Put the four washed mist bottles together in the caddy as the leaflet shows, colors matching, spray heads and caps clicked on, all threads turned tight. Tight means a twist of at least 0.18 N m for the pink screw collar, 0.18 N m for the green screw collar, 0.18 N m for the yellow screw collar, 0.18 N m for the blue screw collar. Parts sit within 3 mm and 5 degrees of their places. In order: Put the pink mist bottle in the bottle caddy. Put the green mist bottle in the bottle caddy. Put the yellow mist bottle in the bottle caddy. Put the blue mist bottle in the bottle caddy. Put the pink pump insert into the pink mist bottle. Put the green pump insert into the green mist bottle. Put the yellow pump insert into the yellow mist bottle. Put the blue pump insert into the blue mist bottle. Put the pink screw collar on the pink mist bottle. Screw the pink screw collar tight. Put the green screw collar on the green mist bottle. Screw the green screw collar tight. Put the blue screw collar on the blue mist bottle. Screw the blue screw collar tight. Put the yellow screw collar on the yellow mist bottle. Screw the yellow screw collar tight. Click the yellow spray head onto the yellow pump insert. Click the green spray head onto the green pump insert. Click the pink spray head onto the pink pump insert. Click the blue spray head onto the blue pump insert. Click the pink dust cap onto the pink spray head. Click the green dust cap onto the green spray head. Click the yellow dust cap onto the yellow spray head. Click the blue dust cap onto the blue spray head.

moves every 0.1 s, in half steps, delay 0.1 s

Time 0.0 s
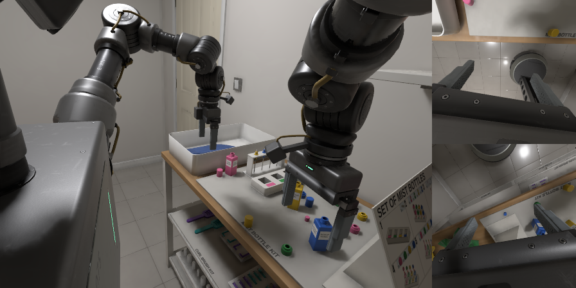C522 R543570332500600500466500594110e519475272 L495575435500600500534500406110e434490429

hold
B500500502
B500500507
B500500515
B500500524
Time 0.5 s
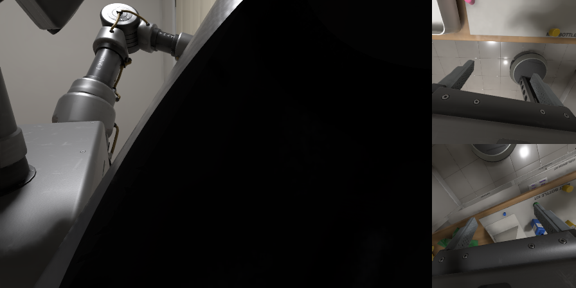C522 R543570333500600500465500594110e520475272 L493575436500600500535500406110e433490429

L497500502 B500500531
B500500539
R498500501 B500500545
R498500501 B500500551
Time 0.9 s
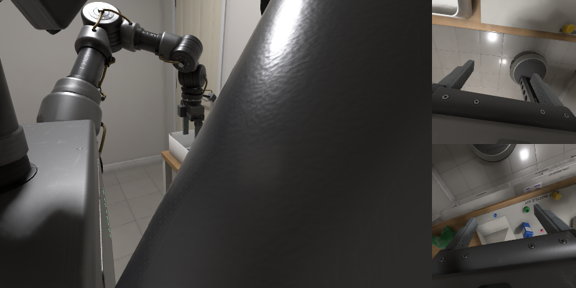C522 R538570343500600500456500590110e521475279 L478575441500600500544500410110e421490428

L497500499 B500500557
B500500563
B500500569
B500500574
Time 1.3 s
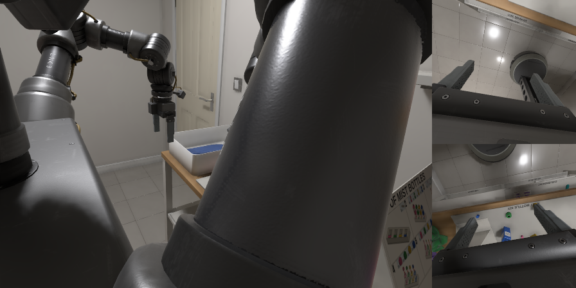C522 R527570360500600500441500581110e521475293 L451575446500600500559500419110e398490423

B500500576
B500500579
R499498498 L499498498 B500500582
B500500586
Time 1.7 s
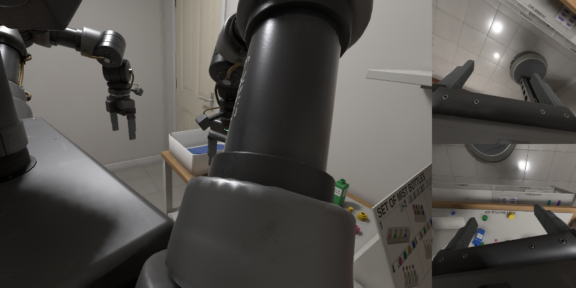C522 R508570378500600500424500566110e518475311 L415575445500600500576500435110e369490411

B500500586
L499500498 B500500588
R500500500 B500500586
B500500586
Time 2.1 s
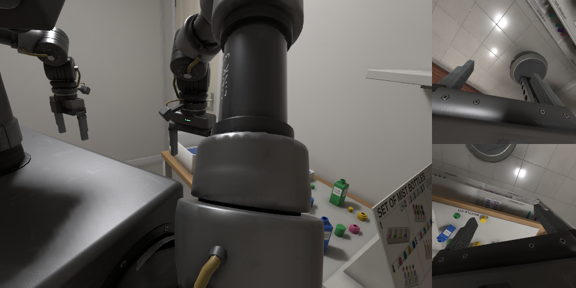C522 R483570393500600500410500545110e509475330 L376575434500600500590500456110e340490390

B500500584
B500500582
B500500580
B500500577
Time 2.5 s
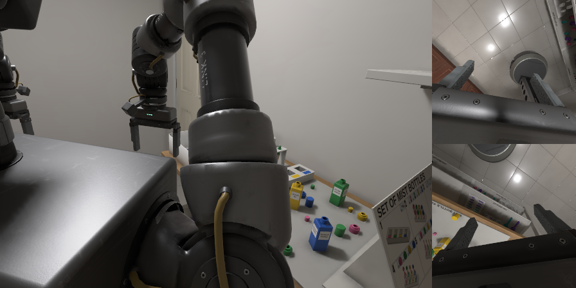C522 R456570401500600500402500521110e496475347 L343575415500600500598500479110e318490363

B500500571
B500500566
L503498501 B500500561
B500500556
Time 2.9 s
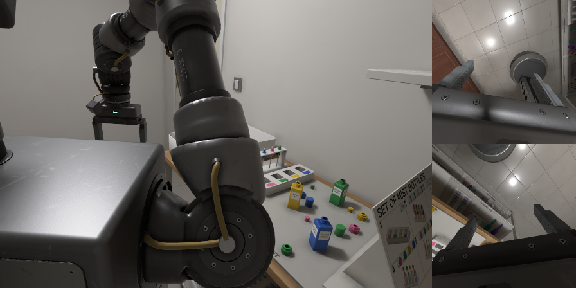C522 R433570402500600500400500501110e483475358 L319575393500600500600500499110e305490336

R502500499 B500500550
L503500501 B500500543
B500500535
R503500501 B500500527
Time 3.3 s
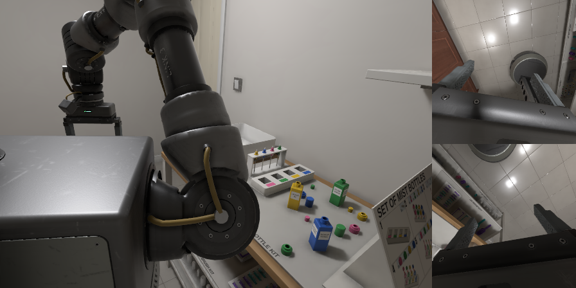C522 R417570400500600500401500487110e472475364 L305575375500600500599500513110e299490316

B500500520
B500500513
R503500501 L502500503
B504500501
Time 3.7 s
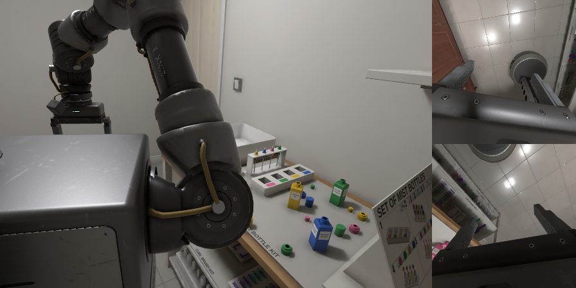C522 R411570399500600500402500482110e467475366 L301575368500600500598500519110e298490307

B511500500
B520500500
B529500500
B537500500
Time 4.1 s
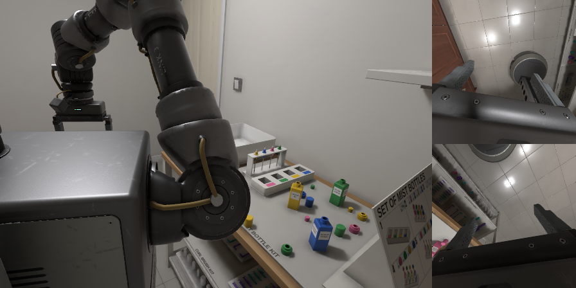C522 R410570404500600500402500482110e466475370 L300574373500600500598500519110e297490311

B544500500
B550500500
B557500500
B562500500
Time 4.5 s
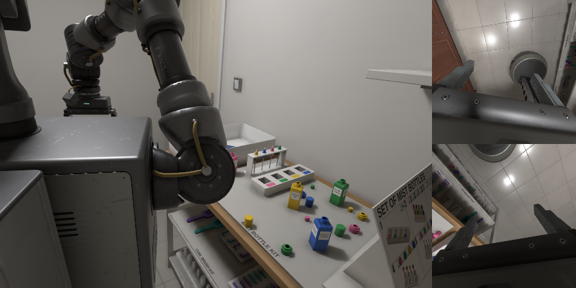C522 R406570423500600500402500482110e463475387 L297574392500600500598500519110e294490328

B566500500
B570500500
B571500500
B573500500
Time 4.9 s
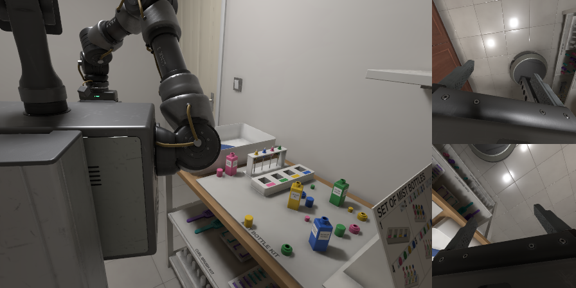C522 R401570451500600500402500482110e458475414 L291575420500600500598500519110e289490355

R502498499 B574500500
B573500500
B571500500
B568500500
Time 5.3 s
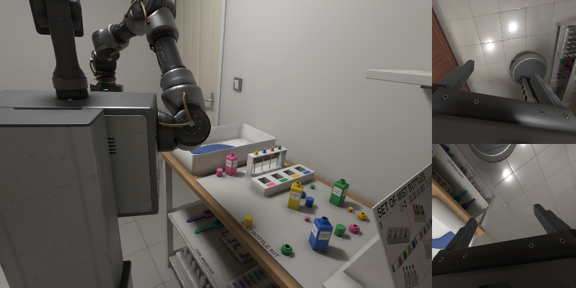C522 R395570481500600500402500482110e452475444 L286575450500600500598500519110e283490385

L501498497 B564500500
B560500500
B554500500
B548500500
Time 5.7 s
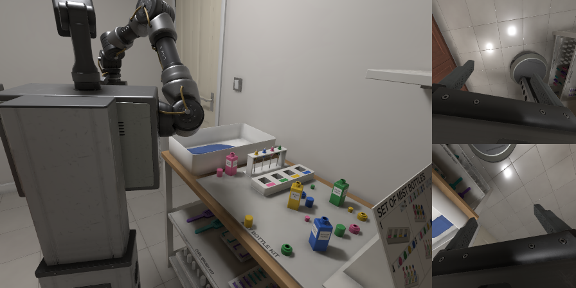C522 R390570508500600500402500482110e447475471 L281575477500600500598500519110e278490412

B541500500
B533500500
B525500500
B517500500
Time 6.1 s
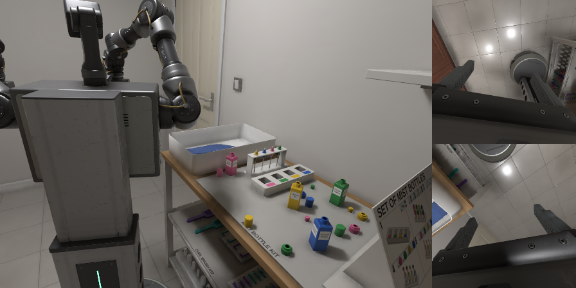C522 R387570524500600500402500482110e443475489 L277575493500600500598500519110e275490430

B508500500
B502500497
B500500491
B500500481
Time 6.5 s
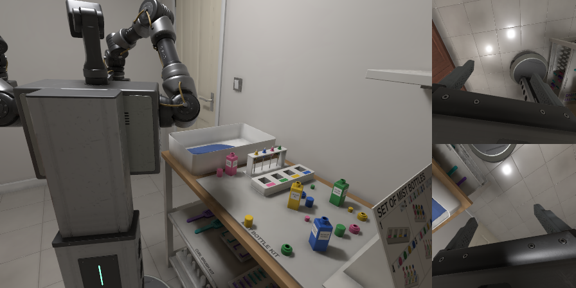C522 R387570527500600500402500482110e443475493 L277575496500600500598500518110e274490434

B500500472
R503502505 L503500505 B500500463
L503500505 B500500455
R504500500 B500500447
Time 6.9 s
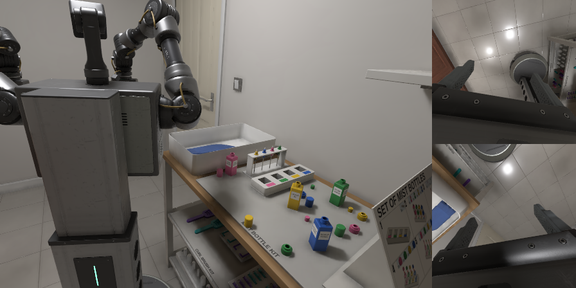C522 R397570529500600500400500491110e448475491 L285575508500600500600500510110e275490445

B500500440
L503498501 B500500434
B500500429
B500500424
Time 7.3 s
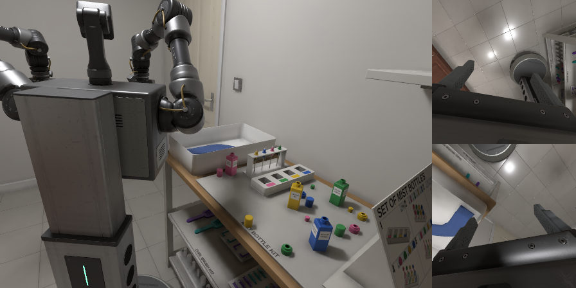C522 R418570529500600500400500509110e461475484 L304575530500600500600500492110e283490468

B500500420
B500500418
L503498498 B500500416
B500500415
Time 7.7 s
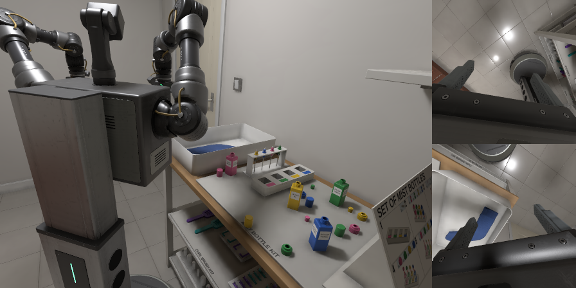C522 R445570525500600500405500532110e475475471 L334575552500600500595500469110e298490497

B500500416
B500500417
B500500418
B500500421
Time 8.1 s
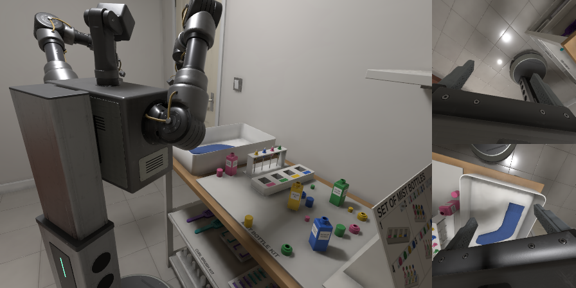C522 R471570514500600500416500554110e487475454 L370575568500600500584500446110e322490522

B500500425
B500500431
L497500499 B500500437
B500500443
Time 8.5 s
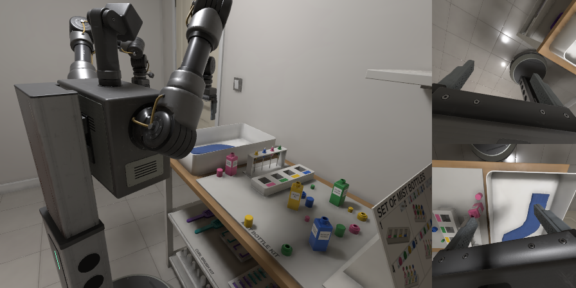C522 R491570500500600500429500571110e494475437 L403574573500600500571500430110e348490540

B500500449
B500500458
B500500466
R498500501 L497500499 B500500475
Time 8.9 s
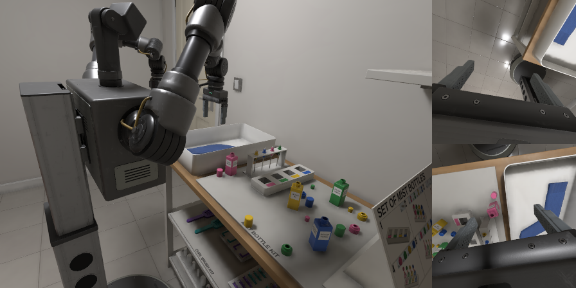C522 R502570488500600500440500580110e496475425 L425575573500600500560500420110e367490548

B500500484
R497498502 L496500500 B500500493
hold
hold
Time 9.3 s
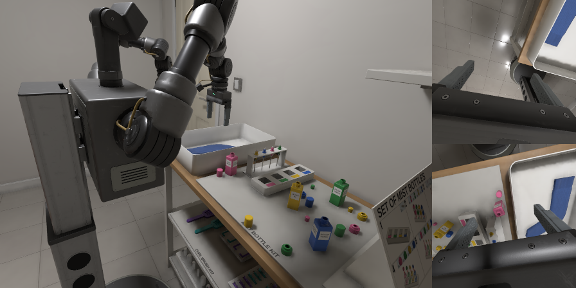C522 R504570485500600500443500582110e497475420 L431575572500600500557500418110e374490551

hold
hold
R517500482500518500460
R539504465500542500460
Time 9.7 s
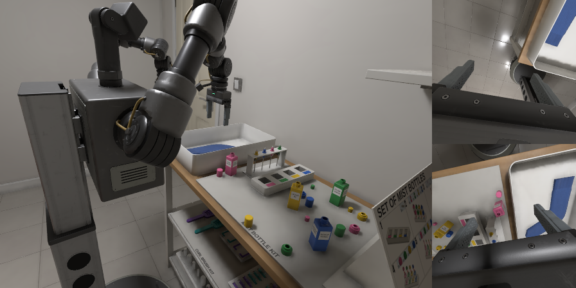C522 R504570485500600500444500583110e497475421 L431575573500600500557500418110e374490551

R565518445500568500460e573510458
R583534433500586500460e607532452
R585550447500586500464e607546464
R571560471500578500500e589560486
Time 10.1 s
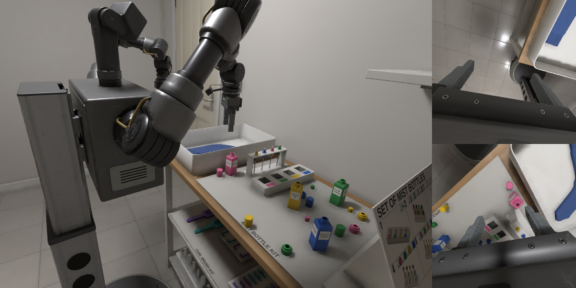C522 R518575474500600500491500600072e510477413 L431575572500600500557500418110e374490551

R541562517500574500500e558564526
R513558556500574500500
R491562573499578498500
R481568570499576498500
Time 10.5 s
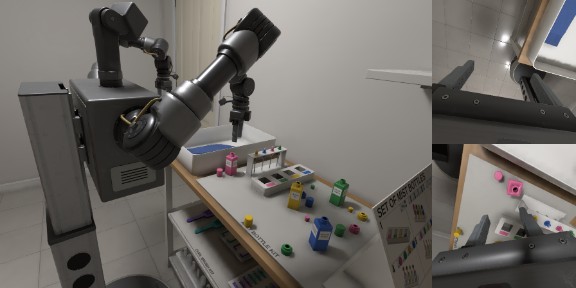C522 R525587478499600500544500590057e524490416 L431574572500600500557500418110e374490551

R484568547500554500500
R492560521502528499500
R499540505502510499500
R500522500
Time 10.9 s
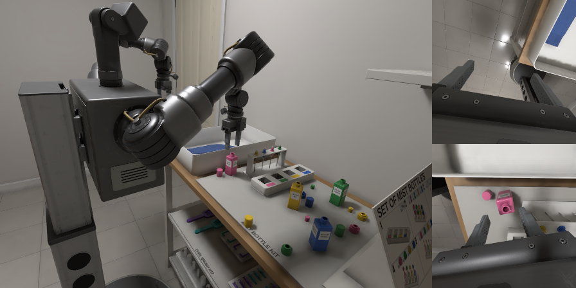C522 R523600487500600500571500570057e525502428 L431575573500600500557500418110e374490551

hold
R498502501
hold
hold
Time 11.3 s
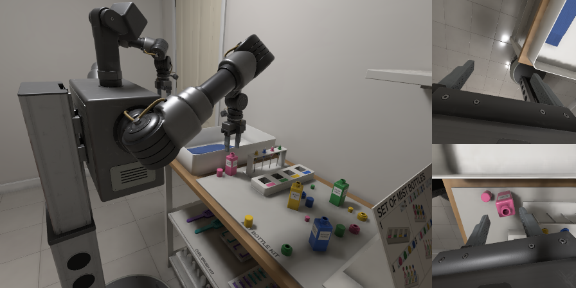C522 R523602487500600500571500570057e525504429 L431575573500600500557500418110e374490551

hold
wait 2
R501498497
hold
hold
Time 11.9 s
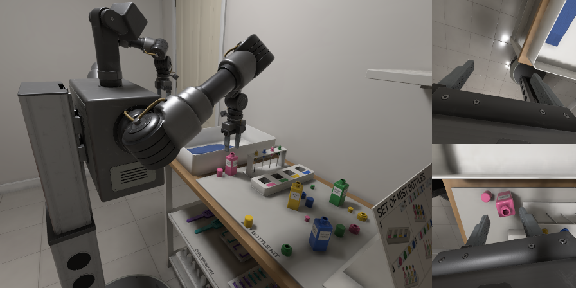C522 R523602487500600500571500570057e525504429 L431575573500600500557500418110e374490551

R500500500
hold
R501512502
R503530501
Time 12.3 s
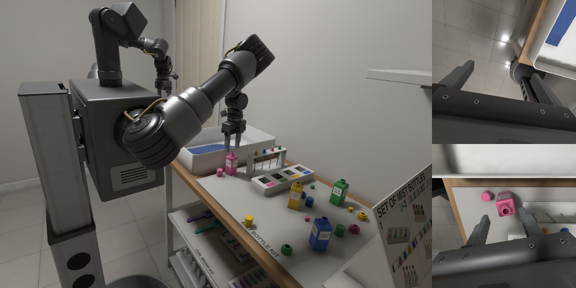C522 R523602487500600500571500570057e525504429 L431575573500600500557500418110e374490551

R504546500
R504556500
R504554500500502500500
R502546499
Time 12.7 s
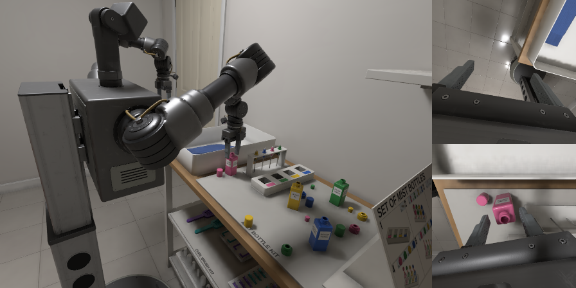C522 R524612487500600500571500570057e527509431 L431575573500600500557500418110e374490551

R500534500
R500522500
R500512500500500500478
R500504500
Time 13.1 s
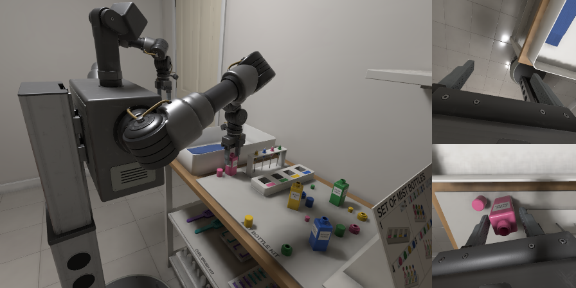C522 R524618487500600500572500570057e529515433 L431575573500600500557500418110e374490551

R500502500
hold
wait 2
R499500498500500500495
hold
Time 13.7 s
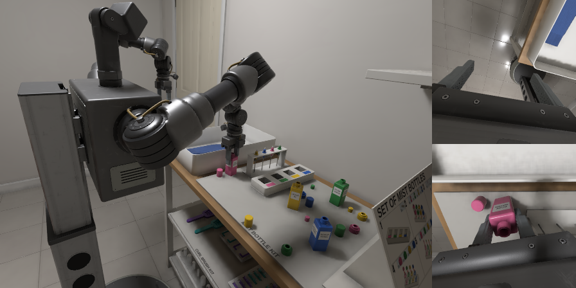C522 R524619487500600500572500570040e529515433 L431575573500600500557500418110e374490551

hold
hold
R502480499
R503458493
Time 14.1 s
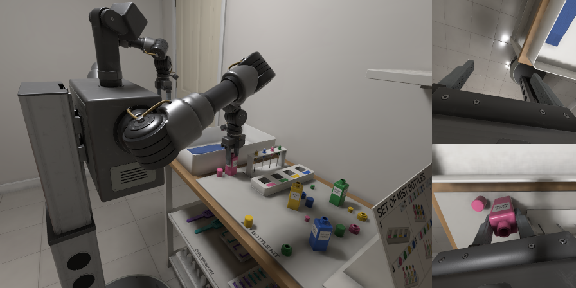C522 R524619487500600500572500570040e529515433 L431575573500600500557500418110e374490551

R511440475500504500500
R521438450500508500500
R537450419500512500500
R544470399501514502500e542462407
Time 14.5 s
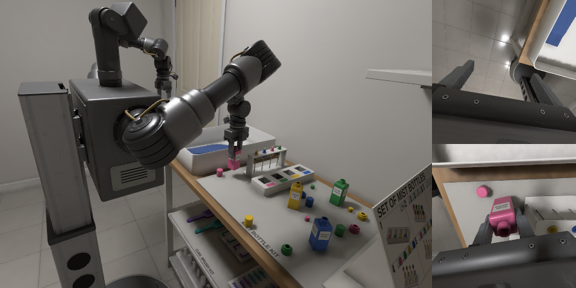C522 R527607480500600500574500567040e530508426 L431575573500600500557500418110e374490551

R541484405501514502500
R537488426498512501500
R552486455497512499500e528506450
R573482477497512499500e527516463
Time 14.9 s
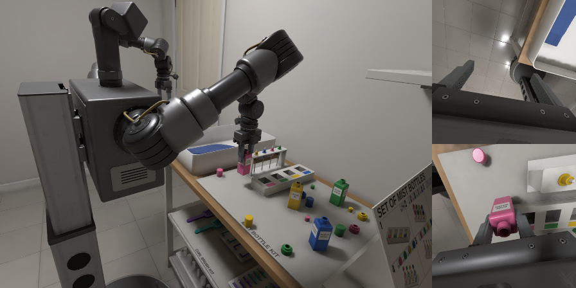C522 R535603462500600500580500560040e538502409 L431574572500600500557500418110e374490551

R591486485500512500500e528524469
R596492484500512500500e524526478
R572504487500508500500e517524490
R543512493
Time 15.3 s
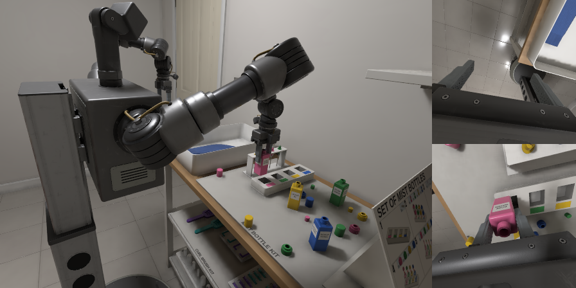C522 R553601459499600500585501553040e544506402 L431575573500600500557500418110e374490551

R516516500
R503512501
R500508500
hold
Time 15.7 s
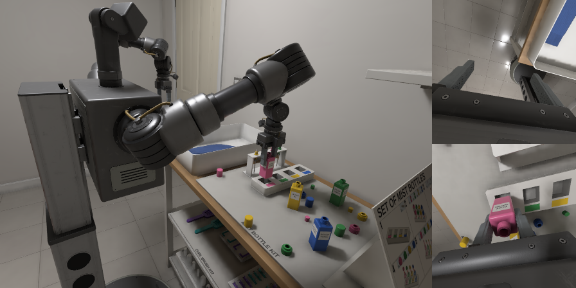C522 R557604459500600500585500552040e545509402 L431575573500600500557500418110e374490551

hold
hold
hold
hold
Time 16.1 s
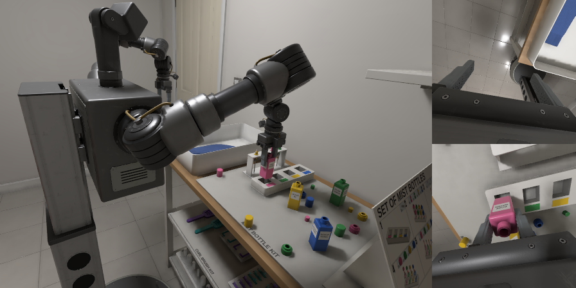C522 R557604459500600500585500552040e545509402 L431575572500600500557500418110e374490551

R498500501
hold
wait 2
R497514499500502500500
R497528499
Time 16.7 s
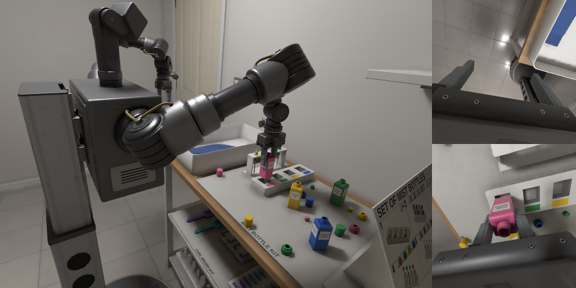C522 R557604459500600500585500552040e545509402 L431575573500600500557500418110e374490551

R499538498e514532503
R502536499e517538501
R500536500e515536502
R500532500e509528504
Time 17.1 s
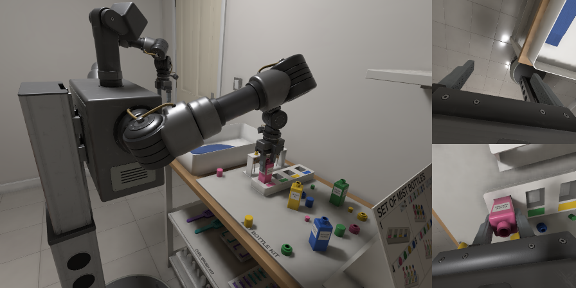C522 R557612459500600500586501552040e548515402 L431575573500600500557500418110e374490551

R498524501
R498516501
R500506500
hold
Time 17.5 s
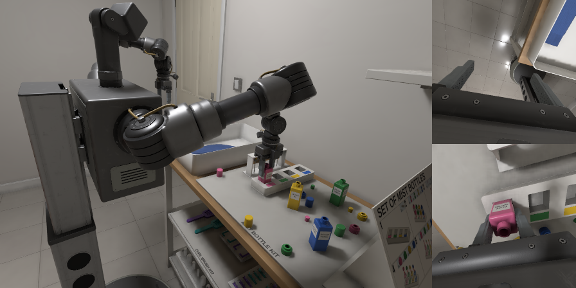C522 R556616459500600500586501552040e549519403 L431575573500600500557500418110e374490551

hold
hold
R500500500499500498511
hold
hold
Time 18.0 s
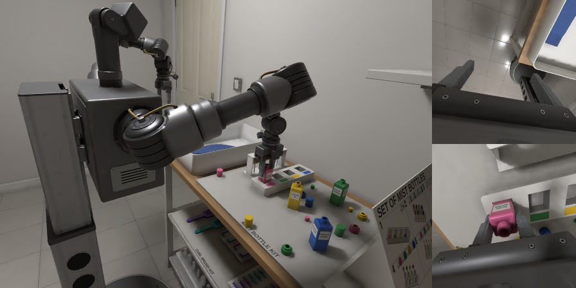C522 R557616459500600500586500552040e549519403 L431575573500600500557500418110e374490551

hold
R499496498
R499478498
R500456500500500500506
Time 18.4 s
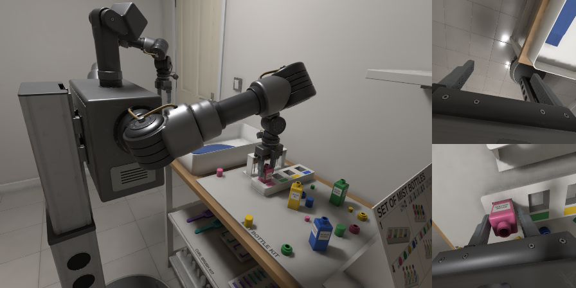C522 R557616459500600499586500552051e549519403 L431575573500600500557500418110e374490551

R500432500
R503420498501502502500
R524422493503514501500
R549440484504530502500
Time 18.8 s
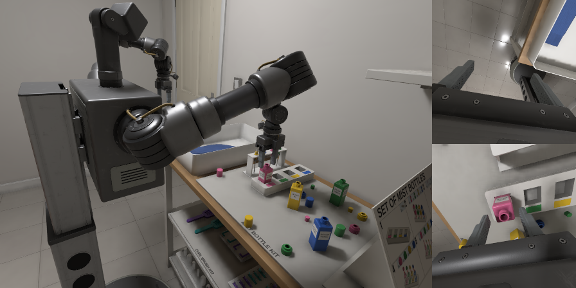C522 R557604459500600500586500551057e547512401 L431575573500600500557500418110e374490551

R581458475508550505500
R604474467512568504500
R617486465513576502500
R620494463513580499500
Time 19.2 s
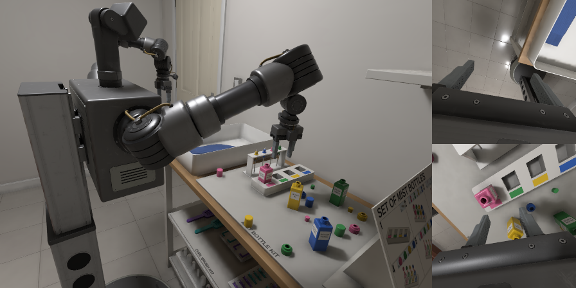C522 R571594454499600506598500521057e548510394 L431575573500600500557500418110e374490551

R618498464512578497500
R618500464514578496500
R623504463513578494500
R623510463511578491500
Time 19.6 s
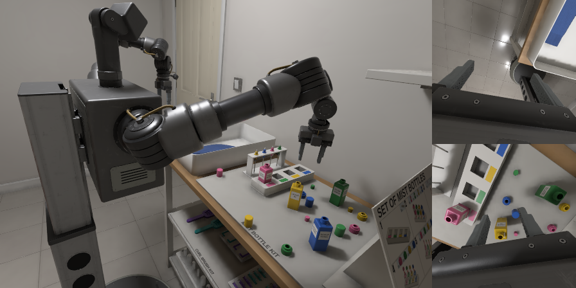C522 R596593447505599514594501465057e552516390 L431575573500600500557500418110e374490551

R615520466510574489500
R601530470508566490500
R571536478505544492500
R540534490501520495500
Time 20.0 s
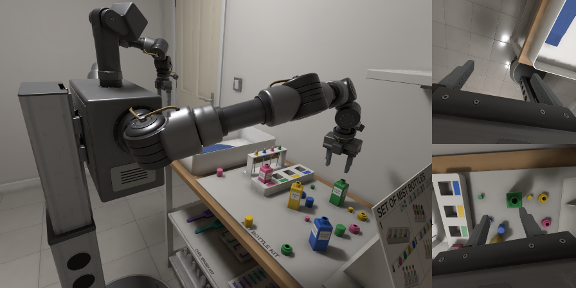C522 R619597439518597516564501423057e554526395 L431575572500600500557500418110e374490551

R517526497500506496500
R506516499
hold
R500502500
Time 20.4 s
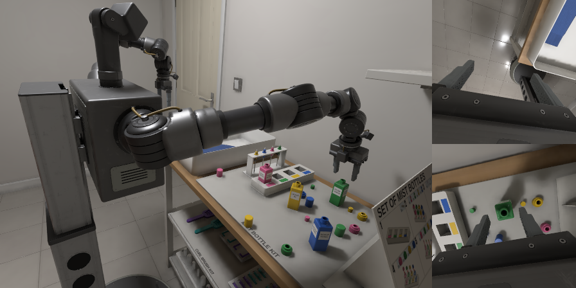C522 R625602437521597515556500417057e554531397 L431575573500600500557500418110e374490551

hold
hold
R499520503
R499538503
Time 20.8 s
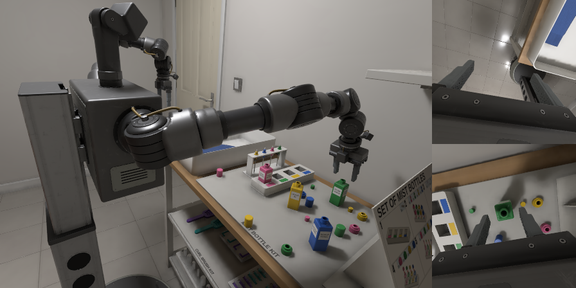C522 R625603438522596515556500417057e554531397 L431575573500600500557500418110e374490551

R498552501
R500552500
R500548500
R500538500
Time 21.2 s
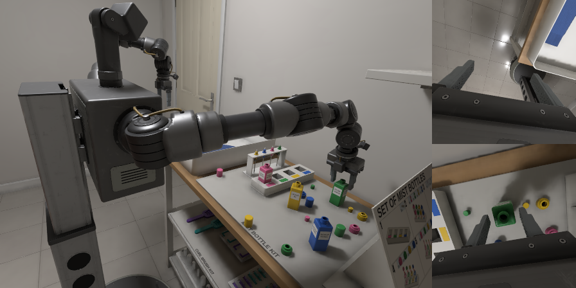C522 R625613438522597514556500417057e556537396 L431575572500600500557500418110e374490551

R498526501
R498514501500500500478
R500508500
hold
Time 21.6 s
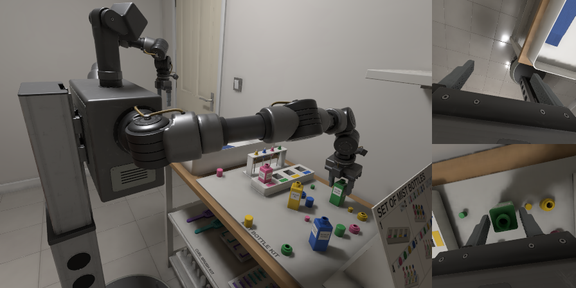C522 R624618438522597515556500417055e556540396 L431575573500600500557500418110e374490551

hold
hold
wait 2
R500480500
R498458501
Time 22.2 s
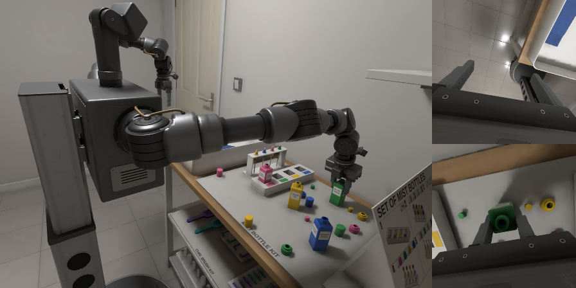C522 R625618438522597514556500417040e556541397 L431575573500600500557500418110e374490551

R488428507
R472414515500502500500
R446416530
R420434546501502502500
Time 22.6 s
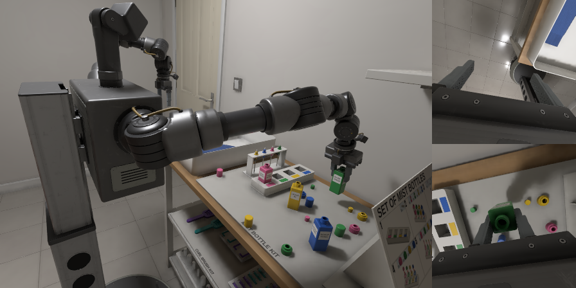C522 R621604440522596514555500417040e555532395 L431575573500600500557500418110e374490551

R403454556501502502500e493450481
R396470560
R391480563501502502500
R390488566e485470518
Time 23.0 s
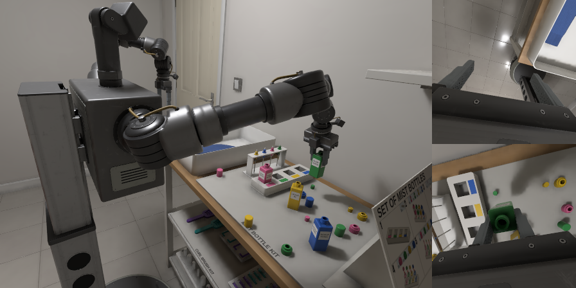C522 R601595452522596514554500416040e554522390 L431575572500600500557500418110e374490551

R392494565499502503500e482470532
R393504562498502501500e480474540
R412518551e483484538
R436534537e491502531
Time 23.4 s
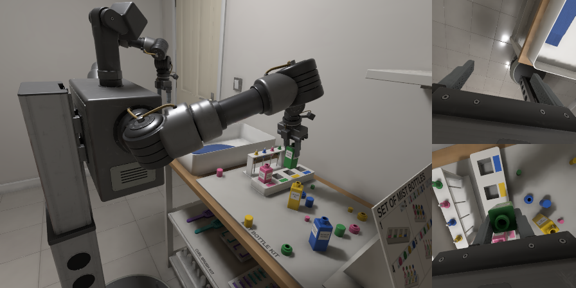C522 R579594465522597514553500415040e551516396 L431575573500600500557500418110e374490551

R466540521501502502500e500514519
R486540508
R498530501
R499518498
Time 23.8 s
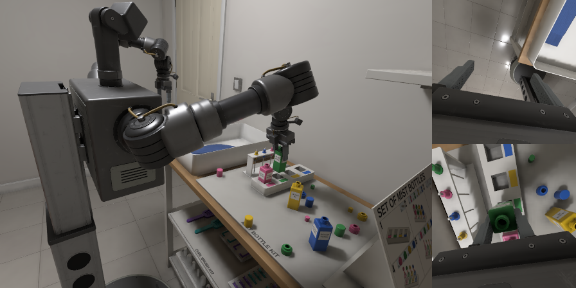C522 R573602469522597514552500415040e550518401 L431575573500600500557500418110e374490551

hold
hold
R500500500
hold
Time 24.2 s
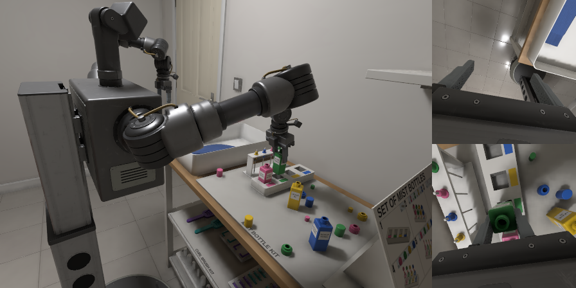C522 R573603468522597514552500415040e550519401 L431575573500600500557500418110e374490551

hold
hold
R500514500
R498528501
R500536500
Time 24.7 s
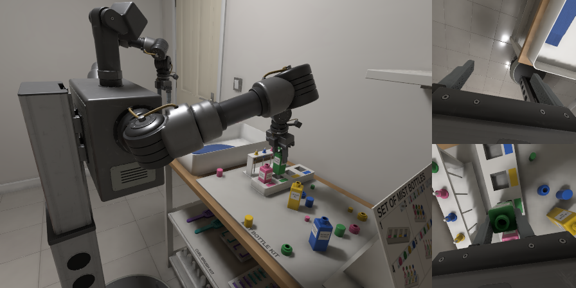C522 R573604468522597514552500415040e550520401 L431575573500600500557500418110e374490551

R500536500
R500536500
R500532500
R500524500
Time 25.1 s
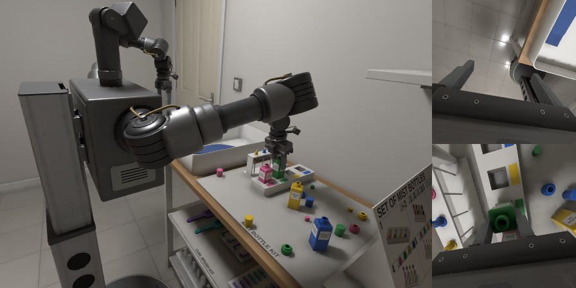C522 R573612469522597514552500415040e552525402 L431575573500600500557500418110e374490551

R500516500
R499508498
hold
hold
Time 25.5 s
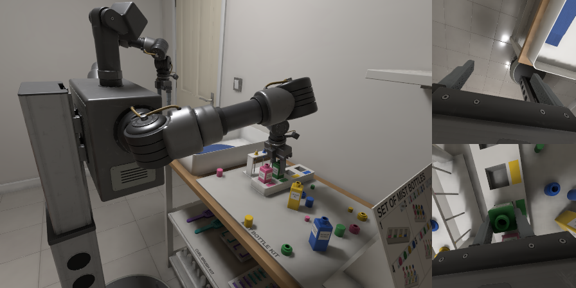C522 R573616469522597514552500415040e552527402 L431575573500600500557500418110e374490551

hold
hold
hold
R502500499
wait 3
R500500500500500500511
hold
hold
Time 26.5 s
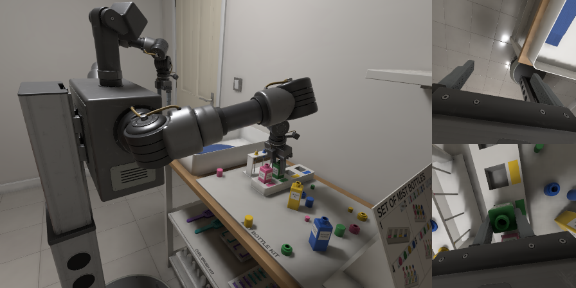C522 R573616468522597514552500415040e552527402 L431575573500600500557500418110e374490551

hold
R499486498
R499462498
R500436500500500500506
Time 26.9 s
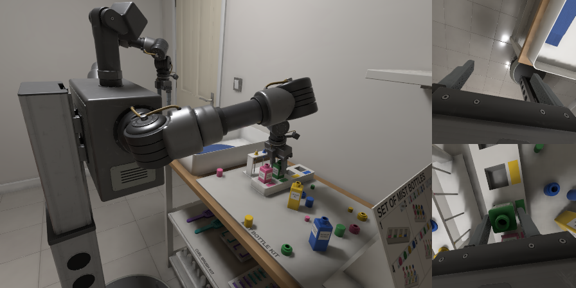C522 R573615468522597514552500415051e552527402 L431575573500600500557500418110e374490551

R500420500
R502424480500492500500
R508442448500480500500
R516464414500466500500e512470399
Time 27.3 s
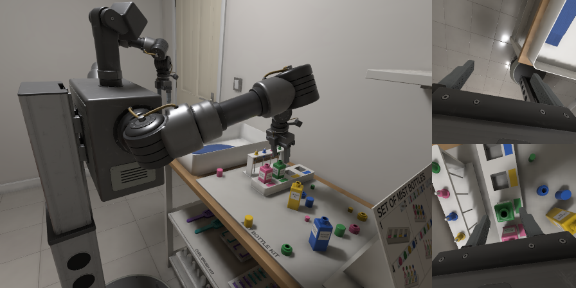C522 R573601467522597514554500416057e551518399 L431575573500600500557500418110e374490551

R521484387500456500500e514482372
R523498372500452500500
R521506373500450500500
R518518394498456501500
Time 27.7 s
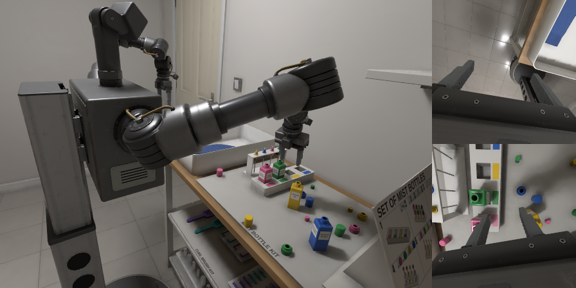C522 R577596446517596520575500434057e553515374 L431574572500600500557500418110e374490551

R510526428498470501500
R506530459498482501500
R502524485
R502514496
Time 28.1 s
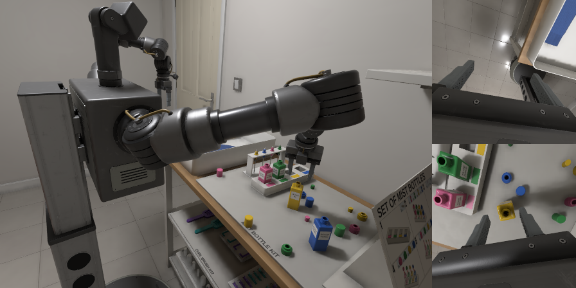C522 R579601430512597523589500454057e554519357 L431574572500600500557500418110e374490551

hold
hold
hold
R499518498
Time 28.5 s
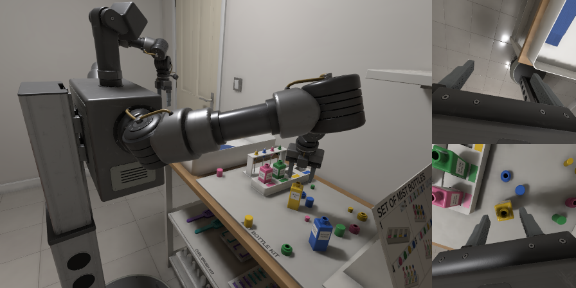C522 R580603429511597523589500455057e554520356 L431575572500600500557500418110e374490551

R497538499500502500500
R499552498
R500554500
R500546500e506520506
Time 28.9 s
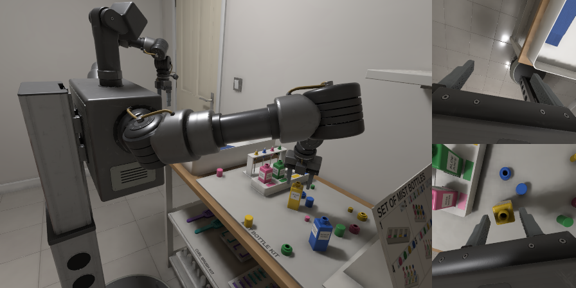C522 R579610429512597523589500454057e555524357 L431575573500600500557500418110e374490551

R500536500e504514502
R498522501
R498516501502500499478
R500508500
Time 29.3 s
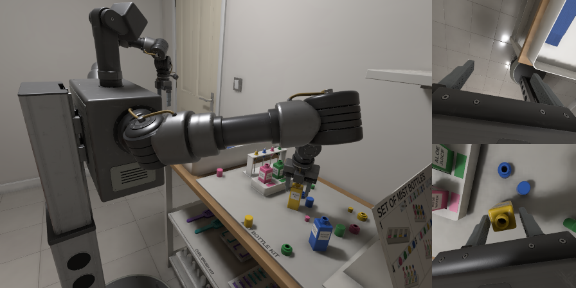C522 R579617429512597523589500454057e556528358 L431575573500600500557500418110e374490551

R502504499
hold
hold
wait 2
R500482500
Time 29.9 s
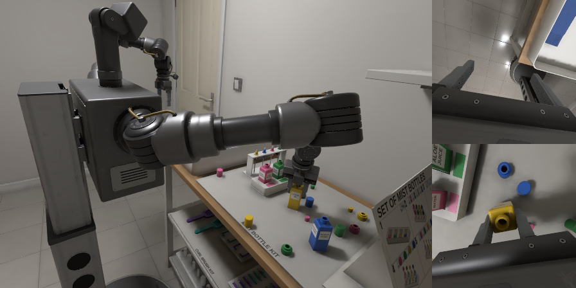C522 R579618429512597523589500454040e556528357 L431575573500600500557500418110e374490551

R501460502500502500500
R511434510500508500500
R524420521500514500500
R546424542498522501500
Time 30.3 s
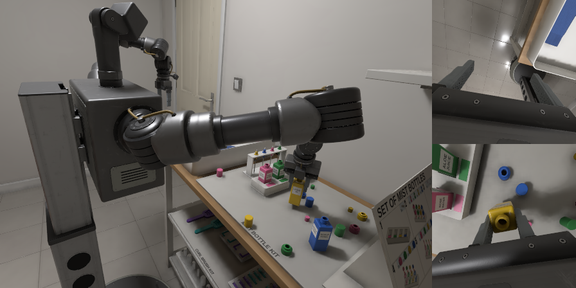C522 R580611430512596523588500452040e555525357 L431575572500600500557500418110e374490551

R565440561498528501500
R573458582499530498500e496476613
R567472595499530498500
R539480607501530497500
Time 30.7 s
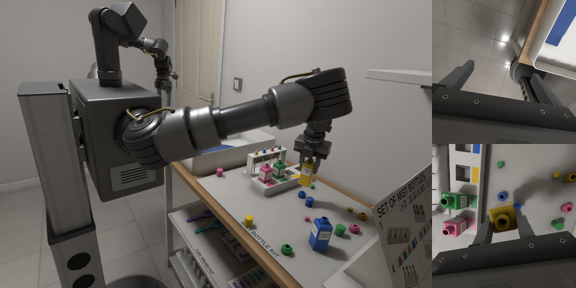C522 R592598441516597520578501437040e554518373 L431575572500600500557500418110e374490551

R510486613501530497500
R481492612501530497500
R463502609500530500500
R461514587500524500500
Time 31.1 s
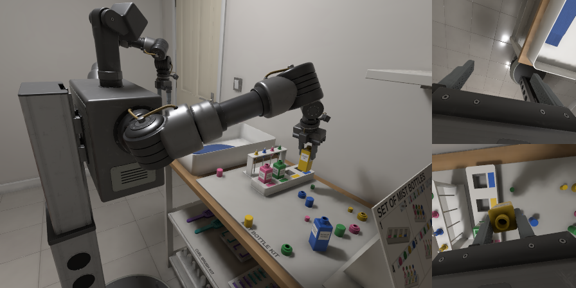C522 R596595464520597516562500422040e550519400 L431575572500600500557500418110e374490551

R468528564500516500500
R481534535
R491534512500502500500
R498524501
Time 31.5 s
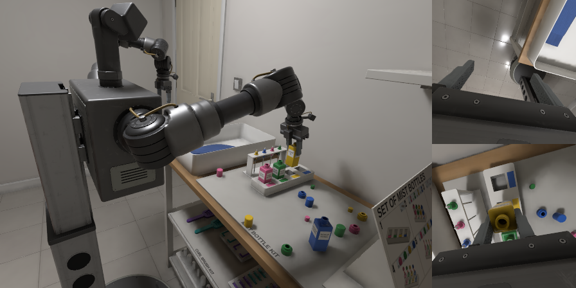C522 R589599478522597513552500414040e545523415 L431575573500600500557500418110e374490551

R500516500
R500508500
hold
hold
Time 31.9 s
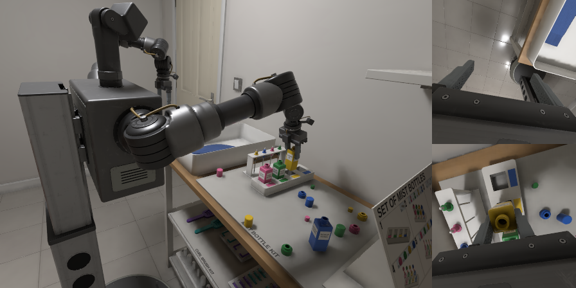C522 R589603478522597513552500414040e546526415 L431575573500600500557500418110e374490551

hold
R499514498
R497528499
R498538501
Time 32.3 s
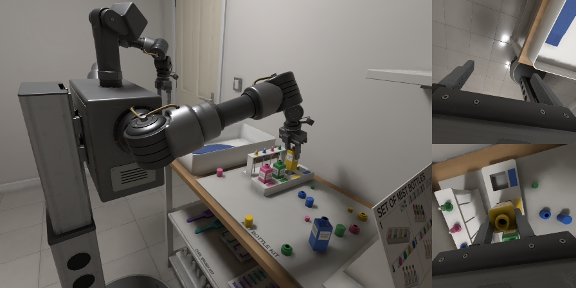C522 R589604478522597513552500414040e546526415 L431575572500600500557500418110e374490551

R501536502
R500536500
R499532498
R499526498
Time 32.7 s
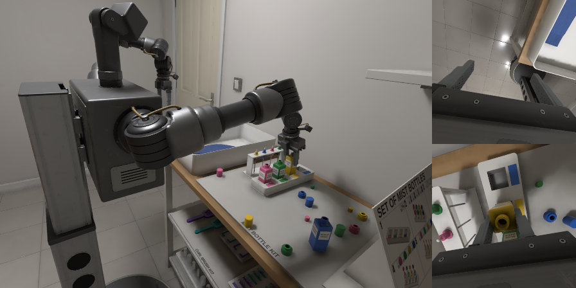C522 R589612478522597513552500414040e547531415 L431575573500600500557500418110e374490551

R500516500
hold
hold
hold
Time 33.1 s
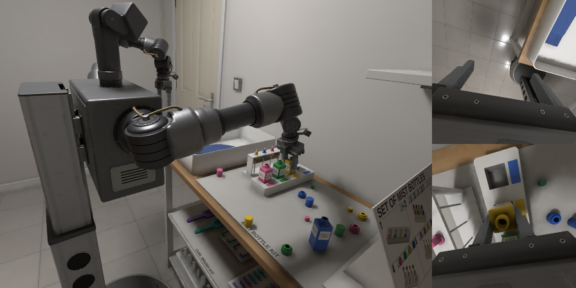C522 R588616478522597513552500414040e548533415 L431575573500600500557500418110e374490551

R500500500500502500511
hold
hold
hold
R500486500
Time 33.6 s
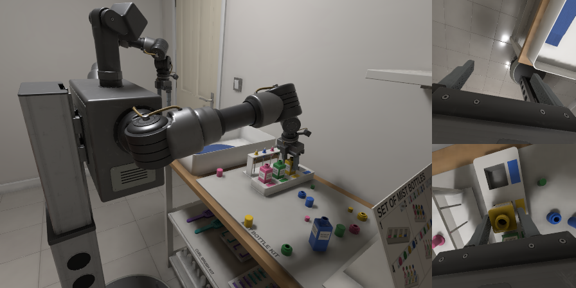C522 R589616478522597513551500414051e548533415 L431575573500600500557500418110e374490551

R500462500
R499436498500500500506
R498420497
R497420476501502497500
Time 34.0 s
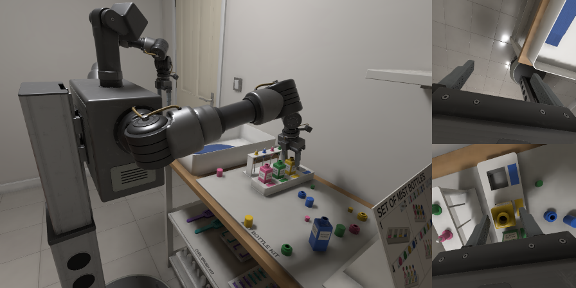C522 R589609478522597513551500414057e547529415 L431575573500600500557500418110e374490551

R495434442502506496500e514442431
R496452404504512495500
R495470379503518493500
R495482368504522491500
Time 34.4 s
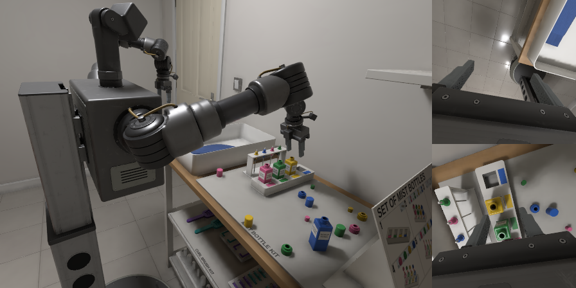C522 R588595468526596513547500412057e549518402 L431575573500600500557500418110e374490551

R493490364504524491500e512472369
R491494365504524491500e502474375
R488498365504524491500e497486378
R490500364504524491500
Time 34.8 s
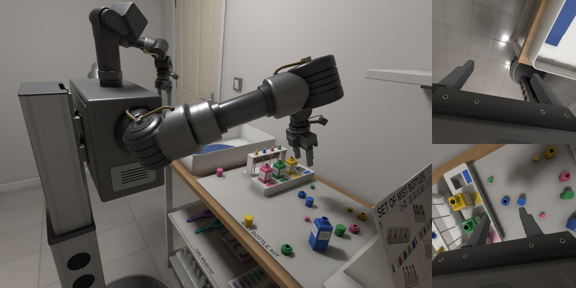C522 R586592440534593511532500405057e552513375 L431575573500600500557500418110e374490551

R492502360502524492500
R493504364501522490500
R493508364501522490500e472506391
R493514369501522490500e467508399
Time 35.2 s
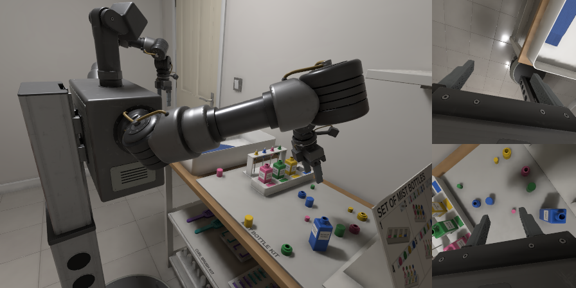C522 R585592412543590507516500401057e550515349 L431575572500600500557500418110e374490551

R491520372499524491500
R491530393498518492500
R495538426500510496500
R500536461499504498500
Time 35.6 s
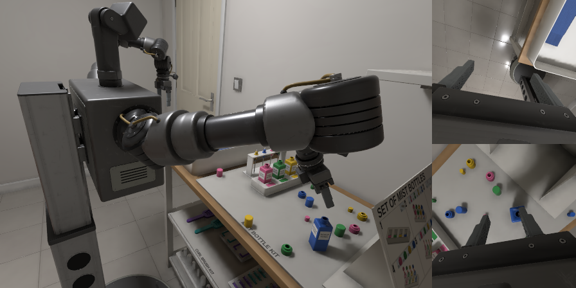C522 R583596387549587501501501400057e544520329 L431575572500600500557500418110e374490551

R500524484
R498512497
R498504501
hold
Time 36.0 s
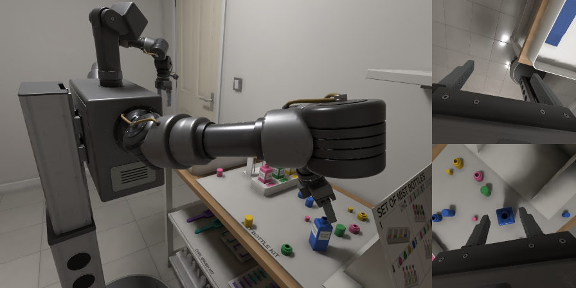C522 R583602381550587500500500400057e543525324 L431575573500600500557500418110e374490551

R502500499
hold
R500510500
R498526501
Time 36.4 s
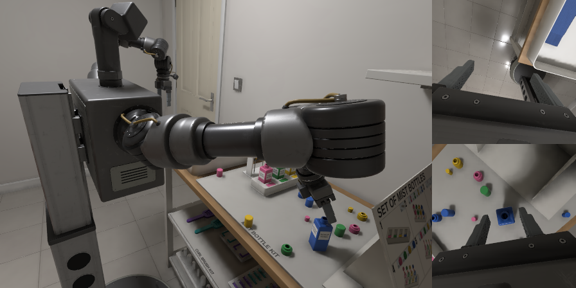C522 R583602381550587500500500400057e543525324 L431575572500600500557500418110e374490551

R498544501500502500500
R500552500
R500552500e510516508
R500542500
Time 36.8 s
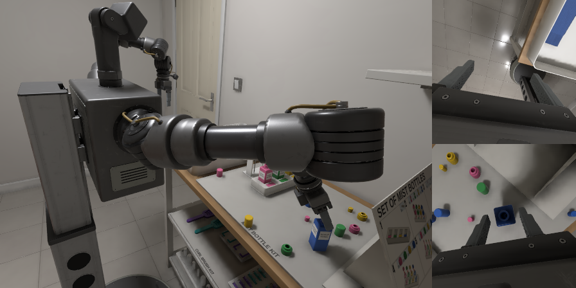C522 R582610381550587499499500400057e545528326 L431575573500600500557500418110e374490551

R498530501
R498518501
R500510500500500500478
R500504500
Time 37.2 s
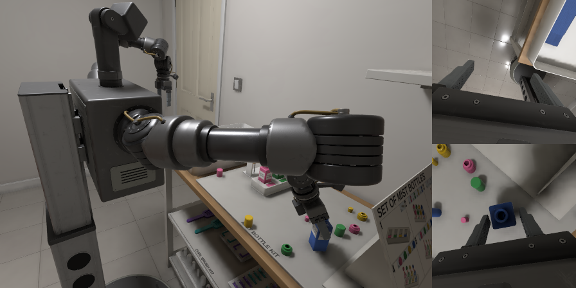C522 R582617381550587499499500400057e546531327 L431575572500600500557500418110e374490551

R500502500
hold
hold
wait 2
R503480501
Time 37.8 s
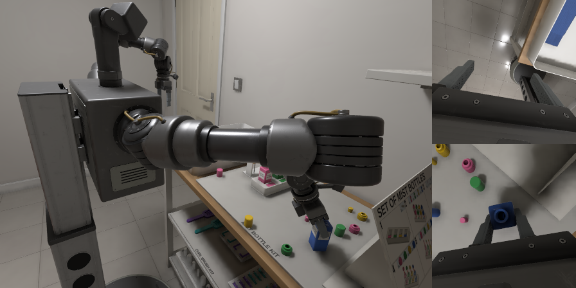C522 R582617381550587499499500400040e547531327 L431575573500600500557500418110e374490551

R509458506
R532438525500496500500
R554430547500492500500
R573434570500486500500
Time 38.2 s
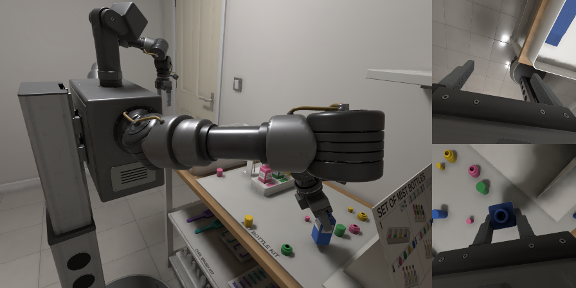C522 R585610383550587500500500400040e546528328 L431574572500600500557500418110e374490551

R579444588500482500500
R577458601499480498500
R570468607501480497500
R563476616501480497500
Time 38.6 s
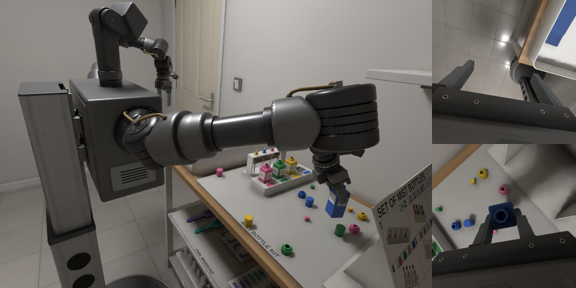C522 R600599400549587505511500401040e550521341 L431575572500600500557500418110e374490551

R555484621502480499500
R545492629502480499500
R537498632500480500500
R529502632499480498500
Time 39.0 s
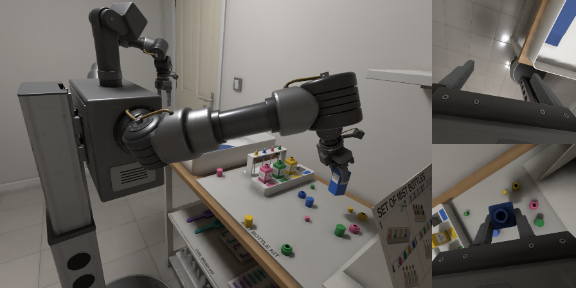C522 R612595425548587513525500403040e555520362 L431575572500600500557500418110e374490551

R518504634501480497500
R505504635502480499500
R492506633502480499500
R479506632502480499500
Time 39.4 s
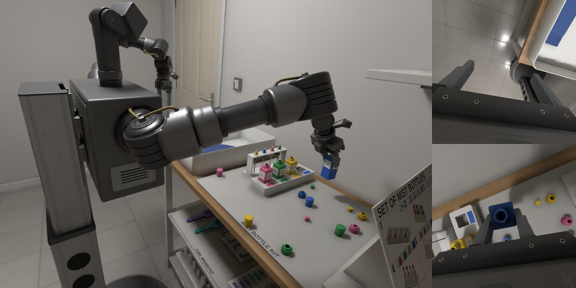C522 R616595453546587519539500408040e555523387 L431575573500600500557500418110e374490551

R465508628499482498500
R456508613499486498500
R453514596500490500500
R466520563
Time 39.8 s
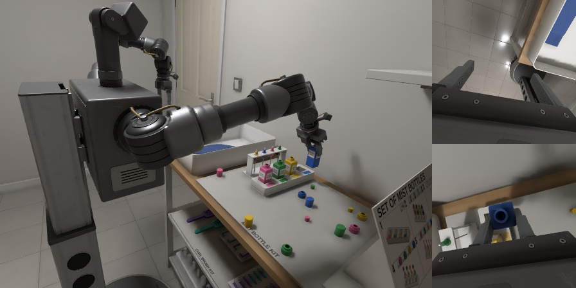C522 R610597479543587524550499413040e549526409 L431575573500600500557500418110e374490551

R478526534
R491522512
R499516503
R502508499
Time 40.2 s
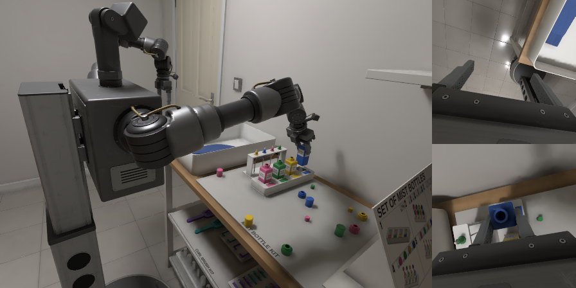C522 R605601488543587526552500414040e546530417 L431575573500600500557500418110e374490551

hold
hold
hold
R499514498
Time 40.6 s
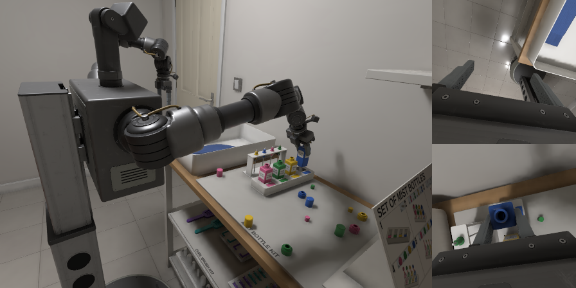C522 R605603488543587526552500414040e546531417 L431575573500600500557500418110e374490551

R499530498
R500538500
R500538500
R500536500
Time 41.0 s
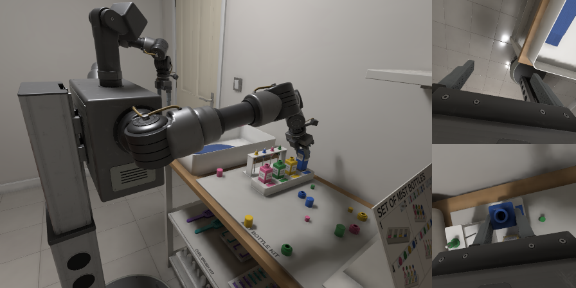C522 R605607488543587526552500414040e547534417 L431575572500600500557500418110e374490551

R499532498
R499524498
R500516500
hold
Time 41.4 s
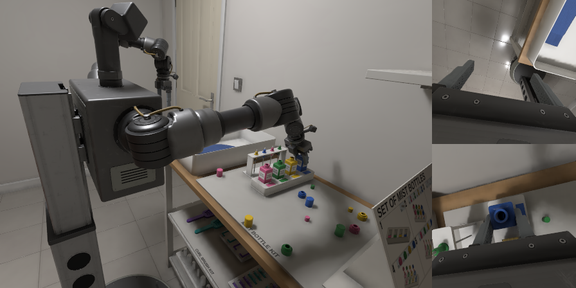C522 R605614488543587526552500414040e547538417 L431575573500600500557500418110e374490551

hold
hold
R499500498500500500512
hold
R500500500
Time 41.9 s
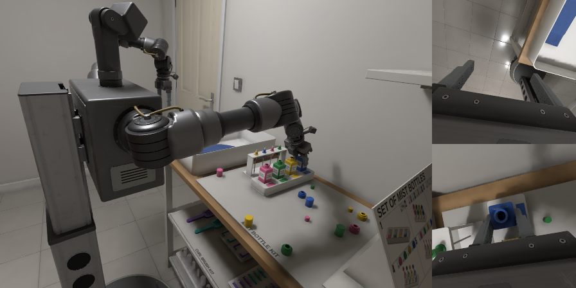C522 R605615488543587526552500414040e547539417 L431575573500600500557500418110e374490551

hold
R500496500
R500478500
R500456500
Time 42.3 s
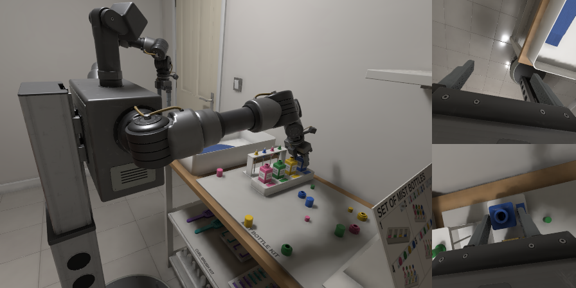C522 R605615488543587526552500414052e547538418 L431575573500600500557500418110e374490551

R499430498
R494414501
R476420510496496505500
R451440520493492511500
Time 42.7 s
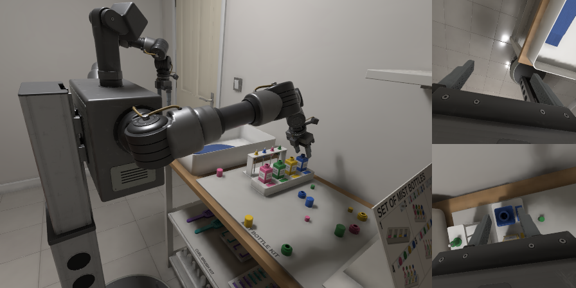C522 R604602488543587526552500414052e546531417 L431575573500600500557500418110e374490551

R425462534489488516500
R403480545486486520478
R393494548485486521500
R399502542485488518500
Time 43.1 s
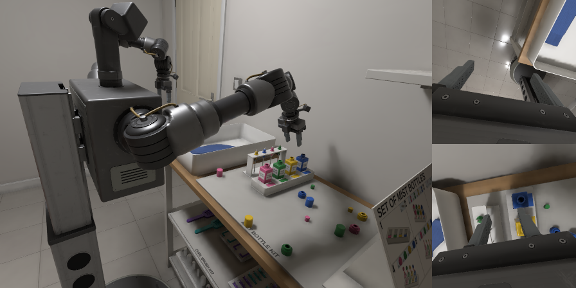C522 R590593494531592523558500419052e540524425 L431575572500600500557500418110e374490551

R425512531489490513500
R455520518494494509500
R483520506
R494516501499498503500
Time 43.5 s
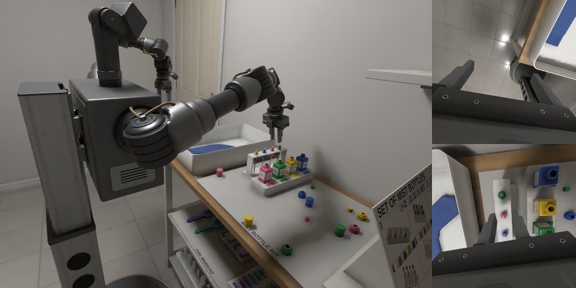C522 R574595501521596517564500423030e532525435 L431575573500600500557500418110e374490551

hold
hold
hold
R500516500
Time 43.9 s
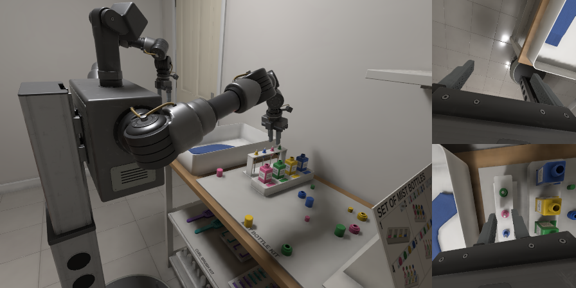C522 R573597502519597517564500424030e532526435 L431575573500600500557500418110e374490551

R499532498501500497500
R499538498
R500532500
R500522500
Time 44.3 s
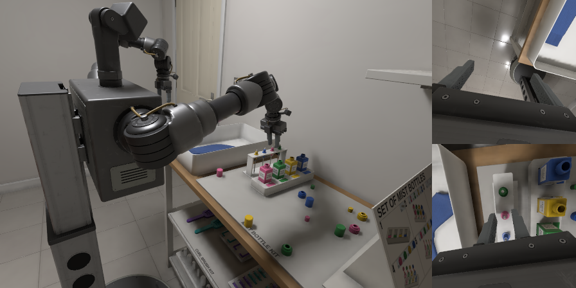C522 R573602502521596517564500424030e533528434 L431575573500600500557500418110e374490551

R500514500500500500478
R500506500
R500504500
hold
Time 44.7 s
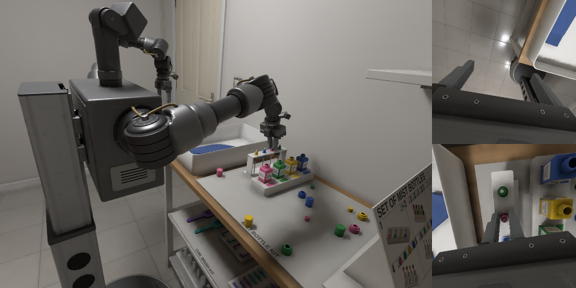C522 R573606502521596517564500424012e534531434 L431575573500600500557500418110e374490551

hold
hold
hold
R499480498e496480498
R499456498
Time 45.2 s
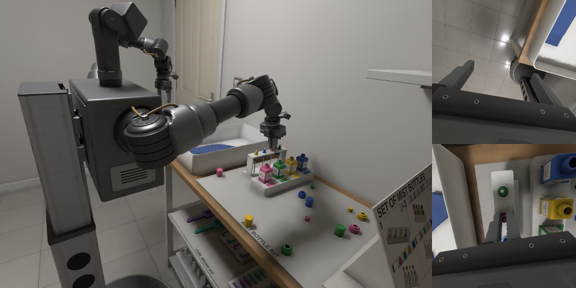C522 R573606502521596517564500424011e534531434 L431575573500600500557500418110e374490551

R499430498
R499420498
R500412500
R499412498
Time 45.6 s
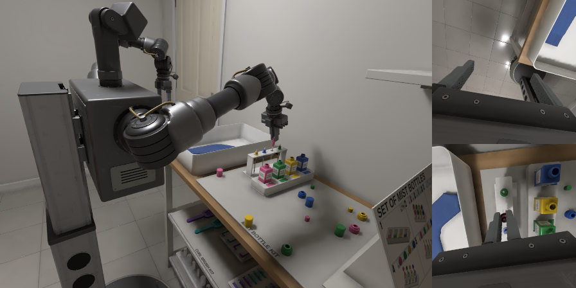C522 R573591501521596517564500424011e531523434 L431575572500600500557500418110e374490551

R495412491500496500500
R490416480500488500500
R482430450500478500500e526428423
R471446422500468500500e551422376
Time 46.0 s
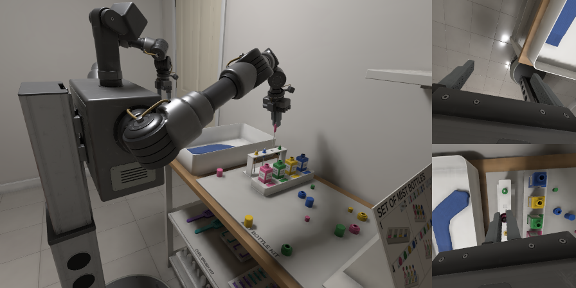C522 R572574499520596518569500427011e527513433 L431575573500600500557500418110e374490551

R462466399501462502500e562436351
R458480388501458502500
R456492384501458502500
R454500390501460502500
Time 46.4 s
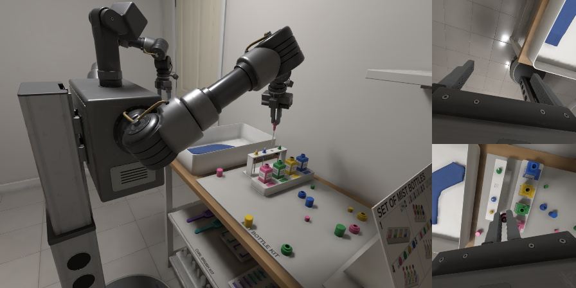C522 R564567479515596524586499448011e538500406 L431574572500600500557500418110e374490551

R461514409501466502500
R472526430501474502500
R485534460
R492536484
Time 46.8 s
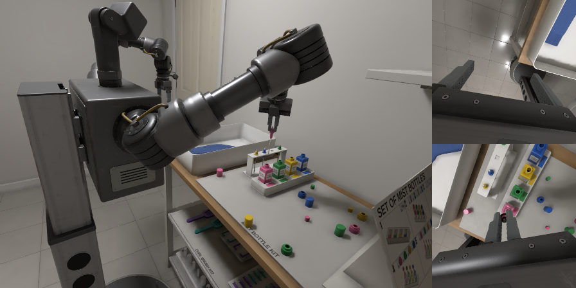C522 R557570461509596527595500468011e545500382 L431574572500600500557500418110e374490551

R496530498
R498518501
R500508500
hold
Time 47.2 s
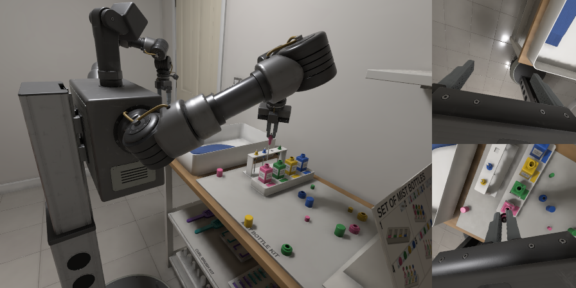C522 R557575461509596527595500468011e547503380 L431575573500600500557500418110e374490551

hold
hold
R502518499499500498500
R502538496498500497500
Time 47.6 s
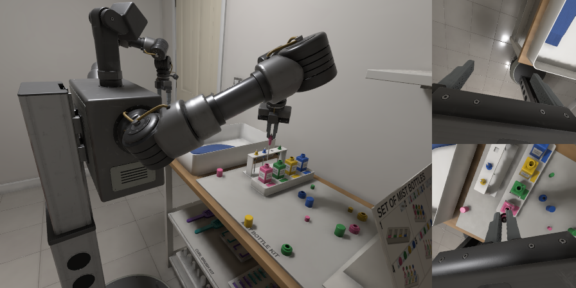C522 R557576460509596527595500468011e547503380 L431575572500600500557500418110e374490551

R502556496
R502562499e514528503
R500566500
R500562500502500499500
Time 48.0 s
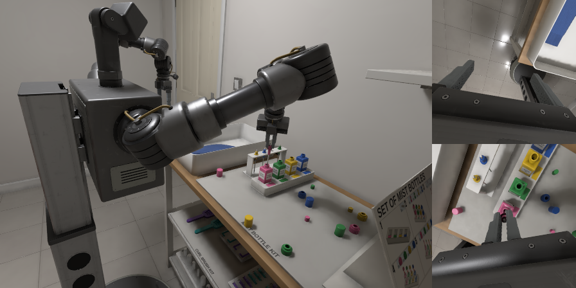C522 R557587460510596526595499468011e550508381 L431575572500600500557500418110e374490551

R500554500
R500542500
R500536500
R499532498
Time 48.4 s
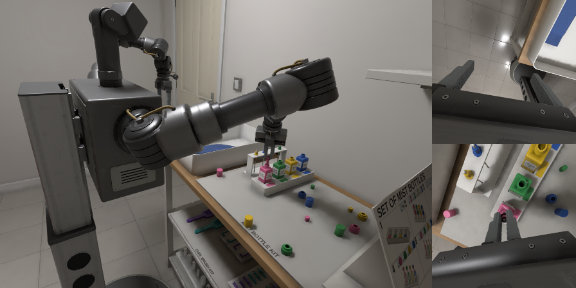C522 R557598460510596527595499468011e553515382 L431575573500600500557500418110e374490551

R500524500
R500516500
hold
hold
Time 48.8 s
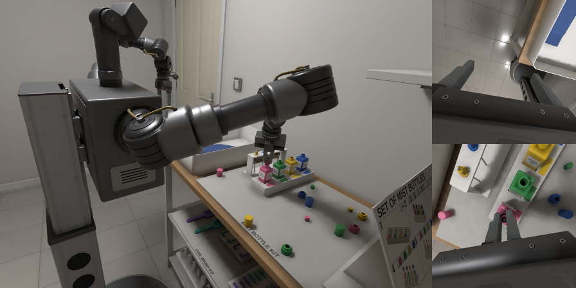C522 R557603460511596527595499468011e554518383 L431575573500600500557500418110e374490551

hold
R499500498500500500512
hold
R500500500
hold
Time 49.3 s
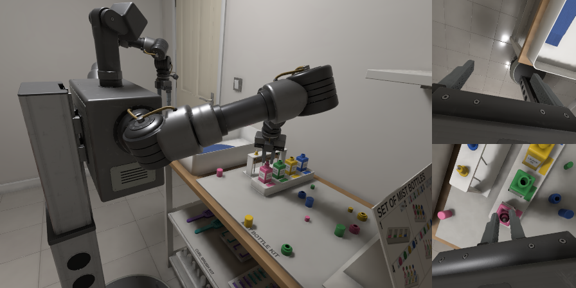C522 R557603460511596527595498468023e554518382 L431575573500600500557500418110e374490551

R500488500
R500468500
R504448507500502500506
R509440518502504499500
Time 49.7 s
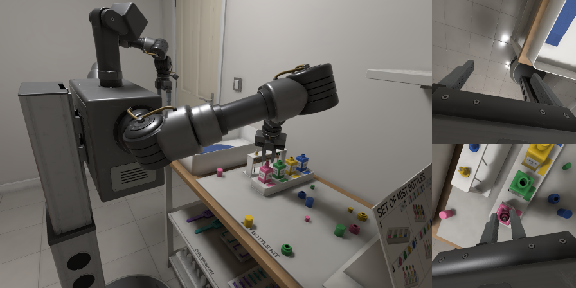C522 R557600460510596527595499468023e553517382 L431575573500600500557500418110e374490551

R521446543506508499500e483470526
R538462575510516497500
R553476599511522496500
R559488609513524494500
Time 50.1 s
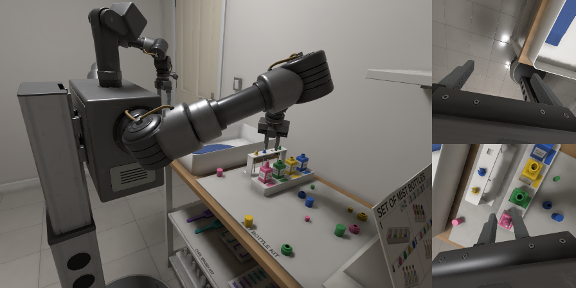C522 R562589468513595530593499462029e550511387 L431574572500600500557500418110e374490551

R561496613515524493500
R563502612515524491500
R560510606515524491500
R556522600514524492500
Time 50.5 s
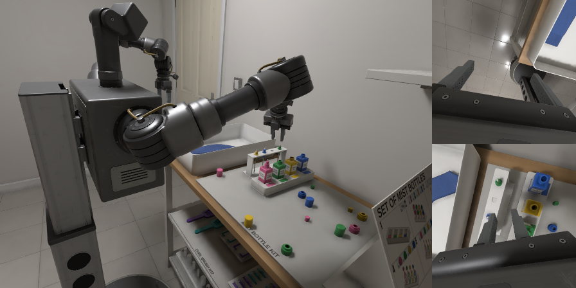C522 R574588491522591535585500447029e546516407 L431575573500600500557500418110e374490551

R543530579509518492500
R527536549506512494500
R514532524504506495500
R507524508
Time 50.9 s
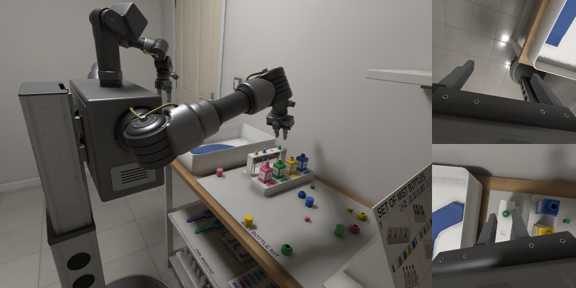C522 R583593507531587537577500437029e541524423 L431575573500600500557500418110e374490551

R503512501
hold
hold
hold
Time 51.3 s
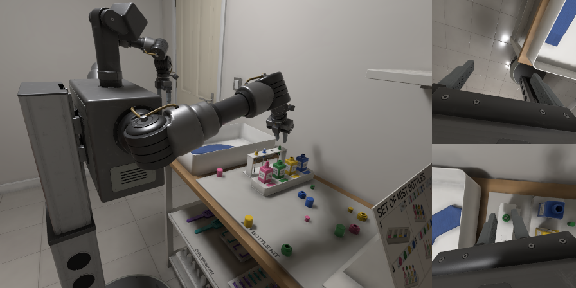C522 R584597508532587538577500436029e541527424 L431575572500600500557500418110e374490551

hold
R499516498
R499532498503500501500
R499540498
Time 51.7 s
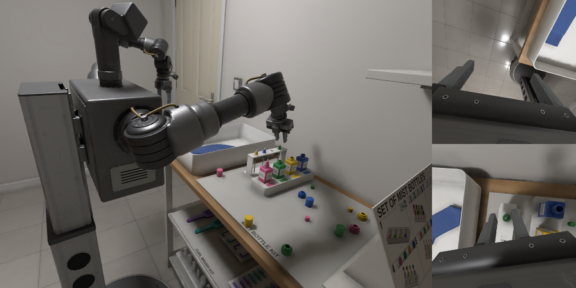C522 R583597508532587538577500436029e541527424 L431575573500600500557500418110e374490551

R500532500
R498522501
R498512501500500500479
R500506500
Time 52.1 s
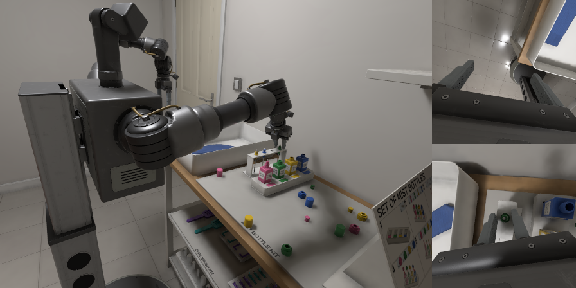C522 R583604508532586539577501436029e542532423 L431575573500600500557500418110e374490551

R500504500
hold
hold
hold
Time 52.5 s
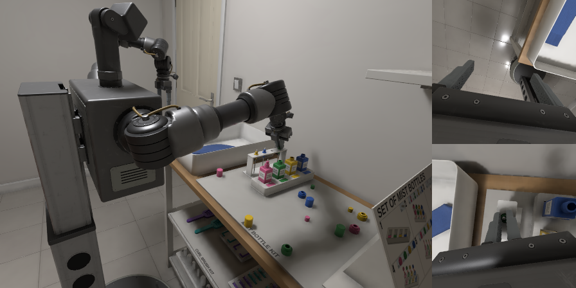C522 R583605508532586539577501436011e543532424 L431575572500600500557500418110e374490551

R500502500500500500497
R500502500500500500497
R500502500500500500497
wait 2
R500480500
R500456500
R500430500
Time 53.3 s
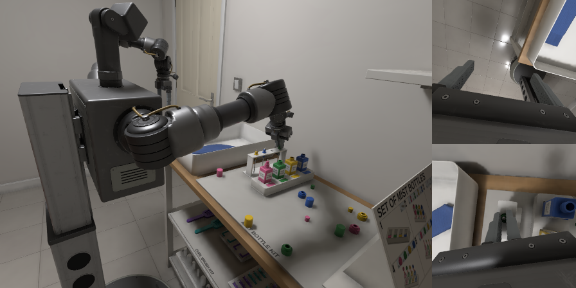C522 R583603508532586539577501436011e542532424 L431575573500600500557500418110e374490551

R499418498
R499410498
R498412497e479444501
R497414490500498500500
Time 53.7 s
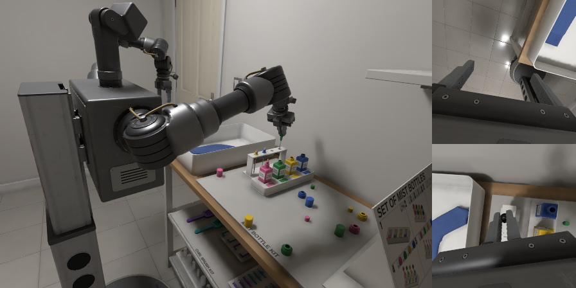C522 R583586508532586539577501436011e540523423 L431575572500600500557500418110e374490551

R497416479500496500500
R486430450500492500500
R477448420501488502500
R472466395499486503500
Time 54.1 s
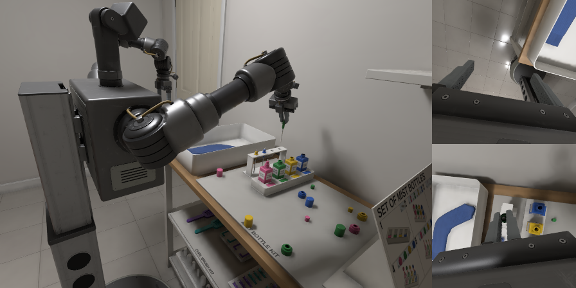C522 R581570502531586540579500439011e539511417 L431575573500600500557500418110e374490551

R469480383499484503500
R466492382499484503500
R466500385499486503500e525492371
R473514404498488501500e516502395
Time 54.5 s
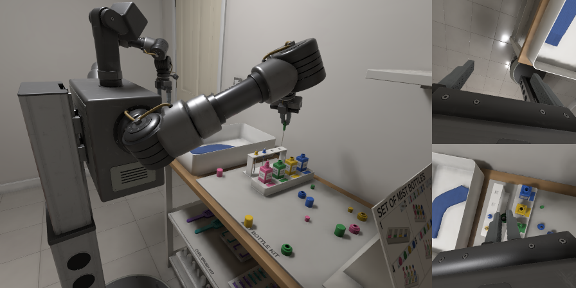C522 R575566478526586544585501448011e547506391 L431575572500600500557500418110e374490551

R480526428498490501500e512512423
R490538460
R495536484
R499530498
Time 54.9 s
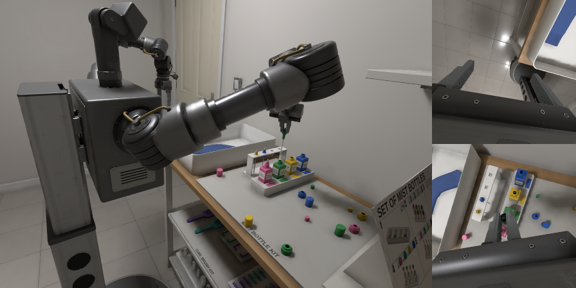C522 R571572466523587545588501452011e550507374 L431574572500600500557500418110e374490551

R498518501
hold
hold
hold
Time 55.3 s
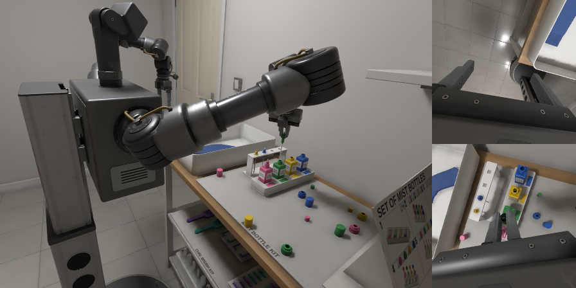C522 R571575466523587544588501452011e551510374 L431575573500600500557500418110e374490551

hold
R506502510
R512504521502500499500
R512506521
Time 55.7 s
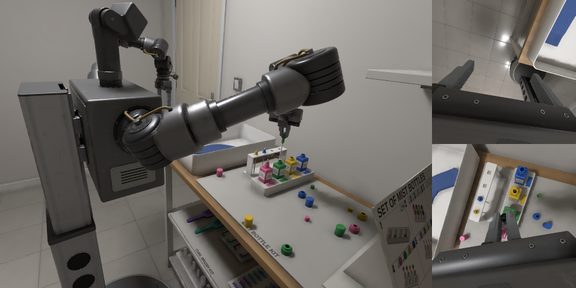C522 R572575467523587545588502452011e551510374 L431575572500600500557500418110e374490551

R508508514
R506520506
R501536502
R499552498
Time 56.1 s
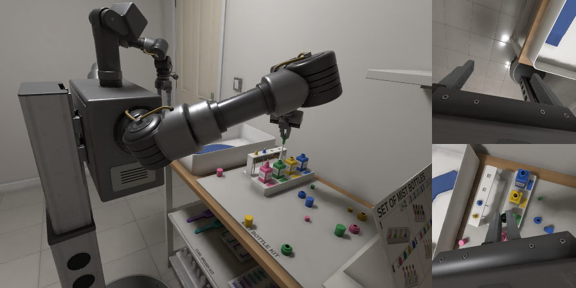C522 R574578470523586545588501452011e552511377 L431575573500600500557500418110e374490551

R501562497
R502564499
R500562500
R497552499e508524502
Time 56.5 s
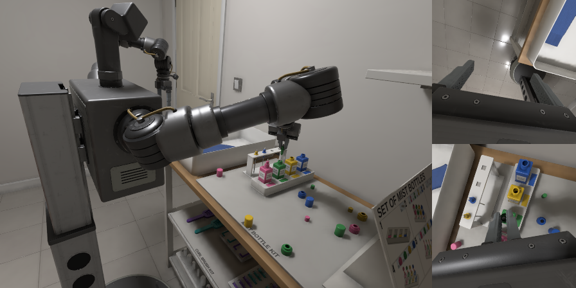C522 R574591469523586545588501452011e554518378 L431575573500600500557500418110e374490551

R497540499
R500532500
R500532500
R500524500
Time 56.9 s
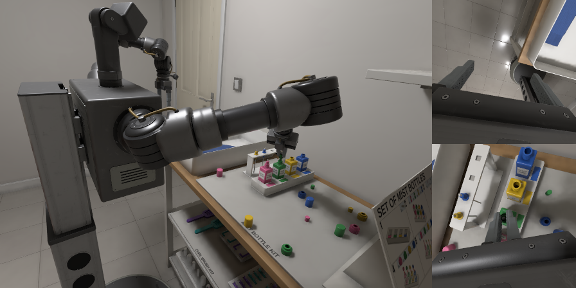C522 R573599469523586545588501452011e556523378 L431575573500600500557500418110e374490551

R500516500
hold
hold
hold
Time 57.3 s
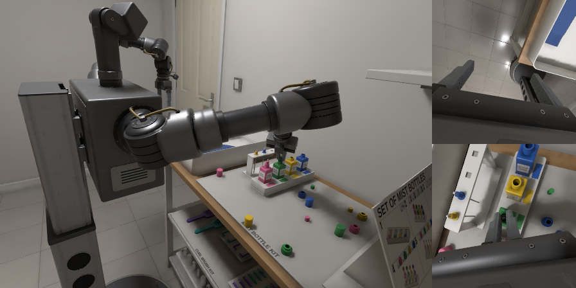C522 R573602469523586545588501452011e556526379 L431575572500600500557500418110e374490551

R500500500500500500512
hold
hold
hold
R499488498
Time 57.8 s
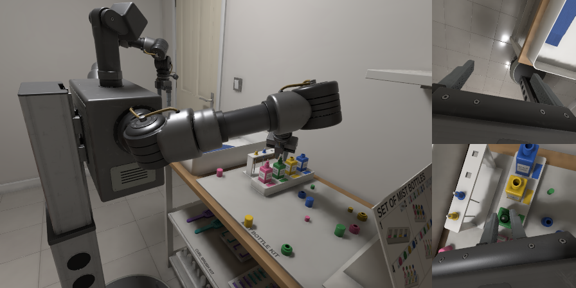C522 R574602469523586545588501452023e556526379 L431575573500600500557500418110e374490551

R499468498
R496452505500502500506
R487452513497506502500
R468462529490516506500
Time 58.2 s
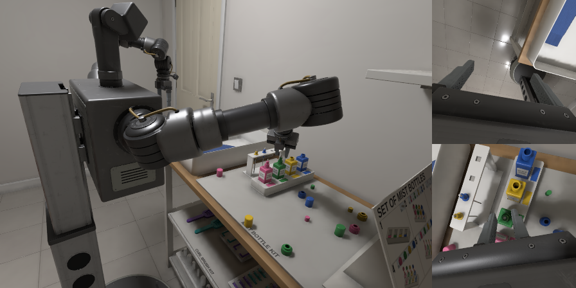C522 R573597470523586545588502452029e556523378 L431575572500600500557500418110e374490551

R445478552481528511500
R427494569476536514500e453464643
R419506575475540517500e442476652
R430516561480536514500e445494626
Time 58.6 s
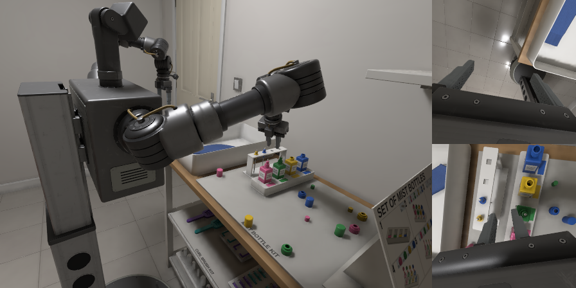C522 R564592479523592531578502438029e550515397 L431574572500600500557500418110e374490551

R452522541486524511500
R475524520492514507500
R490520506
R498512501
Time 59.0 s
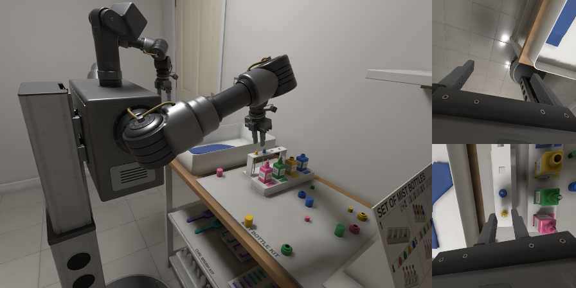C522 R552596489520597517565500424029e541516417 L431575573500600500557500418110e374490551

R500504500
hold
hold
hold
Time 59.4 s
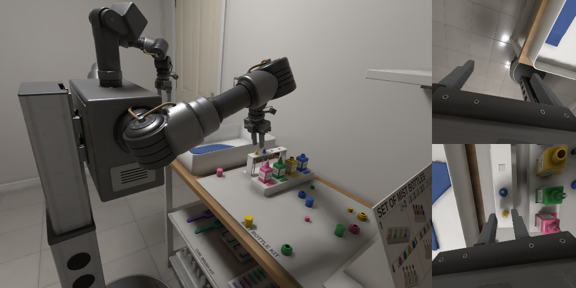C522 R552597489520597517564500423029e541517418 L431575573500600500557500418110e374490551

R500516500
R498532501498500501500
R497540499
R498532501
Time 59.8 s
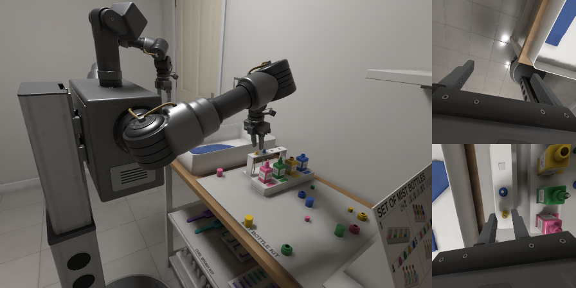C522 R552600489520597516564500423029e541519419 L431575572500600500557500418110e374490551

R500522500
R499512498500500500479
R499506498
R500504500
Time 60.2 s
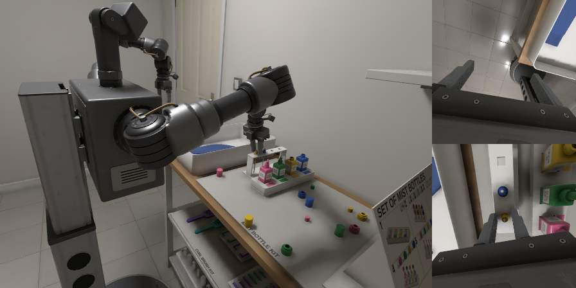C522 R552605489520597516564499423029e542522419 L431575573500600500557500418110e374490551

R500502500
hold
hold
hold
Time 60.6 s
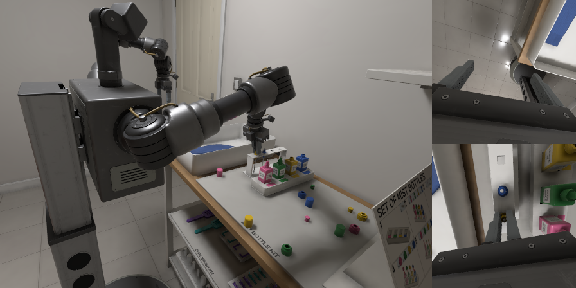C522 R552606489520597516564500423011e542522419 L431575573500600500557500418110e374490551

R500500500500500500497
R500500500500500500497
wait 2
R500478500
R500452500
R500426500e480442494
R500414500e472428492
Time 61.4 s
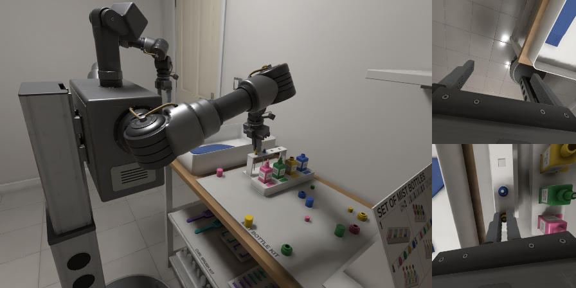C522 R552601489519597516564500423011e542519419 L431575573500600500557500418110e374490551

R498404501e469430491
R502406499e470440493
R516412495500508500500e466440495
R534420491500520500500e466448497
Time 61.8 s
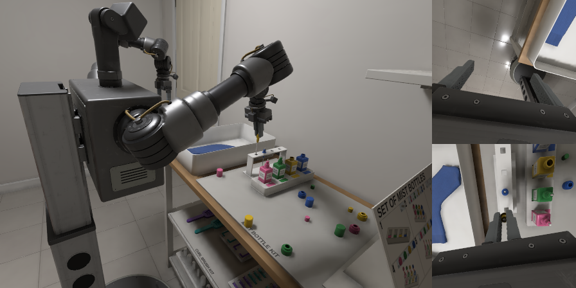C522 R552583489520597516564500423011e536506417 L431575573500600500557500418110e374490551

R569438482502530499500e478472502
R598460473500538500500
R622478466500542500500
R625490467502544499500
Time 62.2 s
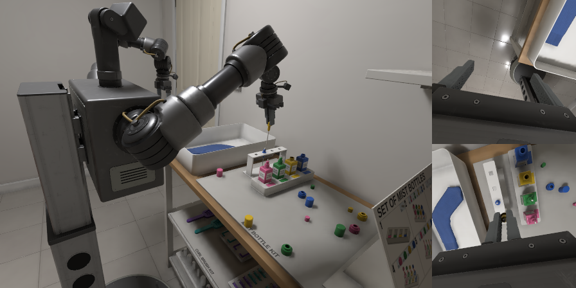C522 R564569485522597512548500412011e531499418 L431575572500600500557500418110e374490551

R609506472501538497500
R586516476501530497500
R552528485499518498500
R524534493
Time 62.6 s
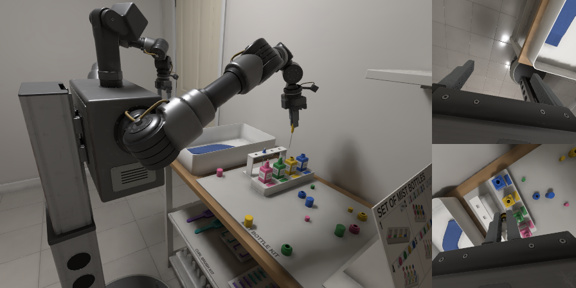C522 R587570479525597507523501403011e530507426 L431575573500600500557500418110e374490551

R508532498
R502520499
hold
hold
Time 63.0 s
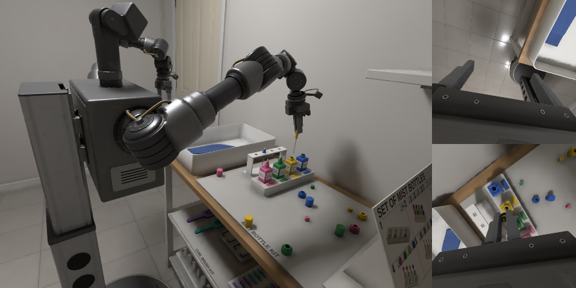C522 R590575479525597505520500402011e532512427 L431575572500600500557500418110e374490551

hold
R500500500
R500504500
R500520500499500498500
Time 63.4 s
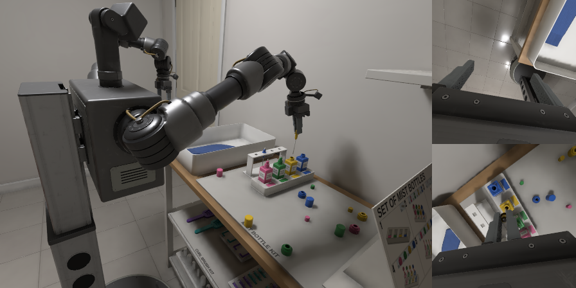C522 R590576479525597505520500402011e532512427 L431575573500600500557500418110e374490551

R499538498
R499554498497500499500
R502562499
R502566499
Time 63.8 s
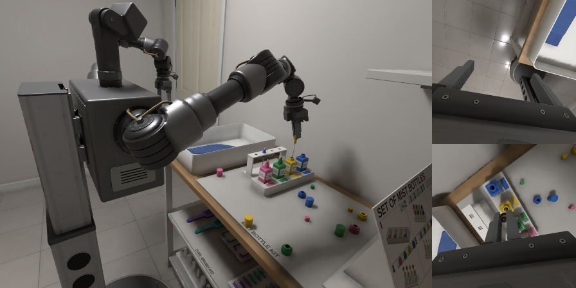C522 R590582479526596504520499402011e535514425 L431575573500600500557500418110e374490551

R500564500
R500554500
R500544500
R500534500
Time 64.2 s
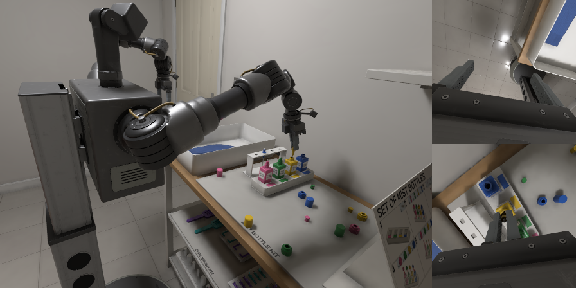C522 R590596479526597504520499402011e539521424 L431575573500600500557500418110e374490551

R497530499
R499524498
R500516500
hold
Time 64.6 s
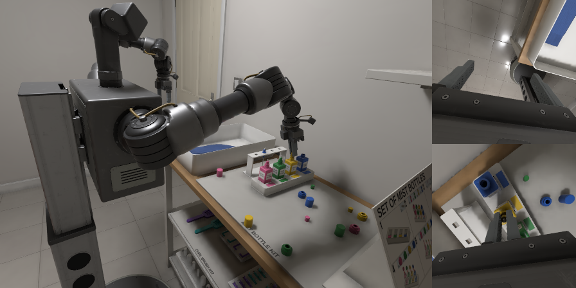C522 R590602479526597504520499402011e540524424 L431575573500600500557500418110e374490551

R500502500
hold
hold
R500500500500500500512
hold
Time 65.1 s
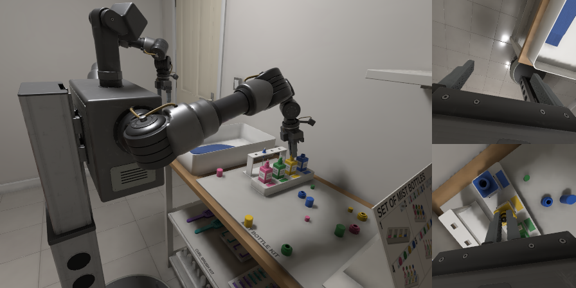C522 R590603479526597504520499402011e540525424 L431575573500600500557500418110e374490551

hold
hold
R499488498
R499466498
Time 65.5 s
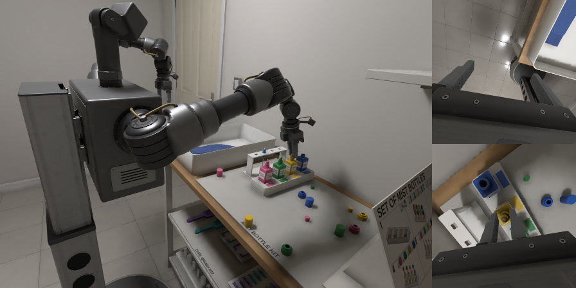C522 R590603479526597504520499402023e540525424 L431575573500600500557500418110e374490551

R495450503501496497506
R483448510501488495500
R461460524503472489500
R430474542509450483500e508450455
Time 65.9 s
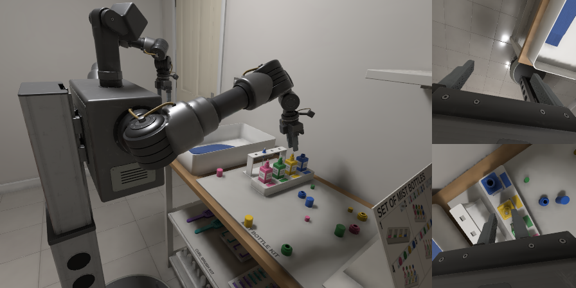C522 R587594480528596506526499403029e539519422 L431575573500600500557500418110e374490551

R408490556513434478500
R396500560515430479500
R408512553515438482500
R437522538512456488500
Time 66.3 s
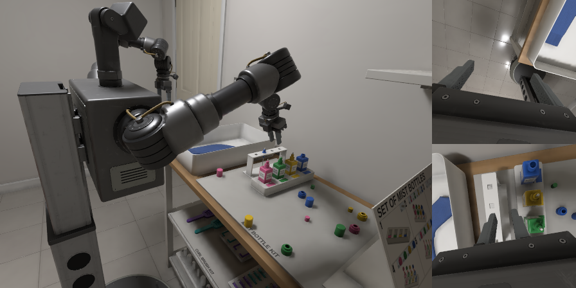C522 R569592491534589529565499424029e541511414 L431575572500600500557500418110e374490551

R466526521509474495500
R486522508
R497512502
hold
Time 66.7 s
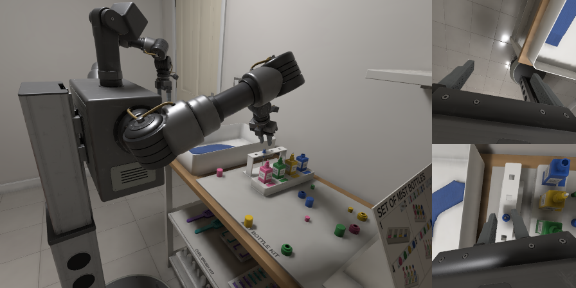C522 R562596495532586538577500436029e543513411 L431575573500600500557500418110e374490551

R500500500
hold
hold
hold
R500516500
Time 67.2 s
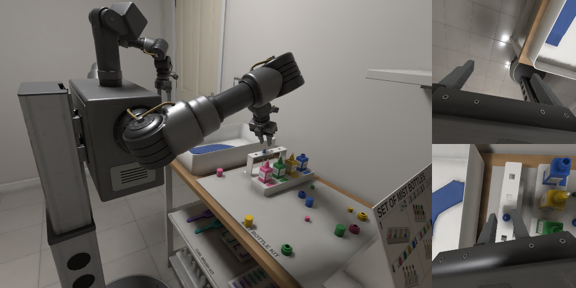C522 R562597495532587538576500436029e543514412 L431575573500600500557500418110e374490551

R500532500
R500538500
R500534500
R500522500
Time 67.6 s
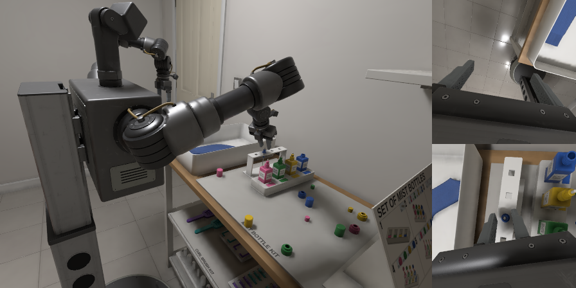C522 R562602495532587538576500436029e544517412 L431575573500600500557500418110e374490551

R499514498500500500479
R499506498
R500504500
hold
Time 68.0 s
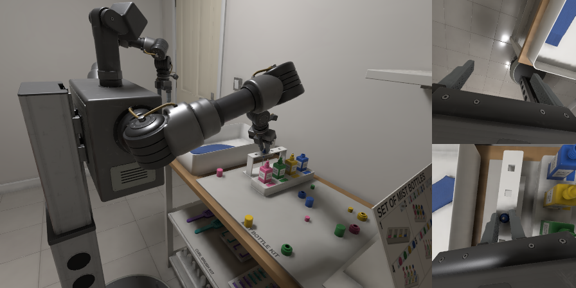C522 R562605495532587538576500436014e545520413 L431575573500600500557500418110e374490551

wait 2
R500502500500500500497
R500502500500500500497
R500502500500500500497
hold
R500498500
R500478500e493480497
R500452500e489464493
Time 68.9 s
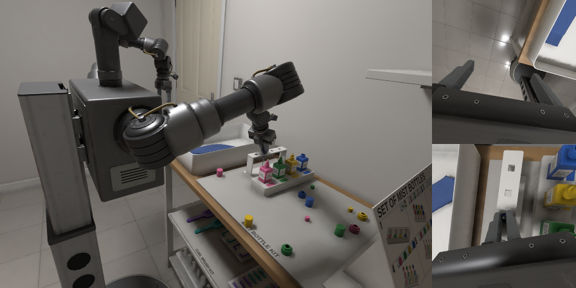C522 R562605495532587538576500436011e545520413 L431575573500600500557500418110e374490551

R497426499e484450489
R497412499
R500406500500500500497
R503408498500500500497
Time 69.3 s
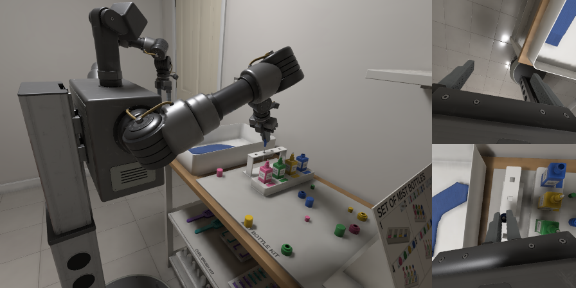C522 R562590495533586538576500436011e542511411 L431575573500600500557500418110e374490551

R517410497500508500497
R535418493500518500497
R571438485500530500497
R601458478500540500497
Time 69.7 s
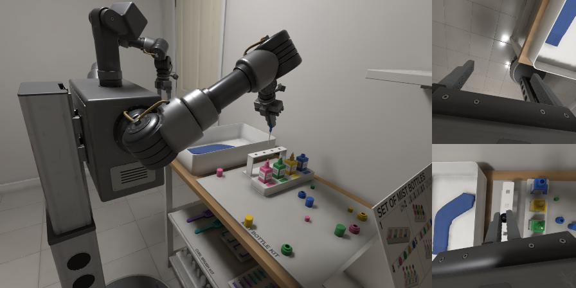C522 R567572494535586536571500429011e538502409 L431575572500600500557500418110e374490551

R624476474501544502497
R629490474501544502497
R614504476500538500497
R588516480501530497497
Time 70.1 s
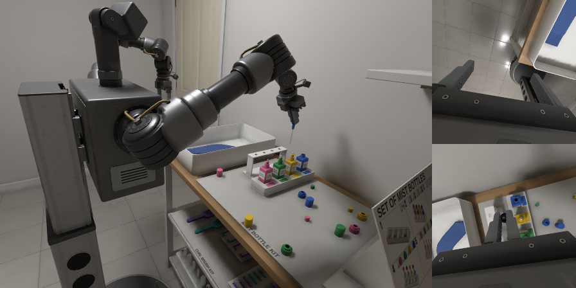C522 R592568489543587524546501411011e536504415 L431575572500600500557500418110e374490551

R554528489501518497497
R526536493499508498497
R508530498499502498497
R502520499500500500497
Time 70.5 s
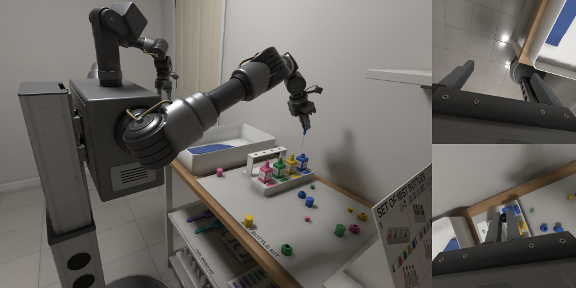C522 R601573487546587519536501407011e536511421 L431575573500600500557500418110e374490551

R500508500502500499497
R500502500502500499497
R500500500500500500497
R500500500500500500497
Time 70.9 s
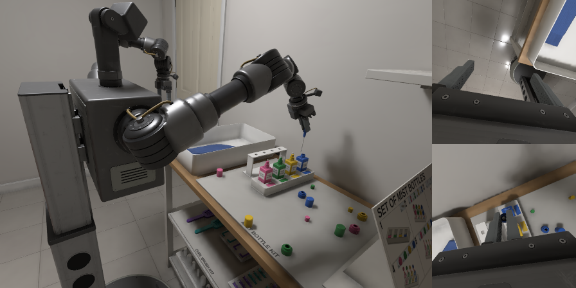C522 R602575487547586519536501407011e537513421 L431575573500600500557500418110e374490551

R500500500500500500497
R511502503500500500497
R520504506499500498497
R521506508499500498497
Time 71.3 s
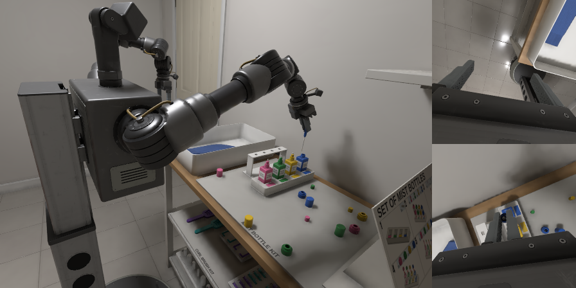C522 R603575487547586519536501407011e537513422 L431575572500600500557500418110e374490551

R514506508499500498497
R507520503500500500497
R502538499500500500497
R501554497500500500497
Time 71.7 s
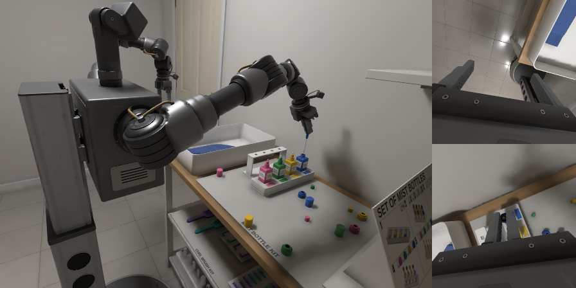C522 R605579489547586519536500407011e536517425 L431575573500600500557500418110e374490551

R502562499500500500497
R500566500500500500497
R500560500500500500497
R500550500500500500497
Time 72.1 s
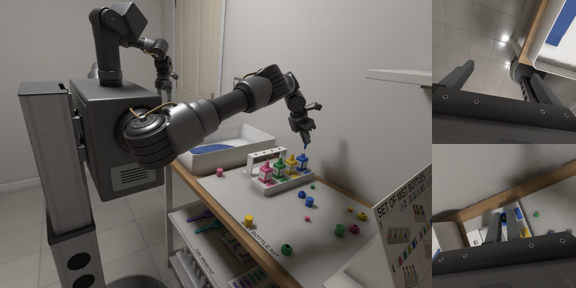C522 R606591488547586518536500407011e539523424 L431575573500600500557500418110e374490551

R500540500500500500497
R499534498500500500497
R499530498500500500497
R500524500500500500497
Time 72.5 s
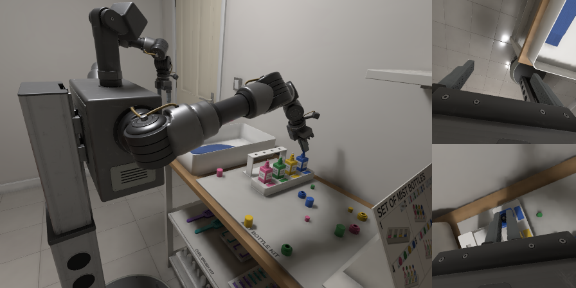C522 R606600488547586518536500407011e541528424 L431575573500600500557500418110e374490551

R500516500500500500497
R500506500500500500497
R499502498500500500497
R499500498500500500497
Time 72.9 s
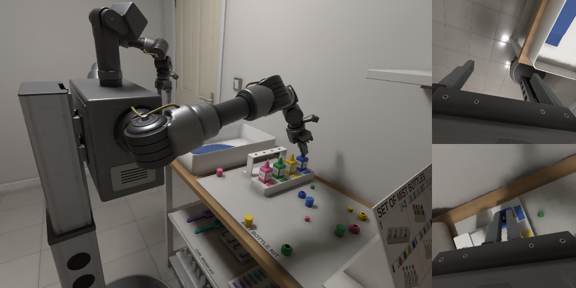C522 R606603489547586518536500407011e542530424 L431575573500600500557500418110e374490551

R500500500500500500497
R502498499500500500497
R500500500500500500512
hold
hold
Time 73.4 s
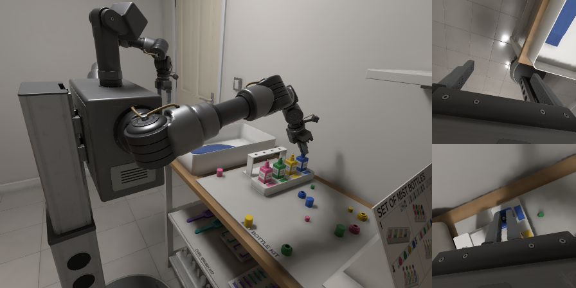C522 R606603489547586518536500407013e542530424 L431575573500600500557500418110e374490551

hold
R500496500
R500474500
R502450496500500500523
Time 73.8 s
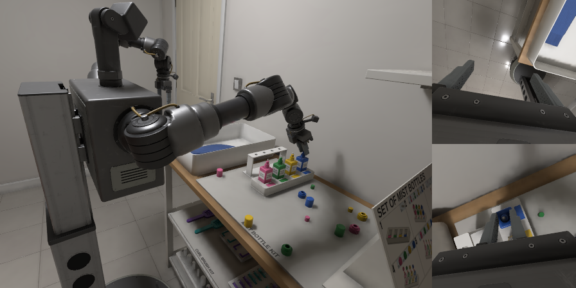C522 R606602489547586518536500407023e542530424 L431575573500600500557500418110e374490551

R507428481499506503500
R514422461498512508500
R528432427497522514500
R540454396496530516500
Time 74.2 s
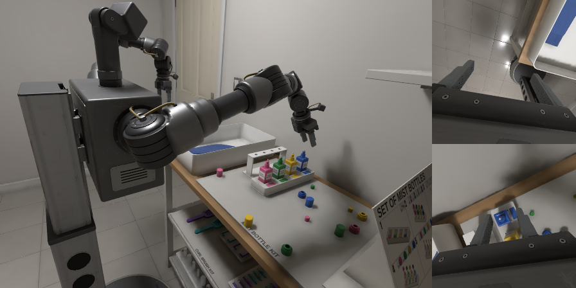C522 R608588483545588515531501405046e540523423 L431575573500600500557500418110e374490551

R548478378495534519500
R547496373496534521500
R540508373498534520500
R533518373498534520500
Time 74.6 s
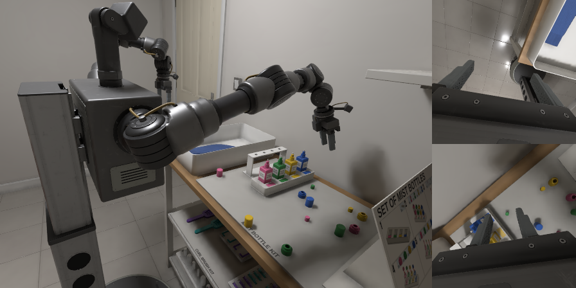C522 R617584458534594503507501400046e542523421 L431575572500600500557500418110e374490551

R521534375498534520500e533512447
R507552379501534521500
R498570384502534520500
R493582392505534520500
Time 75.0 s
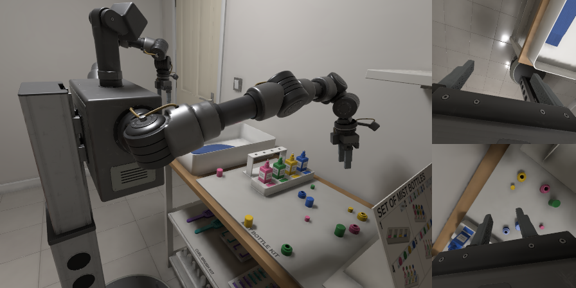C522 R621592433520598497483501402046e548526411 L431575573500600500557500418110e374490551

R493586399505534520500
R498584401505534520500
R503586405506532517500e523552449
R505582415507528515500e520554455
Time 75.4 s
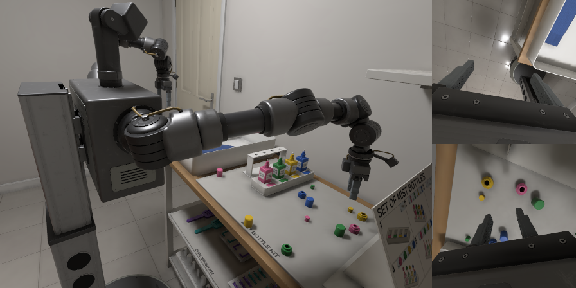C522 R620609412505600498459500409046e555535397 L431575572500600500557500418110e374490551

R505570434505518509500e513548464
R505552457
R504532479
R500518493
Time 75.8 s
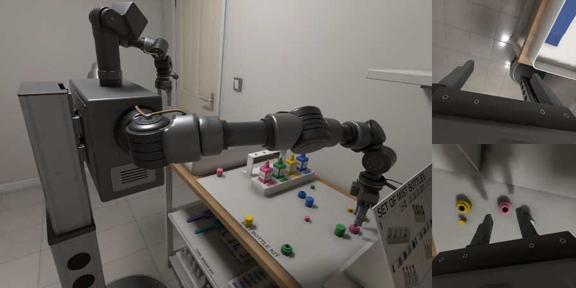C522 R621623400500600500450500414046e558544389 L431574572500600500557500418110e374490551

R500508500
hold
hold
hold
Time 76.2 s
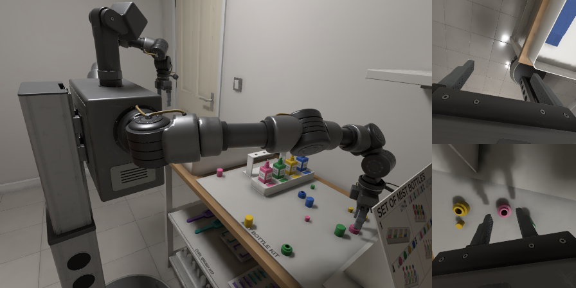C522 R621625400500600500450500414046e558546389 L431575573500600500557500418110e374490551

R500514500
R498528501
R498534501
R500530500
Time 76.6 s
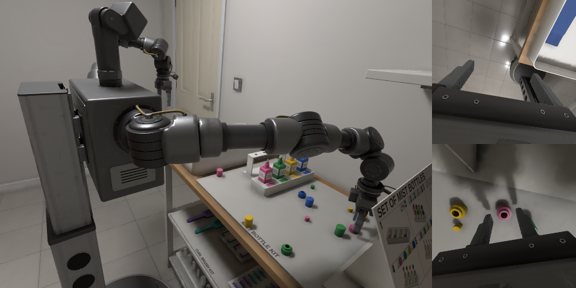C522 R621628400500600500450500413046e558548389 L431575573500600500557500418110e374490551

R500520500
R497512499500500500473
R498506501
R500504500
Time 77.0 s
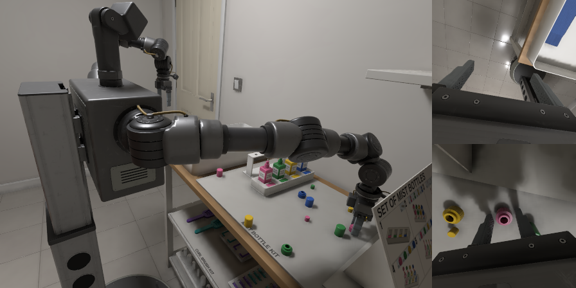C522 R621632400500600500450500414035e558551389 L431575573500600500557500418110e374490551

hold
hold
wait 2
R500482500
R499462505500498500500
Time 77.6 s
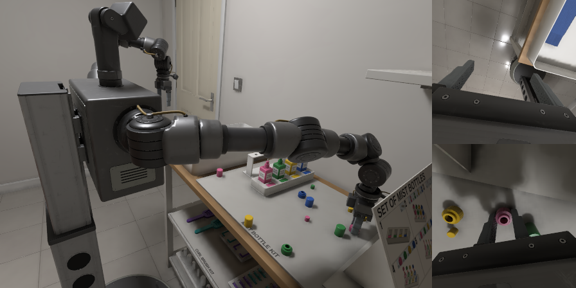C522 R621632400500600500450500414029e558551389 L431575572500600500557500418110e374490551

R496446528500492500500
R487446552500478500500
R479454569498450501500
R472464573500422500500
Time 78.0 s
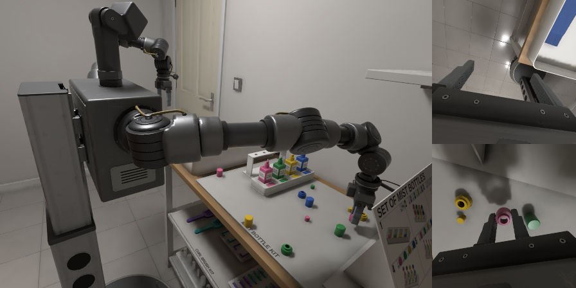C522 R620623405500600500456500410029e558544391 L431574572500600500557500418110e374490551

R465470570500408500500e492452507
R458468565500404500500e493454500
R449464559500404500500e493452492
R446460554501406502500
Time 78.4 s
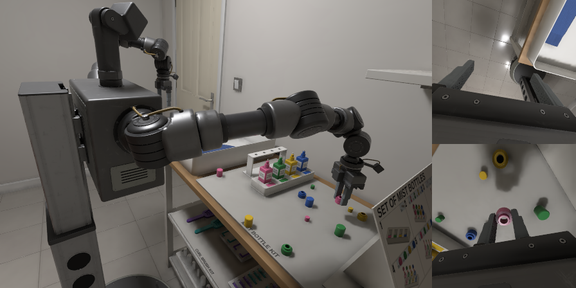C522 R613616420500600500516499401029e556534393 L431575572500600500557500418110e374490551

R442458547501406502500e491448485
R440458543501404502500e489450486
R439456539500404500500e486448485
R438456537500406500500e484448493
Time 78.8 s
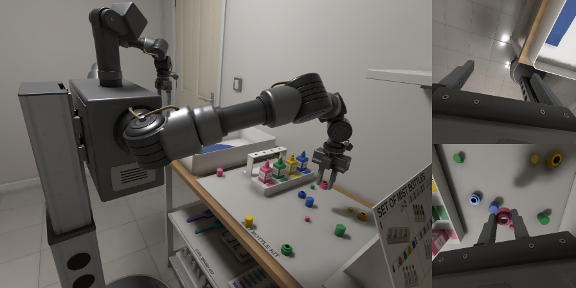C522 R601608430500600500575500433029e554523390 L431575573500600500557500418110e374490551

R436458537501404502500e485458495
R433458536499404503500e485462498
R433460536498404501500e480456505
R434464538500404500500e477454509
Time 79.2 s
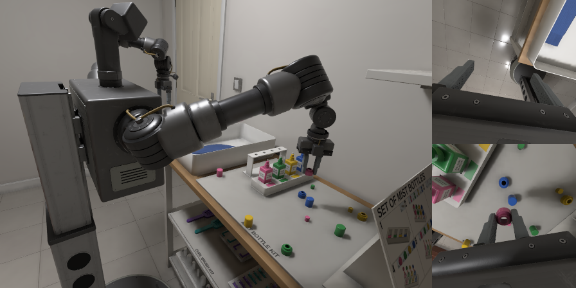C522 R588599437500600500600500496029e551514389 L431575572500600500557500418110e374490551

R432470541501406502500e483470510
R431474544501406502500e484476517
R433480548498404501500
R434488549498404501500
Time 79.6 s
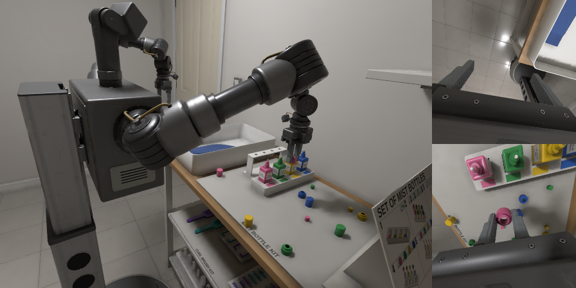C522 R574593446500600500580500560029e547507391 L431575572500600500557500418110e374490551

R438498549500412500500
R447502544501422502500
R465510531501446502500
R481516519501470502500
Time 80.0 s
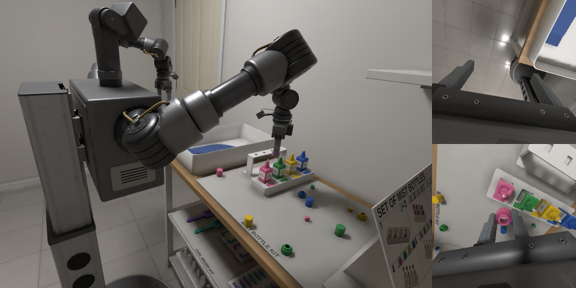C522 R561591456500600499529500596029e542502398 L431575573500600500557500418110e374490551

R494518506500486500500
R498514501
R500508500
hold
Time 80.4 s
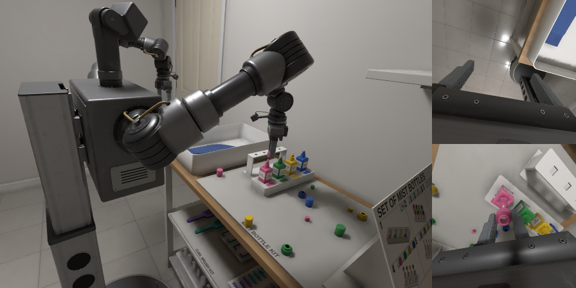C522 R559594458500600499514501599029e542503401 L431575573500600500557500418110e374490551

hold
R494502501
R489504502
R488504503
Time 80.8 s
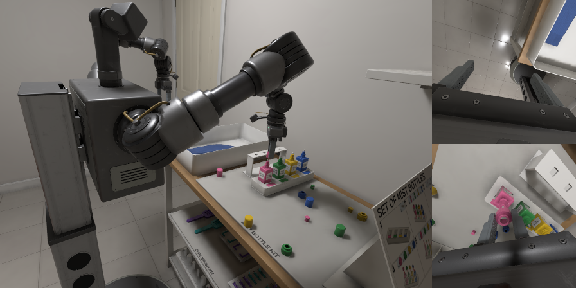C522 R558595458500600500515500599029e542503401 L431575573500600500557500418110e374490551

R492506502
R496520500
R498534501
R500540500
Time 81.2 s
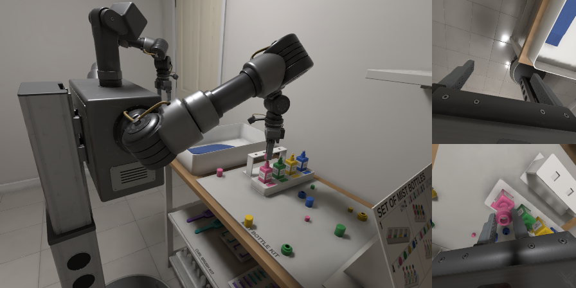C522 R557598459500600499515501599029e543504402 L431575573500600500557500418110e374490551

R500532500
R499524498
R500516500
hold
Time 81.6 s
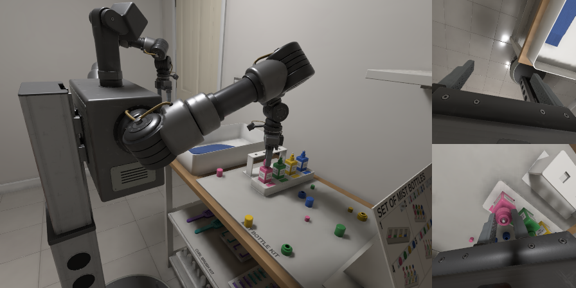C522 R557604459500600499515501599029e545508403 L431575573500600500557500418110e374490551

R500504500
hold
hold
R500504500500524500500
R500502500500554500500
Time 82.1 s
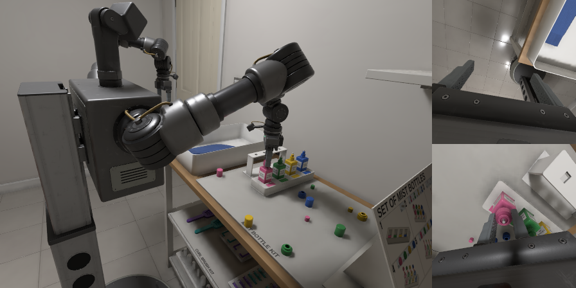C522 R557604459500600499515501599029e545509403 L431575572500600500557500418110e374490551

R502502499500584500500
R502502499500608500500
R502502499500620500500
R500502500500622500500
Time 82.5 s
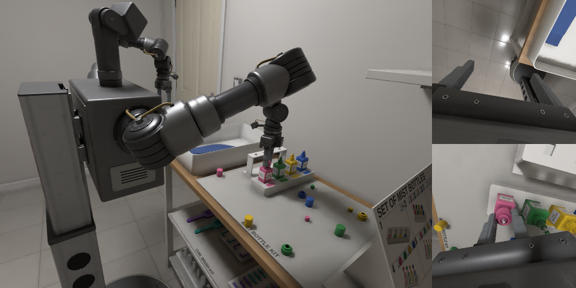C522 R557604459500600499564500577029e547512402 L431575573500600500557500418110e374490551

R500502500500622500500e510520494
R500502500500622500500
R500502500500622500500e506510494
R500502500500622500500e504506495
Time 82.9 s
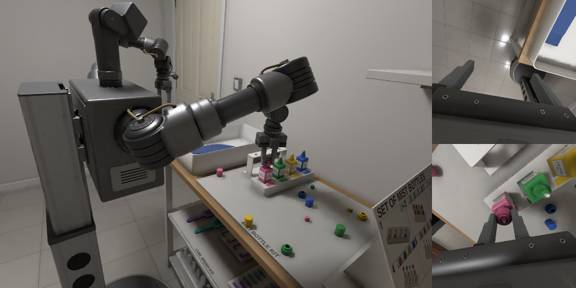C522 R557605459500600500600500503029e549516401 L431575572500600500557500418110e374490551

R500502500500622500500e502504496
R500502500500622500500e501500497
R500502500500622500500e501500497
R500502500500622500500e499496498
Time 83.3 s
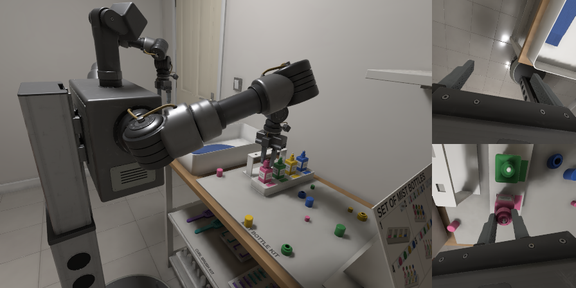C522 R557605459500600500567500426029e549517400 L431575572500600500557500418110e374490551

R500502500500620500500
R500502500500620500500e500500500
R500502500500620500500
R500502500500622500500e498498501
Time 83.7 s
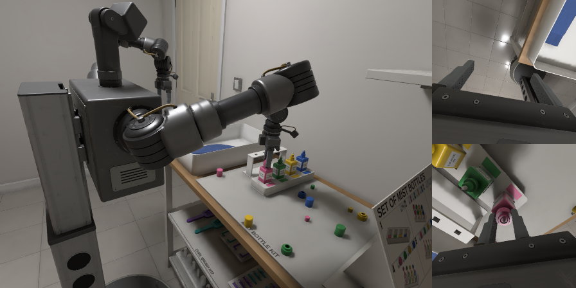C522 R557605459500600500487500401029e550517400 L431575572500600500557500418110e374490551

R500502500500622500500e498498501
R500502500500620500500e498494501
R500502500500622500500e500500500
R500502500500622500500e502504499
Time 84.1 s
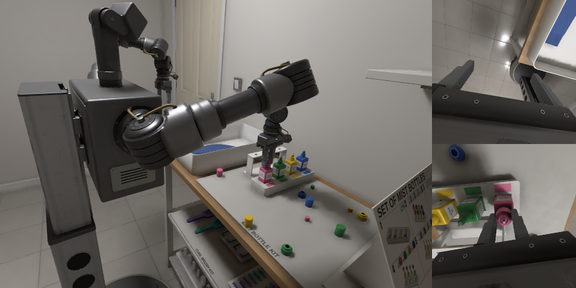C522 R557605459500600500416500445029e549517400 L431575573500600500557500418110e374490551

R500502500500620500500e500502500
R500502500501620502500
R500502500501622502500e500498500
R500500500500616500500
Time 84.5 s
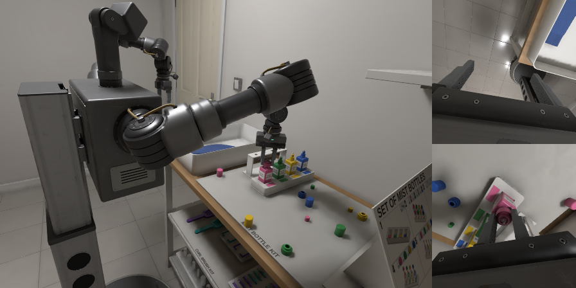C522 R557605459500600500404501527029e550518400 L431575572500600500557500418110e374490551

R500500500500588500500
R500500500500558500512
R500500500501528502500
hold
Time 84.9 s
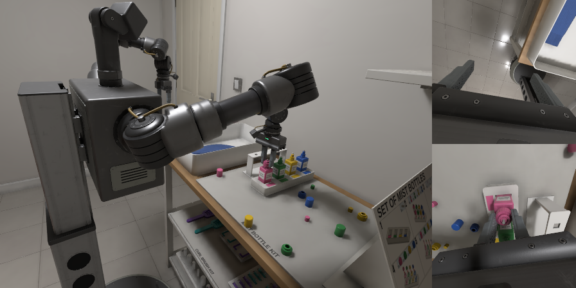C522 R557605459500600499440501580031e550519400 L431575573500600500557500418110e374490551

hold
R500500500500494500500
R500500500500472500500e494488501
R500500500500446500500
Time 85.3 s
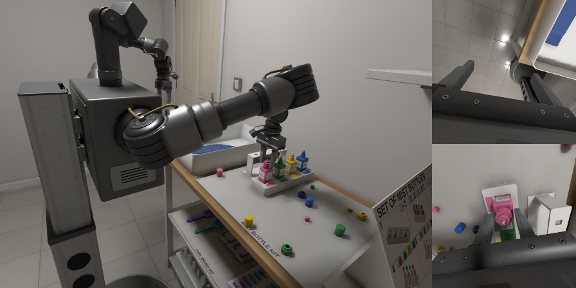C522 R557605459500600500442500581041e550519400 L431575572500600500557500418110e374490551

R499498498500416500500
R499498498500394500500
R500500500502386499500e490476503
R502500499500384500500
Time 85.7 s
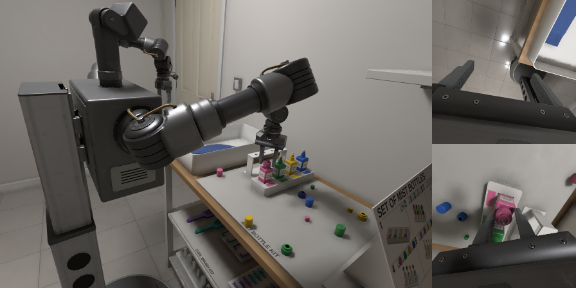C522 R557605459500600500408500539041e549516401 L431575573500600500557500418110e374490551

R502500499500384500500
R500500500500384500500
R500498500502384499500e494490501
R499500498502384499500
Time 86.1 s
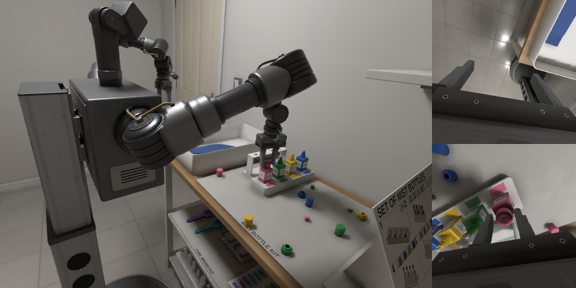C522 R557605459500600500409500459041e547512402 L431575573500600500557500418110e374490551

R499500498500382500500e500500500
R500500500500382500500
R500500500500382500500e502502499
R500500500500382500500
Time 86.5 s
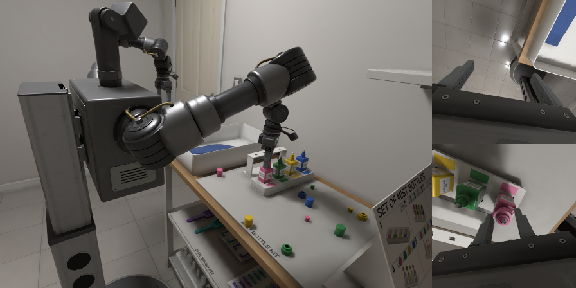C522 R557605459500600500469500405041e546511402 L431574572500600500557500418110e374490551

R500500500502382499500e502504499
R500500500502384499500
R499500498500384500500e503504498
R500498500499384498500
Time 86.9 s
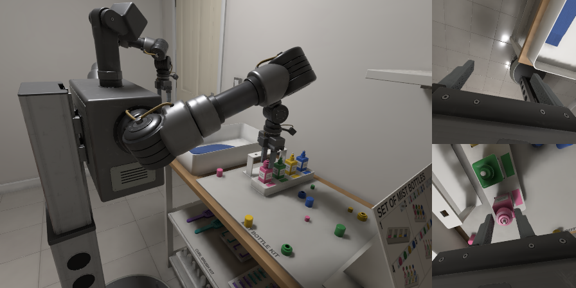C522 R557605459500600500550501413041e546511402 L431575573500600500557500418110e374490551

R500500500500382500500e502504499
R500500500500382500500
R502500499500384500500e503506498
R500498500500384500500
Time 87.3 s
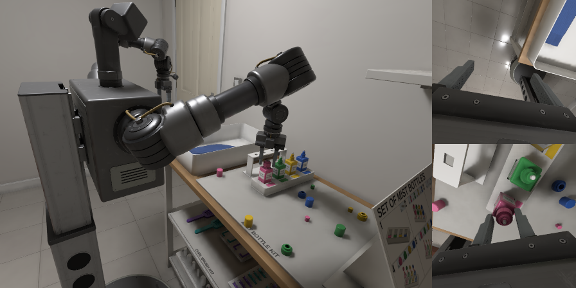C522 R557605459500600500598500478041e546511402 L431575573500600500557500418110e374490551

R499500498500384500500e503504498
R500500500500382500500
R500500500500384500500e502504499
R500500500500384500500
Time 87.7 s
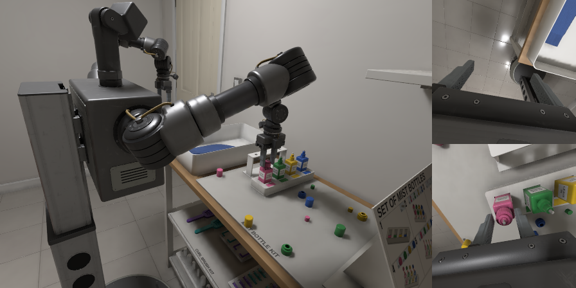C522 R557605459500600500582500558041e546511402 L431575573500600500557500418110e374490551

R500500500500384500500
R500500500500390500479
R499500498500422500500
R499500498500458500500
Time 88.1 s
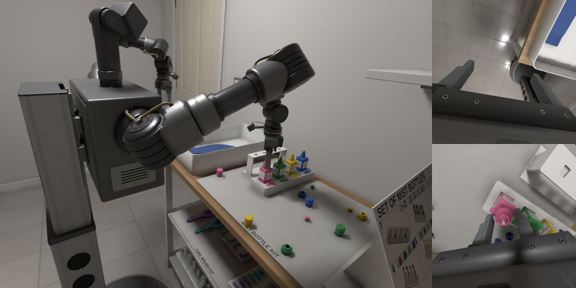C522 R557605459500600500514500599038e545509403 L431575572500600500557500418110e374490551

hold
R500500500500496500500
hold
hold
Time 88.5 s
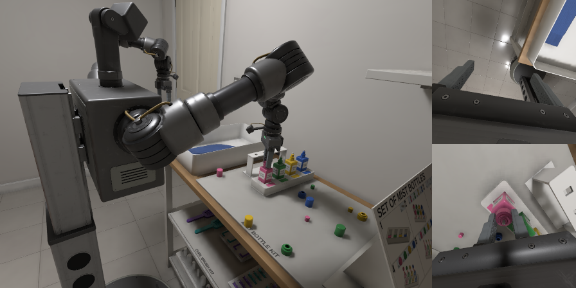C522 R557605459500600500495500600029e544508403 L431575572500600500557500418110e374490551

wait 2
R500500500500526500500
R500500500500554500500
R502500499500586500500
R500500500501610502500
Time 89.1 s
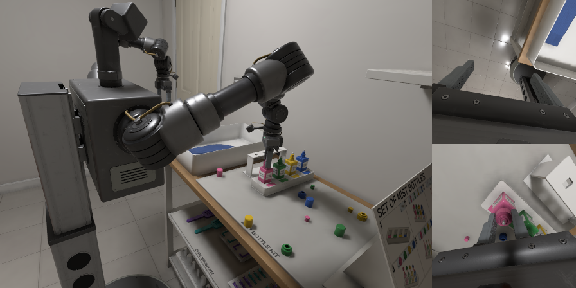C522 R557605459500600500513500599029e545509403 L431575573500600500557500418110e374490551

R500500500500624500500
R500500500500624500500
R500500500500624500500
R500500500500624500500
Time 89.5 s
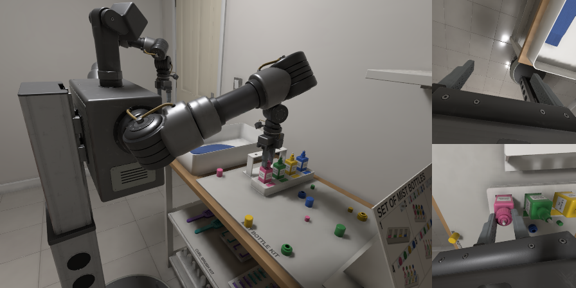C522 R557605459500600500582500558029e548514401 L431575573500600500557500418110e374490551

R500500500500626500500e510520494
R499502498500626500500e502504496
R499502498500624500500
R500500500500624500500e499496498
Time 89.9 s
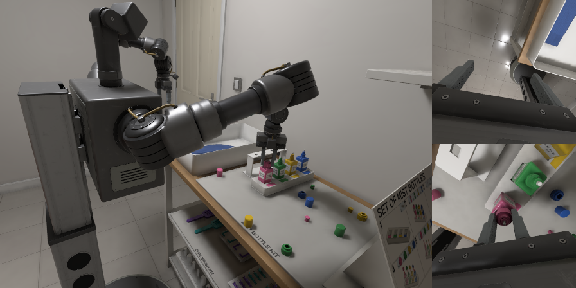C522 R557606459500600500596500473029e550517400 L431575572500600500557500418110e374490551

R500500500500626500500
R500500500500624500500e498496501
R500500500500624500500e500500500
R500500500500626500500e500500500
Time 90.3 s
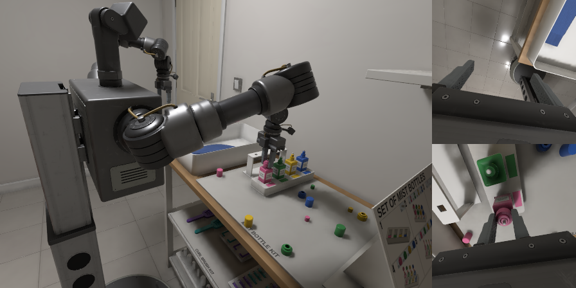C522 R557606459500600500540500408029e550518400 L431575573500600500557500418110e374490551

R500500500500626500500e500500500
R500500500500624500500e500500500
R500500500500626500500e499496498
R500500500500626500500
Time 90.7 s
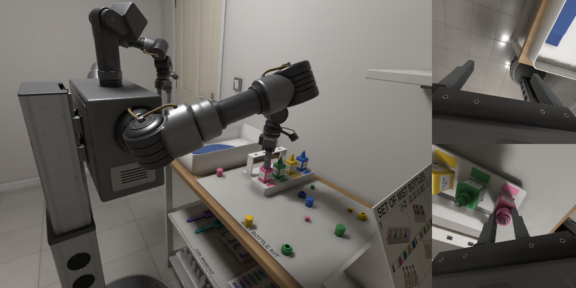C522 R557606459500600500454500411029e550518400 L431575573500600500557500418110e374490551

R500500500500624500500e500500500
R500500500500626500500e500500500
R500500500500624500500e498496501
R500500500500626500500e502504499
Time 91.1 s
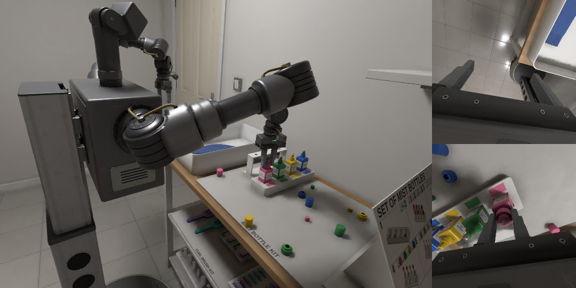C522 R557606459500600500402500480029e550518400 L431575572500600500557500418110e374490551

R500500500500624500500e500500500
R500500500500620500500e500500500
R500500500500590500500
R500498500500558500511
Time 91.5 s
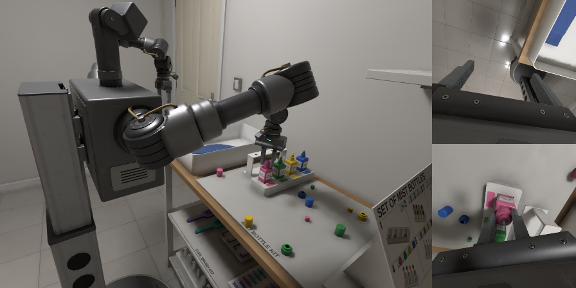C522 R557606459500600500422500563029e550518400 L431575573500600500557500418110e374490551

R500498500500528500500
hold
hold
R499500498500494500500
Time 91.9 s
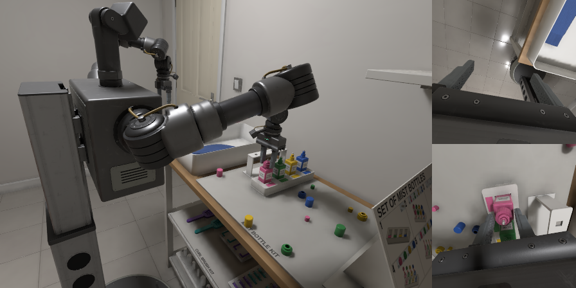C522 R557606459500600500442500581040e550519400 L431575573500600500557500418110e374490551

R499500498500472500500
R500500500500444500500e495486499
R500500500500416500500
R500500500500396500500
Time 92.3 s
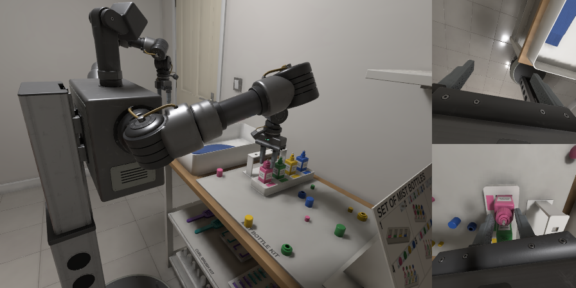C522 R557606459500600500427500568040e550518400 L431575572500600500557500418110e374490551

R500500500500386500500e489476504
R500500500500384500500
R500498500500384500500
R500500500500382500500
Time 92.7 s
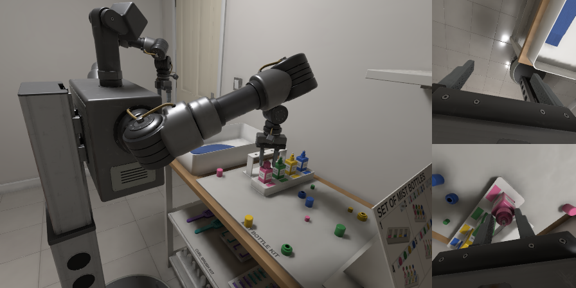C522 R557606459500600500400500498040e548513401 L431575573500600500557500418110e374490551

R500500500500382500500e496490500
R499500498500384500500
R501500497500384500500e502502496
R500500500500384500500
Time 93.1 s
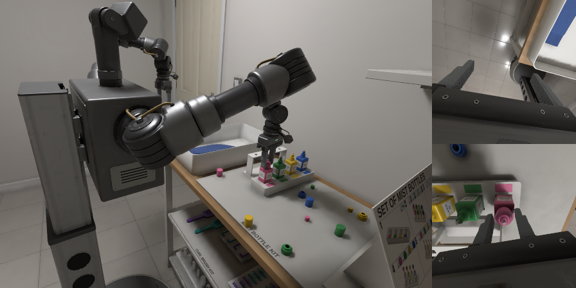C522 R557606459500600500435500424040e546511402 L431575573500600500557500418110e374490551

R500500500500384500500e502504496
R500500500500382500500
R500500500500384500500e502502496
R500498500500384500500
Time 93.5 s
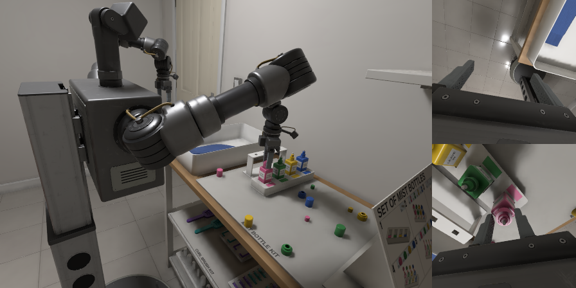C522 R557606459500600500512500401040e546511402 L431575573500600500557500418110e374490551

R500500500500382500500e501500497
R500500500500384500500
R500500500500384500500e502504496
R500498500500384500500
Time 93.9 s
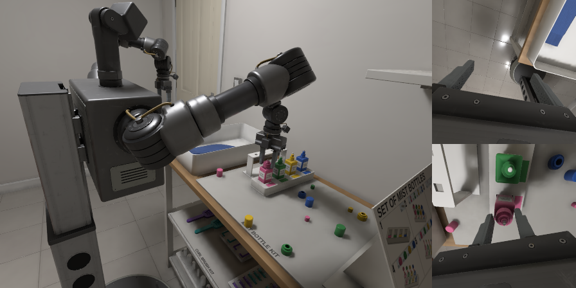C522 R557606459500600500582500442040e546511402 L431575572500600500557500418110e374490551

R499500498500382500500e503504498
R499500498500382500500
R500500500500384500500e502504499
R500500500500382500500
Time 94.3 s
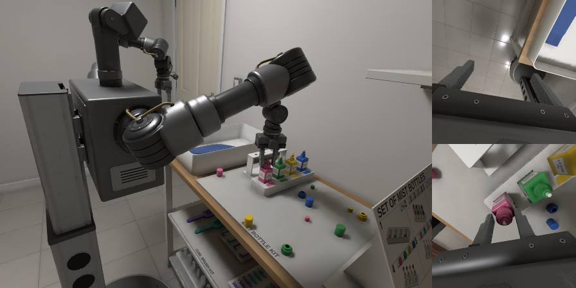C522 R557606459500600500598500521040e546511402 L431575573500600500557500418110e374490551

R500500500500384500500e502504499
R500498500500390500479
R502500499500420500500
R502500499500458500500
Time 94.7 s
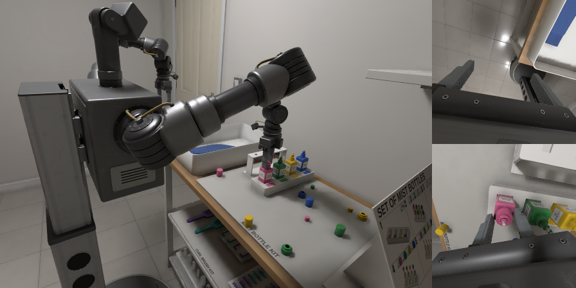C522 R557606459500600500551500586040e546511402 L431575573500600500557500418110e374490551

R500500500500484500500
hold
hold
hold
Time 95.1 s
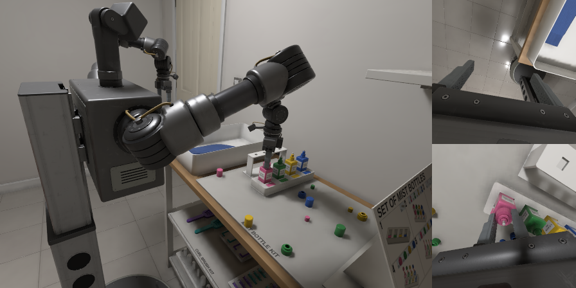C522 R557606459500600500534500594029e546510402 L431575573500600500557500418110e374490551

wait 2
R499502498500526500500
R499502498500554500500
R500502500500582500500
R500504500501600502500
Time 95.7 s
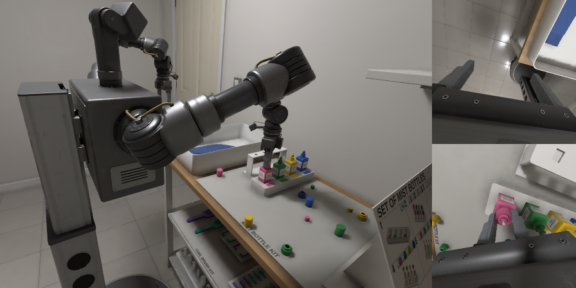C522 R557606459500600500550500587029e546511402 L431575573500600500557500418110e374490551

R500504500501612502500
R500504500500612500500
R500504500500614500500
R500504500500614500500
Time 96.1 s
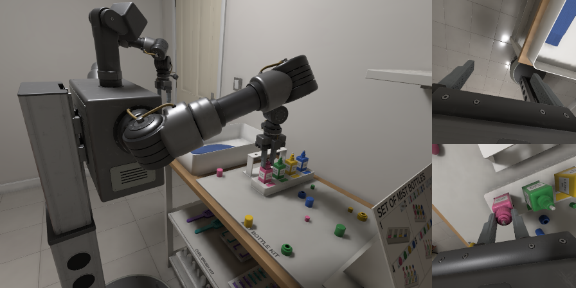C522 R557606459500600500596500530029e549516401 L431575572500600500557500418110e374490551

R500504500500612500500e505510497
R500504500500612500500e501500497
R500504500500614500500
R500504500500614500500e500500500
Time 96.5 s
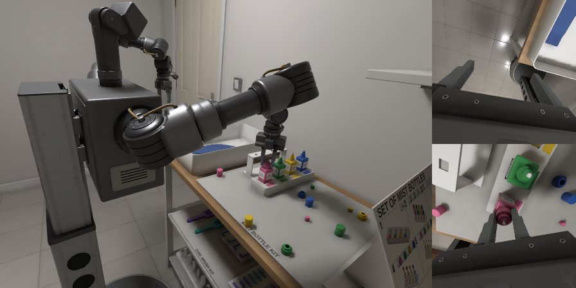C522 R557606459500600500588500452029e550518400 L431575572500600500557500418110e374490551

R500504500500614500500
R500504500500612500500e498496501
R500504500500612500500
R500504500500612500500e500500500
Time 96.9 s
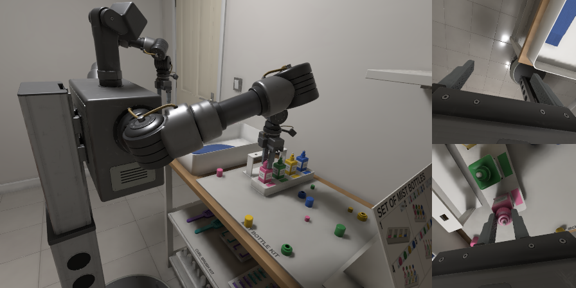C522 R557606459500600500526500403029e550518400 L431575572500600500557500418110e374490551

R500504500500612500500e500500500
R500504500500612500500e500500500
R500504500500614500500e498498501
R500504500500610500500
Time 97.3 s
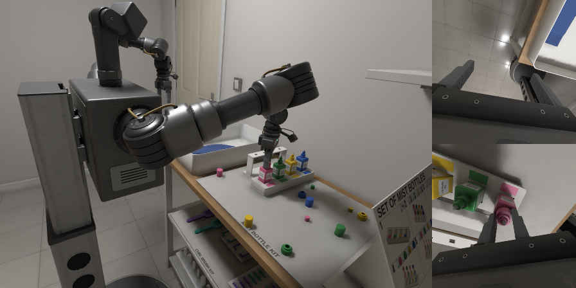C522 R557606459500600500449500414029e550518400 L431575572500600500557500418110e374490551

R500504500500592500500e502504499
R502504499500570500500e498496501
R500502500500548500500
R500502500500534500500
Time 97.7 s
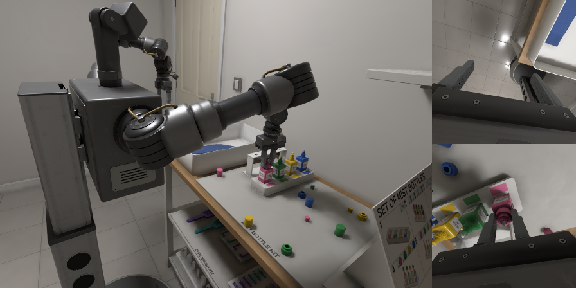C522 R557606459500600500407500463029e550518400 L431575572500600500557500418110e374490551

R500502500500526500500
R502502499500524500500
R500502500500524500500
R500502500500524500500
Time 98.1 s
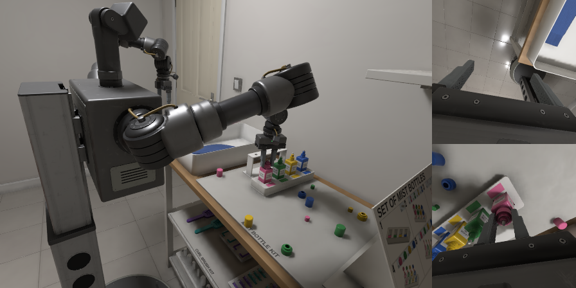C522 R557606459500600500401500484029e550519400 L431575573500600500557500418110e374490551

R500502500500524500500
R500502500500524500500e499496498
R500502500500524500500e496490500
R500502500500524500500e494486501
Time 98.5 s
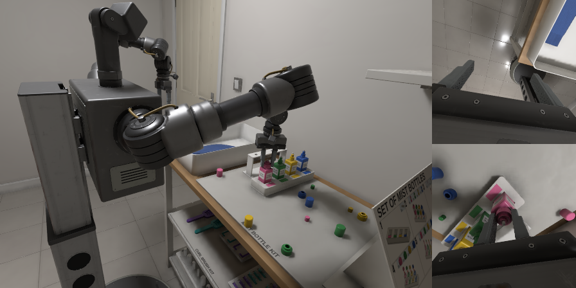C522 R557606459500600500400500502029e550519400 L431575572500600500557500418110e374490551

R500502500500524500500
R500502500500524500500
R500502500500524500500
R499502498500524500500
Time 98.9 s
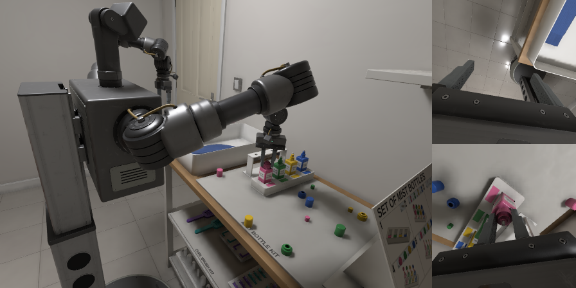C522 R557606459500600500402500519029e550518401 L431575573500600500557500418110e374490551

R499502498500524500500
R500502500500524500500
R500502500500524500500
R500502500500524500500
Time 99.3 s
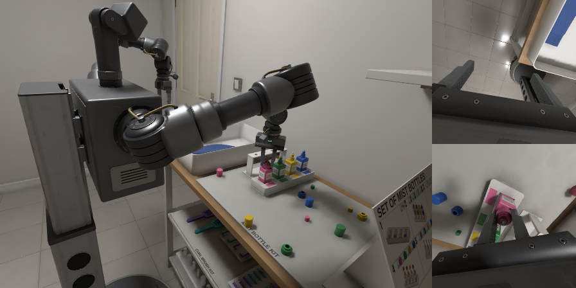C522 R557606459500600500407500536029e550519400 L431575573500600500557500418110e374490551

R500502500500524500500e500498500
R500502500501524502500e497492499
R500500500500500500500e500500500
hold
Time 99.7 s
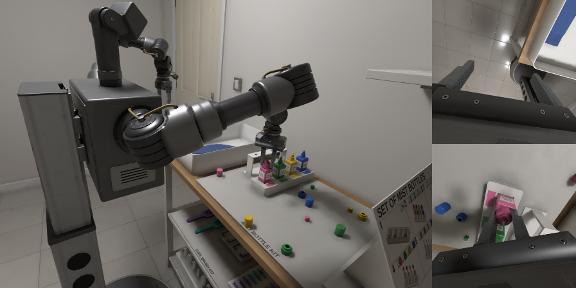C522 R557606459500600500414500551029e550519400 L431575572500600500557500418110e374490551

hold
hold
hold
hold
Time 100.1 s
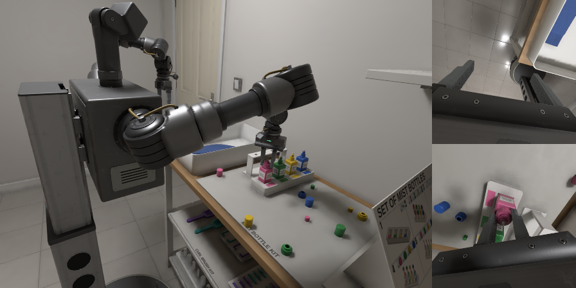C522 R557606459500600500412500547029e550519400 L431575573500600500557500418110e374490551

R500500500500508500500e497492502
R500500500500518500500e493486504
R500500500500522500500
R500500500500520500500
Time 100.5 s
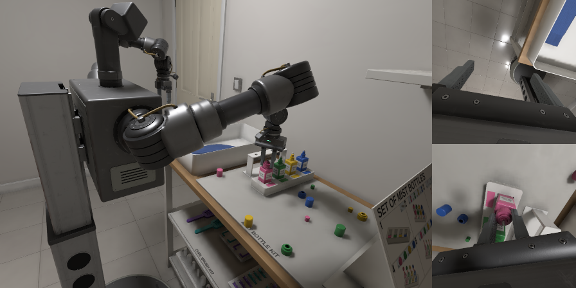C522 R557606459500600500415500553029e550518401 L431575572500600500557500418110e374490551

R500500500500516500500
hold
hold
R500500500500504500511
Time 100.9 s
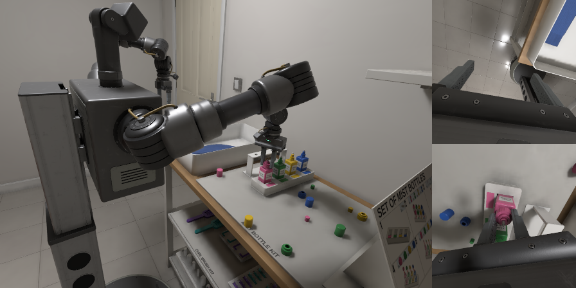C522 R557606459500600500419500559029e550518401 L431575573500600500557500418110e374490551

hold
hold
hold
R500496500
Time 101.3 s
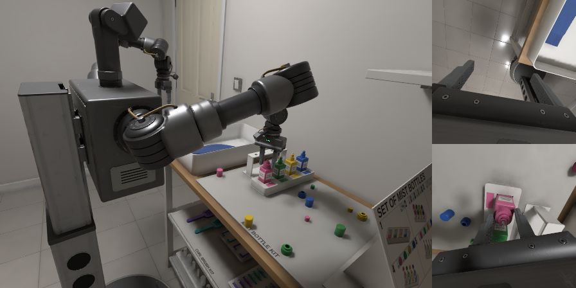C522 R557607459500600500420500560040e550518401 L431575573500600500557500418110e374490551

R499478498
R500458496500500500506
R500446484
R499446468500494500500e488450465
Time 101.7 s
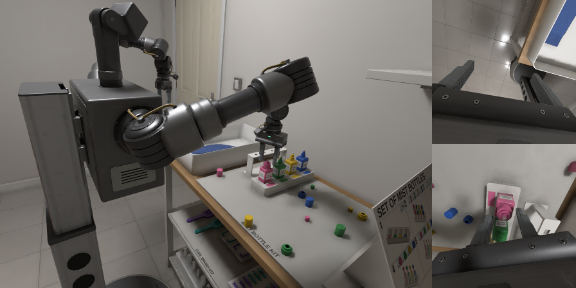C522 R557601458500600500420500560046e549516400 L431575573500600500557500418110e374490551

R499460433500472500500e491444435
R502476398500450500500e500456404
R501494378500436500500e508478385
R502504372500432500500e511498379
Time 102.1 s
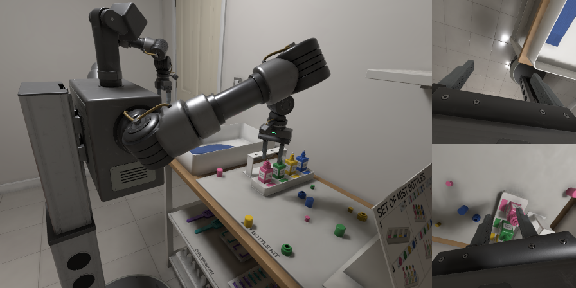C522 R557594443501600500408501540046e548506387 L431575573500600500557500418110e374490551

R501512373498430501500e508512378
R502516375498432501500e500516381
R500518376498432501500e492518383
R500518376498432501500e487522382
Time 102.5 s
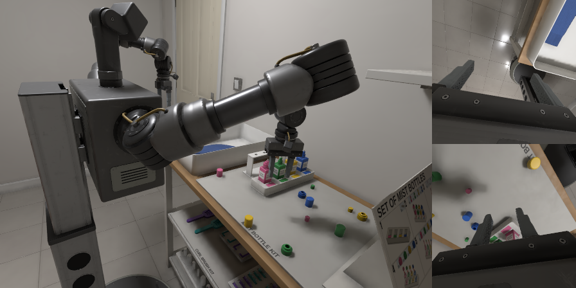C522 R557596417500600500400500492046e549507362 L431575573500600500557500418110e374490551

R502522375500430500500e481530383
R502530375500430500500
R500544383497430499500
R500558395497432499500
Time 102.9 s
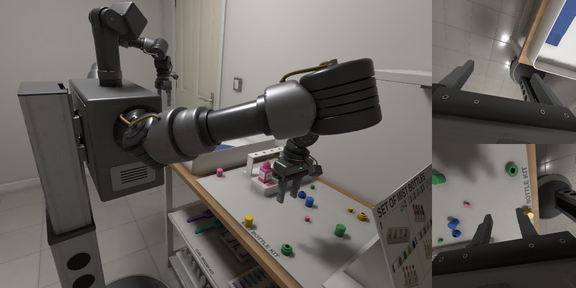C522 R557602391500600501416501445046e545514336 L431575572500600500557500418110e374490551

R501576417497434499500
R503586442500442500500
R502576468500462500500
R501556486
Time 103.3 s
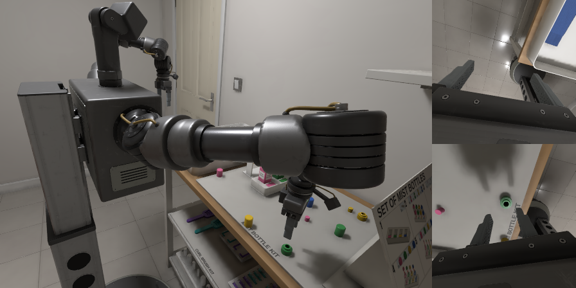C522 R557618376500600500447500415046e542527321 L431575572500600500557500418110e374490551

R499534498e505526497
R500518500e503522498
R500508500e502512499
Re501504502
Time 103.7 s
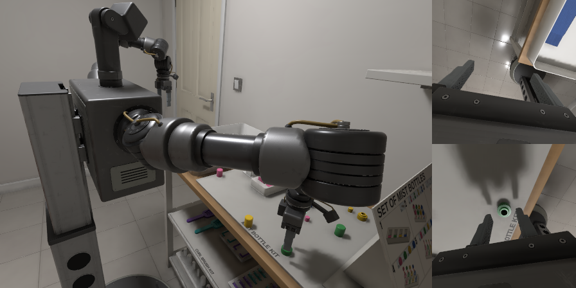C522 R557624375500600500450500413046e543533320 L431575573500600500557500418110e374490551

hold
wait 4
R498500501
hold
hold
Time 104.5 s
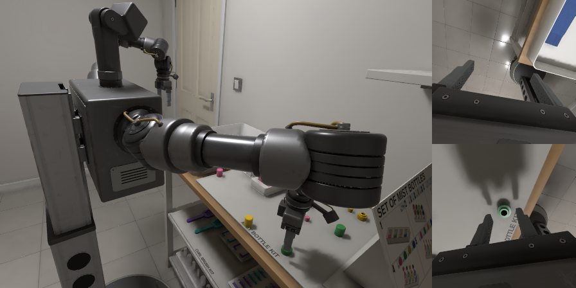C522 R557624375500600500450500413046e543534320 L431575572500600500557500418110e374490551

hold
R498514501
R498530501
R498534501e507520503
R500528500e505524504
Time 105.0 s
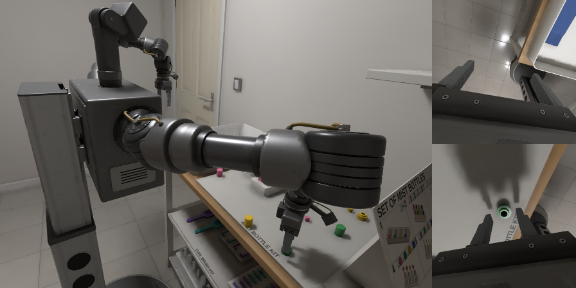C522 R557627375500600500450500413046e544535321 L431575572500600500557500418110e374490551

R500520500
R500512500500500500473
R500506500
R500504500
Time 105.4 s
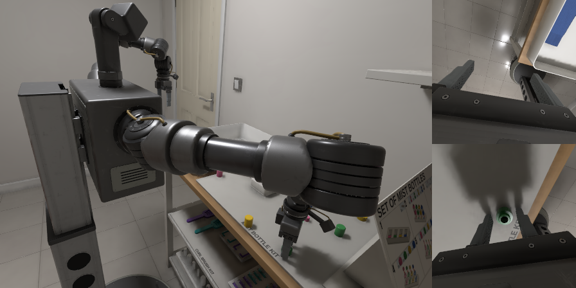C522 R557632375500600500450500413046e545538322 L431575572500600500557500418110e374490550

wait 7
R499502498
hold
hold
R499482498
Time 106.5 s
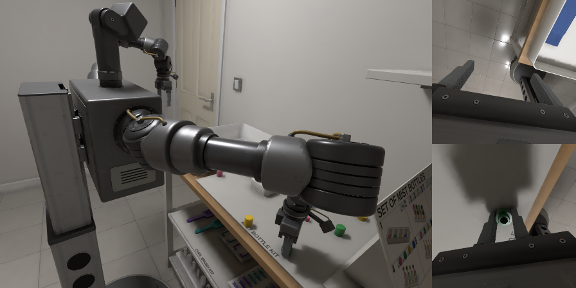C522 R557632375500600500450500413029e545538322 L431575573500600500557500418110e374490550

R500456500500496500500
R500420504500482500500
R501396509500462500500
R502382520499434498500e493440511
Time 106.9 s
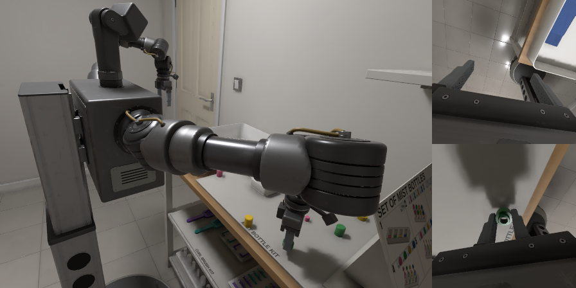C522 R557624376500600500454500411029e543536320 L431575572500600500557500418110e374490550

R505376532497412499500e496416528
R510382552498402501500e498394550
R514394569498400501500e499396568
R516412588498400501500e506412587
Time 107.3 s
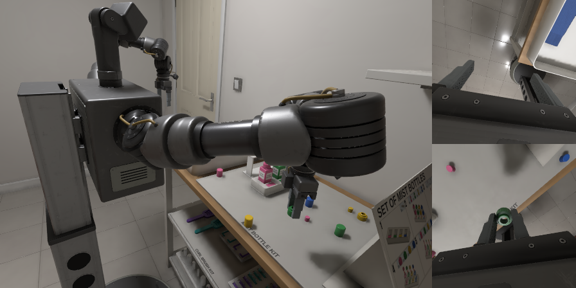C522 R558599382500600500509500400029e542520325 L431574572500600500557500418110e374490551

R518432604500400500500e512430600
R524448617500398500500e513440614
R527460622500400500500e510450620
R525468623501400502500e506462622
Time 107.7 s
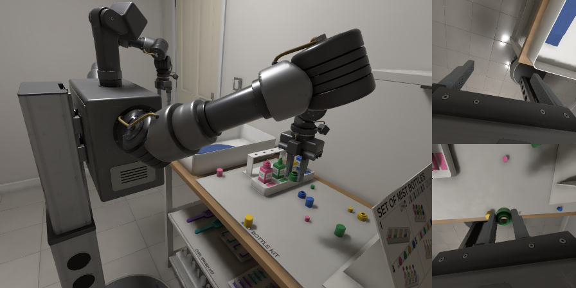C522 R562584402500600499572499431029e543503345 L431574572500600500557500418110e374490551

R523472624503400501500e499468622
R524478625502400499500e490474627
R524480625502400499500e486482632
R524486625500400500500e481494635
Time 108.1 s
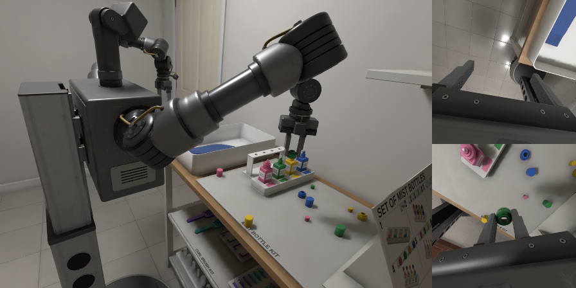C522 R567578428500600499600500495029e543496372 L431575572500600500557500418110e374490551

R524494625502400499500
R525512618502402499500
R523530608502408499500e478538623
R517556583500426500500e491554594
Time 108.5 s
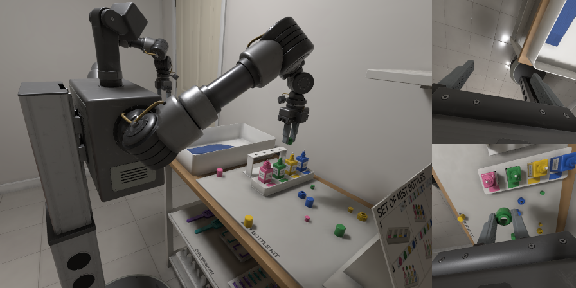C522 R572577454500600500579501561029e538497400 L431575573500600500557500418110e374490551

R513576556501448497500
R508572525502472499500
R506556506
R502534496
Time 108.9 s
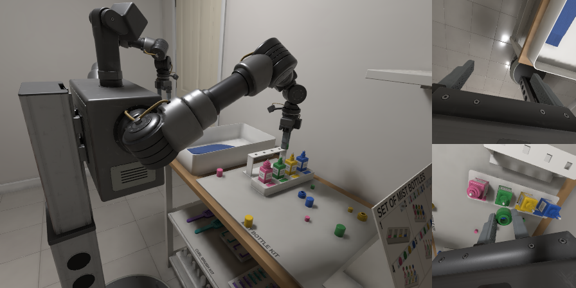C522 R575590468500600499548500588029e538507415 L431575573500600500557500418110e374490551

R499520498
hold
hold
R501500497
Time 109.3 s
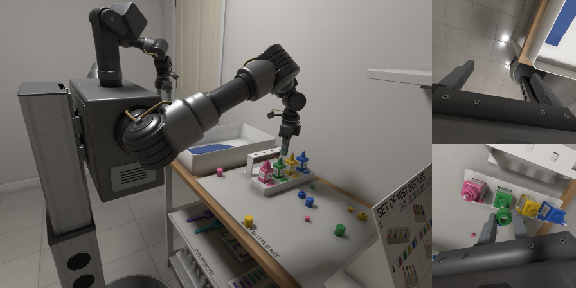C522 R575595468500600500548500588029e540510415 L431575572500600500557500418110e374490551

hold
hold
R497502502
R491504505
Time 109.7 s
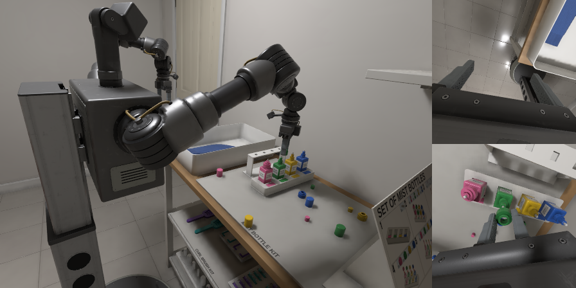C522 R575595467500600500548500588029e540510415 L431575572500600500557500418110e374490551

R489504504
R492504502
R497518499
R500534500
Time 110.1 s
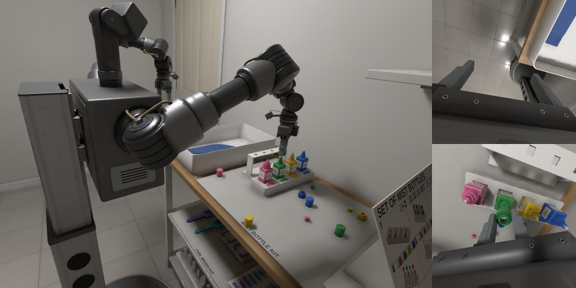C522 R573596468500600500548500588029e540510415 L431575573500600500557500418110e374490551

R500538500
R500534500
R500524500
R500516500
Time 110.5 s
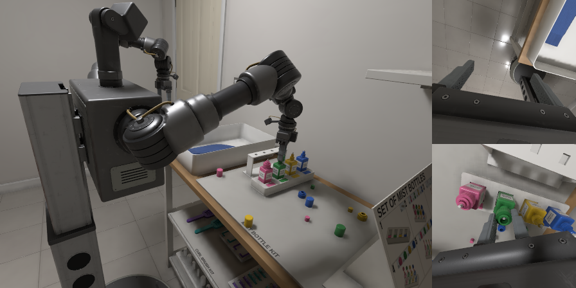C522 R573603468500600500548500588029e542514415 L431575573500600500557500418110e374490551

hold
hold
hold
R500504500
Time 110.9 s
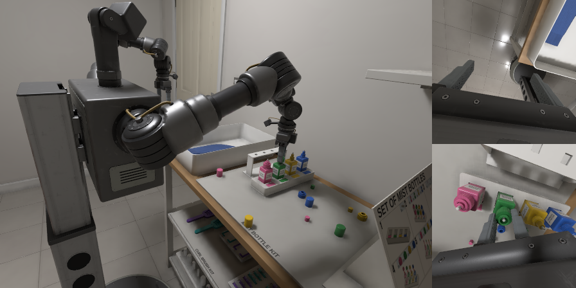C522 R573604468500600501548499588028e542514415 L431574572500600500557500418110e374490551

R500496500
hold
R500500500
R499506498
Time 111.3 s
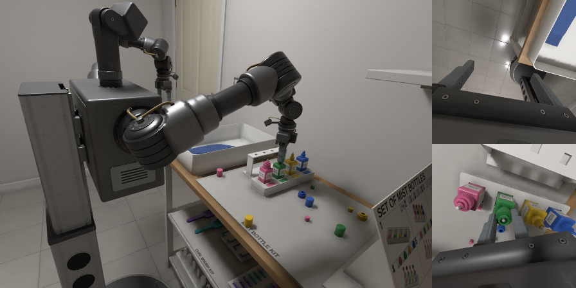C522 R573603468500600500548500588028e542514415 L431575573500600500557500418110e374490551

R499512498
hold
hold
hold
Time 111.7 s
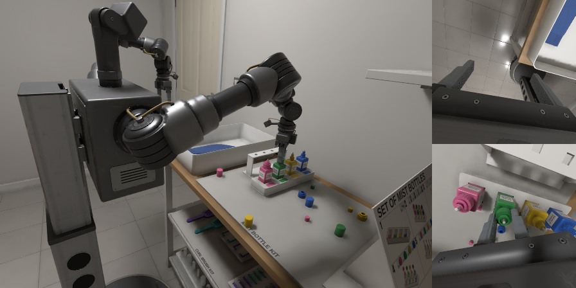C522 R573604468500600500548500588028e542515415 L431574572500600500557500418110e374490551

R502504499500524500500e509518499
R502504499500554500500
R502504499500584500500
R502504499500604500500
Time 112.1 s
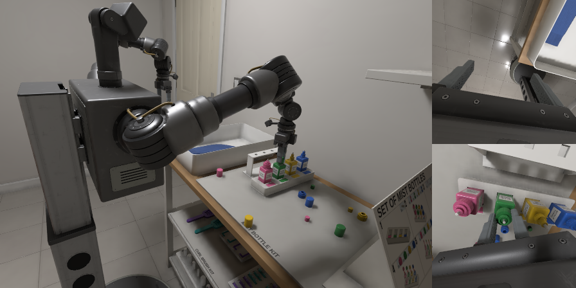C522 R573604468501600500562500578028e543517415 L431575573500600500557500418110e374490551

R502504499500616500500
R502504499500620500500
R502504499500620500500e503508498
R503504498502618499500
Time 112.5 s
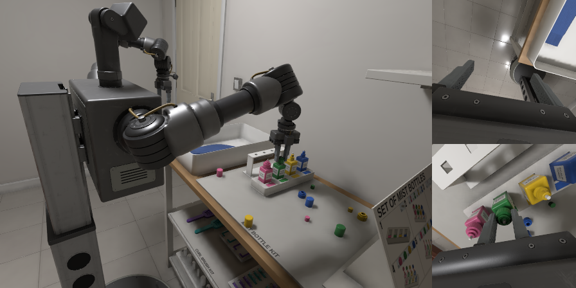C522 R573605468500600499599500512028e545522414 L431575573500600500557500418110e374490551

R502504499501618497500e502500499
R503502498499618498500e500498500
R504502500499620498500e498498501
R503502498499620498500e501500497
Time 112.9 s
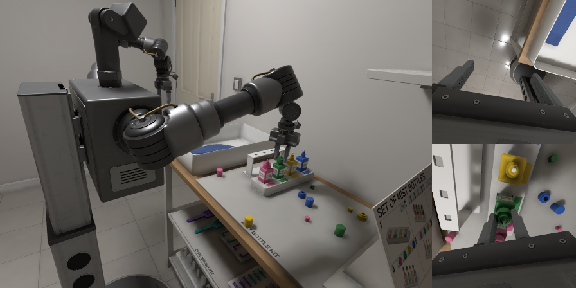C522 R573605468499600500576500435028e545522414 L431575572500600500557500418110e374490551

R503502498499618498500e500500500
R502502496499620498500e500498500
R502502496499620498500e501502502
R501502497499620498500e500500500
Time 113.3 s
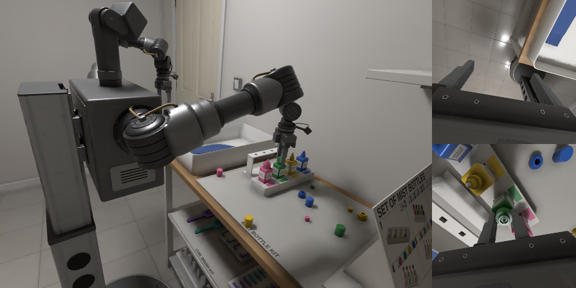C522 R573605468500600500501500400028e546522414 L431575573500600500557500418110e374490551

R502502499500620500500e499500503
R502502499500618500500e499500505
R501502497500620500500e500500504
R501502497500618500500e500498500
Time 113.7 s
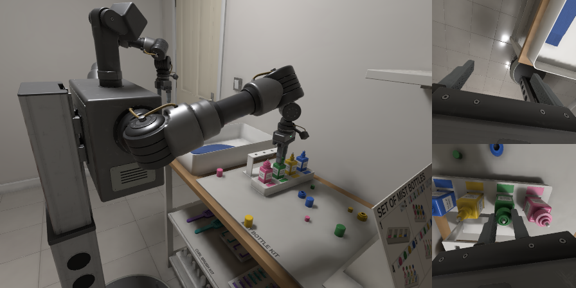C522 R573605468500600500426500432028e546522414 L431575573500600500557500418110e374490551

R502502499500618500500e501504502
R502502499500618500500e500504504
R502502499500618500500e499500503
R502502499500618500500e498498501
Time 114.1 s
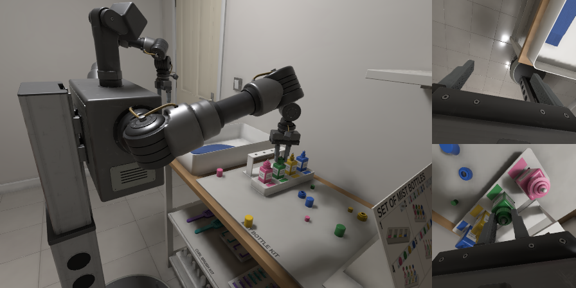C522 R573605468500600500400500510028e546522414 L431575573500600500557500418110e374490551

R502502499499618498500e499502503
R502502499499612498500e501506502
R502502499499586498500e500502500
R502502499500556500512
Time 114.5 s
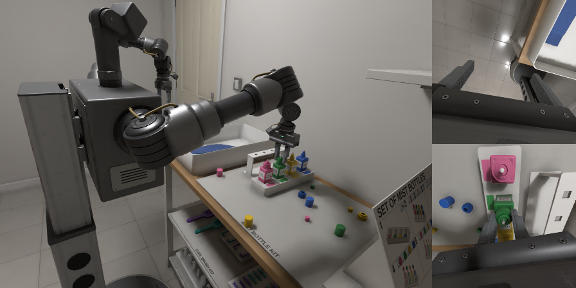C522 R573605468500600500440500580028e546523414 L431575573500600500557500418110e374490551

R502502499500528500500
hold
hold
R500498500499494498500
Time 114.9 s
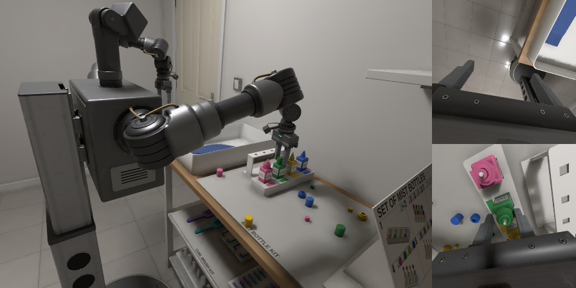C522 R573605468500600500463500593040e546523414 L431575572500600500557500418110e374490551

R500498500499472498500
R500498500500444500500
R500500500500416500500e493478500
R500500500500396500500
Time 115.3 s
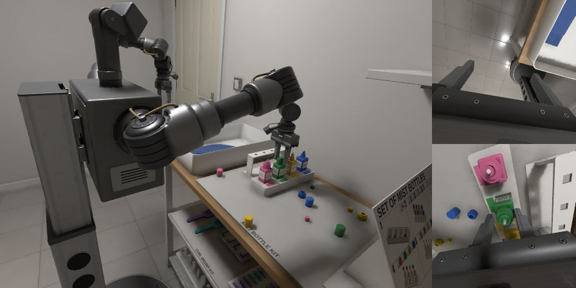C522 R573605468500600500445501584040e545522414 L431575573500600500557500418110e374490551

R499500498500386500500
R499498498500384500500e497492499
R500500500500384500500
R502500499500384500500e500500500
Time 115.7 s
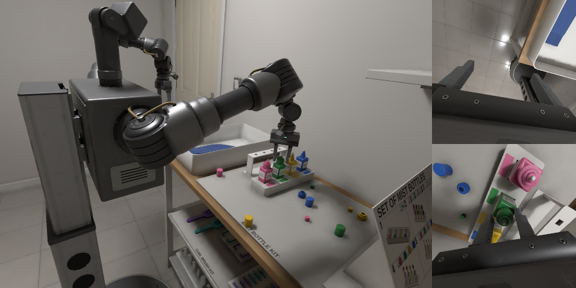C522 R573605468500600500402500521040e544518414 L431575573500600500557500418110e374490551

R502500499500384500500e502504499
R500500500500384500500
R500500500500382500500e499500503
R500498500500382500500e501502502
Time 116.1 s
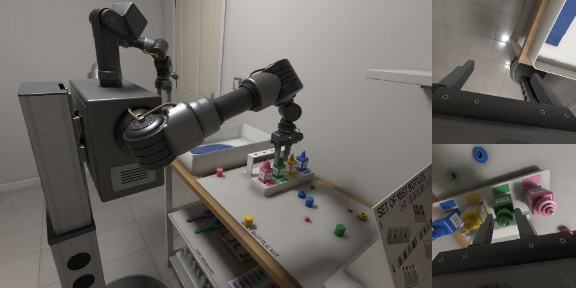C522 R573605468500600500418500443040e544518414 L431575572500600500557500418110e374490551

R500500500500384500500e503504501
R500500500500384500500e500500500
R499500498500382500500e500500500
R499500498500384500500e500500500
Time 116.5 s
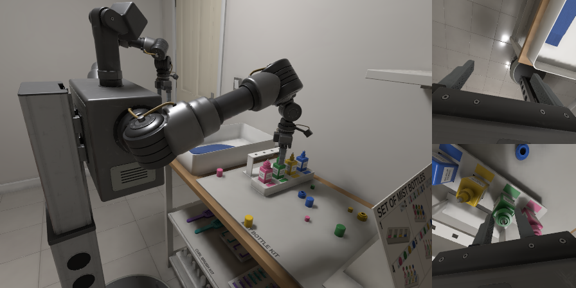C522 R573605468500600500488500401040e544518415 L431575573500600500557500418110e374490551

R500500500500384500500e500502500
R500500500500384500500e501504502
R500500500500384500500e500502500
R500500500500382500500e500498500
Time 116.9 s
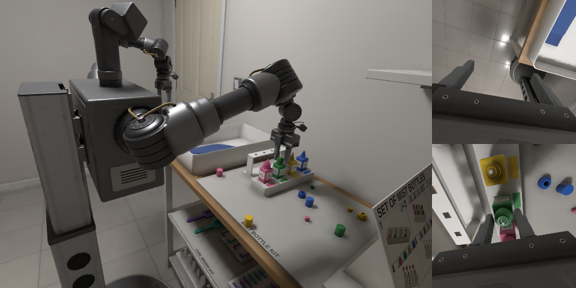C522 R573605468500600500565500424040e544519415 L431575573500600500557500418110e374490551

R500500500500382500500e500500500
R500498500500384500500e500500500
R499500498500384500500e500500500
R500500500500382500500e499498498
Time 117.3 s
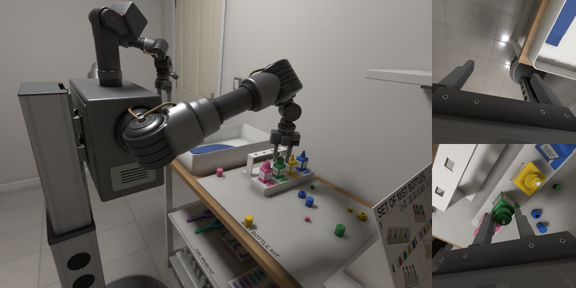C522 R573605468500600500600500497040e544519415 L431575573500600500557500418110e374490551

R500500500500382500500e500500500
R500498500500384500500
R500500500500384500500
R499500498500390500479
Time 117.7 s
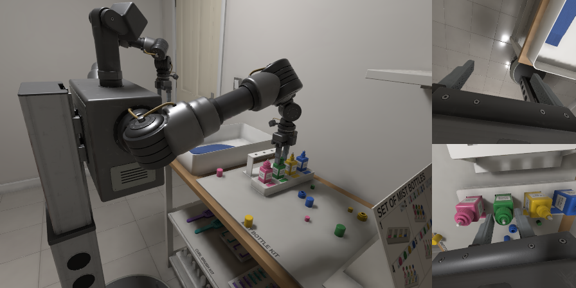C522 R573605468500600500569500572040e543518415 L431575573500600500557500418110e374490551

R499500498500422500500
R500498500500458500500
R500500500500484500500
hold
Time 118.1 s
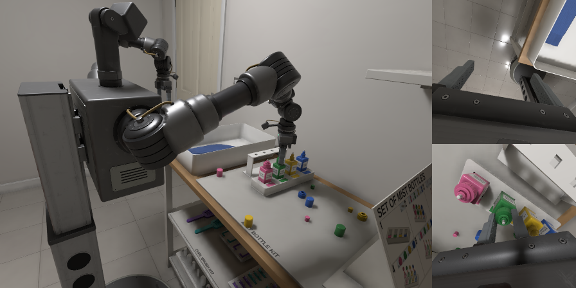C522 R573605468500600500519500598029e541514415 L431575573500600500557500418110e374490551

hold
hold
hold
R502500499500526500500
R500502500500556500500
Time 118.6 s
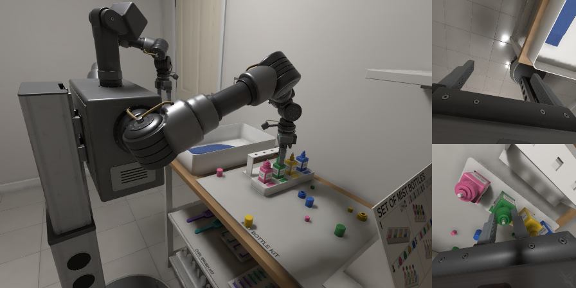C522 R573605468500600500518500598028e541514415 L431575573500600500557500418110e374490551

R500502500500586500500
R500500500500608500500
R500502500500622500500
R502502499500626500500
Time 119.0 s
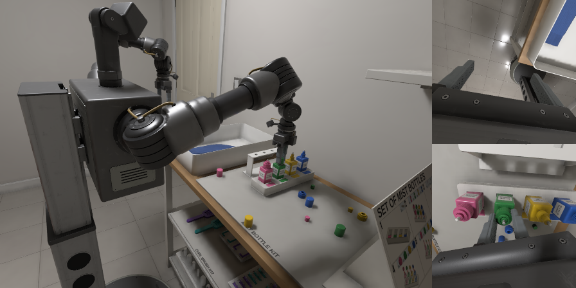C522 R573605468500600500575501567028e543518415 L431575573500600500557500418110e374490551

R502500499502624499500
R502500499501624497500e509516495
R501500502499626498500e500504500
R501500502499624498500e498498504
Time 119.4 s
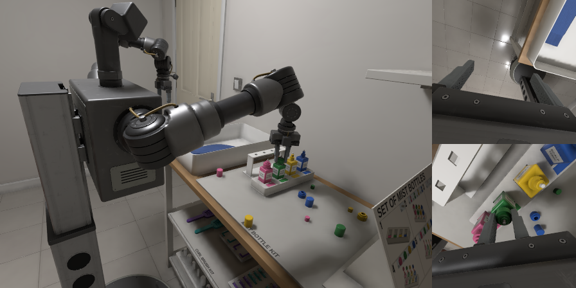C522 R573605468499600500599501484028e546523414 L431575572500600500557500418110e374490551

R503500501499624498500e498498501
R503500501499624498500e501504497
R503500501499626498500e499500498
R502500499499624498500e499496498
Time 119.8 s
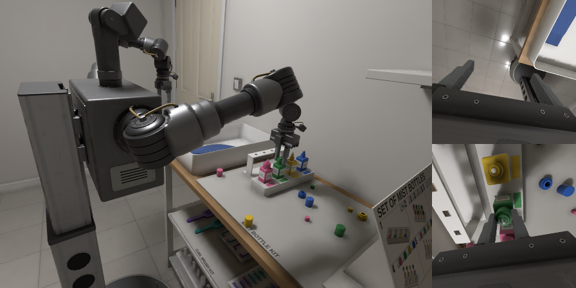C522 R573606468499600500550500413028e545523414 L431575573500600500557500418110e374490551

R502500499499624498500e499496498
R502500499499624498500e502504499
R503500498499624498500e500500500
R503500498499626498500e498496501
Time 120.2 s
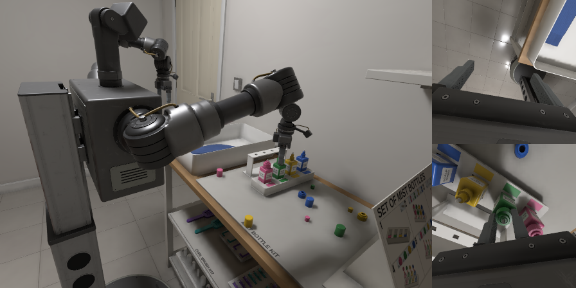C522 R573606469499600500464500407028e546523414 L431575573500600500557500418110e374490551

R503500498499624498500e498496501
R501500497499624498500e499500503
R501500497499624498500e498498501
R501500497500624500500e499498503
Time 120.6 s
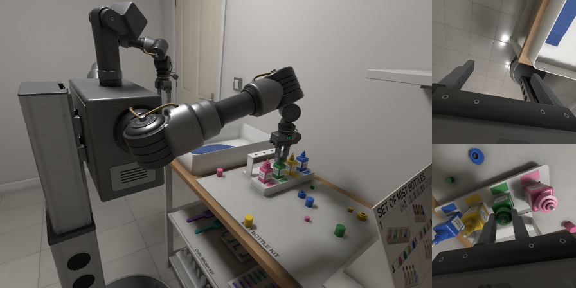C522 R573606469500600500405500469028e546523414 L431575573500600500557500418110e374490551

R501500497500626500500e499500503
R501500497500626500500e499500503
R501500497500626500500e499500503
R501500497500618500500
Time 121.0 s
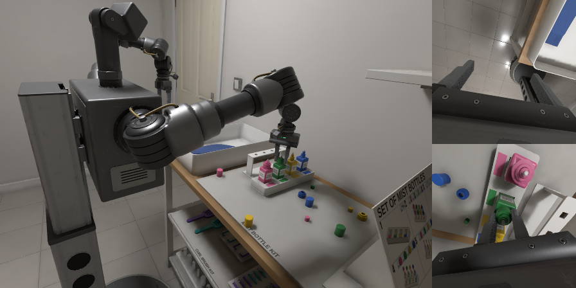C522 R573606468500600500416500554028e546523414 L431575573500600500557500418110e374490551

R501500497500592500500
R501500497500558500512e501502502
R502500499500528500500
hold
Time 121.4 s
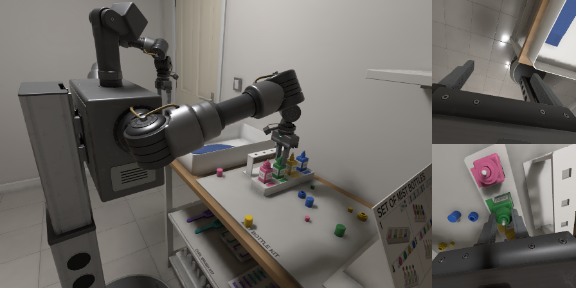C522 R573606468500600500459500591034e546524413 L431575573500600500557500418110e374490551

hold
R497500499498494501500
R497500499498472501500
R500500500500444500500
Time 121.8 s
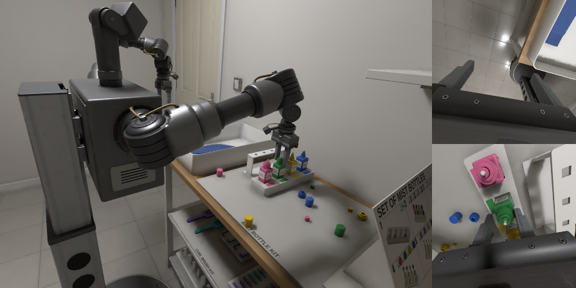C522 R573606468500600500458500591040e546524414 L431575573500600500557500418110e374490551

R500500500500414500500
R500500500500394500500e489474502
R500498500500384500500
R500498500500380500500e494486501
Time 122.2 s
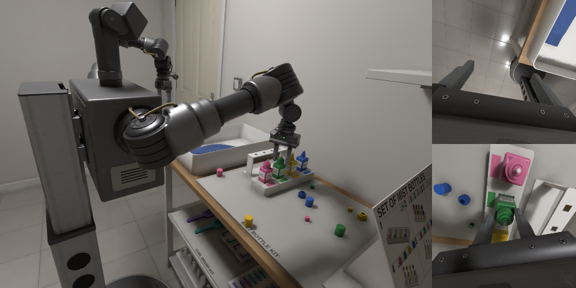C522 R573606468500600500412500547040e545521414 L431575573500600500557500418110e374490551

R500500500502380499500e500496500
R500502500500380500500e502504496
R500500500500380500500e500502500
R500500500500380500500e500502500
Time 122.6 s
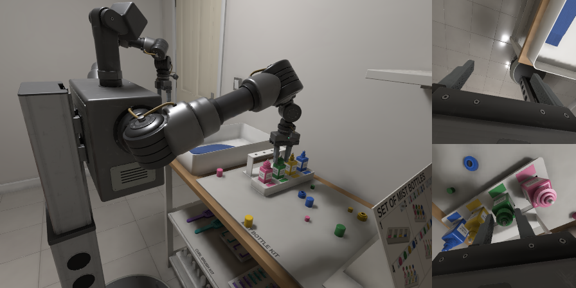C522 R573606468500600500406500465040e544519414 L431575572500600500557500418110e374490551

R500498500500378500500e499498498
R500498500500378500500e500500500
R500500500500380500500e500502500
R499502498500382500500e500500500
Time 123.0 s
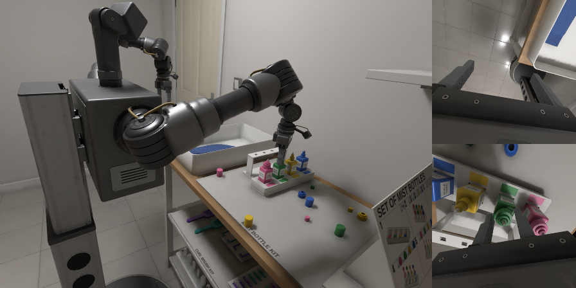C522 R573606468500600500466500406040e544519415 L431575573500600500557500418110e374490551

R500500500500380500500e499498498
R500498500500380500500e500500500
R500500500500380500500e500502500
R500500500500380500500e501502497
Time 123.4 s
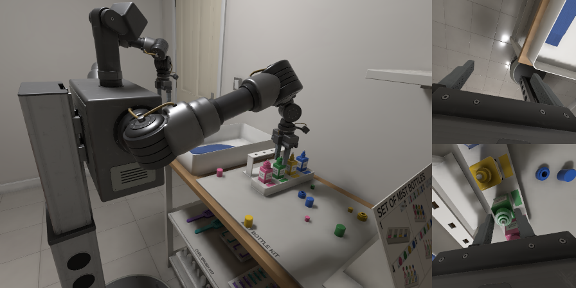C522 R573606468500600500548500412040e544519415 L431575573500600500557500418110e374490551

R500500500500380500500
R500500500500380500500e500500500
R499498498500380500500e502502499
R500500500500380500500e502504496
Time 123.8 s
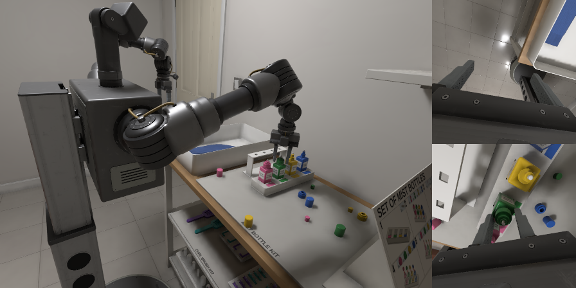C522 R573606468500600500598500479040e544519415 L431575573500600500557500418110e374490551

R502500499500380500500e500500500
R500500500500380500500e500498500
R500500500500380500500e499498498
R499500498500386500479
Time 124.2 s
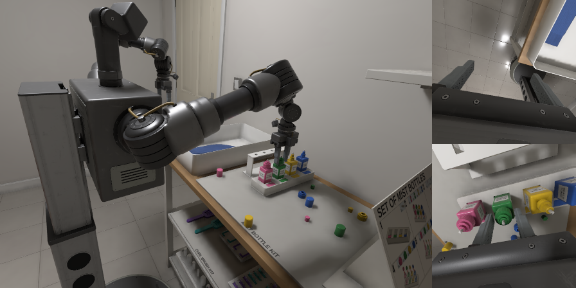C522 R573606468500600500580500560040e544519415 L431575573500600500557500418110e374490551

R499500498500420500500
R500498500500458500500
R500498500500484500500
hold
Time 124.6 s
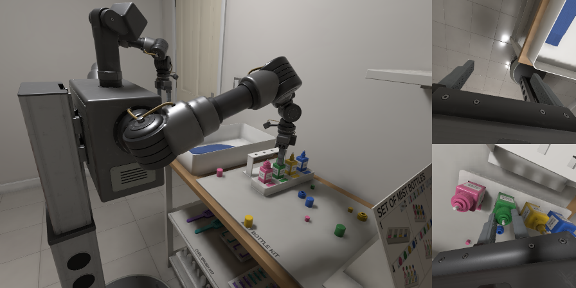C522 R573606468500600500542500591028e543517415 L431575572500600500557500418110e374490551

R500500500
hold
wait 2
R500502500500524500500
R500502500500554500500
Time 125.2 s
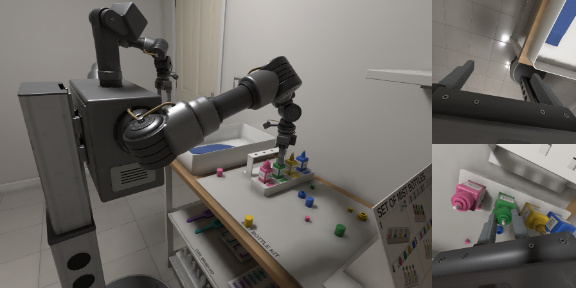C522 R573606468500600500542500591028e543517415 L431575573500600500557500418110e374490551

R500502500500584500500
R500502500500604500500
R500502500502616499500
R503502501502616499500
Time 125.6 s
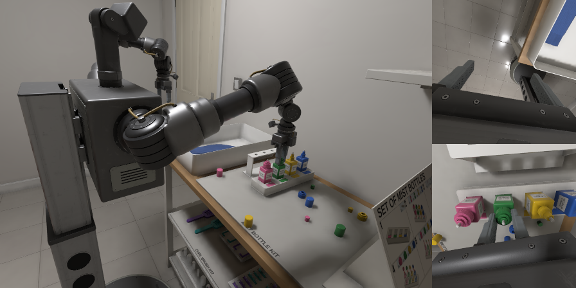C522 R573606468500600499582501557028e544520415 L431575572500600500557500418110e374490551

R503502501502616499500e507512496
R503502501499618498500e500502500
R501502502499618498500e498496501
R501502502501616497500e500496500
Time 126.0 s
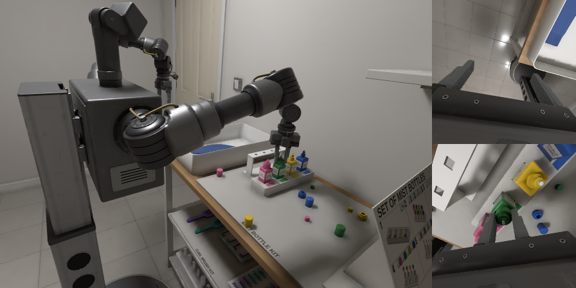C522 R573606468499600500597501477028e546523414 L431575572500600500557500418110e374490551

R503502501501616497500
R503502501500618500500e501502497
R504502500500618500500e500500500
R503502501499618498500e499498498
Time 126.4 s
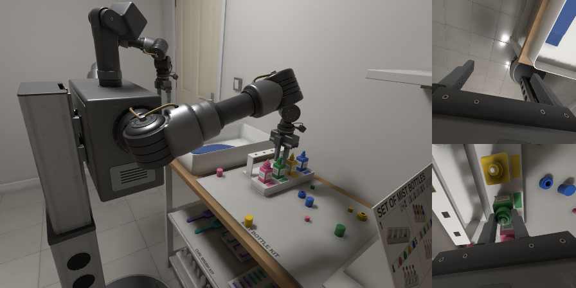C522 R573606468499600500549501413028e546524414 L431575572500600500557500418110e374490551

R503502501499618498500e500500500
R502502499499618498500e500500500
R503502498499616498500e500500500
R503502498499618498500e500500500
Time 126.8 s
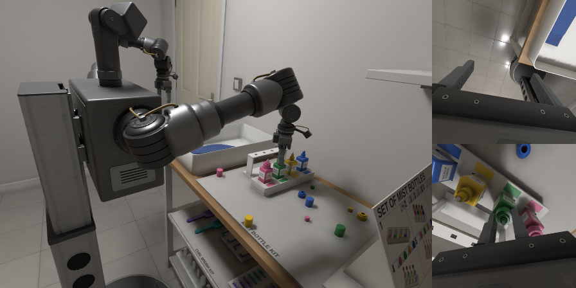C522 R573606469499600500468500405028e546523414 L431575573500600500557500418110e374490551

R503502498500618500500e499498503
R503502498500616500500e498496501
R502502496500594500500
R501502497497572499500
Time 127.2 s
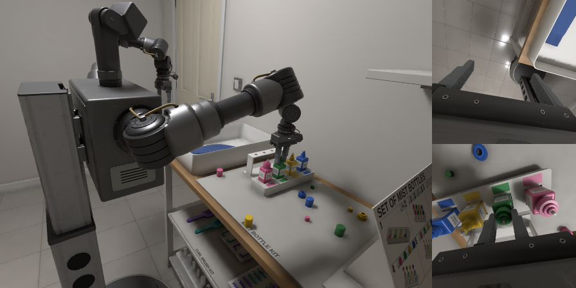C522 R573607469500600501409500459028e546523414 L431575573500600500557500418110e374490551

R501502497498548501500e499504503
R501502497500532500500
R501502497500524500500e497490502
R501502497498524501500
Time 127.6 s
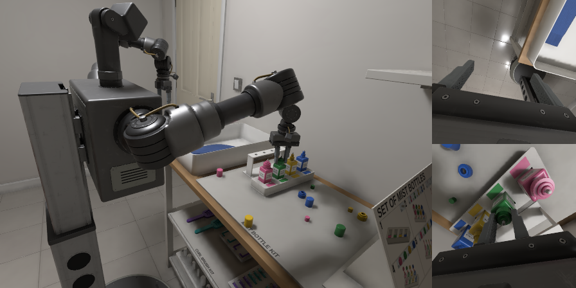C522 R573607469500600501400500497028e546524414 L431575573500600500557500418110e374490551

R501502497498524501500
R501502497497524499500
R501502497499524498500
R501502497500524500500
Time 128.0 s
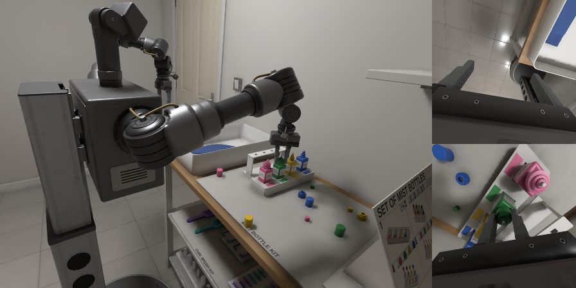C522 R573607469500600501401500514028e546523414 L431575573500600500557500418110e374490551

R501502497500524500500e499498503
R501502497498524501500
R501502497498524501500
R501502497498524501500e498500504
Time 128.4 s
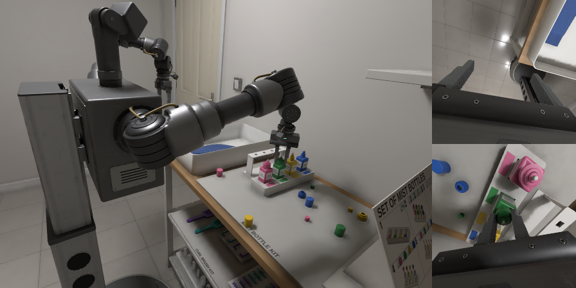C522 R573607469500600501405500531028e546523414 L431575573500600500557500418110e374490551

R501502497500524500500
R499502498499524498500
R499502498500524500500
R502502499498524501500e498500504
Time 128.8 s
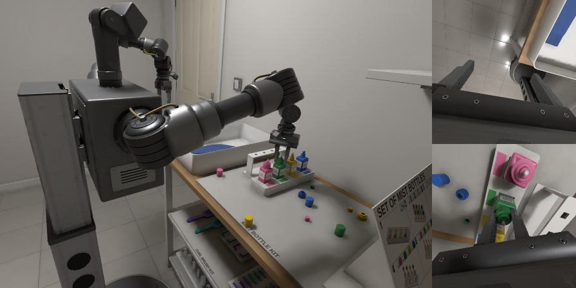C522 R573607468501600501412500547028e546524414 L431575573500600500557500418110e374490551

R502502499498524501500
R499502498500524500500e498494504
R501502497500526500500
R501502497500524500500
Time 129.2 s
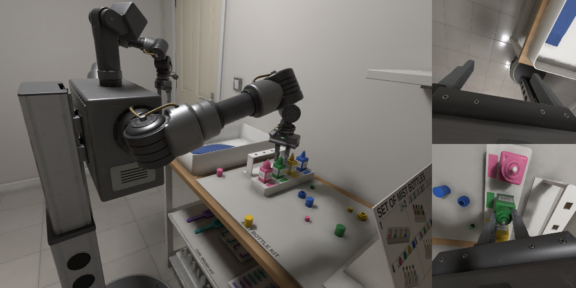C522 R573607469500600500421500562028e546523414 L431575573500600500557500418110e374490551

R501502497500520500500
R502500499500494500500
hold
hold
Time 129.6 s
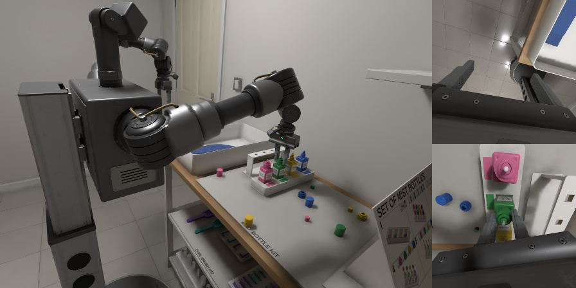C522 R573607468500600500427500568028e546523414 L431575573500600500557500418110e374490551

hold
hold
R500500500500508500500
R500500500500516500500
R500500500500520500500
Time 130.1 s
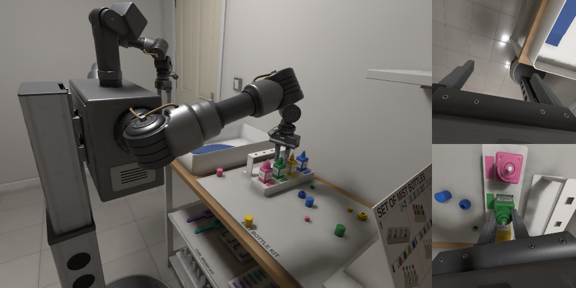C522 R573607468500600500426500568028e546524414 L431575573500600500557500418110e374490551

R500500500500520500500
R500500500500516500500
hold
R502500499502506499500
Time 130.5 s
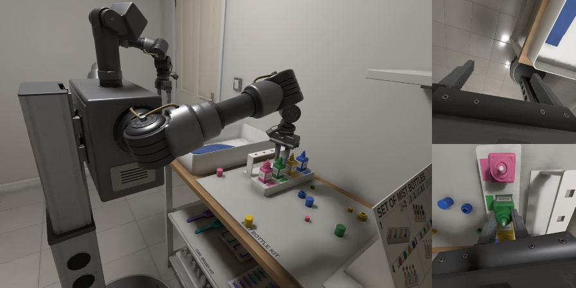C522 R573607468500600500434500575029e546524414 L431575573500600500557500418110e374490551

hold
hold
R502500499500504500512
hold
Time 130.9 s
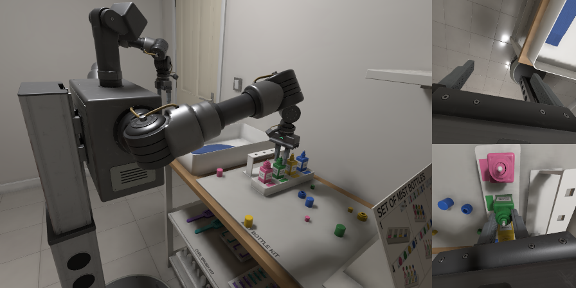C522 R573607469500600500435500576028e546524414 L431575573500600500557500418110e374490551

hold
hold
R499496498
R497478499e493476500
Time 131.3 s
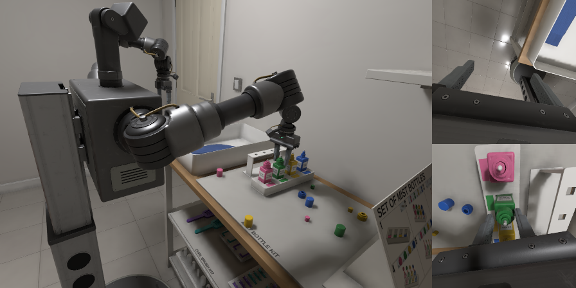C522 R573607468500600500436500577040e546524414 L431575573500600500557500418110e374490551

R500454500500500500506e484456500
R504430495500492500500
R511422487500484500500
R528444469500478500500
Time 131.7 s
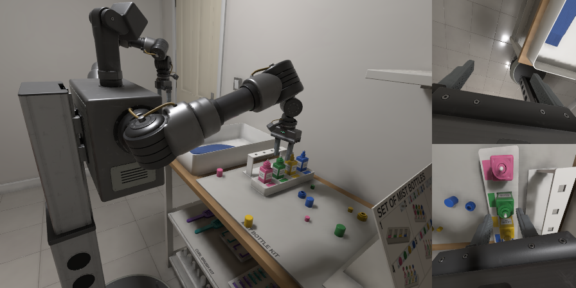C522 R574599468500600500434500575046e544517414 L431575573500600500557500418110e374490551

R547478450500472500500
R565514433500464500500
R574540425500456500500
R565568433498454501500
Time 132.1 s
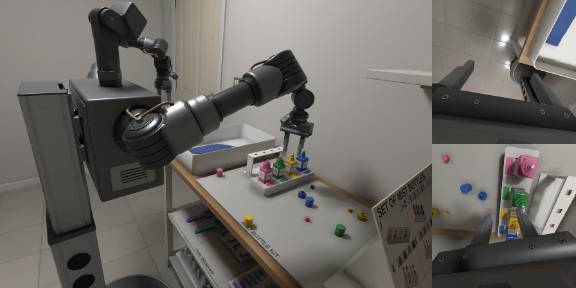C522 R582592459500600501421500561046e545513408 L431575573500600500557500418110e374490551

R549586449499454498500
R531604467499456498500e531570481
R517608482499458498500e528582488
R509590492500470500500e519570496
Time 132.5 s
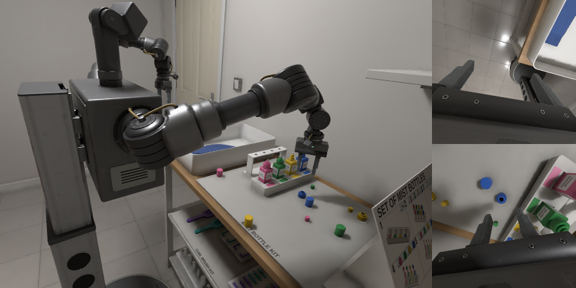C522 R593609448500600500405500532046e551523403 L431575572500600500557500418110e374490551

R503562498500482500500
R500534500
R497518499
R499508498
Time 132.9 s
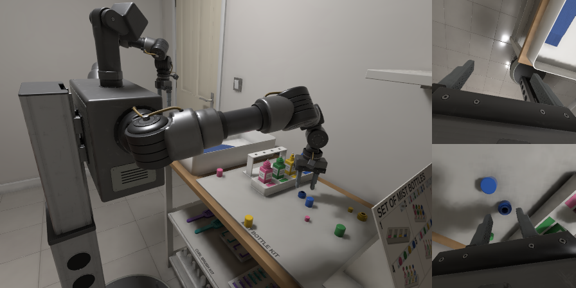C522 R594623447500600500401500517046e553534403 L431575572500600500557500418110e374490551

hold
hold
hold
R500498500500498500500
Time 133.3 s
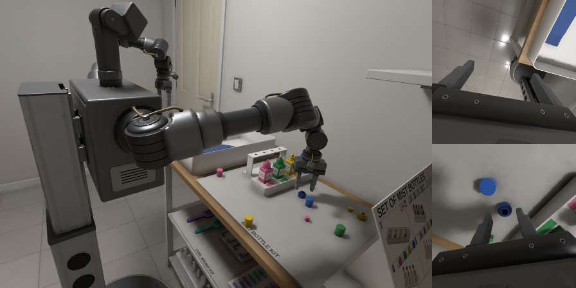C522 R594625447500600500402500517046e553535403 L431575572500600500557500418110e374490551

hold
R500508500
R498522501
R498532501
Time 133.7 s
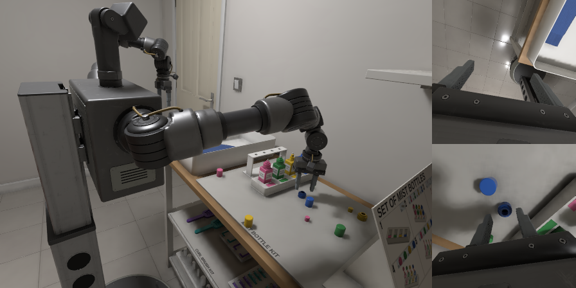C522 R594626447500600500401500516046e553535403 L431575573500600500557500418110e374490551

R498532501
R497526499
R500516500
R500508500502500499473
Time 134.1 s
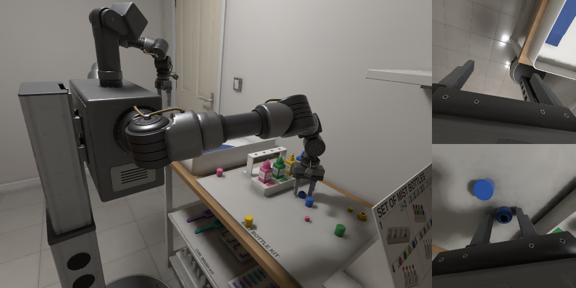C522 R594632447500600500401500517046e554539404 L431575573500600500557500418110e374490551

R500504500
Re503510493
R500502500
hold
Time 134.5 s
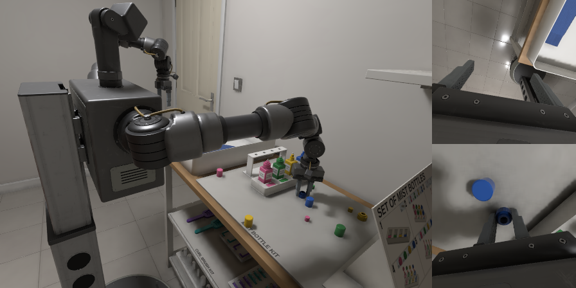C522 R594632447500600501401500516029e554541403 L431575572500600500557500418110e374490551

hold
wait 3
R499480498
R499454498500496500500
R502420499500490500500
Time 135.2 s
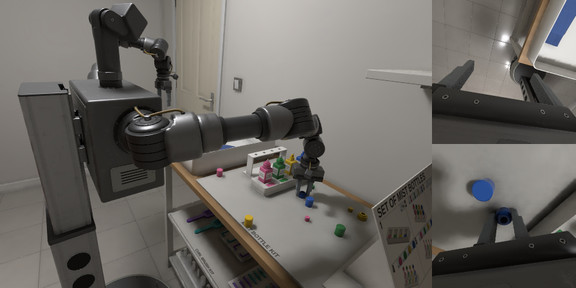C522 R594631447500600500401500516029e554541403 L431575573500600500557500418110e374491550

R502402499498482501500
R507406496498482501500
R516424495500484500500
R524428497500486500500
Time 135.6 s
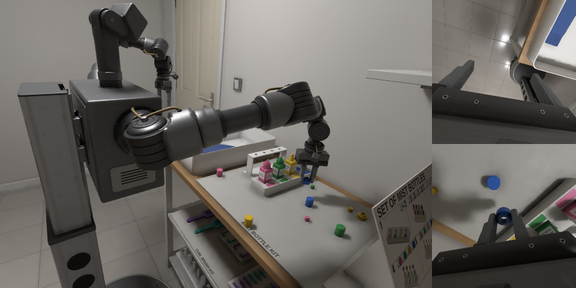C522 R594614446500600500400500506029e552530402 L431575572500600500557500418110e374491550

R529420499500484500500 L502500499
R524402490499480498500e471448534
R517388474499476498500e473434509
R507396442500476500500
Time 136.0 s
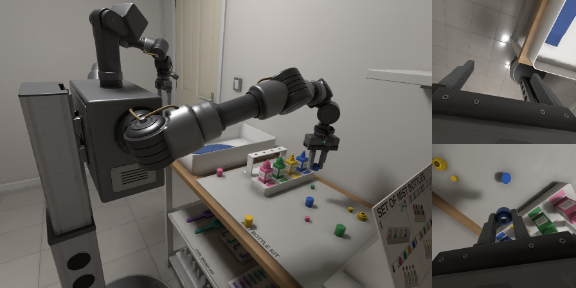C522 R600597445500600500400500494029e548521408 L431575573500600500557500418110e374490550

R500420418500478500500
R498454419500482500500
R497478437500488500500
R498496462498494501500
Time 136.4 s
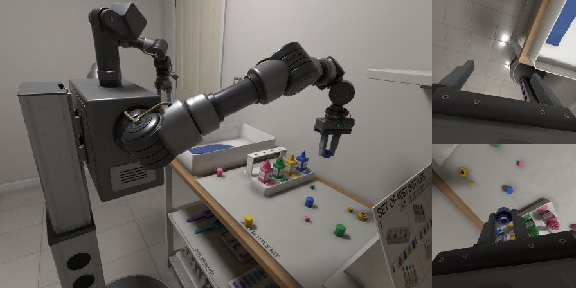C522 R600579432501600501402501479029e546508397 L431575572500600500557500418110e374490551

R498502485
R498504497
R499502498500500500500
hold
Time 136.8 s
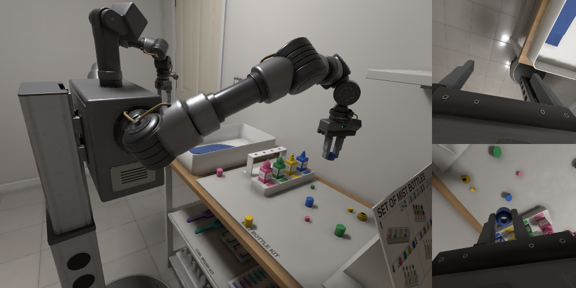C522 R600579427500600500403500476029e547506391 L431575573500600500557500418110e374490551

hold
hold
hold
B500500503
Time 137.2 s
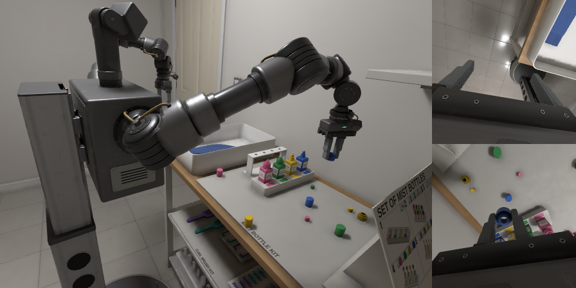C522 R600579426500600500403500476029e547506391 L431575572500600500557500418110e374490551

B500500513
R500500500 B500500528
R498500504 L496500500 B500500544
R495498508 B500500556
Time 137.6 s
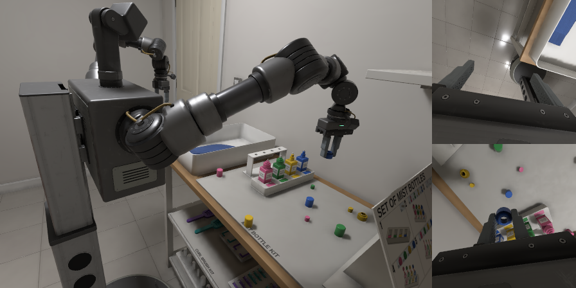C522 R600580433500600500404500473029e548506396 L426574573500600500560500420110e369490549

B500500565
R498498504 L497500502 B500500571
B500500575
L499498498 B500500575
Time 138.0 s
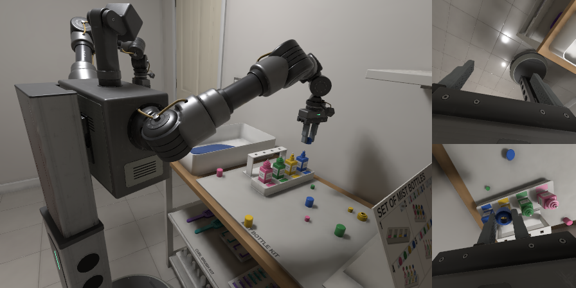C522 R593579467500600500410500456029e549506421 L396575573500600500574500432110e345490539

B500500572
L499500498 B500500567
B500500557
B500500546
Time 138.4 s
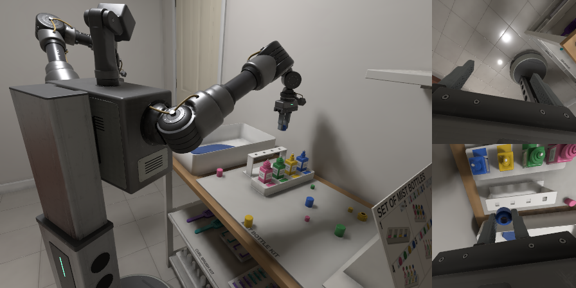C522 R578579504500600500422500438029e545506450 L363575565500600500586500449110e320490521

R504500495 L503498498 B500500532
L504498500 B500500517
hold
R505502497 L505500501
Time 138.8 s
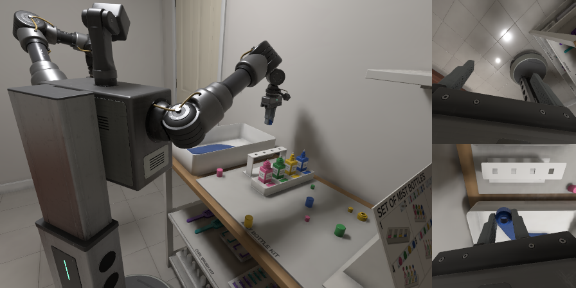C522 R568579520501600500429500430029e541506463 L348575560500600500591500458110e310490511

L504500500
hold
hold
hold
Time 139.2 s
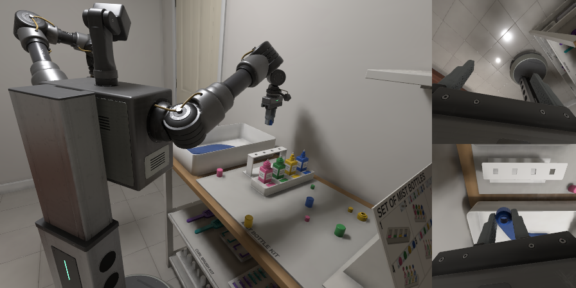C522 R569580520500600500429500430029e541506462 L349575560500600500591500458110e310490512

R513490487500492500500
R532484471500482500500
R557490447500464500500
R572508426500448500500
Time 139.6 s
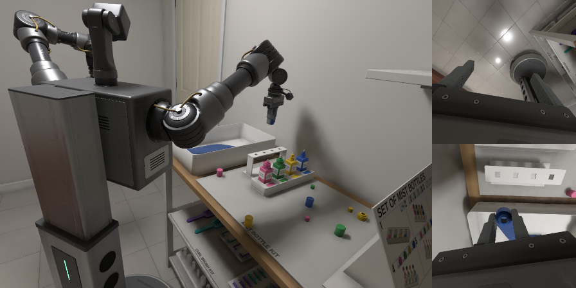C522 R571578517500600500433500426029e542505460 L349575560500600500591500458110e310490512

R575530408500440500500
R566546404500438500500
R549556414500444500500
R537552433500452500500
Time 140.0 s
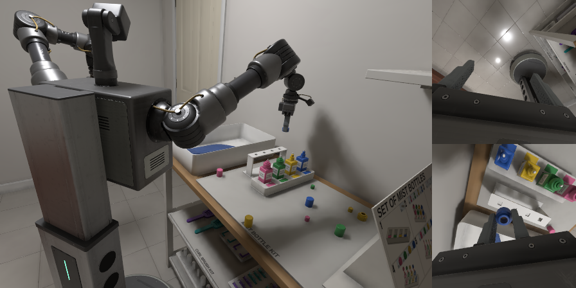C522 R586583500500600500467500406029e553505446 L349575560500600500591500458110e310490512

R551540453498456501500
R569524468498460501500
R563518481500474500500
R541516491
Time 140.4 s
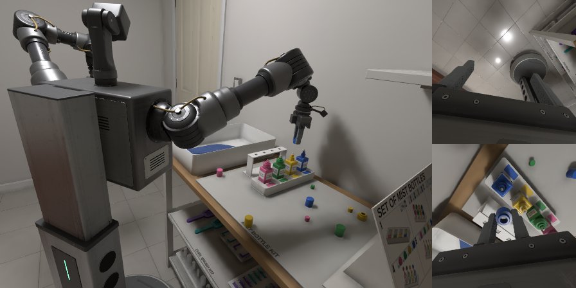C522 R596591489499600500499500400029e559512440 L349575559500600500591500458110e310490512

R519514496
R503510498
R497506499
hold
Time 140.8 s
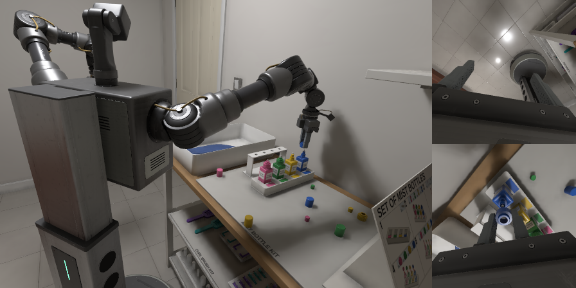C522 R602594488499600500504500400029e560516441 L349575560500600500591500458110e310490512

hold
hold
R507502500
R513502502
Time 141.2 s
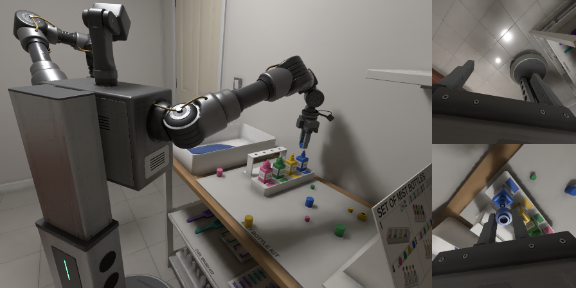C522 R602595488499600500504500400029e561516441 L349575560500600500591500458110e310490512

R513504502
R510506501499500498500
R504520500
R500534500
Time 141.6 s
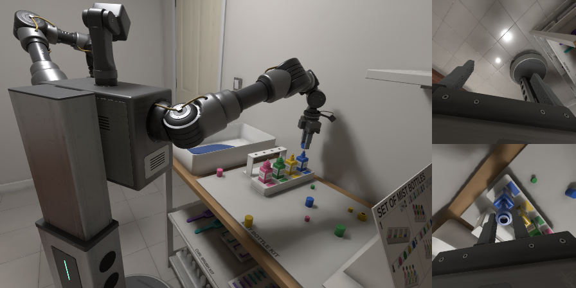C522 R604596488499600500503500400029e560518443 L349575560500600500591500458110e310490512

R499538498
R500532500e511526496
R502524499e510524497
R500518500e506518499
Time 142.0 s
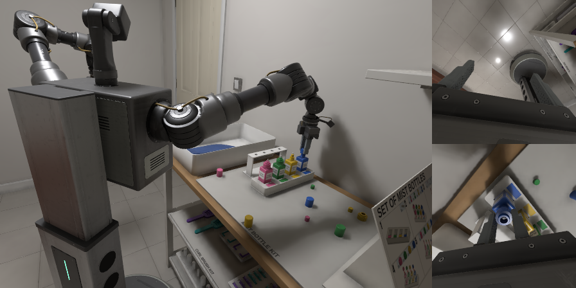C522 R604602488500600500503500400029e562522443 L349575560500600500591500458110e310490512

hold
hold
hold
hold
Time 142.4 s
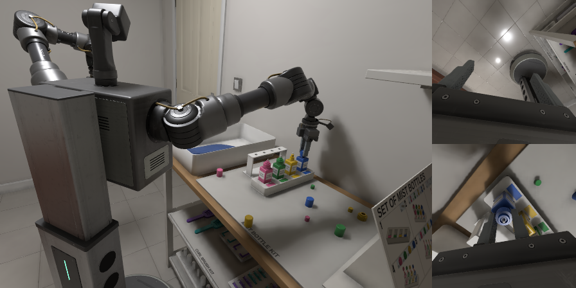C522 R604604488500600500503500400029e563524442 L349575560500600500591500458110e310490512

R500502500500524500500
R500502500500554500500
R501502502501582502500
R501502502501602502500
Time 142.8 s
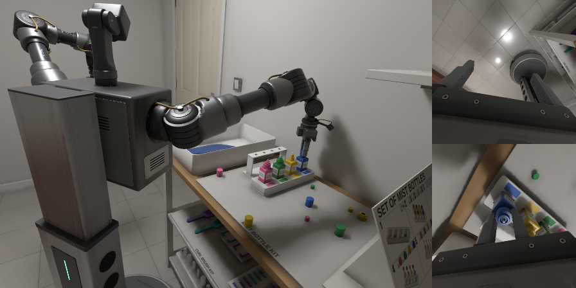C522 R604604488500600500480500402029e563525442 L349575560500600500591500458110e310490512

R501502502500612500500
R501502502500614500500e501506502
R501500502500614500500
R501500502500614500500e499498498
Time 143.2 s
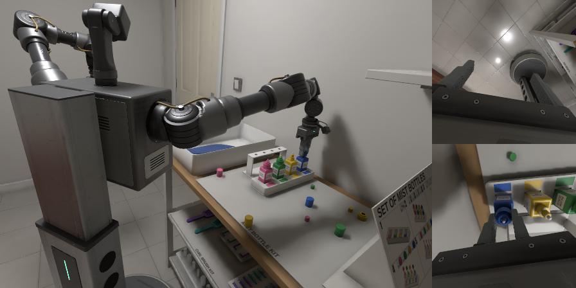C522 R604605488500600500417500445029e564528443 L349575560500600500591500458110e310490512

R501500502500614500500
R500500500500612500500e501498497
R502500499500612500500e500496496
R502500499500614500500
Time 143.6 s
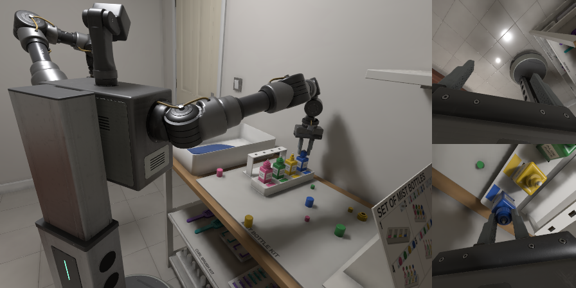C522 R605605488500600500402500522029e563529444 L349575560500600500591500458110e310490512

R502500499500614500500e499500498
R500500500500612500500
R500500500500612500500e500498496
R502500499502608499500
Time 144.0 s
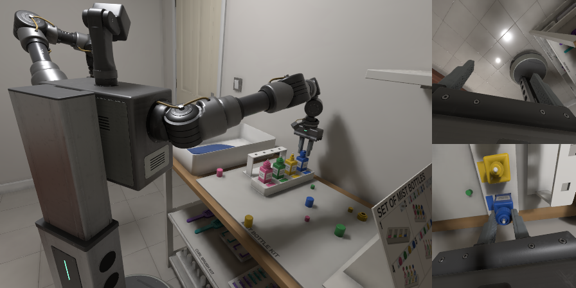C522 R605605488500600500449500586029e563529444 L349575560500600500591500458110e310490512

R500500500502584499500
R500500500500556500511
R500500500500526500500
hold
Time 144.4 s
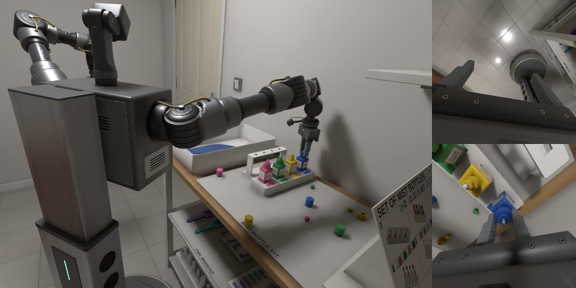C522 R605605488500600499499501600038e564530444 L349575560500600500591500458110e310490512

hold
R500500500501496502500
R500500500501474502500
R500500500500446500500
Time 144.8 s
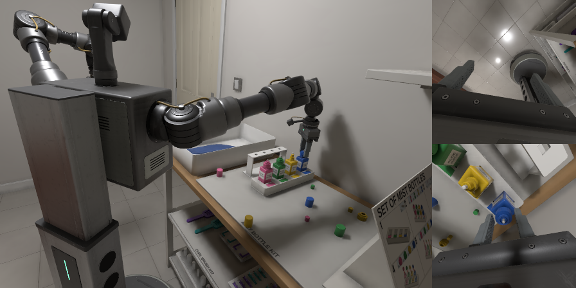C522 R605605488500600500498500600040e564530444 L349575560500600500591500458110e310490512

R500500500500416500500e498480492
R498500501500398500500
R497498499500392500500
R499500498500390500500
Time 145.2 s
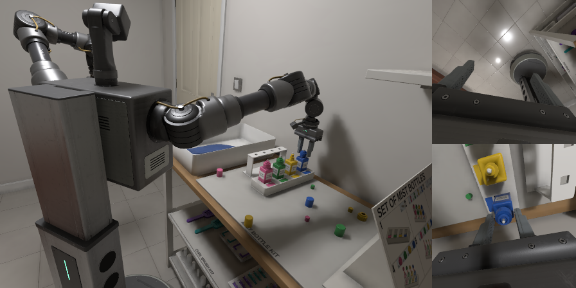C522 R605605488500600500441500580040e563527443 L349575560500600500591500458110e310490512

R500500500500390500500
R500500500500388500500
R500498500502388499500e501494495
R499498498502388499500
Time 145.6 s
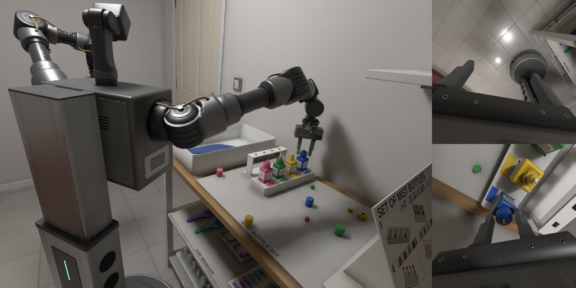C522 R605605488500600500401500514040e563524443 L349575560500600500591500458110e310490512

R499500498500390500500e500500500
R500500500500388500500e500506504
R501500502500390500500
R500500500499390498500e499500503
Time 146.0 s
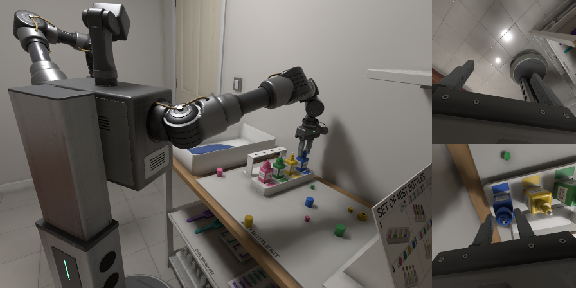C522 R605605488499600501421500439040e563524442 L349575560500600500591500458110e310490512

R500500500499390498500
R499500498500388500500e500502500
R500498500500388500500e502506499
R500500500500394500479
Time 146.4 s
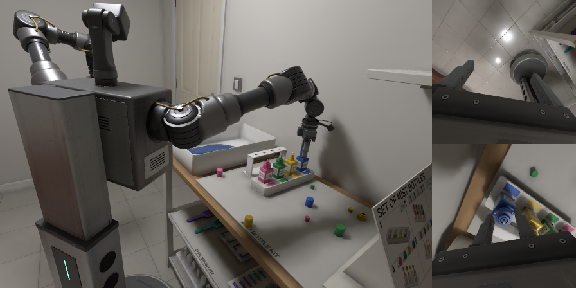C522 R604605488500600500488500401040e563524443 L349575560500600500591500458110e310490512

R500500500500426500500
R500500500500460500500
R500500500500484500500
hold
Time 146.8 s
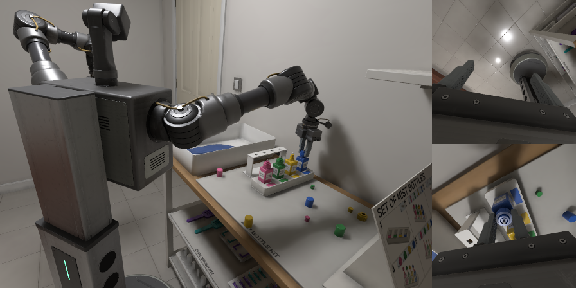C522 R605605488500600500533500406029e562524443 L349575560500600500591500458110e310490512

hold
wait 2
R500500500500526500500
R500500500500556500500
R500502500500588500500
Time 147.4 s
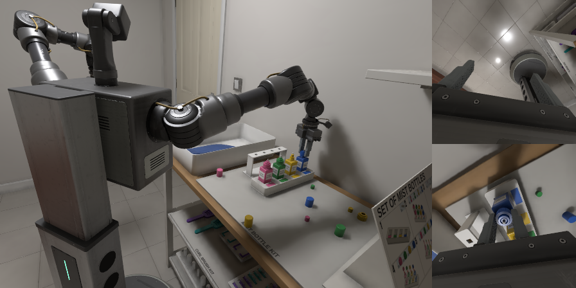C522 R605605488500600500528500404029e562524443 L349575560500600500591500458110e310490512

R500502500500610500500
R500500500500620500500
R500500500500624500500
R500502500500624500500e502504492
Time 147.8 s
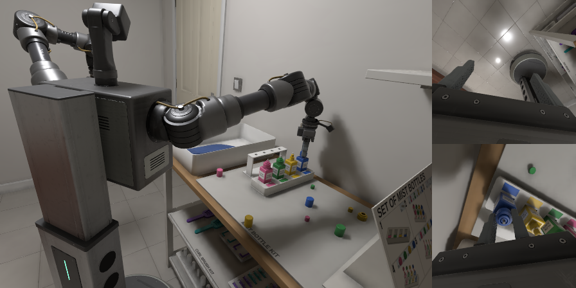C522 R605605488500600500458500409029e563528443 L349575560500600500591500458110e310490512

R499500498502624499500
R499500498502624499500e504500495
R500500500501626502500e500498500
R500500500501624502500e499496503
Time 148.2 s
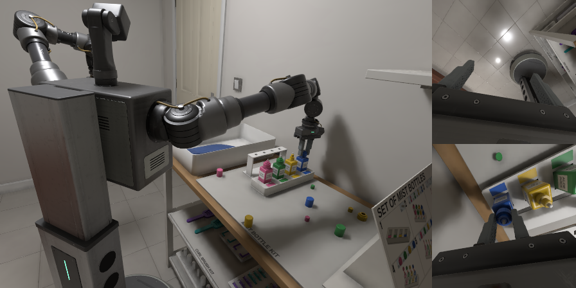C522 R604605488500600500403501476029e564529442 L349575560500600500591500458110e310490512

R498500501500624500500e500500500
R498500501500624500500e500500500
R500500500500626500500e498496501
R500500500500626500500
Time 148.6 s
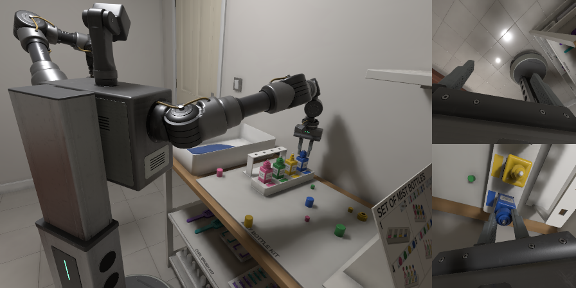C522 R604605488500600500420500559029e564529442 L349575560500600500591500458110e310490512

R500500500500620500500
R500500500500592500500
R500500500500556500512
R500500500502526499500
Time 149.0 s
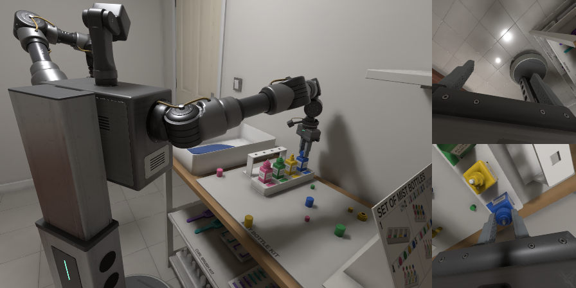C522 R604605488500600500487500599029e564530443 L349575560500600500591500458110e310490512

hold
R500500500500502500500
R500500500500496500500
R500500500500472500500
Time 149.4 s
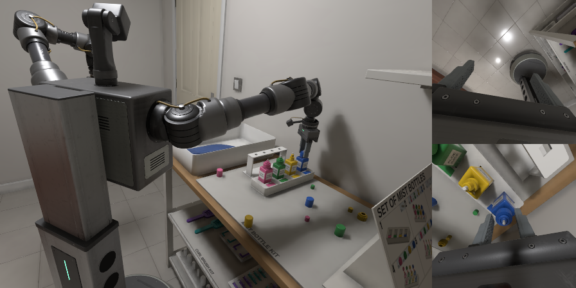C522 R604605488501600500499500600041e564531443 L349575559500600500591500458110e310490512

R500498500500444500500e498486497
R500498500500418500500
R499498498500400500500
R500500500500392500500
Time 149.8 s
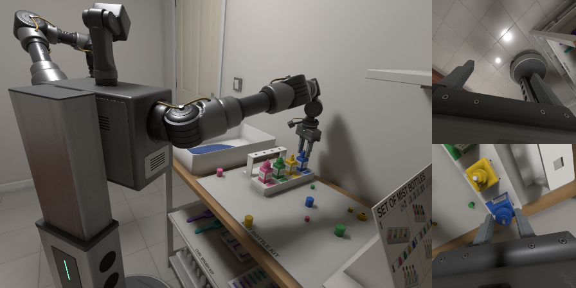C522 R605605488500600500464500593041e564529442 L349575560500600500591500458110e310490512

R500500500500390500500
R500500500500388500500e494478501
R500500500500388500500
R500500500500388500500e497492499
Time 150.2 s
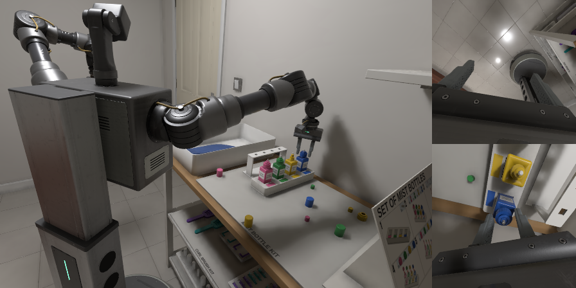C522 R605605488500600500409500542041e563526442 L349575560500600500591500458110e310490512

R500500500500388500500
R500500500500388500500e500502500
R500500500500390500500e501504497
R499500498500390500500
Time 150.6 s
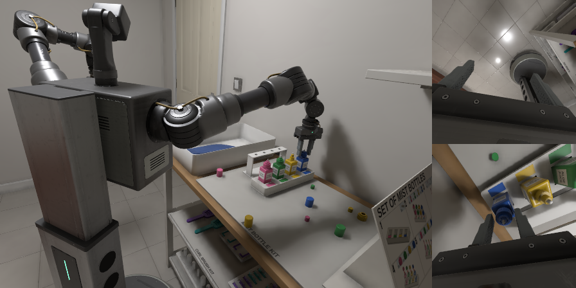C522 R605605488500600500407500463041e563524442 L349575560500600500591500458110e310490512

R500498500500388500500e499500498
R500498500500388500500
R500500500500390500500e500502500
R500500500502388499500
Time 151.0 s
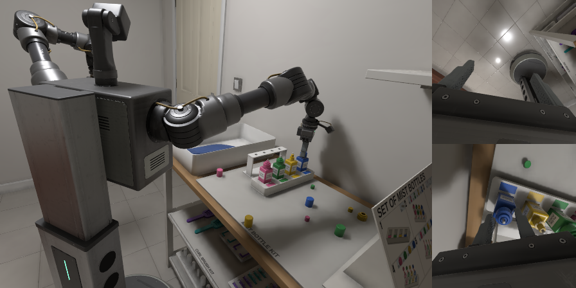C522 R604605488499600500461500408041e563524443 L349575560500600500591500458110e310490512

R500500500502394499478e503506498
R501500497500424500500
R499500498500460500500
R500500500499484498500
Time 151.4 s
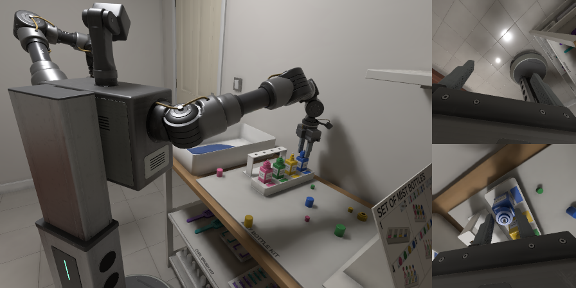C522 R604605488499600500529500404040e563525442 L349575560500600500591500458110e310490512

hold
R500500500500500500500
hold
hold
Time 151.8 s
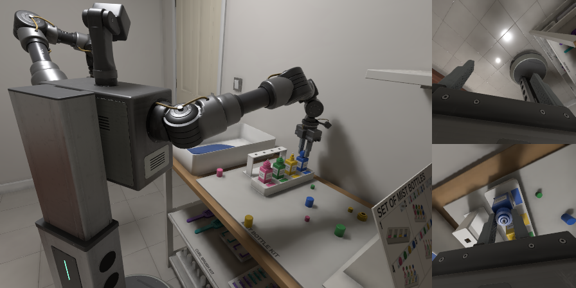C522 R604605488500600500536500407029e563524443 L349575560500600500591500458110e310490512

hold
R500500500500526500500
R500500500500554500500
R500500500500582500500
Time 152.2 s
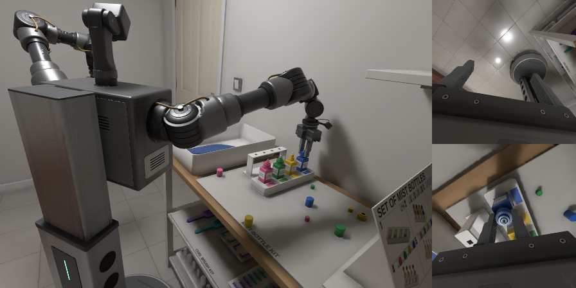C522 R604605488500600500524500403029e563525443 L349575560500600500591500458110e310490512

R500500500500598500500
R500500500500608500500
R500500500500610500500e502508496
R500500500500610500500
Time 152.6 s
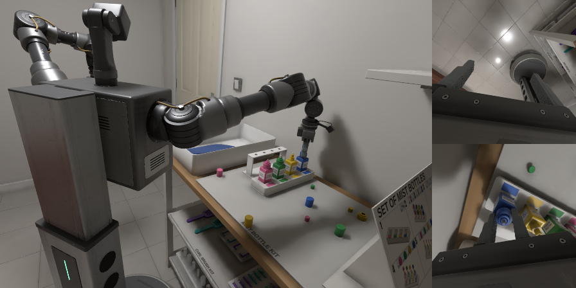C522 R604605488500600500456500410029e564528443 L349575560500600500591500458110e310490512

R500500500500610500500e501500497
R500500500500610500500
R500500500500610500500e501498497
R500500500500610500500e500494496
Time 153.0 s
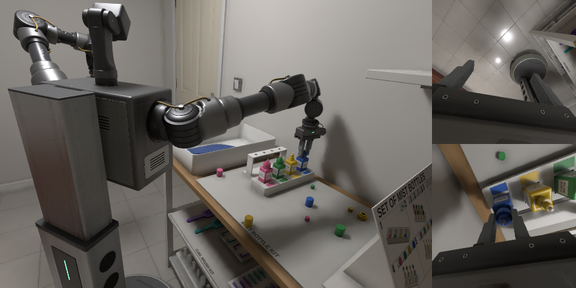C522 R604605488500600500406500467029e564529443 L349575560500600500591500458110e310490512

R500500500500612500500
R500500500500612500500e500502500
R500500500500610500500
R500500500500610500500e500500500
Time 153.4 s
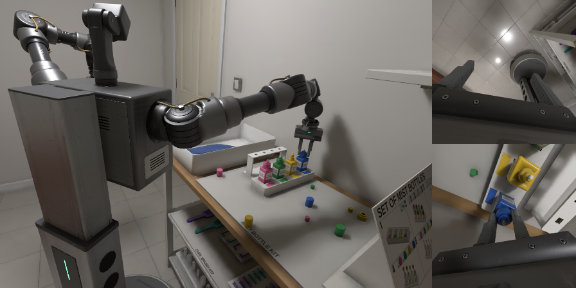C522 R605606488500600500410500543029e564529443 L349575560500600500591500458110e310490512

R500500500500612500500e500496500
R500500500500610500500
R500498500500604500500
R500500500500582500500
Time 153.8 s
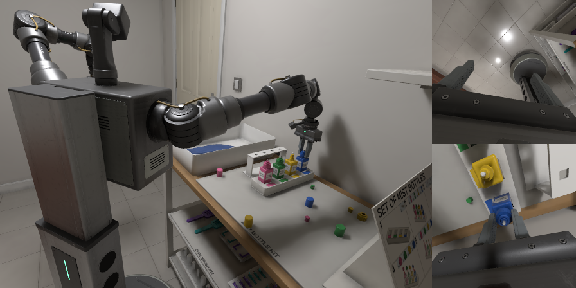C522 R605606488500600500467500594029e564529443 L349575560500600500591500458110e310490512

R500500500500554500511
R500500500500526500500
hold
R500500500500502500500
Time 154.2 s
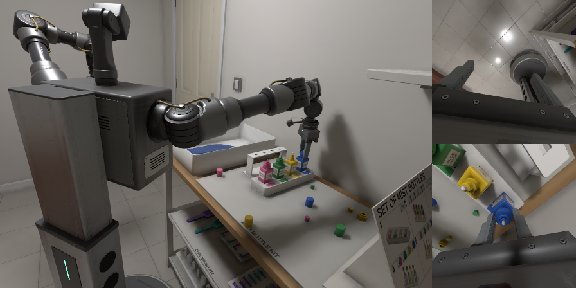C522 R605606488500600500500500600040e564531443 L349575560500600500591500458110e310490512

R500500500500496500500
R500500500500472500500
R500500500500444500500
R500498500500418500500e498482492
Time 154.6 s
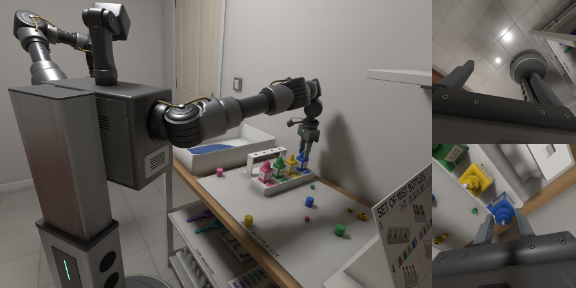C522 R605606488500600500488500599040e564531444 L349575560500600500591500458110e310490512

R499498498500400500500
R499498498500390500500
R498500501500388500500
R500500500500388500500
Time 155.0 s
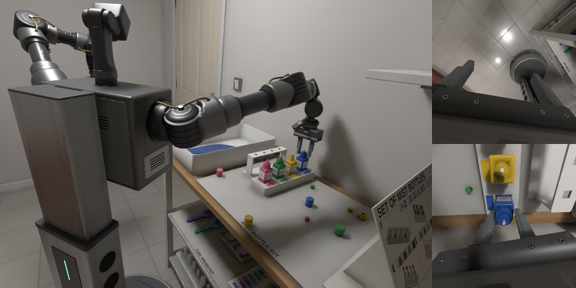C522 R605606488500600500426500567040e564528443 L349575560500600500591500458110e310490512

R500500500500390500500
R500500500500390500500
R500500500500390500500e498494497
R500498500500388500500
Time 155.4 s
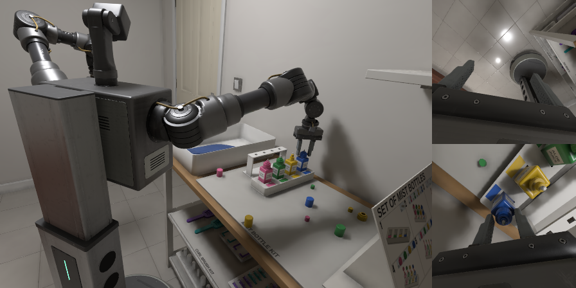C522 R604606488500600500400500494040e563525442 L349575560500600500591500458110e310490512

R502500499500390500500e500500500
R500500500500388500500
R499500498500390500500e502504499
R500498500500390500500
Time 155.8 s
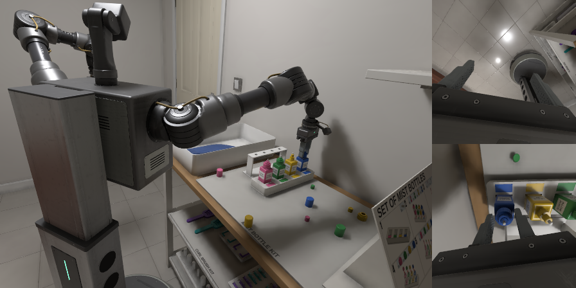C522 R605606488500600500434500425040e563524442 L349575560500600500591500458110e310490512

R499500498500388500500e501506502
R500500500500388500500
R500500500500396500479e501504497
R500498500502424499500
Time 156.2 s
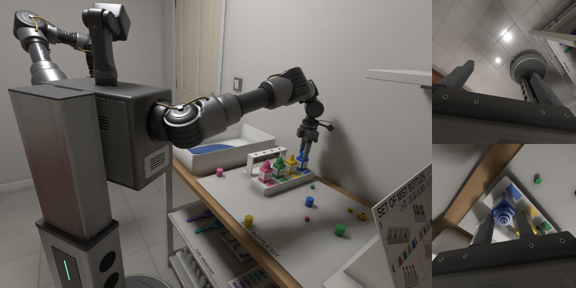C522 R605606488499600500507500400040e563525443 L349575560500600500591500458110e310490512

R500500500500458500500
R500500500500484500500
R500500500
hold
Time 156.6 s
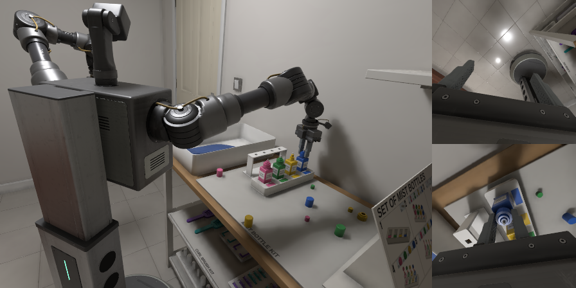C522 R605606488500600500534500406029e563524443 L349575560500600500591500458110e310490512

hold
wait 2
R500500500500526500500
R500502500500554500500
R500502500500586500500
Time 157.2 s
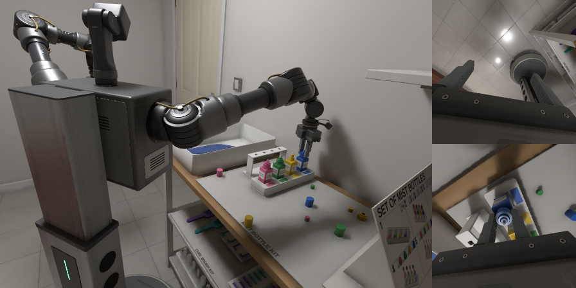C522 R604606488500600500523500403029e563525443 L349575560500600500591500458110e310490512

R500502500500610500500
R500502500500622500500
R500502500500626500500e503510501
R500500500500624500500e500500500
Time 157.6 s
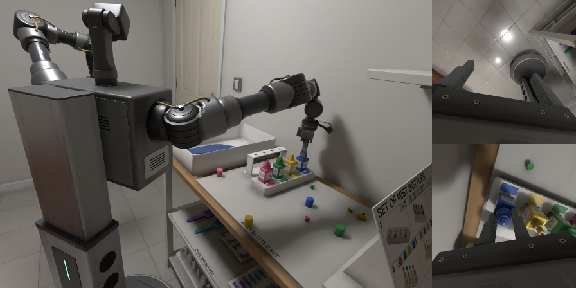C522 R605606488500600500448500414029e564529442 L349575560500600500591500458110e310490512

R500500500500624500500
R500500500501624502500e501504502
R500500500501626502500e499498503
R500500500501624502500e499494498
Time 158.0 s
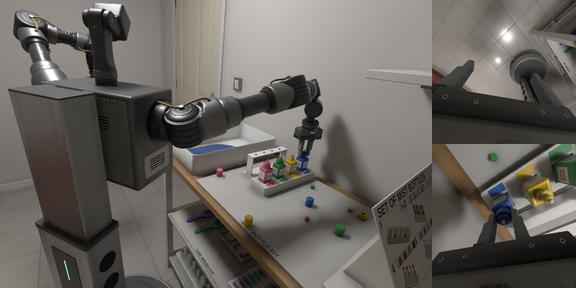C522 R605606488500600500401500487029e564529442 L349575560500600500591500458110e310490512

R498500501500624500500
R498500501500626500500e500502500
R500500500501626502500e500498500
R500500500501624502500
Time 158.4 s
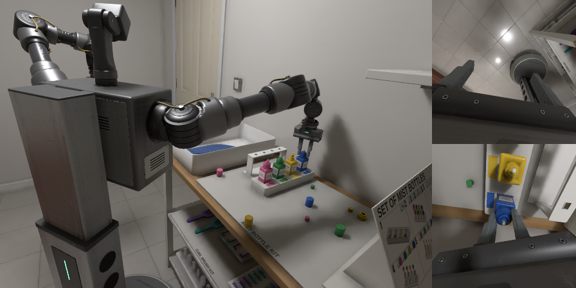C522 R605606488501600500427501568029e564529443 L349575560500600500591500458110e310490512

R500500500500620500500
R498500501502592499500
R500500500503558501511
R500500500503526501500
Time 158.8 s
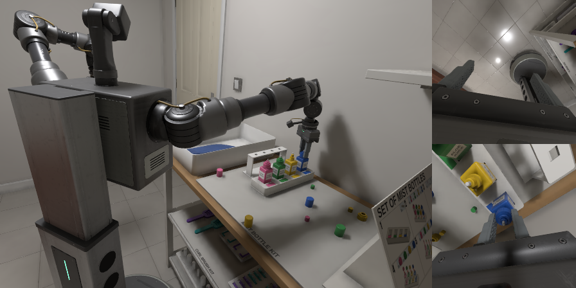C522 R605606488501600500492501600029e564531443 L349575560500600500591500458110e310490512

hold
hold
R500500500500496500500
R500500500500474500500
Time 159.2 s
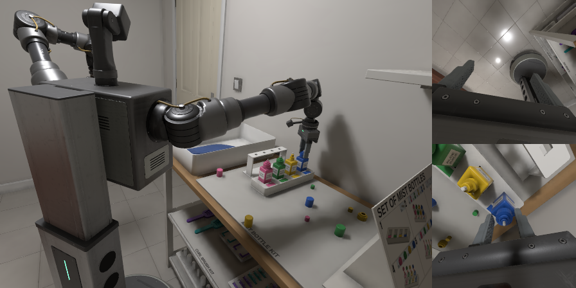C522 R604606488500600500499500600040e565531443 L349575560500600500591500458110e310490512

R500500500500444500500e497486499
R500500500500414500500
R499498498500392500500
R500498500500382500500
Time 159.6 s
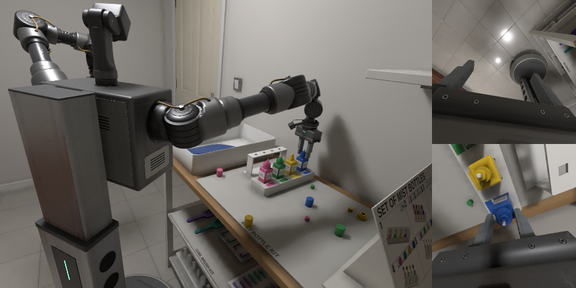C522 R605606488500600500455500589040e564529442 L349575560500600500591500458110e310490512

R500500500500380500500
R500500500500378500500e493474497
R500500500500378500500e495480499
R500498500500380500500e497494499
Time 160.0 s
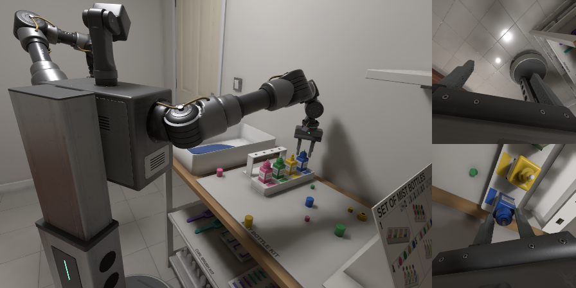C522 R605606488500600500403500524040e563526442 L349575560500600500591500458110e310490512

R500500500500380500500
R500500500500378500500e500502500
R500500500502378499500
R500500500502380499500e502502496
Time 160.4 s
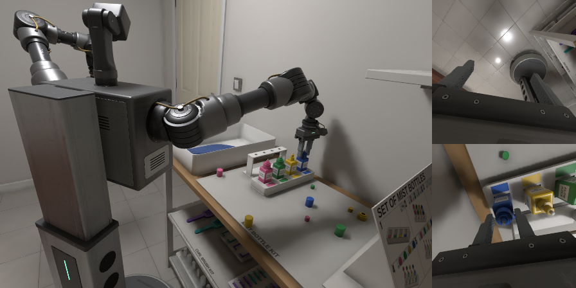C522 R604606488499600500419500442040e563525443 L349575560500600500591500458110e310490512

R500498500499386498479
R499500498499420498500
R500500500500458500500e500500500
R500500500500484500500
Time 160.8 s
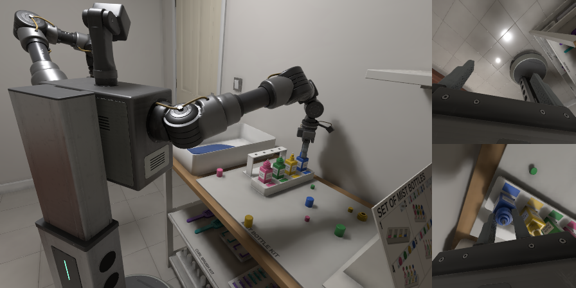C522 R604606488500600500473500404029e563524442 L349575560500600500591500458110e310490512

hold
R500500500
hold
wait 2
R500502500500524500500
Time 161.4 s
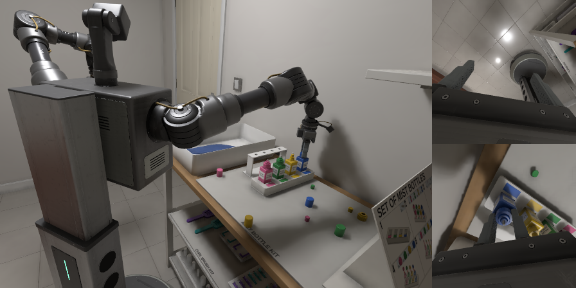C522 R605606488500600500477500403029e563524442 L349575560500600500591500458110e310490512

R500504500500554500500
R500504500500582500500
R500504500501602502500
R502504499501612502500
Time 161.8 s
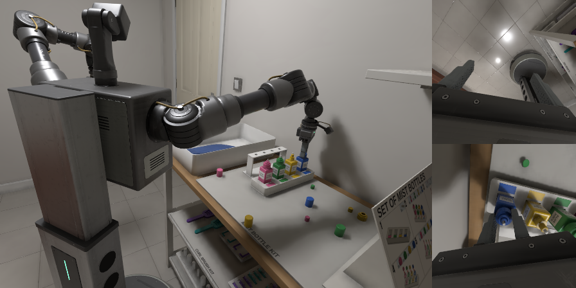C522 R604606488500600500439500420029e563526443 L349575560500600500591500458110e310490512

R500504500501614502500
R500504500500614500500e502506496
R500504500500612500500
R500504500500592500500e501500497
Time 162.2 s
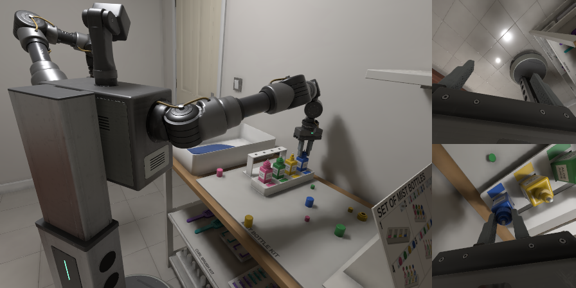C522 R604606488500600500401500489029e564529443 L349575560500600500591500458110e310490512

R500504500500570500500
R500504500500548500500
R500504500501534502500
R500504500501526502500e501498497
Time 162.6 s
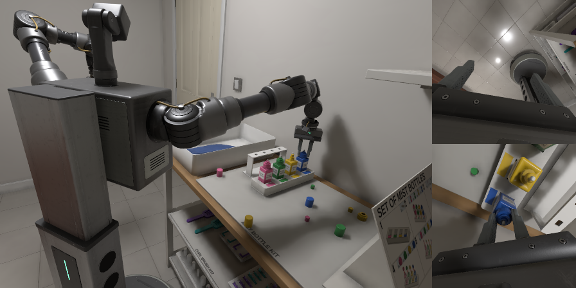C522 R604606488500600500406500534029e564530443 L349575560500600500591500458110e310490512

R500504500500526500500
R500504500500524500500
R500504500500524500500
R500504500500524500500
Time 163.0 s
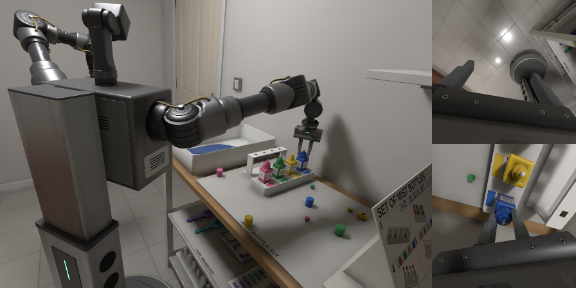C522 R604606488500600500413500550029e564530442 L349575560500600500591500458110e310490512

R500504500500526500500
R500504500501526502500e500498500
R500504500501524502500
R500504500500524500500
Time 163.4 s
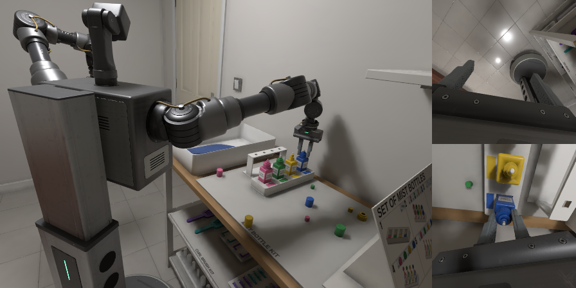C522 R605606488500600500424500564029e564530442 L349575560500600500591500458110e310490512

R500504500500524500500
R500504500500524500500
R500504500500526500500
R500504500501526502500e500498500
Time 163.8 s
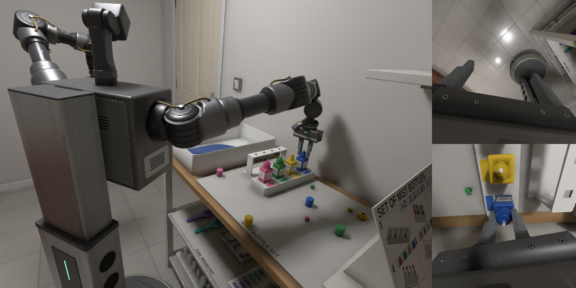C522 R604606488501600500436500576029e564530442 L349575560500600500591500458110e310490512

R500504500501524502500
R500504500500524500500e499496503
R500504500500524500500
R500504500500524500500
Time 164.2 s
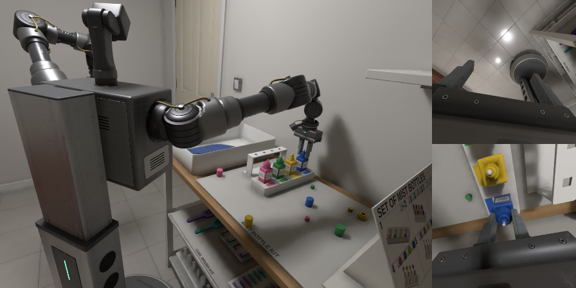C522 R605606488500600500450500587029e564530443 L349575560500600500591500458110e310490512

R500504500500524500500
R500504500501526502500
R500504500501526502500
R500504500500526500500
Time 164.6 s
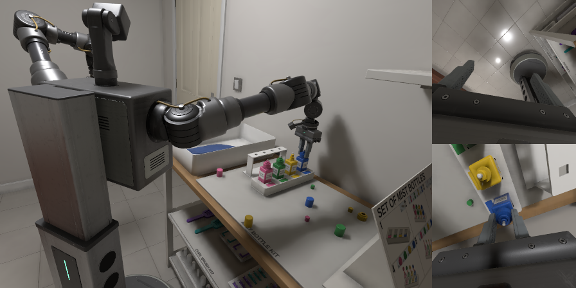C522 R605606488500600500465500594029e564530443 L349575560500600500591500458110e310490512

R500500500500500500500
hold
hold
hold
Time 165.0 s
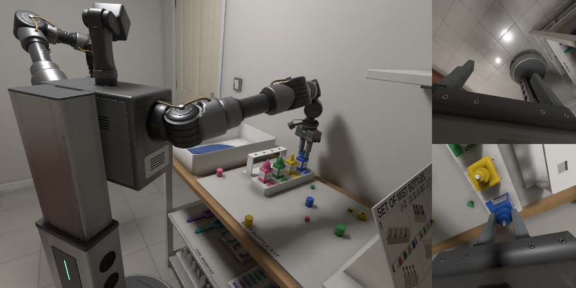C522 R605606488500600500467500595029e564530442 L349575560500600500591500458110e310490512

hold
R500500500500502500500
R500500500500508500500
R500500500500516500500e498492501
R500500500500522500500
R500500500500522500500
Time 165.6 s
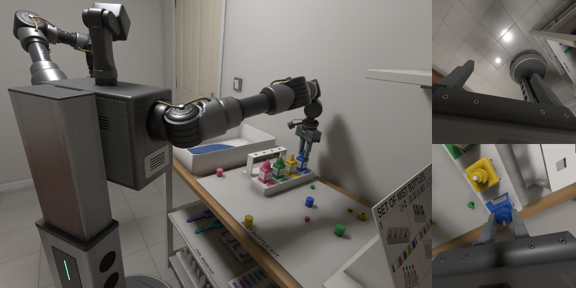C522 R605606488500600500473500596029e564530443 L349575560500600500591500458110e310490512

R500500500500516500500
hold
hold
R500500500500502500511
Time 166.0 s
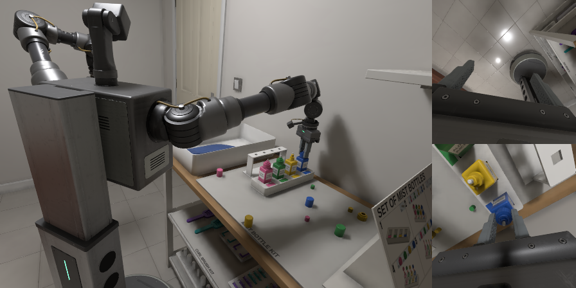C522 R605606488500600500481500598029e564530443 L349575560500600500591500458110e310490512

hold
hold
hold
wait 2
R500496500
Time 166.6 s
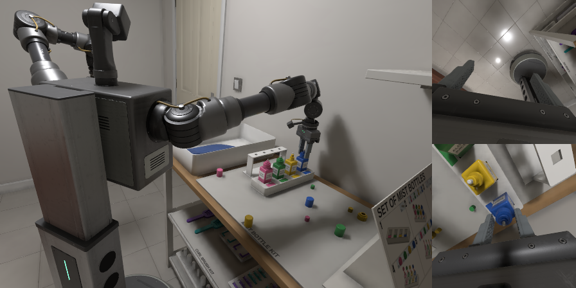C522 R605606488500600500482500598040e564530443 L349575560500600500591500458110e310490512

R500478500
R501458497500498500506
R504446484500488500500
R511444463500474500500
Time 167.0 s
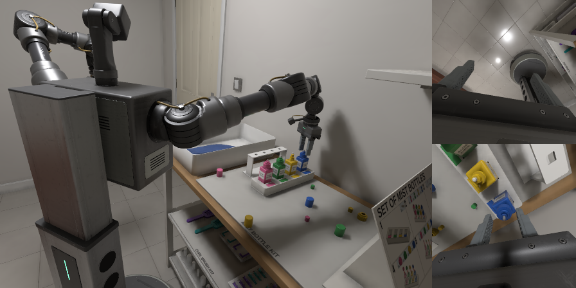C522 R605601488500600500481500598046e563528443 L349575560500600500591500458110e310490512

R523456430500458500500
R534474402500448500500
R542498384500444500500e526486400
R540520385500442500500e524498404
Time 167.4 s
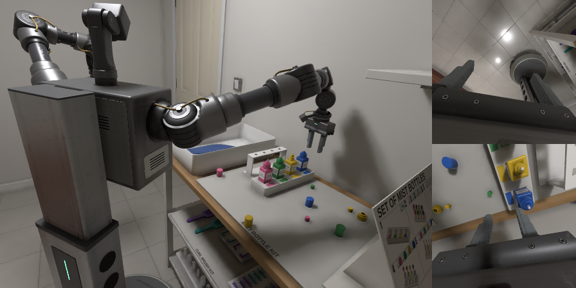C522 R610593472501600500452500588046e566521432 L349575560500600500591500458110e310490512

R534546393498442501500e521516410
R528568406498442501500e519530423
R528580415500442500500e519542435
R531580420500444500500e515546444
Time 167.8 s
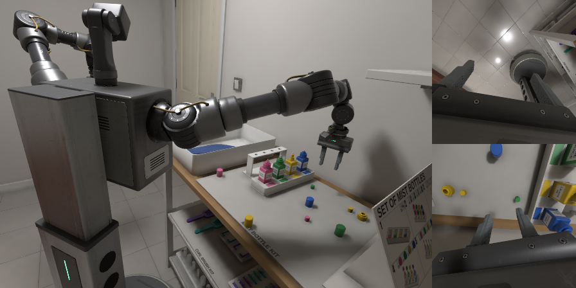C522 R617604451500600500421500561046e570523413 L349575560500600500591500458110e310490512

R543558416500444500500e511542461
R554530407499444498500e508534474
R560508403499444498500e506530494
R561502404499446498500e505530516
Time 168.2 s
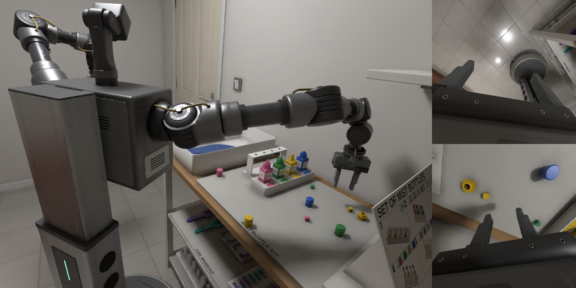C522 R626614433500600500403500525046e573532405 L349575559500600500591500458110e310490512

R554514419499452498500e504544537
R544532438499458498500e504564553
R527544463500468500500e503562543
R515544482500474500500
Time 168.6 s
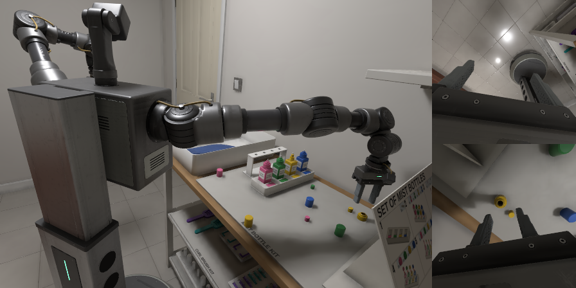C522 R637618417500600500400500492046e574541411 L349575559500600500591500458110e310490512

R506532494499484498500
R501520497499492498500
R500508500
hold
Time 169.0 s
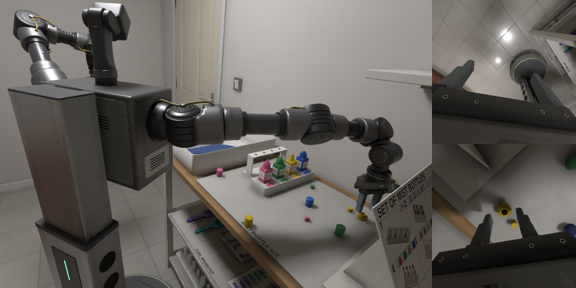C522 R638624416500600500402500482046e574547413 L349575559500600500591500458110e310490512

hold
hold
hold
hold
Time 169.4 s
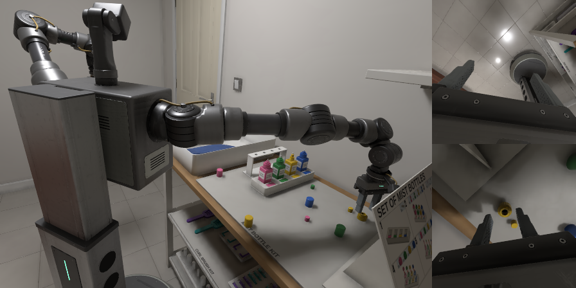C522 R638625416500600500402500482046e574547413 L349575560500600500591500458110e310490512

hold
R500498500
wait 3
R498516501
R498530501
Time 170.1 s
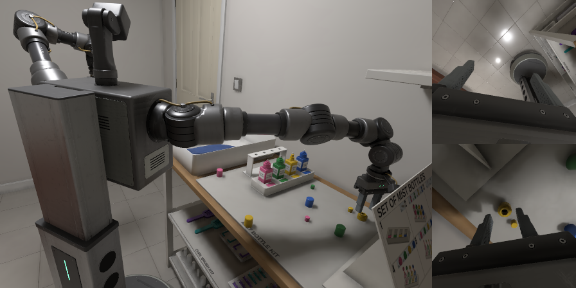C522 R638624416500600500402500482046e574547413 L349575560500600500591500458110e310490512

R497536499
R499530498
R500520500
R500512500500500500473
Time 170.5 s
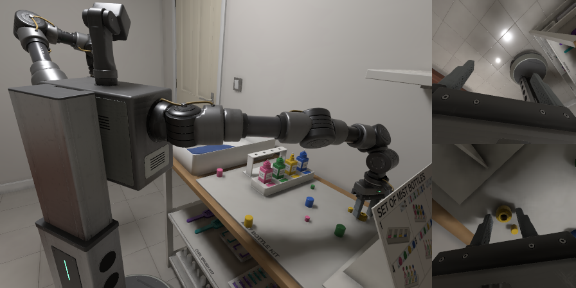C522 R637631416500600500402500482046e574550412 L349575560500600500591500458110e310490512

R500506500
hold
R500502500
hold
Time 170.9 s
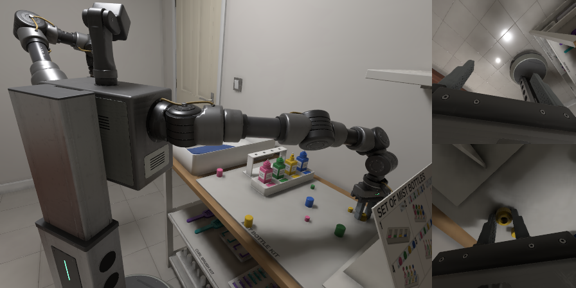C522 R637632416500600500402500482029e574551412 L349575560500600500591500458110e310490512

hold
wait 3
R500480500
R498456504
R489430525500494500500
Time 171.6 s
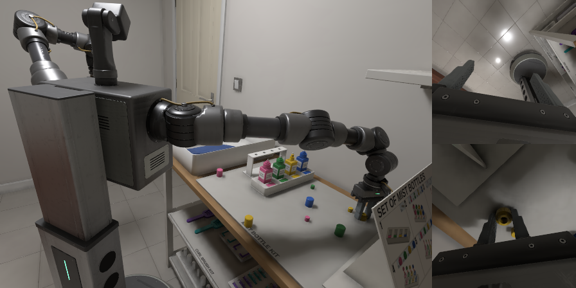C522 R637631416500600500402500482029e574551412 L349575560500600500591500458110e310490512

R479420546500482500500
R473430556500450500500
R471452553500418500500
R474468550500402500500
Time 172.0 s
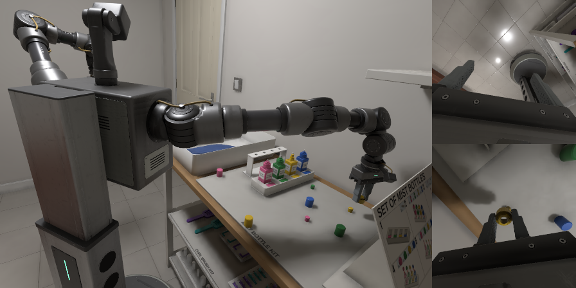C522 R634617424500600500406500466029e574540411 L349575560500600500591500458110e310490512

R475474552500400500500
R473476556500400500500
R470478555500400500500
R470480555500400500500
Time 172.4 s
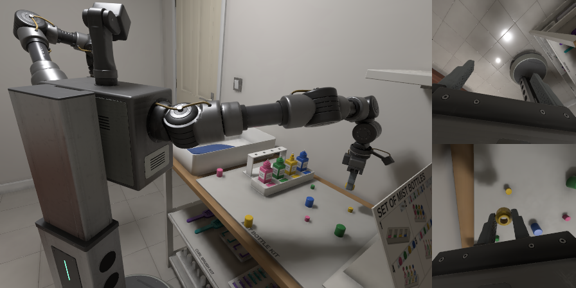C522 R629611435500600500450500413029e573533409 L349575559500600500591500458110e310490512

R470480555500400500500
R470482555501398502500
R469484554501400502500
R467484553500400500500
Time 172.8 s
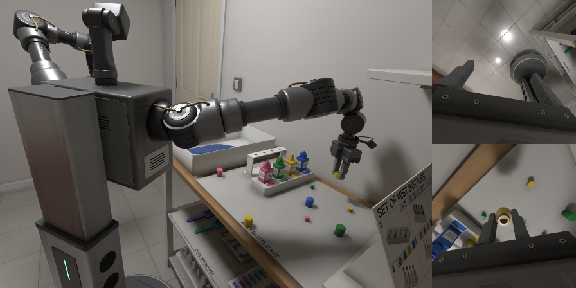C522 R622607446500600500520500402029e572527412 L349575560500600500591500458110e310490512

R464484552500400500500
R463484551500400500500
R463482551502400499500
R462480549502400499500
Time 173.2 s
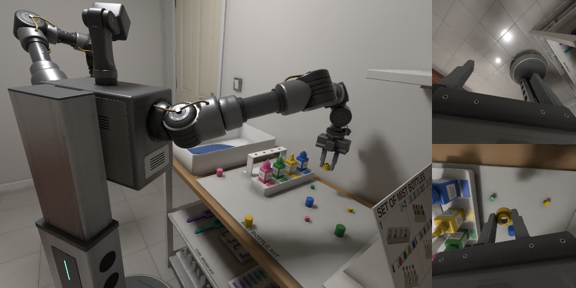C522 R615604457500600500580500440029e570523417 L349575560500600500591500458110e310490512

R457480545501400502500
R456478543501398502500
R454476540500400500500
R452472536500400500500
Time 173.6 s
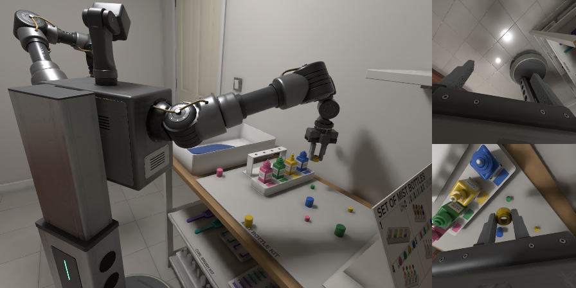C522 R607600466500600501600500508029e568518419 L349575560500600500591500458110e310490512

R450470533500406500500
R448470529500438500500
R448474527500472500500
R459490520
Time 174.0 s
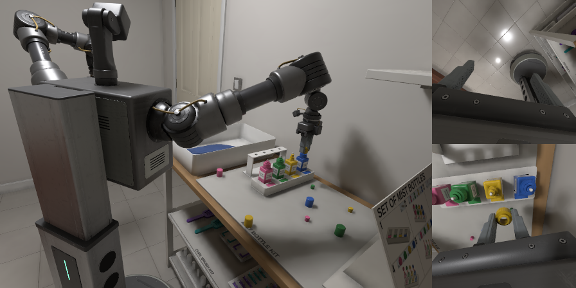C522 R597594474500600500577500564029e565512421 L349575560500600500591500458110e310490512

R472508512
R487518506
R497516502
R500508500
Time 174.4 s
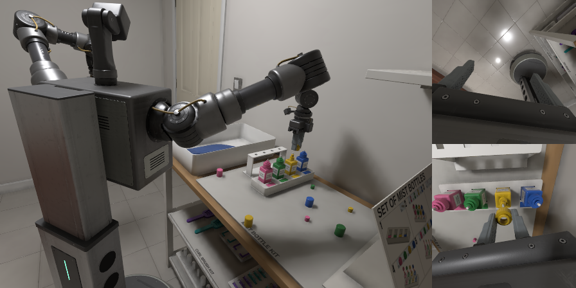C522 R590594477500600500575500567029e565511421 L349575560500600500591500458110e310490512

hold
hold
R500500500
hold
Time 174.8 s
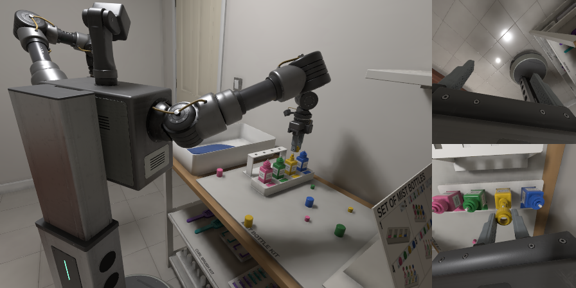C522 R590595477500600500575500566029e565512421 L349575560500600500591500458110e310490512

hold
hold
R502502499
hold
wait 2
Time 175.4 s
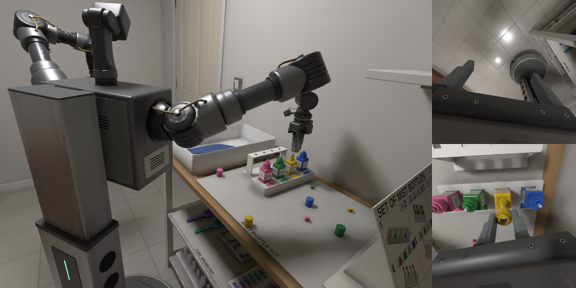C522 R590595477500600500575500566029e565512421 L349575560500600500591500458110e310490512

R496500505
R492502507
R492502507
R494506506
R498520504
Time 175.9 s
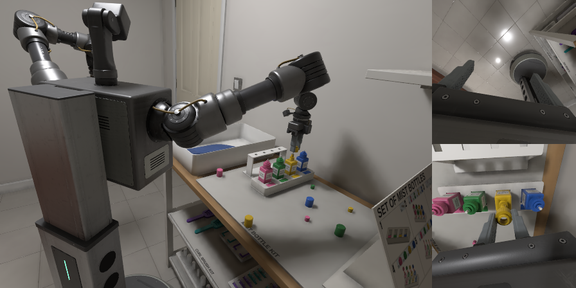C522 R589596478500600500575500566029e565512422 L349575560500600500591500458110e310490512

R498534501e512528500
R500536500e513534499
R502532499e511530498
R500524500
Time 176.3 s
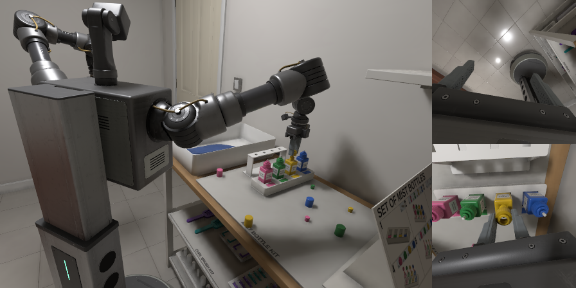C522 R589601478500600500575500566029e567517423 L349575560500600500591500458110e310490512

R498516501
hold
hold
hold
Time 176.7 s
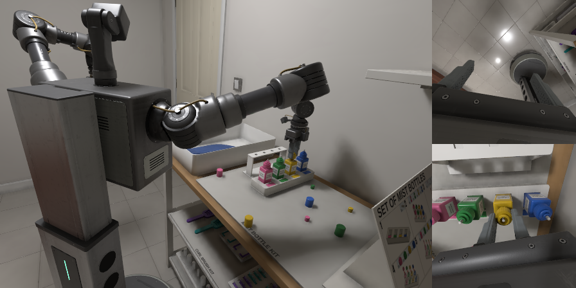C522 R589604478500600500575500566029e568519423 L348575559500600500591500458110e310490512

hold
R502510499
R502508499
R502502499
R501496497
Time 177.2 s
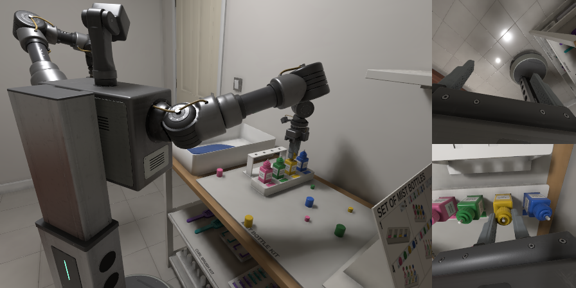C522 R589604478500600500575500566029e568519423 L348575559500600500591500458110e310490512

hold
R500500500
R498508501
R498512501
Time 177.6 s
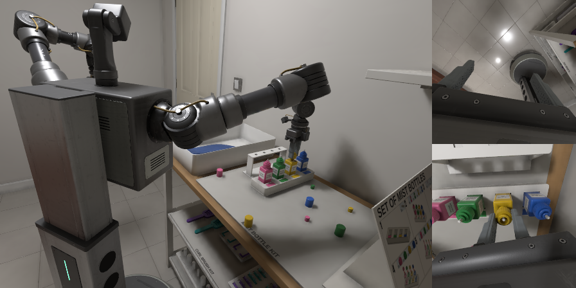C522 R589604478500600500575500566029e568519422 L349575560500600500591500458110e310490512

hold
hold
R502504499
R502496499
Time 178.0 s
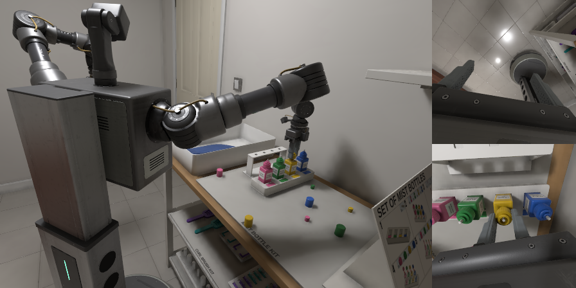C522 R589604478500600500575500566029e568519422 L348575559500600500591500458110e310490512

hold
R500498500
R500506500
R500512500
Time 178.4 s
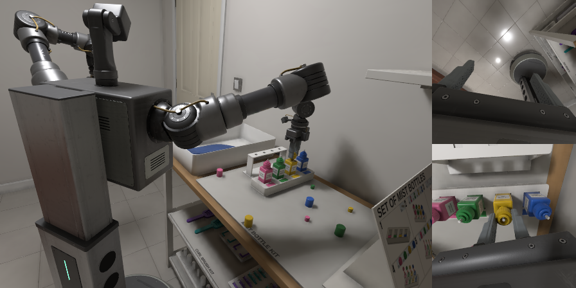C522 R589603478500600500575500566029e568519422 L349575560500600500591500458110e310490512

hold
R502512499
hold
hold
R502504499
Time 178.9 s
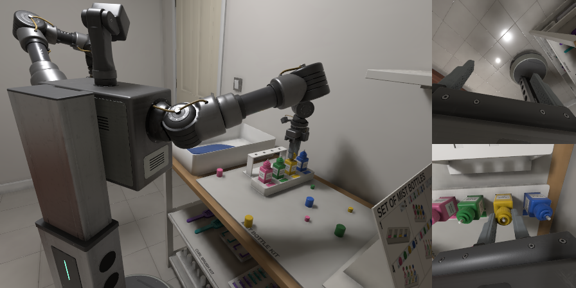C522 R589604478500600500575500566029e568519422 L348575559500600500591500458110e310490512

R502496499
hold
R500498500
R500506500
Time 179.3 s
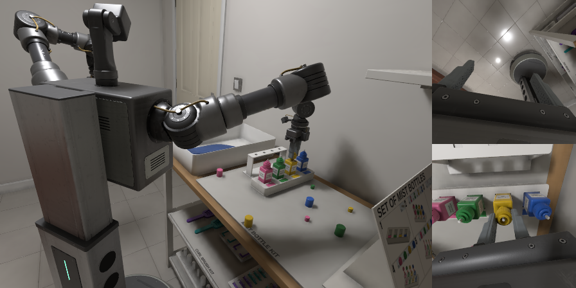C522 R589603478500600500575500566029e568519422 L349575560500600500591500458110e310490512

R500512500
hold
R502512499
hold
hold
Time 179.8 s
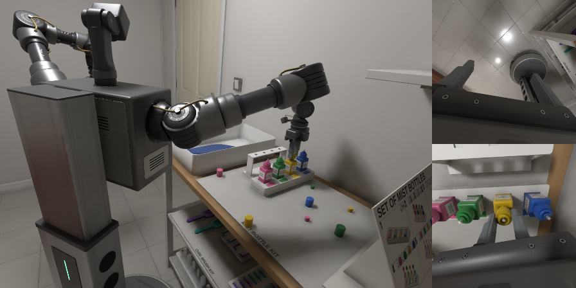C522 R589604478500600500575500566029e568519422 L348575559500600500591500458110e310490512

R502504499
R502498499
R502496499
R500498500
R498506501
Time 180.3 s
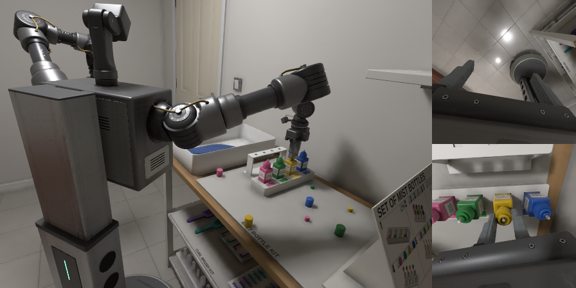C522 R589604478500600500575500566029e568519422 L349575560500600500591500458110e310490512

R498512501
hold
R502512499
hold
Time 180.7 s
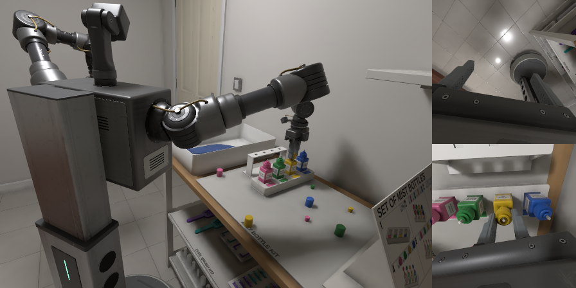C522 R589604478500600500575500566029e568519422 L348575559500600500591500458110e310490512

hold
R502504499
R502496499
hold
R500498500
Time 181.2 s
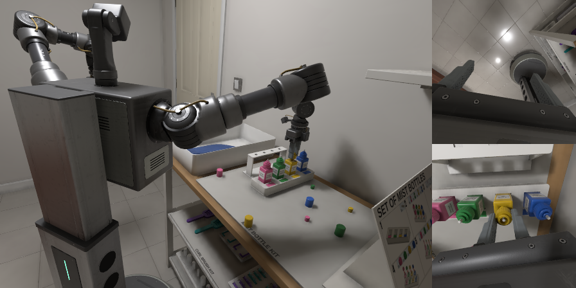C522 R589603478500600500575500566029e568519422 L349575560500600500591500458110e310491512

R497506499
R497512499
R500512500
hold
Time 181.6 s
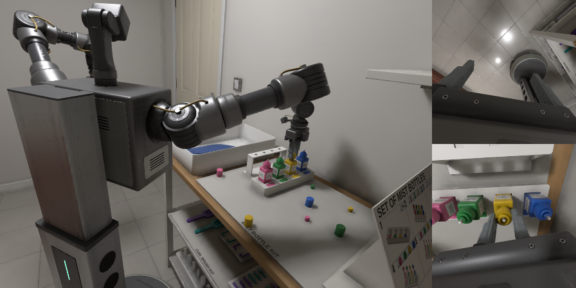C522 R589604478500600501575499566029e568519422 L348575559500600500591500458110e310490512

hold
R502504499
R502496499
hold
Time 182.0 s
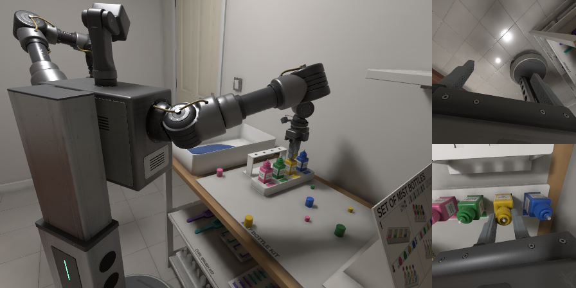C522 R589604478500600500575500566029e568519422 L349575560500600500591500458110e310490512

R500498500
R497506499
R498512501
R500510500
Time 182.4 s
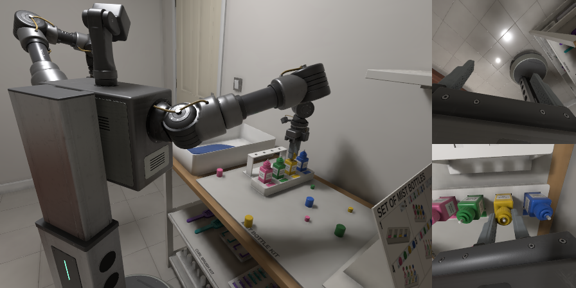C522 R589604478500600500575500566029e568519422 L349575560500600500591500458110e310490512

hold
hold
R502504499
R502496499
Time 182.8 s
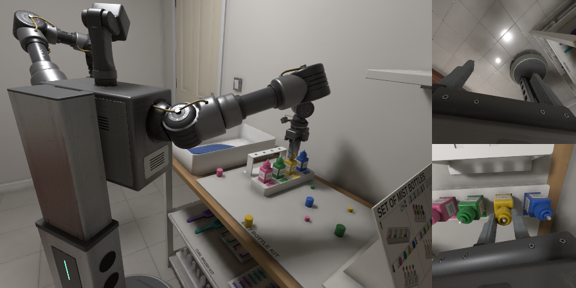C522 R589604478500600501575500566029e568519422 L349575559500600500591500458110e310490512

hold
R500498500
R499506498
R500512500
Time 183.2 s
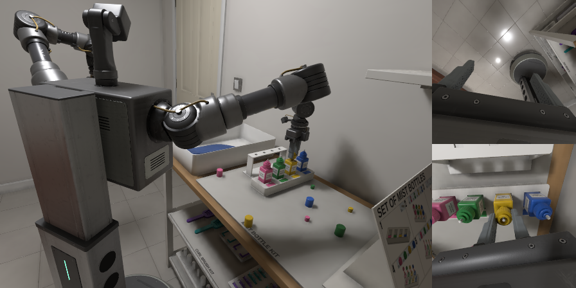C522 R589604478500600500575500566029e568519422 L349575560500600500591500458110e310490512

R500510500
hold
hold
R500504500
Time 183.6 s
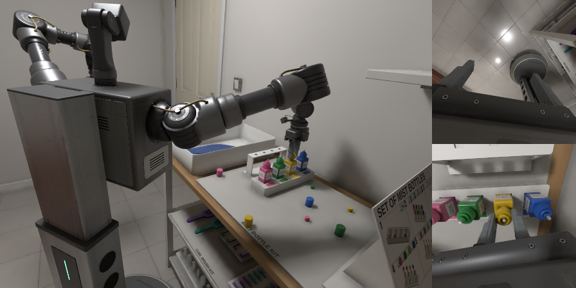C522 R589604478500600501575499566029e568520422 L348575559500600500591500458110e310490512

R500496500
hold
R500498500
R499506498
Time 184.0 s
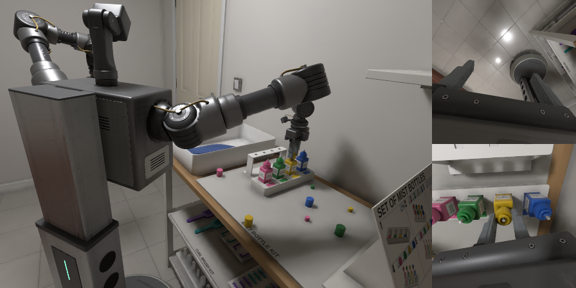C522 R589603478500600500575500566029e568519422 L349575560500600500591500458110e310490512

R499512498
R500510500
hold
hold
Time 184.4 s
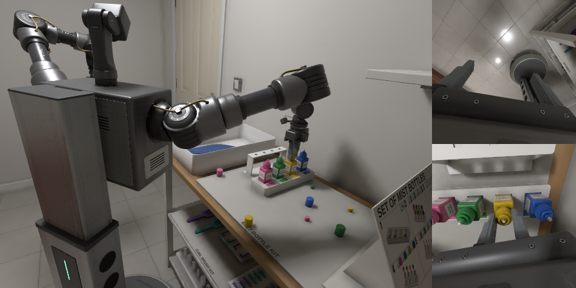C522 R589605478500600500575500566029e568520422 L349575560500600500591500458110e310490512

R502504499500524500500
R502502499501554502500
R500502500501586502500e503508498
R500502500500610500500
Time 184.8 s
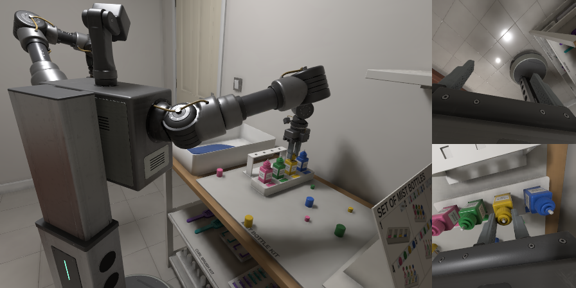C522 R589605478500600500589500546029e568521422 L349575560500600500591500458110e310490512

R498502501500620500500
R497502499500624500500
R498502501501622502500
R500502500501622502500e502506496
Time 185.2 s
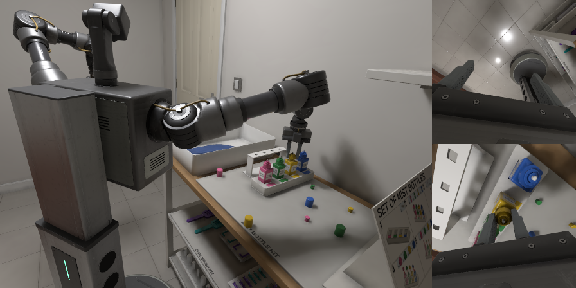C522 R588605478500600500593500464029e569523422 L349575560500600500591500458110e310490512

R500502500501622502500e498494501
R498502501500622500500
R498502501500624500500e501502502
R500502500500622500500e499498503
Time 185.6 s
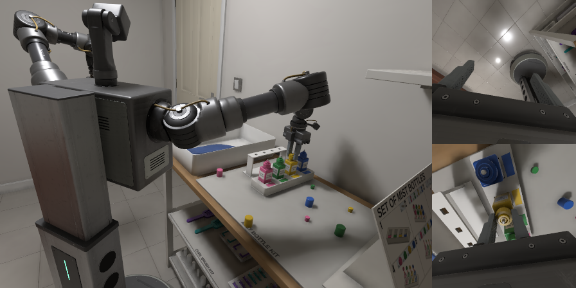C522 R588605478500600500533500406029e569524421 L349575560500600500591500458110e310490512

R500502500501622502500
R500502500499624503500e499500503
R500502500499624503500
R500502500498622501500e499500503
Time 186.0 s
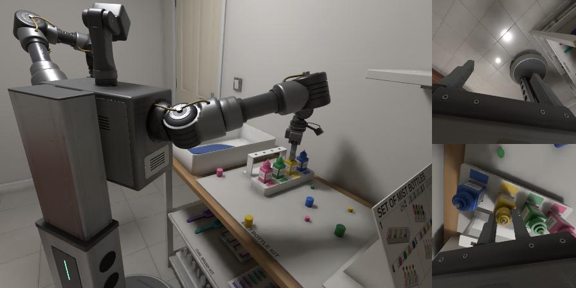C522 R588605478500600500448500414029e570524421 L349575560500600500591500458110e310490512

R500502500498622501500e498496504
R500502500500622500500
R500502500500624500500e502506499
R500502500501622502500e500498500
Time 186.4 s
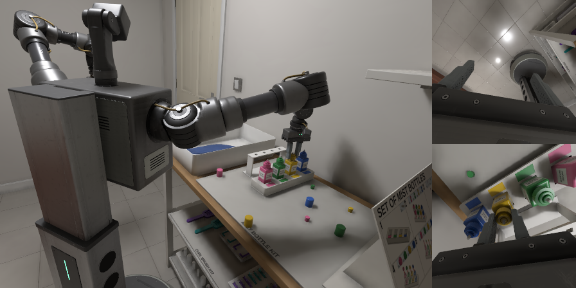C522 R588605478501600500401501484029e569524422 L349575560500600500591500458110e310490512

R500502500499622503500
R500502500499622503500e500502500
R500502500500622500500e500500500
R499500498500616500500
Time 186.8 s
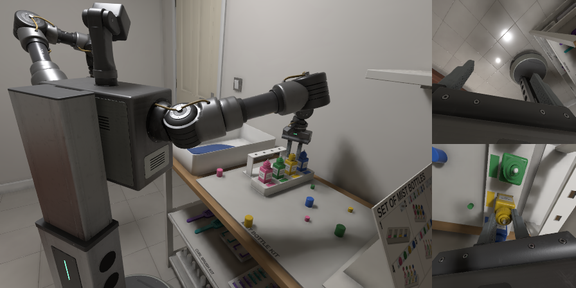C522 R589605478500600500424500565029e570524422 L349575560500600500591500458110e310490512

R499500498501590502500
R501500497501558502511e502504499
R500500500501528502500
hold
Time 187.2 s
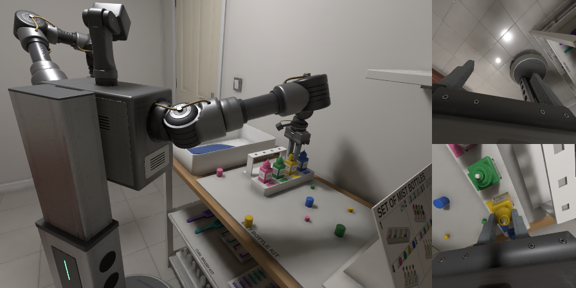C522 R589605478500600500471500596029e570525421 L349575560500600500591500458110e310490512

hold
R500500500498494501500
R500500500500472500500
R500500500500444500500
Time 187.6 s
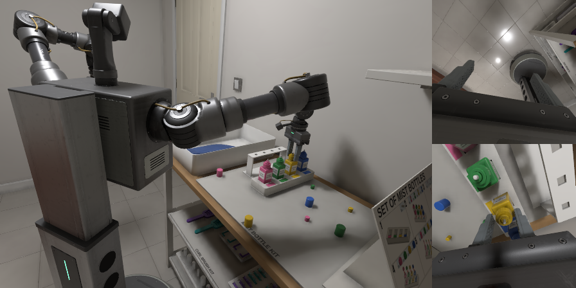C522 R589605478499600500469500595040e570525422 L349575560500600500591500458110e310490512

R499500498500416500500
R498500501499394498500e495484503
R500500500501386497500
R500498500500384500500
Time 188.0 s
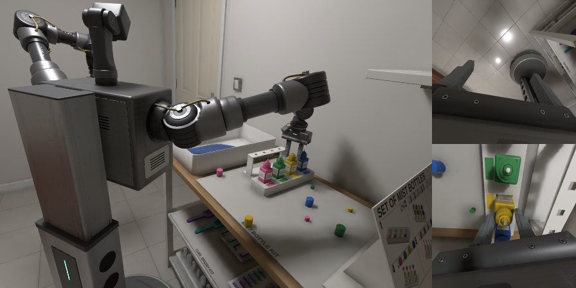C522 R589605478500600500419500559040e569524422 L349575560500600500591500458110e310490512

R499500498500384500500e494484501
R500500500500382500500
R500500500500382500500
R500498500500384500500
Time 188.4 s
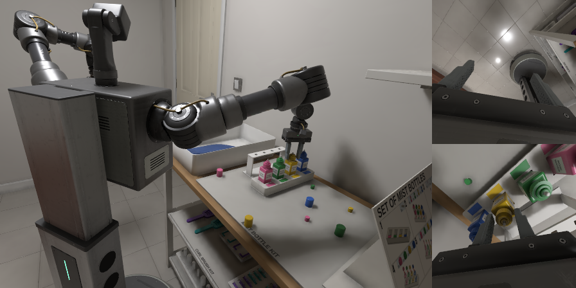C522 R589605478500600500402500480040e568521422 L349575560500600500591500458110e310490512

R499500498500384500500
R499500498500382500500e501502497
R500500500502384499500
R500500500502384499500
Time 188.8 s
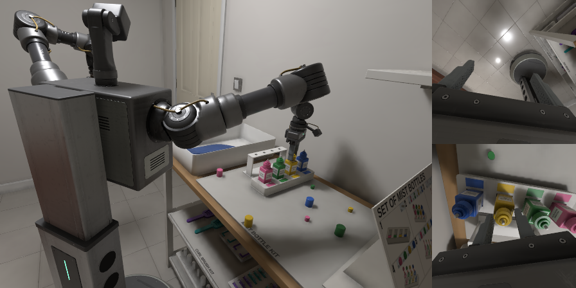C522 R588605478500600500449500414040e568519423 L349575560500600500591500458110e310490512

R500500500500384500500e502502499
R500498500500384500500
R500500500500384500500e502506499
R500500500500384500500
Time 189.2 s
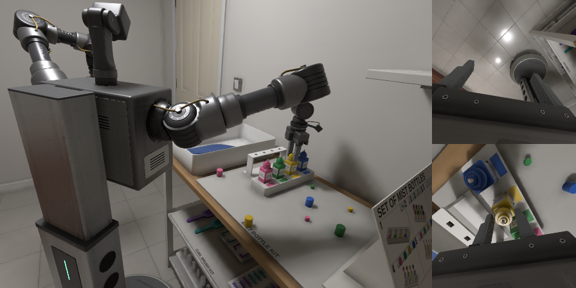C522 R589605478500600500529500404040e568519422 L349575560500600500591500458110e310490512

R500500500500384500500
R500498500502384499500e501500497
R500500500502384499500
R500500500500382500500e502506496
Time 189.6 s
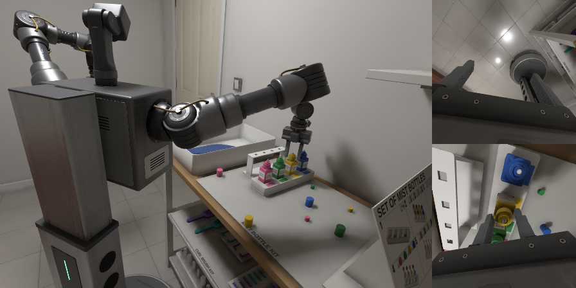C522 R588605478500600500590500457040e568519423 L349575560500600500591500458110e310490512

R500500500500384500500
R500500500500384500500e502504499
R500500500502382499500
R499500498500384500500
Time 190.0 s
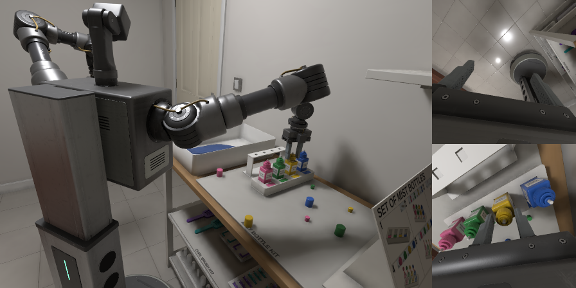C522 R589605478500600500593500537040e568520422 L349575560500600500591500458110e310490512

R499500498500382500500
R500498500500390500479e500500500
R500500500500422500500
R500502500500458500500
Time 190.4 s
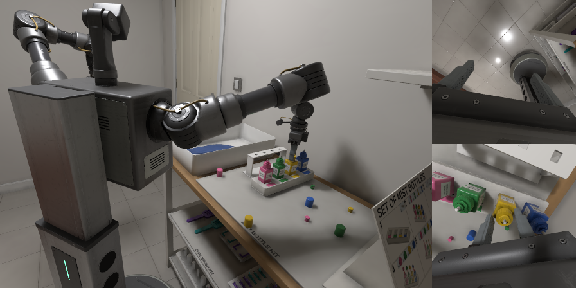C522 R588605478500600500539500592035e568519422 L349575560500600500591500458110e310490512

R500500500500484500500
hold
hold
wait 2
R500502500500524500500
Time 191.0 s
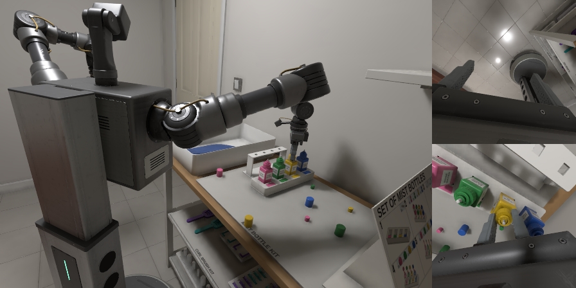C522 R588605478500600500528500596029e568519423 L349575560500600500591500458110e310490512

R500502500500554500500
R500502500500584500500
R502502499500604500500
R502502499500612500500
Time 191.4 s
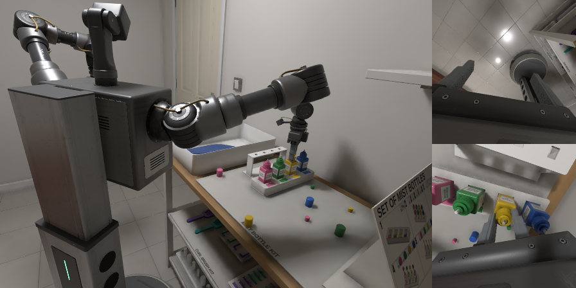C522 R588605478500600500558500581029e568521422 L349575560500600500591500458110e310490512

R500502500500614500500
R499502498500616500500
R499502498500616500500e504512495
R501502497500616500500
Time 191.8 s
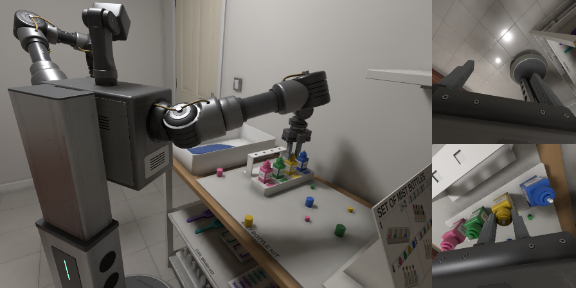C522 R588605478500600500599500514029e570524422 L349575560500600500591500458110e310490512

R499502498500614500500e498496501
R499502498498616501500
R499502498498614501500e499498503
R499502498498616501500e499498503
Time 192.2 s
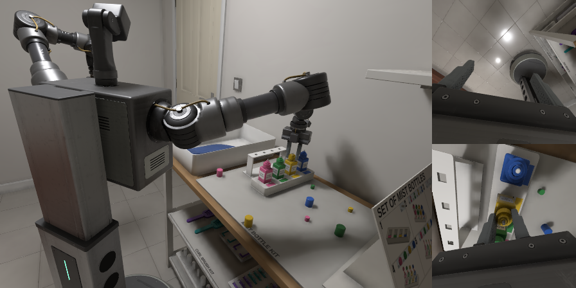C522 R588605478500600501578500437029e570525421 L349575560500600500591500458110e310490512

R499502498498616501500
R499502498498616501500e499502503
R499502498498616501500e498494504
R499502498498616501500
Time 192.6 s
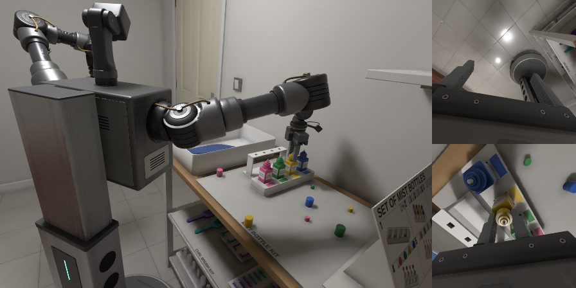C522 R589606478500600501507501400029e570525421 L349575560500600500591500458110e310490512

R499502498498616501500e499502503
R499502498499616503500e499498505
R497502499499616503500
R498502501498616501500e499502503
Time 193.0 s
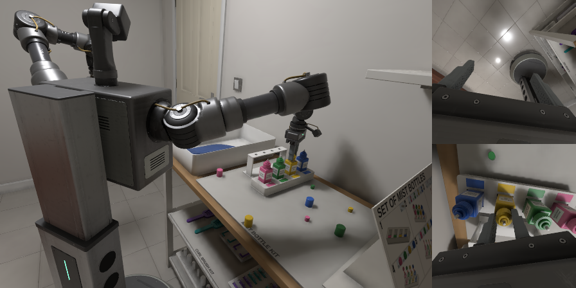C522 R589606478500600500432501427029e570525421 L349575560500600500591500458110e310490512

R498500501499616503500e498496504
R498500501501616502500
R498500501501616502500e499498503
R500500500501616502500e499496503
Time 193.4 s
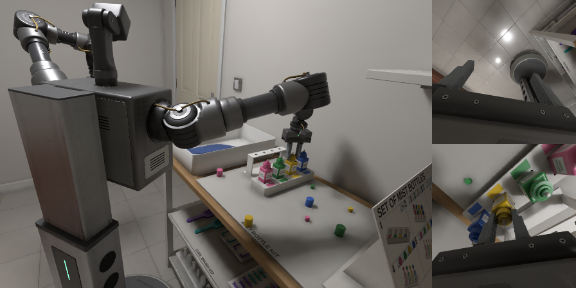C522 R589606478501600500400501501029e570525421 L349575560500600500591500458110e310490512

R500500500501616502500
R500500500501616502500
R498500501501610502500e503510501
R498500501501586502500
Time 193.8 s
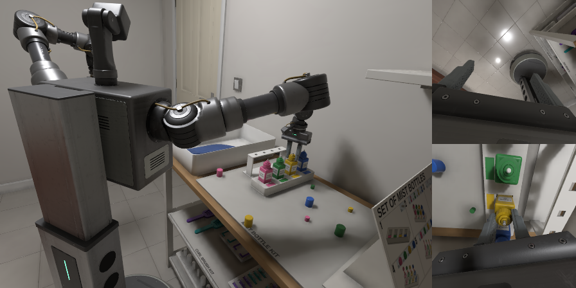C522 R589606478500600500432500574029e570526422 L349575560500600500591500458110e310490512

R498500501500554500511e499498498
R500500500501526502500
hold
hold
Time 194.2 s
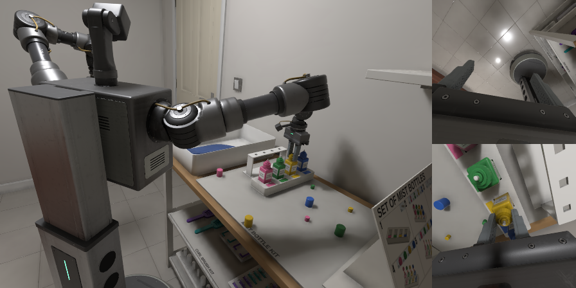C522 R589606478500600500471500596029e570526422 L349575560500600500591500458110e310490512

R500500500500496500500
R500500500500474500500
R498500501500444500500
R498500501500414500500e496486500
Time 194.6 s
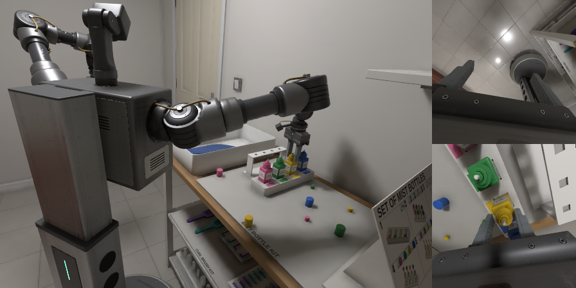C522 R589606478500600500465500594040e570526422 L349575560500600500591500458110e310490512

R499500498500396500500
R499498498500388500500
R501500497500384500500
R500500500502384499500e496484500
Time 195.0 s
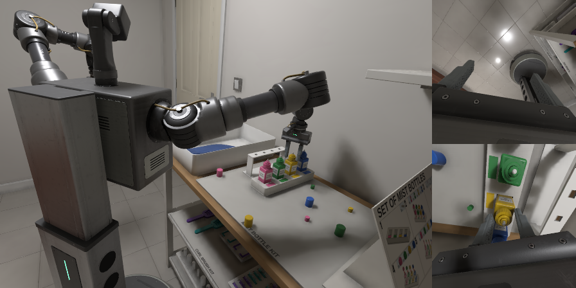C522 R588606478500600500413500550040e569524422 L349575560500600500591500458110e310490512

R500500500502386499500
R500498500499386498500
R500500500499384498500
R500500500500384500500
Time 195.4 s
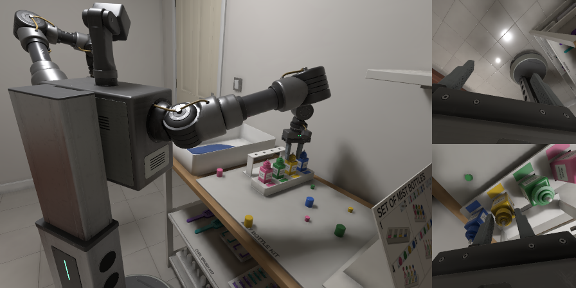C522 R588606478500600500405500470040e568521422 L349575560500600500591500458110e310490512

R500500500500384500500
R500500500500384500500e502504499
R500500500500384500500
R502500499500384500500e502508496
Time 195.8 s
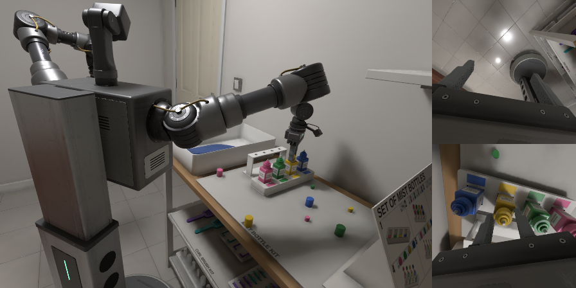C522 R588606478500600500457500410040e568520423 L349575560500600500591500458110e310490512

R500500500502386499500
R499500498500386500500
R500498500500384500500e500500500
R500498500500386500500
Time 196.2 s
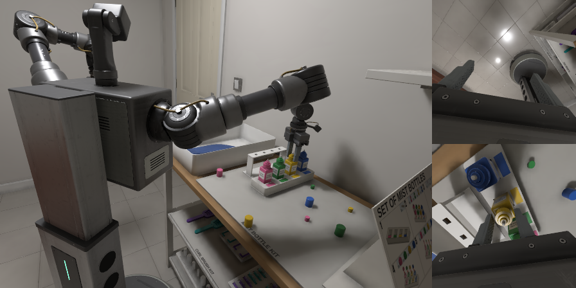C522 R588606478500600500537500407040e568520422 L349575560500600500591500458110e310490512

R500502500500386500500e502504496
R500500500502384499500
R500500500502384499500
R500500500500384500500e500502500
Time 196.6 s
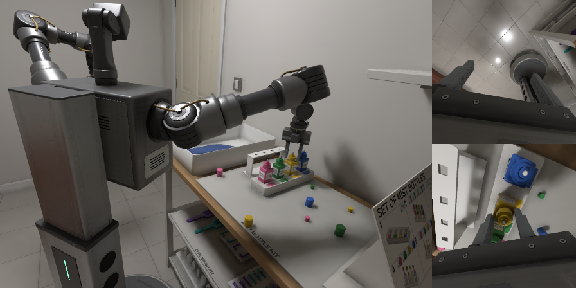C522 R588606478500600500593500464040e568520422 L349575560500600500591500458110e310490512

R500500500500382500500
R500500500500384500500e502506499
R500498500500386500500
R501500497500386500500
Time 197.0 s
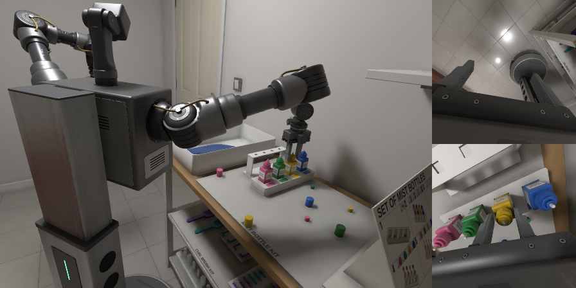C522 R588606478500600500589500545040e568520422 L349575560500600500591500458110e310490512

R500500500502390499479
R498500501500422500500
R500498500500458500500
R500500500500484500500
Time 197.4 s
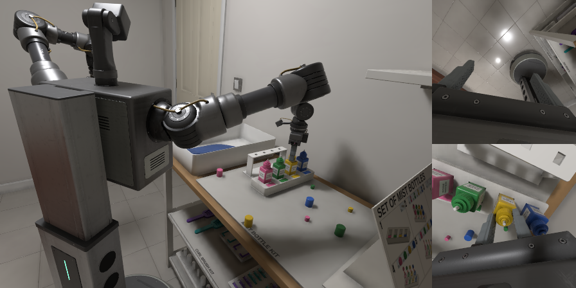C522 R588606478500600500538500593030e568519423 L349575560500600500591500458110e310490512

hold
hold
hold
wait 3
R499498498
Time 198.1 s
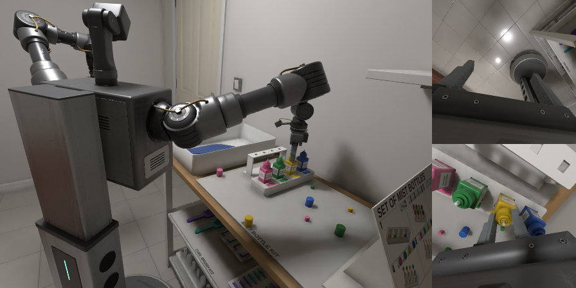C522 R588606478500600500531500595029e567518423 L349575560500600500591500458110e310490512

R497498499
hold
hold
R500500500500524500500
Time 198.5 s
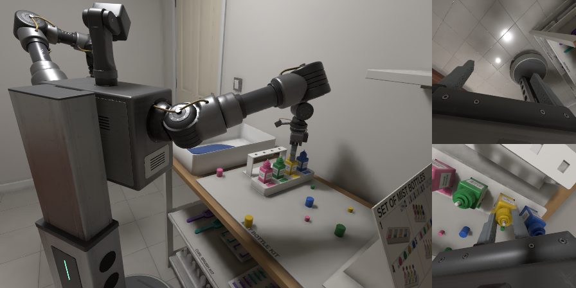C522 R588606478500600500532500595029e567518422 L349575560500600500591500458110e310490512

R500502500500554500500
R500504500500586500500
R499502498500608500500
R499502498501620502500
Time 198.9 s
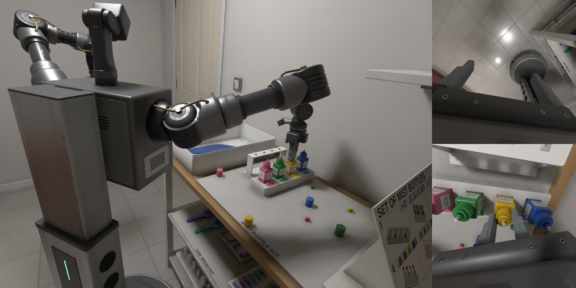C522 R588606478500600500569499572029e568520422 L349575560500600500591500458110e310490512

R499502498501624502500e505514497
R499502498499624503500
R499502498498626501500
R499502498498626501500
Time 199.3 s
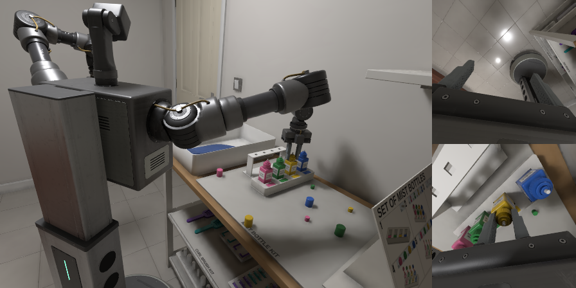C522 R588606478500600501600500493029e569523421 L349575560500600500591500458110e310490512

R499502498499624503500e503510501
R499502498501624502500e500498500
R497502499500624500500
R497502499498624501500e499500503
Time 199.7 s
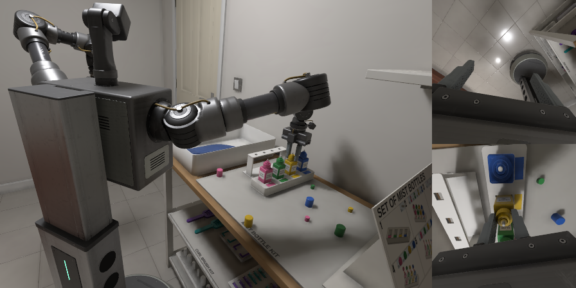C522 R588606478500600501557500418029e570525421 L349575560500600500591500458110e310490512

R500502500499624503500e498496504
R500502500499624503500
R500502500498624501500e499500503
R499502498500626500500e499496503
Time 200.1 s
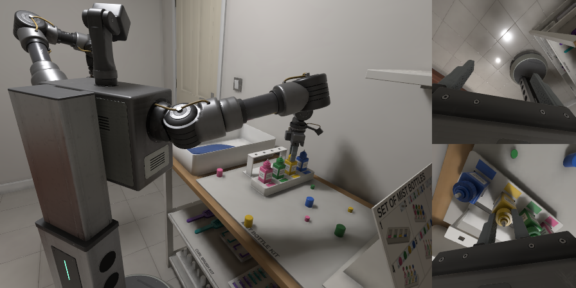C522 R588606478500600500473500404029e570525421 L349575560500600500591500458110e310490512

R499502498500624500500
R499502498498624501500e499502503
R500502500499620503500
R499502498498598501500e499500503
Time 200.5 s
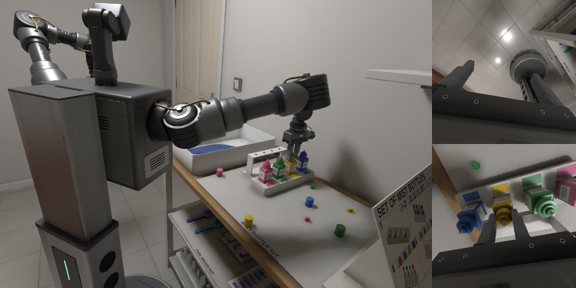C522 R588607478500600500408501460029e570525421 L349575560500600500591500458110e310490512

R497502499498572501500
R497502499498548501500
R500502500499532503500
R499502498501526502500e499496503
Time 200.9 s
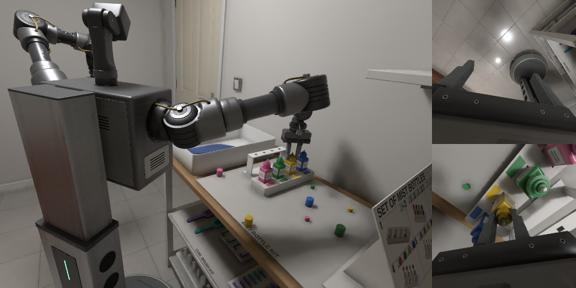C522 R588607478501600500400501506029e570526422 L349575560500600500591500458110e310490512

R499502498501524502500
R497502499500524500500e498492504
R498502501498524501500
R500502500499524503500
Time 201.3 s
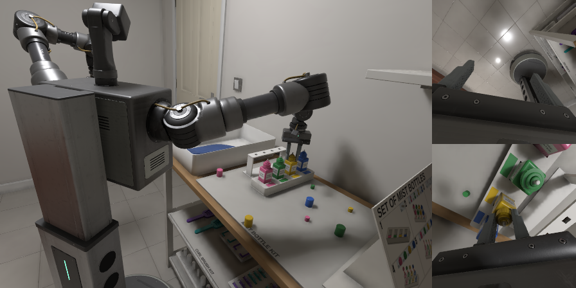C522 R588607478501600500403501524029e570525421 L349575560500600500591500458110e310490512

R500502500499524503500
R499502498501524502500
R497502499500524500500
R498502501500524500500
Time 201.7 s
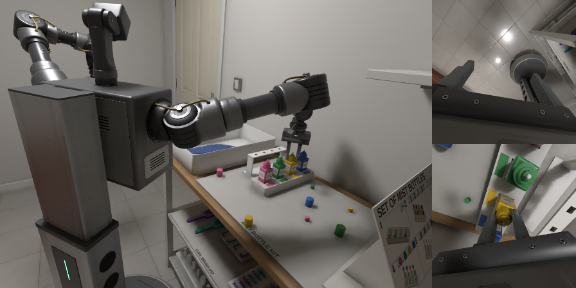C522 R588607478500600500409500541029e570525422 L349575560500600500591500458110e310490512

R500502500499524503500
R500502500499524503500
R500500500501524502500
R500500500500524500500
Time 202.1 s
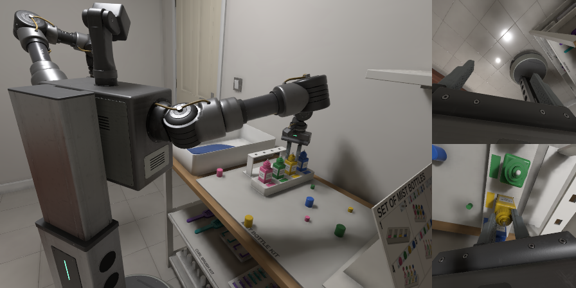C522 R588607478500600500417500556029e570526422 L349575560500600500591500458110e310490512

R500500500500524500500
R498500501501524502500e497488502
R497500499501524502500
R497500499500524500500
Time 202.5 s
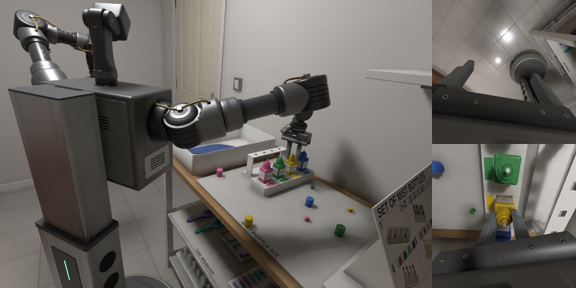C522 R589607478500600500428500569029e570526422 L349575560500600500591500458110e310490512

R500500500500498500500
hold
hold
hold
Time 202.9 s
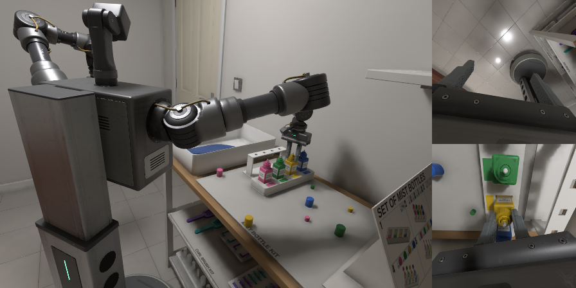C522 R588607478500600500428500570029e570525422 L349575560500600500591500458110e310490512

hold
R500500500500508500500
R500500500500518500500
R500500500500522500500
R500500500500520500500
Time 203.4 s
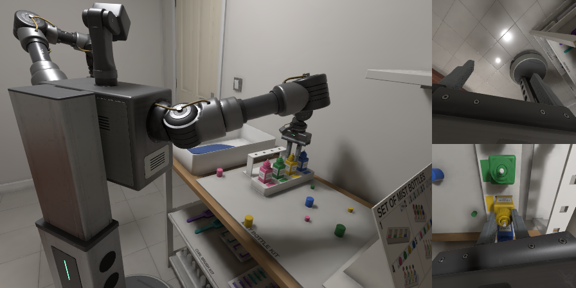C522 R588607478500600500434500575029e570525422 L349575560500600500591500458110e310490512

R500500500500516500500
hold
hold
R500500500500502500511
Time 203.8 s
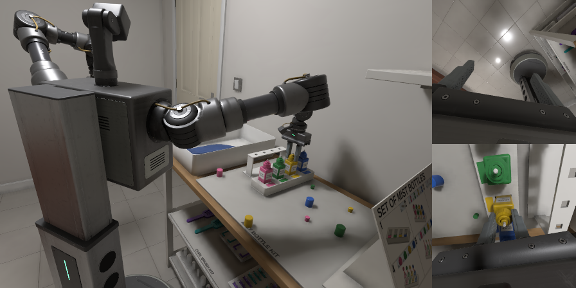C522 R588607478500600500439500579029e570526422 L349575560500600500591500458110e310490512

hold
hold
hold
R500496500
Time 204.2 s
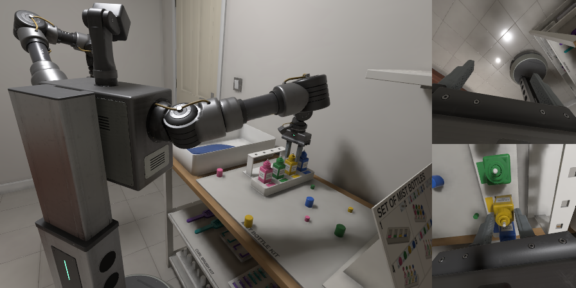C522 R588607478500600500440500580040e570526422 L349575560500600500591500458110e310490512

R500476500e495480499
R501452497500502500500e489460497
R512440488500506500500e489458493
R527446475500510500500
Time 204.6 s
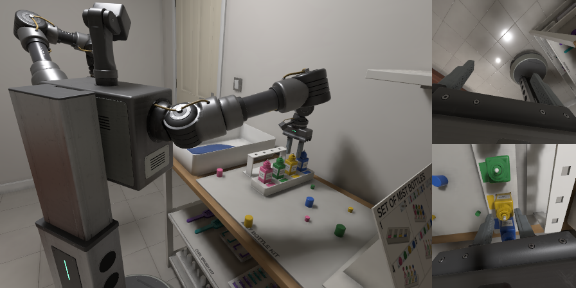C522 R589600478500600500441500581040e569522422 L349575560500600500591500458110e310490512

R557472451500516500500
R583500429500522500500
R596534419500524500500
R592554421500524500492
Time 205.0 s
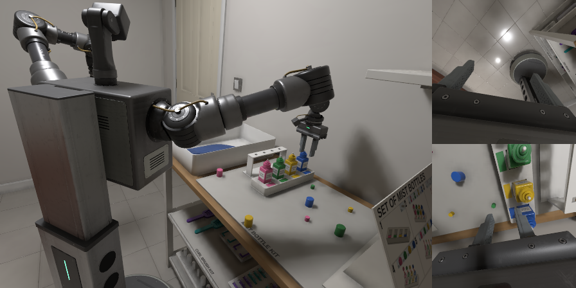C522 R602596467500600500451500587040e569520417 L349575560500600500591500458110e310490512

R577568423500524500500e514538480
R565570421499524498500
R562556409499524498500
R565542395500524500500
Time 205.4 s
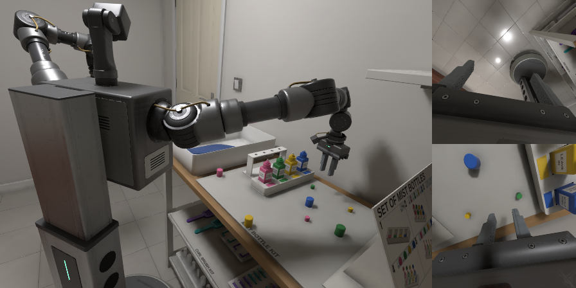C522 R617610451500600500467500594032e572528412 L349575560500600500591500458110e310490512

R567540390500522500500
R559546401499520498500
R544548429499514498500
R525546459e505540504
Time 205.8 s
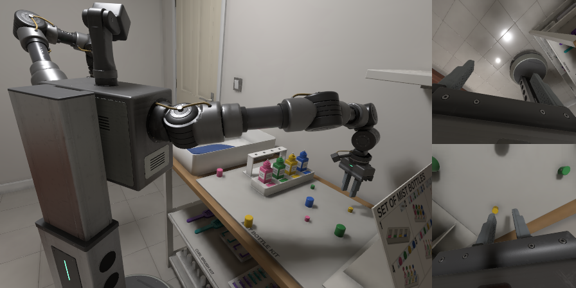C522 R630618429499600500482500598032e574536407 L349574559500600500591500458110e310490512

R511534484e505530501
R503520493e502516499
R502508499e501508502
hold
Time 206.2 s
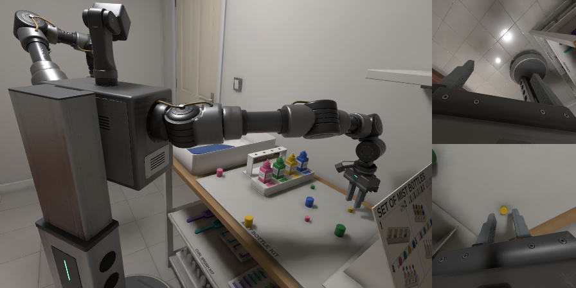C522 R632625426500600500483500599032e574542408 L349575560500600500591500458110e310490512

hold
hold
hold
R500514500
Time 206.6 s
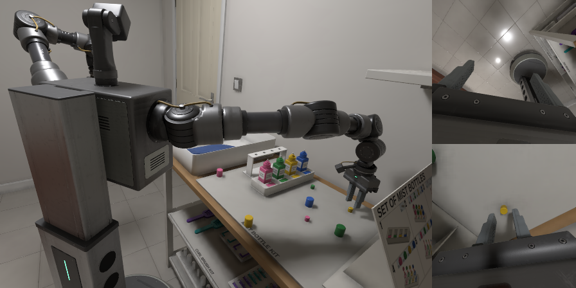C522 R632625426500600500483500599032e574543408 L349575560500600500591500458110e310490512

R500528500
R500532500
R500526500
R500518500
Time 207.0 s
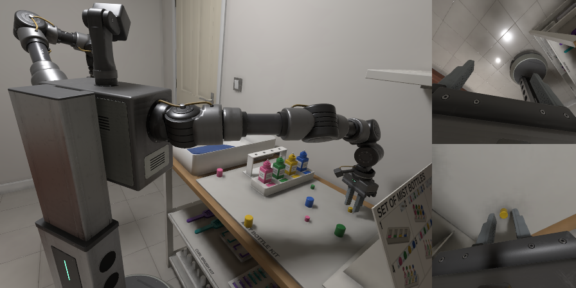C522 R632630426500600500483500599032e575545408 L349575560500600500591500458110e310490512

R499510498500500500476
R500504500
R500502500
hold
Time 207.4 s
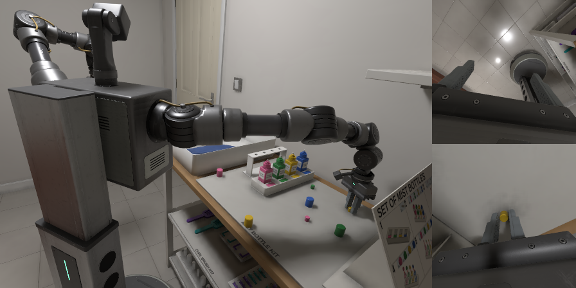C522 R632632426500600500483500599015e575547408 L349575560500600500591500458110e310490512

hold
R500502500
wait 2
R498482501
R497460507500498500500
R492436528502488499500
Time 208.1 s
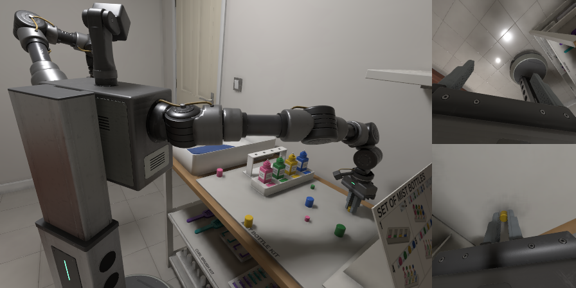C522 R632631426500600500483500599015e575546408 L349575560500600500591500458110e310490512

R483422553500476500500
R472414573500466500500
R463416586498462501500
R454422591498460501500
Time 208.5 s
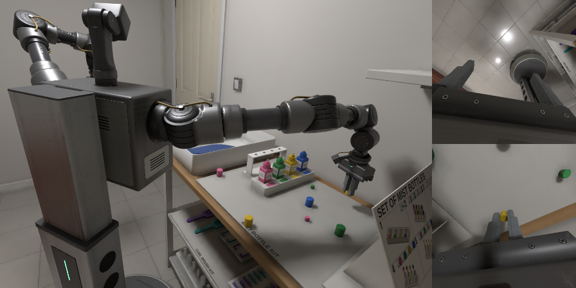C522 R629616435500600500468500595015e574537410 L349575559500600500591500458110e310490512

R449428589500460500500
R442430586500458500500
R437432585501458502500
R431434584501458502500
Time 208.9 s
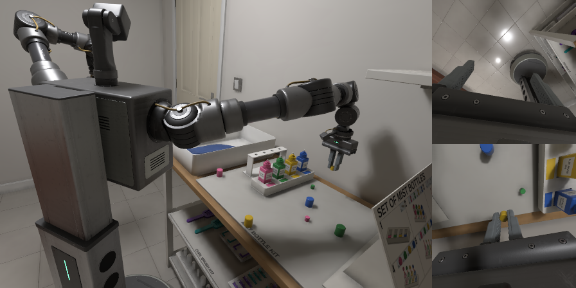C522 R619601454501600500442501582015e571526417 L349575560500600500591500458110e310490512

R428436581500458500500
R422438573500460500500
R421442562500462500500
R426454547501470502500
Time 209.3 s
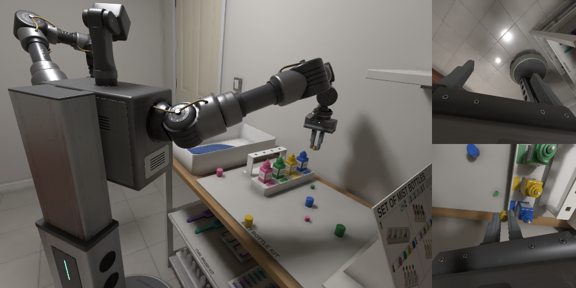C522 R604587470501600500421501561015e566515422 L349575560500600500591500458110e310490512

R435476532499480503500
R455514518e498494497
R468544510e508512490
R483554503
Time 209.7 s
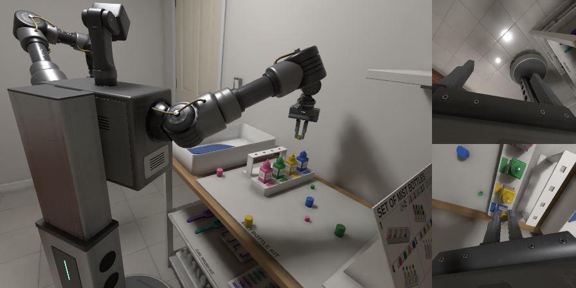C522 R591582478500600500412501548015e563509424 L349575560500600500591500458110e310490512

R494544501
R500528500
R500516500
R500508500
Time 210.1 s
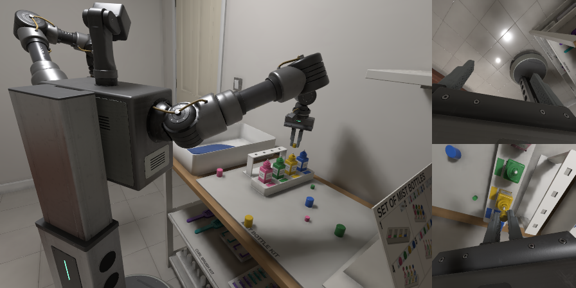C522 R589592478500600499412500548015e565513423 L349575560500600500591500458110e310490512

hold
hold
hold
R500514500502500499500
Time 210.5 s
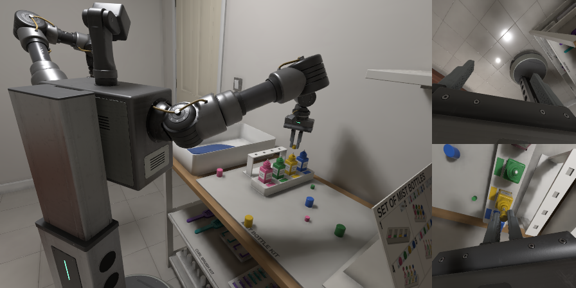C522 R589593478500600500412500548015e566514423 L349575560500600500591500458110e310490512

R500528500
R499532498
R500524500
R500522500
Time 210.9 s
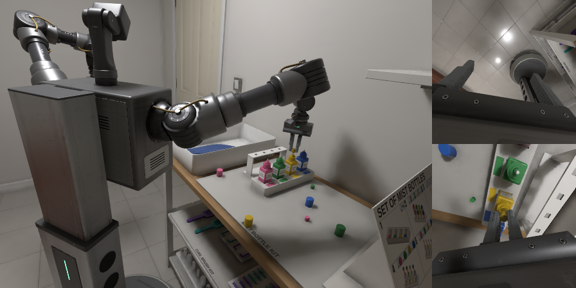C522 R589598478500600500412500548015e567516422 L349575560500600500591500458110e310490512

R500522500
R502526499
R502526499
R502522499
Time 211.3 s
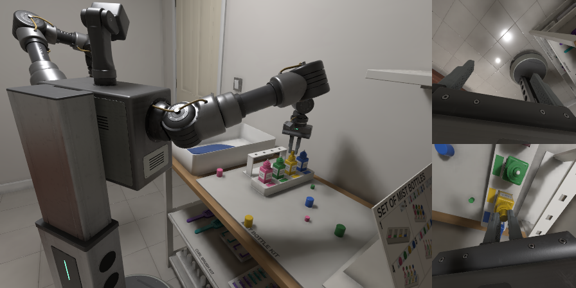C522 R588599479501600501412501548015e567518422 L348575559500600500591500458110e310490512

hold
hold
hold
R502514499
R502506499
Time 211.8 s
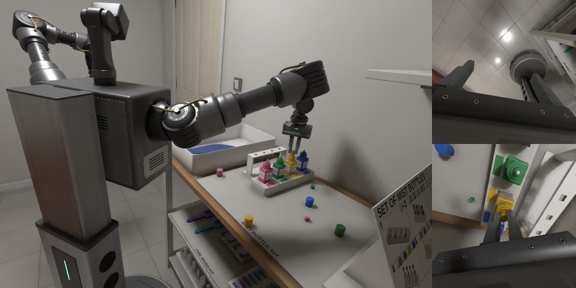C522 R588599479501600501412501548015e567518422 L348575559500600500591500458110e310490512

R502502499
R502500499498500501511
hold
R500498500500500500500
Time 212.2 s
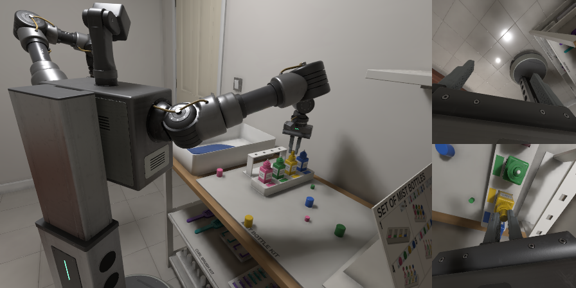C522 R589599479500600500412500548016e567518422 L349575560500600500591500458110e310490512

R500498500
R499496498500500500506
R498480497
R497464490500498500500
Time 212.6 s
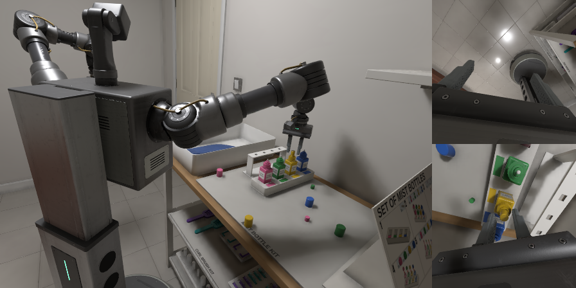C522 R589599478500600500412500548032e567517422 L349575560500600500591500458110e310490512

R495466465497484502500e495478473
R499486437492468502500e500484461
R528510427489452504500
R564530436486442504500
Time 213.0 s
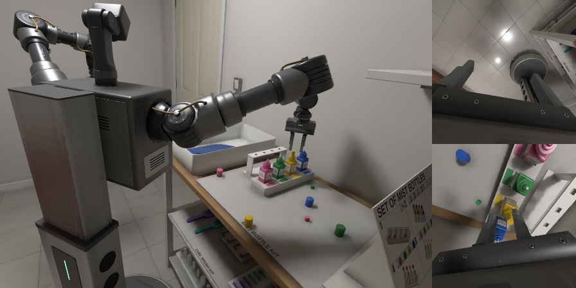C522 R588594470499600497406501534032e567514417 L349575560500600500591500458110e310490512

R591552457483434503500
R599568478481430500500
R580590494479428496500
R556604499480430494500
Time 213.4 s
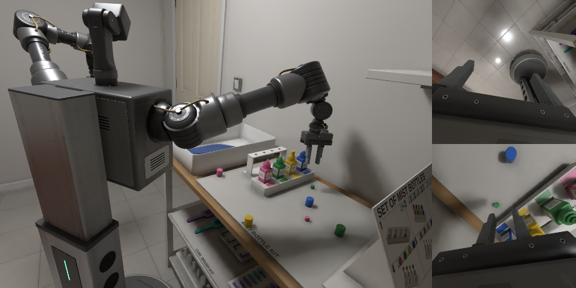C522 R606605462502599485401500488032e567519424 L349575560500600500591500458110e310490512

R529592501485442495500e506562534
R514570501492458495500e510550508
R504544500495476496500e508534498
R502524499498488497500
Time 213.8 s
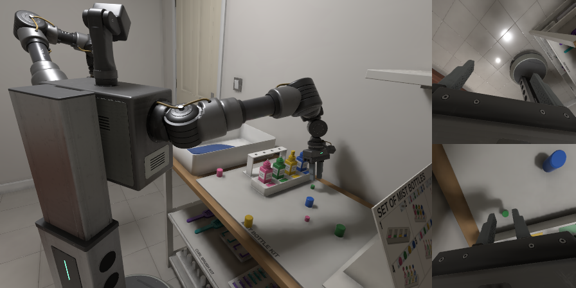C522 R612622462511597478412499453032e568531433 L349575560500600500591500458110e310490512

hold
R499502503
hold
hold
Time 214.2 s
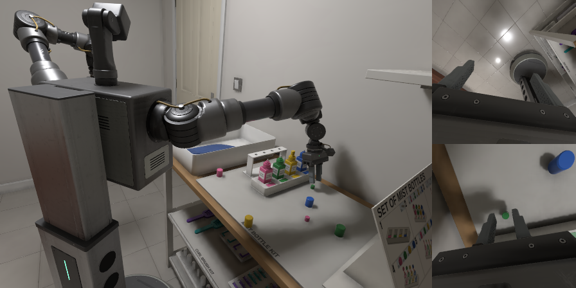C522 R612624462513597478413500450032e569533432 L349575560500600500591500458110e310490512

R500514500
R498528501e504528500
R498534501
R500528500
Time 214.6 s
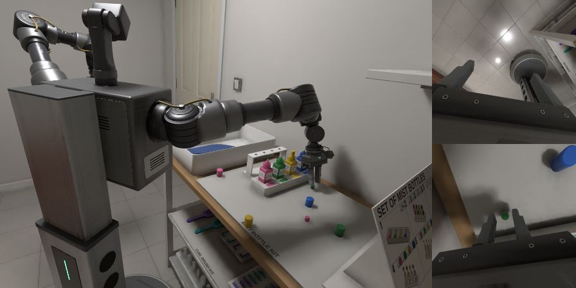C522 R612628462513597478413500450032e569536433 L349575560500600500591500458110e310490512

R500518500
R498510501500500500476
R498504501
R500504500
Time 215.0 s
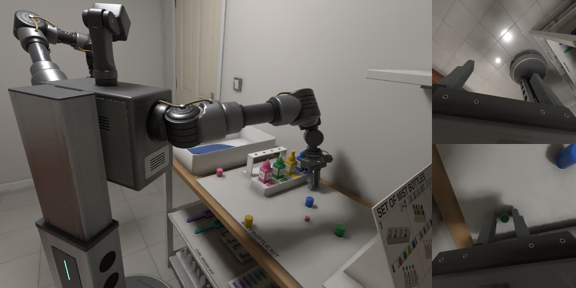C522 R612631462513597478413500450025e570539433 L349575560500600500591500458110e310490512

hold
hold
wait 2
R500482500
R500456500
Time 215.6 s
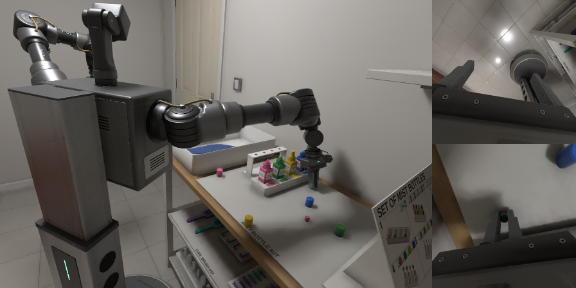C522 R612631462513597478413500450015e570539433 L349575560500600500591500458110e310490512

R495420503500498500500
R488396507500492500500
R476382519500480500500
R464382529500468500500e481418493
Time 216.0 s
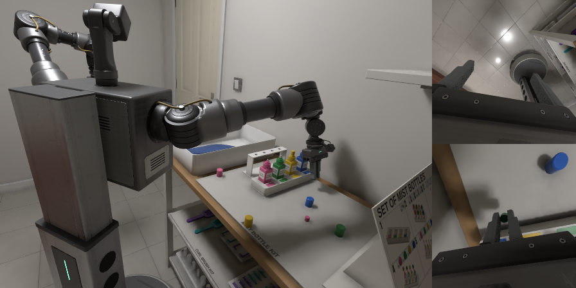C522 R611617463514597478415500448015e569531431 L349575560500600500591500458110e310490512

R449390543498462501500e471412499
R434402554498460501500e465416512
R420422565500458500500e465430519
R412436574500458500500e461440528
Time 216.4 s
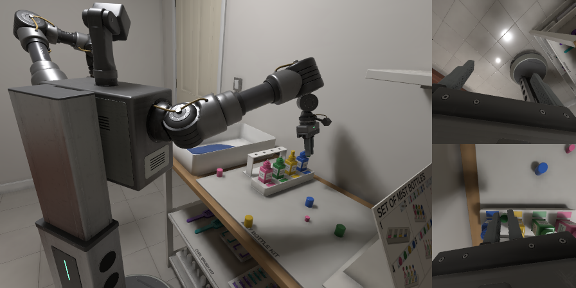C522 R601595471519597482431500428015e564514430 L349575559500600500591500458110e310490512

R407452577500460500500e456442539
R403464580500460500500e452448545
R400470582501460502500
R401474583499460503500
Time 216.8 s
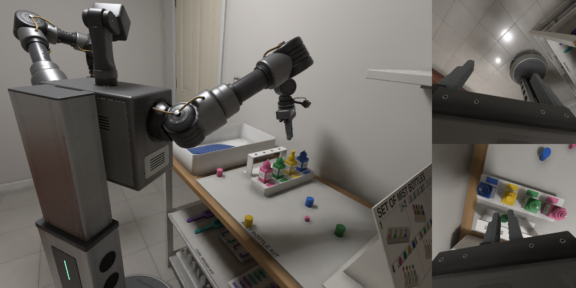C522 R582584487524596488455500411015e555502437 L349575560500600500591500458110e310490512

R401478583499460503500
R399480584500458500500
R398482583500458500500e443478556
R398482583500460500500e438480556
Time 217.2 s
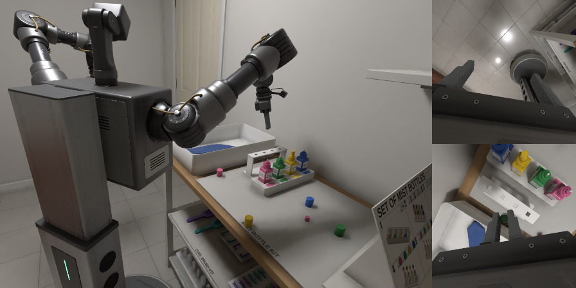C522 R561579504526597495482500402015e545497448 L349575560500600500591500458110e310490512

R398484583501460502500e436484557
R396486584501460502500
R397488585501460502500
R399490584500460500500
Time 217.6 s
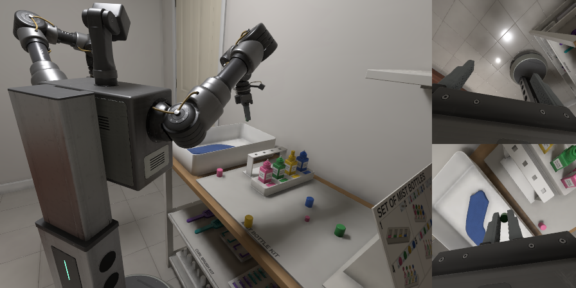C522 R540575521526597503512500401015e532494460 L349575560500600500591500458110e310490512

R396490584502458499500
R396492584502458499500
R396494584501460502500
R396500584501460502500
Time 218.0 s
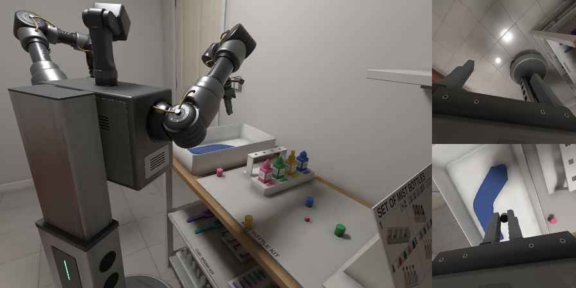C522 R518573539524597510540499408015e516494472 L349575560500600500591500458110e310490512

R396510584500460500500
R400520582500460500500
R411538573502466499500
R425554562503474501500
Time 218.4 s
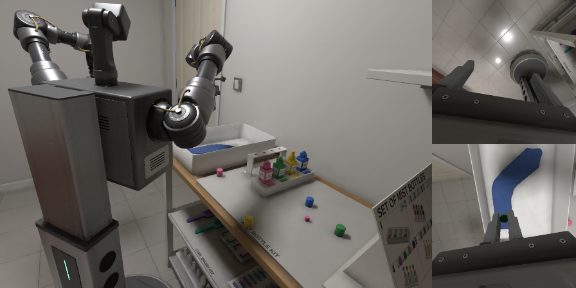C522 R497575556520597515564499423015e496500483 L349575560500600500591500458110e310490512

R451558539
R477552521501496502500
R494536509e502532515
R498522501e506524510
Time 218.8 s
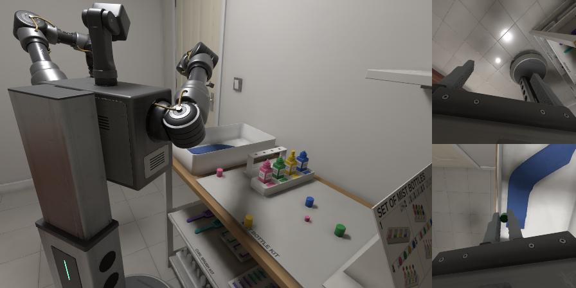C522 R485586565517597518573500432015e486510490 L349575560500600500591500458110e310490512

hold
hold
hold
R502500499
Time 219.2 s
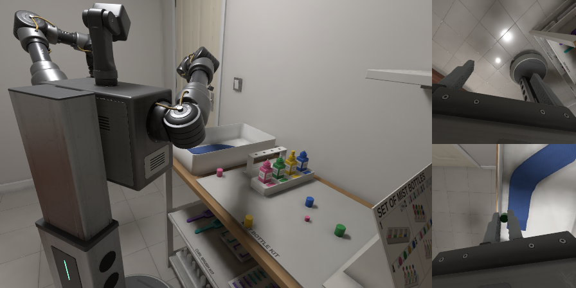C522 R485589565517597519573500432015e487514491 L349575560500600500591500458110e310490512

hold
B500500494
B500500484
B500500471
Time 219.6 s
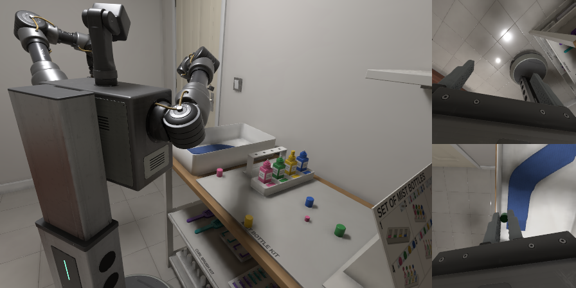C522 R486589565517597518572500431015e488514491 L350575560500600500591500457110e311490512

R504500500 L504498500 B500500460
R506500499 L507498500 B500500450
R505500497 B500500441
R503500498 B500500433
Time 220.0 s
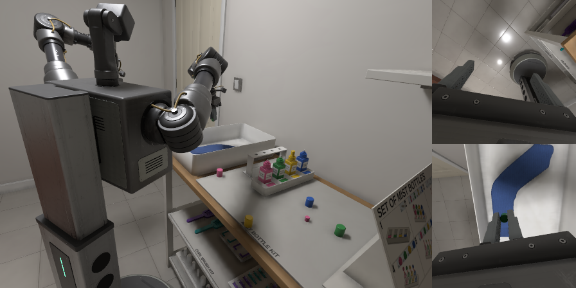C522 R505589554520597516563500422015e496513483 L369575567500600500585500447110e322490523

L502500499 B500500427
B500500422
B500500420
R501500497 L502498499 B500500419
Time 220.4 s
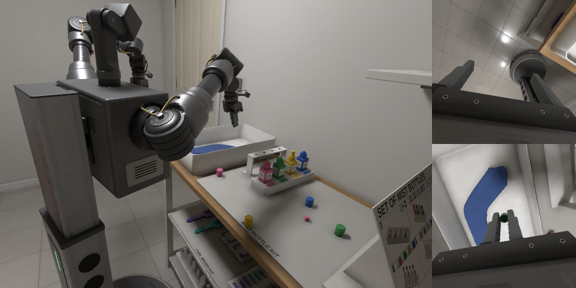C522 R533589532523597512545500411015e508513464 L403575573500600500571500430110e347490539

B500500420
B500500423
B500500428
R499498498499500498500 B500500433
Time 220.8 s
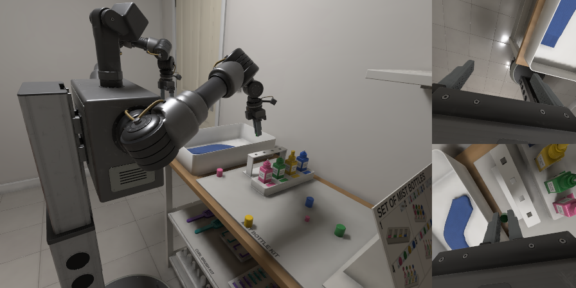C522 R556589501524597506523500403015e517513440 L439575571500600500553500415110e377490551

B500500441
R498500501 B500500450
L497500499 B500500461
L496500500 B500500472
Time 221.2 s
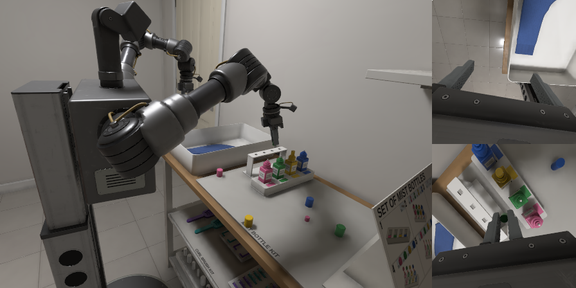C522 R568589476526597502507500400015e520513422 L465575565500600500538500408110e402490556

R497498502 B500500484
R496498505 L495500503
hold
hold
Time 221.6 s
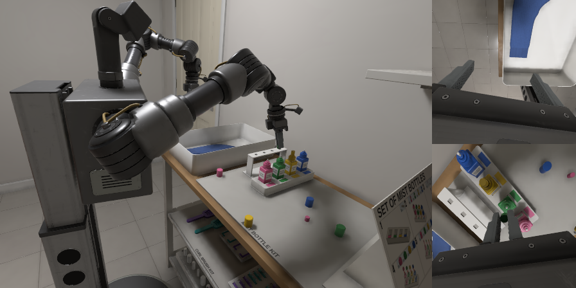C522 R570589470526597501503500400015e519513416 L470575563500600500535500406110e409490556

hold
hold
R505496490
R509494483
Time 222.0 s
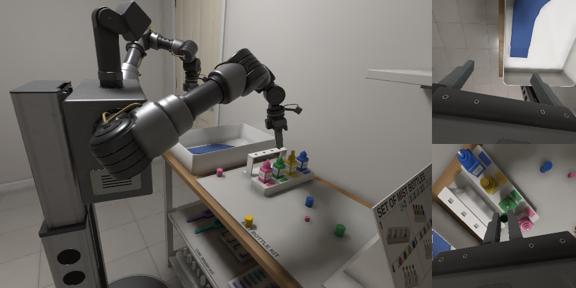C522 R570589470526597500503500400015e519514417 L470575563500600500535500406110e409490556

R508504486
R505518492
R501520497
R500512500
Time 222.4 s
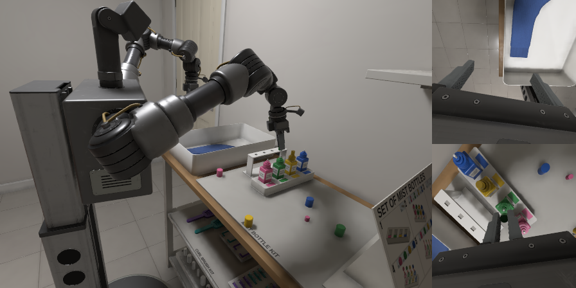C522 R572591468526597500503500400015e521514415 L470575563500600500535500406110e409490556

R500506500
hold
hold
hold
hold
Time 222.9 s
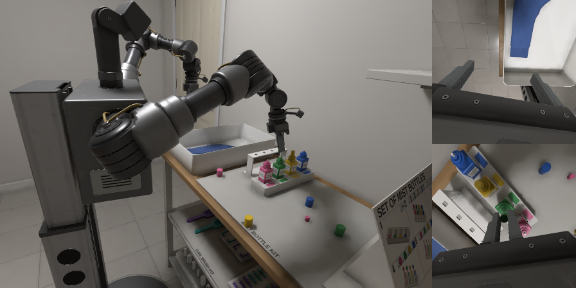C522 R572592468526597500503500400015e522514415 L470575563500600500535500406110e409490556

hold
R504500500
R510502501
R510504501
R508506502
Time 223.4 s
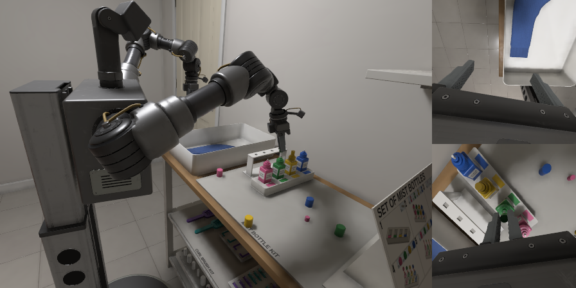C522 R573592468526597500503500400015e522515415 L470575563500600500535500406110e409490556

R504514500
R500524500
R499526498
R500522500
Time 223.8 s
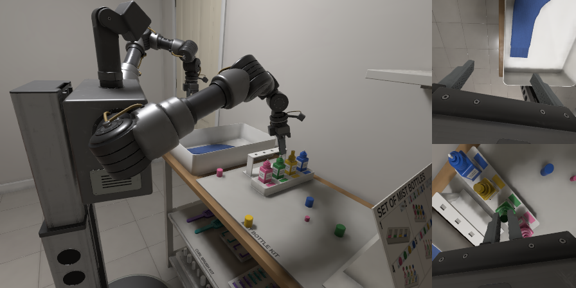C522 R574596469526597500503500400015e522517416 L470575563500600500535500406110e409490556

R500522500
R500524500
R500528500
R500530500e511524498
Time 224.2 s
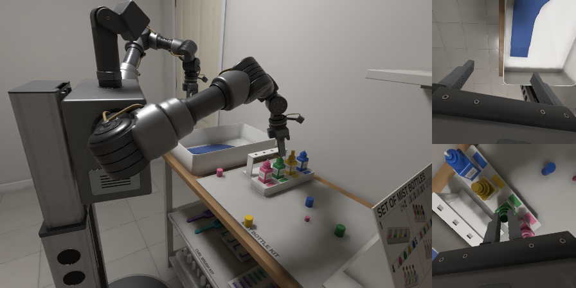C522 R574598468527596501503500400015e523519416 L469574563500600500535500406110e409490556

hold
hold
hold
R500532500
R502536499
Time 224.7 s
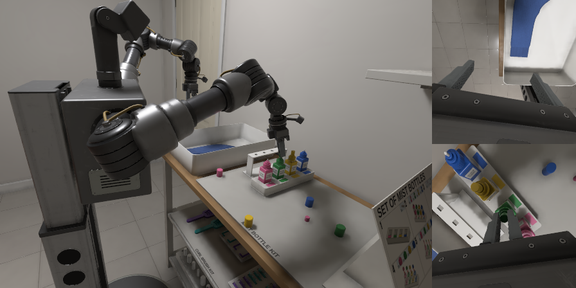C522 R573598468527596501503500400015e524520415 L469575563500600500535500406110e409490556

hold
R500528500
hold
hold
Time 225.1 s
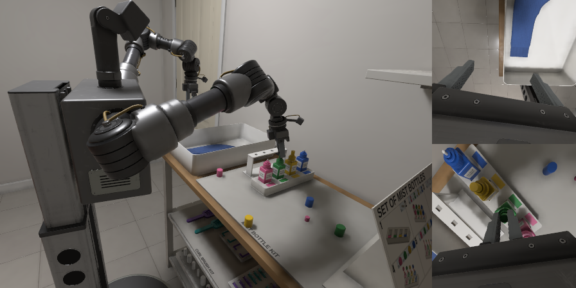C522 R574599468527596501503500400015e524521415 L469575563500600500535500406110e409490556

R500518500
R500510500
R500504500
R500500500499500503511
hold
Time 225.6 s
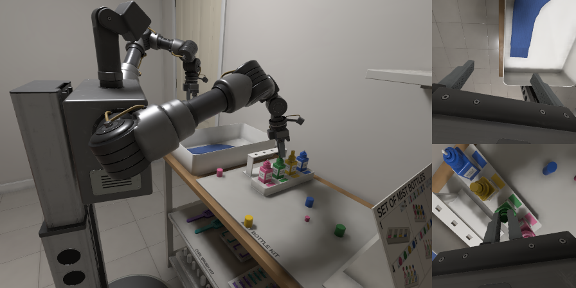C522 R574599469526597501503500400015e524521415 L470575563500600500535500406110e409490556

hold
hold
R499496498500500500506
R501476497
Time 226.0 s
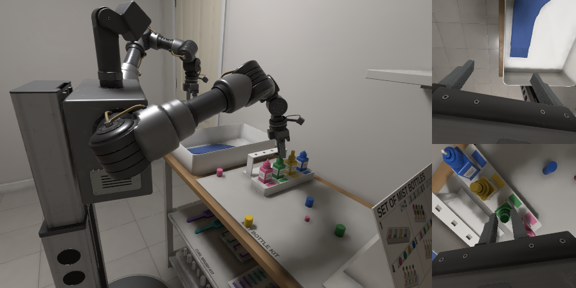C522 R574599469526597501503500400032e524521416 L470575563500600500535500406110e409490556

R501456495
R504448476499500503500
R509456450500504504500
R518480414501506509500
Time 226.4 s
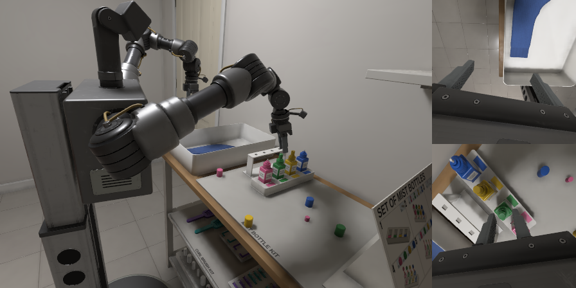C522 R574591465525597500503499400032e523516414 L470575563500600500535500406110e409490556

R526502388500508512500
R528520373501510513500
R527526374501512513500
R525534375499512514500
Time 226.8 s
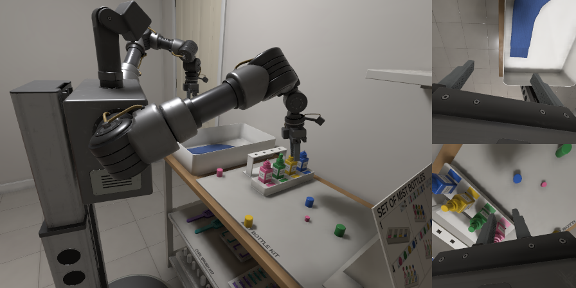C522 R579591443517598500496500400032e532512395 L470575563500600500535500406110e409490556

R524542381499510514500
R522560389501510513500e530528414
R520576402501510513500
R514596426501510513500
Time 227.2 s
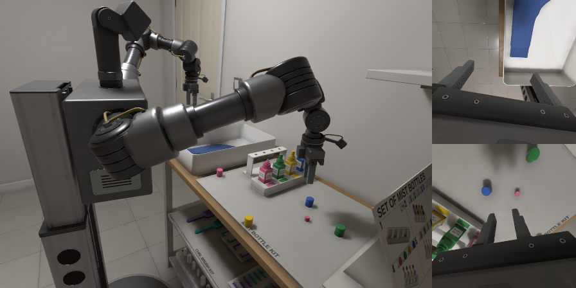C522 R584602419508600499489500401032e540516375 L470575563500600500535500406110e409490556

R507606454503510512500
R502590480502508508500
R500564493
R500536500
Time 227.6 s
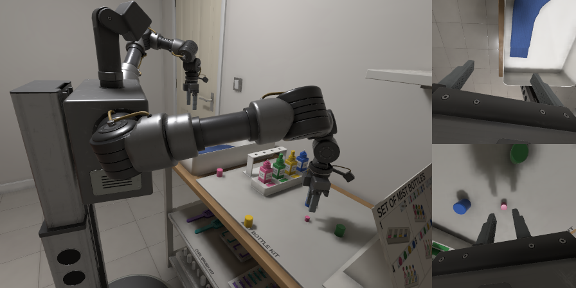C522 R586621411500600500483500402032e545529368 L470575563500600500535500406110e409490556

R500520500
R500508500500500500500
hold
R500500500
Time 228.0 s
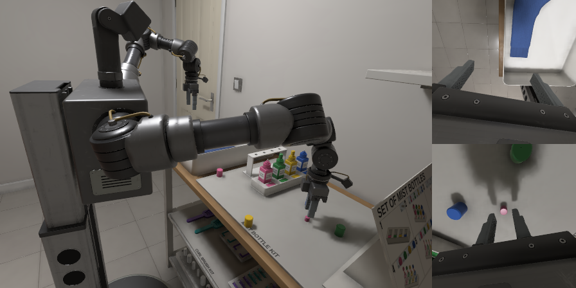C522 R586625410500600500483500402032e545532368 L470575563500600500535500406110e409490556

hold
R500502500
R498514501
R498526501
R498530501
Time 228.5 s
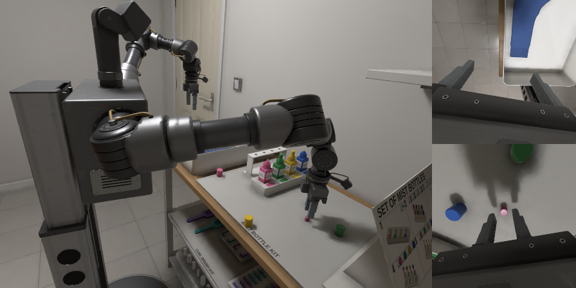C522 R585627411500600500483500402032e545533369 L470575563500600500535500406110e409490556

R500526500
R500518500
R500512500500500500476
R500506500
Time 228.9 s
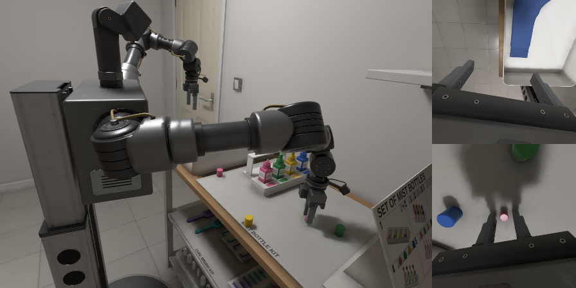C522 R585632411500600500483500402032e546537369 L470575563500600500535500406110e409490556

R500504500
hold
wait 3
R499482498
R500458500
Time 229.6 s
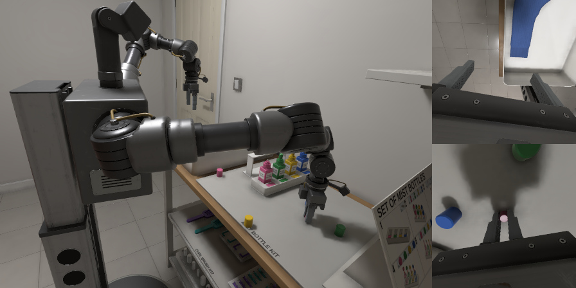C522 R585632411500600500483500402015e546537369 L470575563500600500535500406110e409490556

R499426503500496500500
R495404508500492500500e486432504
R487388517500486500500
R480384529500484500500
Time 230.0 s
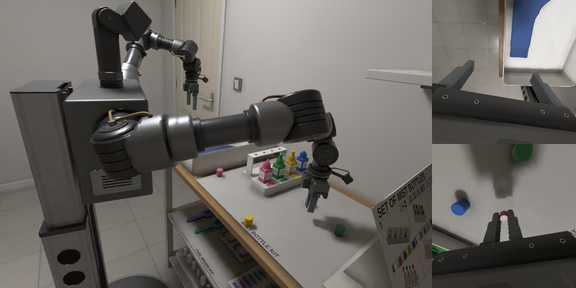C522 R585619411500600500485500401015e544528369 L470575563500600500535500406110e409490556

R469394549500482500500
R460410569498482501500
R449430587498482501500
R444446597500482500500
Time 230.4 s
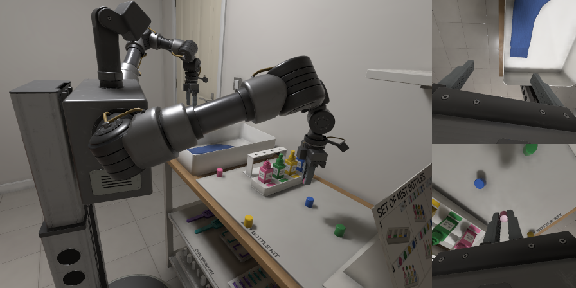C522 R579597421500600500498500400015e539514374 L470575563500600500535500406110e409490556

R442456601500482500500
R439462600501482502500
R441470599501482502500e460480580
R444480592500484500500e453478577
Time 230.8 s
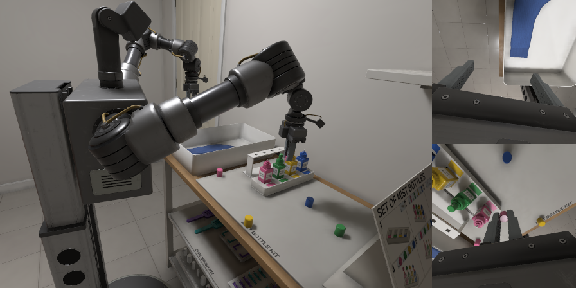C522 R567587441500600500510500401015e533508389 L470575563500600500535500406110e409490556

R455500576500488500500e464492564
R468518555
R483532529501496502500
R495536510
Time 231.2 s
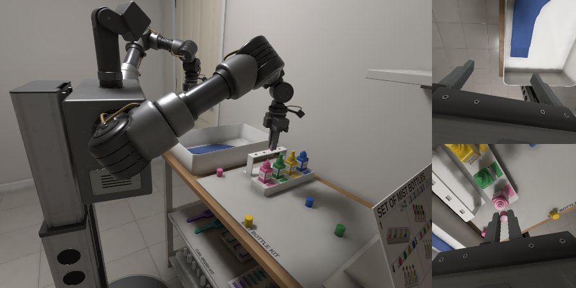C522 R557586457500600500519500402015e525507403 L470575563500600500535500406110e409490556

R500528500
R500518500
hold
R498502501
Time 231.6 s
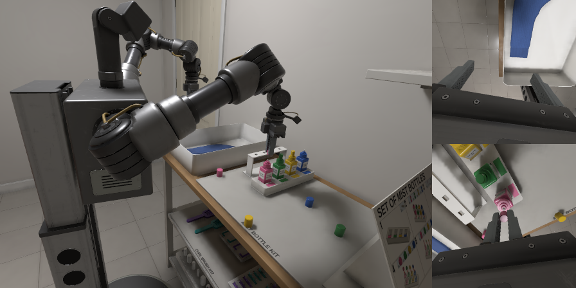C522 R557592459499600500520500402015e527510404 L470575563500600500535500406110e409490556

hold
hold
hold
hold
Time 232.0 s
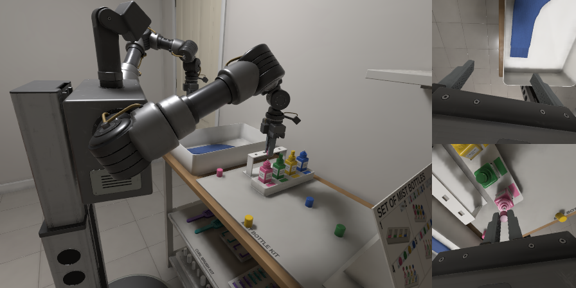C522 R557593459499600500520500402015e527510404 L470575563500600500535500406110e409490556

R499500498
R501500497
R501500497
hold
hold
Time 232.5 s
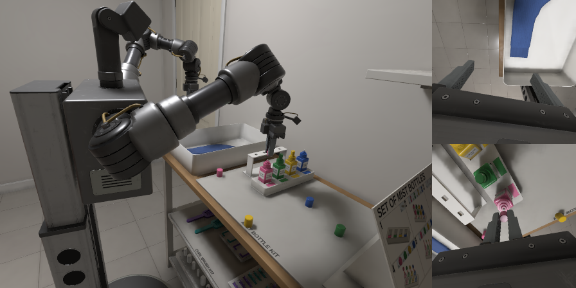C522 R557593458499600500520500402015e527510404 L470575563500600500535500406110e409490556

R500514500
R499530498
R501536497
R502528499
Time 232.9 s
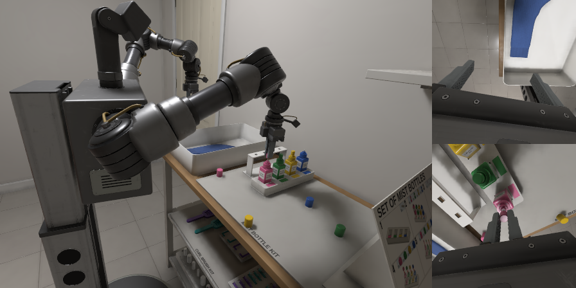C522 R557597458499600500520500402015e528512404 L470575563500600500535500406110e409490556

R500524500
R500528500
R502532499500500500500
R502534499
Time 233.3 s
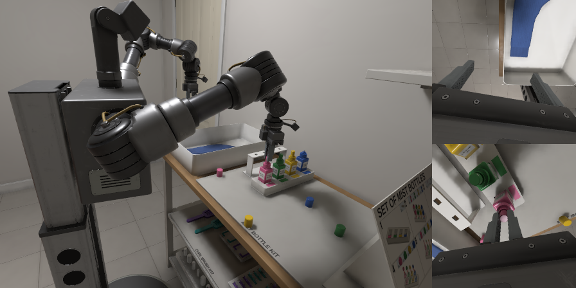C522 R557600458500600500520500402015e529514403 L469575563500600500535500406110e409490556

hold
hold
hold
R502516499
R502508499
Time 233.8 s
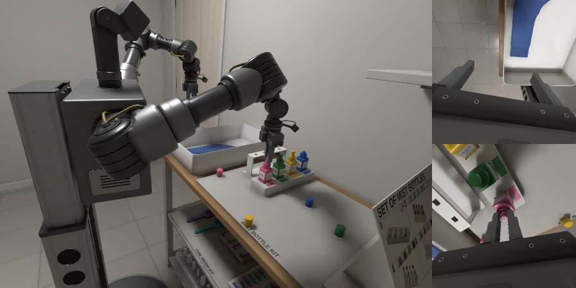C522 R557600458500600501520501402015e530515403 L469575563500600500535500406110e409491556

R500502500
R500498500500500500511
hold
hold
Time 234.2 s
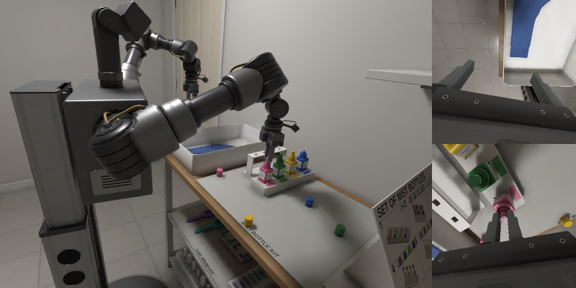C522 R557600458500600500520501402015e530515403 L470575563500600500535500406110e409491556

hold
R500496500500500500506
R499478498
R500458493
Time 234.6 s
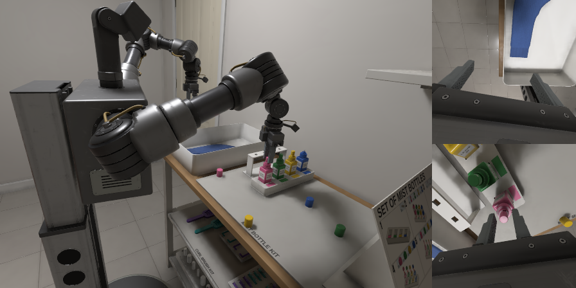C522 R557600458500600501520501402032e530515403 L470575563500600500535500406110e409490556

R503448470499500498500
R508454439500502496500
R515470405503506489500
R518488379503510482500e527464367
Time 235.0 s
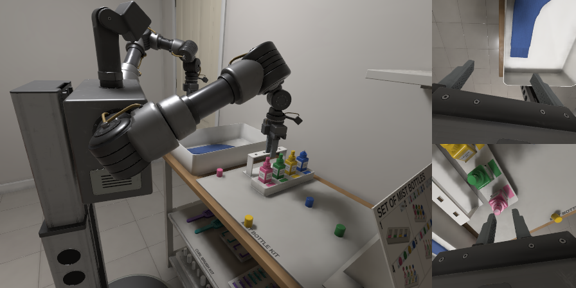C522 R557591453502600500519500402032e529508396 L470575563500600500535500406110e409490556

R522500365503512477500e521472361
R520504367503512477500e513482366
R518508368503512477500e506492370
R517510370502510476500e498498377
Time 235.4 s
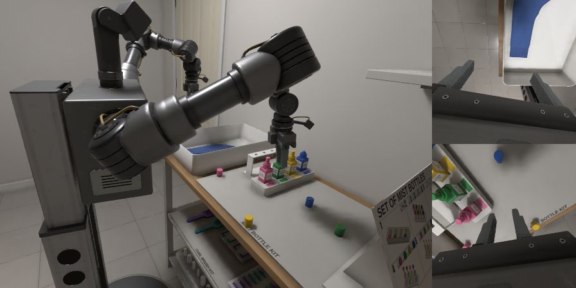C522 R562590427516599502512500401032e534502369 L470575563500600500535500406110e409490556

R521512368502510476500e493504380
R522514365500512477500e489510385
R520516367500512477500e484516388
R519516369500512477500e480524390
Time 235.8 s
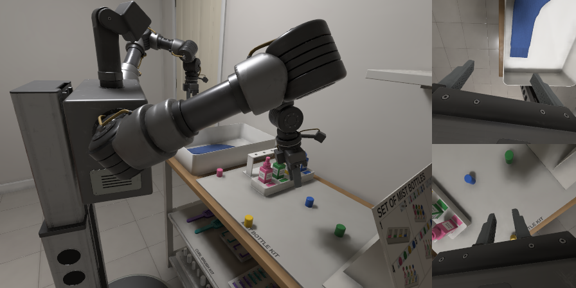C522 R566592400533594502504501400032e533503343 L470575563500600500535500406110e409490556

R519516369499512475500e475530389
R519518369497512476500e470538392
R520524367497512476500e464548391
R519530369497512476500
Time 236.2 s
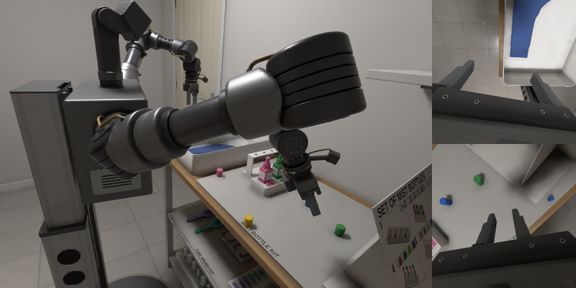C522 R570595373549587498496500400032e528509320 L470575563500600500535500406110e409491556

R519542376497512476500
R517556385497512476500e457602402
R513578406497512476500e464624417
R511590430497510479500e470626439
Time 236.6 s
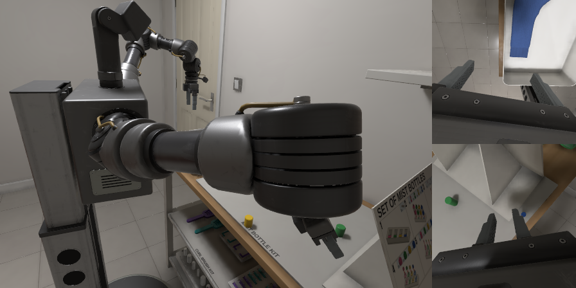C522 R574604347563578492487500401032e519525298 L470575563500600500535500406110e409491556

R506582456496508486500e478592467
R504564479
R501540497
R501520502
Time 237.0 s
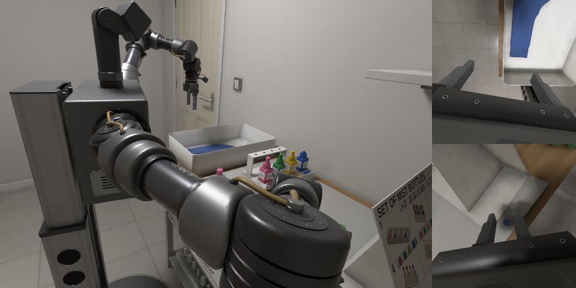C522 R575620336570571487482500402032e515544289 L470575563500600500535500406110e409491556

R501508502
hold
hold
hold
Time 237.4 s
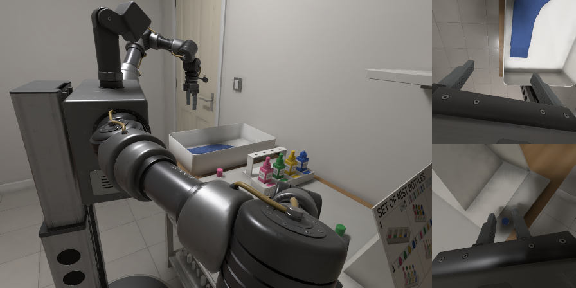C522 R575623336570571487482500402032e515546289 L470575563500600500535500406110e409491556

hold
hold
R498500501
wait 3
R499512503
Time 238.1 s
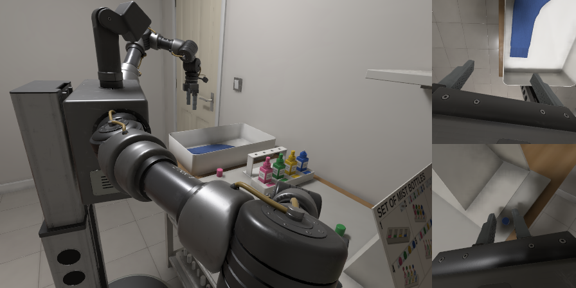C522 R575623336570571487482500402032e515546289 L470575563500600500535500406110e409491556

R499526503
R498532501
R500528500
R498518501
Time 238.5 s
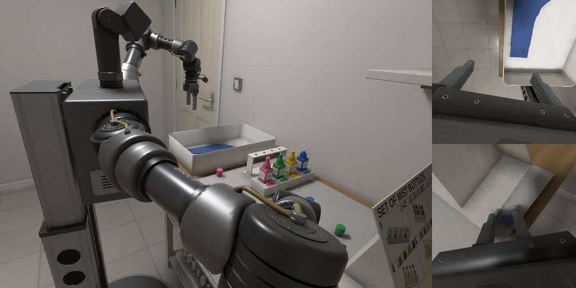C522 R575628337570571487482500402032e516548290 L470575563500600500535500406110e409491556

R498510501500498500476
R500506500
hold
R500502500
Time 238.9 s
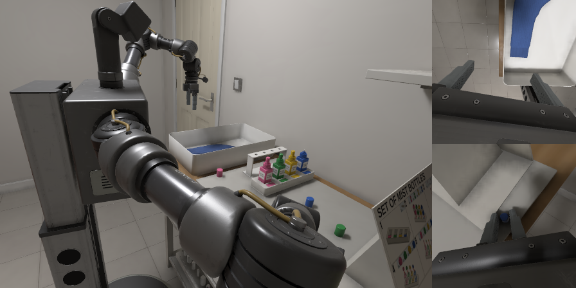C522 R575630337570571488483500401016e515549289 L470575563500600500535500406110e409491556

hold
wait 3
R500480500
R499454503
R503422512
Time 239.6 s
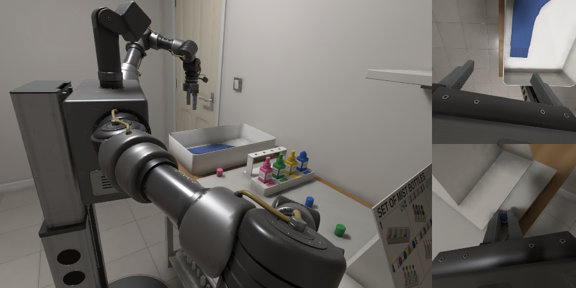C522 R575629337570571488483500401015e515549289 L470575563500600500535500406110e409491556

R506402525500496500500
R513394548500490500500
R518400573500486500500
R521414597498484501500e553420573
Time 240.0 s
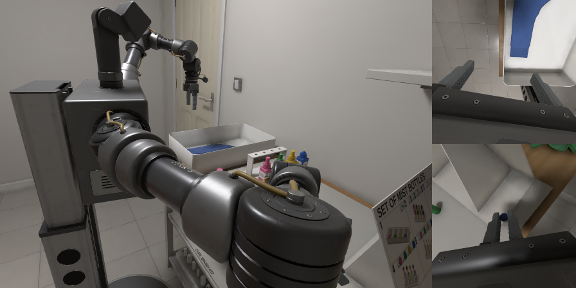C522 R576611342570571491487501401015e517541291 L470575563500600500535500406110e409491556

R524434609498484501500e557420587
R526450620500482500500e553426599
R527462626500482500500e547434600
R527470626500482500500e541448603
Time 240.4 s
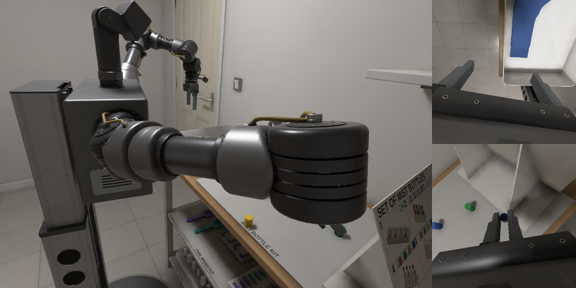C522 R581597364571571499498500400015e528526308 L470575563500600500535500406110e409490556

R527476626500482500500e537468597
R527478631502480499500e533480597
R527480631502480499500
R526480629502482499500
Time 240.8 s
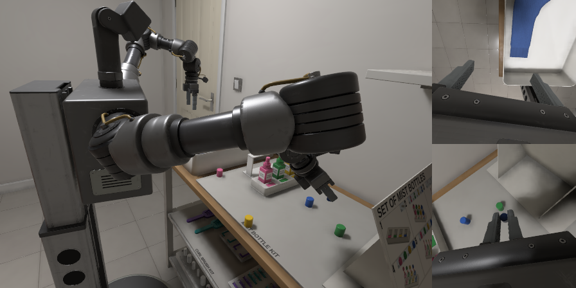C522 R587591390570571508511500401015e536517329 L470575563500600500535500406110e409490556

R526482629500482500500
R526484629500482500500
R526482629502482499500
R526484629502482499500
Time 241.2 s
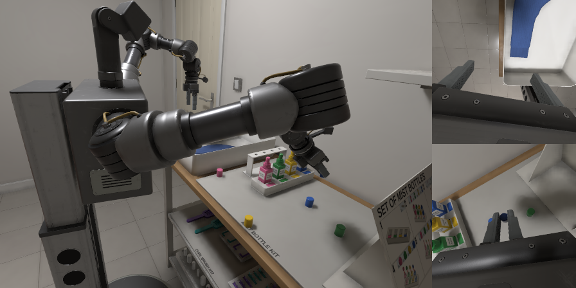C522 R592588417568571516524500403015e540517349 L470575563500600500535500406110e409490556

R526484629502482499500
R526486629501482497500
R528486628501482497500
R528488628500480500500
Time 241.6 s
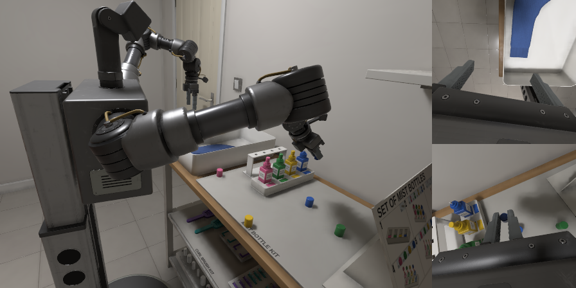C522 R598584444566571525536500407015e542518369 L470575563500600500535500406110e409490556

R528490628500480500500
R528496628502482499500
R526500624501484497500
R524510605501490497500
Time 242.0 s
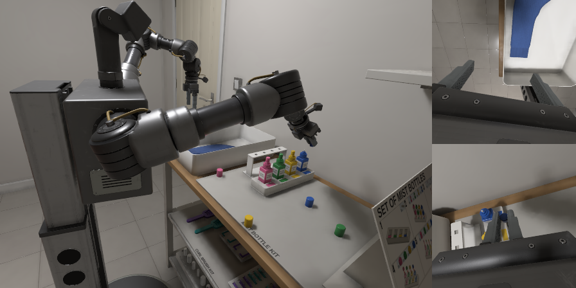C522 R603583471562571534548500412015e538523391 L470575563500600500535500406110e409490556

R520518579
R513528548
R508532521
R505528504
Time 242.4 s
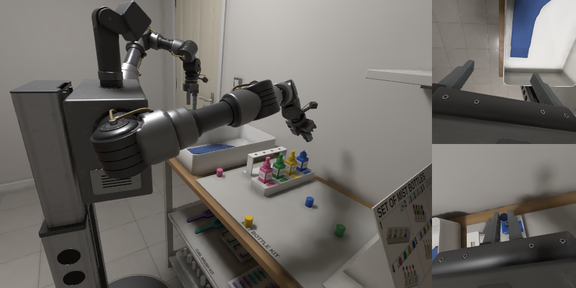C522 R607586489560571537552500415015e530532412 L470575563500600500535500406110e409490556

R503520498
hold
R502504499500498500500
R500500500
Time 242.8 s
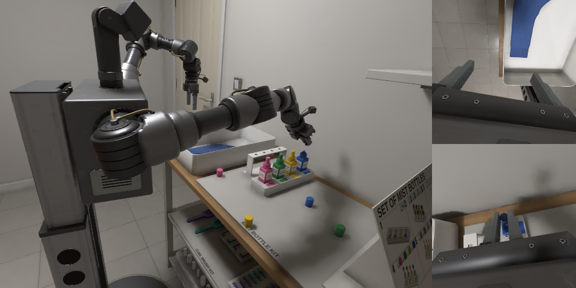C522 R607591490561570537552500415015e529536414 L470575563500600500535500406110e409490556

R499500498500500500500
hold
hold
hold
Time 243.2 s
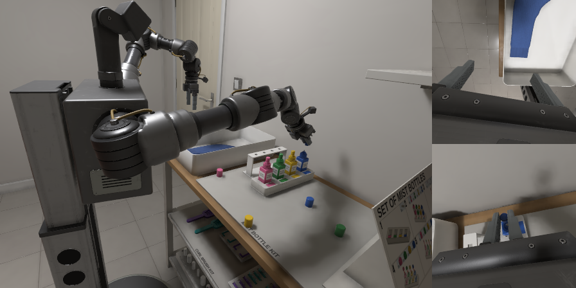C522 R607591490561570537552500415015e530536413 L470575563500600500535500406110e409490556

hold
R495502496
R491504494
R490504492
R492504495
R496514498
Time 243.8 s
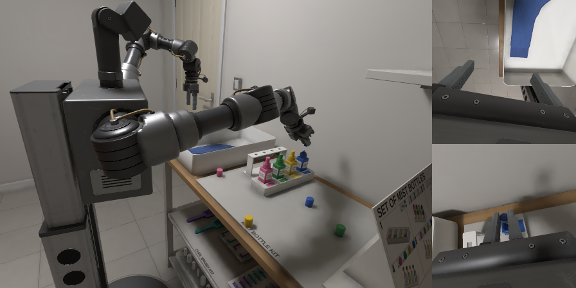C522 R606592489561570537552500415015e531535411 L470575563500600500535500406110e409490556

R497524499
R500530500
R502524499
R500522500
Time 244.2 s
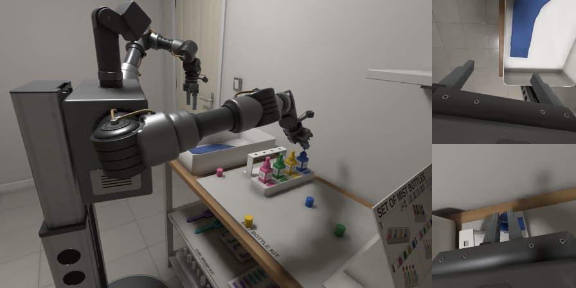C522 R605596489561570537552500415015e532537410 L470575563500600500535500406110e409490556

R499526498
R500530500
R502532499
R502530499
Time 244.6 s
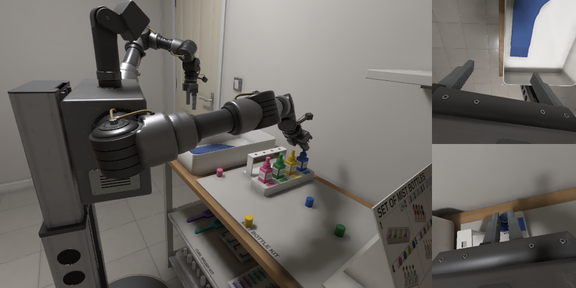C522 R605597489562569538552500415015e533538410 L469574563500600500535500406110e409490556

hold
hold
R500516500
R500508500
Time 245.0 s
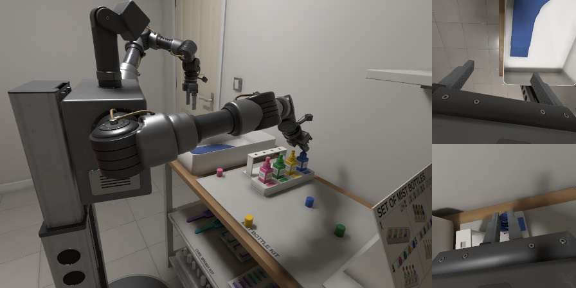C522 R605598489562569538552500415015e533539409 L469575563500600500535500406110e409490556

R502504499
R500500500498500504511
hold
hold
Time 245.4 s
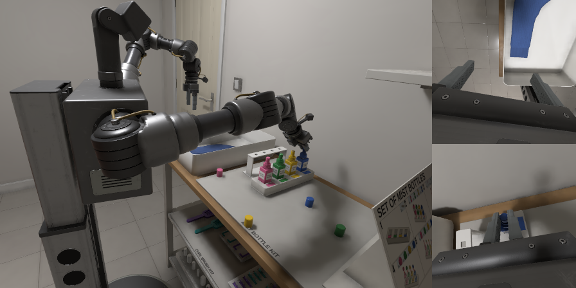C522 R605598489560570537552500415019e532538410 L470575563500600500535500406110e409490556

hold
R499496498500500500518
R499478498
R495458499
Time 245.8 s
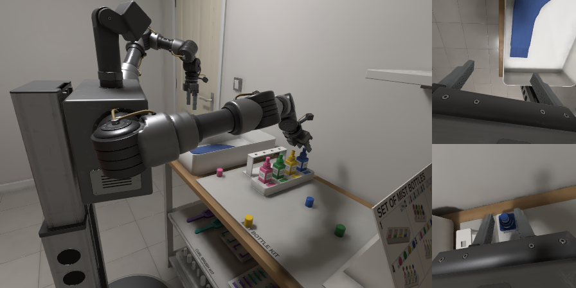C522 R605597489560571537552500415044e532538410 L470575563500600500535500406110e409490556

R474448499500496500500e501450478
R445454498498488504500
R409470496494472509500
R381488497489456513500
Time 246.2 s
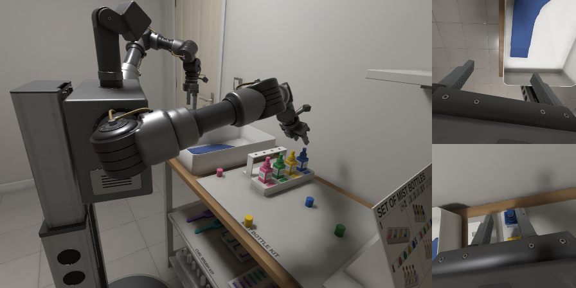C522 R598588488557572539557500418044e533529407 L470575563500600500535500406110e409490556

R364504496486448515500
R361514495483446515500
R360518496482444513500
R359520494482444513500
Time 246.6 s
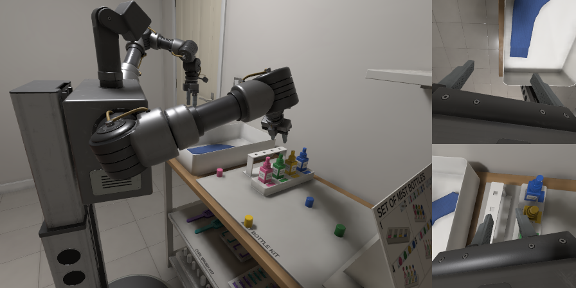C522 R571589487534581548582499443044e536521395 L470575563500600500535500406110e409490556

R359522491481446511500
R361524490480446510500e489480509
R364528491478446506500
R366532490479446503500
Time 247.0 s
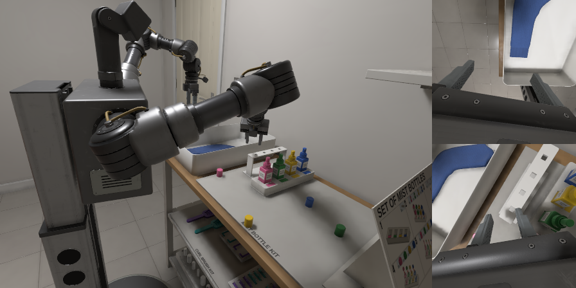C522 R542593486511588545598499478044e535518393 L470575563500600500535500406110e409490556

R370546490479444503500
R382560490478446502500
R409582489478448499500
R434594491482452497500
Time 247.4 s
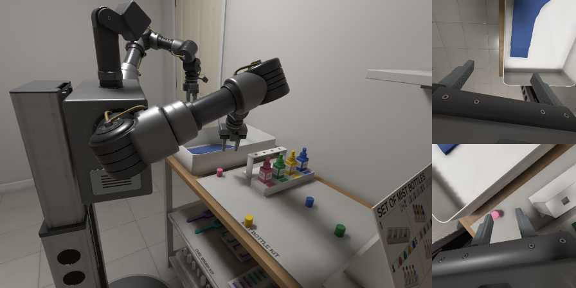C522 R517604484495595532599499516044e531517401 L470575563500600500535500406110e409490556

R462582495490470499500
R483560499496488500500
R496536498
R499520498
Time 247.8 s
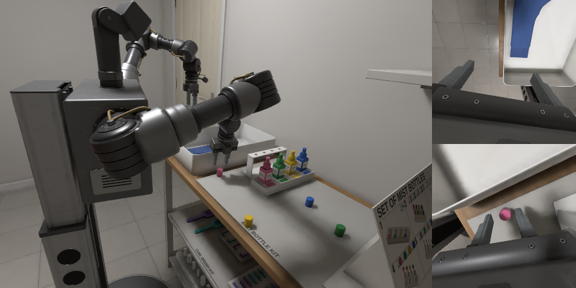C522 R510619483491597524594501534044e529525410 L470575563500600500535500406110e409490556

hold
R500502500
hold
hold
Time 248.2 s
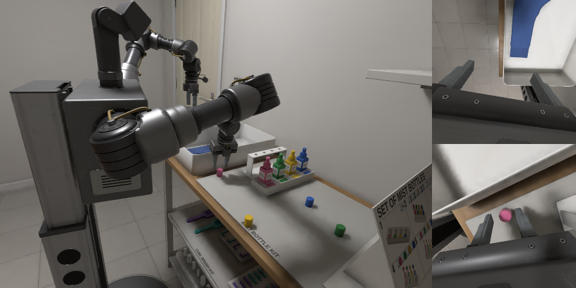C522 R510621483491597524594500534044e530527411 L470575563500600500535500406110e409490556

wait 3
R501500497
hold
hold
R500500500
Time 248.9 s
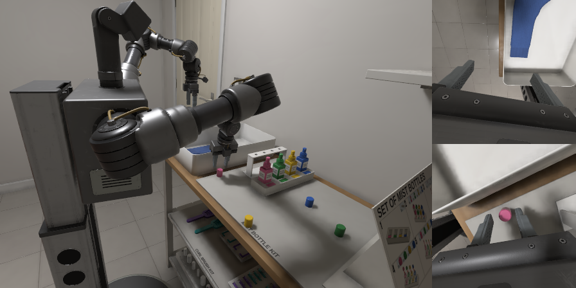C522 R510621482491597524594500534044e530527411 L470575563500600500535500406110e409490556

hold
R500510500
R500526500
R500536500
R500538500
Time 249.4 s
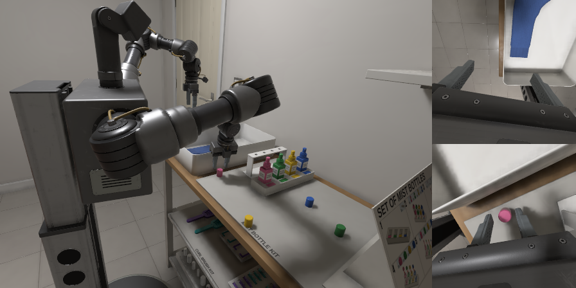C522 R510623483491597524594500534044e530529411 L470575563500600500535500406110e409490556

R499530498
R499520498
R499510498502500499474e498500504
R500504500e496496505
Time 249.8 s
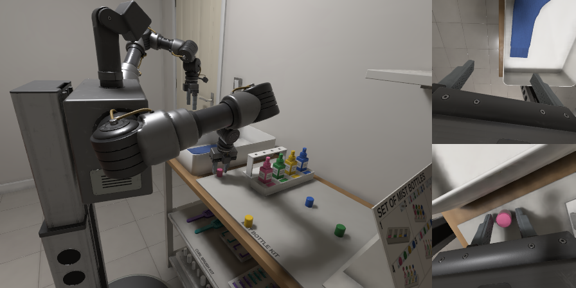C522 R510630482491597524594501534044e530534412 L470575563500600500535500406110e409490556

R500502500e498498501
hold
hold
hold
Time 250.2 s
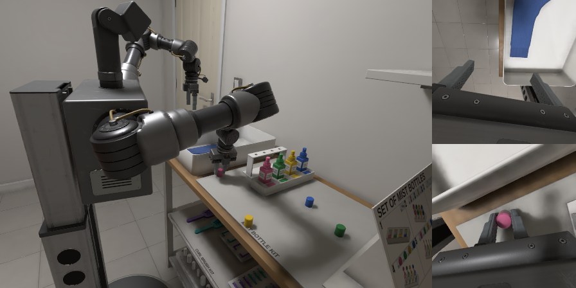C522 R510630482491597525594500534026e530533412 L470575563500600500535500406110e409491556

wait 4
R500502500
hold
hold
R500480500
R500452500
R503416498500504500500
R510392494500510500500
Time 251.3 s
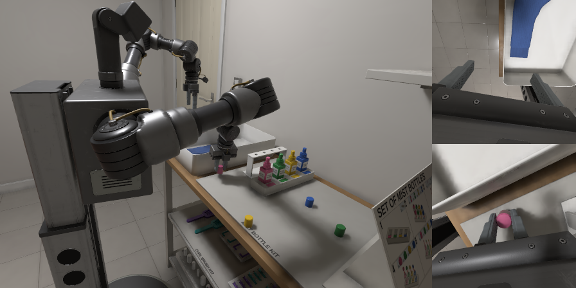C522 R510624483491596525594500534026e530530411 L470575563500600500535500406110e409491556

R524376486500514500500
R540378478498516501500
R565394465498518501500
R589414453500518500500
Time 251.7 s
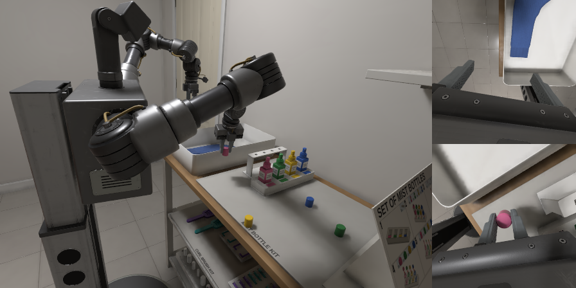C522 R516599479494597525597500524026e529515404 L470575563500600500535500406110e409491556

R602434445500518500500
R611448440500518500500
R613458439500518500500
R609468441500516500500
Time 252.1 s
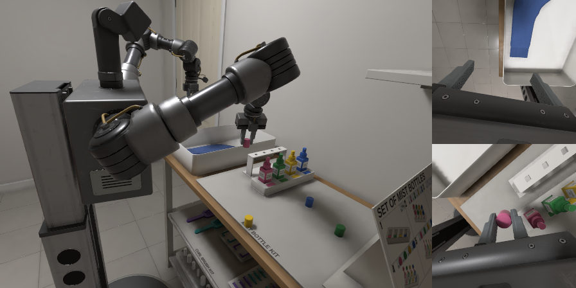C522 R538586468497596526599500511026e531507390 L470575563500600500535500406110e409491556

R593486449499512498500
R571508462499510498500
R542528477
R520538490e510516494
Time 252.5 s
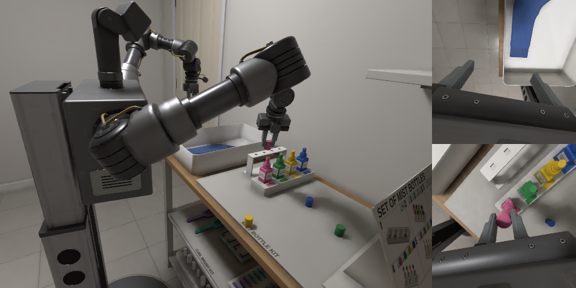C522 R555585458499597526600500502026e534506381 L470575563500600500535500406110e409491556

R505534497
R500522500
hold
hold
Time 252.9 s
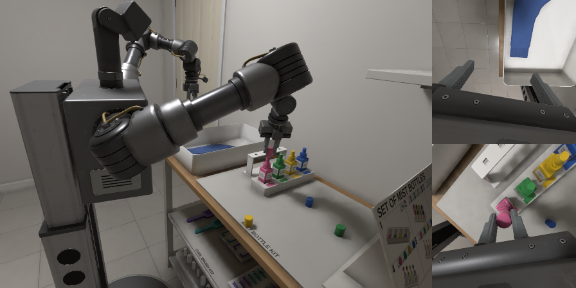C522 R557591458500597526600500502026e536509381 L470575563500600500535500406110e409490556

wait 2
R500502504
R499504510
R500504512
R500506507
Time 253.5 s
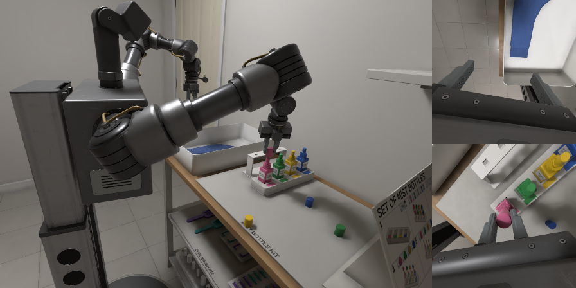C522 R557591459500597526600500502026e536510382 L470575563500600500535500406110e409490556

R499518503
R498532501
R500536500
R500532500
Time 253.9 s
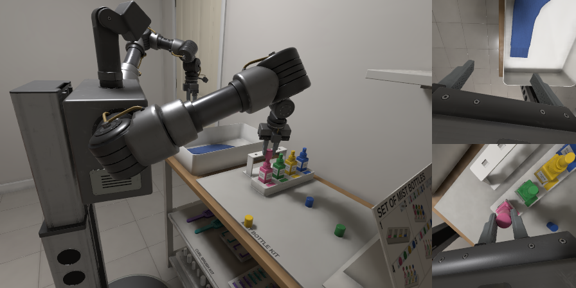C522 R557595460500597526600500502026e536512383 L470575563500600500535500406110e409490556

R500522500
R500514500
hold
hold
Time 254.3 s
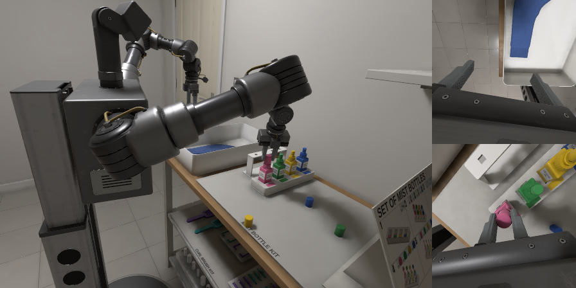C522 R557600460500597526600500502026e538515384 L470575563500600500535500406110e409490556

R500502500
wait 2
R500510500
R500518500
R499524498
R500528500
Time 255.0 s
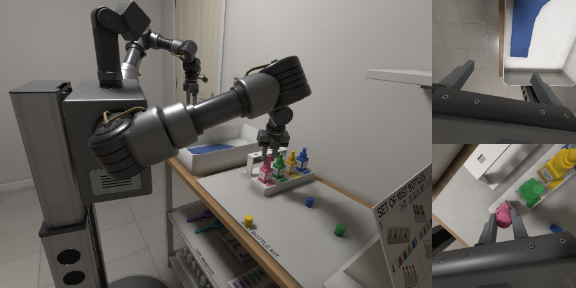C522 R557600460500596526600499502026e538516384 L470575563500600500535500406110e409490556

R500528500
hold
hold
R500518500
R500510500
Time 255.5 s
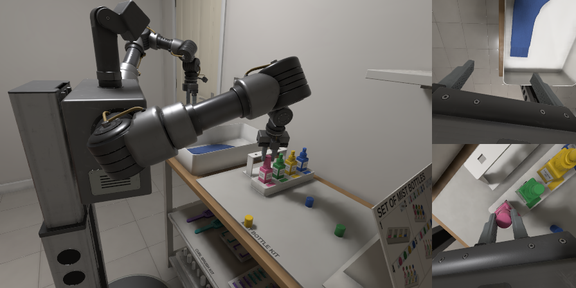C522 R557600460500596527600499502026e538516383 L469575563500600500535500406110e409490556

R500504500
R500502500498500501512
R499500498500500500500
hold
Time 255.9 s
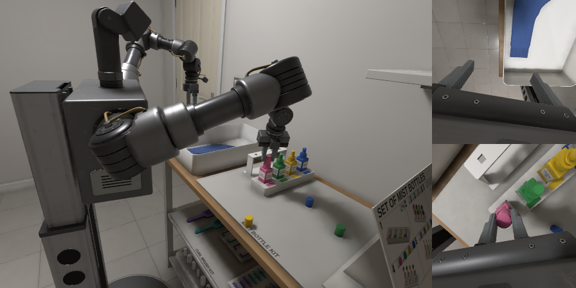C522 R557600460500596526600500502027e538516384 L470575563500600500535500406110e409491556

hold
R500496500
R500476500
R502456499500500500506
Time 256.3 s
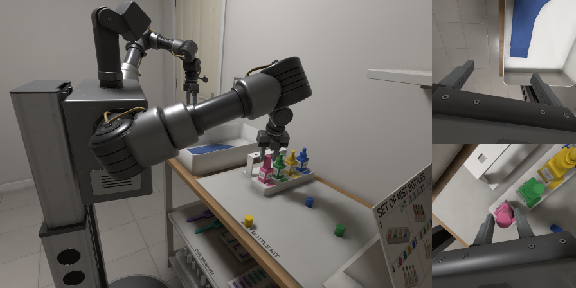C522 R557600460500596526600500502038e538516383 L470575563500600500535500406110e409490556

R510450489500502500500
R522456475500506500500
R547478446500516500500
R569498421500524500500
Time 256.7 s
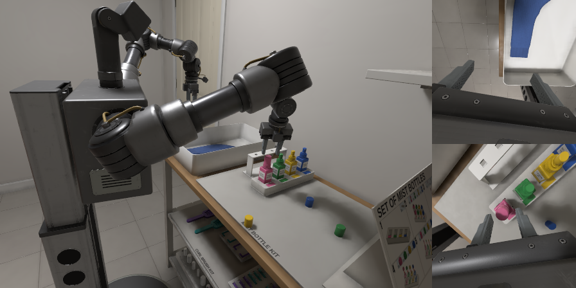C522 R558591458500596526600499501044e536511381 L470575563500600500535500406110e409490556

R579518403498530501500
R578530397500534500500
R569542393500534500500
R557550393500532500500e513528422
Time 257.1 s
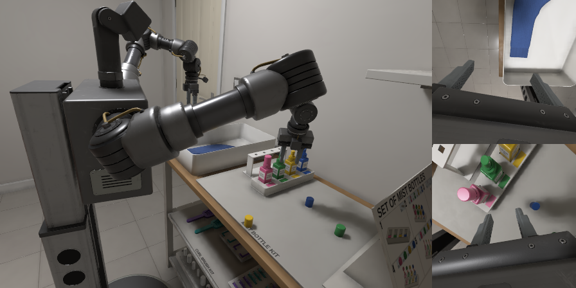C522 R574593439505597526598500480044e540513368 L470575563500600500535500406110e409490556

R545560389500532500500
R539564390500534500500
R550562397500534500500
R570554407500534500500
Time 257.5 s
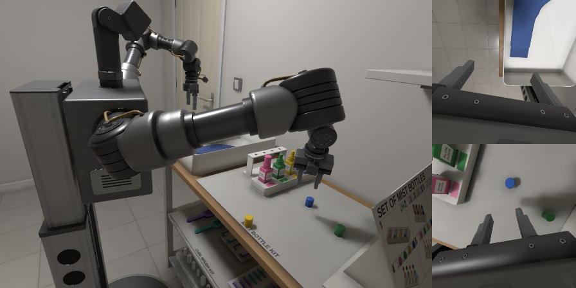C522 R584605417511596524591500458044e542520351 L470575563500600500535500406110e409490556

R588546421500532500500
R592540435498528501500
R575536457497518499500
R547534477499508498500
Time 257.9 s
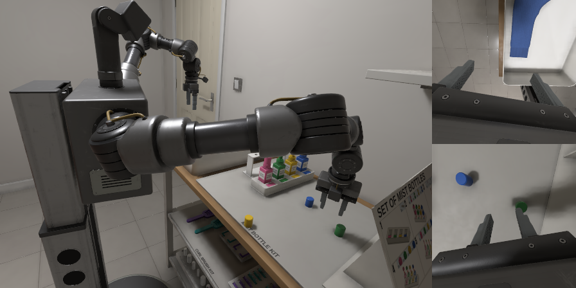C522 R600615400515597521579501439044e544529347 L470575563500600500535500406110e409490556

R523526491
R508516498e504520502
R502508499e502514499
hold
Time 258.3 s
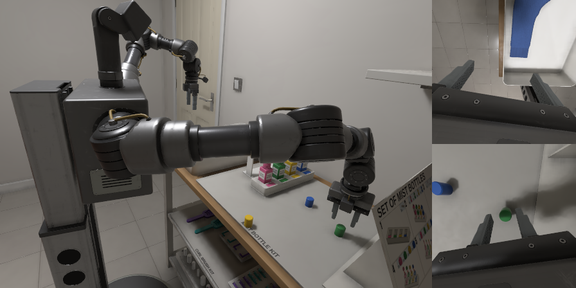C522 R607621396516597520577500436044e545534349 L470575563500600500535500406110e409490556

hold
hold
hold
hold
R500516500
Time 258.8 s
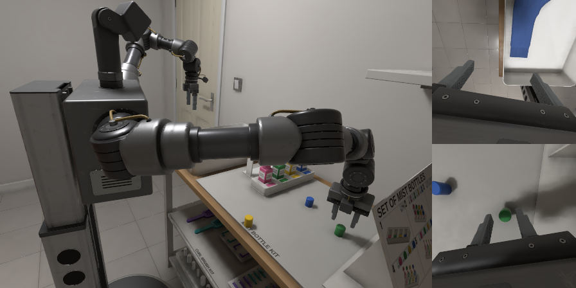C522 R607621396517597520577500436044e545535349 L470575563500600500535500406110e409491556

R500534500
R499540498
R500534500
R500524500
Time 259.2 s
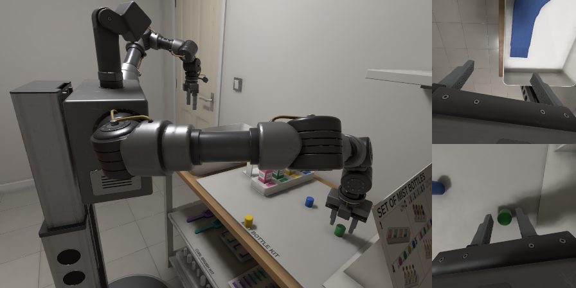C522 R607627396516597520577500436044e546538349 L470575563500600500535500406110e409491556

R498514501500500500474
R500506500
R500504500
hold
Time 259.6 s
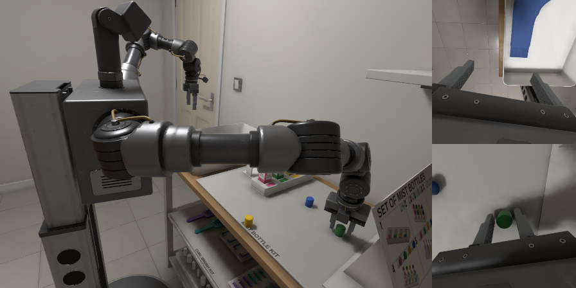C522 R607630396516597520577500436032e546541350 L470575563500600500535500406110e409491556

hold
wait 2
R499480498
R497456502
R489422516500496500500
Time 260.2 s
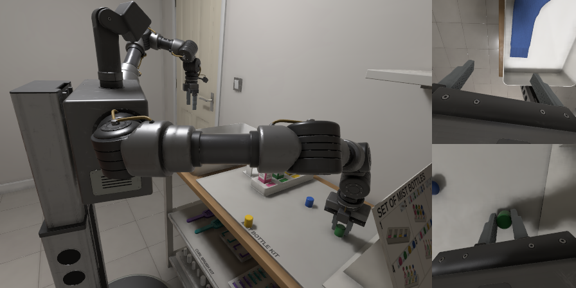C522 R607629396516597520577500436026e546540350 L470575563500600500535500406110e409491556

R477404535500490500500
R460404562500486500500
R447420583500486500500
R441440599500484500500
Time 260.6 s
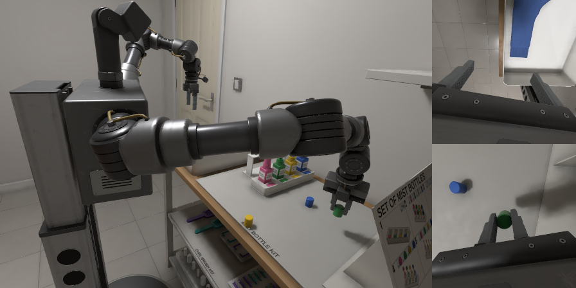C522 R602612403516596521580500440026e544529350 L470575563500600500535500406110e409491556

R440454606498484501500
R440464613501484502500
R439470616501484502500
R442472617500484500500
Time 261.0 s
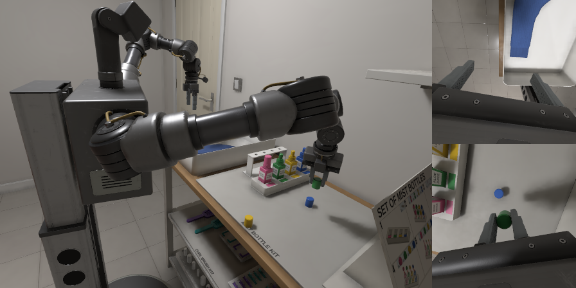C522 R590601424513597522586500450026e543522361 L470575563500600500535500406110e409491556

R448470618500484500500
R452464618500484500500
R455460616500484500500
R464460599502486499500
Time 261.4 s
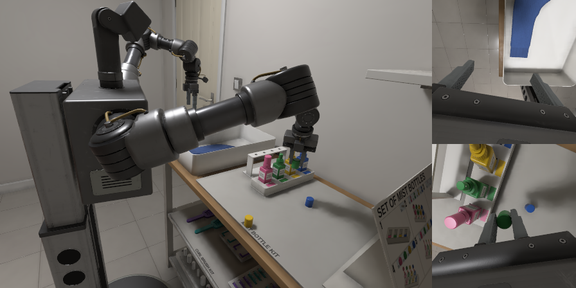C522 R579595449510597524592500460026e540519380 L470575563500600500535500406110e409491556

R472466578502488499500
R484482551
R493500530500496500500
R497512514
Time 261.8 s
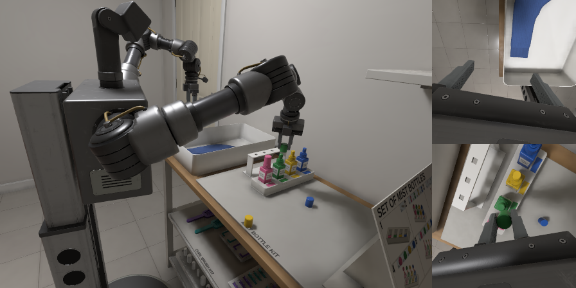C522 R573588466509597525595500467026e534516395 L470575563500600500535500406110e409491556

R500514504
hold
hold
R499500498
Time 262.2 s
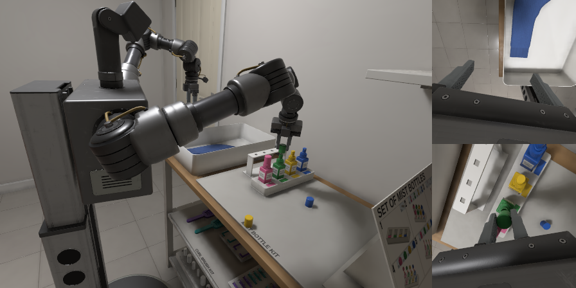C522 R573591468508597525595500468026e533518398 L470575563500600500535500406110e409491556

hold
hold
R501502506
R502504511
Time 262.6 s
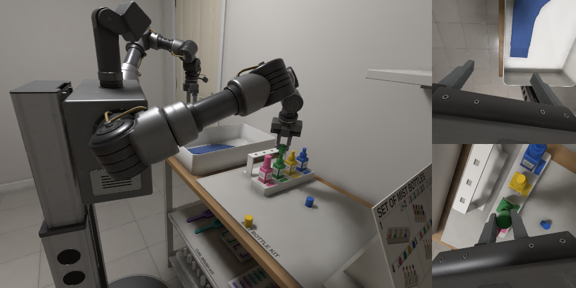C522 R572591468508597525595500468026e533518397 L470575563500600500535500406110e409491556

R502504511
R501506506
R502518503
R502532499
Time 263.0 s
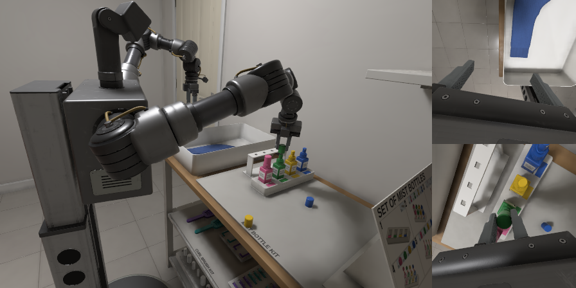C522 R573592470508597525595500468026e533519400 L470575563500600500535500406110e409491556

R502536499
R502530499
R500522500
R499514498
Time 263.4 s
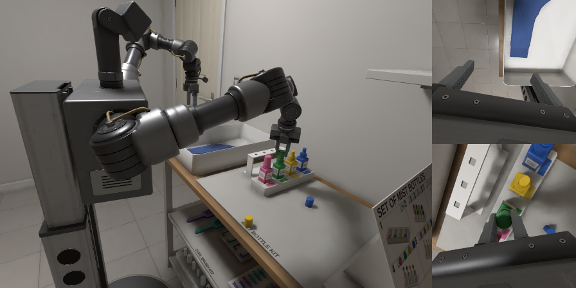C522 R573599470508597525595500468026e534523400 L470575563500600500535500406110e409491556

R499510498
hold
hold
R500502500
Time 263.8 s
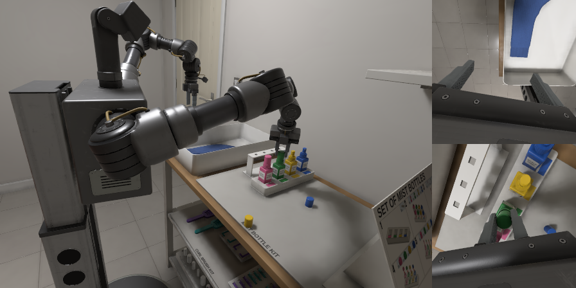C522 R573599470508596525595500468026e535523399 L470575563500600500535500406110e409491556

R500496500
hold
R500498500
R497506499
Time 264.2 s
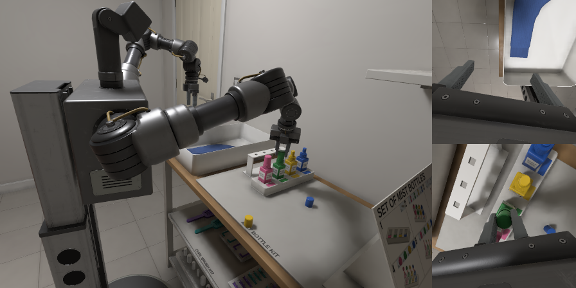C522 R573599470508597525595500468026e534523400 L470575563500600500535500406110e409491556

R497512499
hold
hold
hold
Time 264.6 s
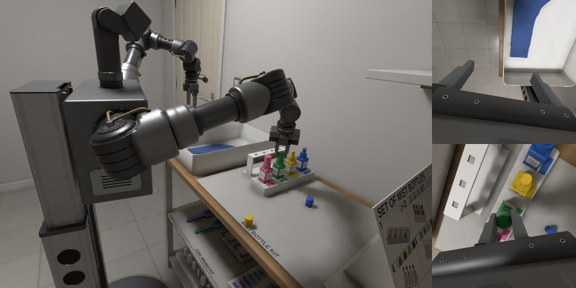C522 R573600470508597525595500468026e535524399 L470575563500600500535500406110e409491556

R500510500
R500518500
R500524500
R500528500
hold
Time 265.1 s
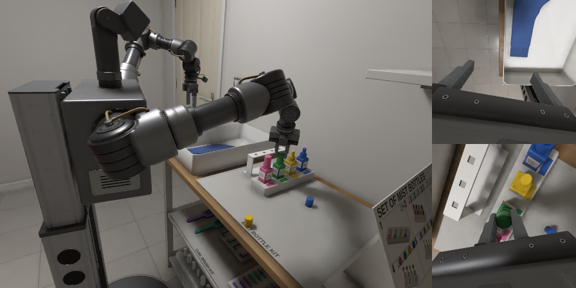C522 R573600470509596525595499468026e535524399 L469574563500600500535500406110e409490556

hold
R500518500
R500510500499500503490
R500504500
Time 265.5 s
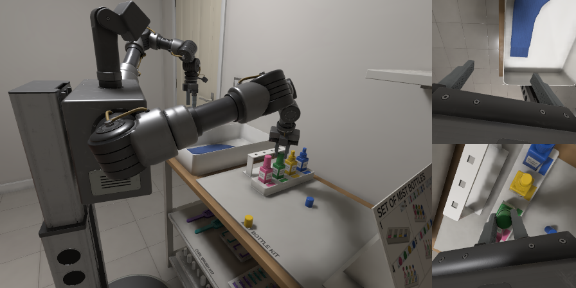C522 R573600470509596525595499468026e535524399 L469575563500600500535500406110e409491556

R500500500498500501512
hold
hold
hold
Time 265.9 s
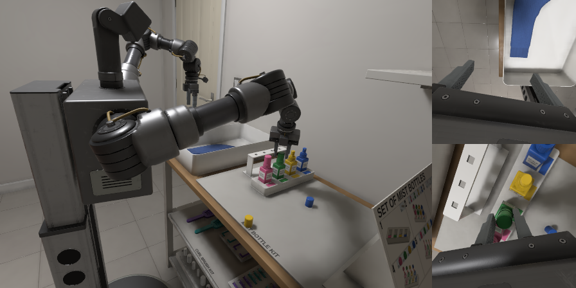C522 R573600470508597524595500468039e535524400 L470575563500600500535500406110e409491556

R500496500
R500478500
R499456498500500500506
R494442490
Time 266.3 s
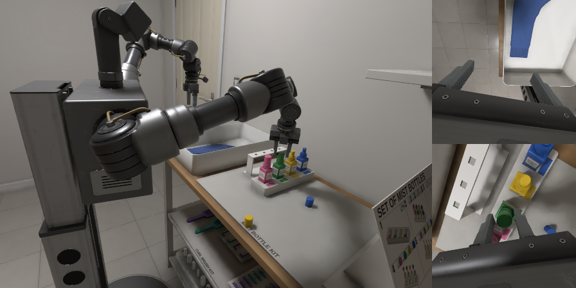C522 R573598470508597525595500468044e534523400 L470575563500600500535500406110e409491556

R487442478500498500500e496454470
R472458449504492500500e514452419
R455476422507486500500e529466375
R443494399509482499500
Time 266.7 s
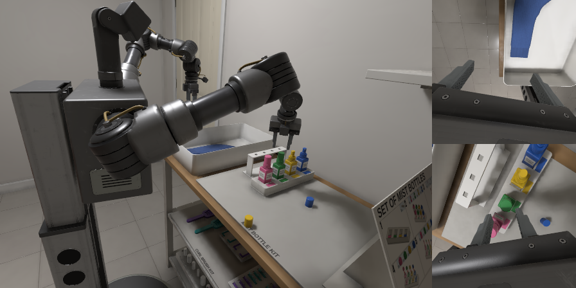C522 R569588463508596526596500472044e534514392 L470575564500600500535500406110e409490556

R438504393511480498500
R436514394511480498500
R434518395511480498500
R434522395510480501500
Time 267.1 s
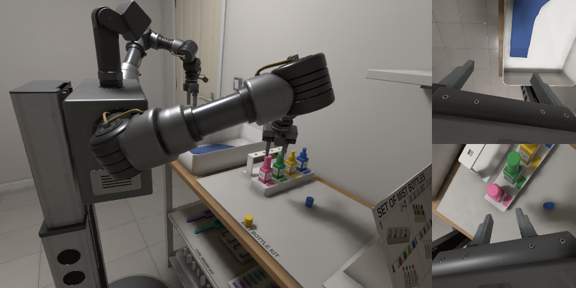C522 R556589442506594534599499485044e540513362 L470575563500600500535500406110e409490556

R436526394510478501500
R439530395510478501500e480532370
R437538396510478501500e473540374
R440552405511480503500e470554385
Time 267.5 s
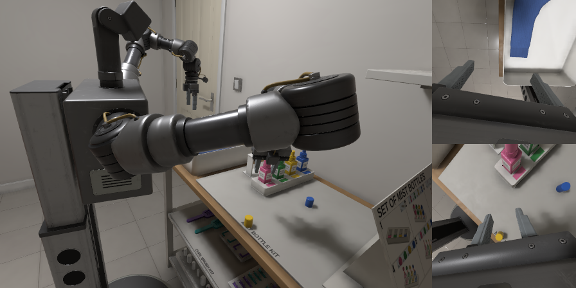C522 R544594420501591542600499499044e538519334 L470575563500600500535500406110e409490556

R447570415511480503500
R461586439511480503500
R473594460508482502500
R485582479505488501500
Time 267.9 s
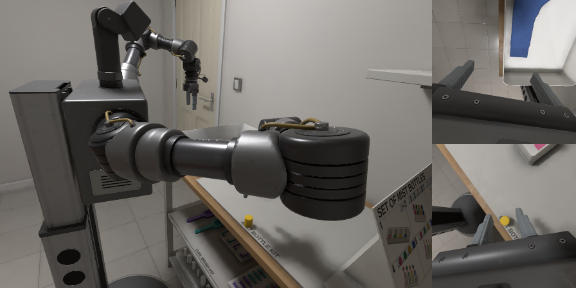C522 R534609405493587548599500514044e532532313 L470575563500600500535500406110e409490556

R495558491
R499534498
R499520498
hold
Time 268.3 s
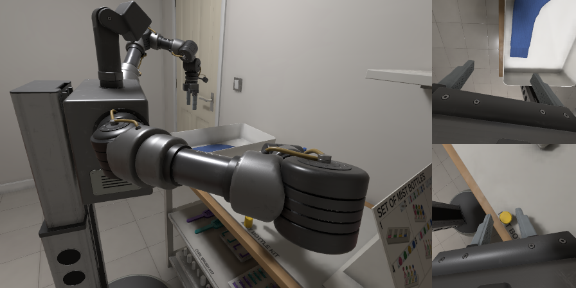C522 R532620403491586549598500517044e532541310 L470575563500600500535500406110e409490556

hold
hold
hold
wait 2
R498518501e504500507
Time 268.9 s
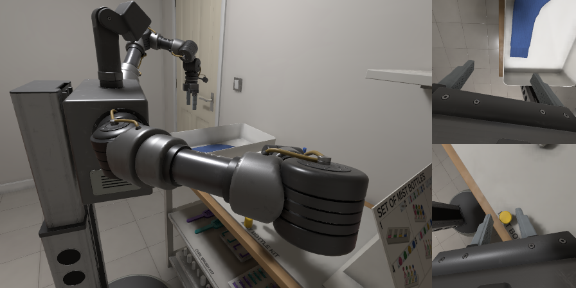C522 R532621403491586549599500517044e532542310 L470575563500600500535500406110e409490556

R499534503e507512508
R501538502
R500534500
R500524500
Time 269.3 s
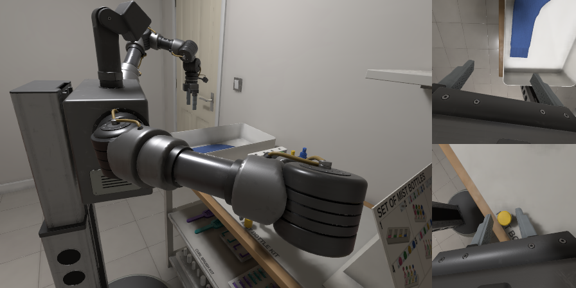C522 R533627403491587549599500517044e533544311 L470575563500600500535500406110e409490556

R500514500500500500474
R500506500
R498504501
hold
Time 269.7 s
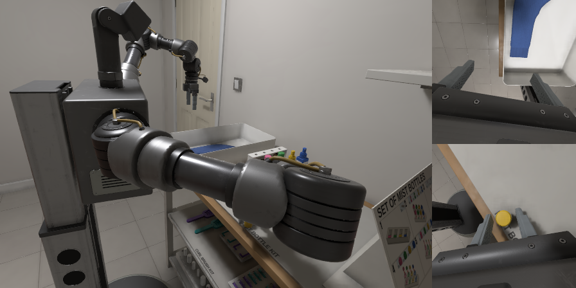C522 R532630403491587549599500517044e534546311 L470575563500600500535500406110e409490556

hold
hold
hold
hold
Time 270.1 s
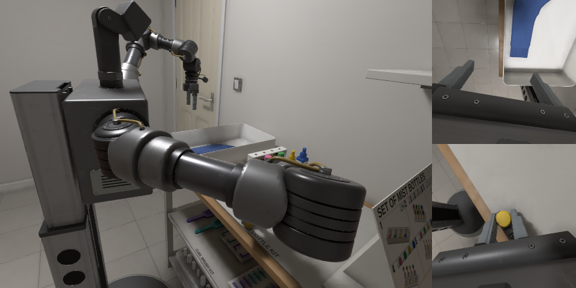C522 R532630403491587549598500517027e534547312 L470575563500600500535500406110e409490556

hold
R500480500500500500491
R502456499
R505426504500502500500
R508404509500504500500
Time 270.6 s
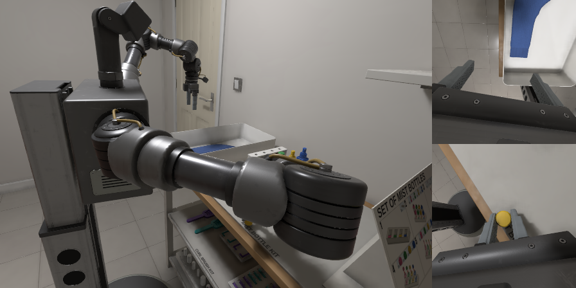C522 R533626403491586549599500517026e533544311 L470575563500600500535500406110e409490556

R517392525500508500500e497428514
R531392540500510500500e503424528
R548404560500512500500e515436552
R559422574500512500500
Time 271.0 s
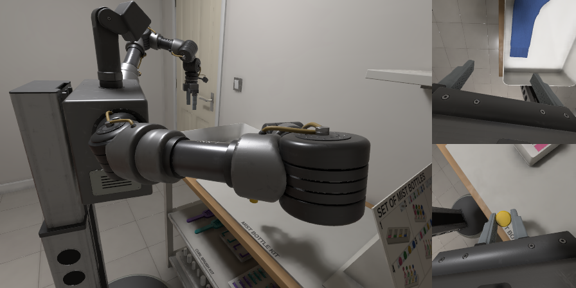C522 R536605408494586550599500512026e532531313 L470575563500600500535500406110e409490556

R569442587500512500500
R576454594500512500500
R577466596500512500500
R577470596499512498500
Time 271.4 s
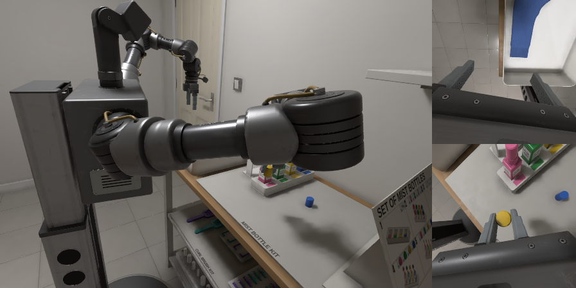C522 R550591425497587550600501504026e538523330 L470575563500600500535500406110e409490556

R578472598501512497500e516480607
R578474598501512497500e510482609
R580478597502512499500e505488614
R580480597502512499500
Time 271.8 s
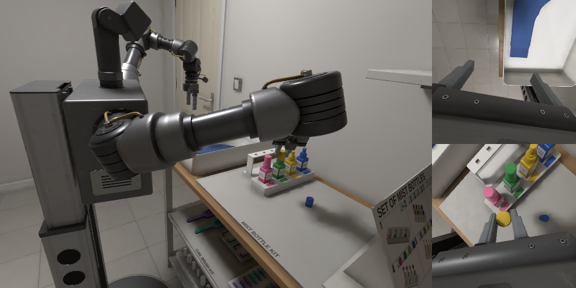C522 R565585445502587550600501496026e541519352 L470575563500600500535500406110e409491556

R578486595501512497500
R575494593501512497500
R563510577501510497500
R549524557
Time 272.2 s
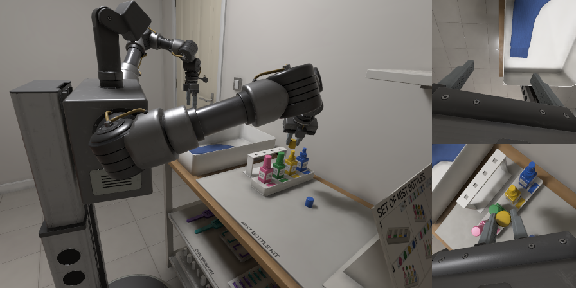C522 R581582465505587550599501488026e540519378 L470575563500600500535500406110e409490556

R530534531
R516536511
R505530501
R501520497
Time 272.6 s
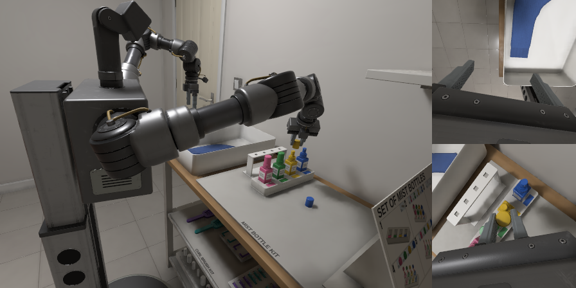C522 R588588473507586550599500485026e538524391 L470575563500600500535500406110e409490556

R499508498
hold
hold
hold
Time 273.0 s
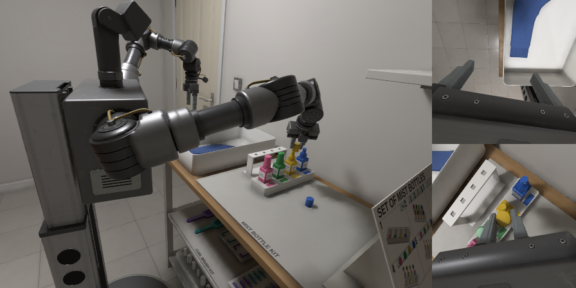C522 R588590473508586550599500485026e539526391 L470575563500600500535500406110e409490556

R503502512
R503504524
R501506529
R502504527
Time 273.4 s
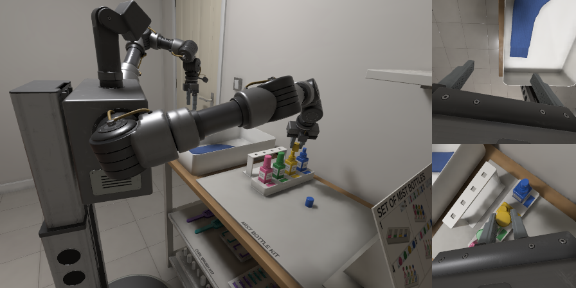C522 R588591475507586550599500485026e538527394 L470575563500600500535500406110e409490556

R502502520
R502502511
R500516504
R500530500
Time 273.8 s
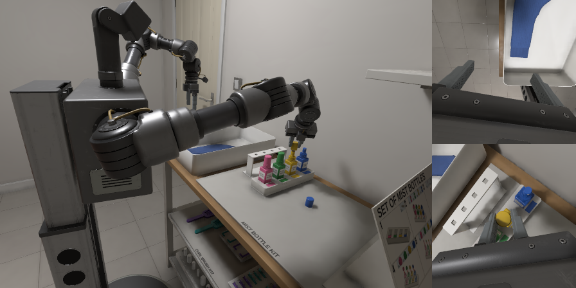C522 R589591480508586550599500485026e536528400 L470575563500600500535500406110e409490556

R499536498
R502532499
R502522499
R500516500
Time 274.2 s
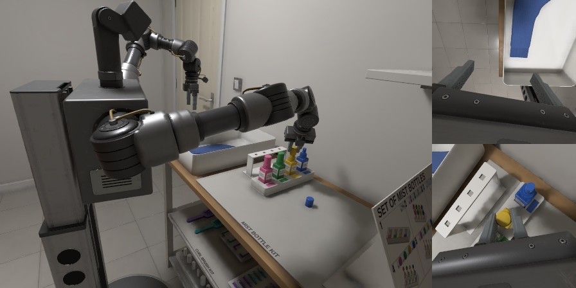C522 R589598480507586550599500485026e537532400 L470575563500600500535500406110e409490556

hold
R500512500498500501500
R500512500
hold
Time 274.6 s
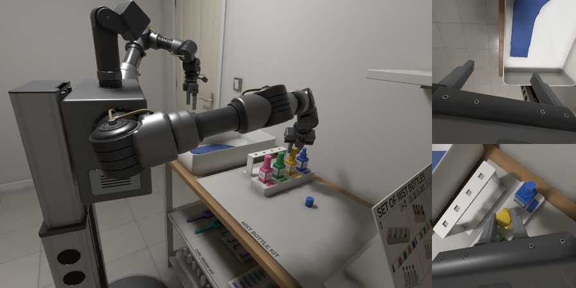C522 R589598480508586550599500485026e537533400 L470575563500600500535500406110e409490556

R500510500
R497504499
R497496499
hold
R500500500
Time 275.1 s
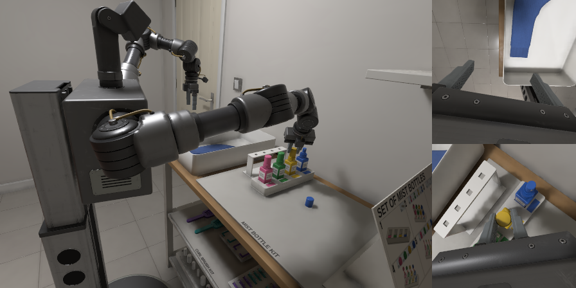C522 R588598480507586550599500485026e537532400 L470575563500600500535500406110e409490556

R500506500
R500512500
hold
hold
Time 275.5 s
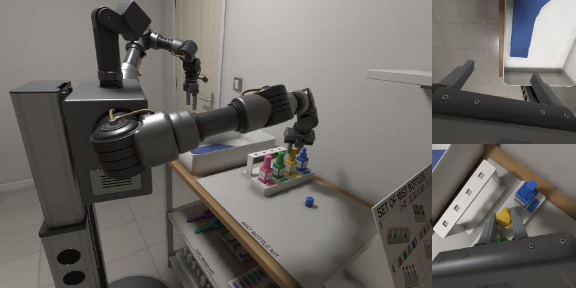C522 R588599480507587549599500485026e537533400 L470575563500600500535500406110e409490556

R499502498
hold
hold
R500510500
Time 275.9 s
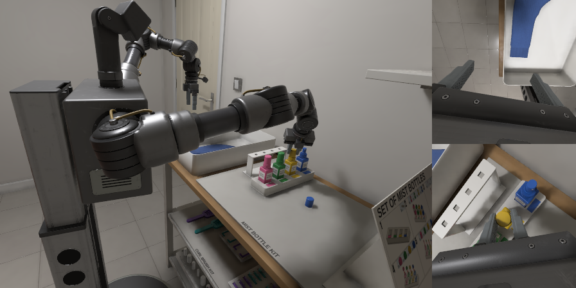C522 R588600480507586550599500485026e537533400 L470575563500600500535500406110e409490556

R500518500
R500522500
R500526500
R500528500
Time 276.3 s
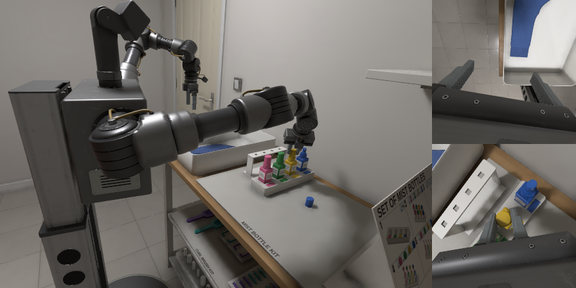C522 R588600480508586550599499485026e537534399 L469574563500600500535500406110e409490556

hold
hold
R500530500
R500534500
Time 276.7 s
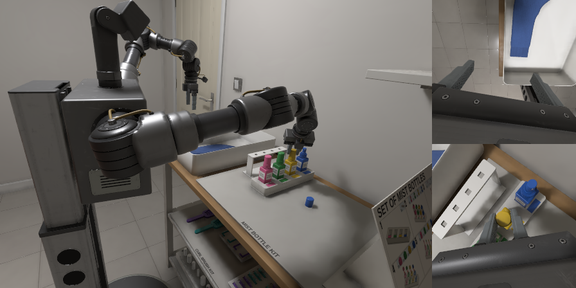C522 R588600480508586551599500485026e538534399 L469575563500600500535500406110e409490556

hold
hold
hold
R500522500
R500512500
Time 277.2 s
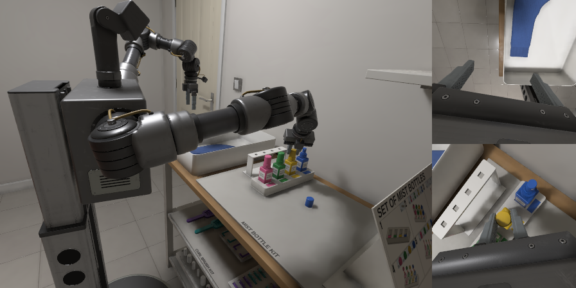C522 R588600480508586551599499485026e538534399 L469575563500600500535500406110e409490556

R500506500
R500502500498500501512
hold
hold
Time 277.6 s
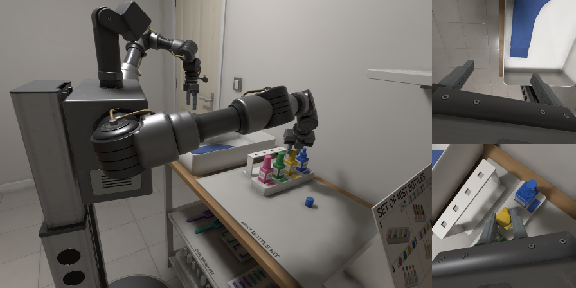C522 R589600480507586550599500485027e537533399 L470575563500600500535500406110e409490556

hold
R500494500
R499476498
R499456498500500500506
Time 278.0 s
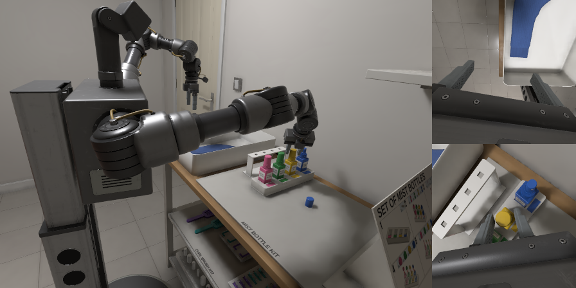C522 R589600480507586550599500485038e537533400 L470575563500600500535500406110e409490556

R500444493
R502444480
R507462449504504500500
R512484420509508499500
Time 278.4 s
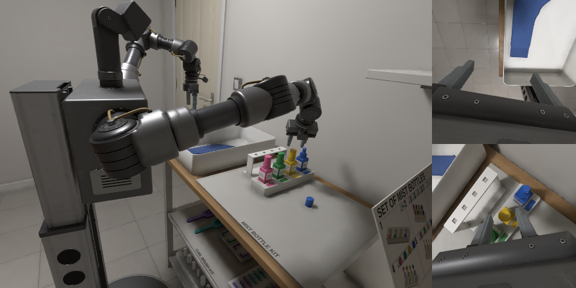C522 R589589477508586550599500485044e536527398 L470575563500600500535500406110e409490556

R518508394513510499500
R519520384515510498500
R516532383515510498500
R514540388514512496500
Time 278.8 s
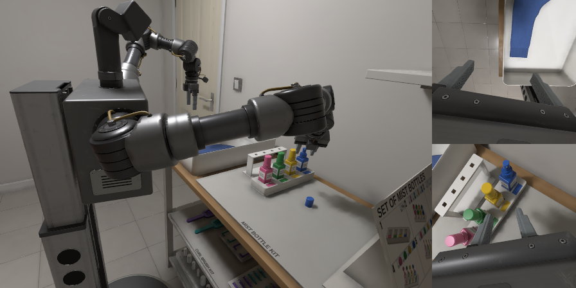C522 R592591456513581557597500478044e544527370 L470575563500600500535500406110e409490556

R514558400514512496500
R512576416514510496500
R510594440514510496500
R507598465512510497500
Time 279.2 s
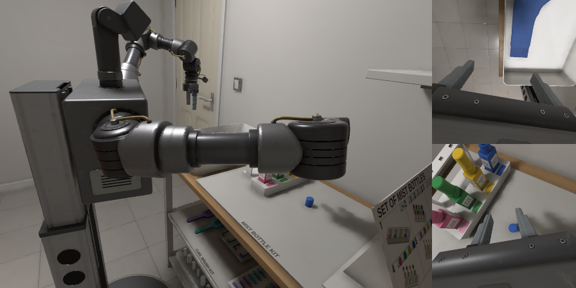C522 R595603436520575563595500470044e545538344 L470575563500600500535500406110e409490556

R503580486508506498500
R501556497503504498500
R500532500502502499500
R499518498
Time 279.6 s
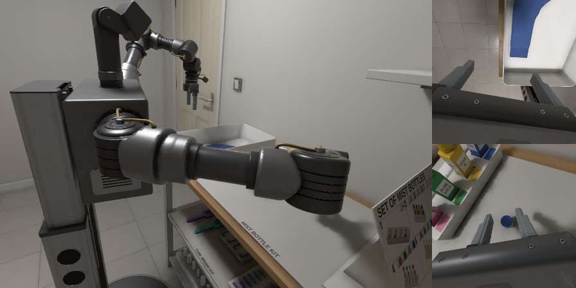C522 R596619433524571566594500466044e545550338 L470575563500600500535500406110e409490556

hold
hold
R500500500
hold
R500504500
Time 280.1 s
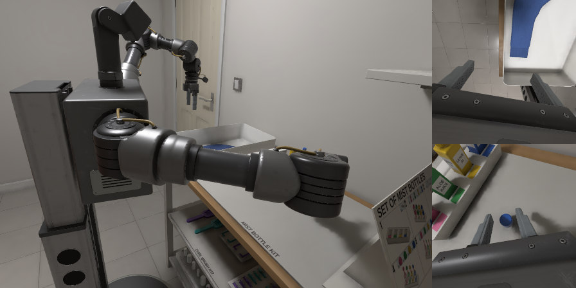C522 R596620433524571566594500466044e545552338 L470575563500600500535500406110e409490556

R500518500
R500534500
R500538500
R500534500
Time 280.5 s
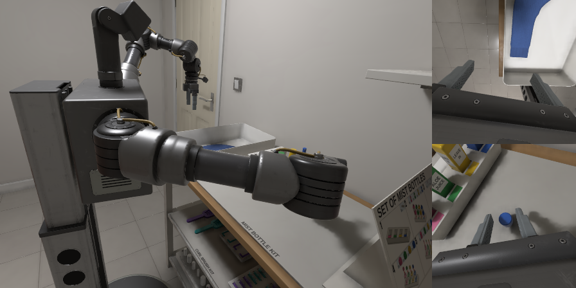C522 R596624433524571566594500466044e545554338 L470575563500600500535500406110e409490556

R498526501
R498514501500500500474
R500506500
R500504500
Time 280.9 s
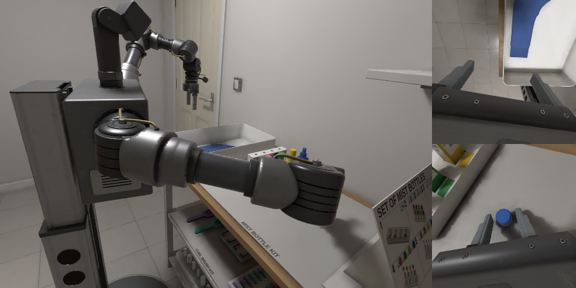C522 R596629433524571566594500466039e545557339 L470575563500600500535500406110e409490556

hold
hold
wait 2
R500482500
R500458500
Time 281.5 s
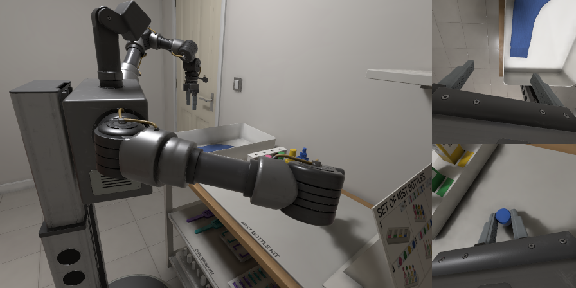C522 R596629433524571566594500466027e545557339 L470575563500600500535500406110e409490556

R502424503502502499500e502448492
R501400509500504500500e500436493
R503384521500504500500e501432509
R506384536500506500500
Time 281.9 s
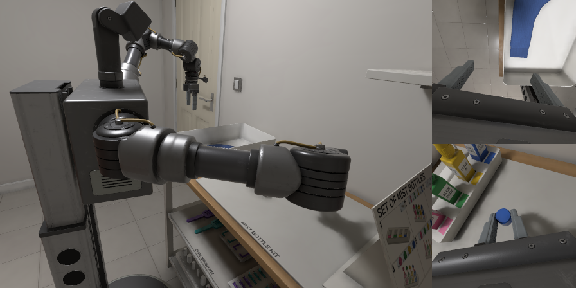C522 R596613435526571566593500464027e545549338 L470575563500600500535500406110e409490556

R512396563500506500500
R516412584498508501500
R518432604498508501500
R521446611499508498500
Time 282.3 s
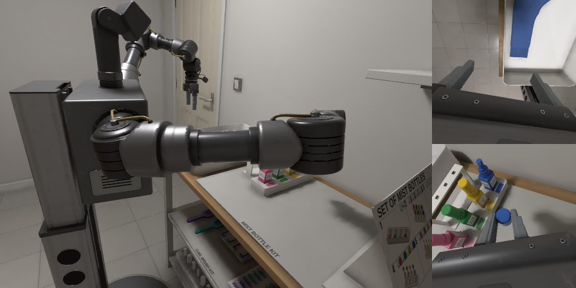C522 R599592448528571565591501460027e546537348 L470575563500600500535500406110e409490556

R521458616499506498500
R522462618502508499500
R522468618502508499500
R521478611499508498500
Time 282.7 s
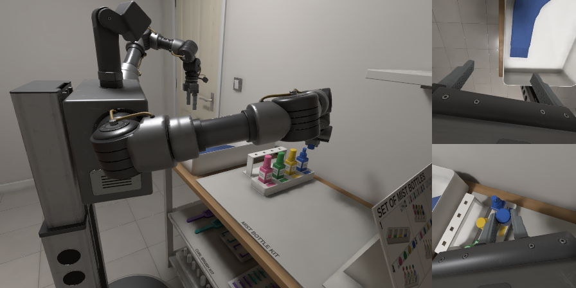C522 R603583473531571563589501455027e544532375 L470575563500600500535500406110e409490556

R515498591499506498500
R511518568
R508532537
R506536513
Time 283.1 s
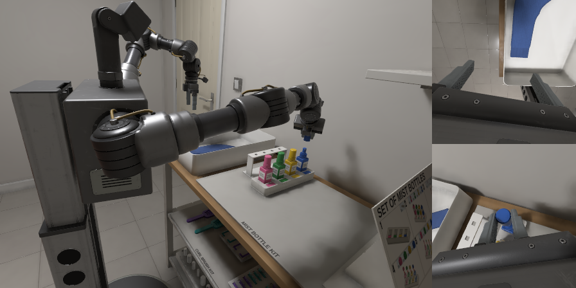C522 R605584490533571562588500452027e536534402 L470575563500600500535500406110e409490556

R504528500
R502520499
hold
hold
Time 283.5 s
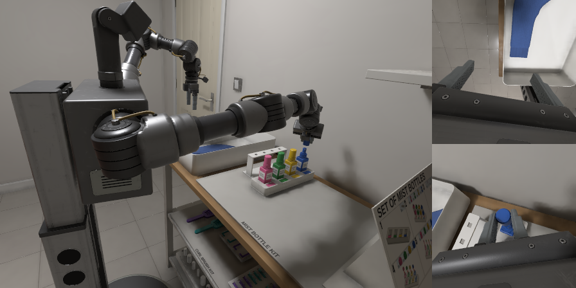C522 R606589491534571562588500452027e535538406 L470575563500600500535500406110e409490556

hold
hold
hold
hold
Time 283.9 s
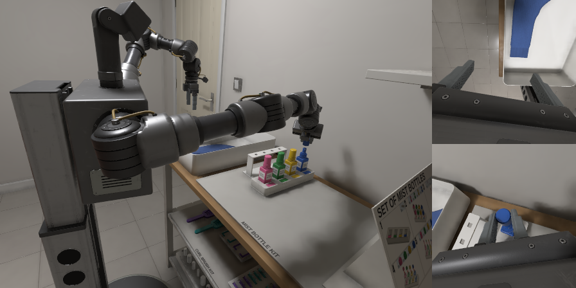C522 R606589491534571562588500452027e535539406 L470575563500600500535500406110e409490556

hold
R499498498
hold
hold
hold
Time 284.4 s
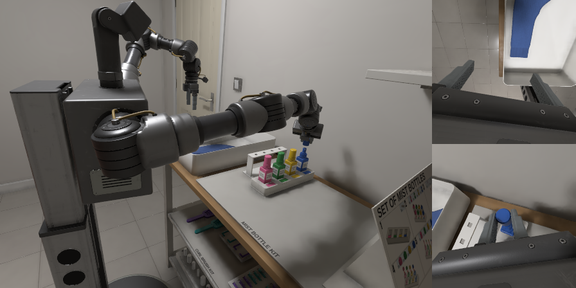C522 R606589491534571562588500452027e535538405 L470575563500600500535500406110e409490556

hold
R497504495
R494506490
R496504489
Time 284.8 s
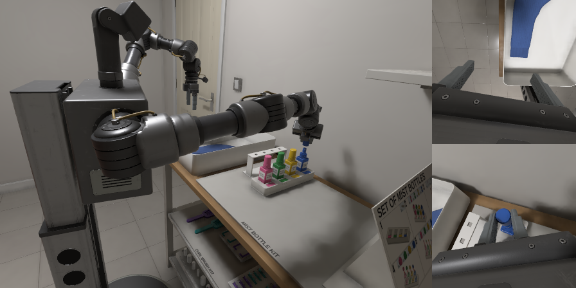C522 R606590490534571562588500452027e536538404 L470575563500600500535500406110e409490556

R497504490
R497518495
R499532498
R498536501
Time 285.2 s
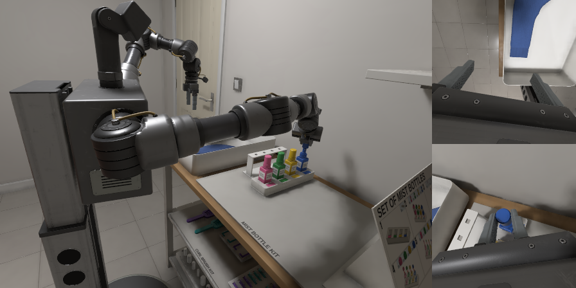C522 R605592489534571562588500452027e538539400 L470575563500600500535500406110e409490556

R500532500
R500524500
R502514499
R499510498
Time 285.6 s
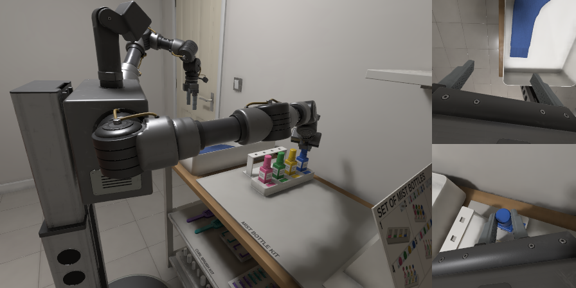C522 R605598489534571562588500452027e538542400 L470575563500600500535500406110e409490556

hold
hold
R500502500
R500496500
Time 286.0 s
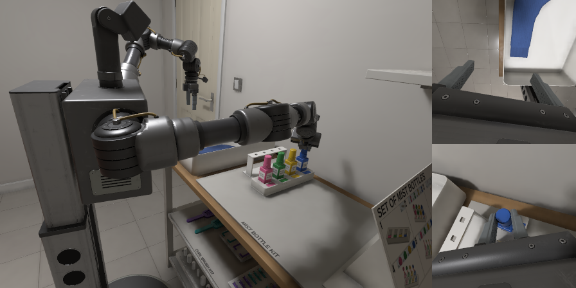C522 R605598489534570562588500452027e539543399 L470575563500600500535500406110e409490556

hold
R501498502
R498506501
R497510499
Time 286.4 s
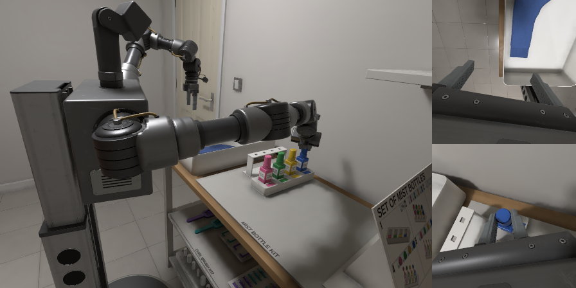C522 R605597489534571562588500452027e538542400 L470575563500600500535500406110e409491556

R499510498
R502504499
hold
hold
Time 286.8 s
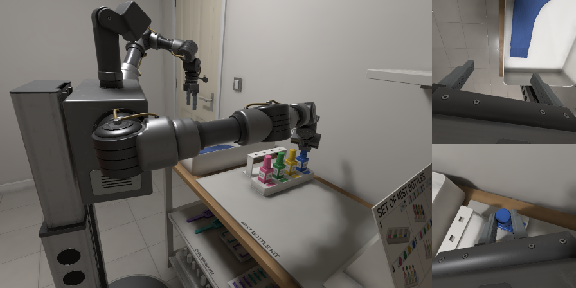C522 R605599489534571562588500452027e538543400 L470575563500600500535500406110e409490556

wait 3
R500502500
hold
hold
R500512500
R500520500
R500526500
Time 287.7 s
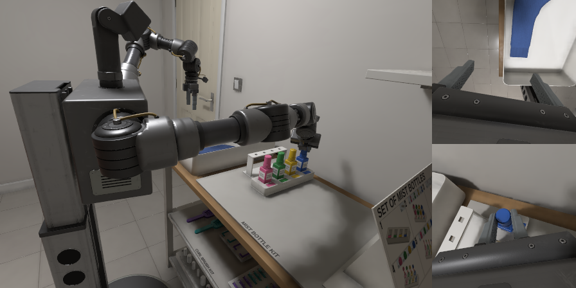C522 R605599489534571562588500452027e538543400 L470575563500600500535500406110e409490556

R500532500
hold
hold
R502520499
R502512499
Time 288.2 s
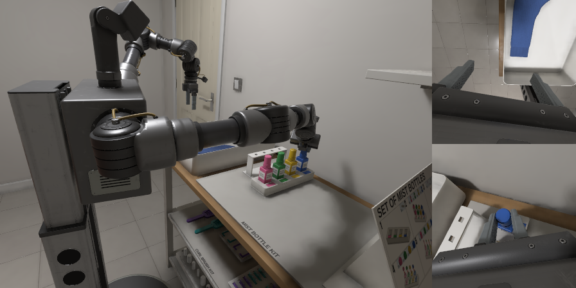C522 R605599489535569563588500452027e539544399 L469575563500600500535500406110e409490556

R502506499
R500502500497500502511
R500502500498500501500
hold
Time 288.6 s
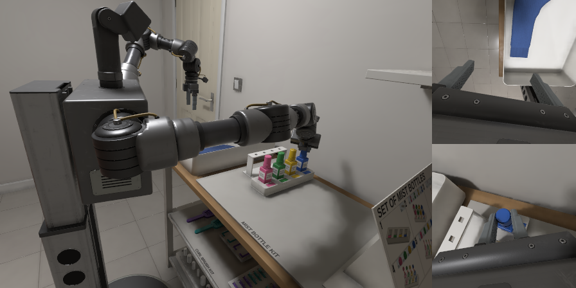C522 R605599489534571562588500452027e538544400 L470575563500600500535500406110e409491556

hold
R499494498
R499478498
R500456500
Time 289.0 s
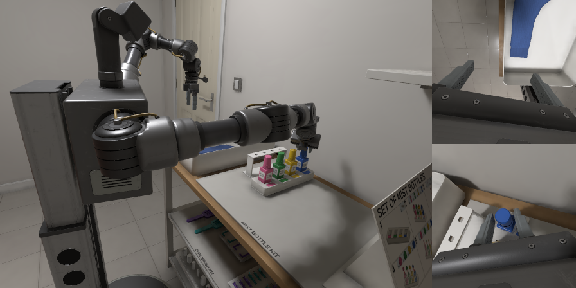C522 R605599489534571562588500452038e538544400 L470575563500600500535500406110e409490556

R502426496
R503406489
R510408473
R514426454
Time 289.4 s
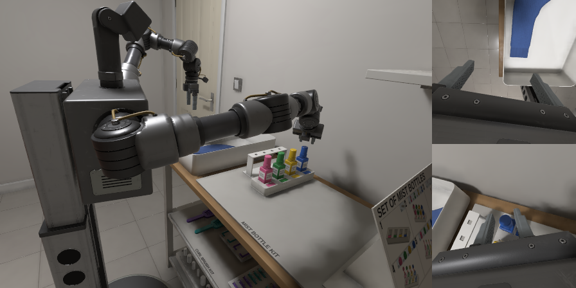C522 R606586488534571562588500452038e537535400 L470575563500600500535500406110e409490556

R523448434
R529462424
R525482433
R515498456
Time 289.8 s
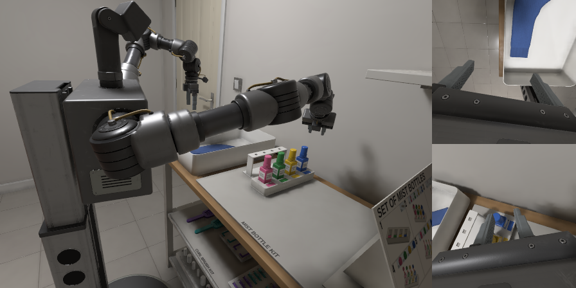C522 R610574476534571562588500452038e539527390 L470575563500600500535500406110e409490556

R506508480
R503510493
R500508500
hold
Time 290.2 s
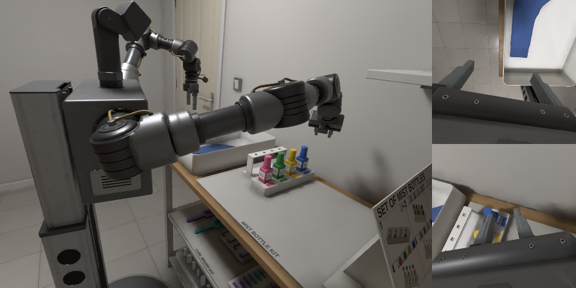C522 R612574470534571562588500452038e541527385 L470575563500600500535500406110e409490556

hold
hold
hold
hold
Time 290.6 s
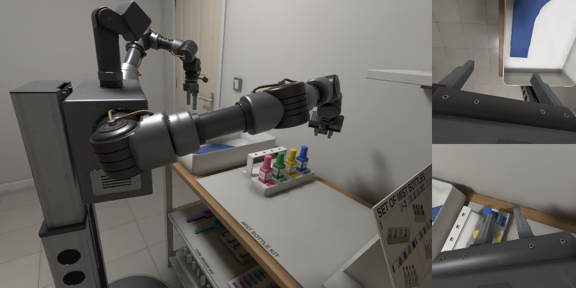C522 R612574470534571562588500452038e541528385 L470575563500600500535500406110e409490556

hold
hold
hold
hold
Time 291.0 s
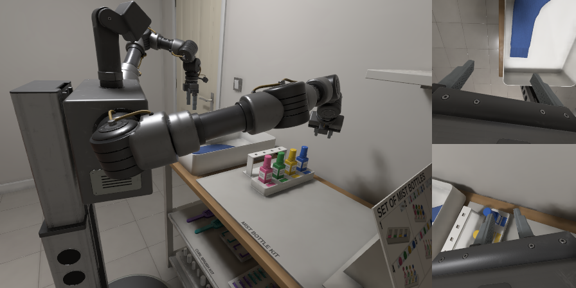C522 R612574470534571562588500452038e541528385 L470575563500600500535500406110e409490556

hold
hold
hold
hold
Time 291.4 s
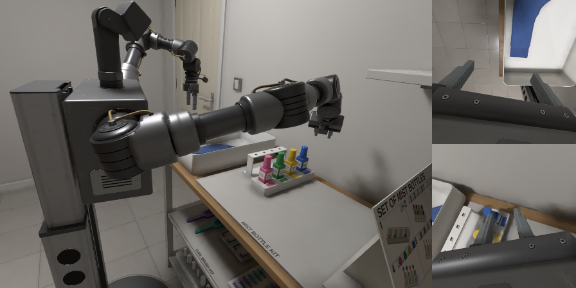C522 R612574470534571562588500452038e541528385 L470575563500600500535500406110e409490556

done
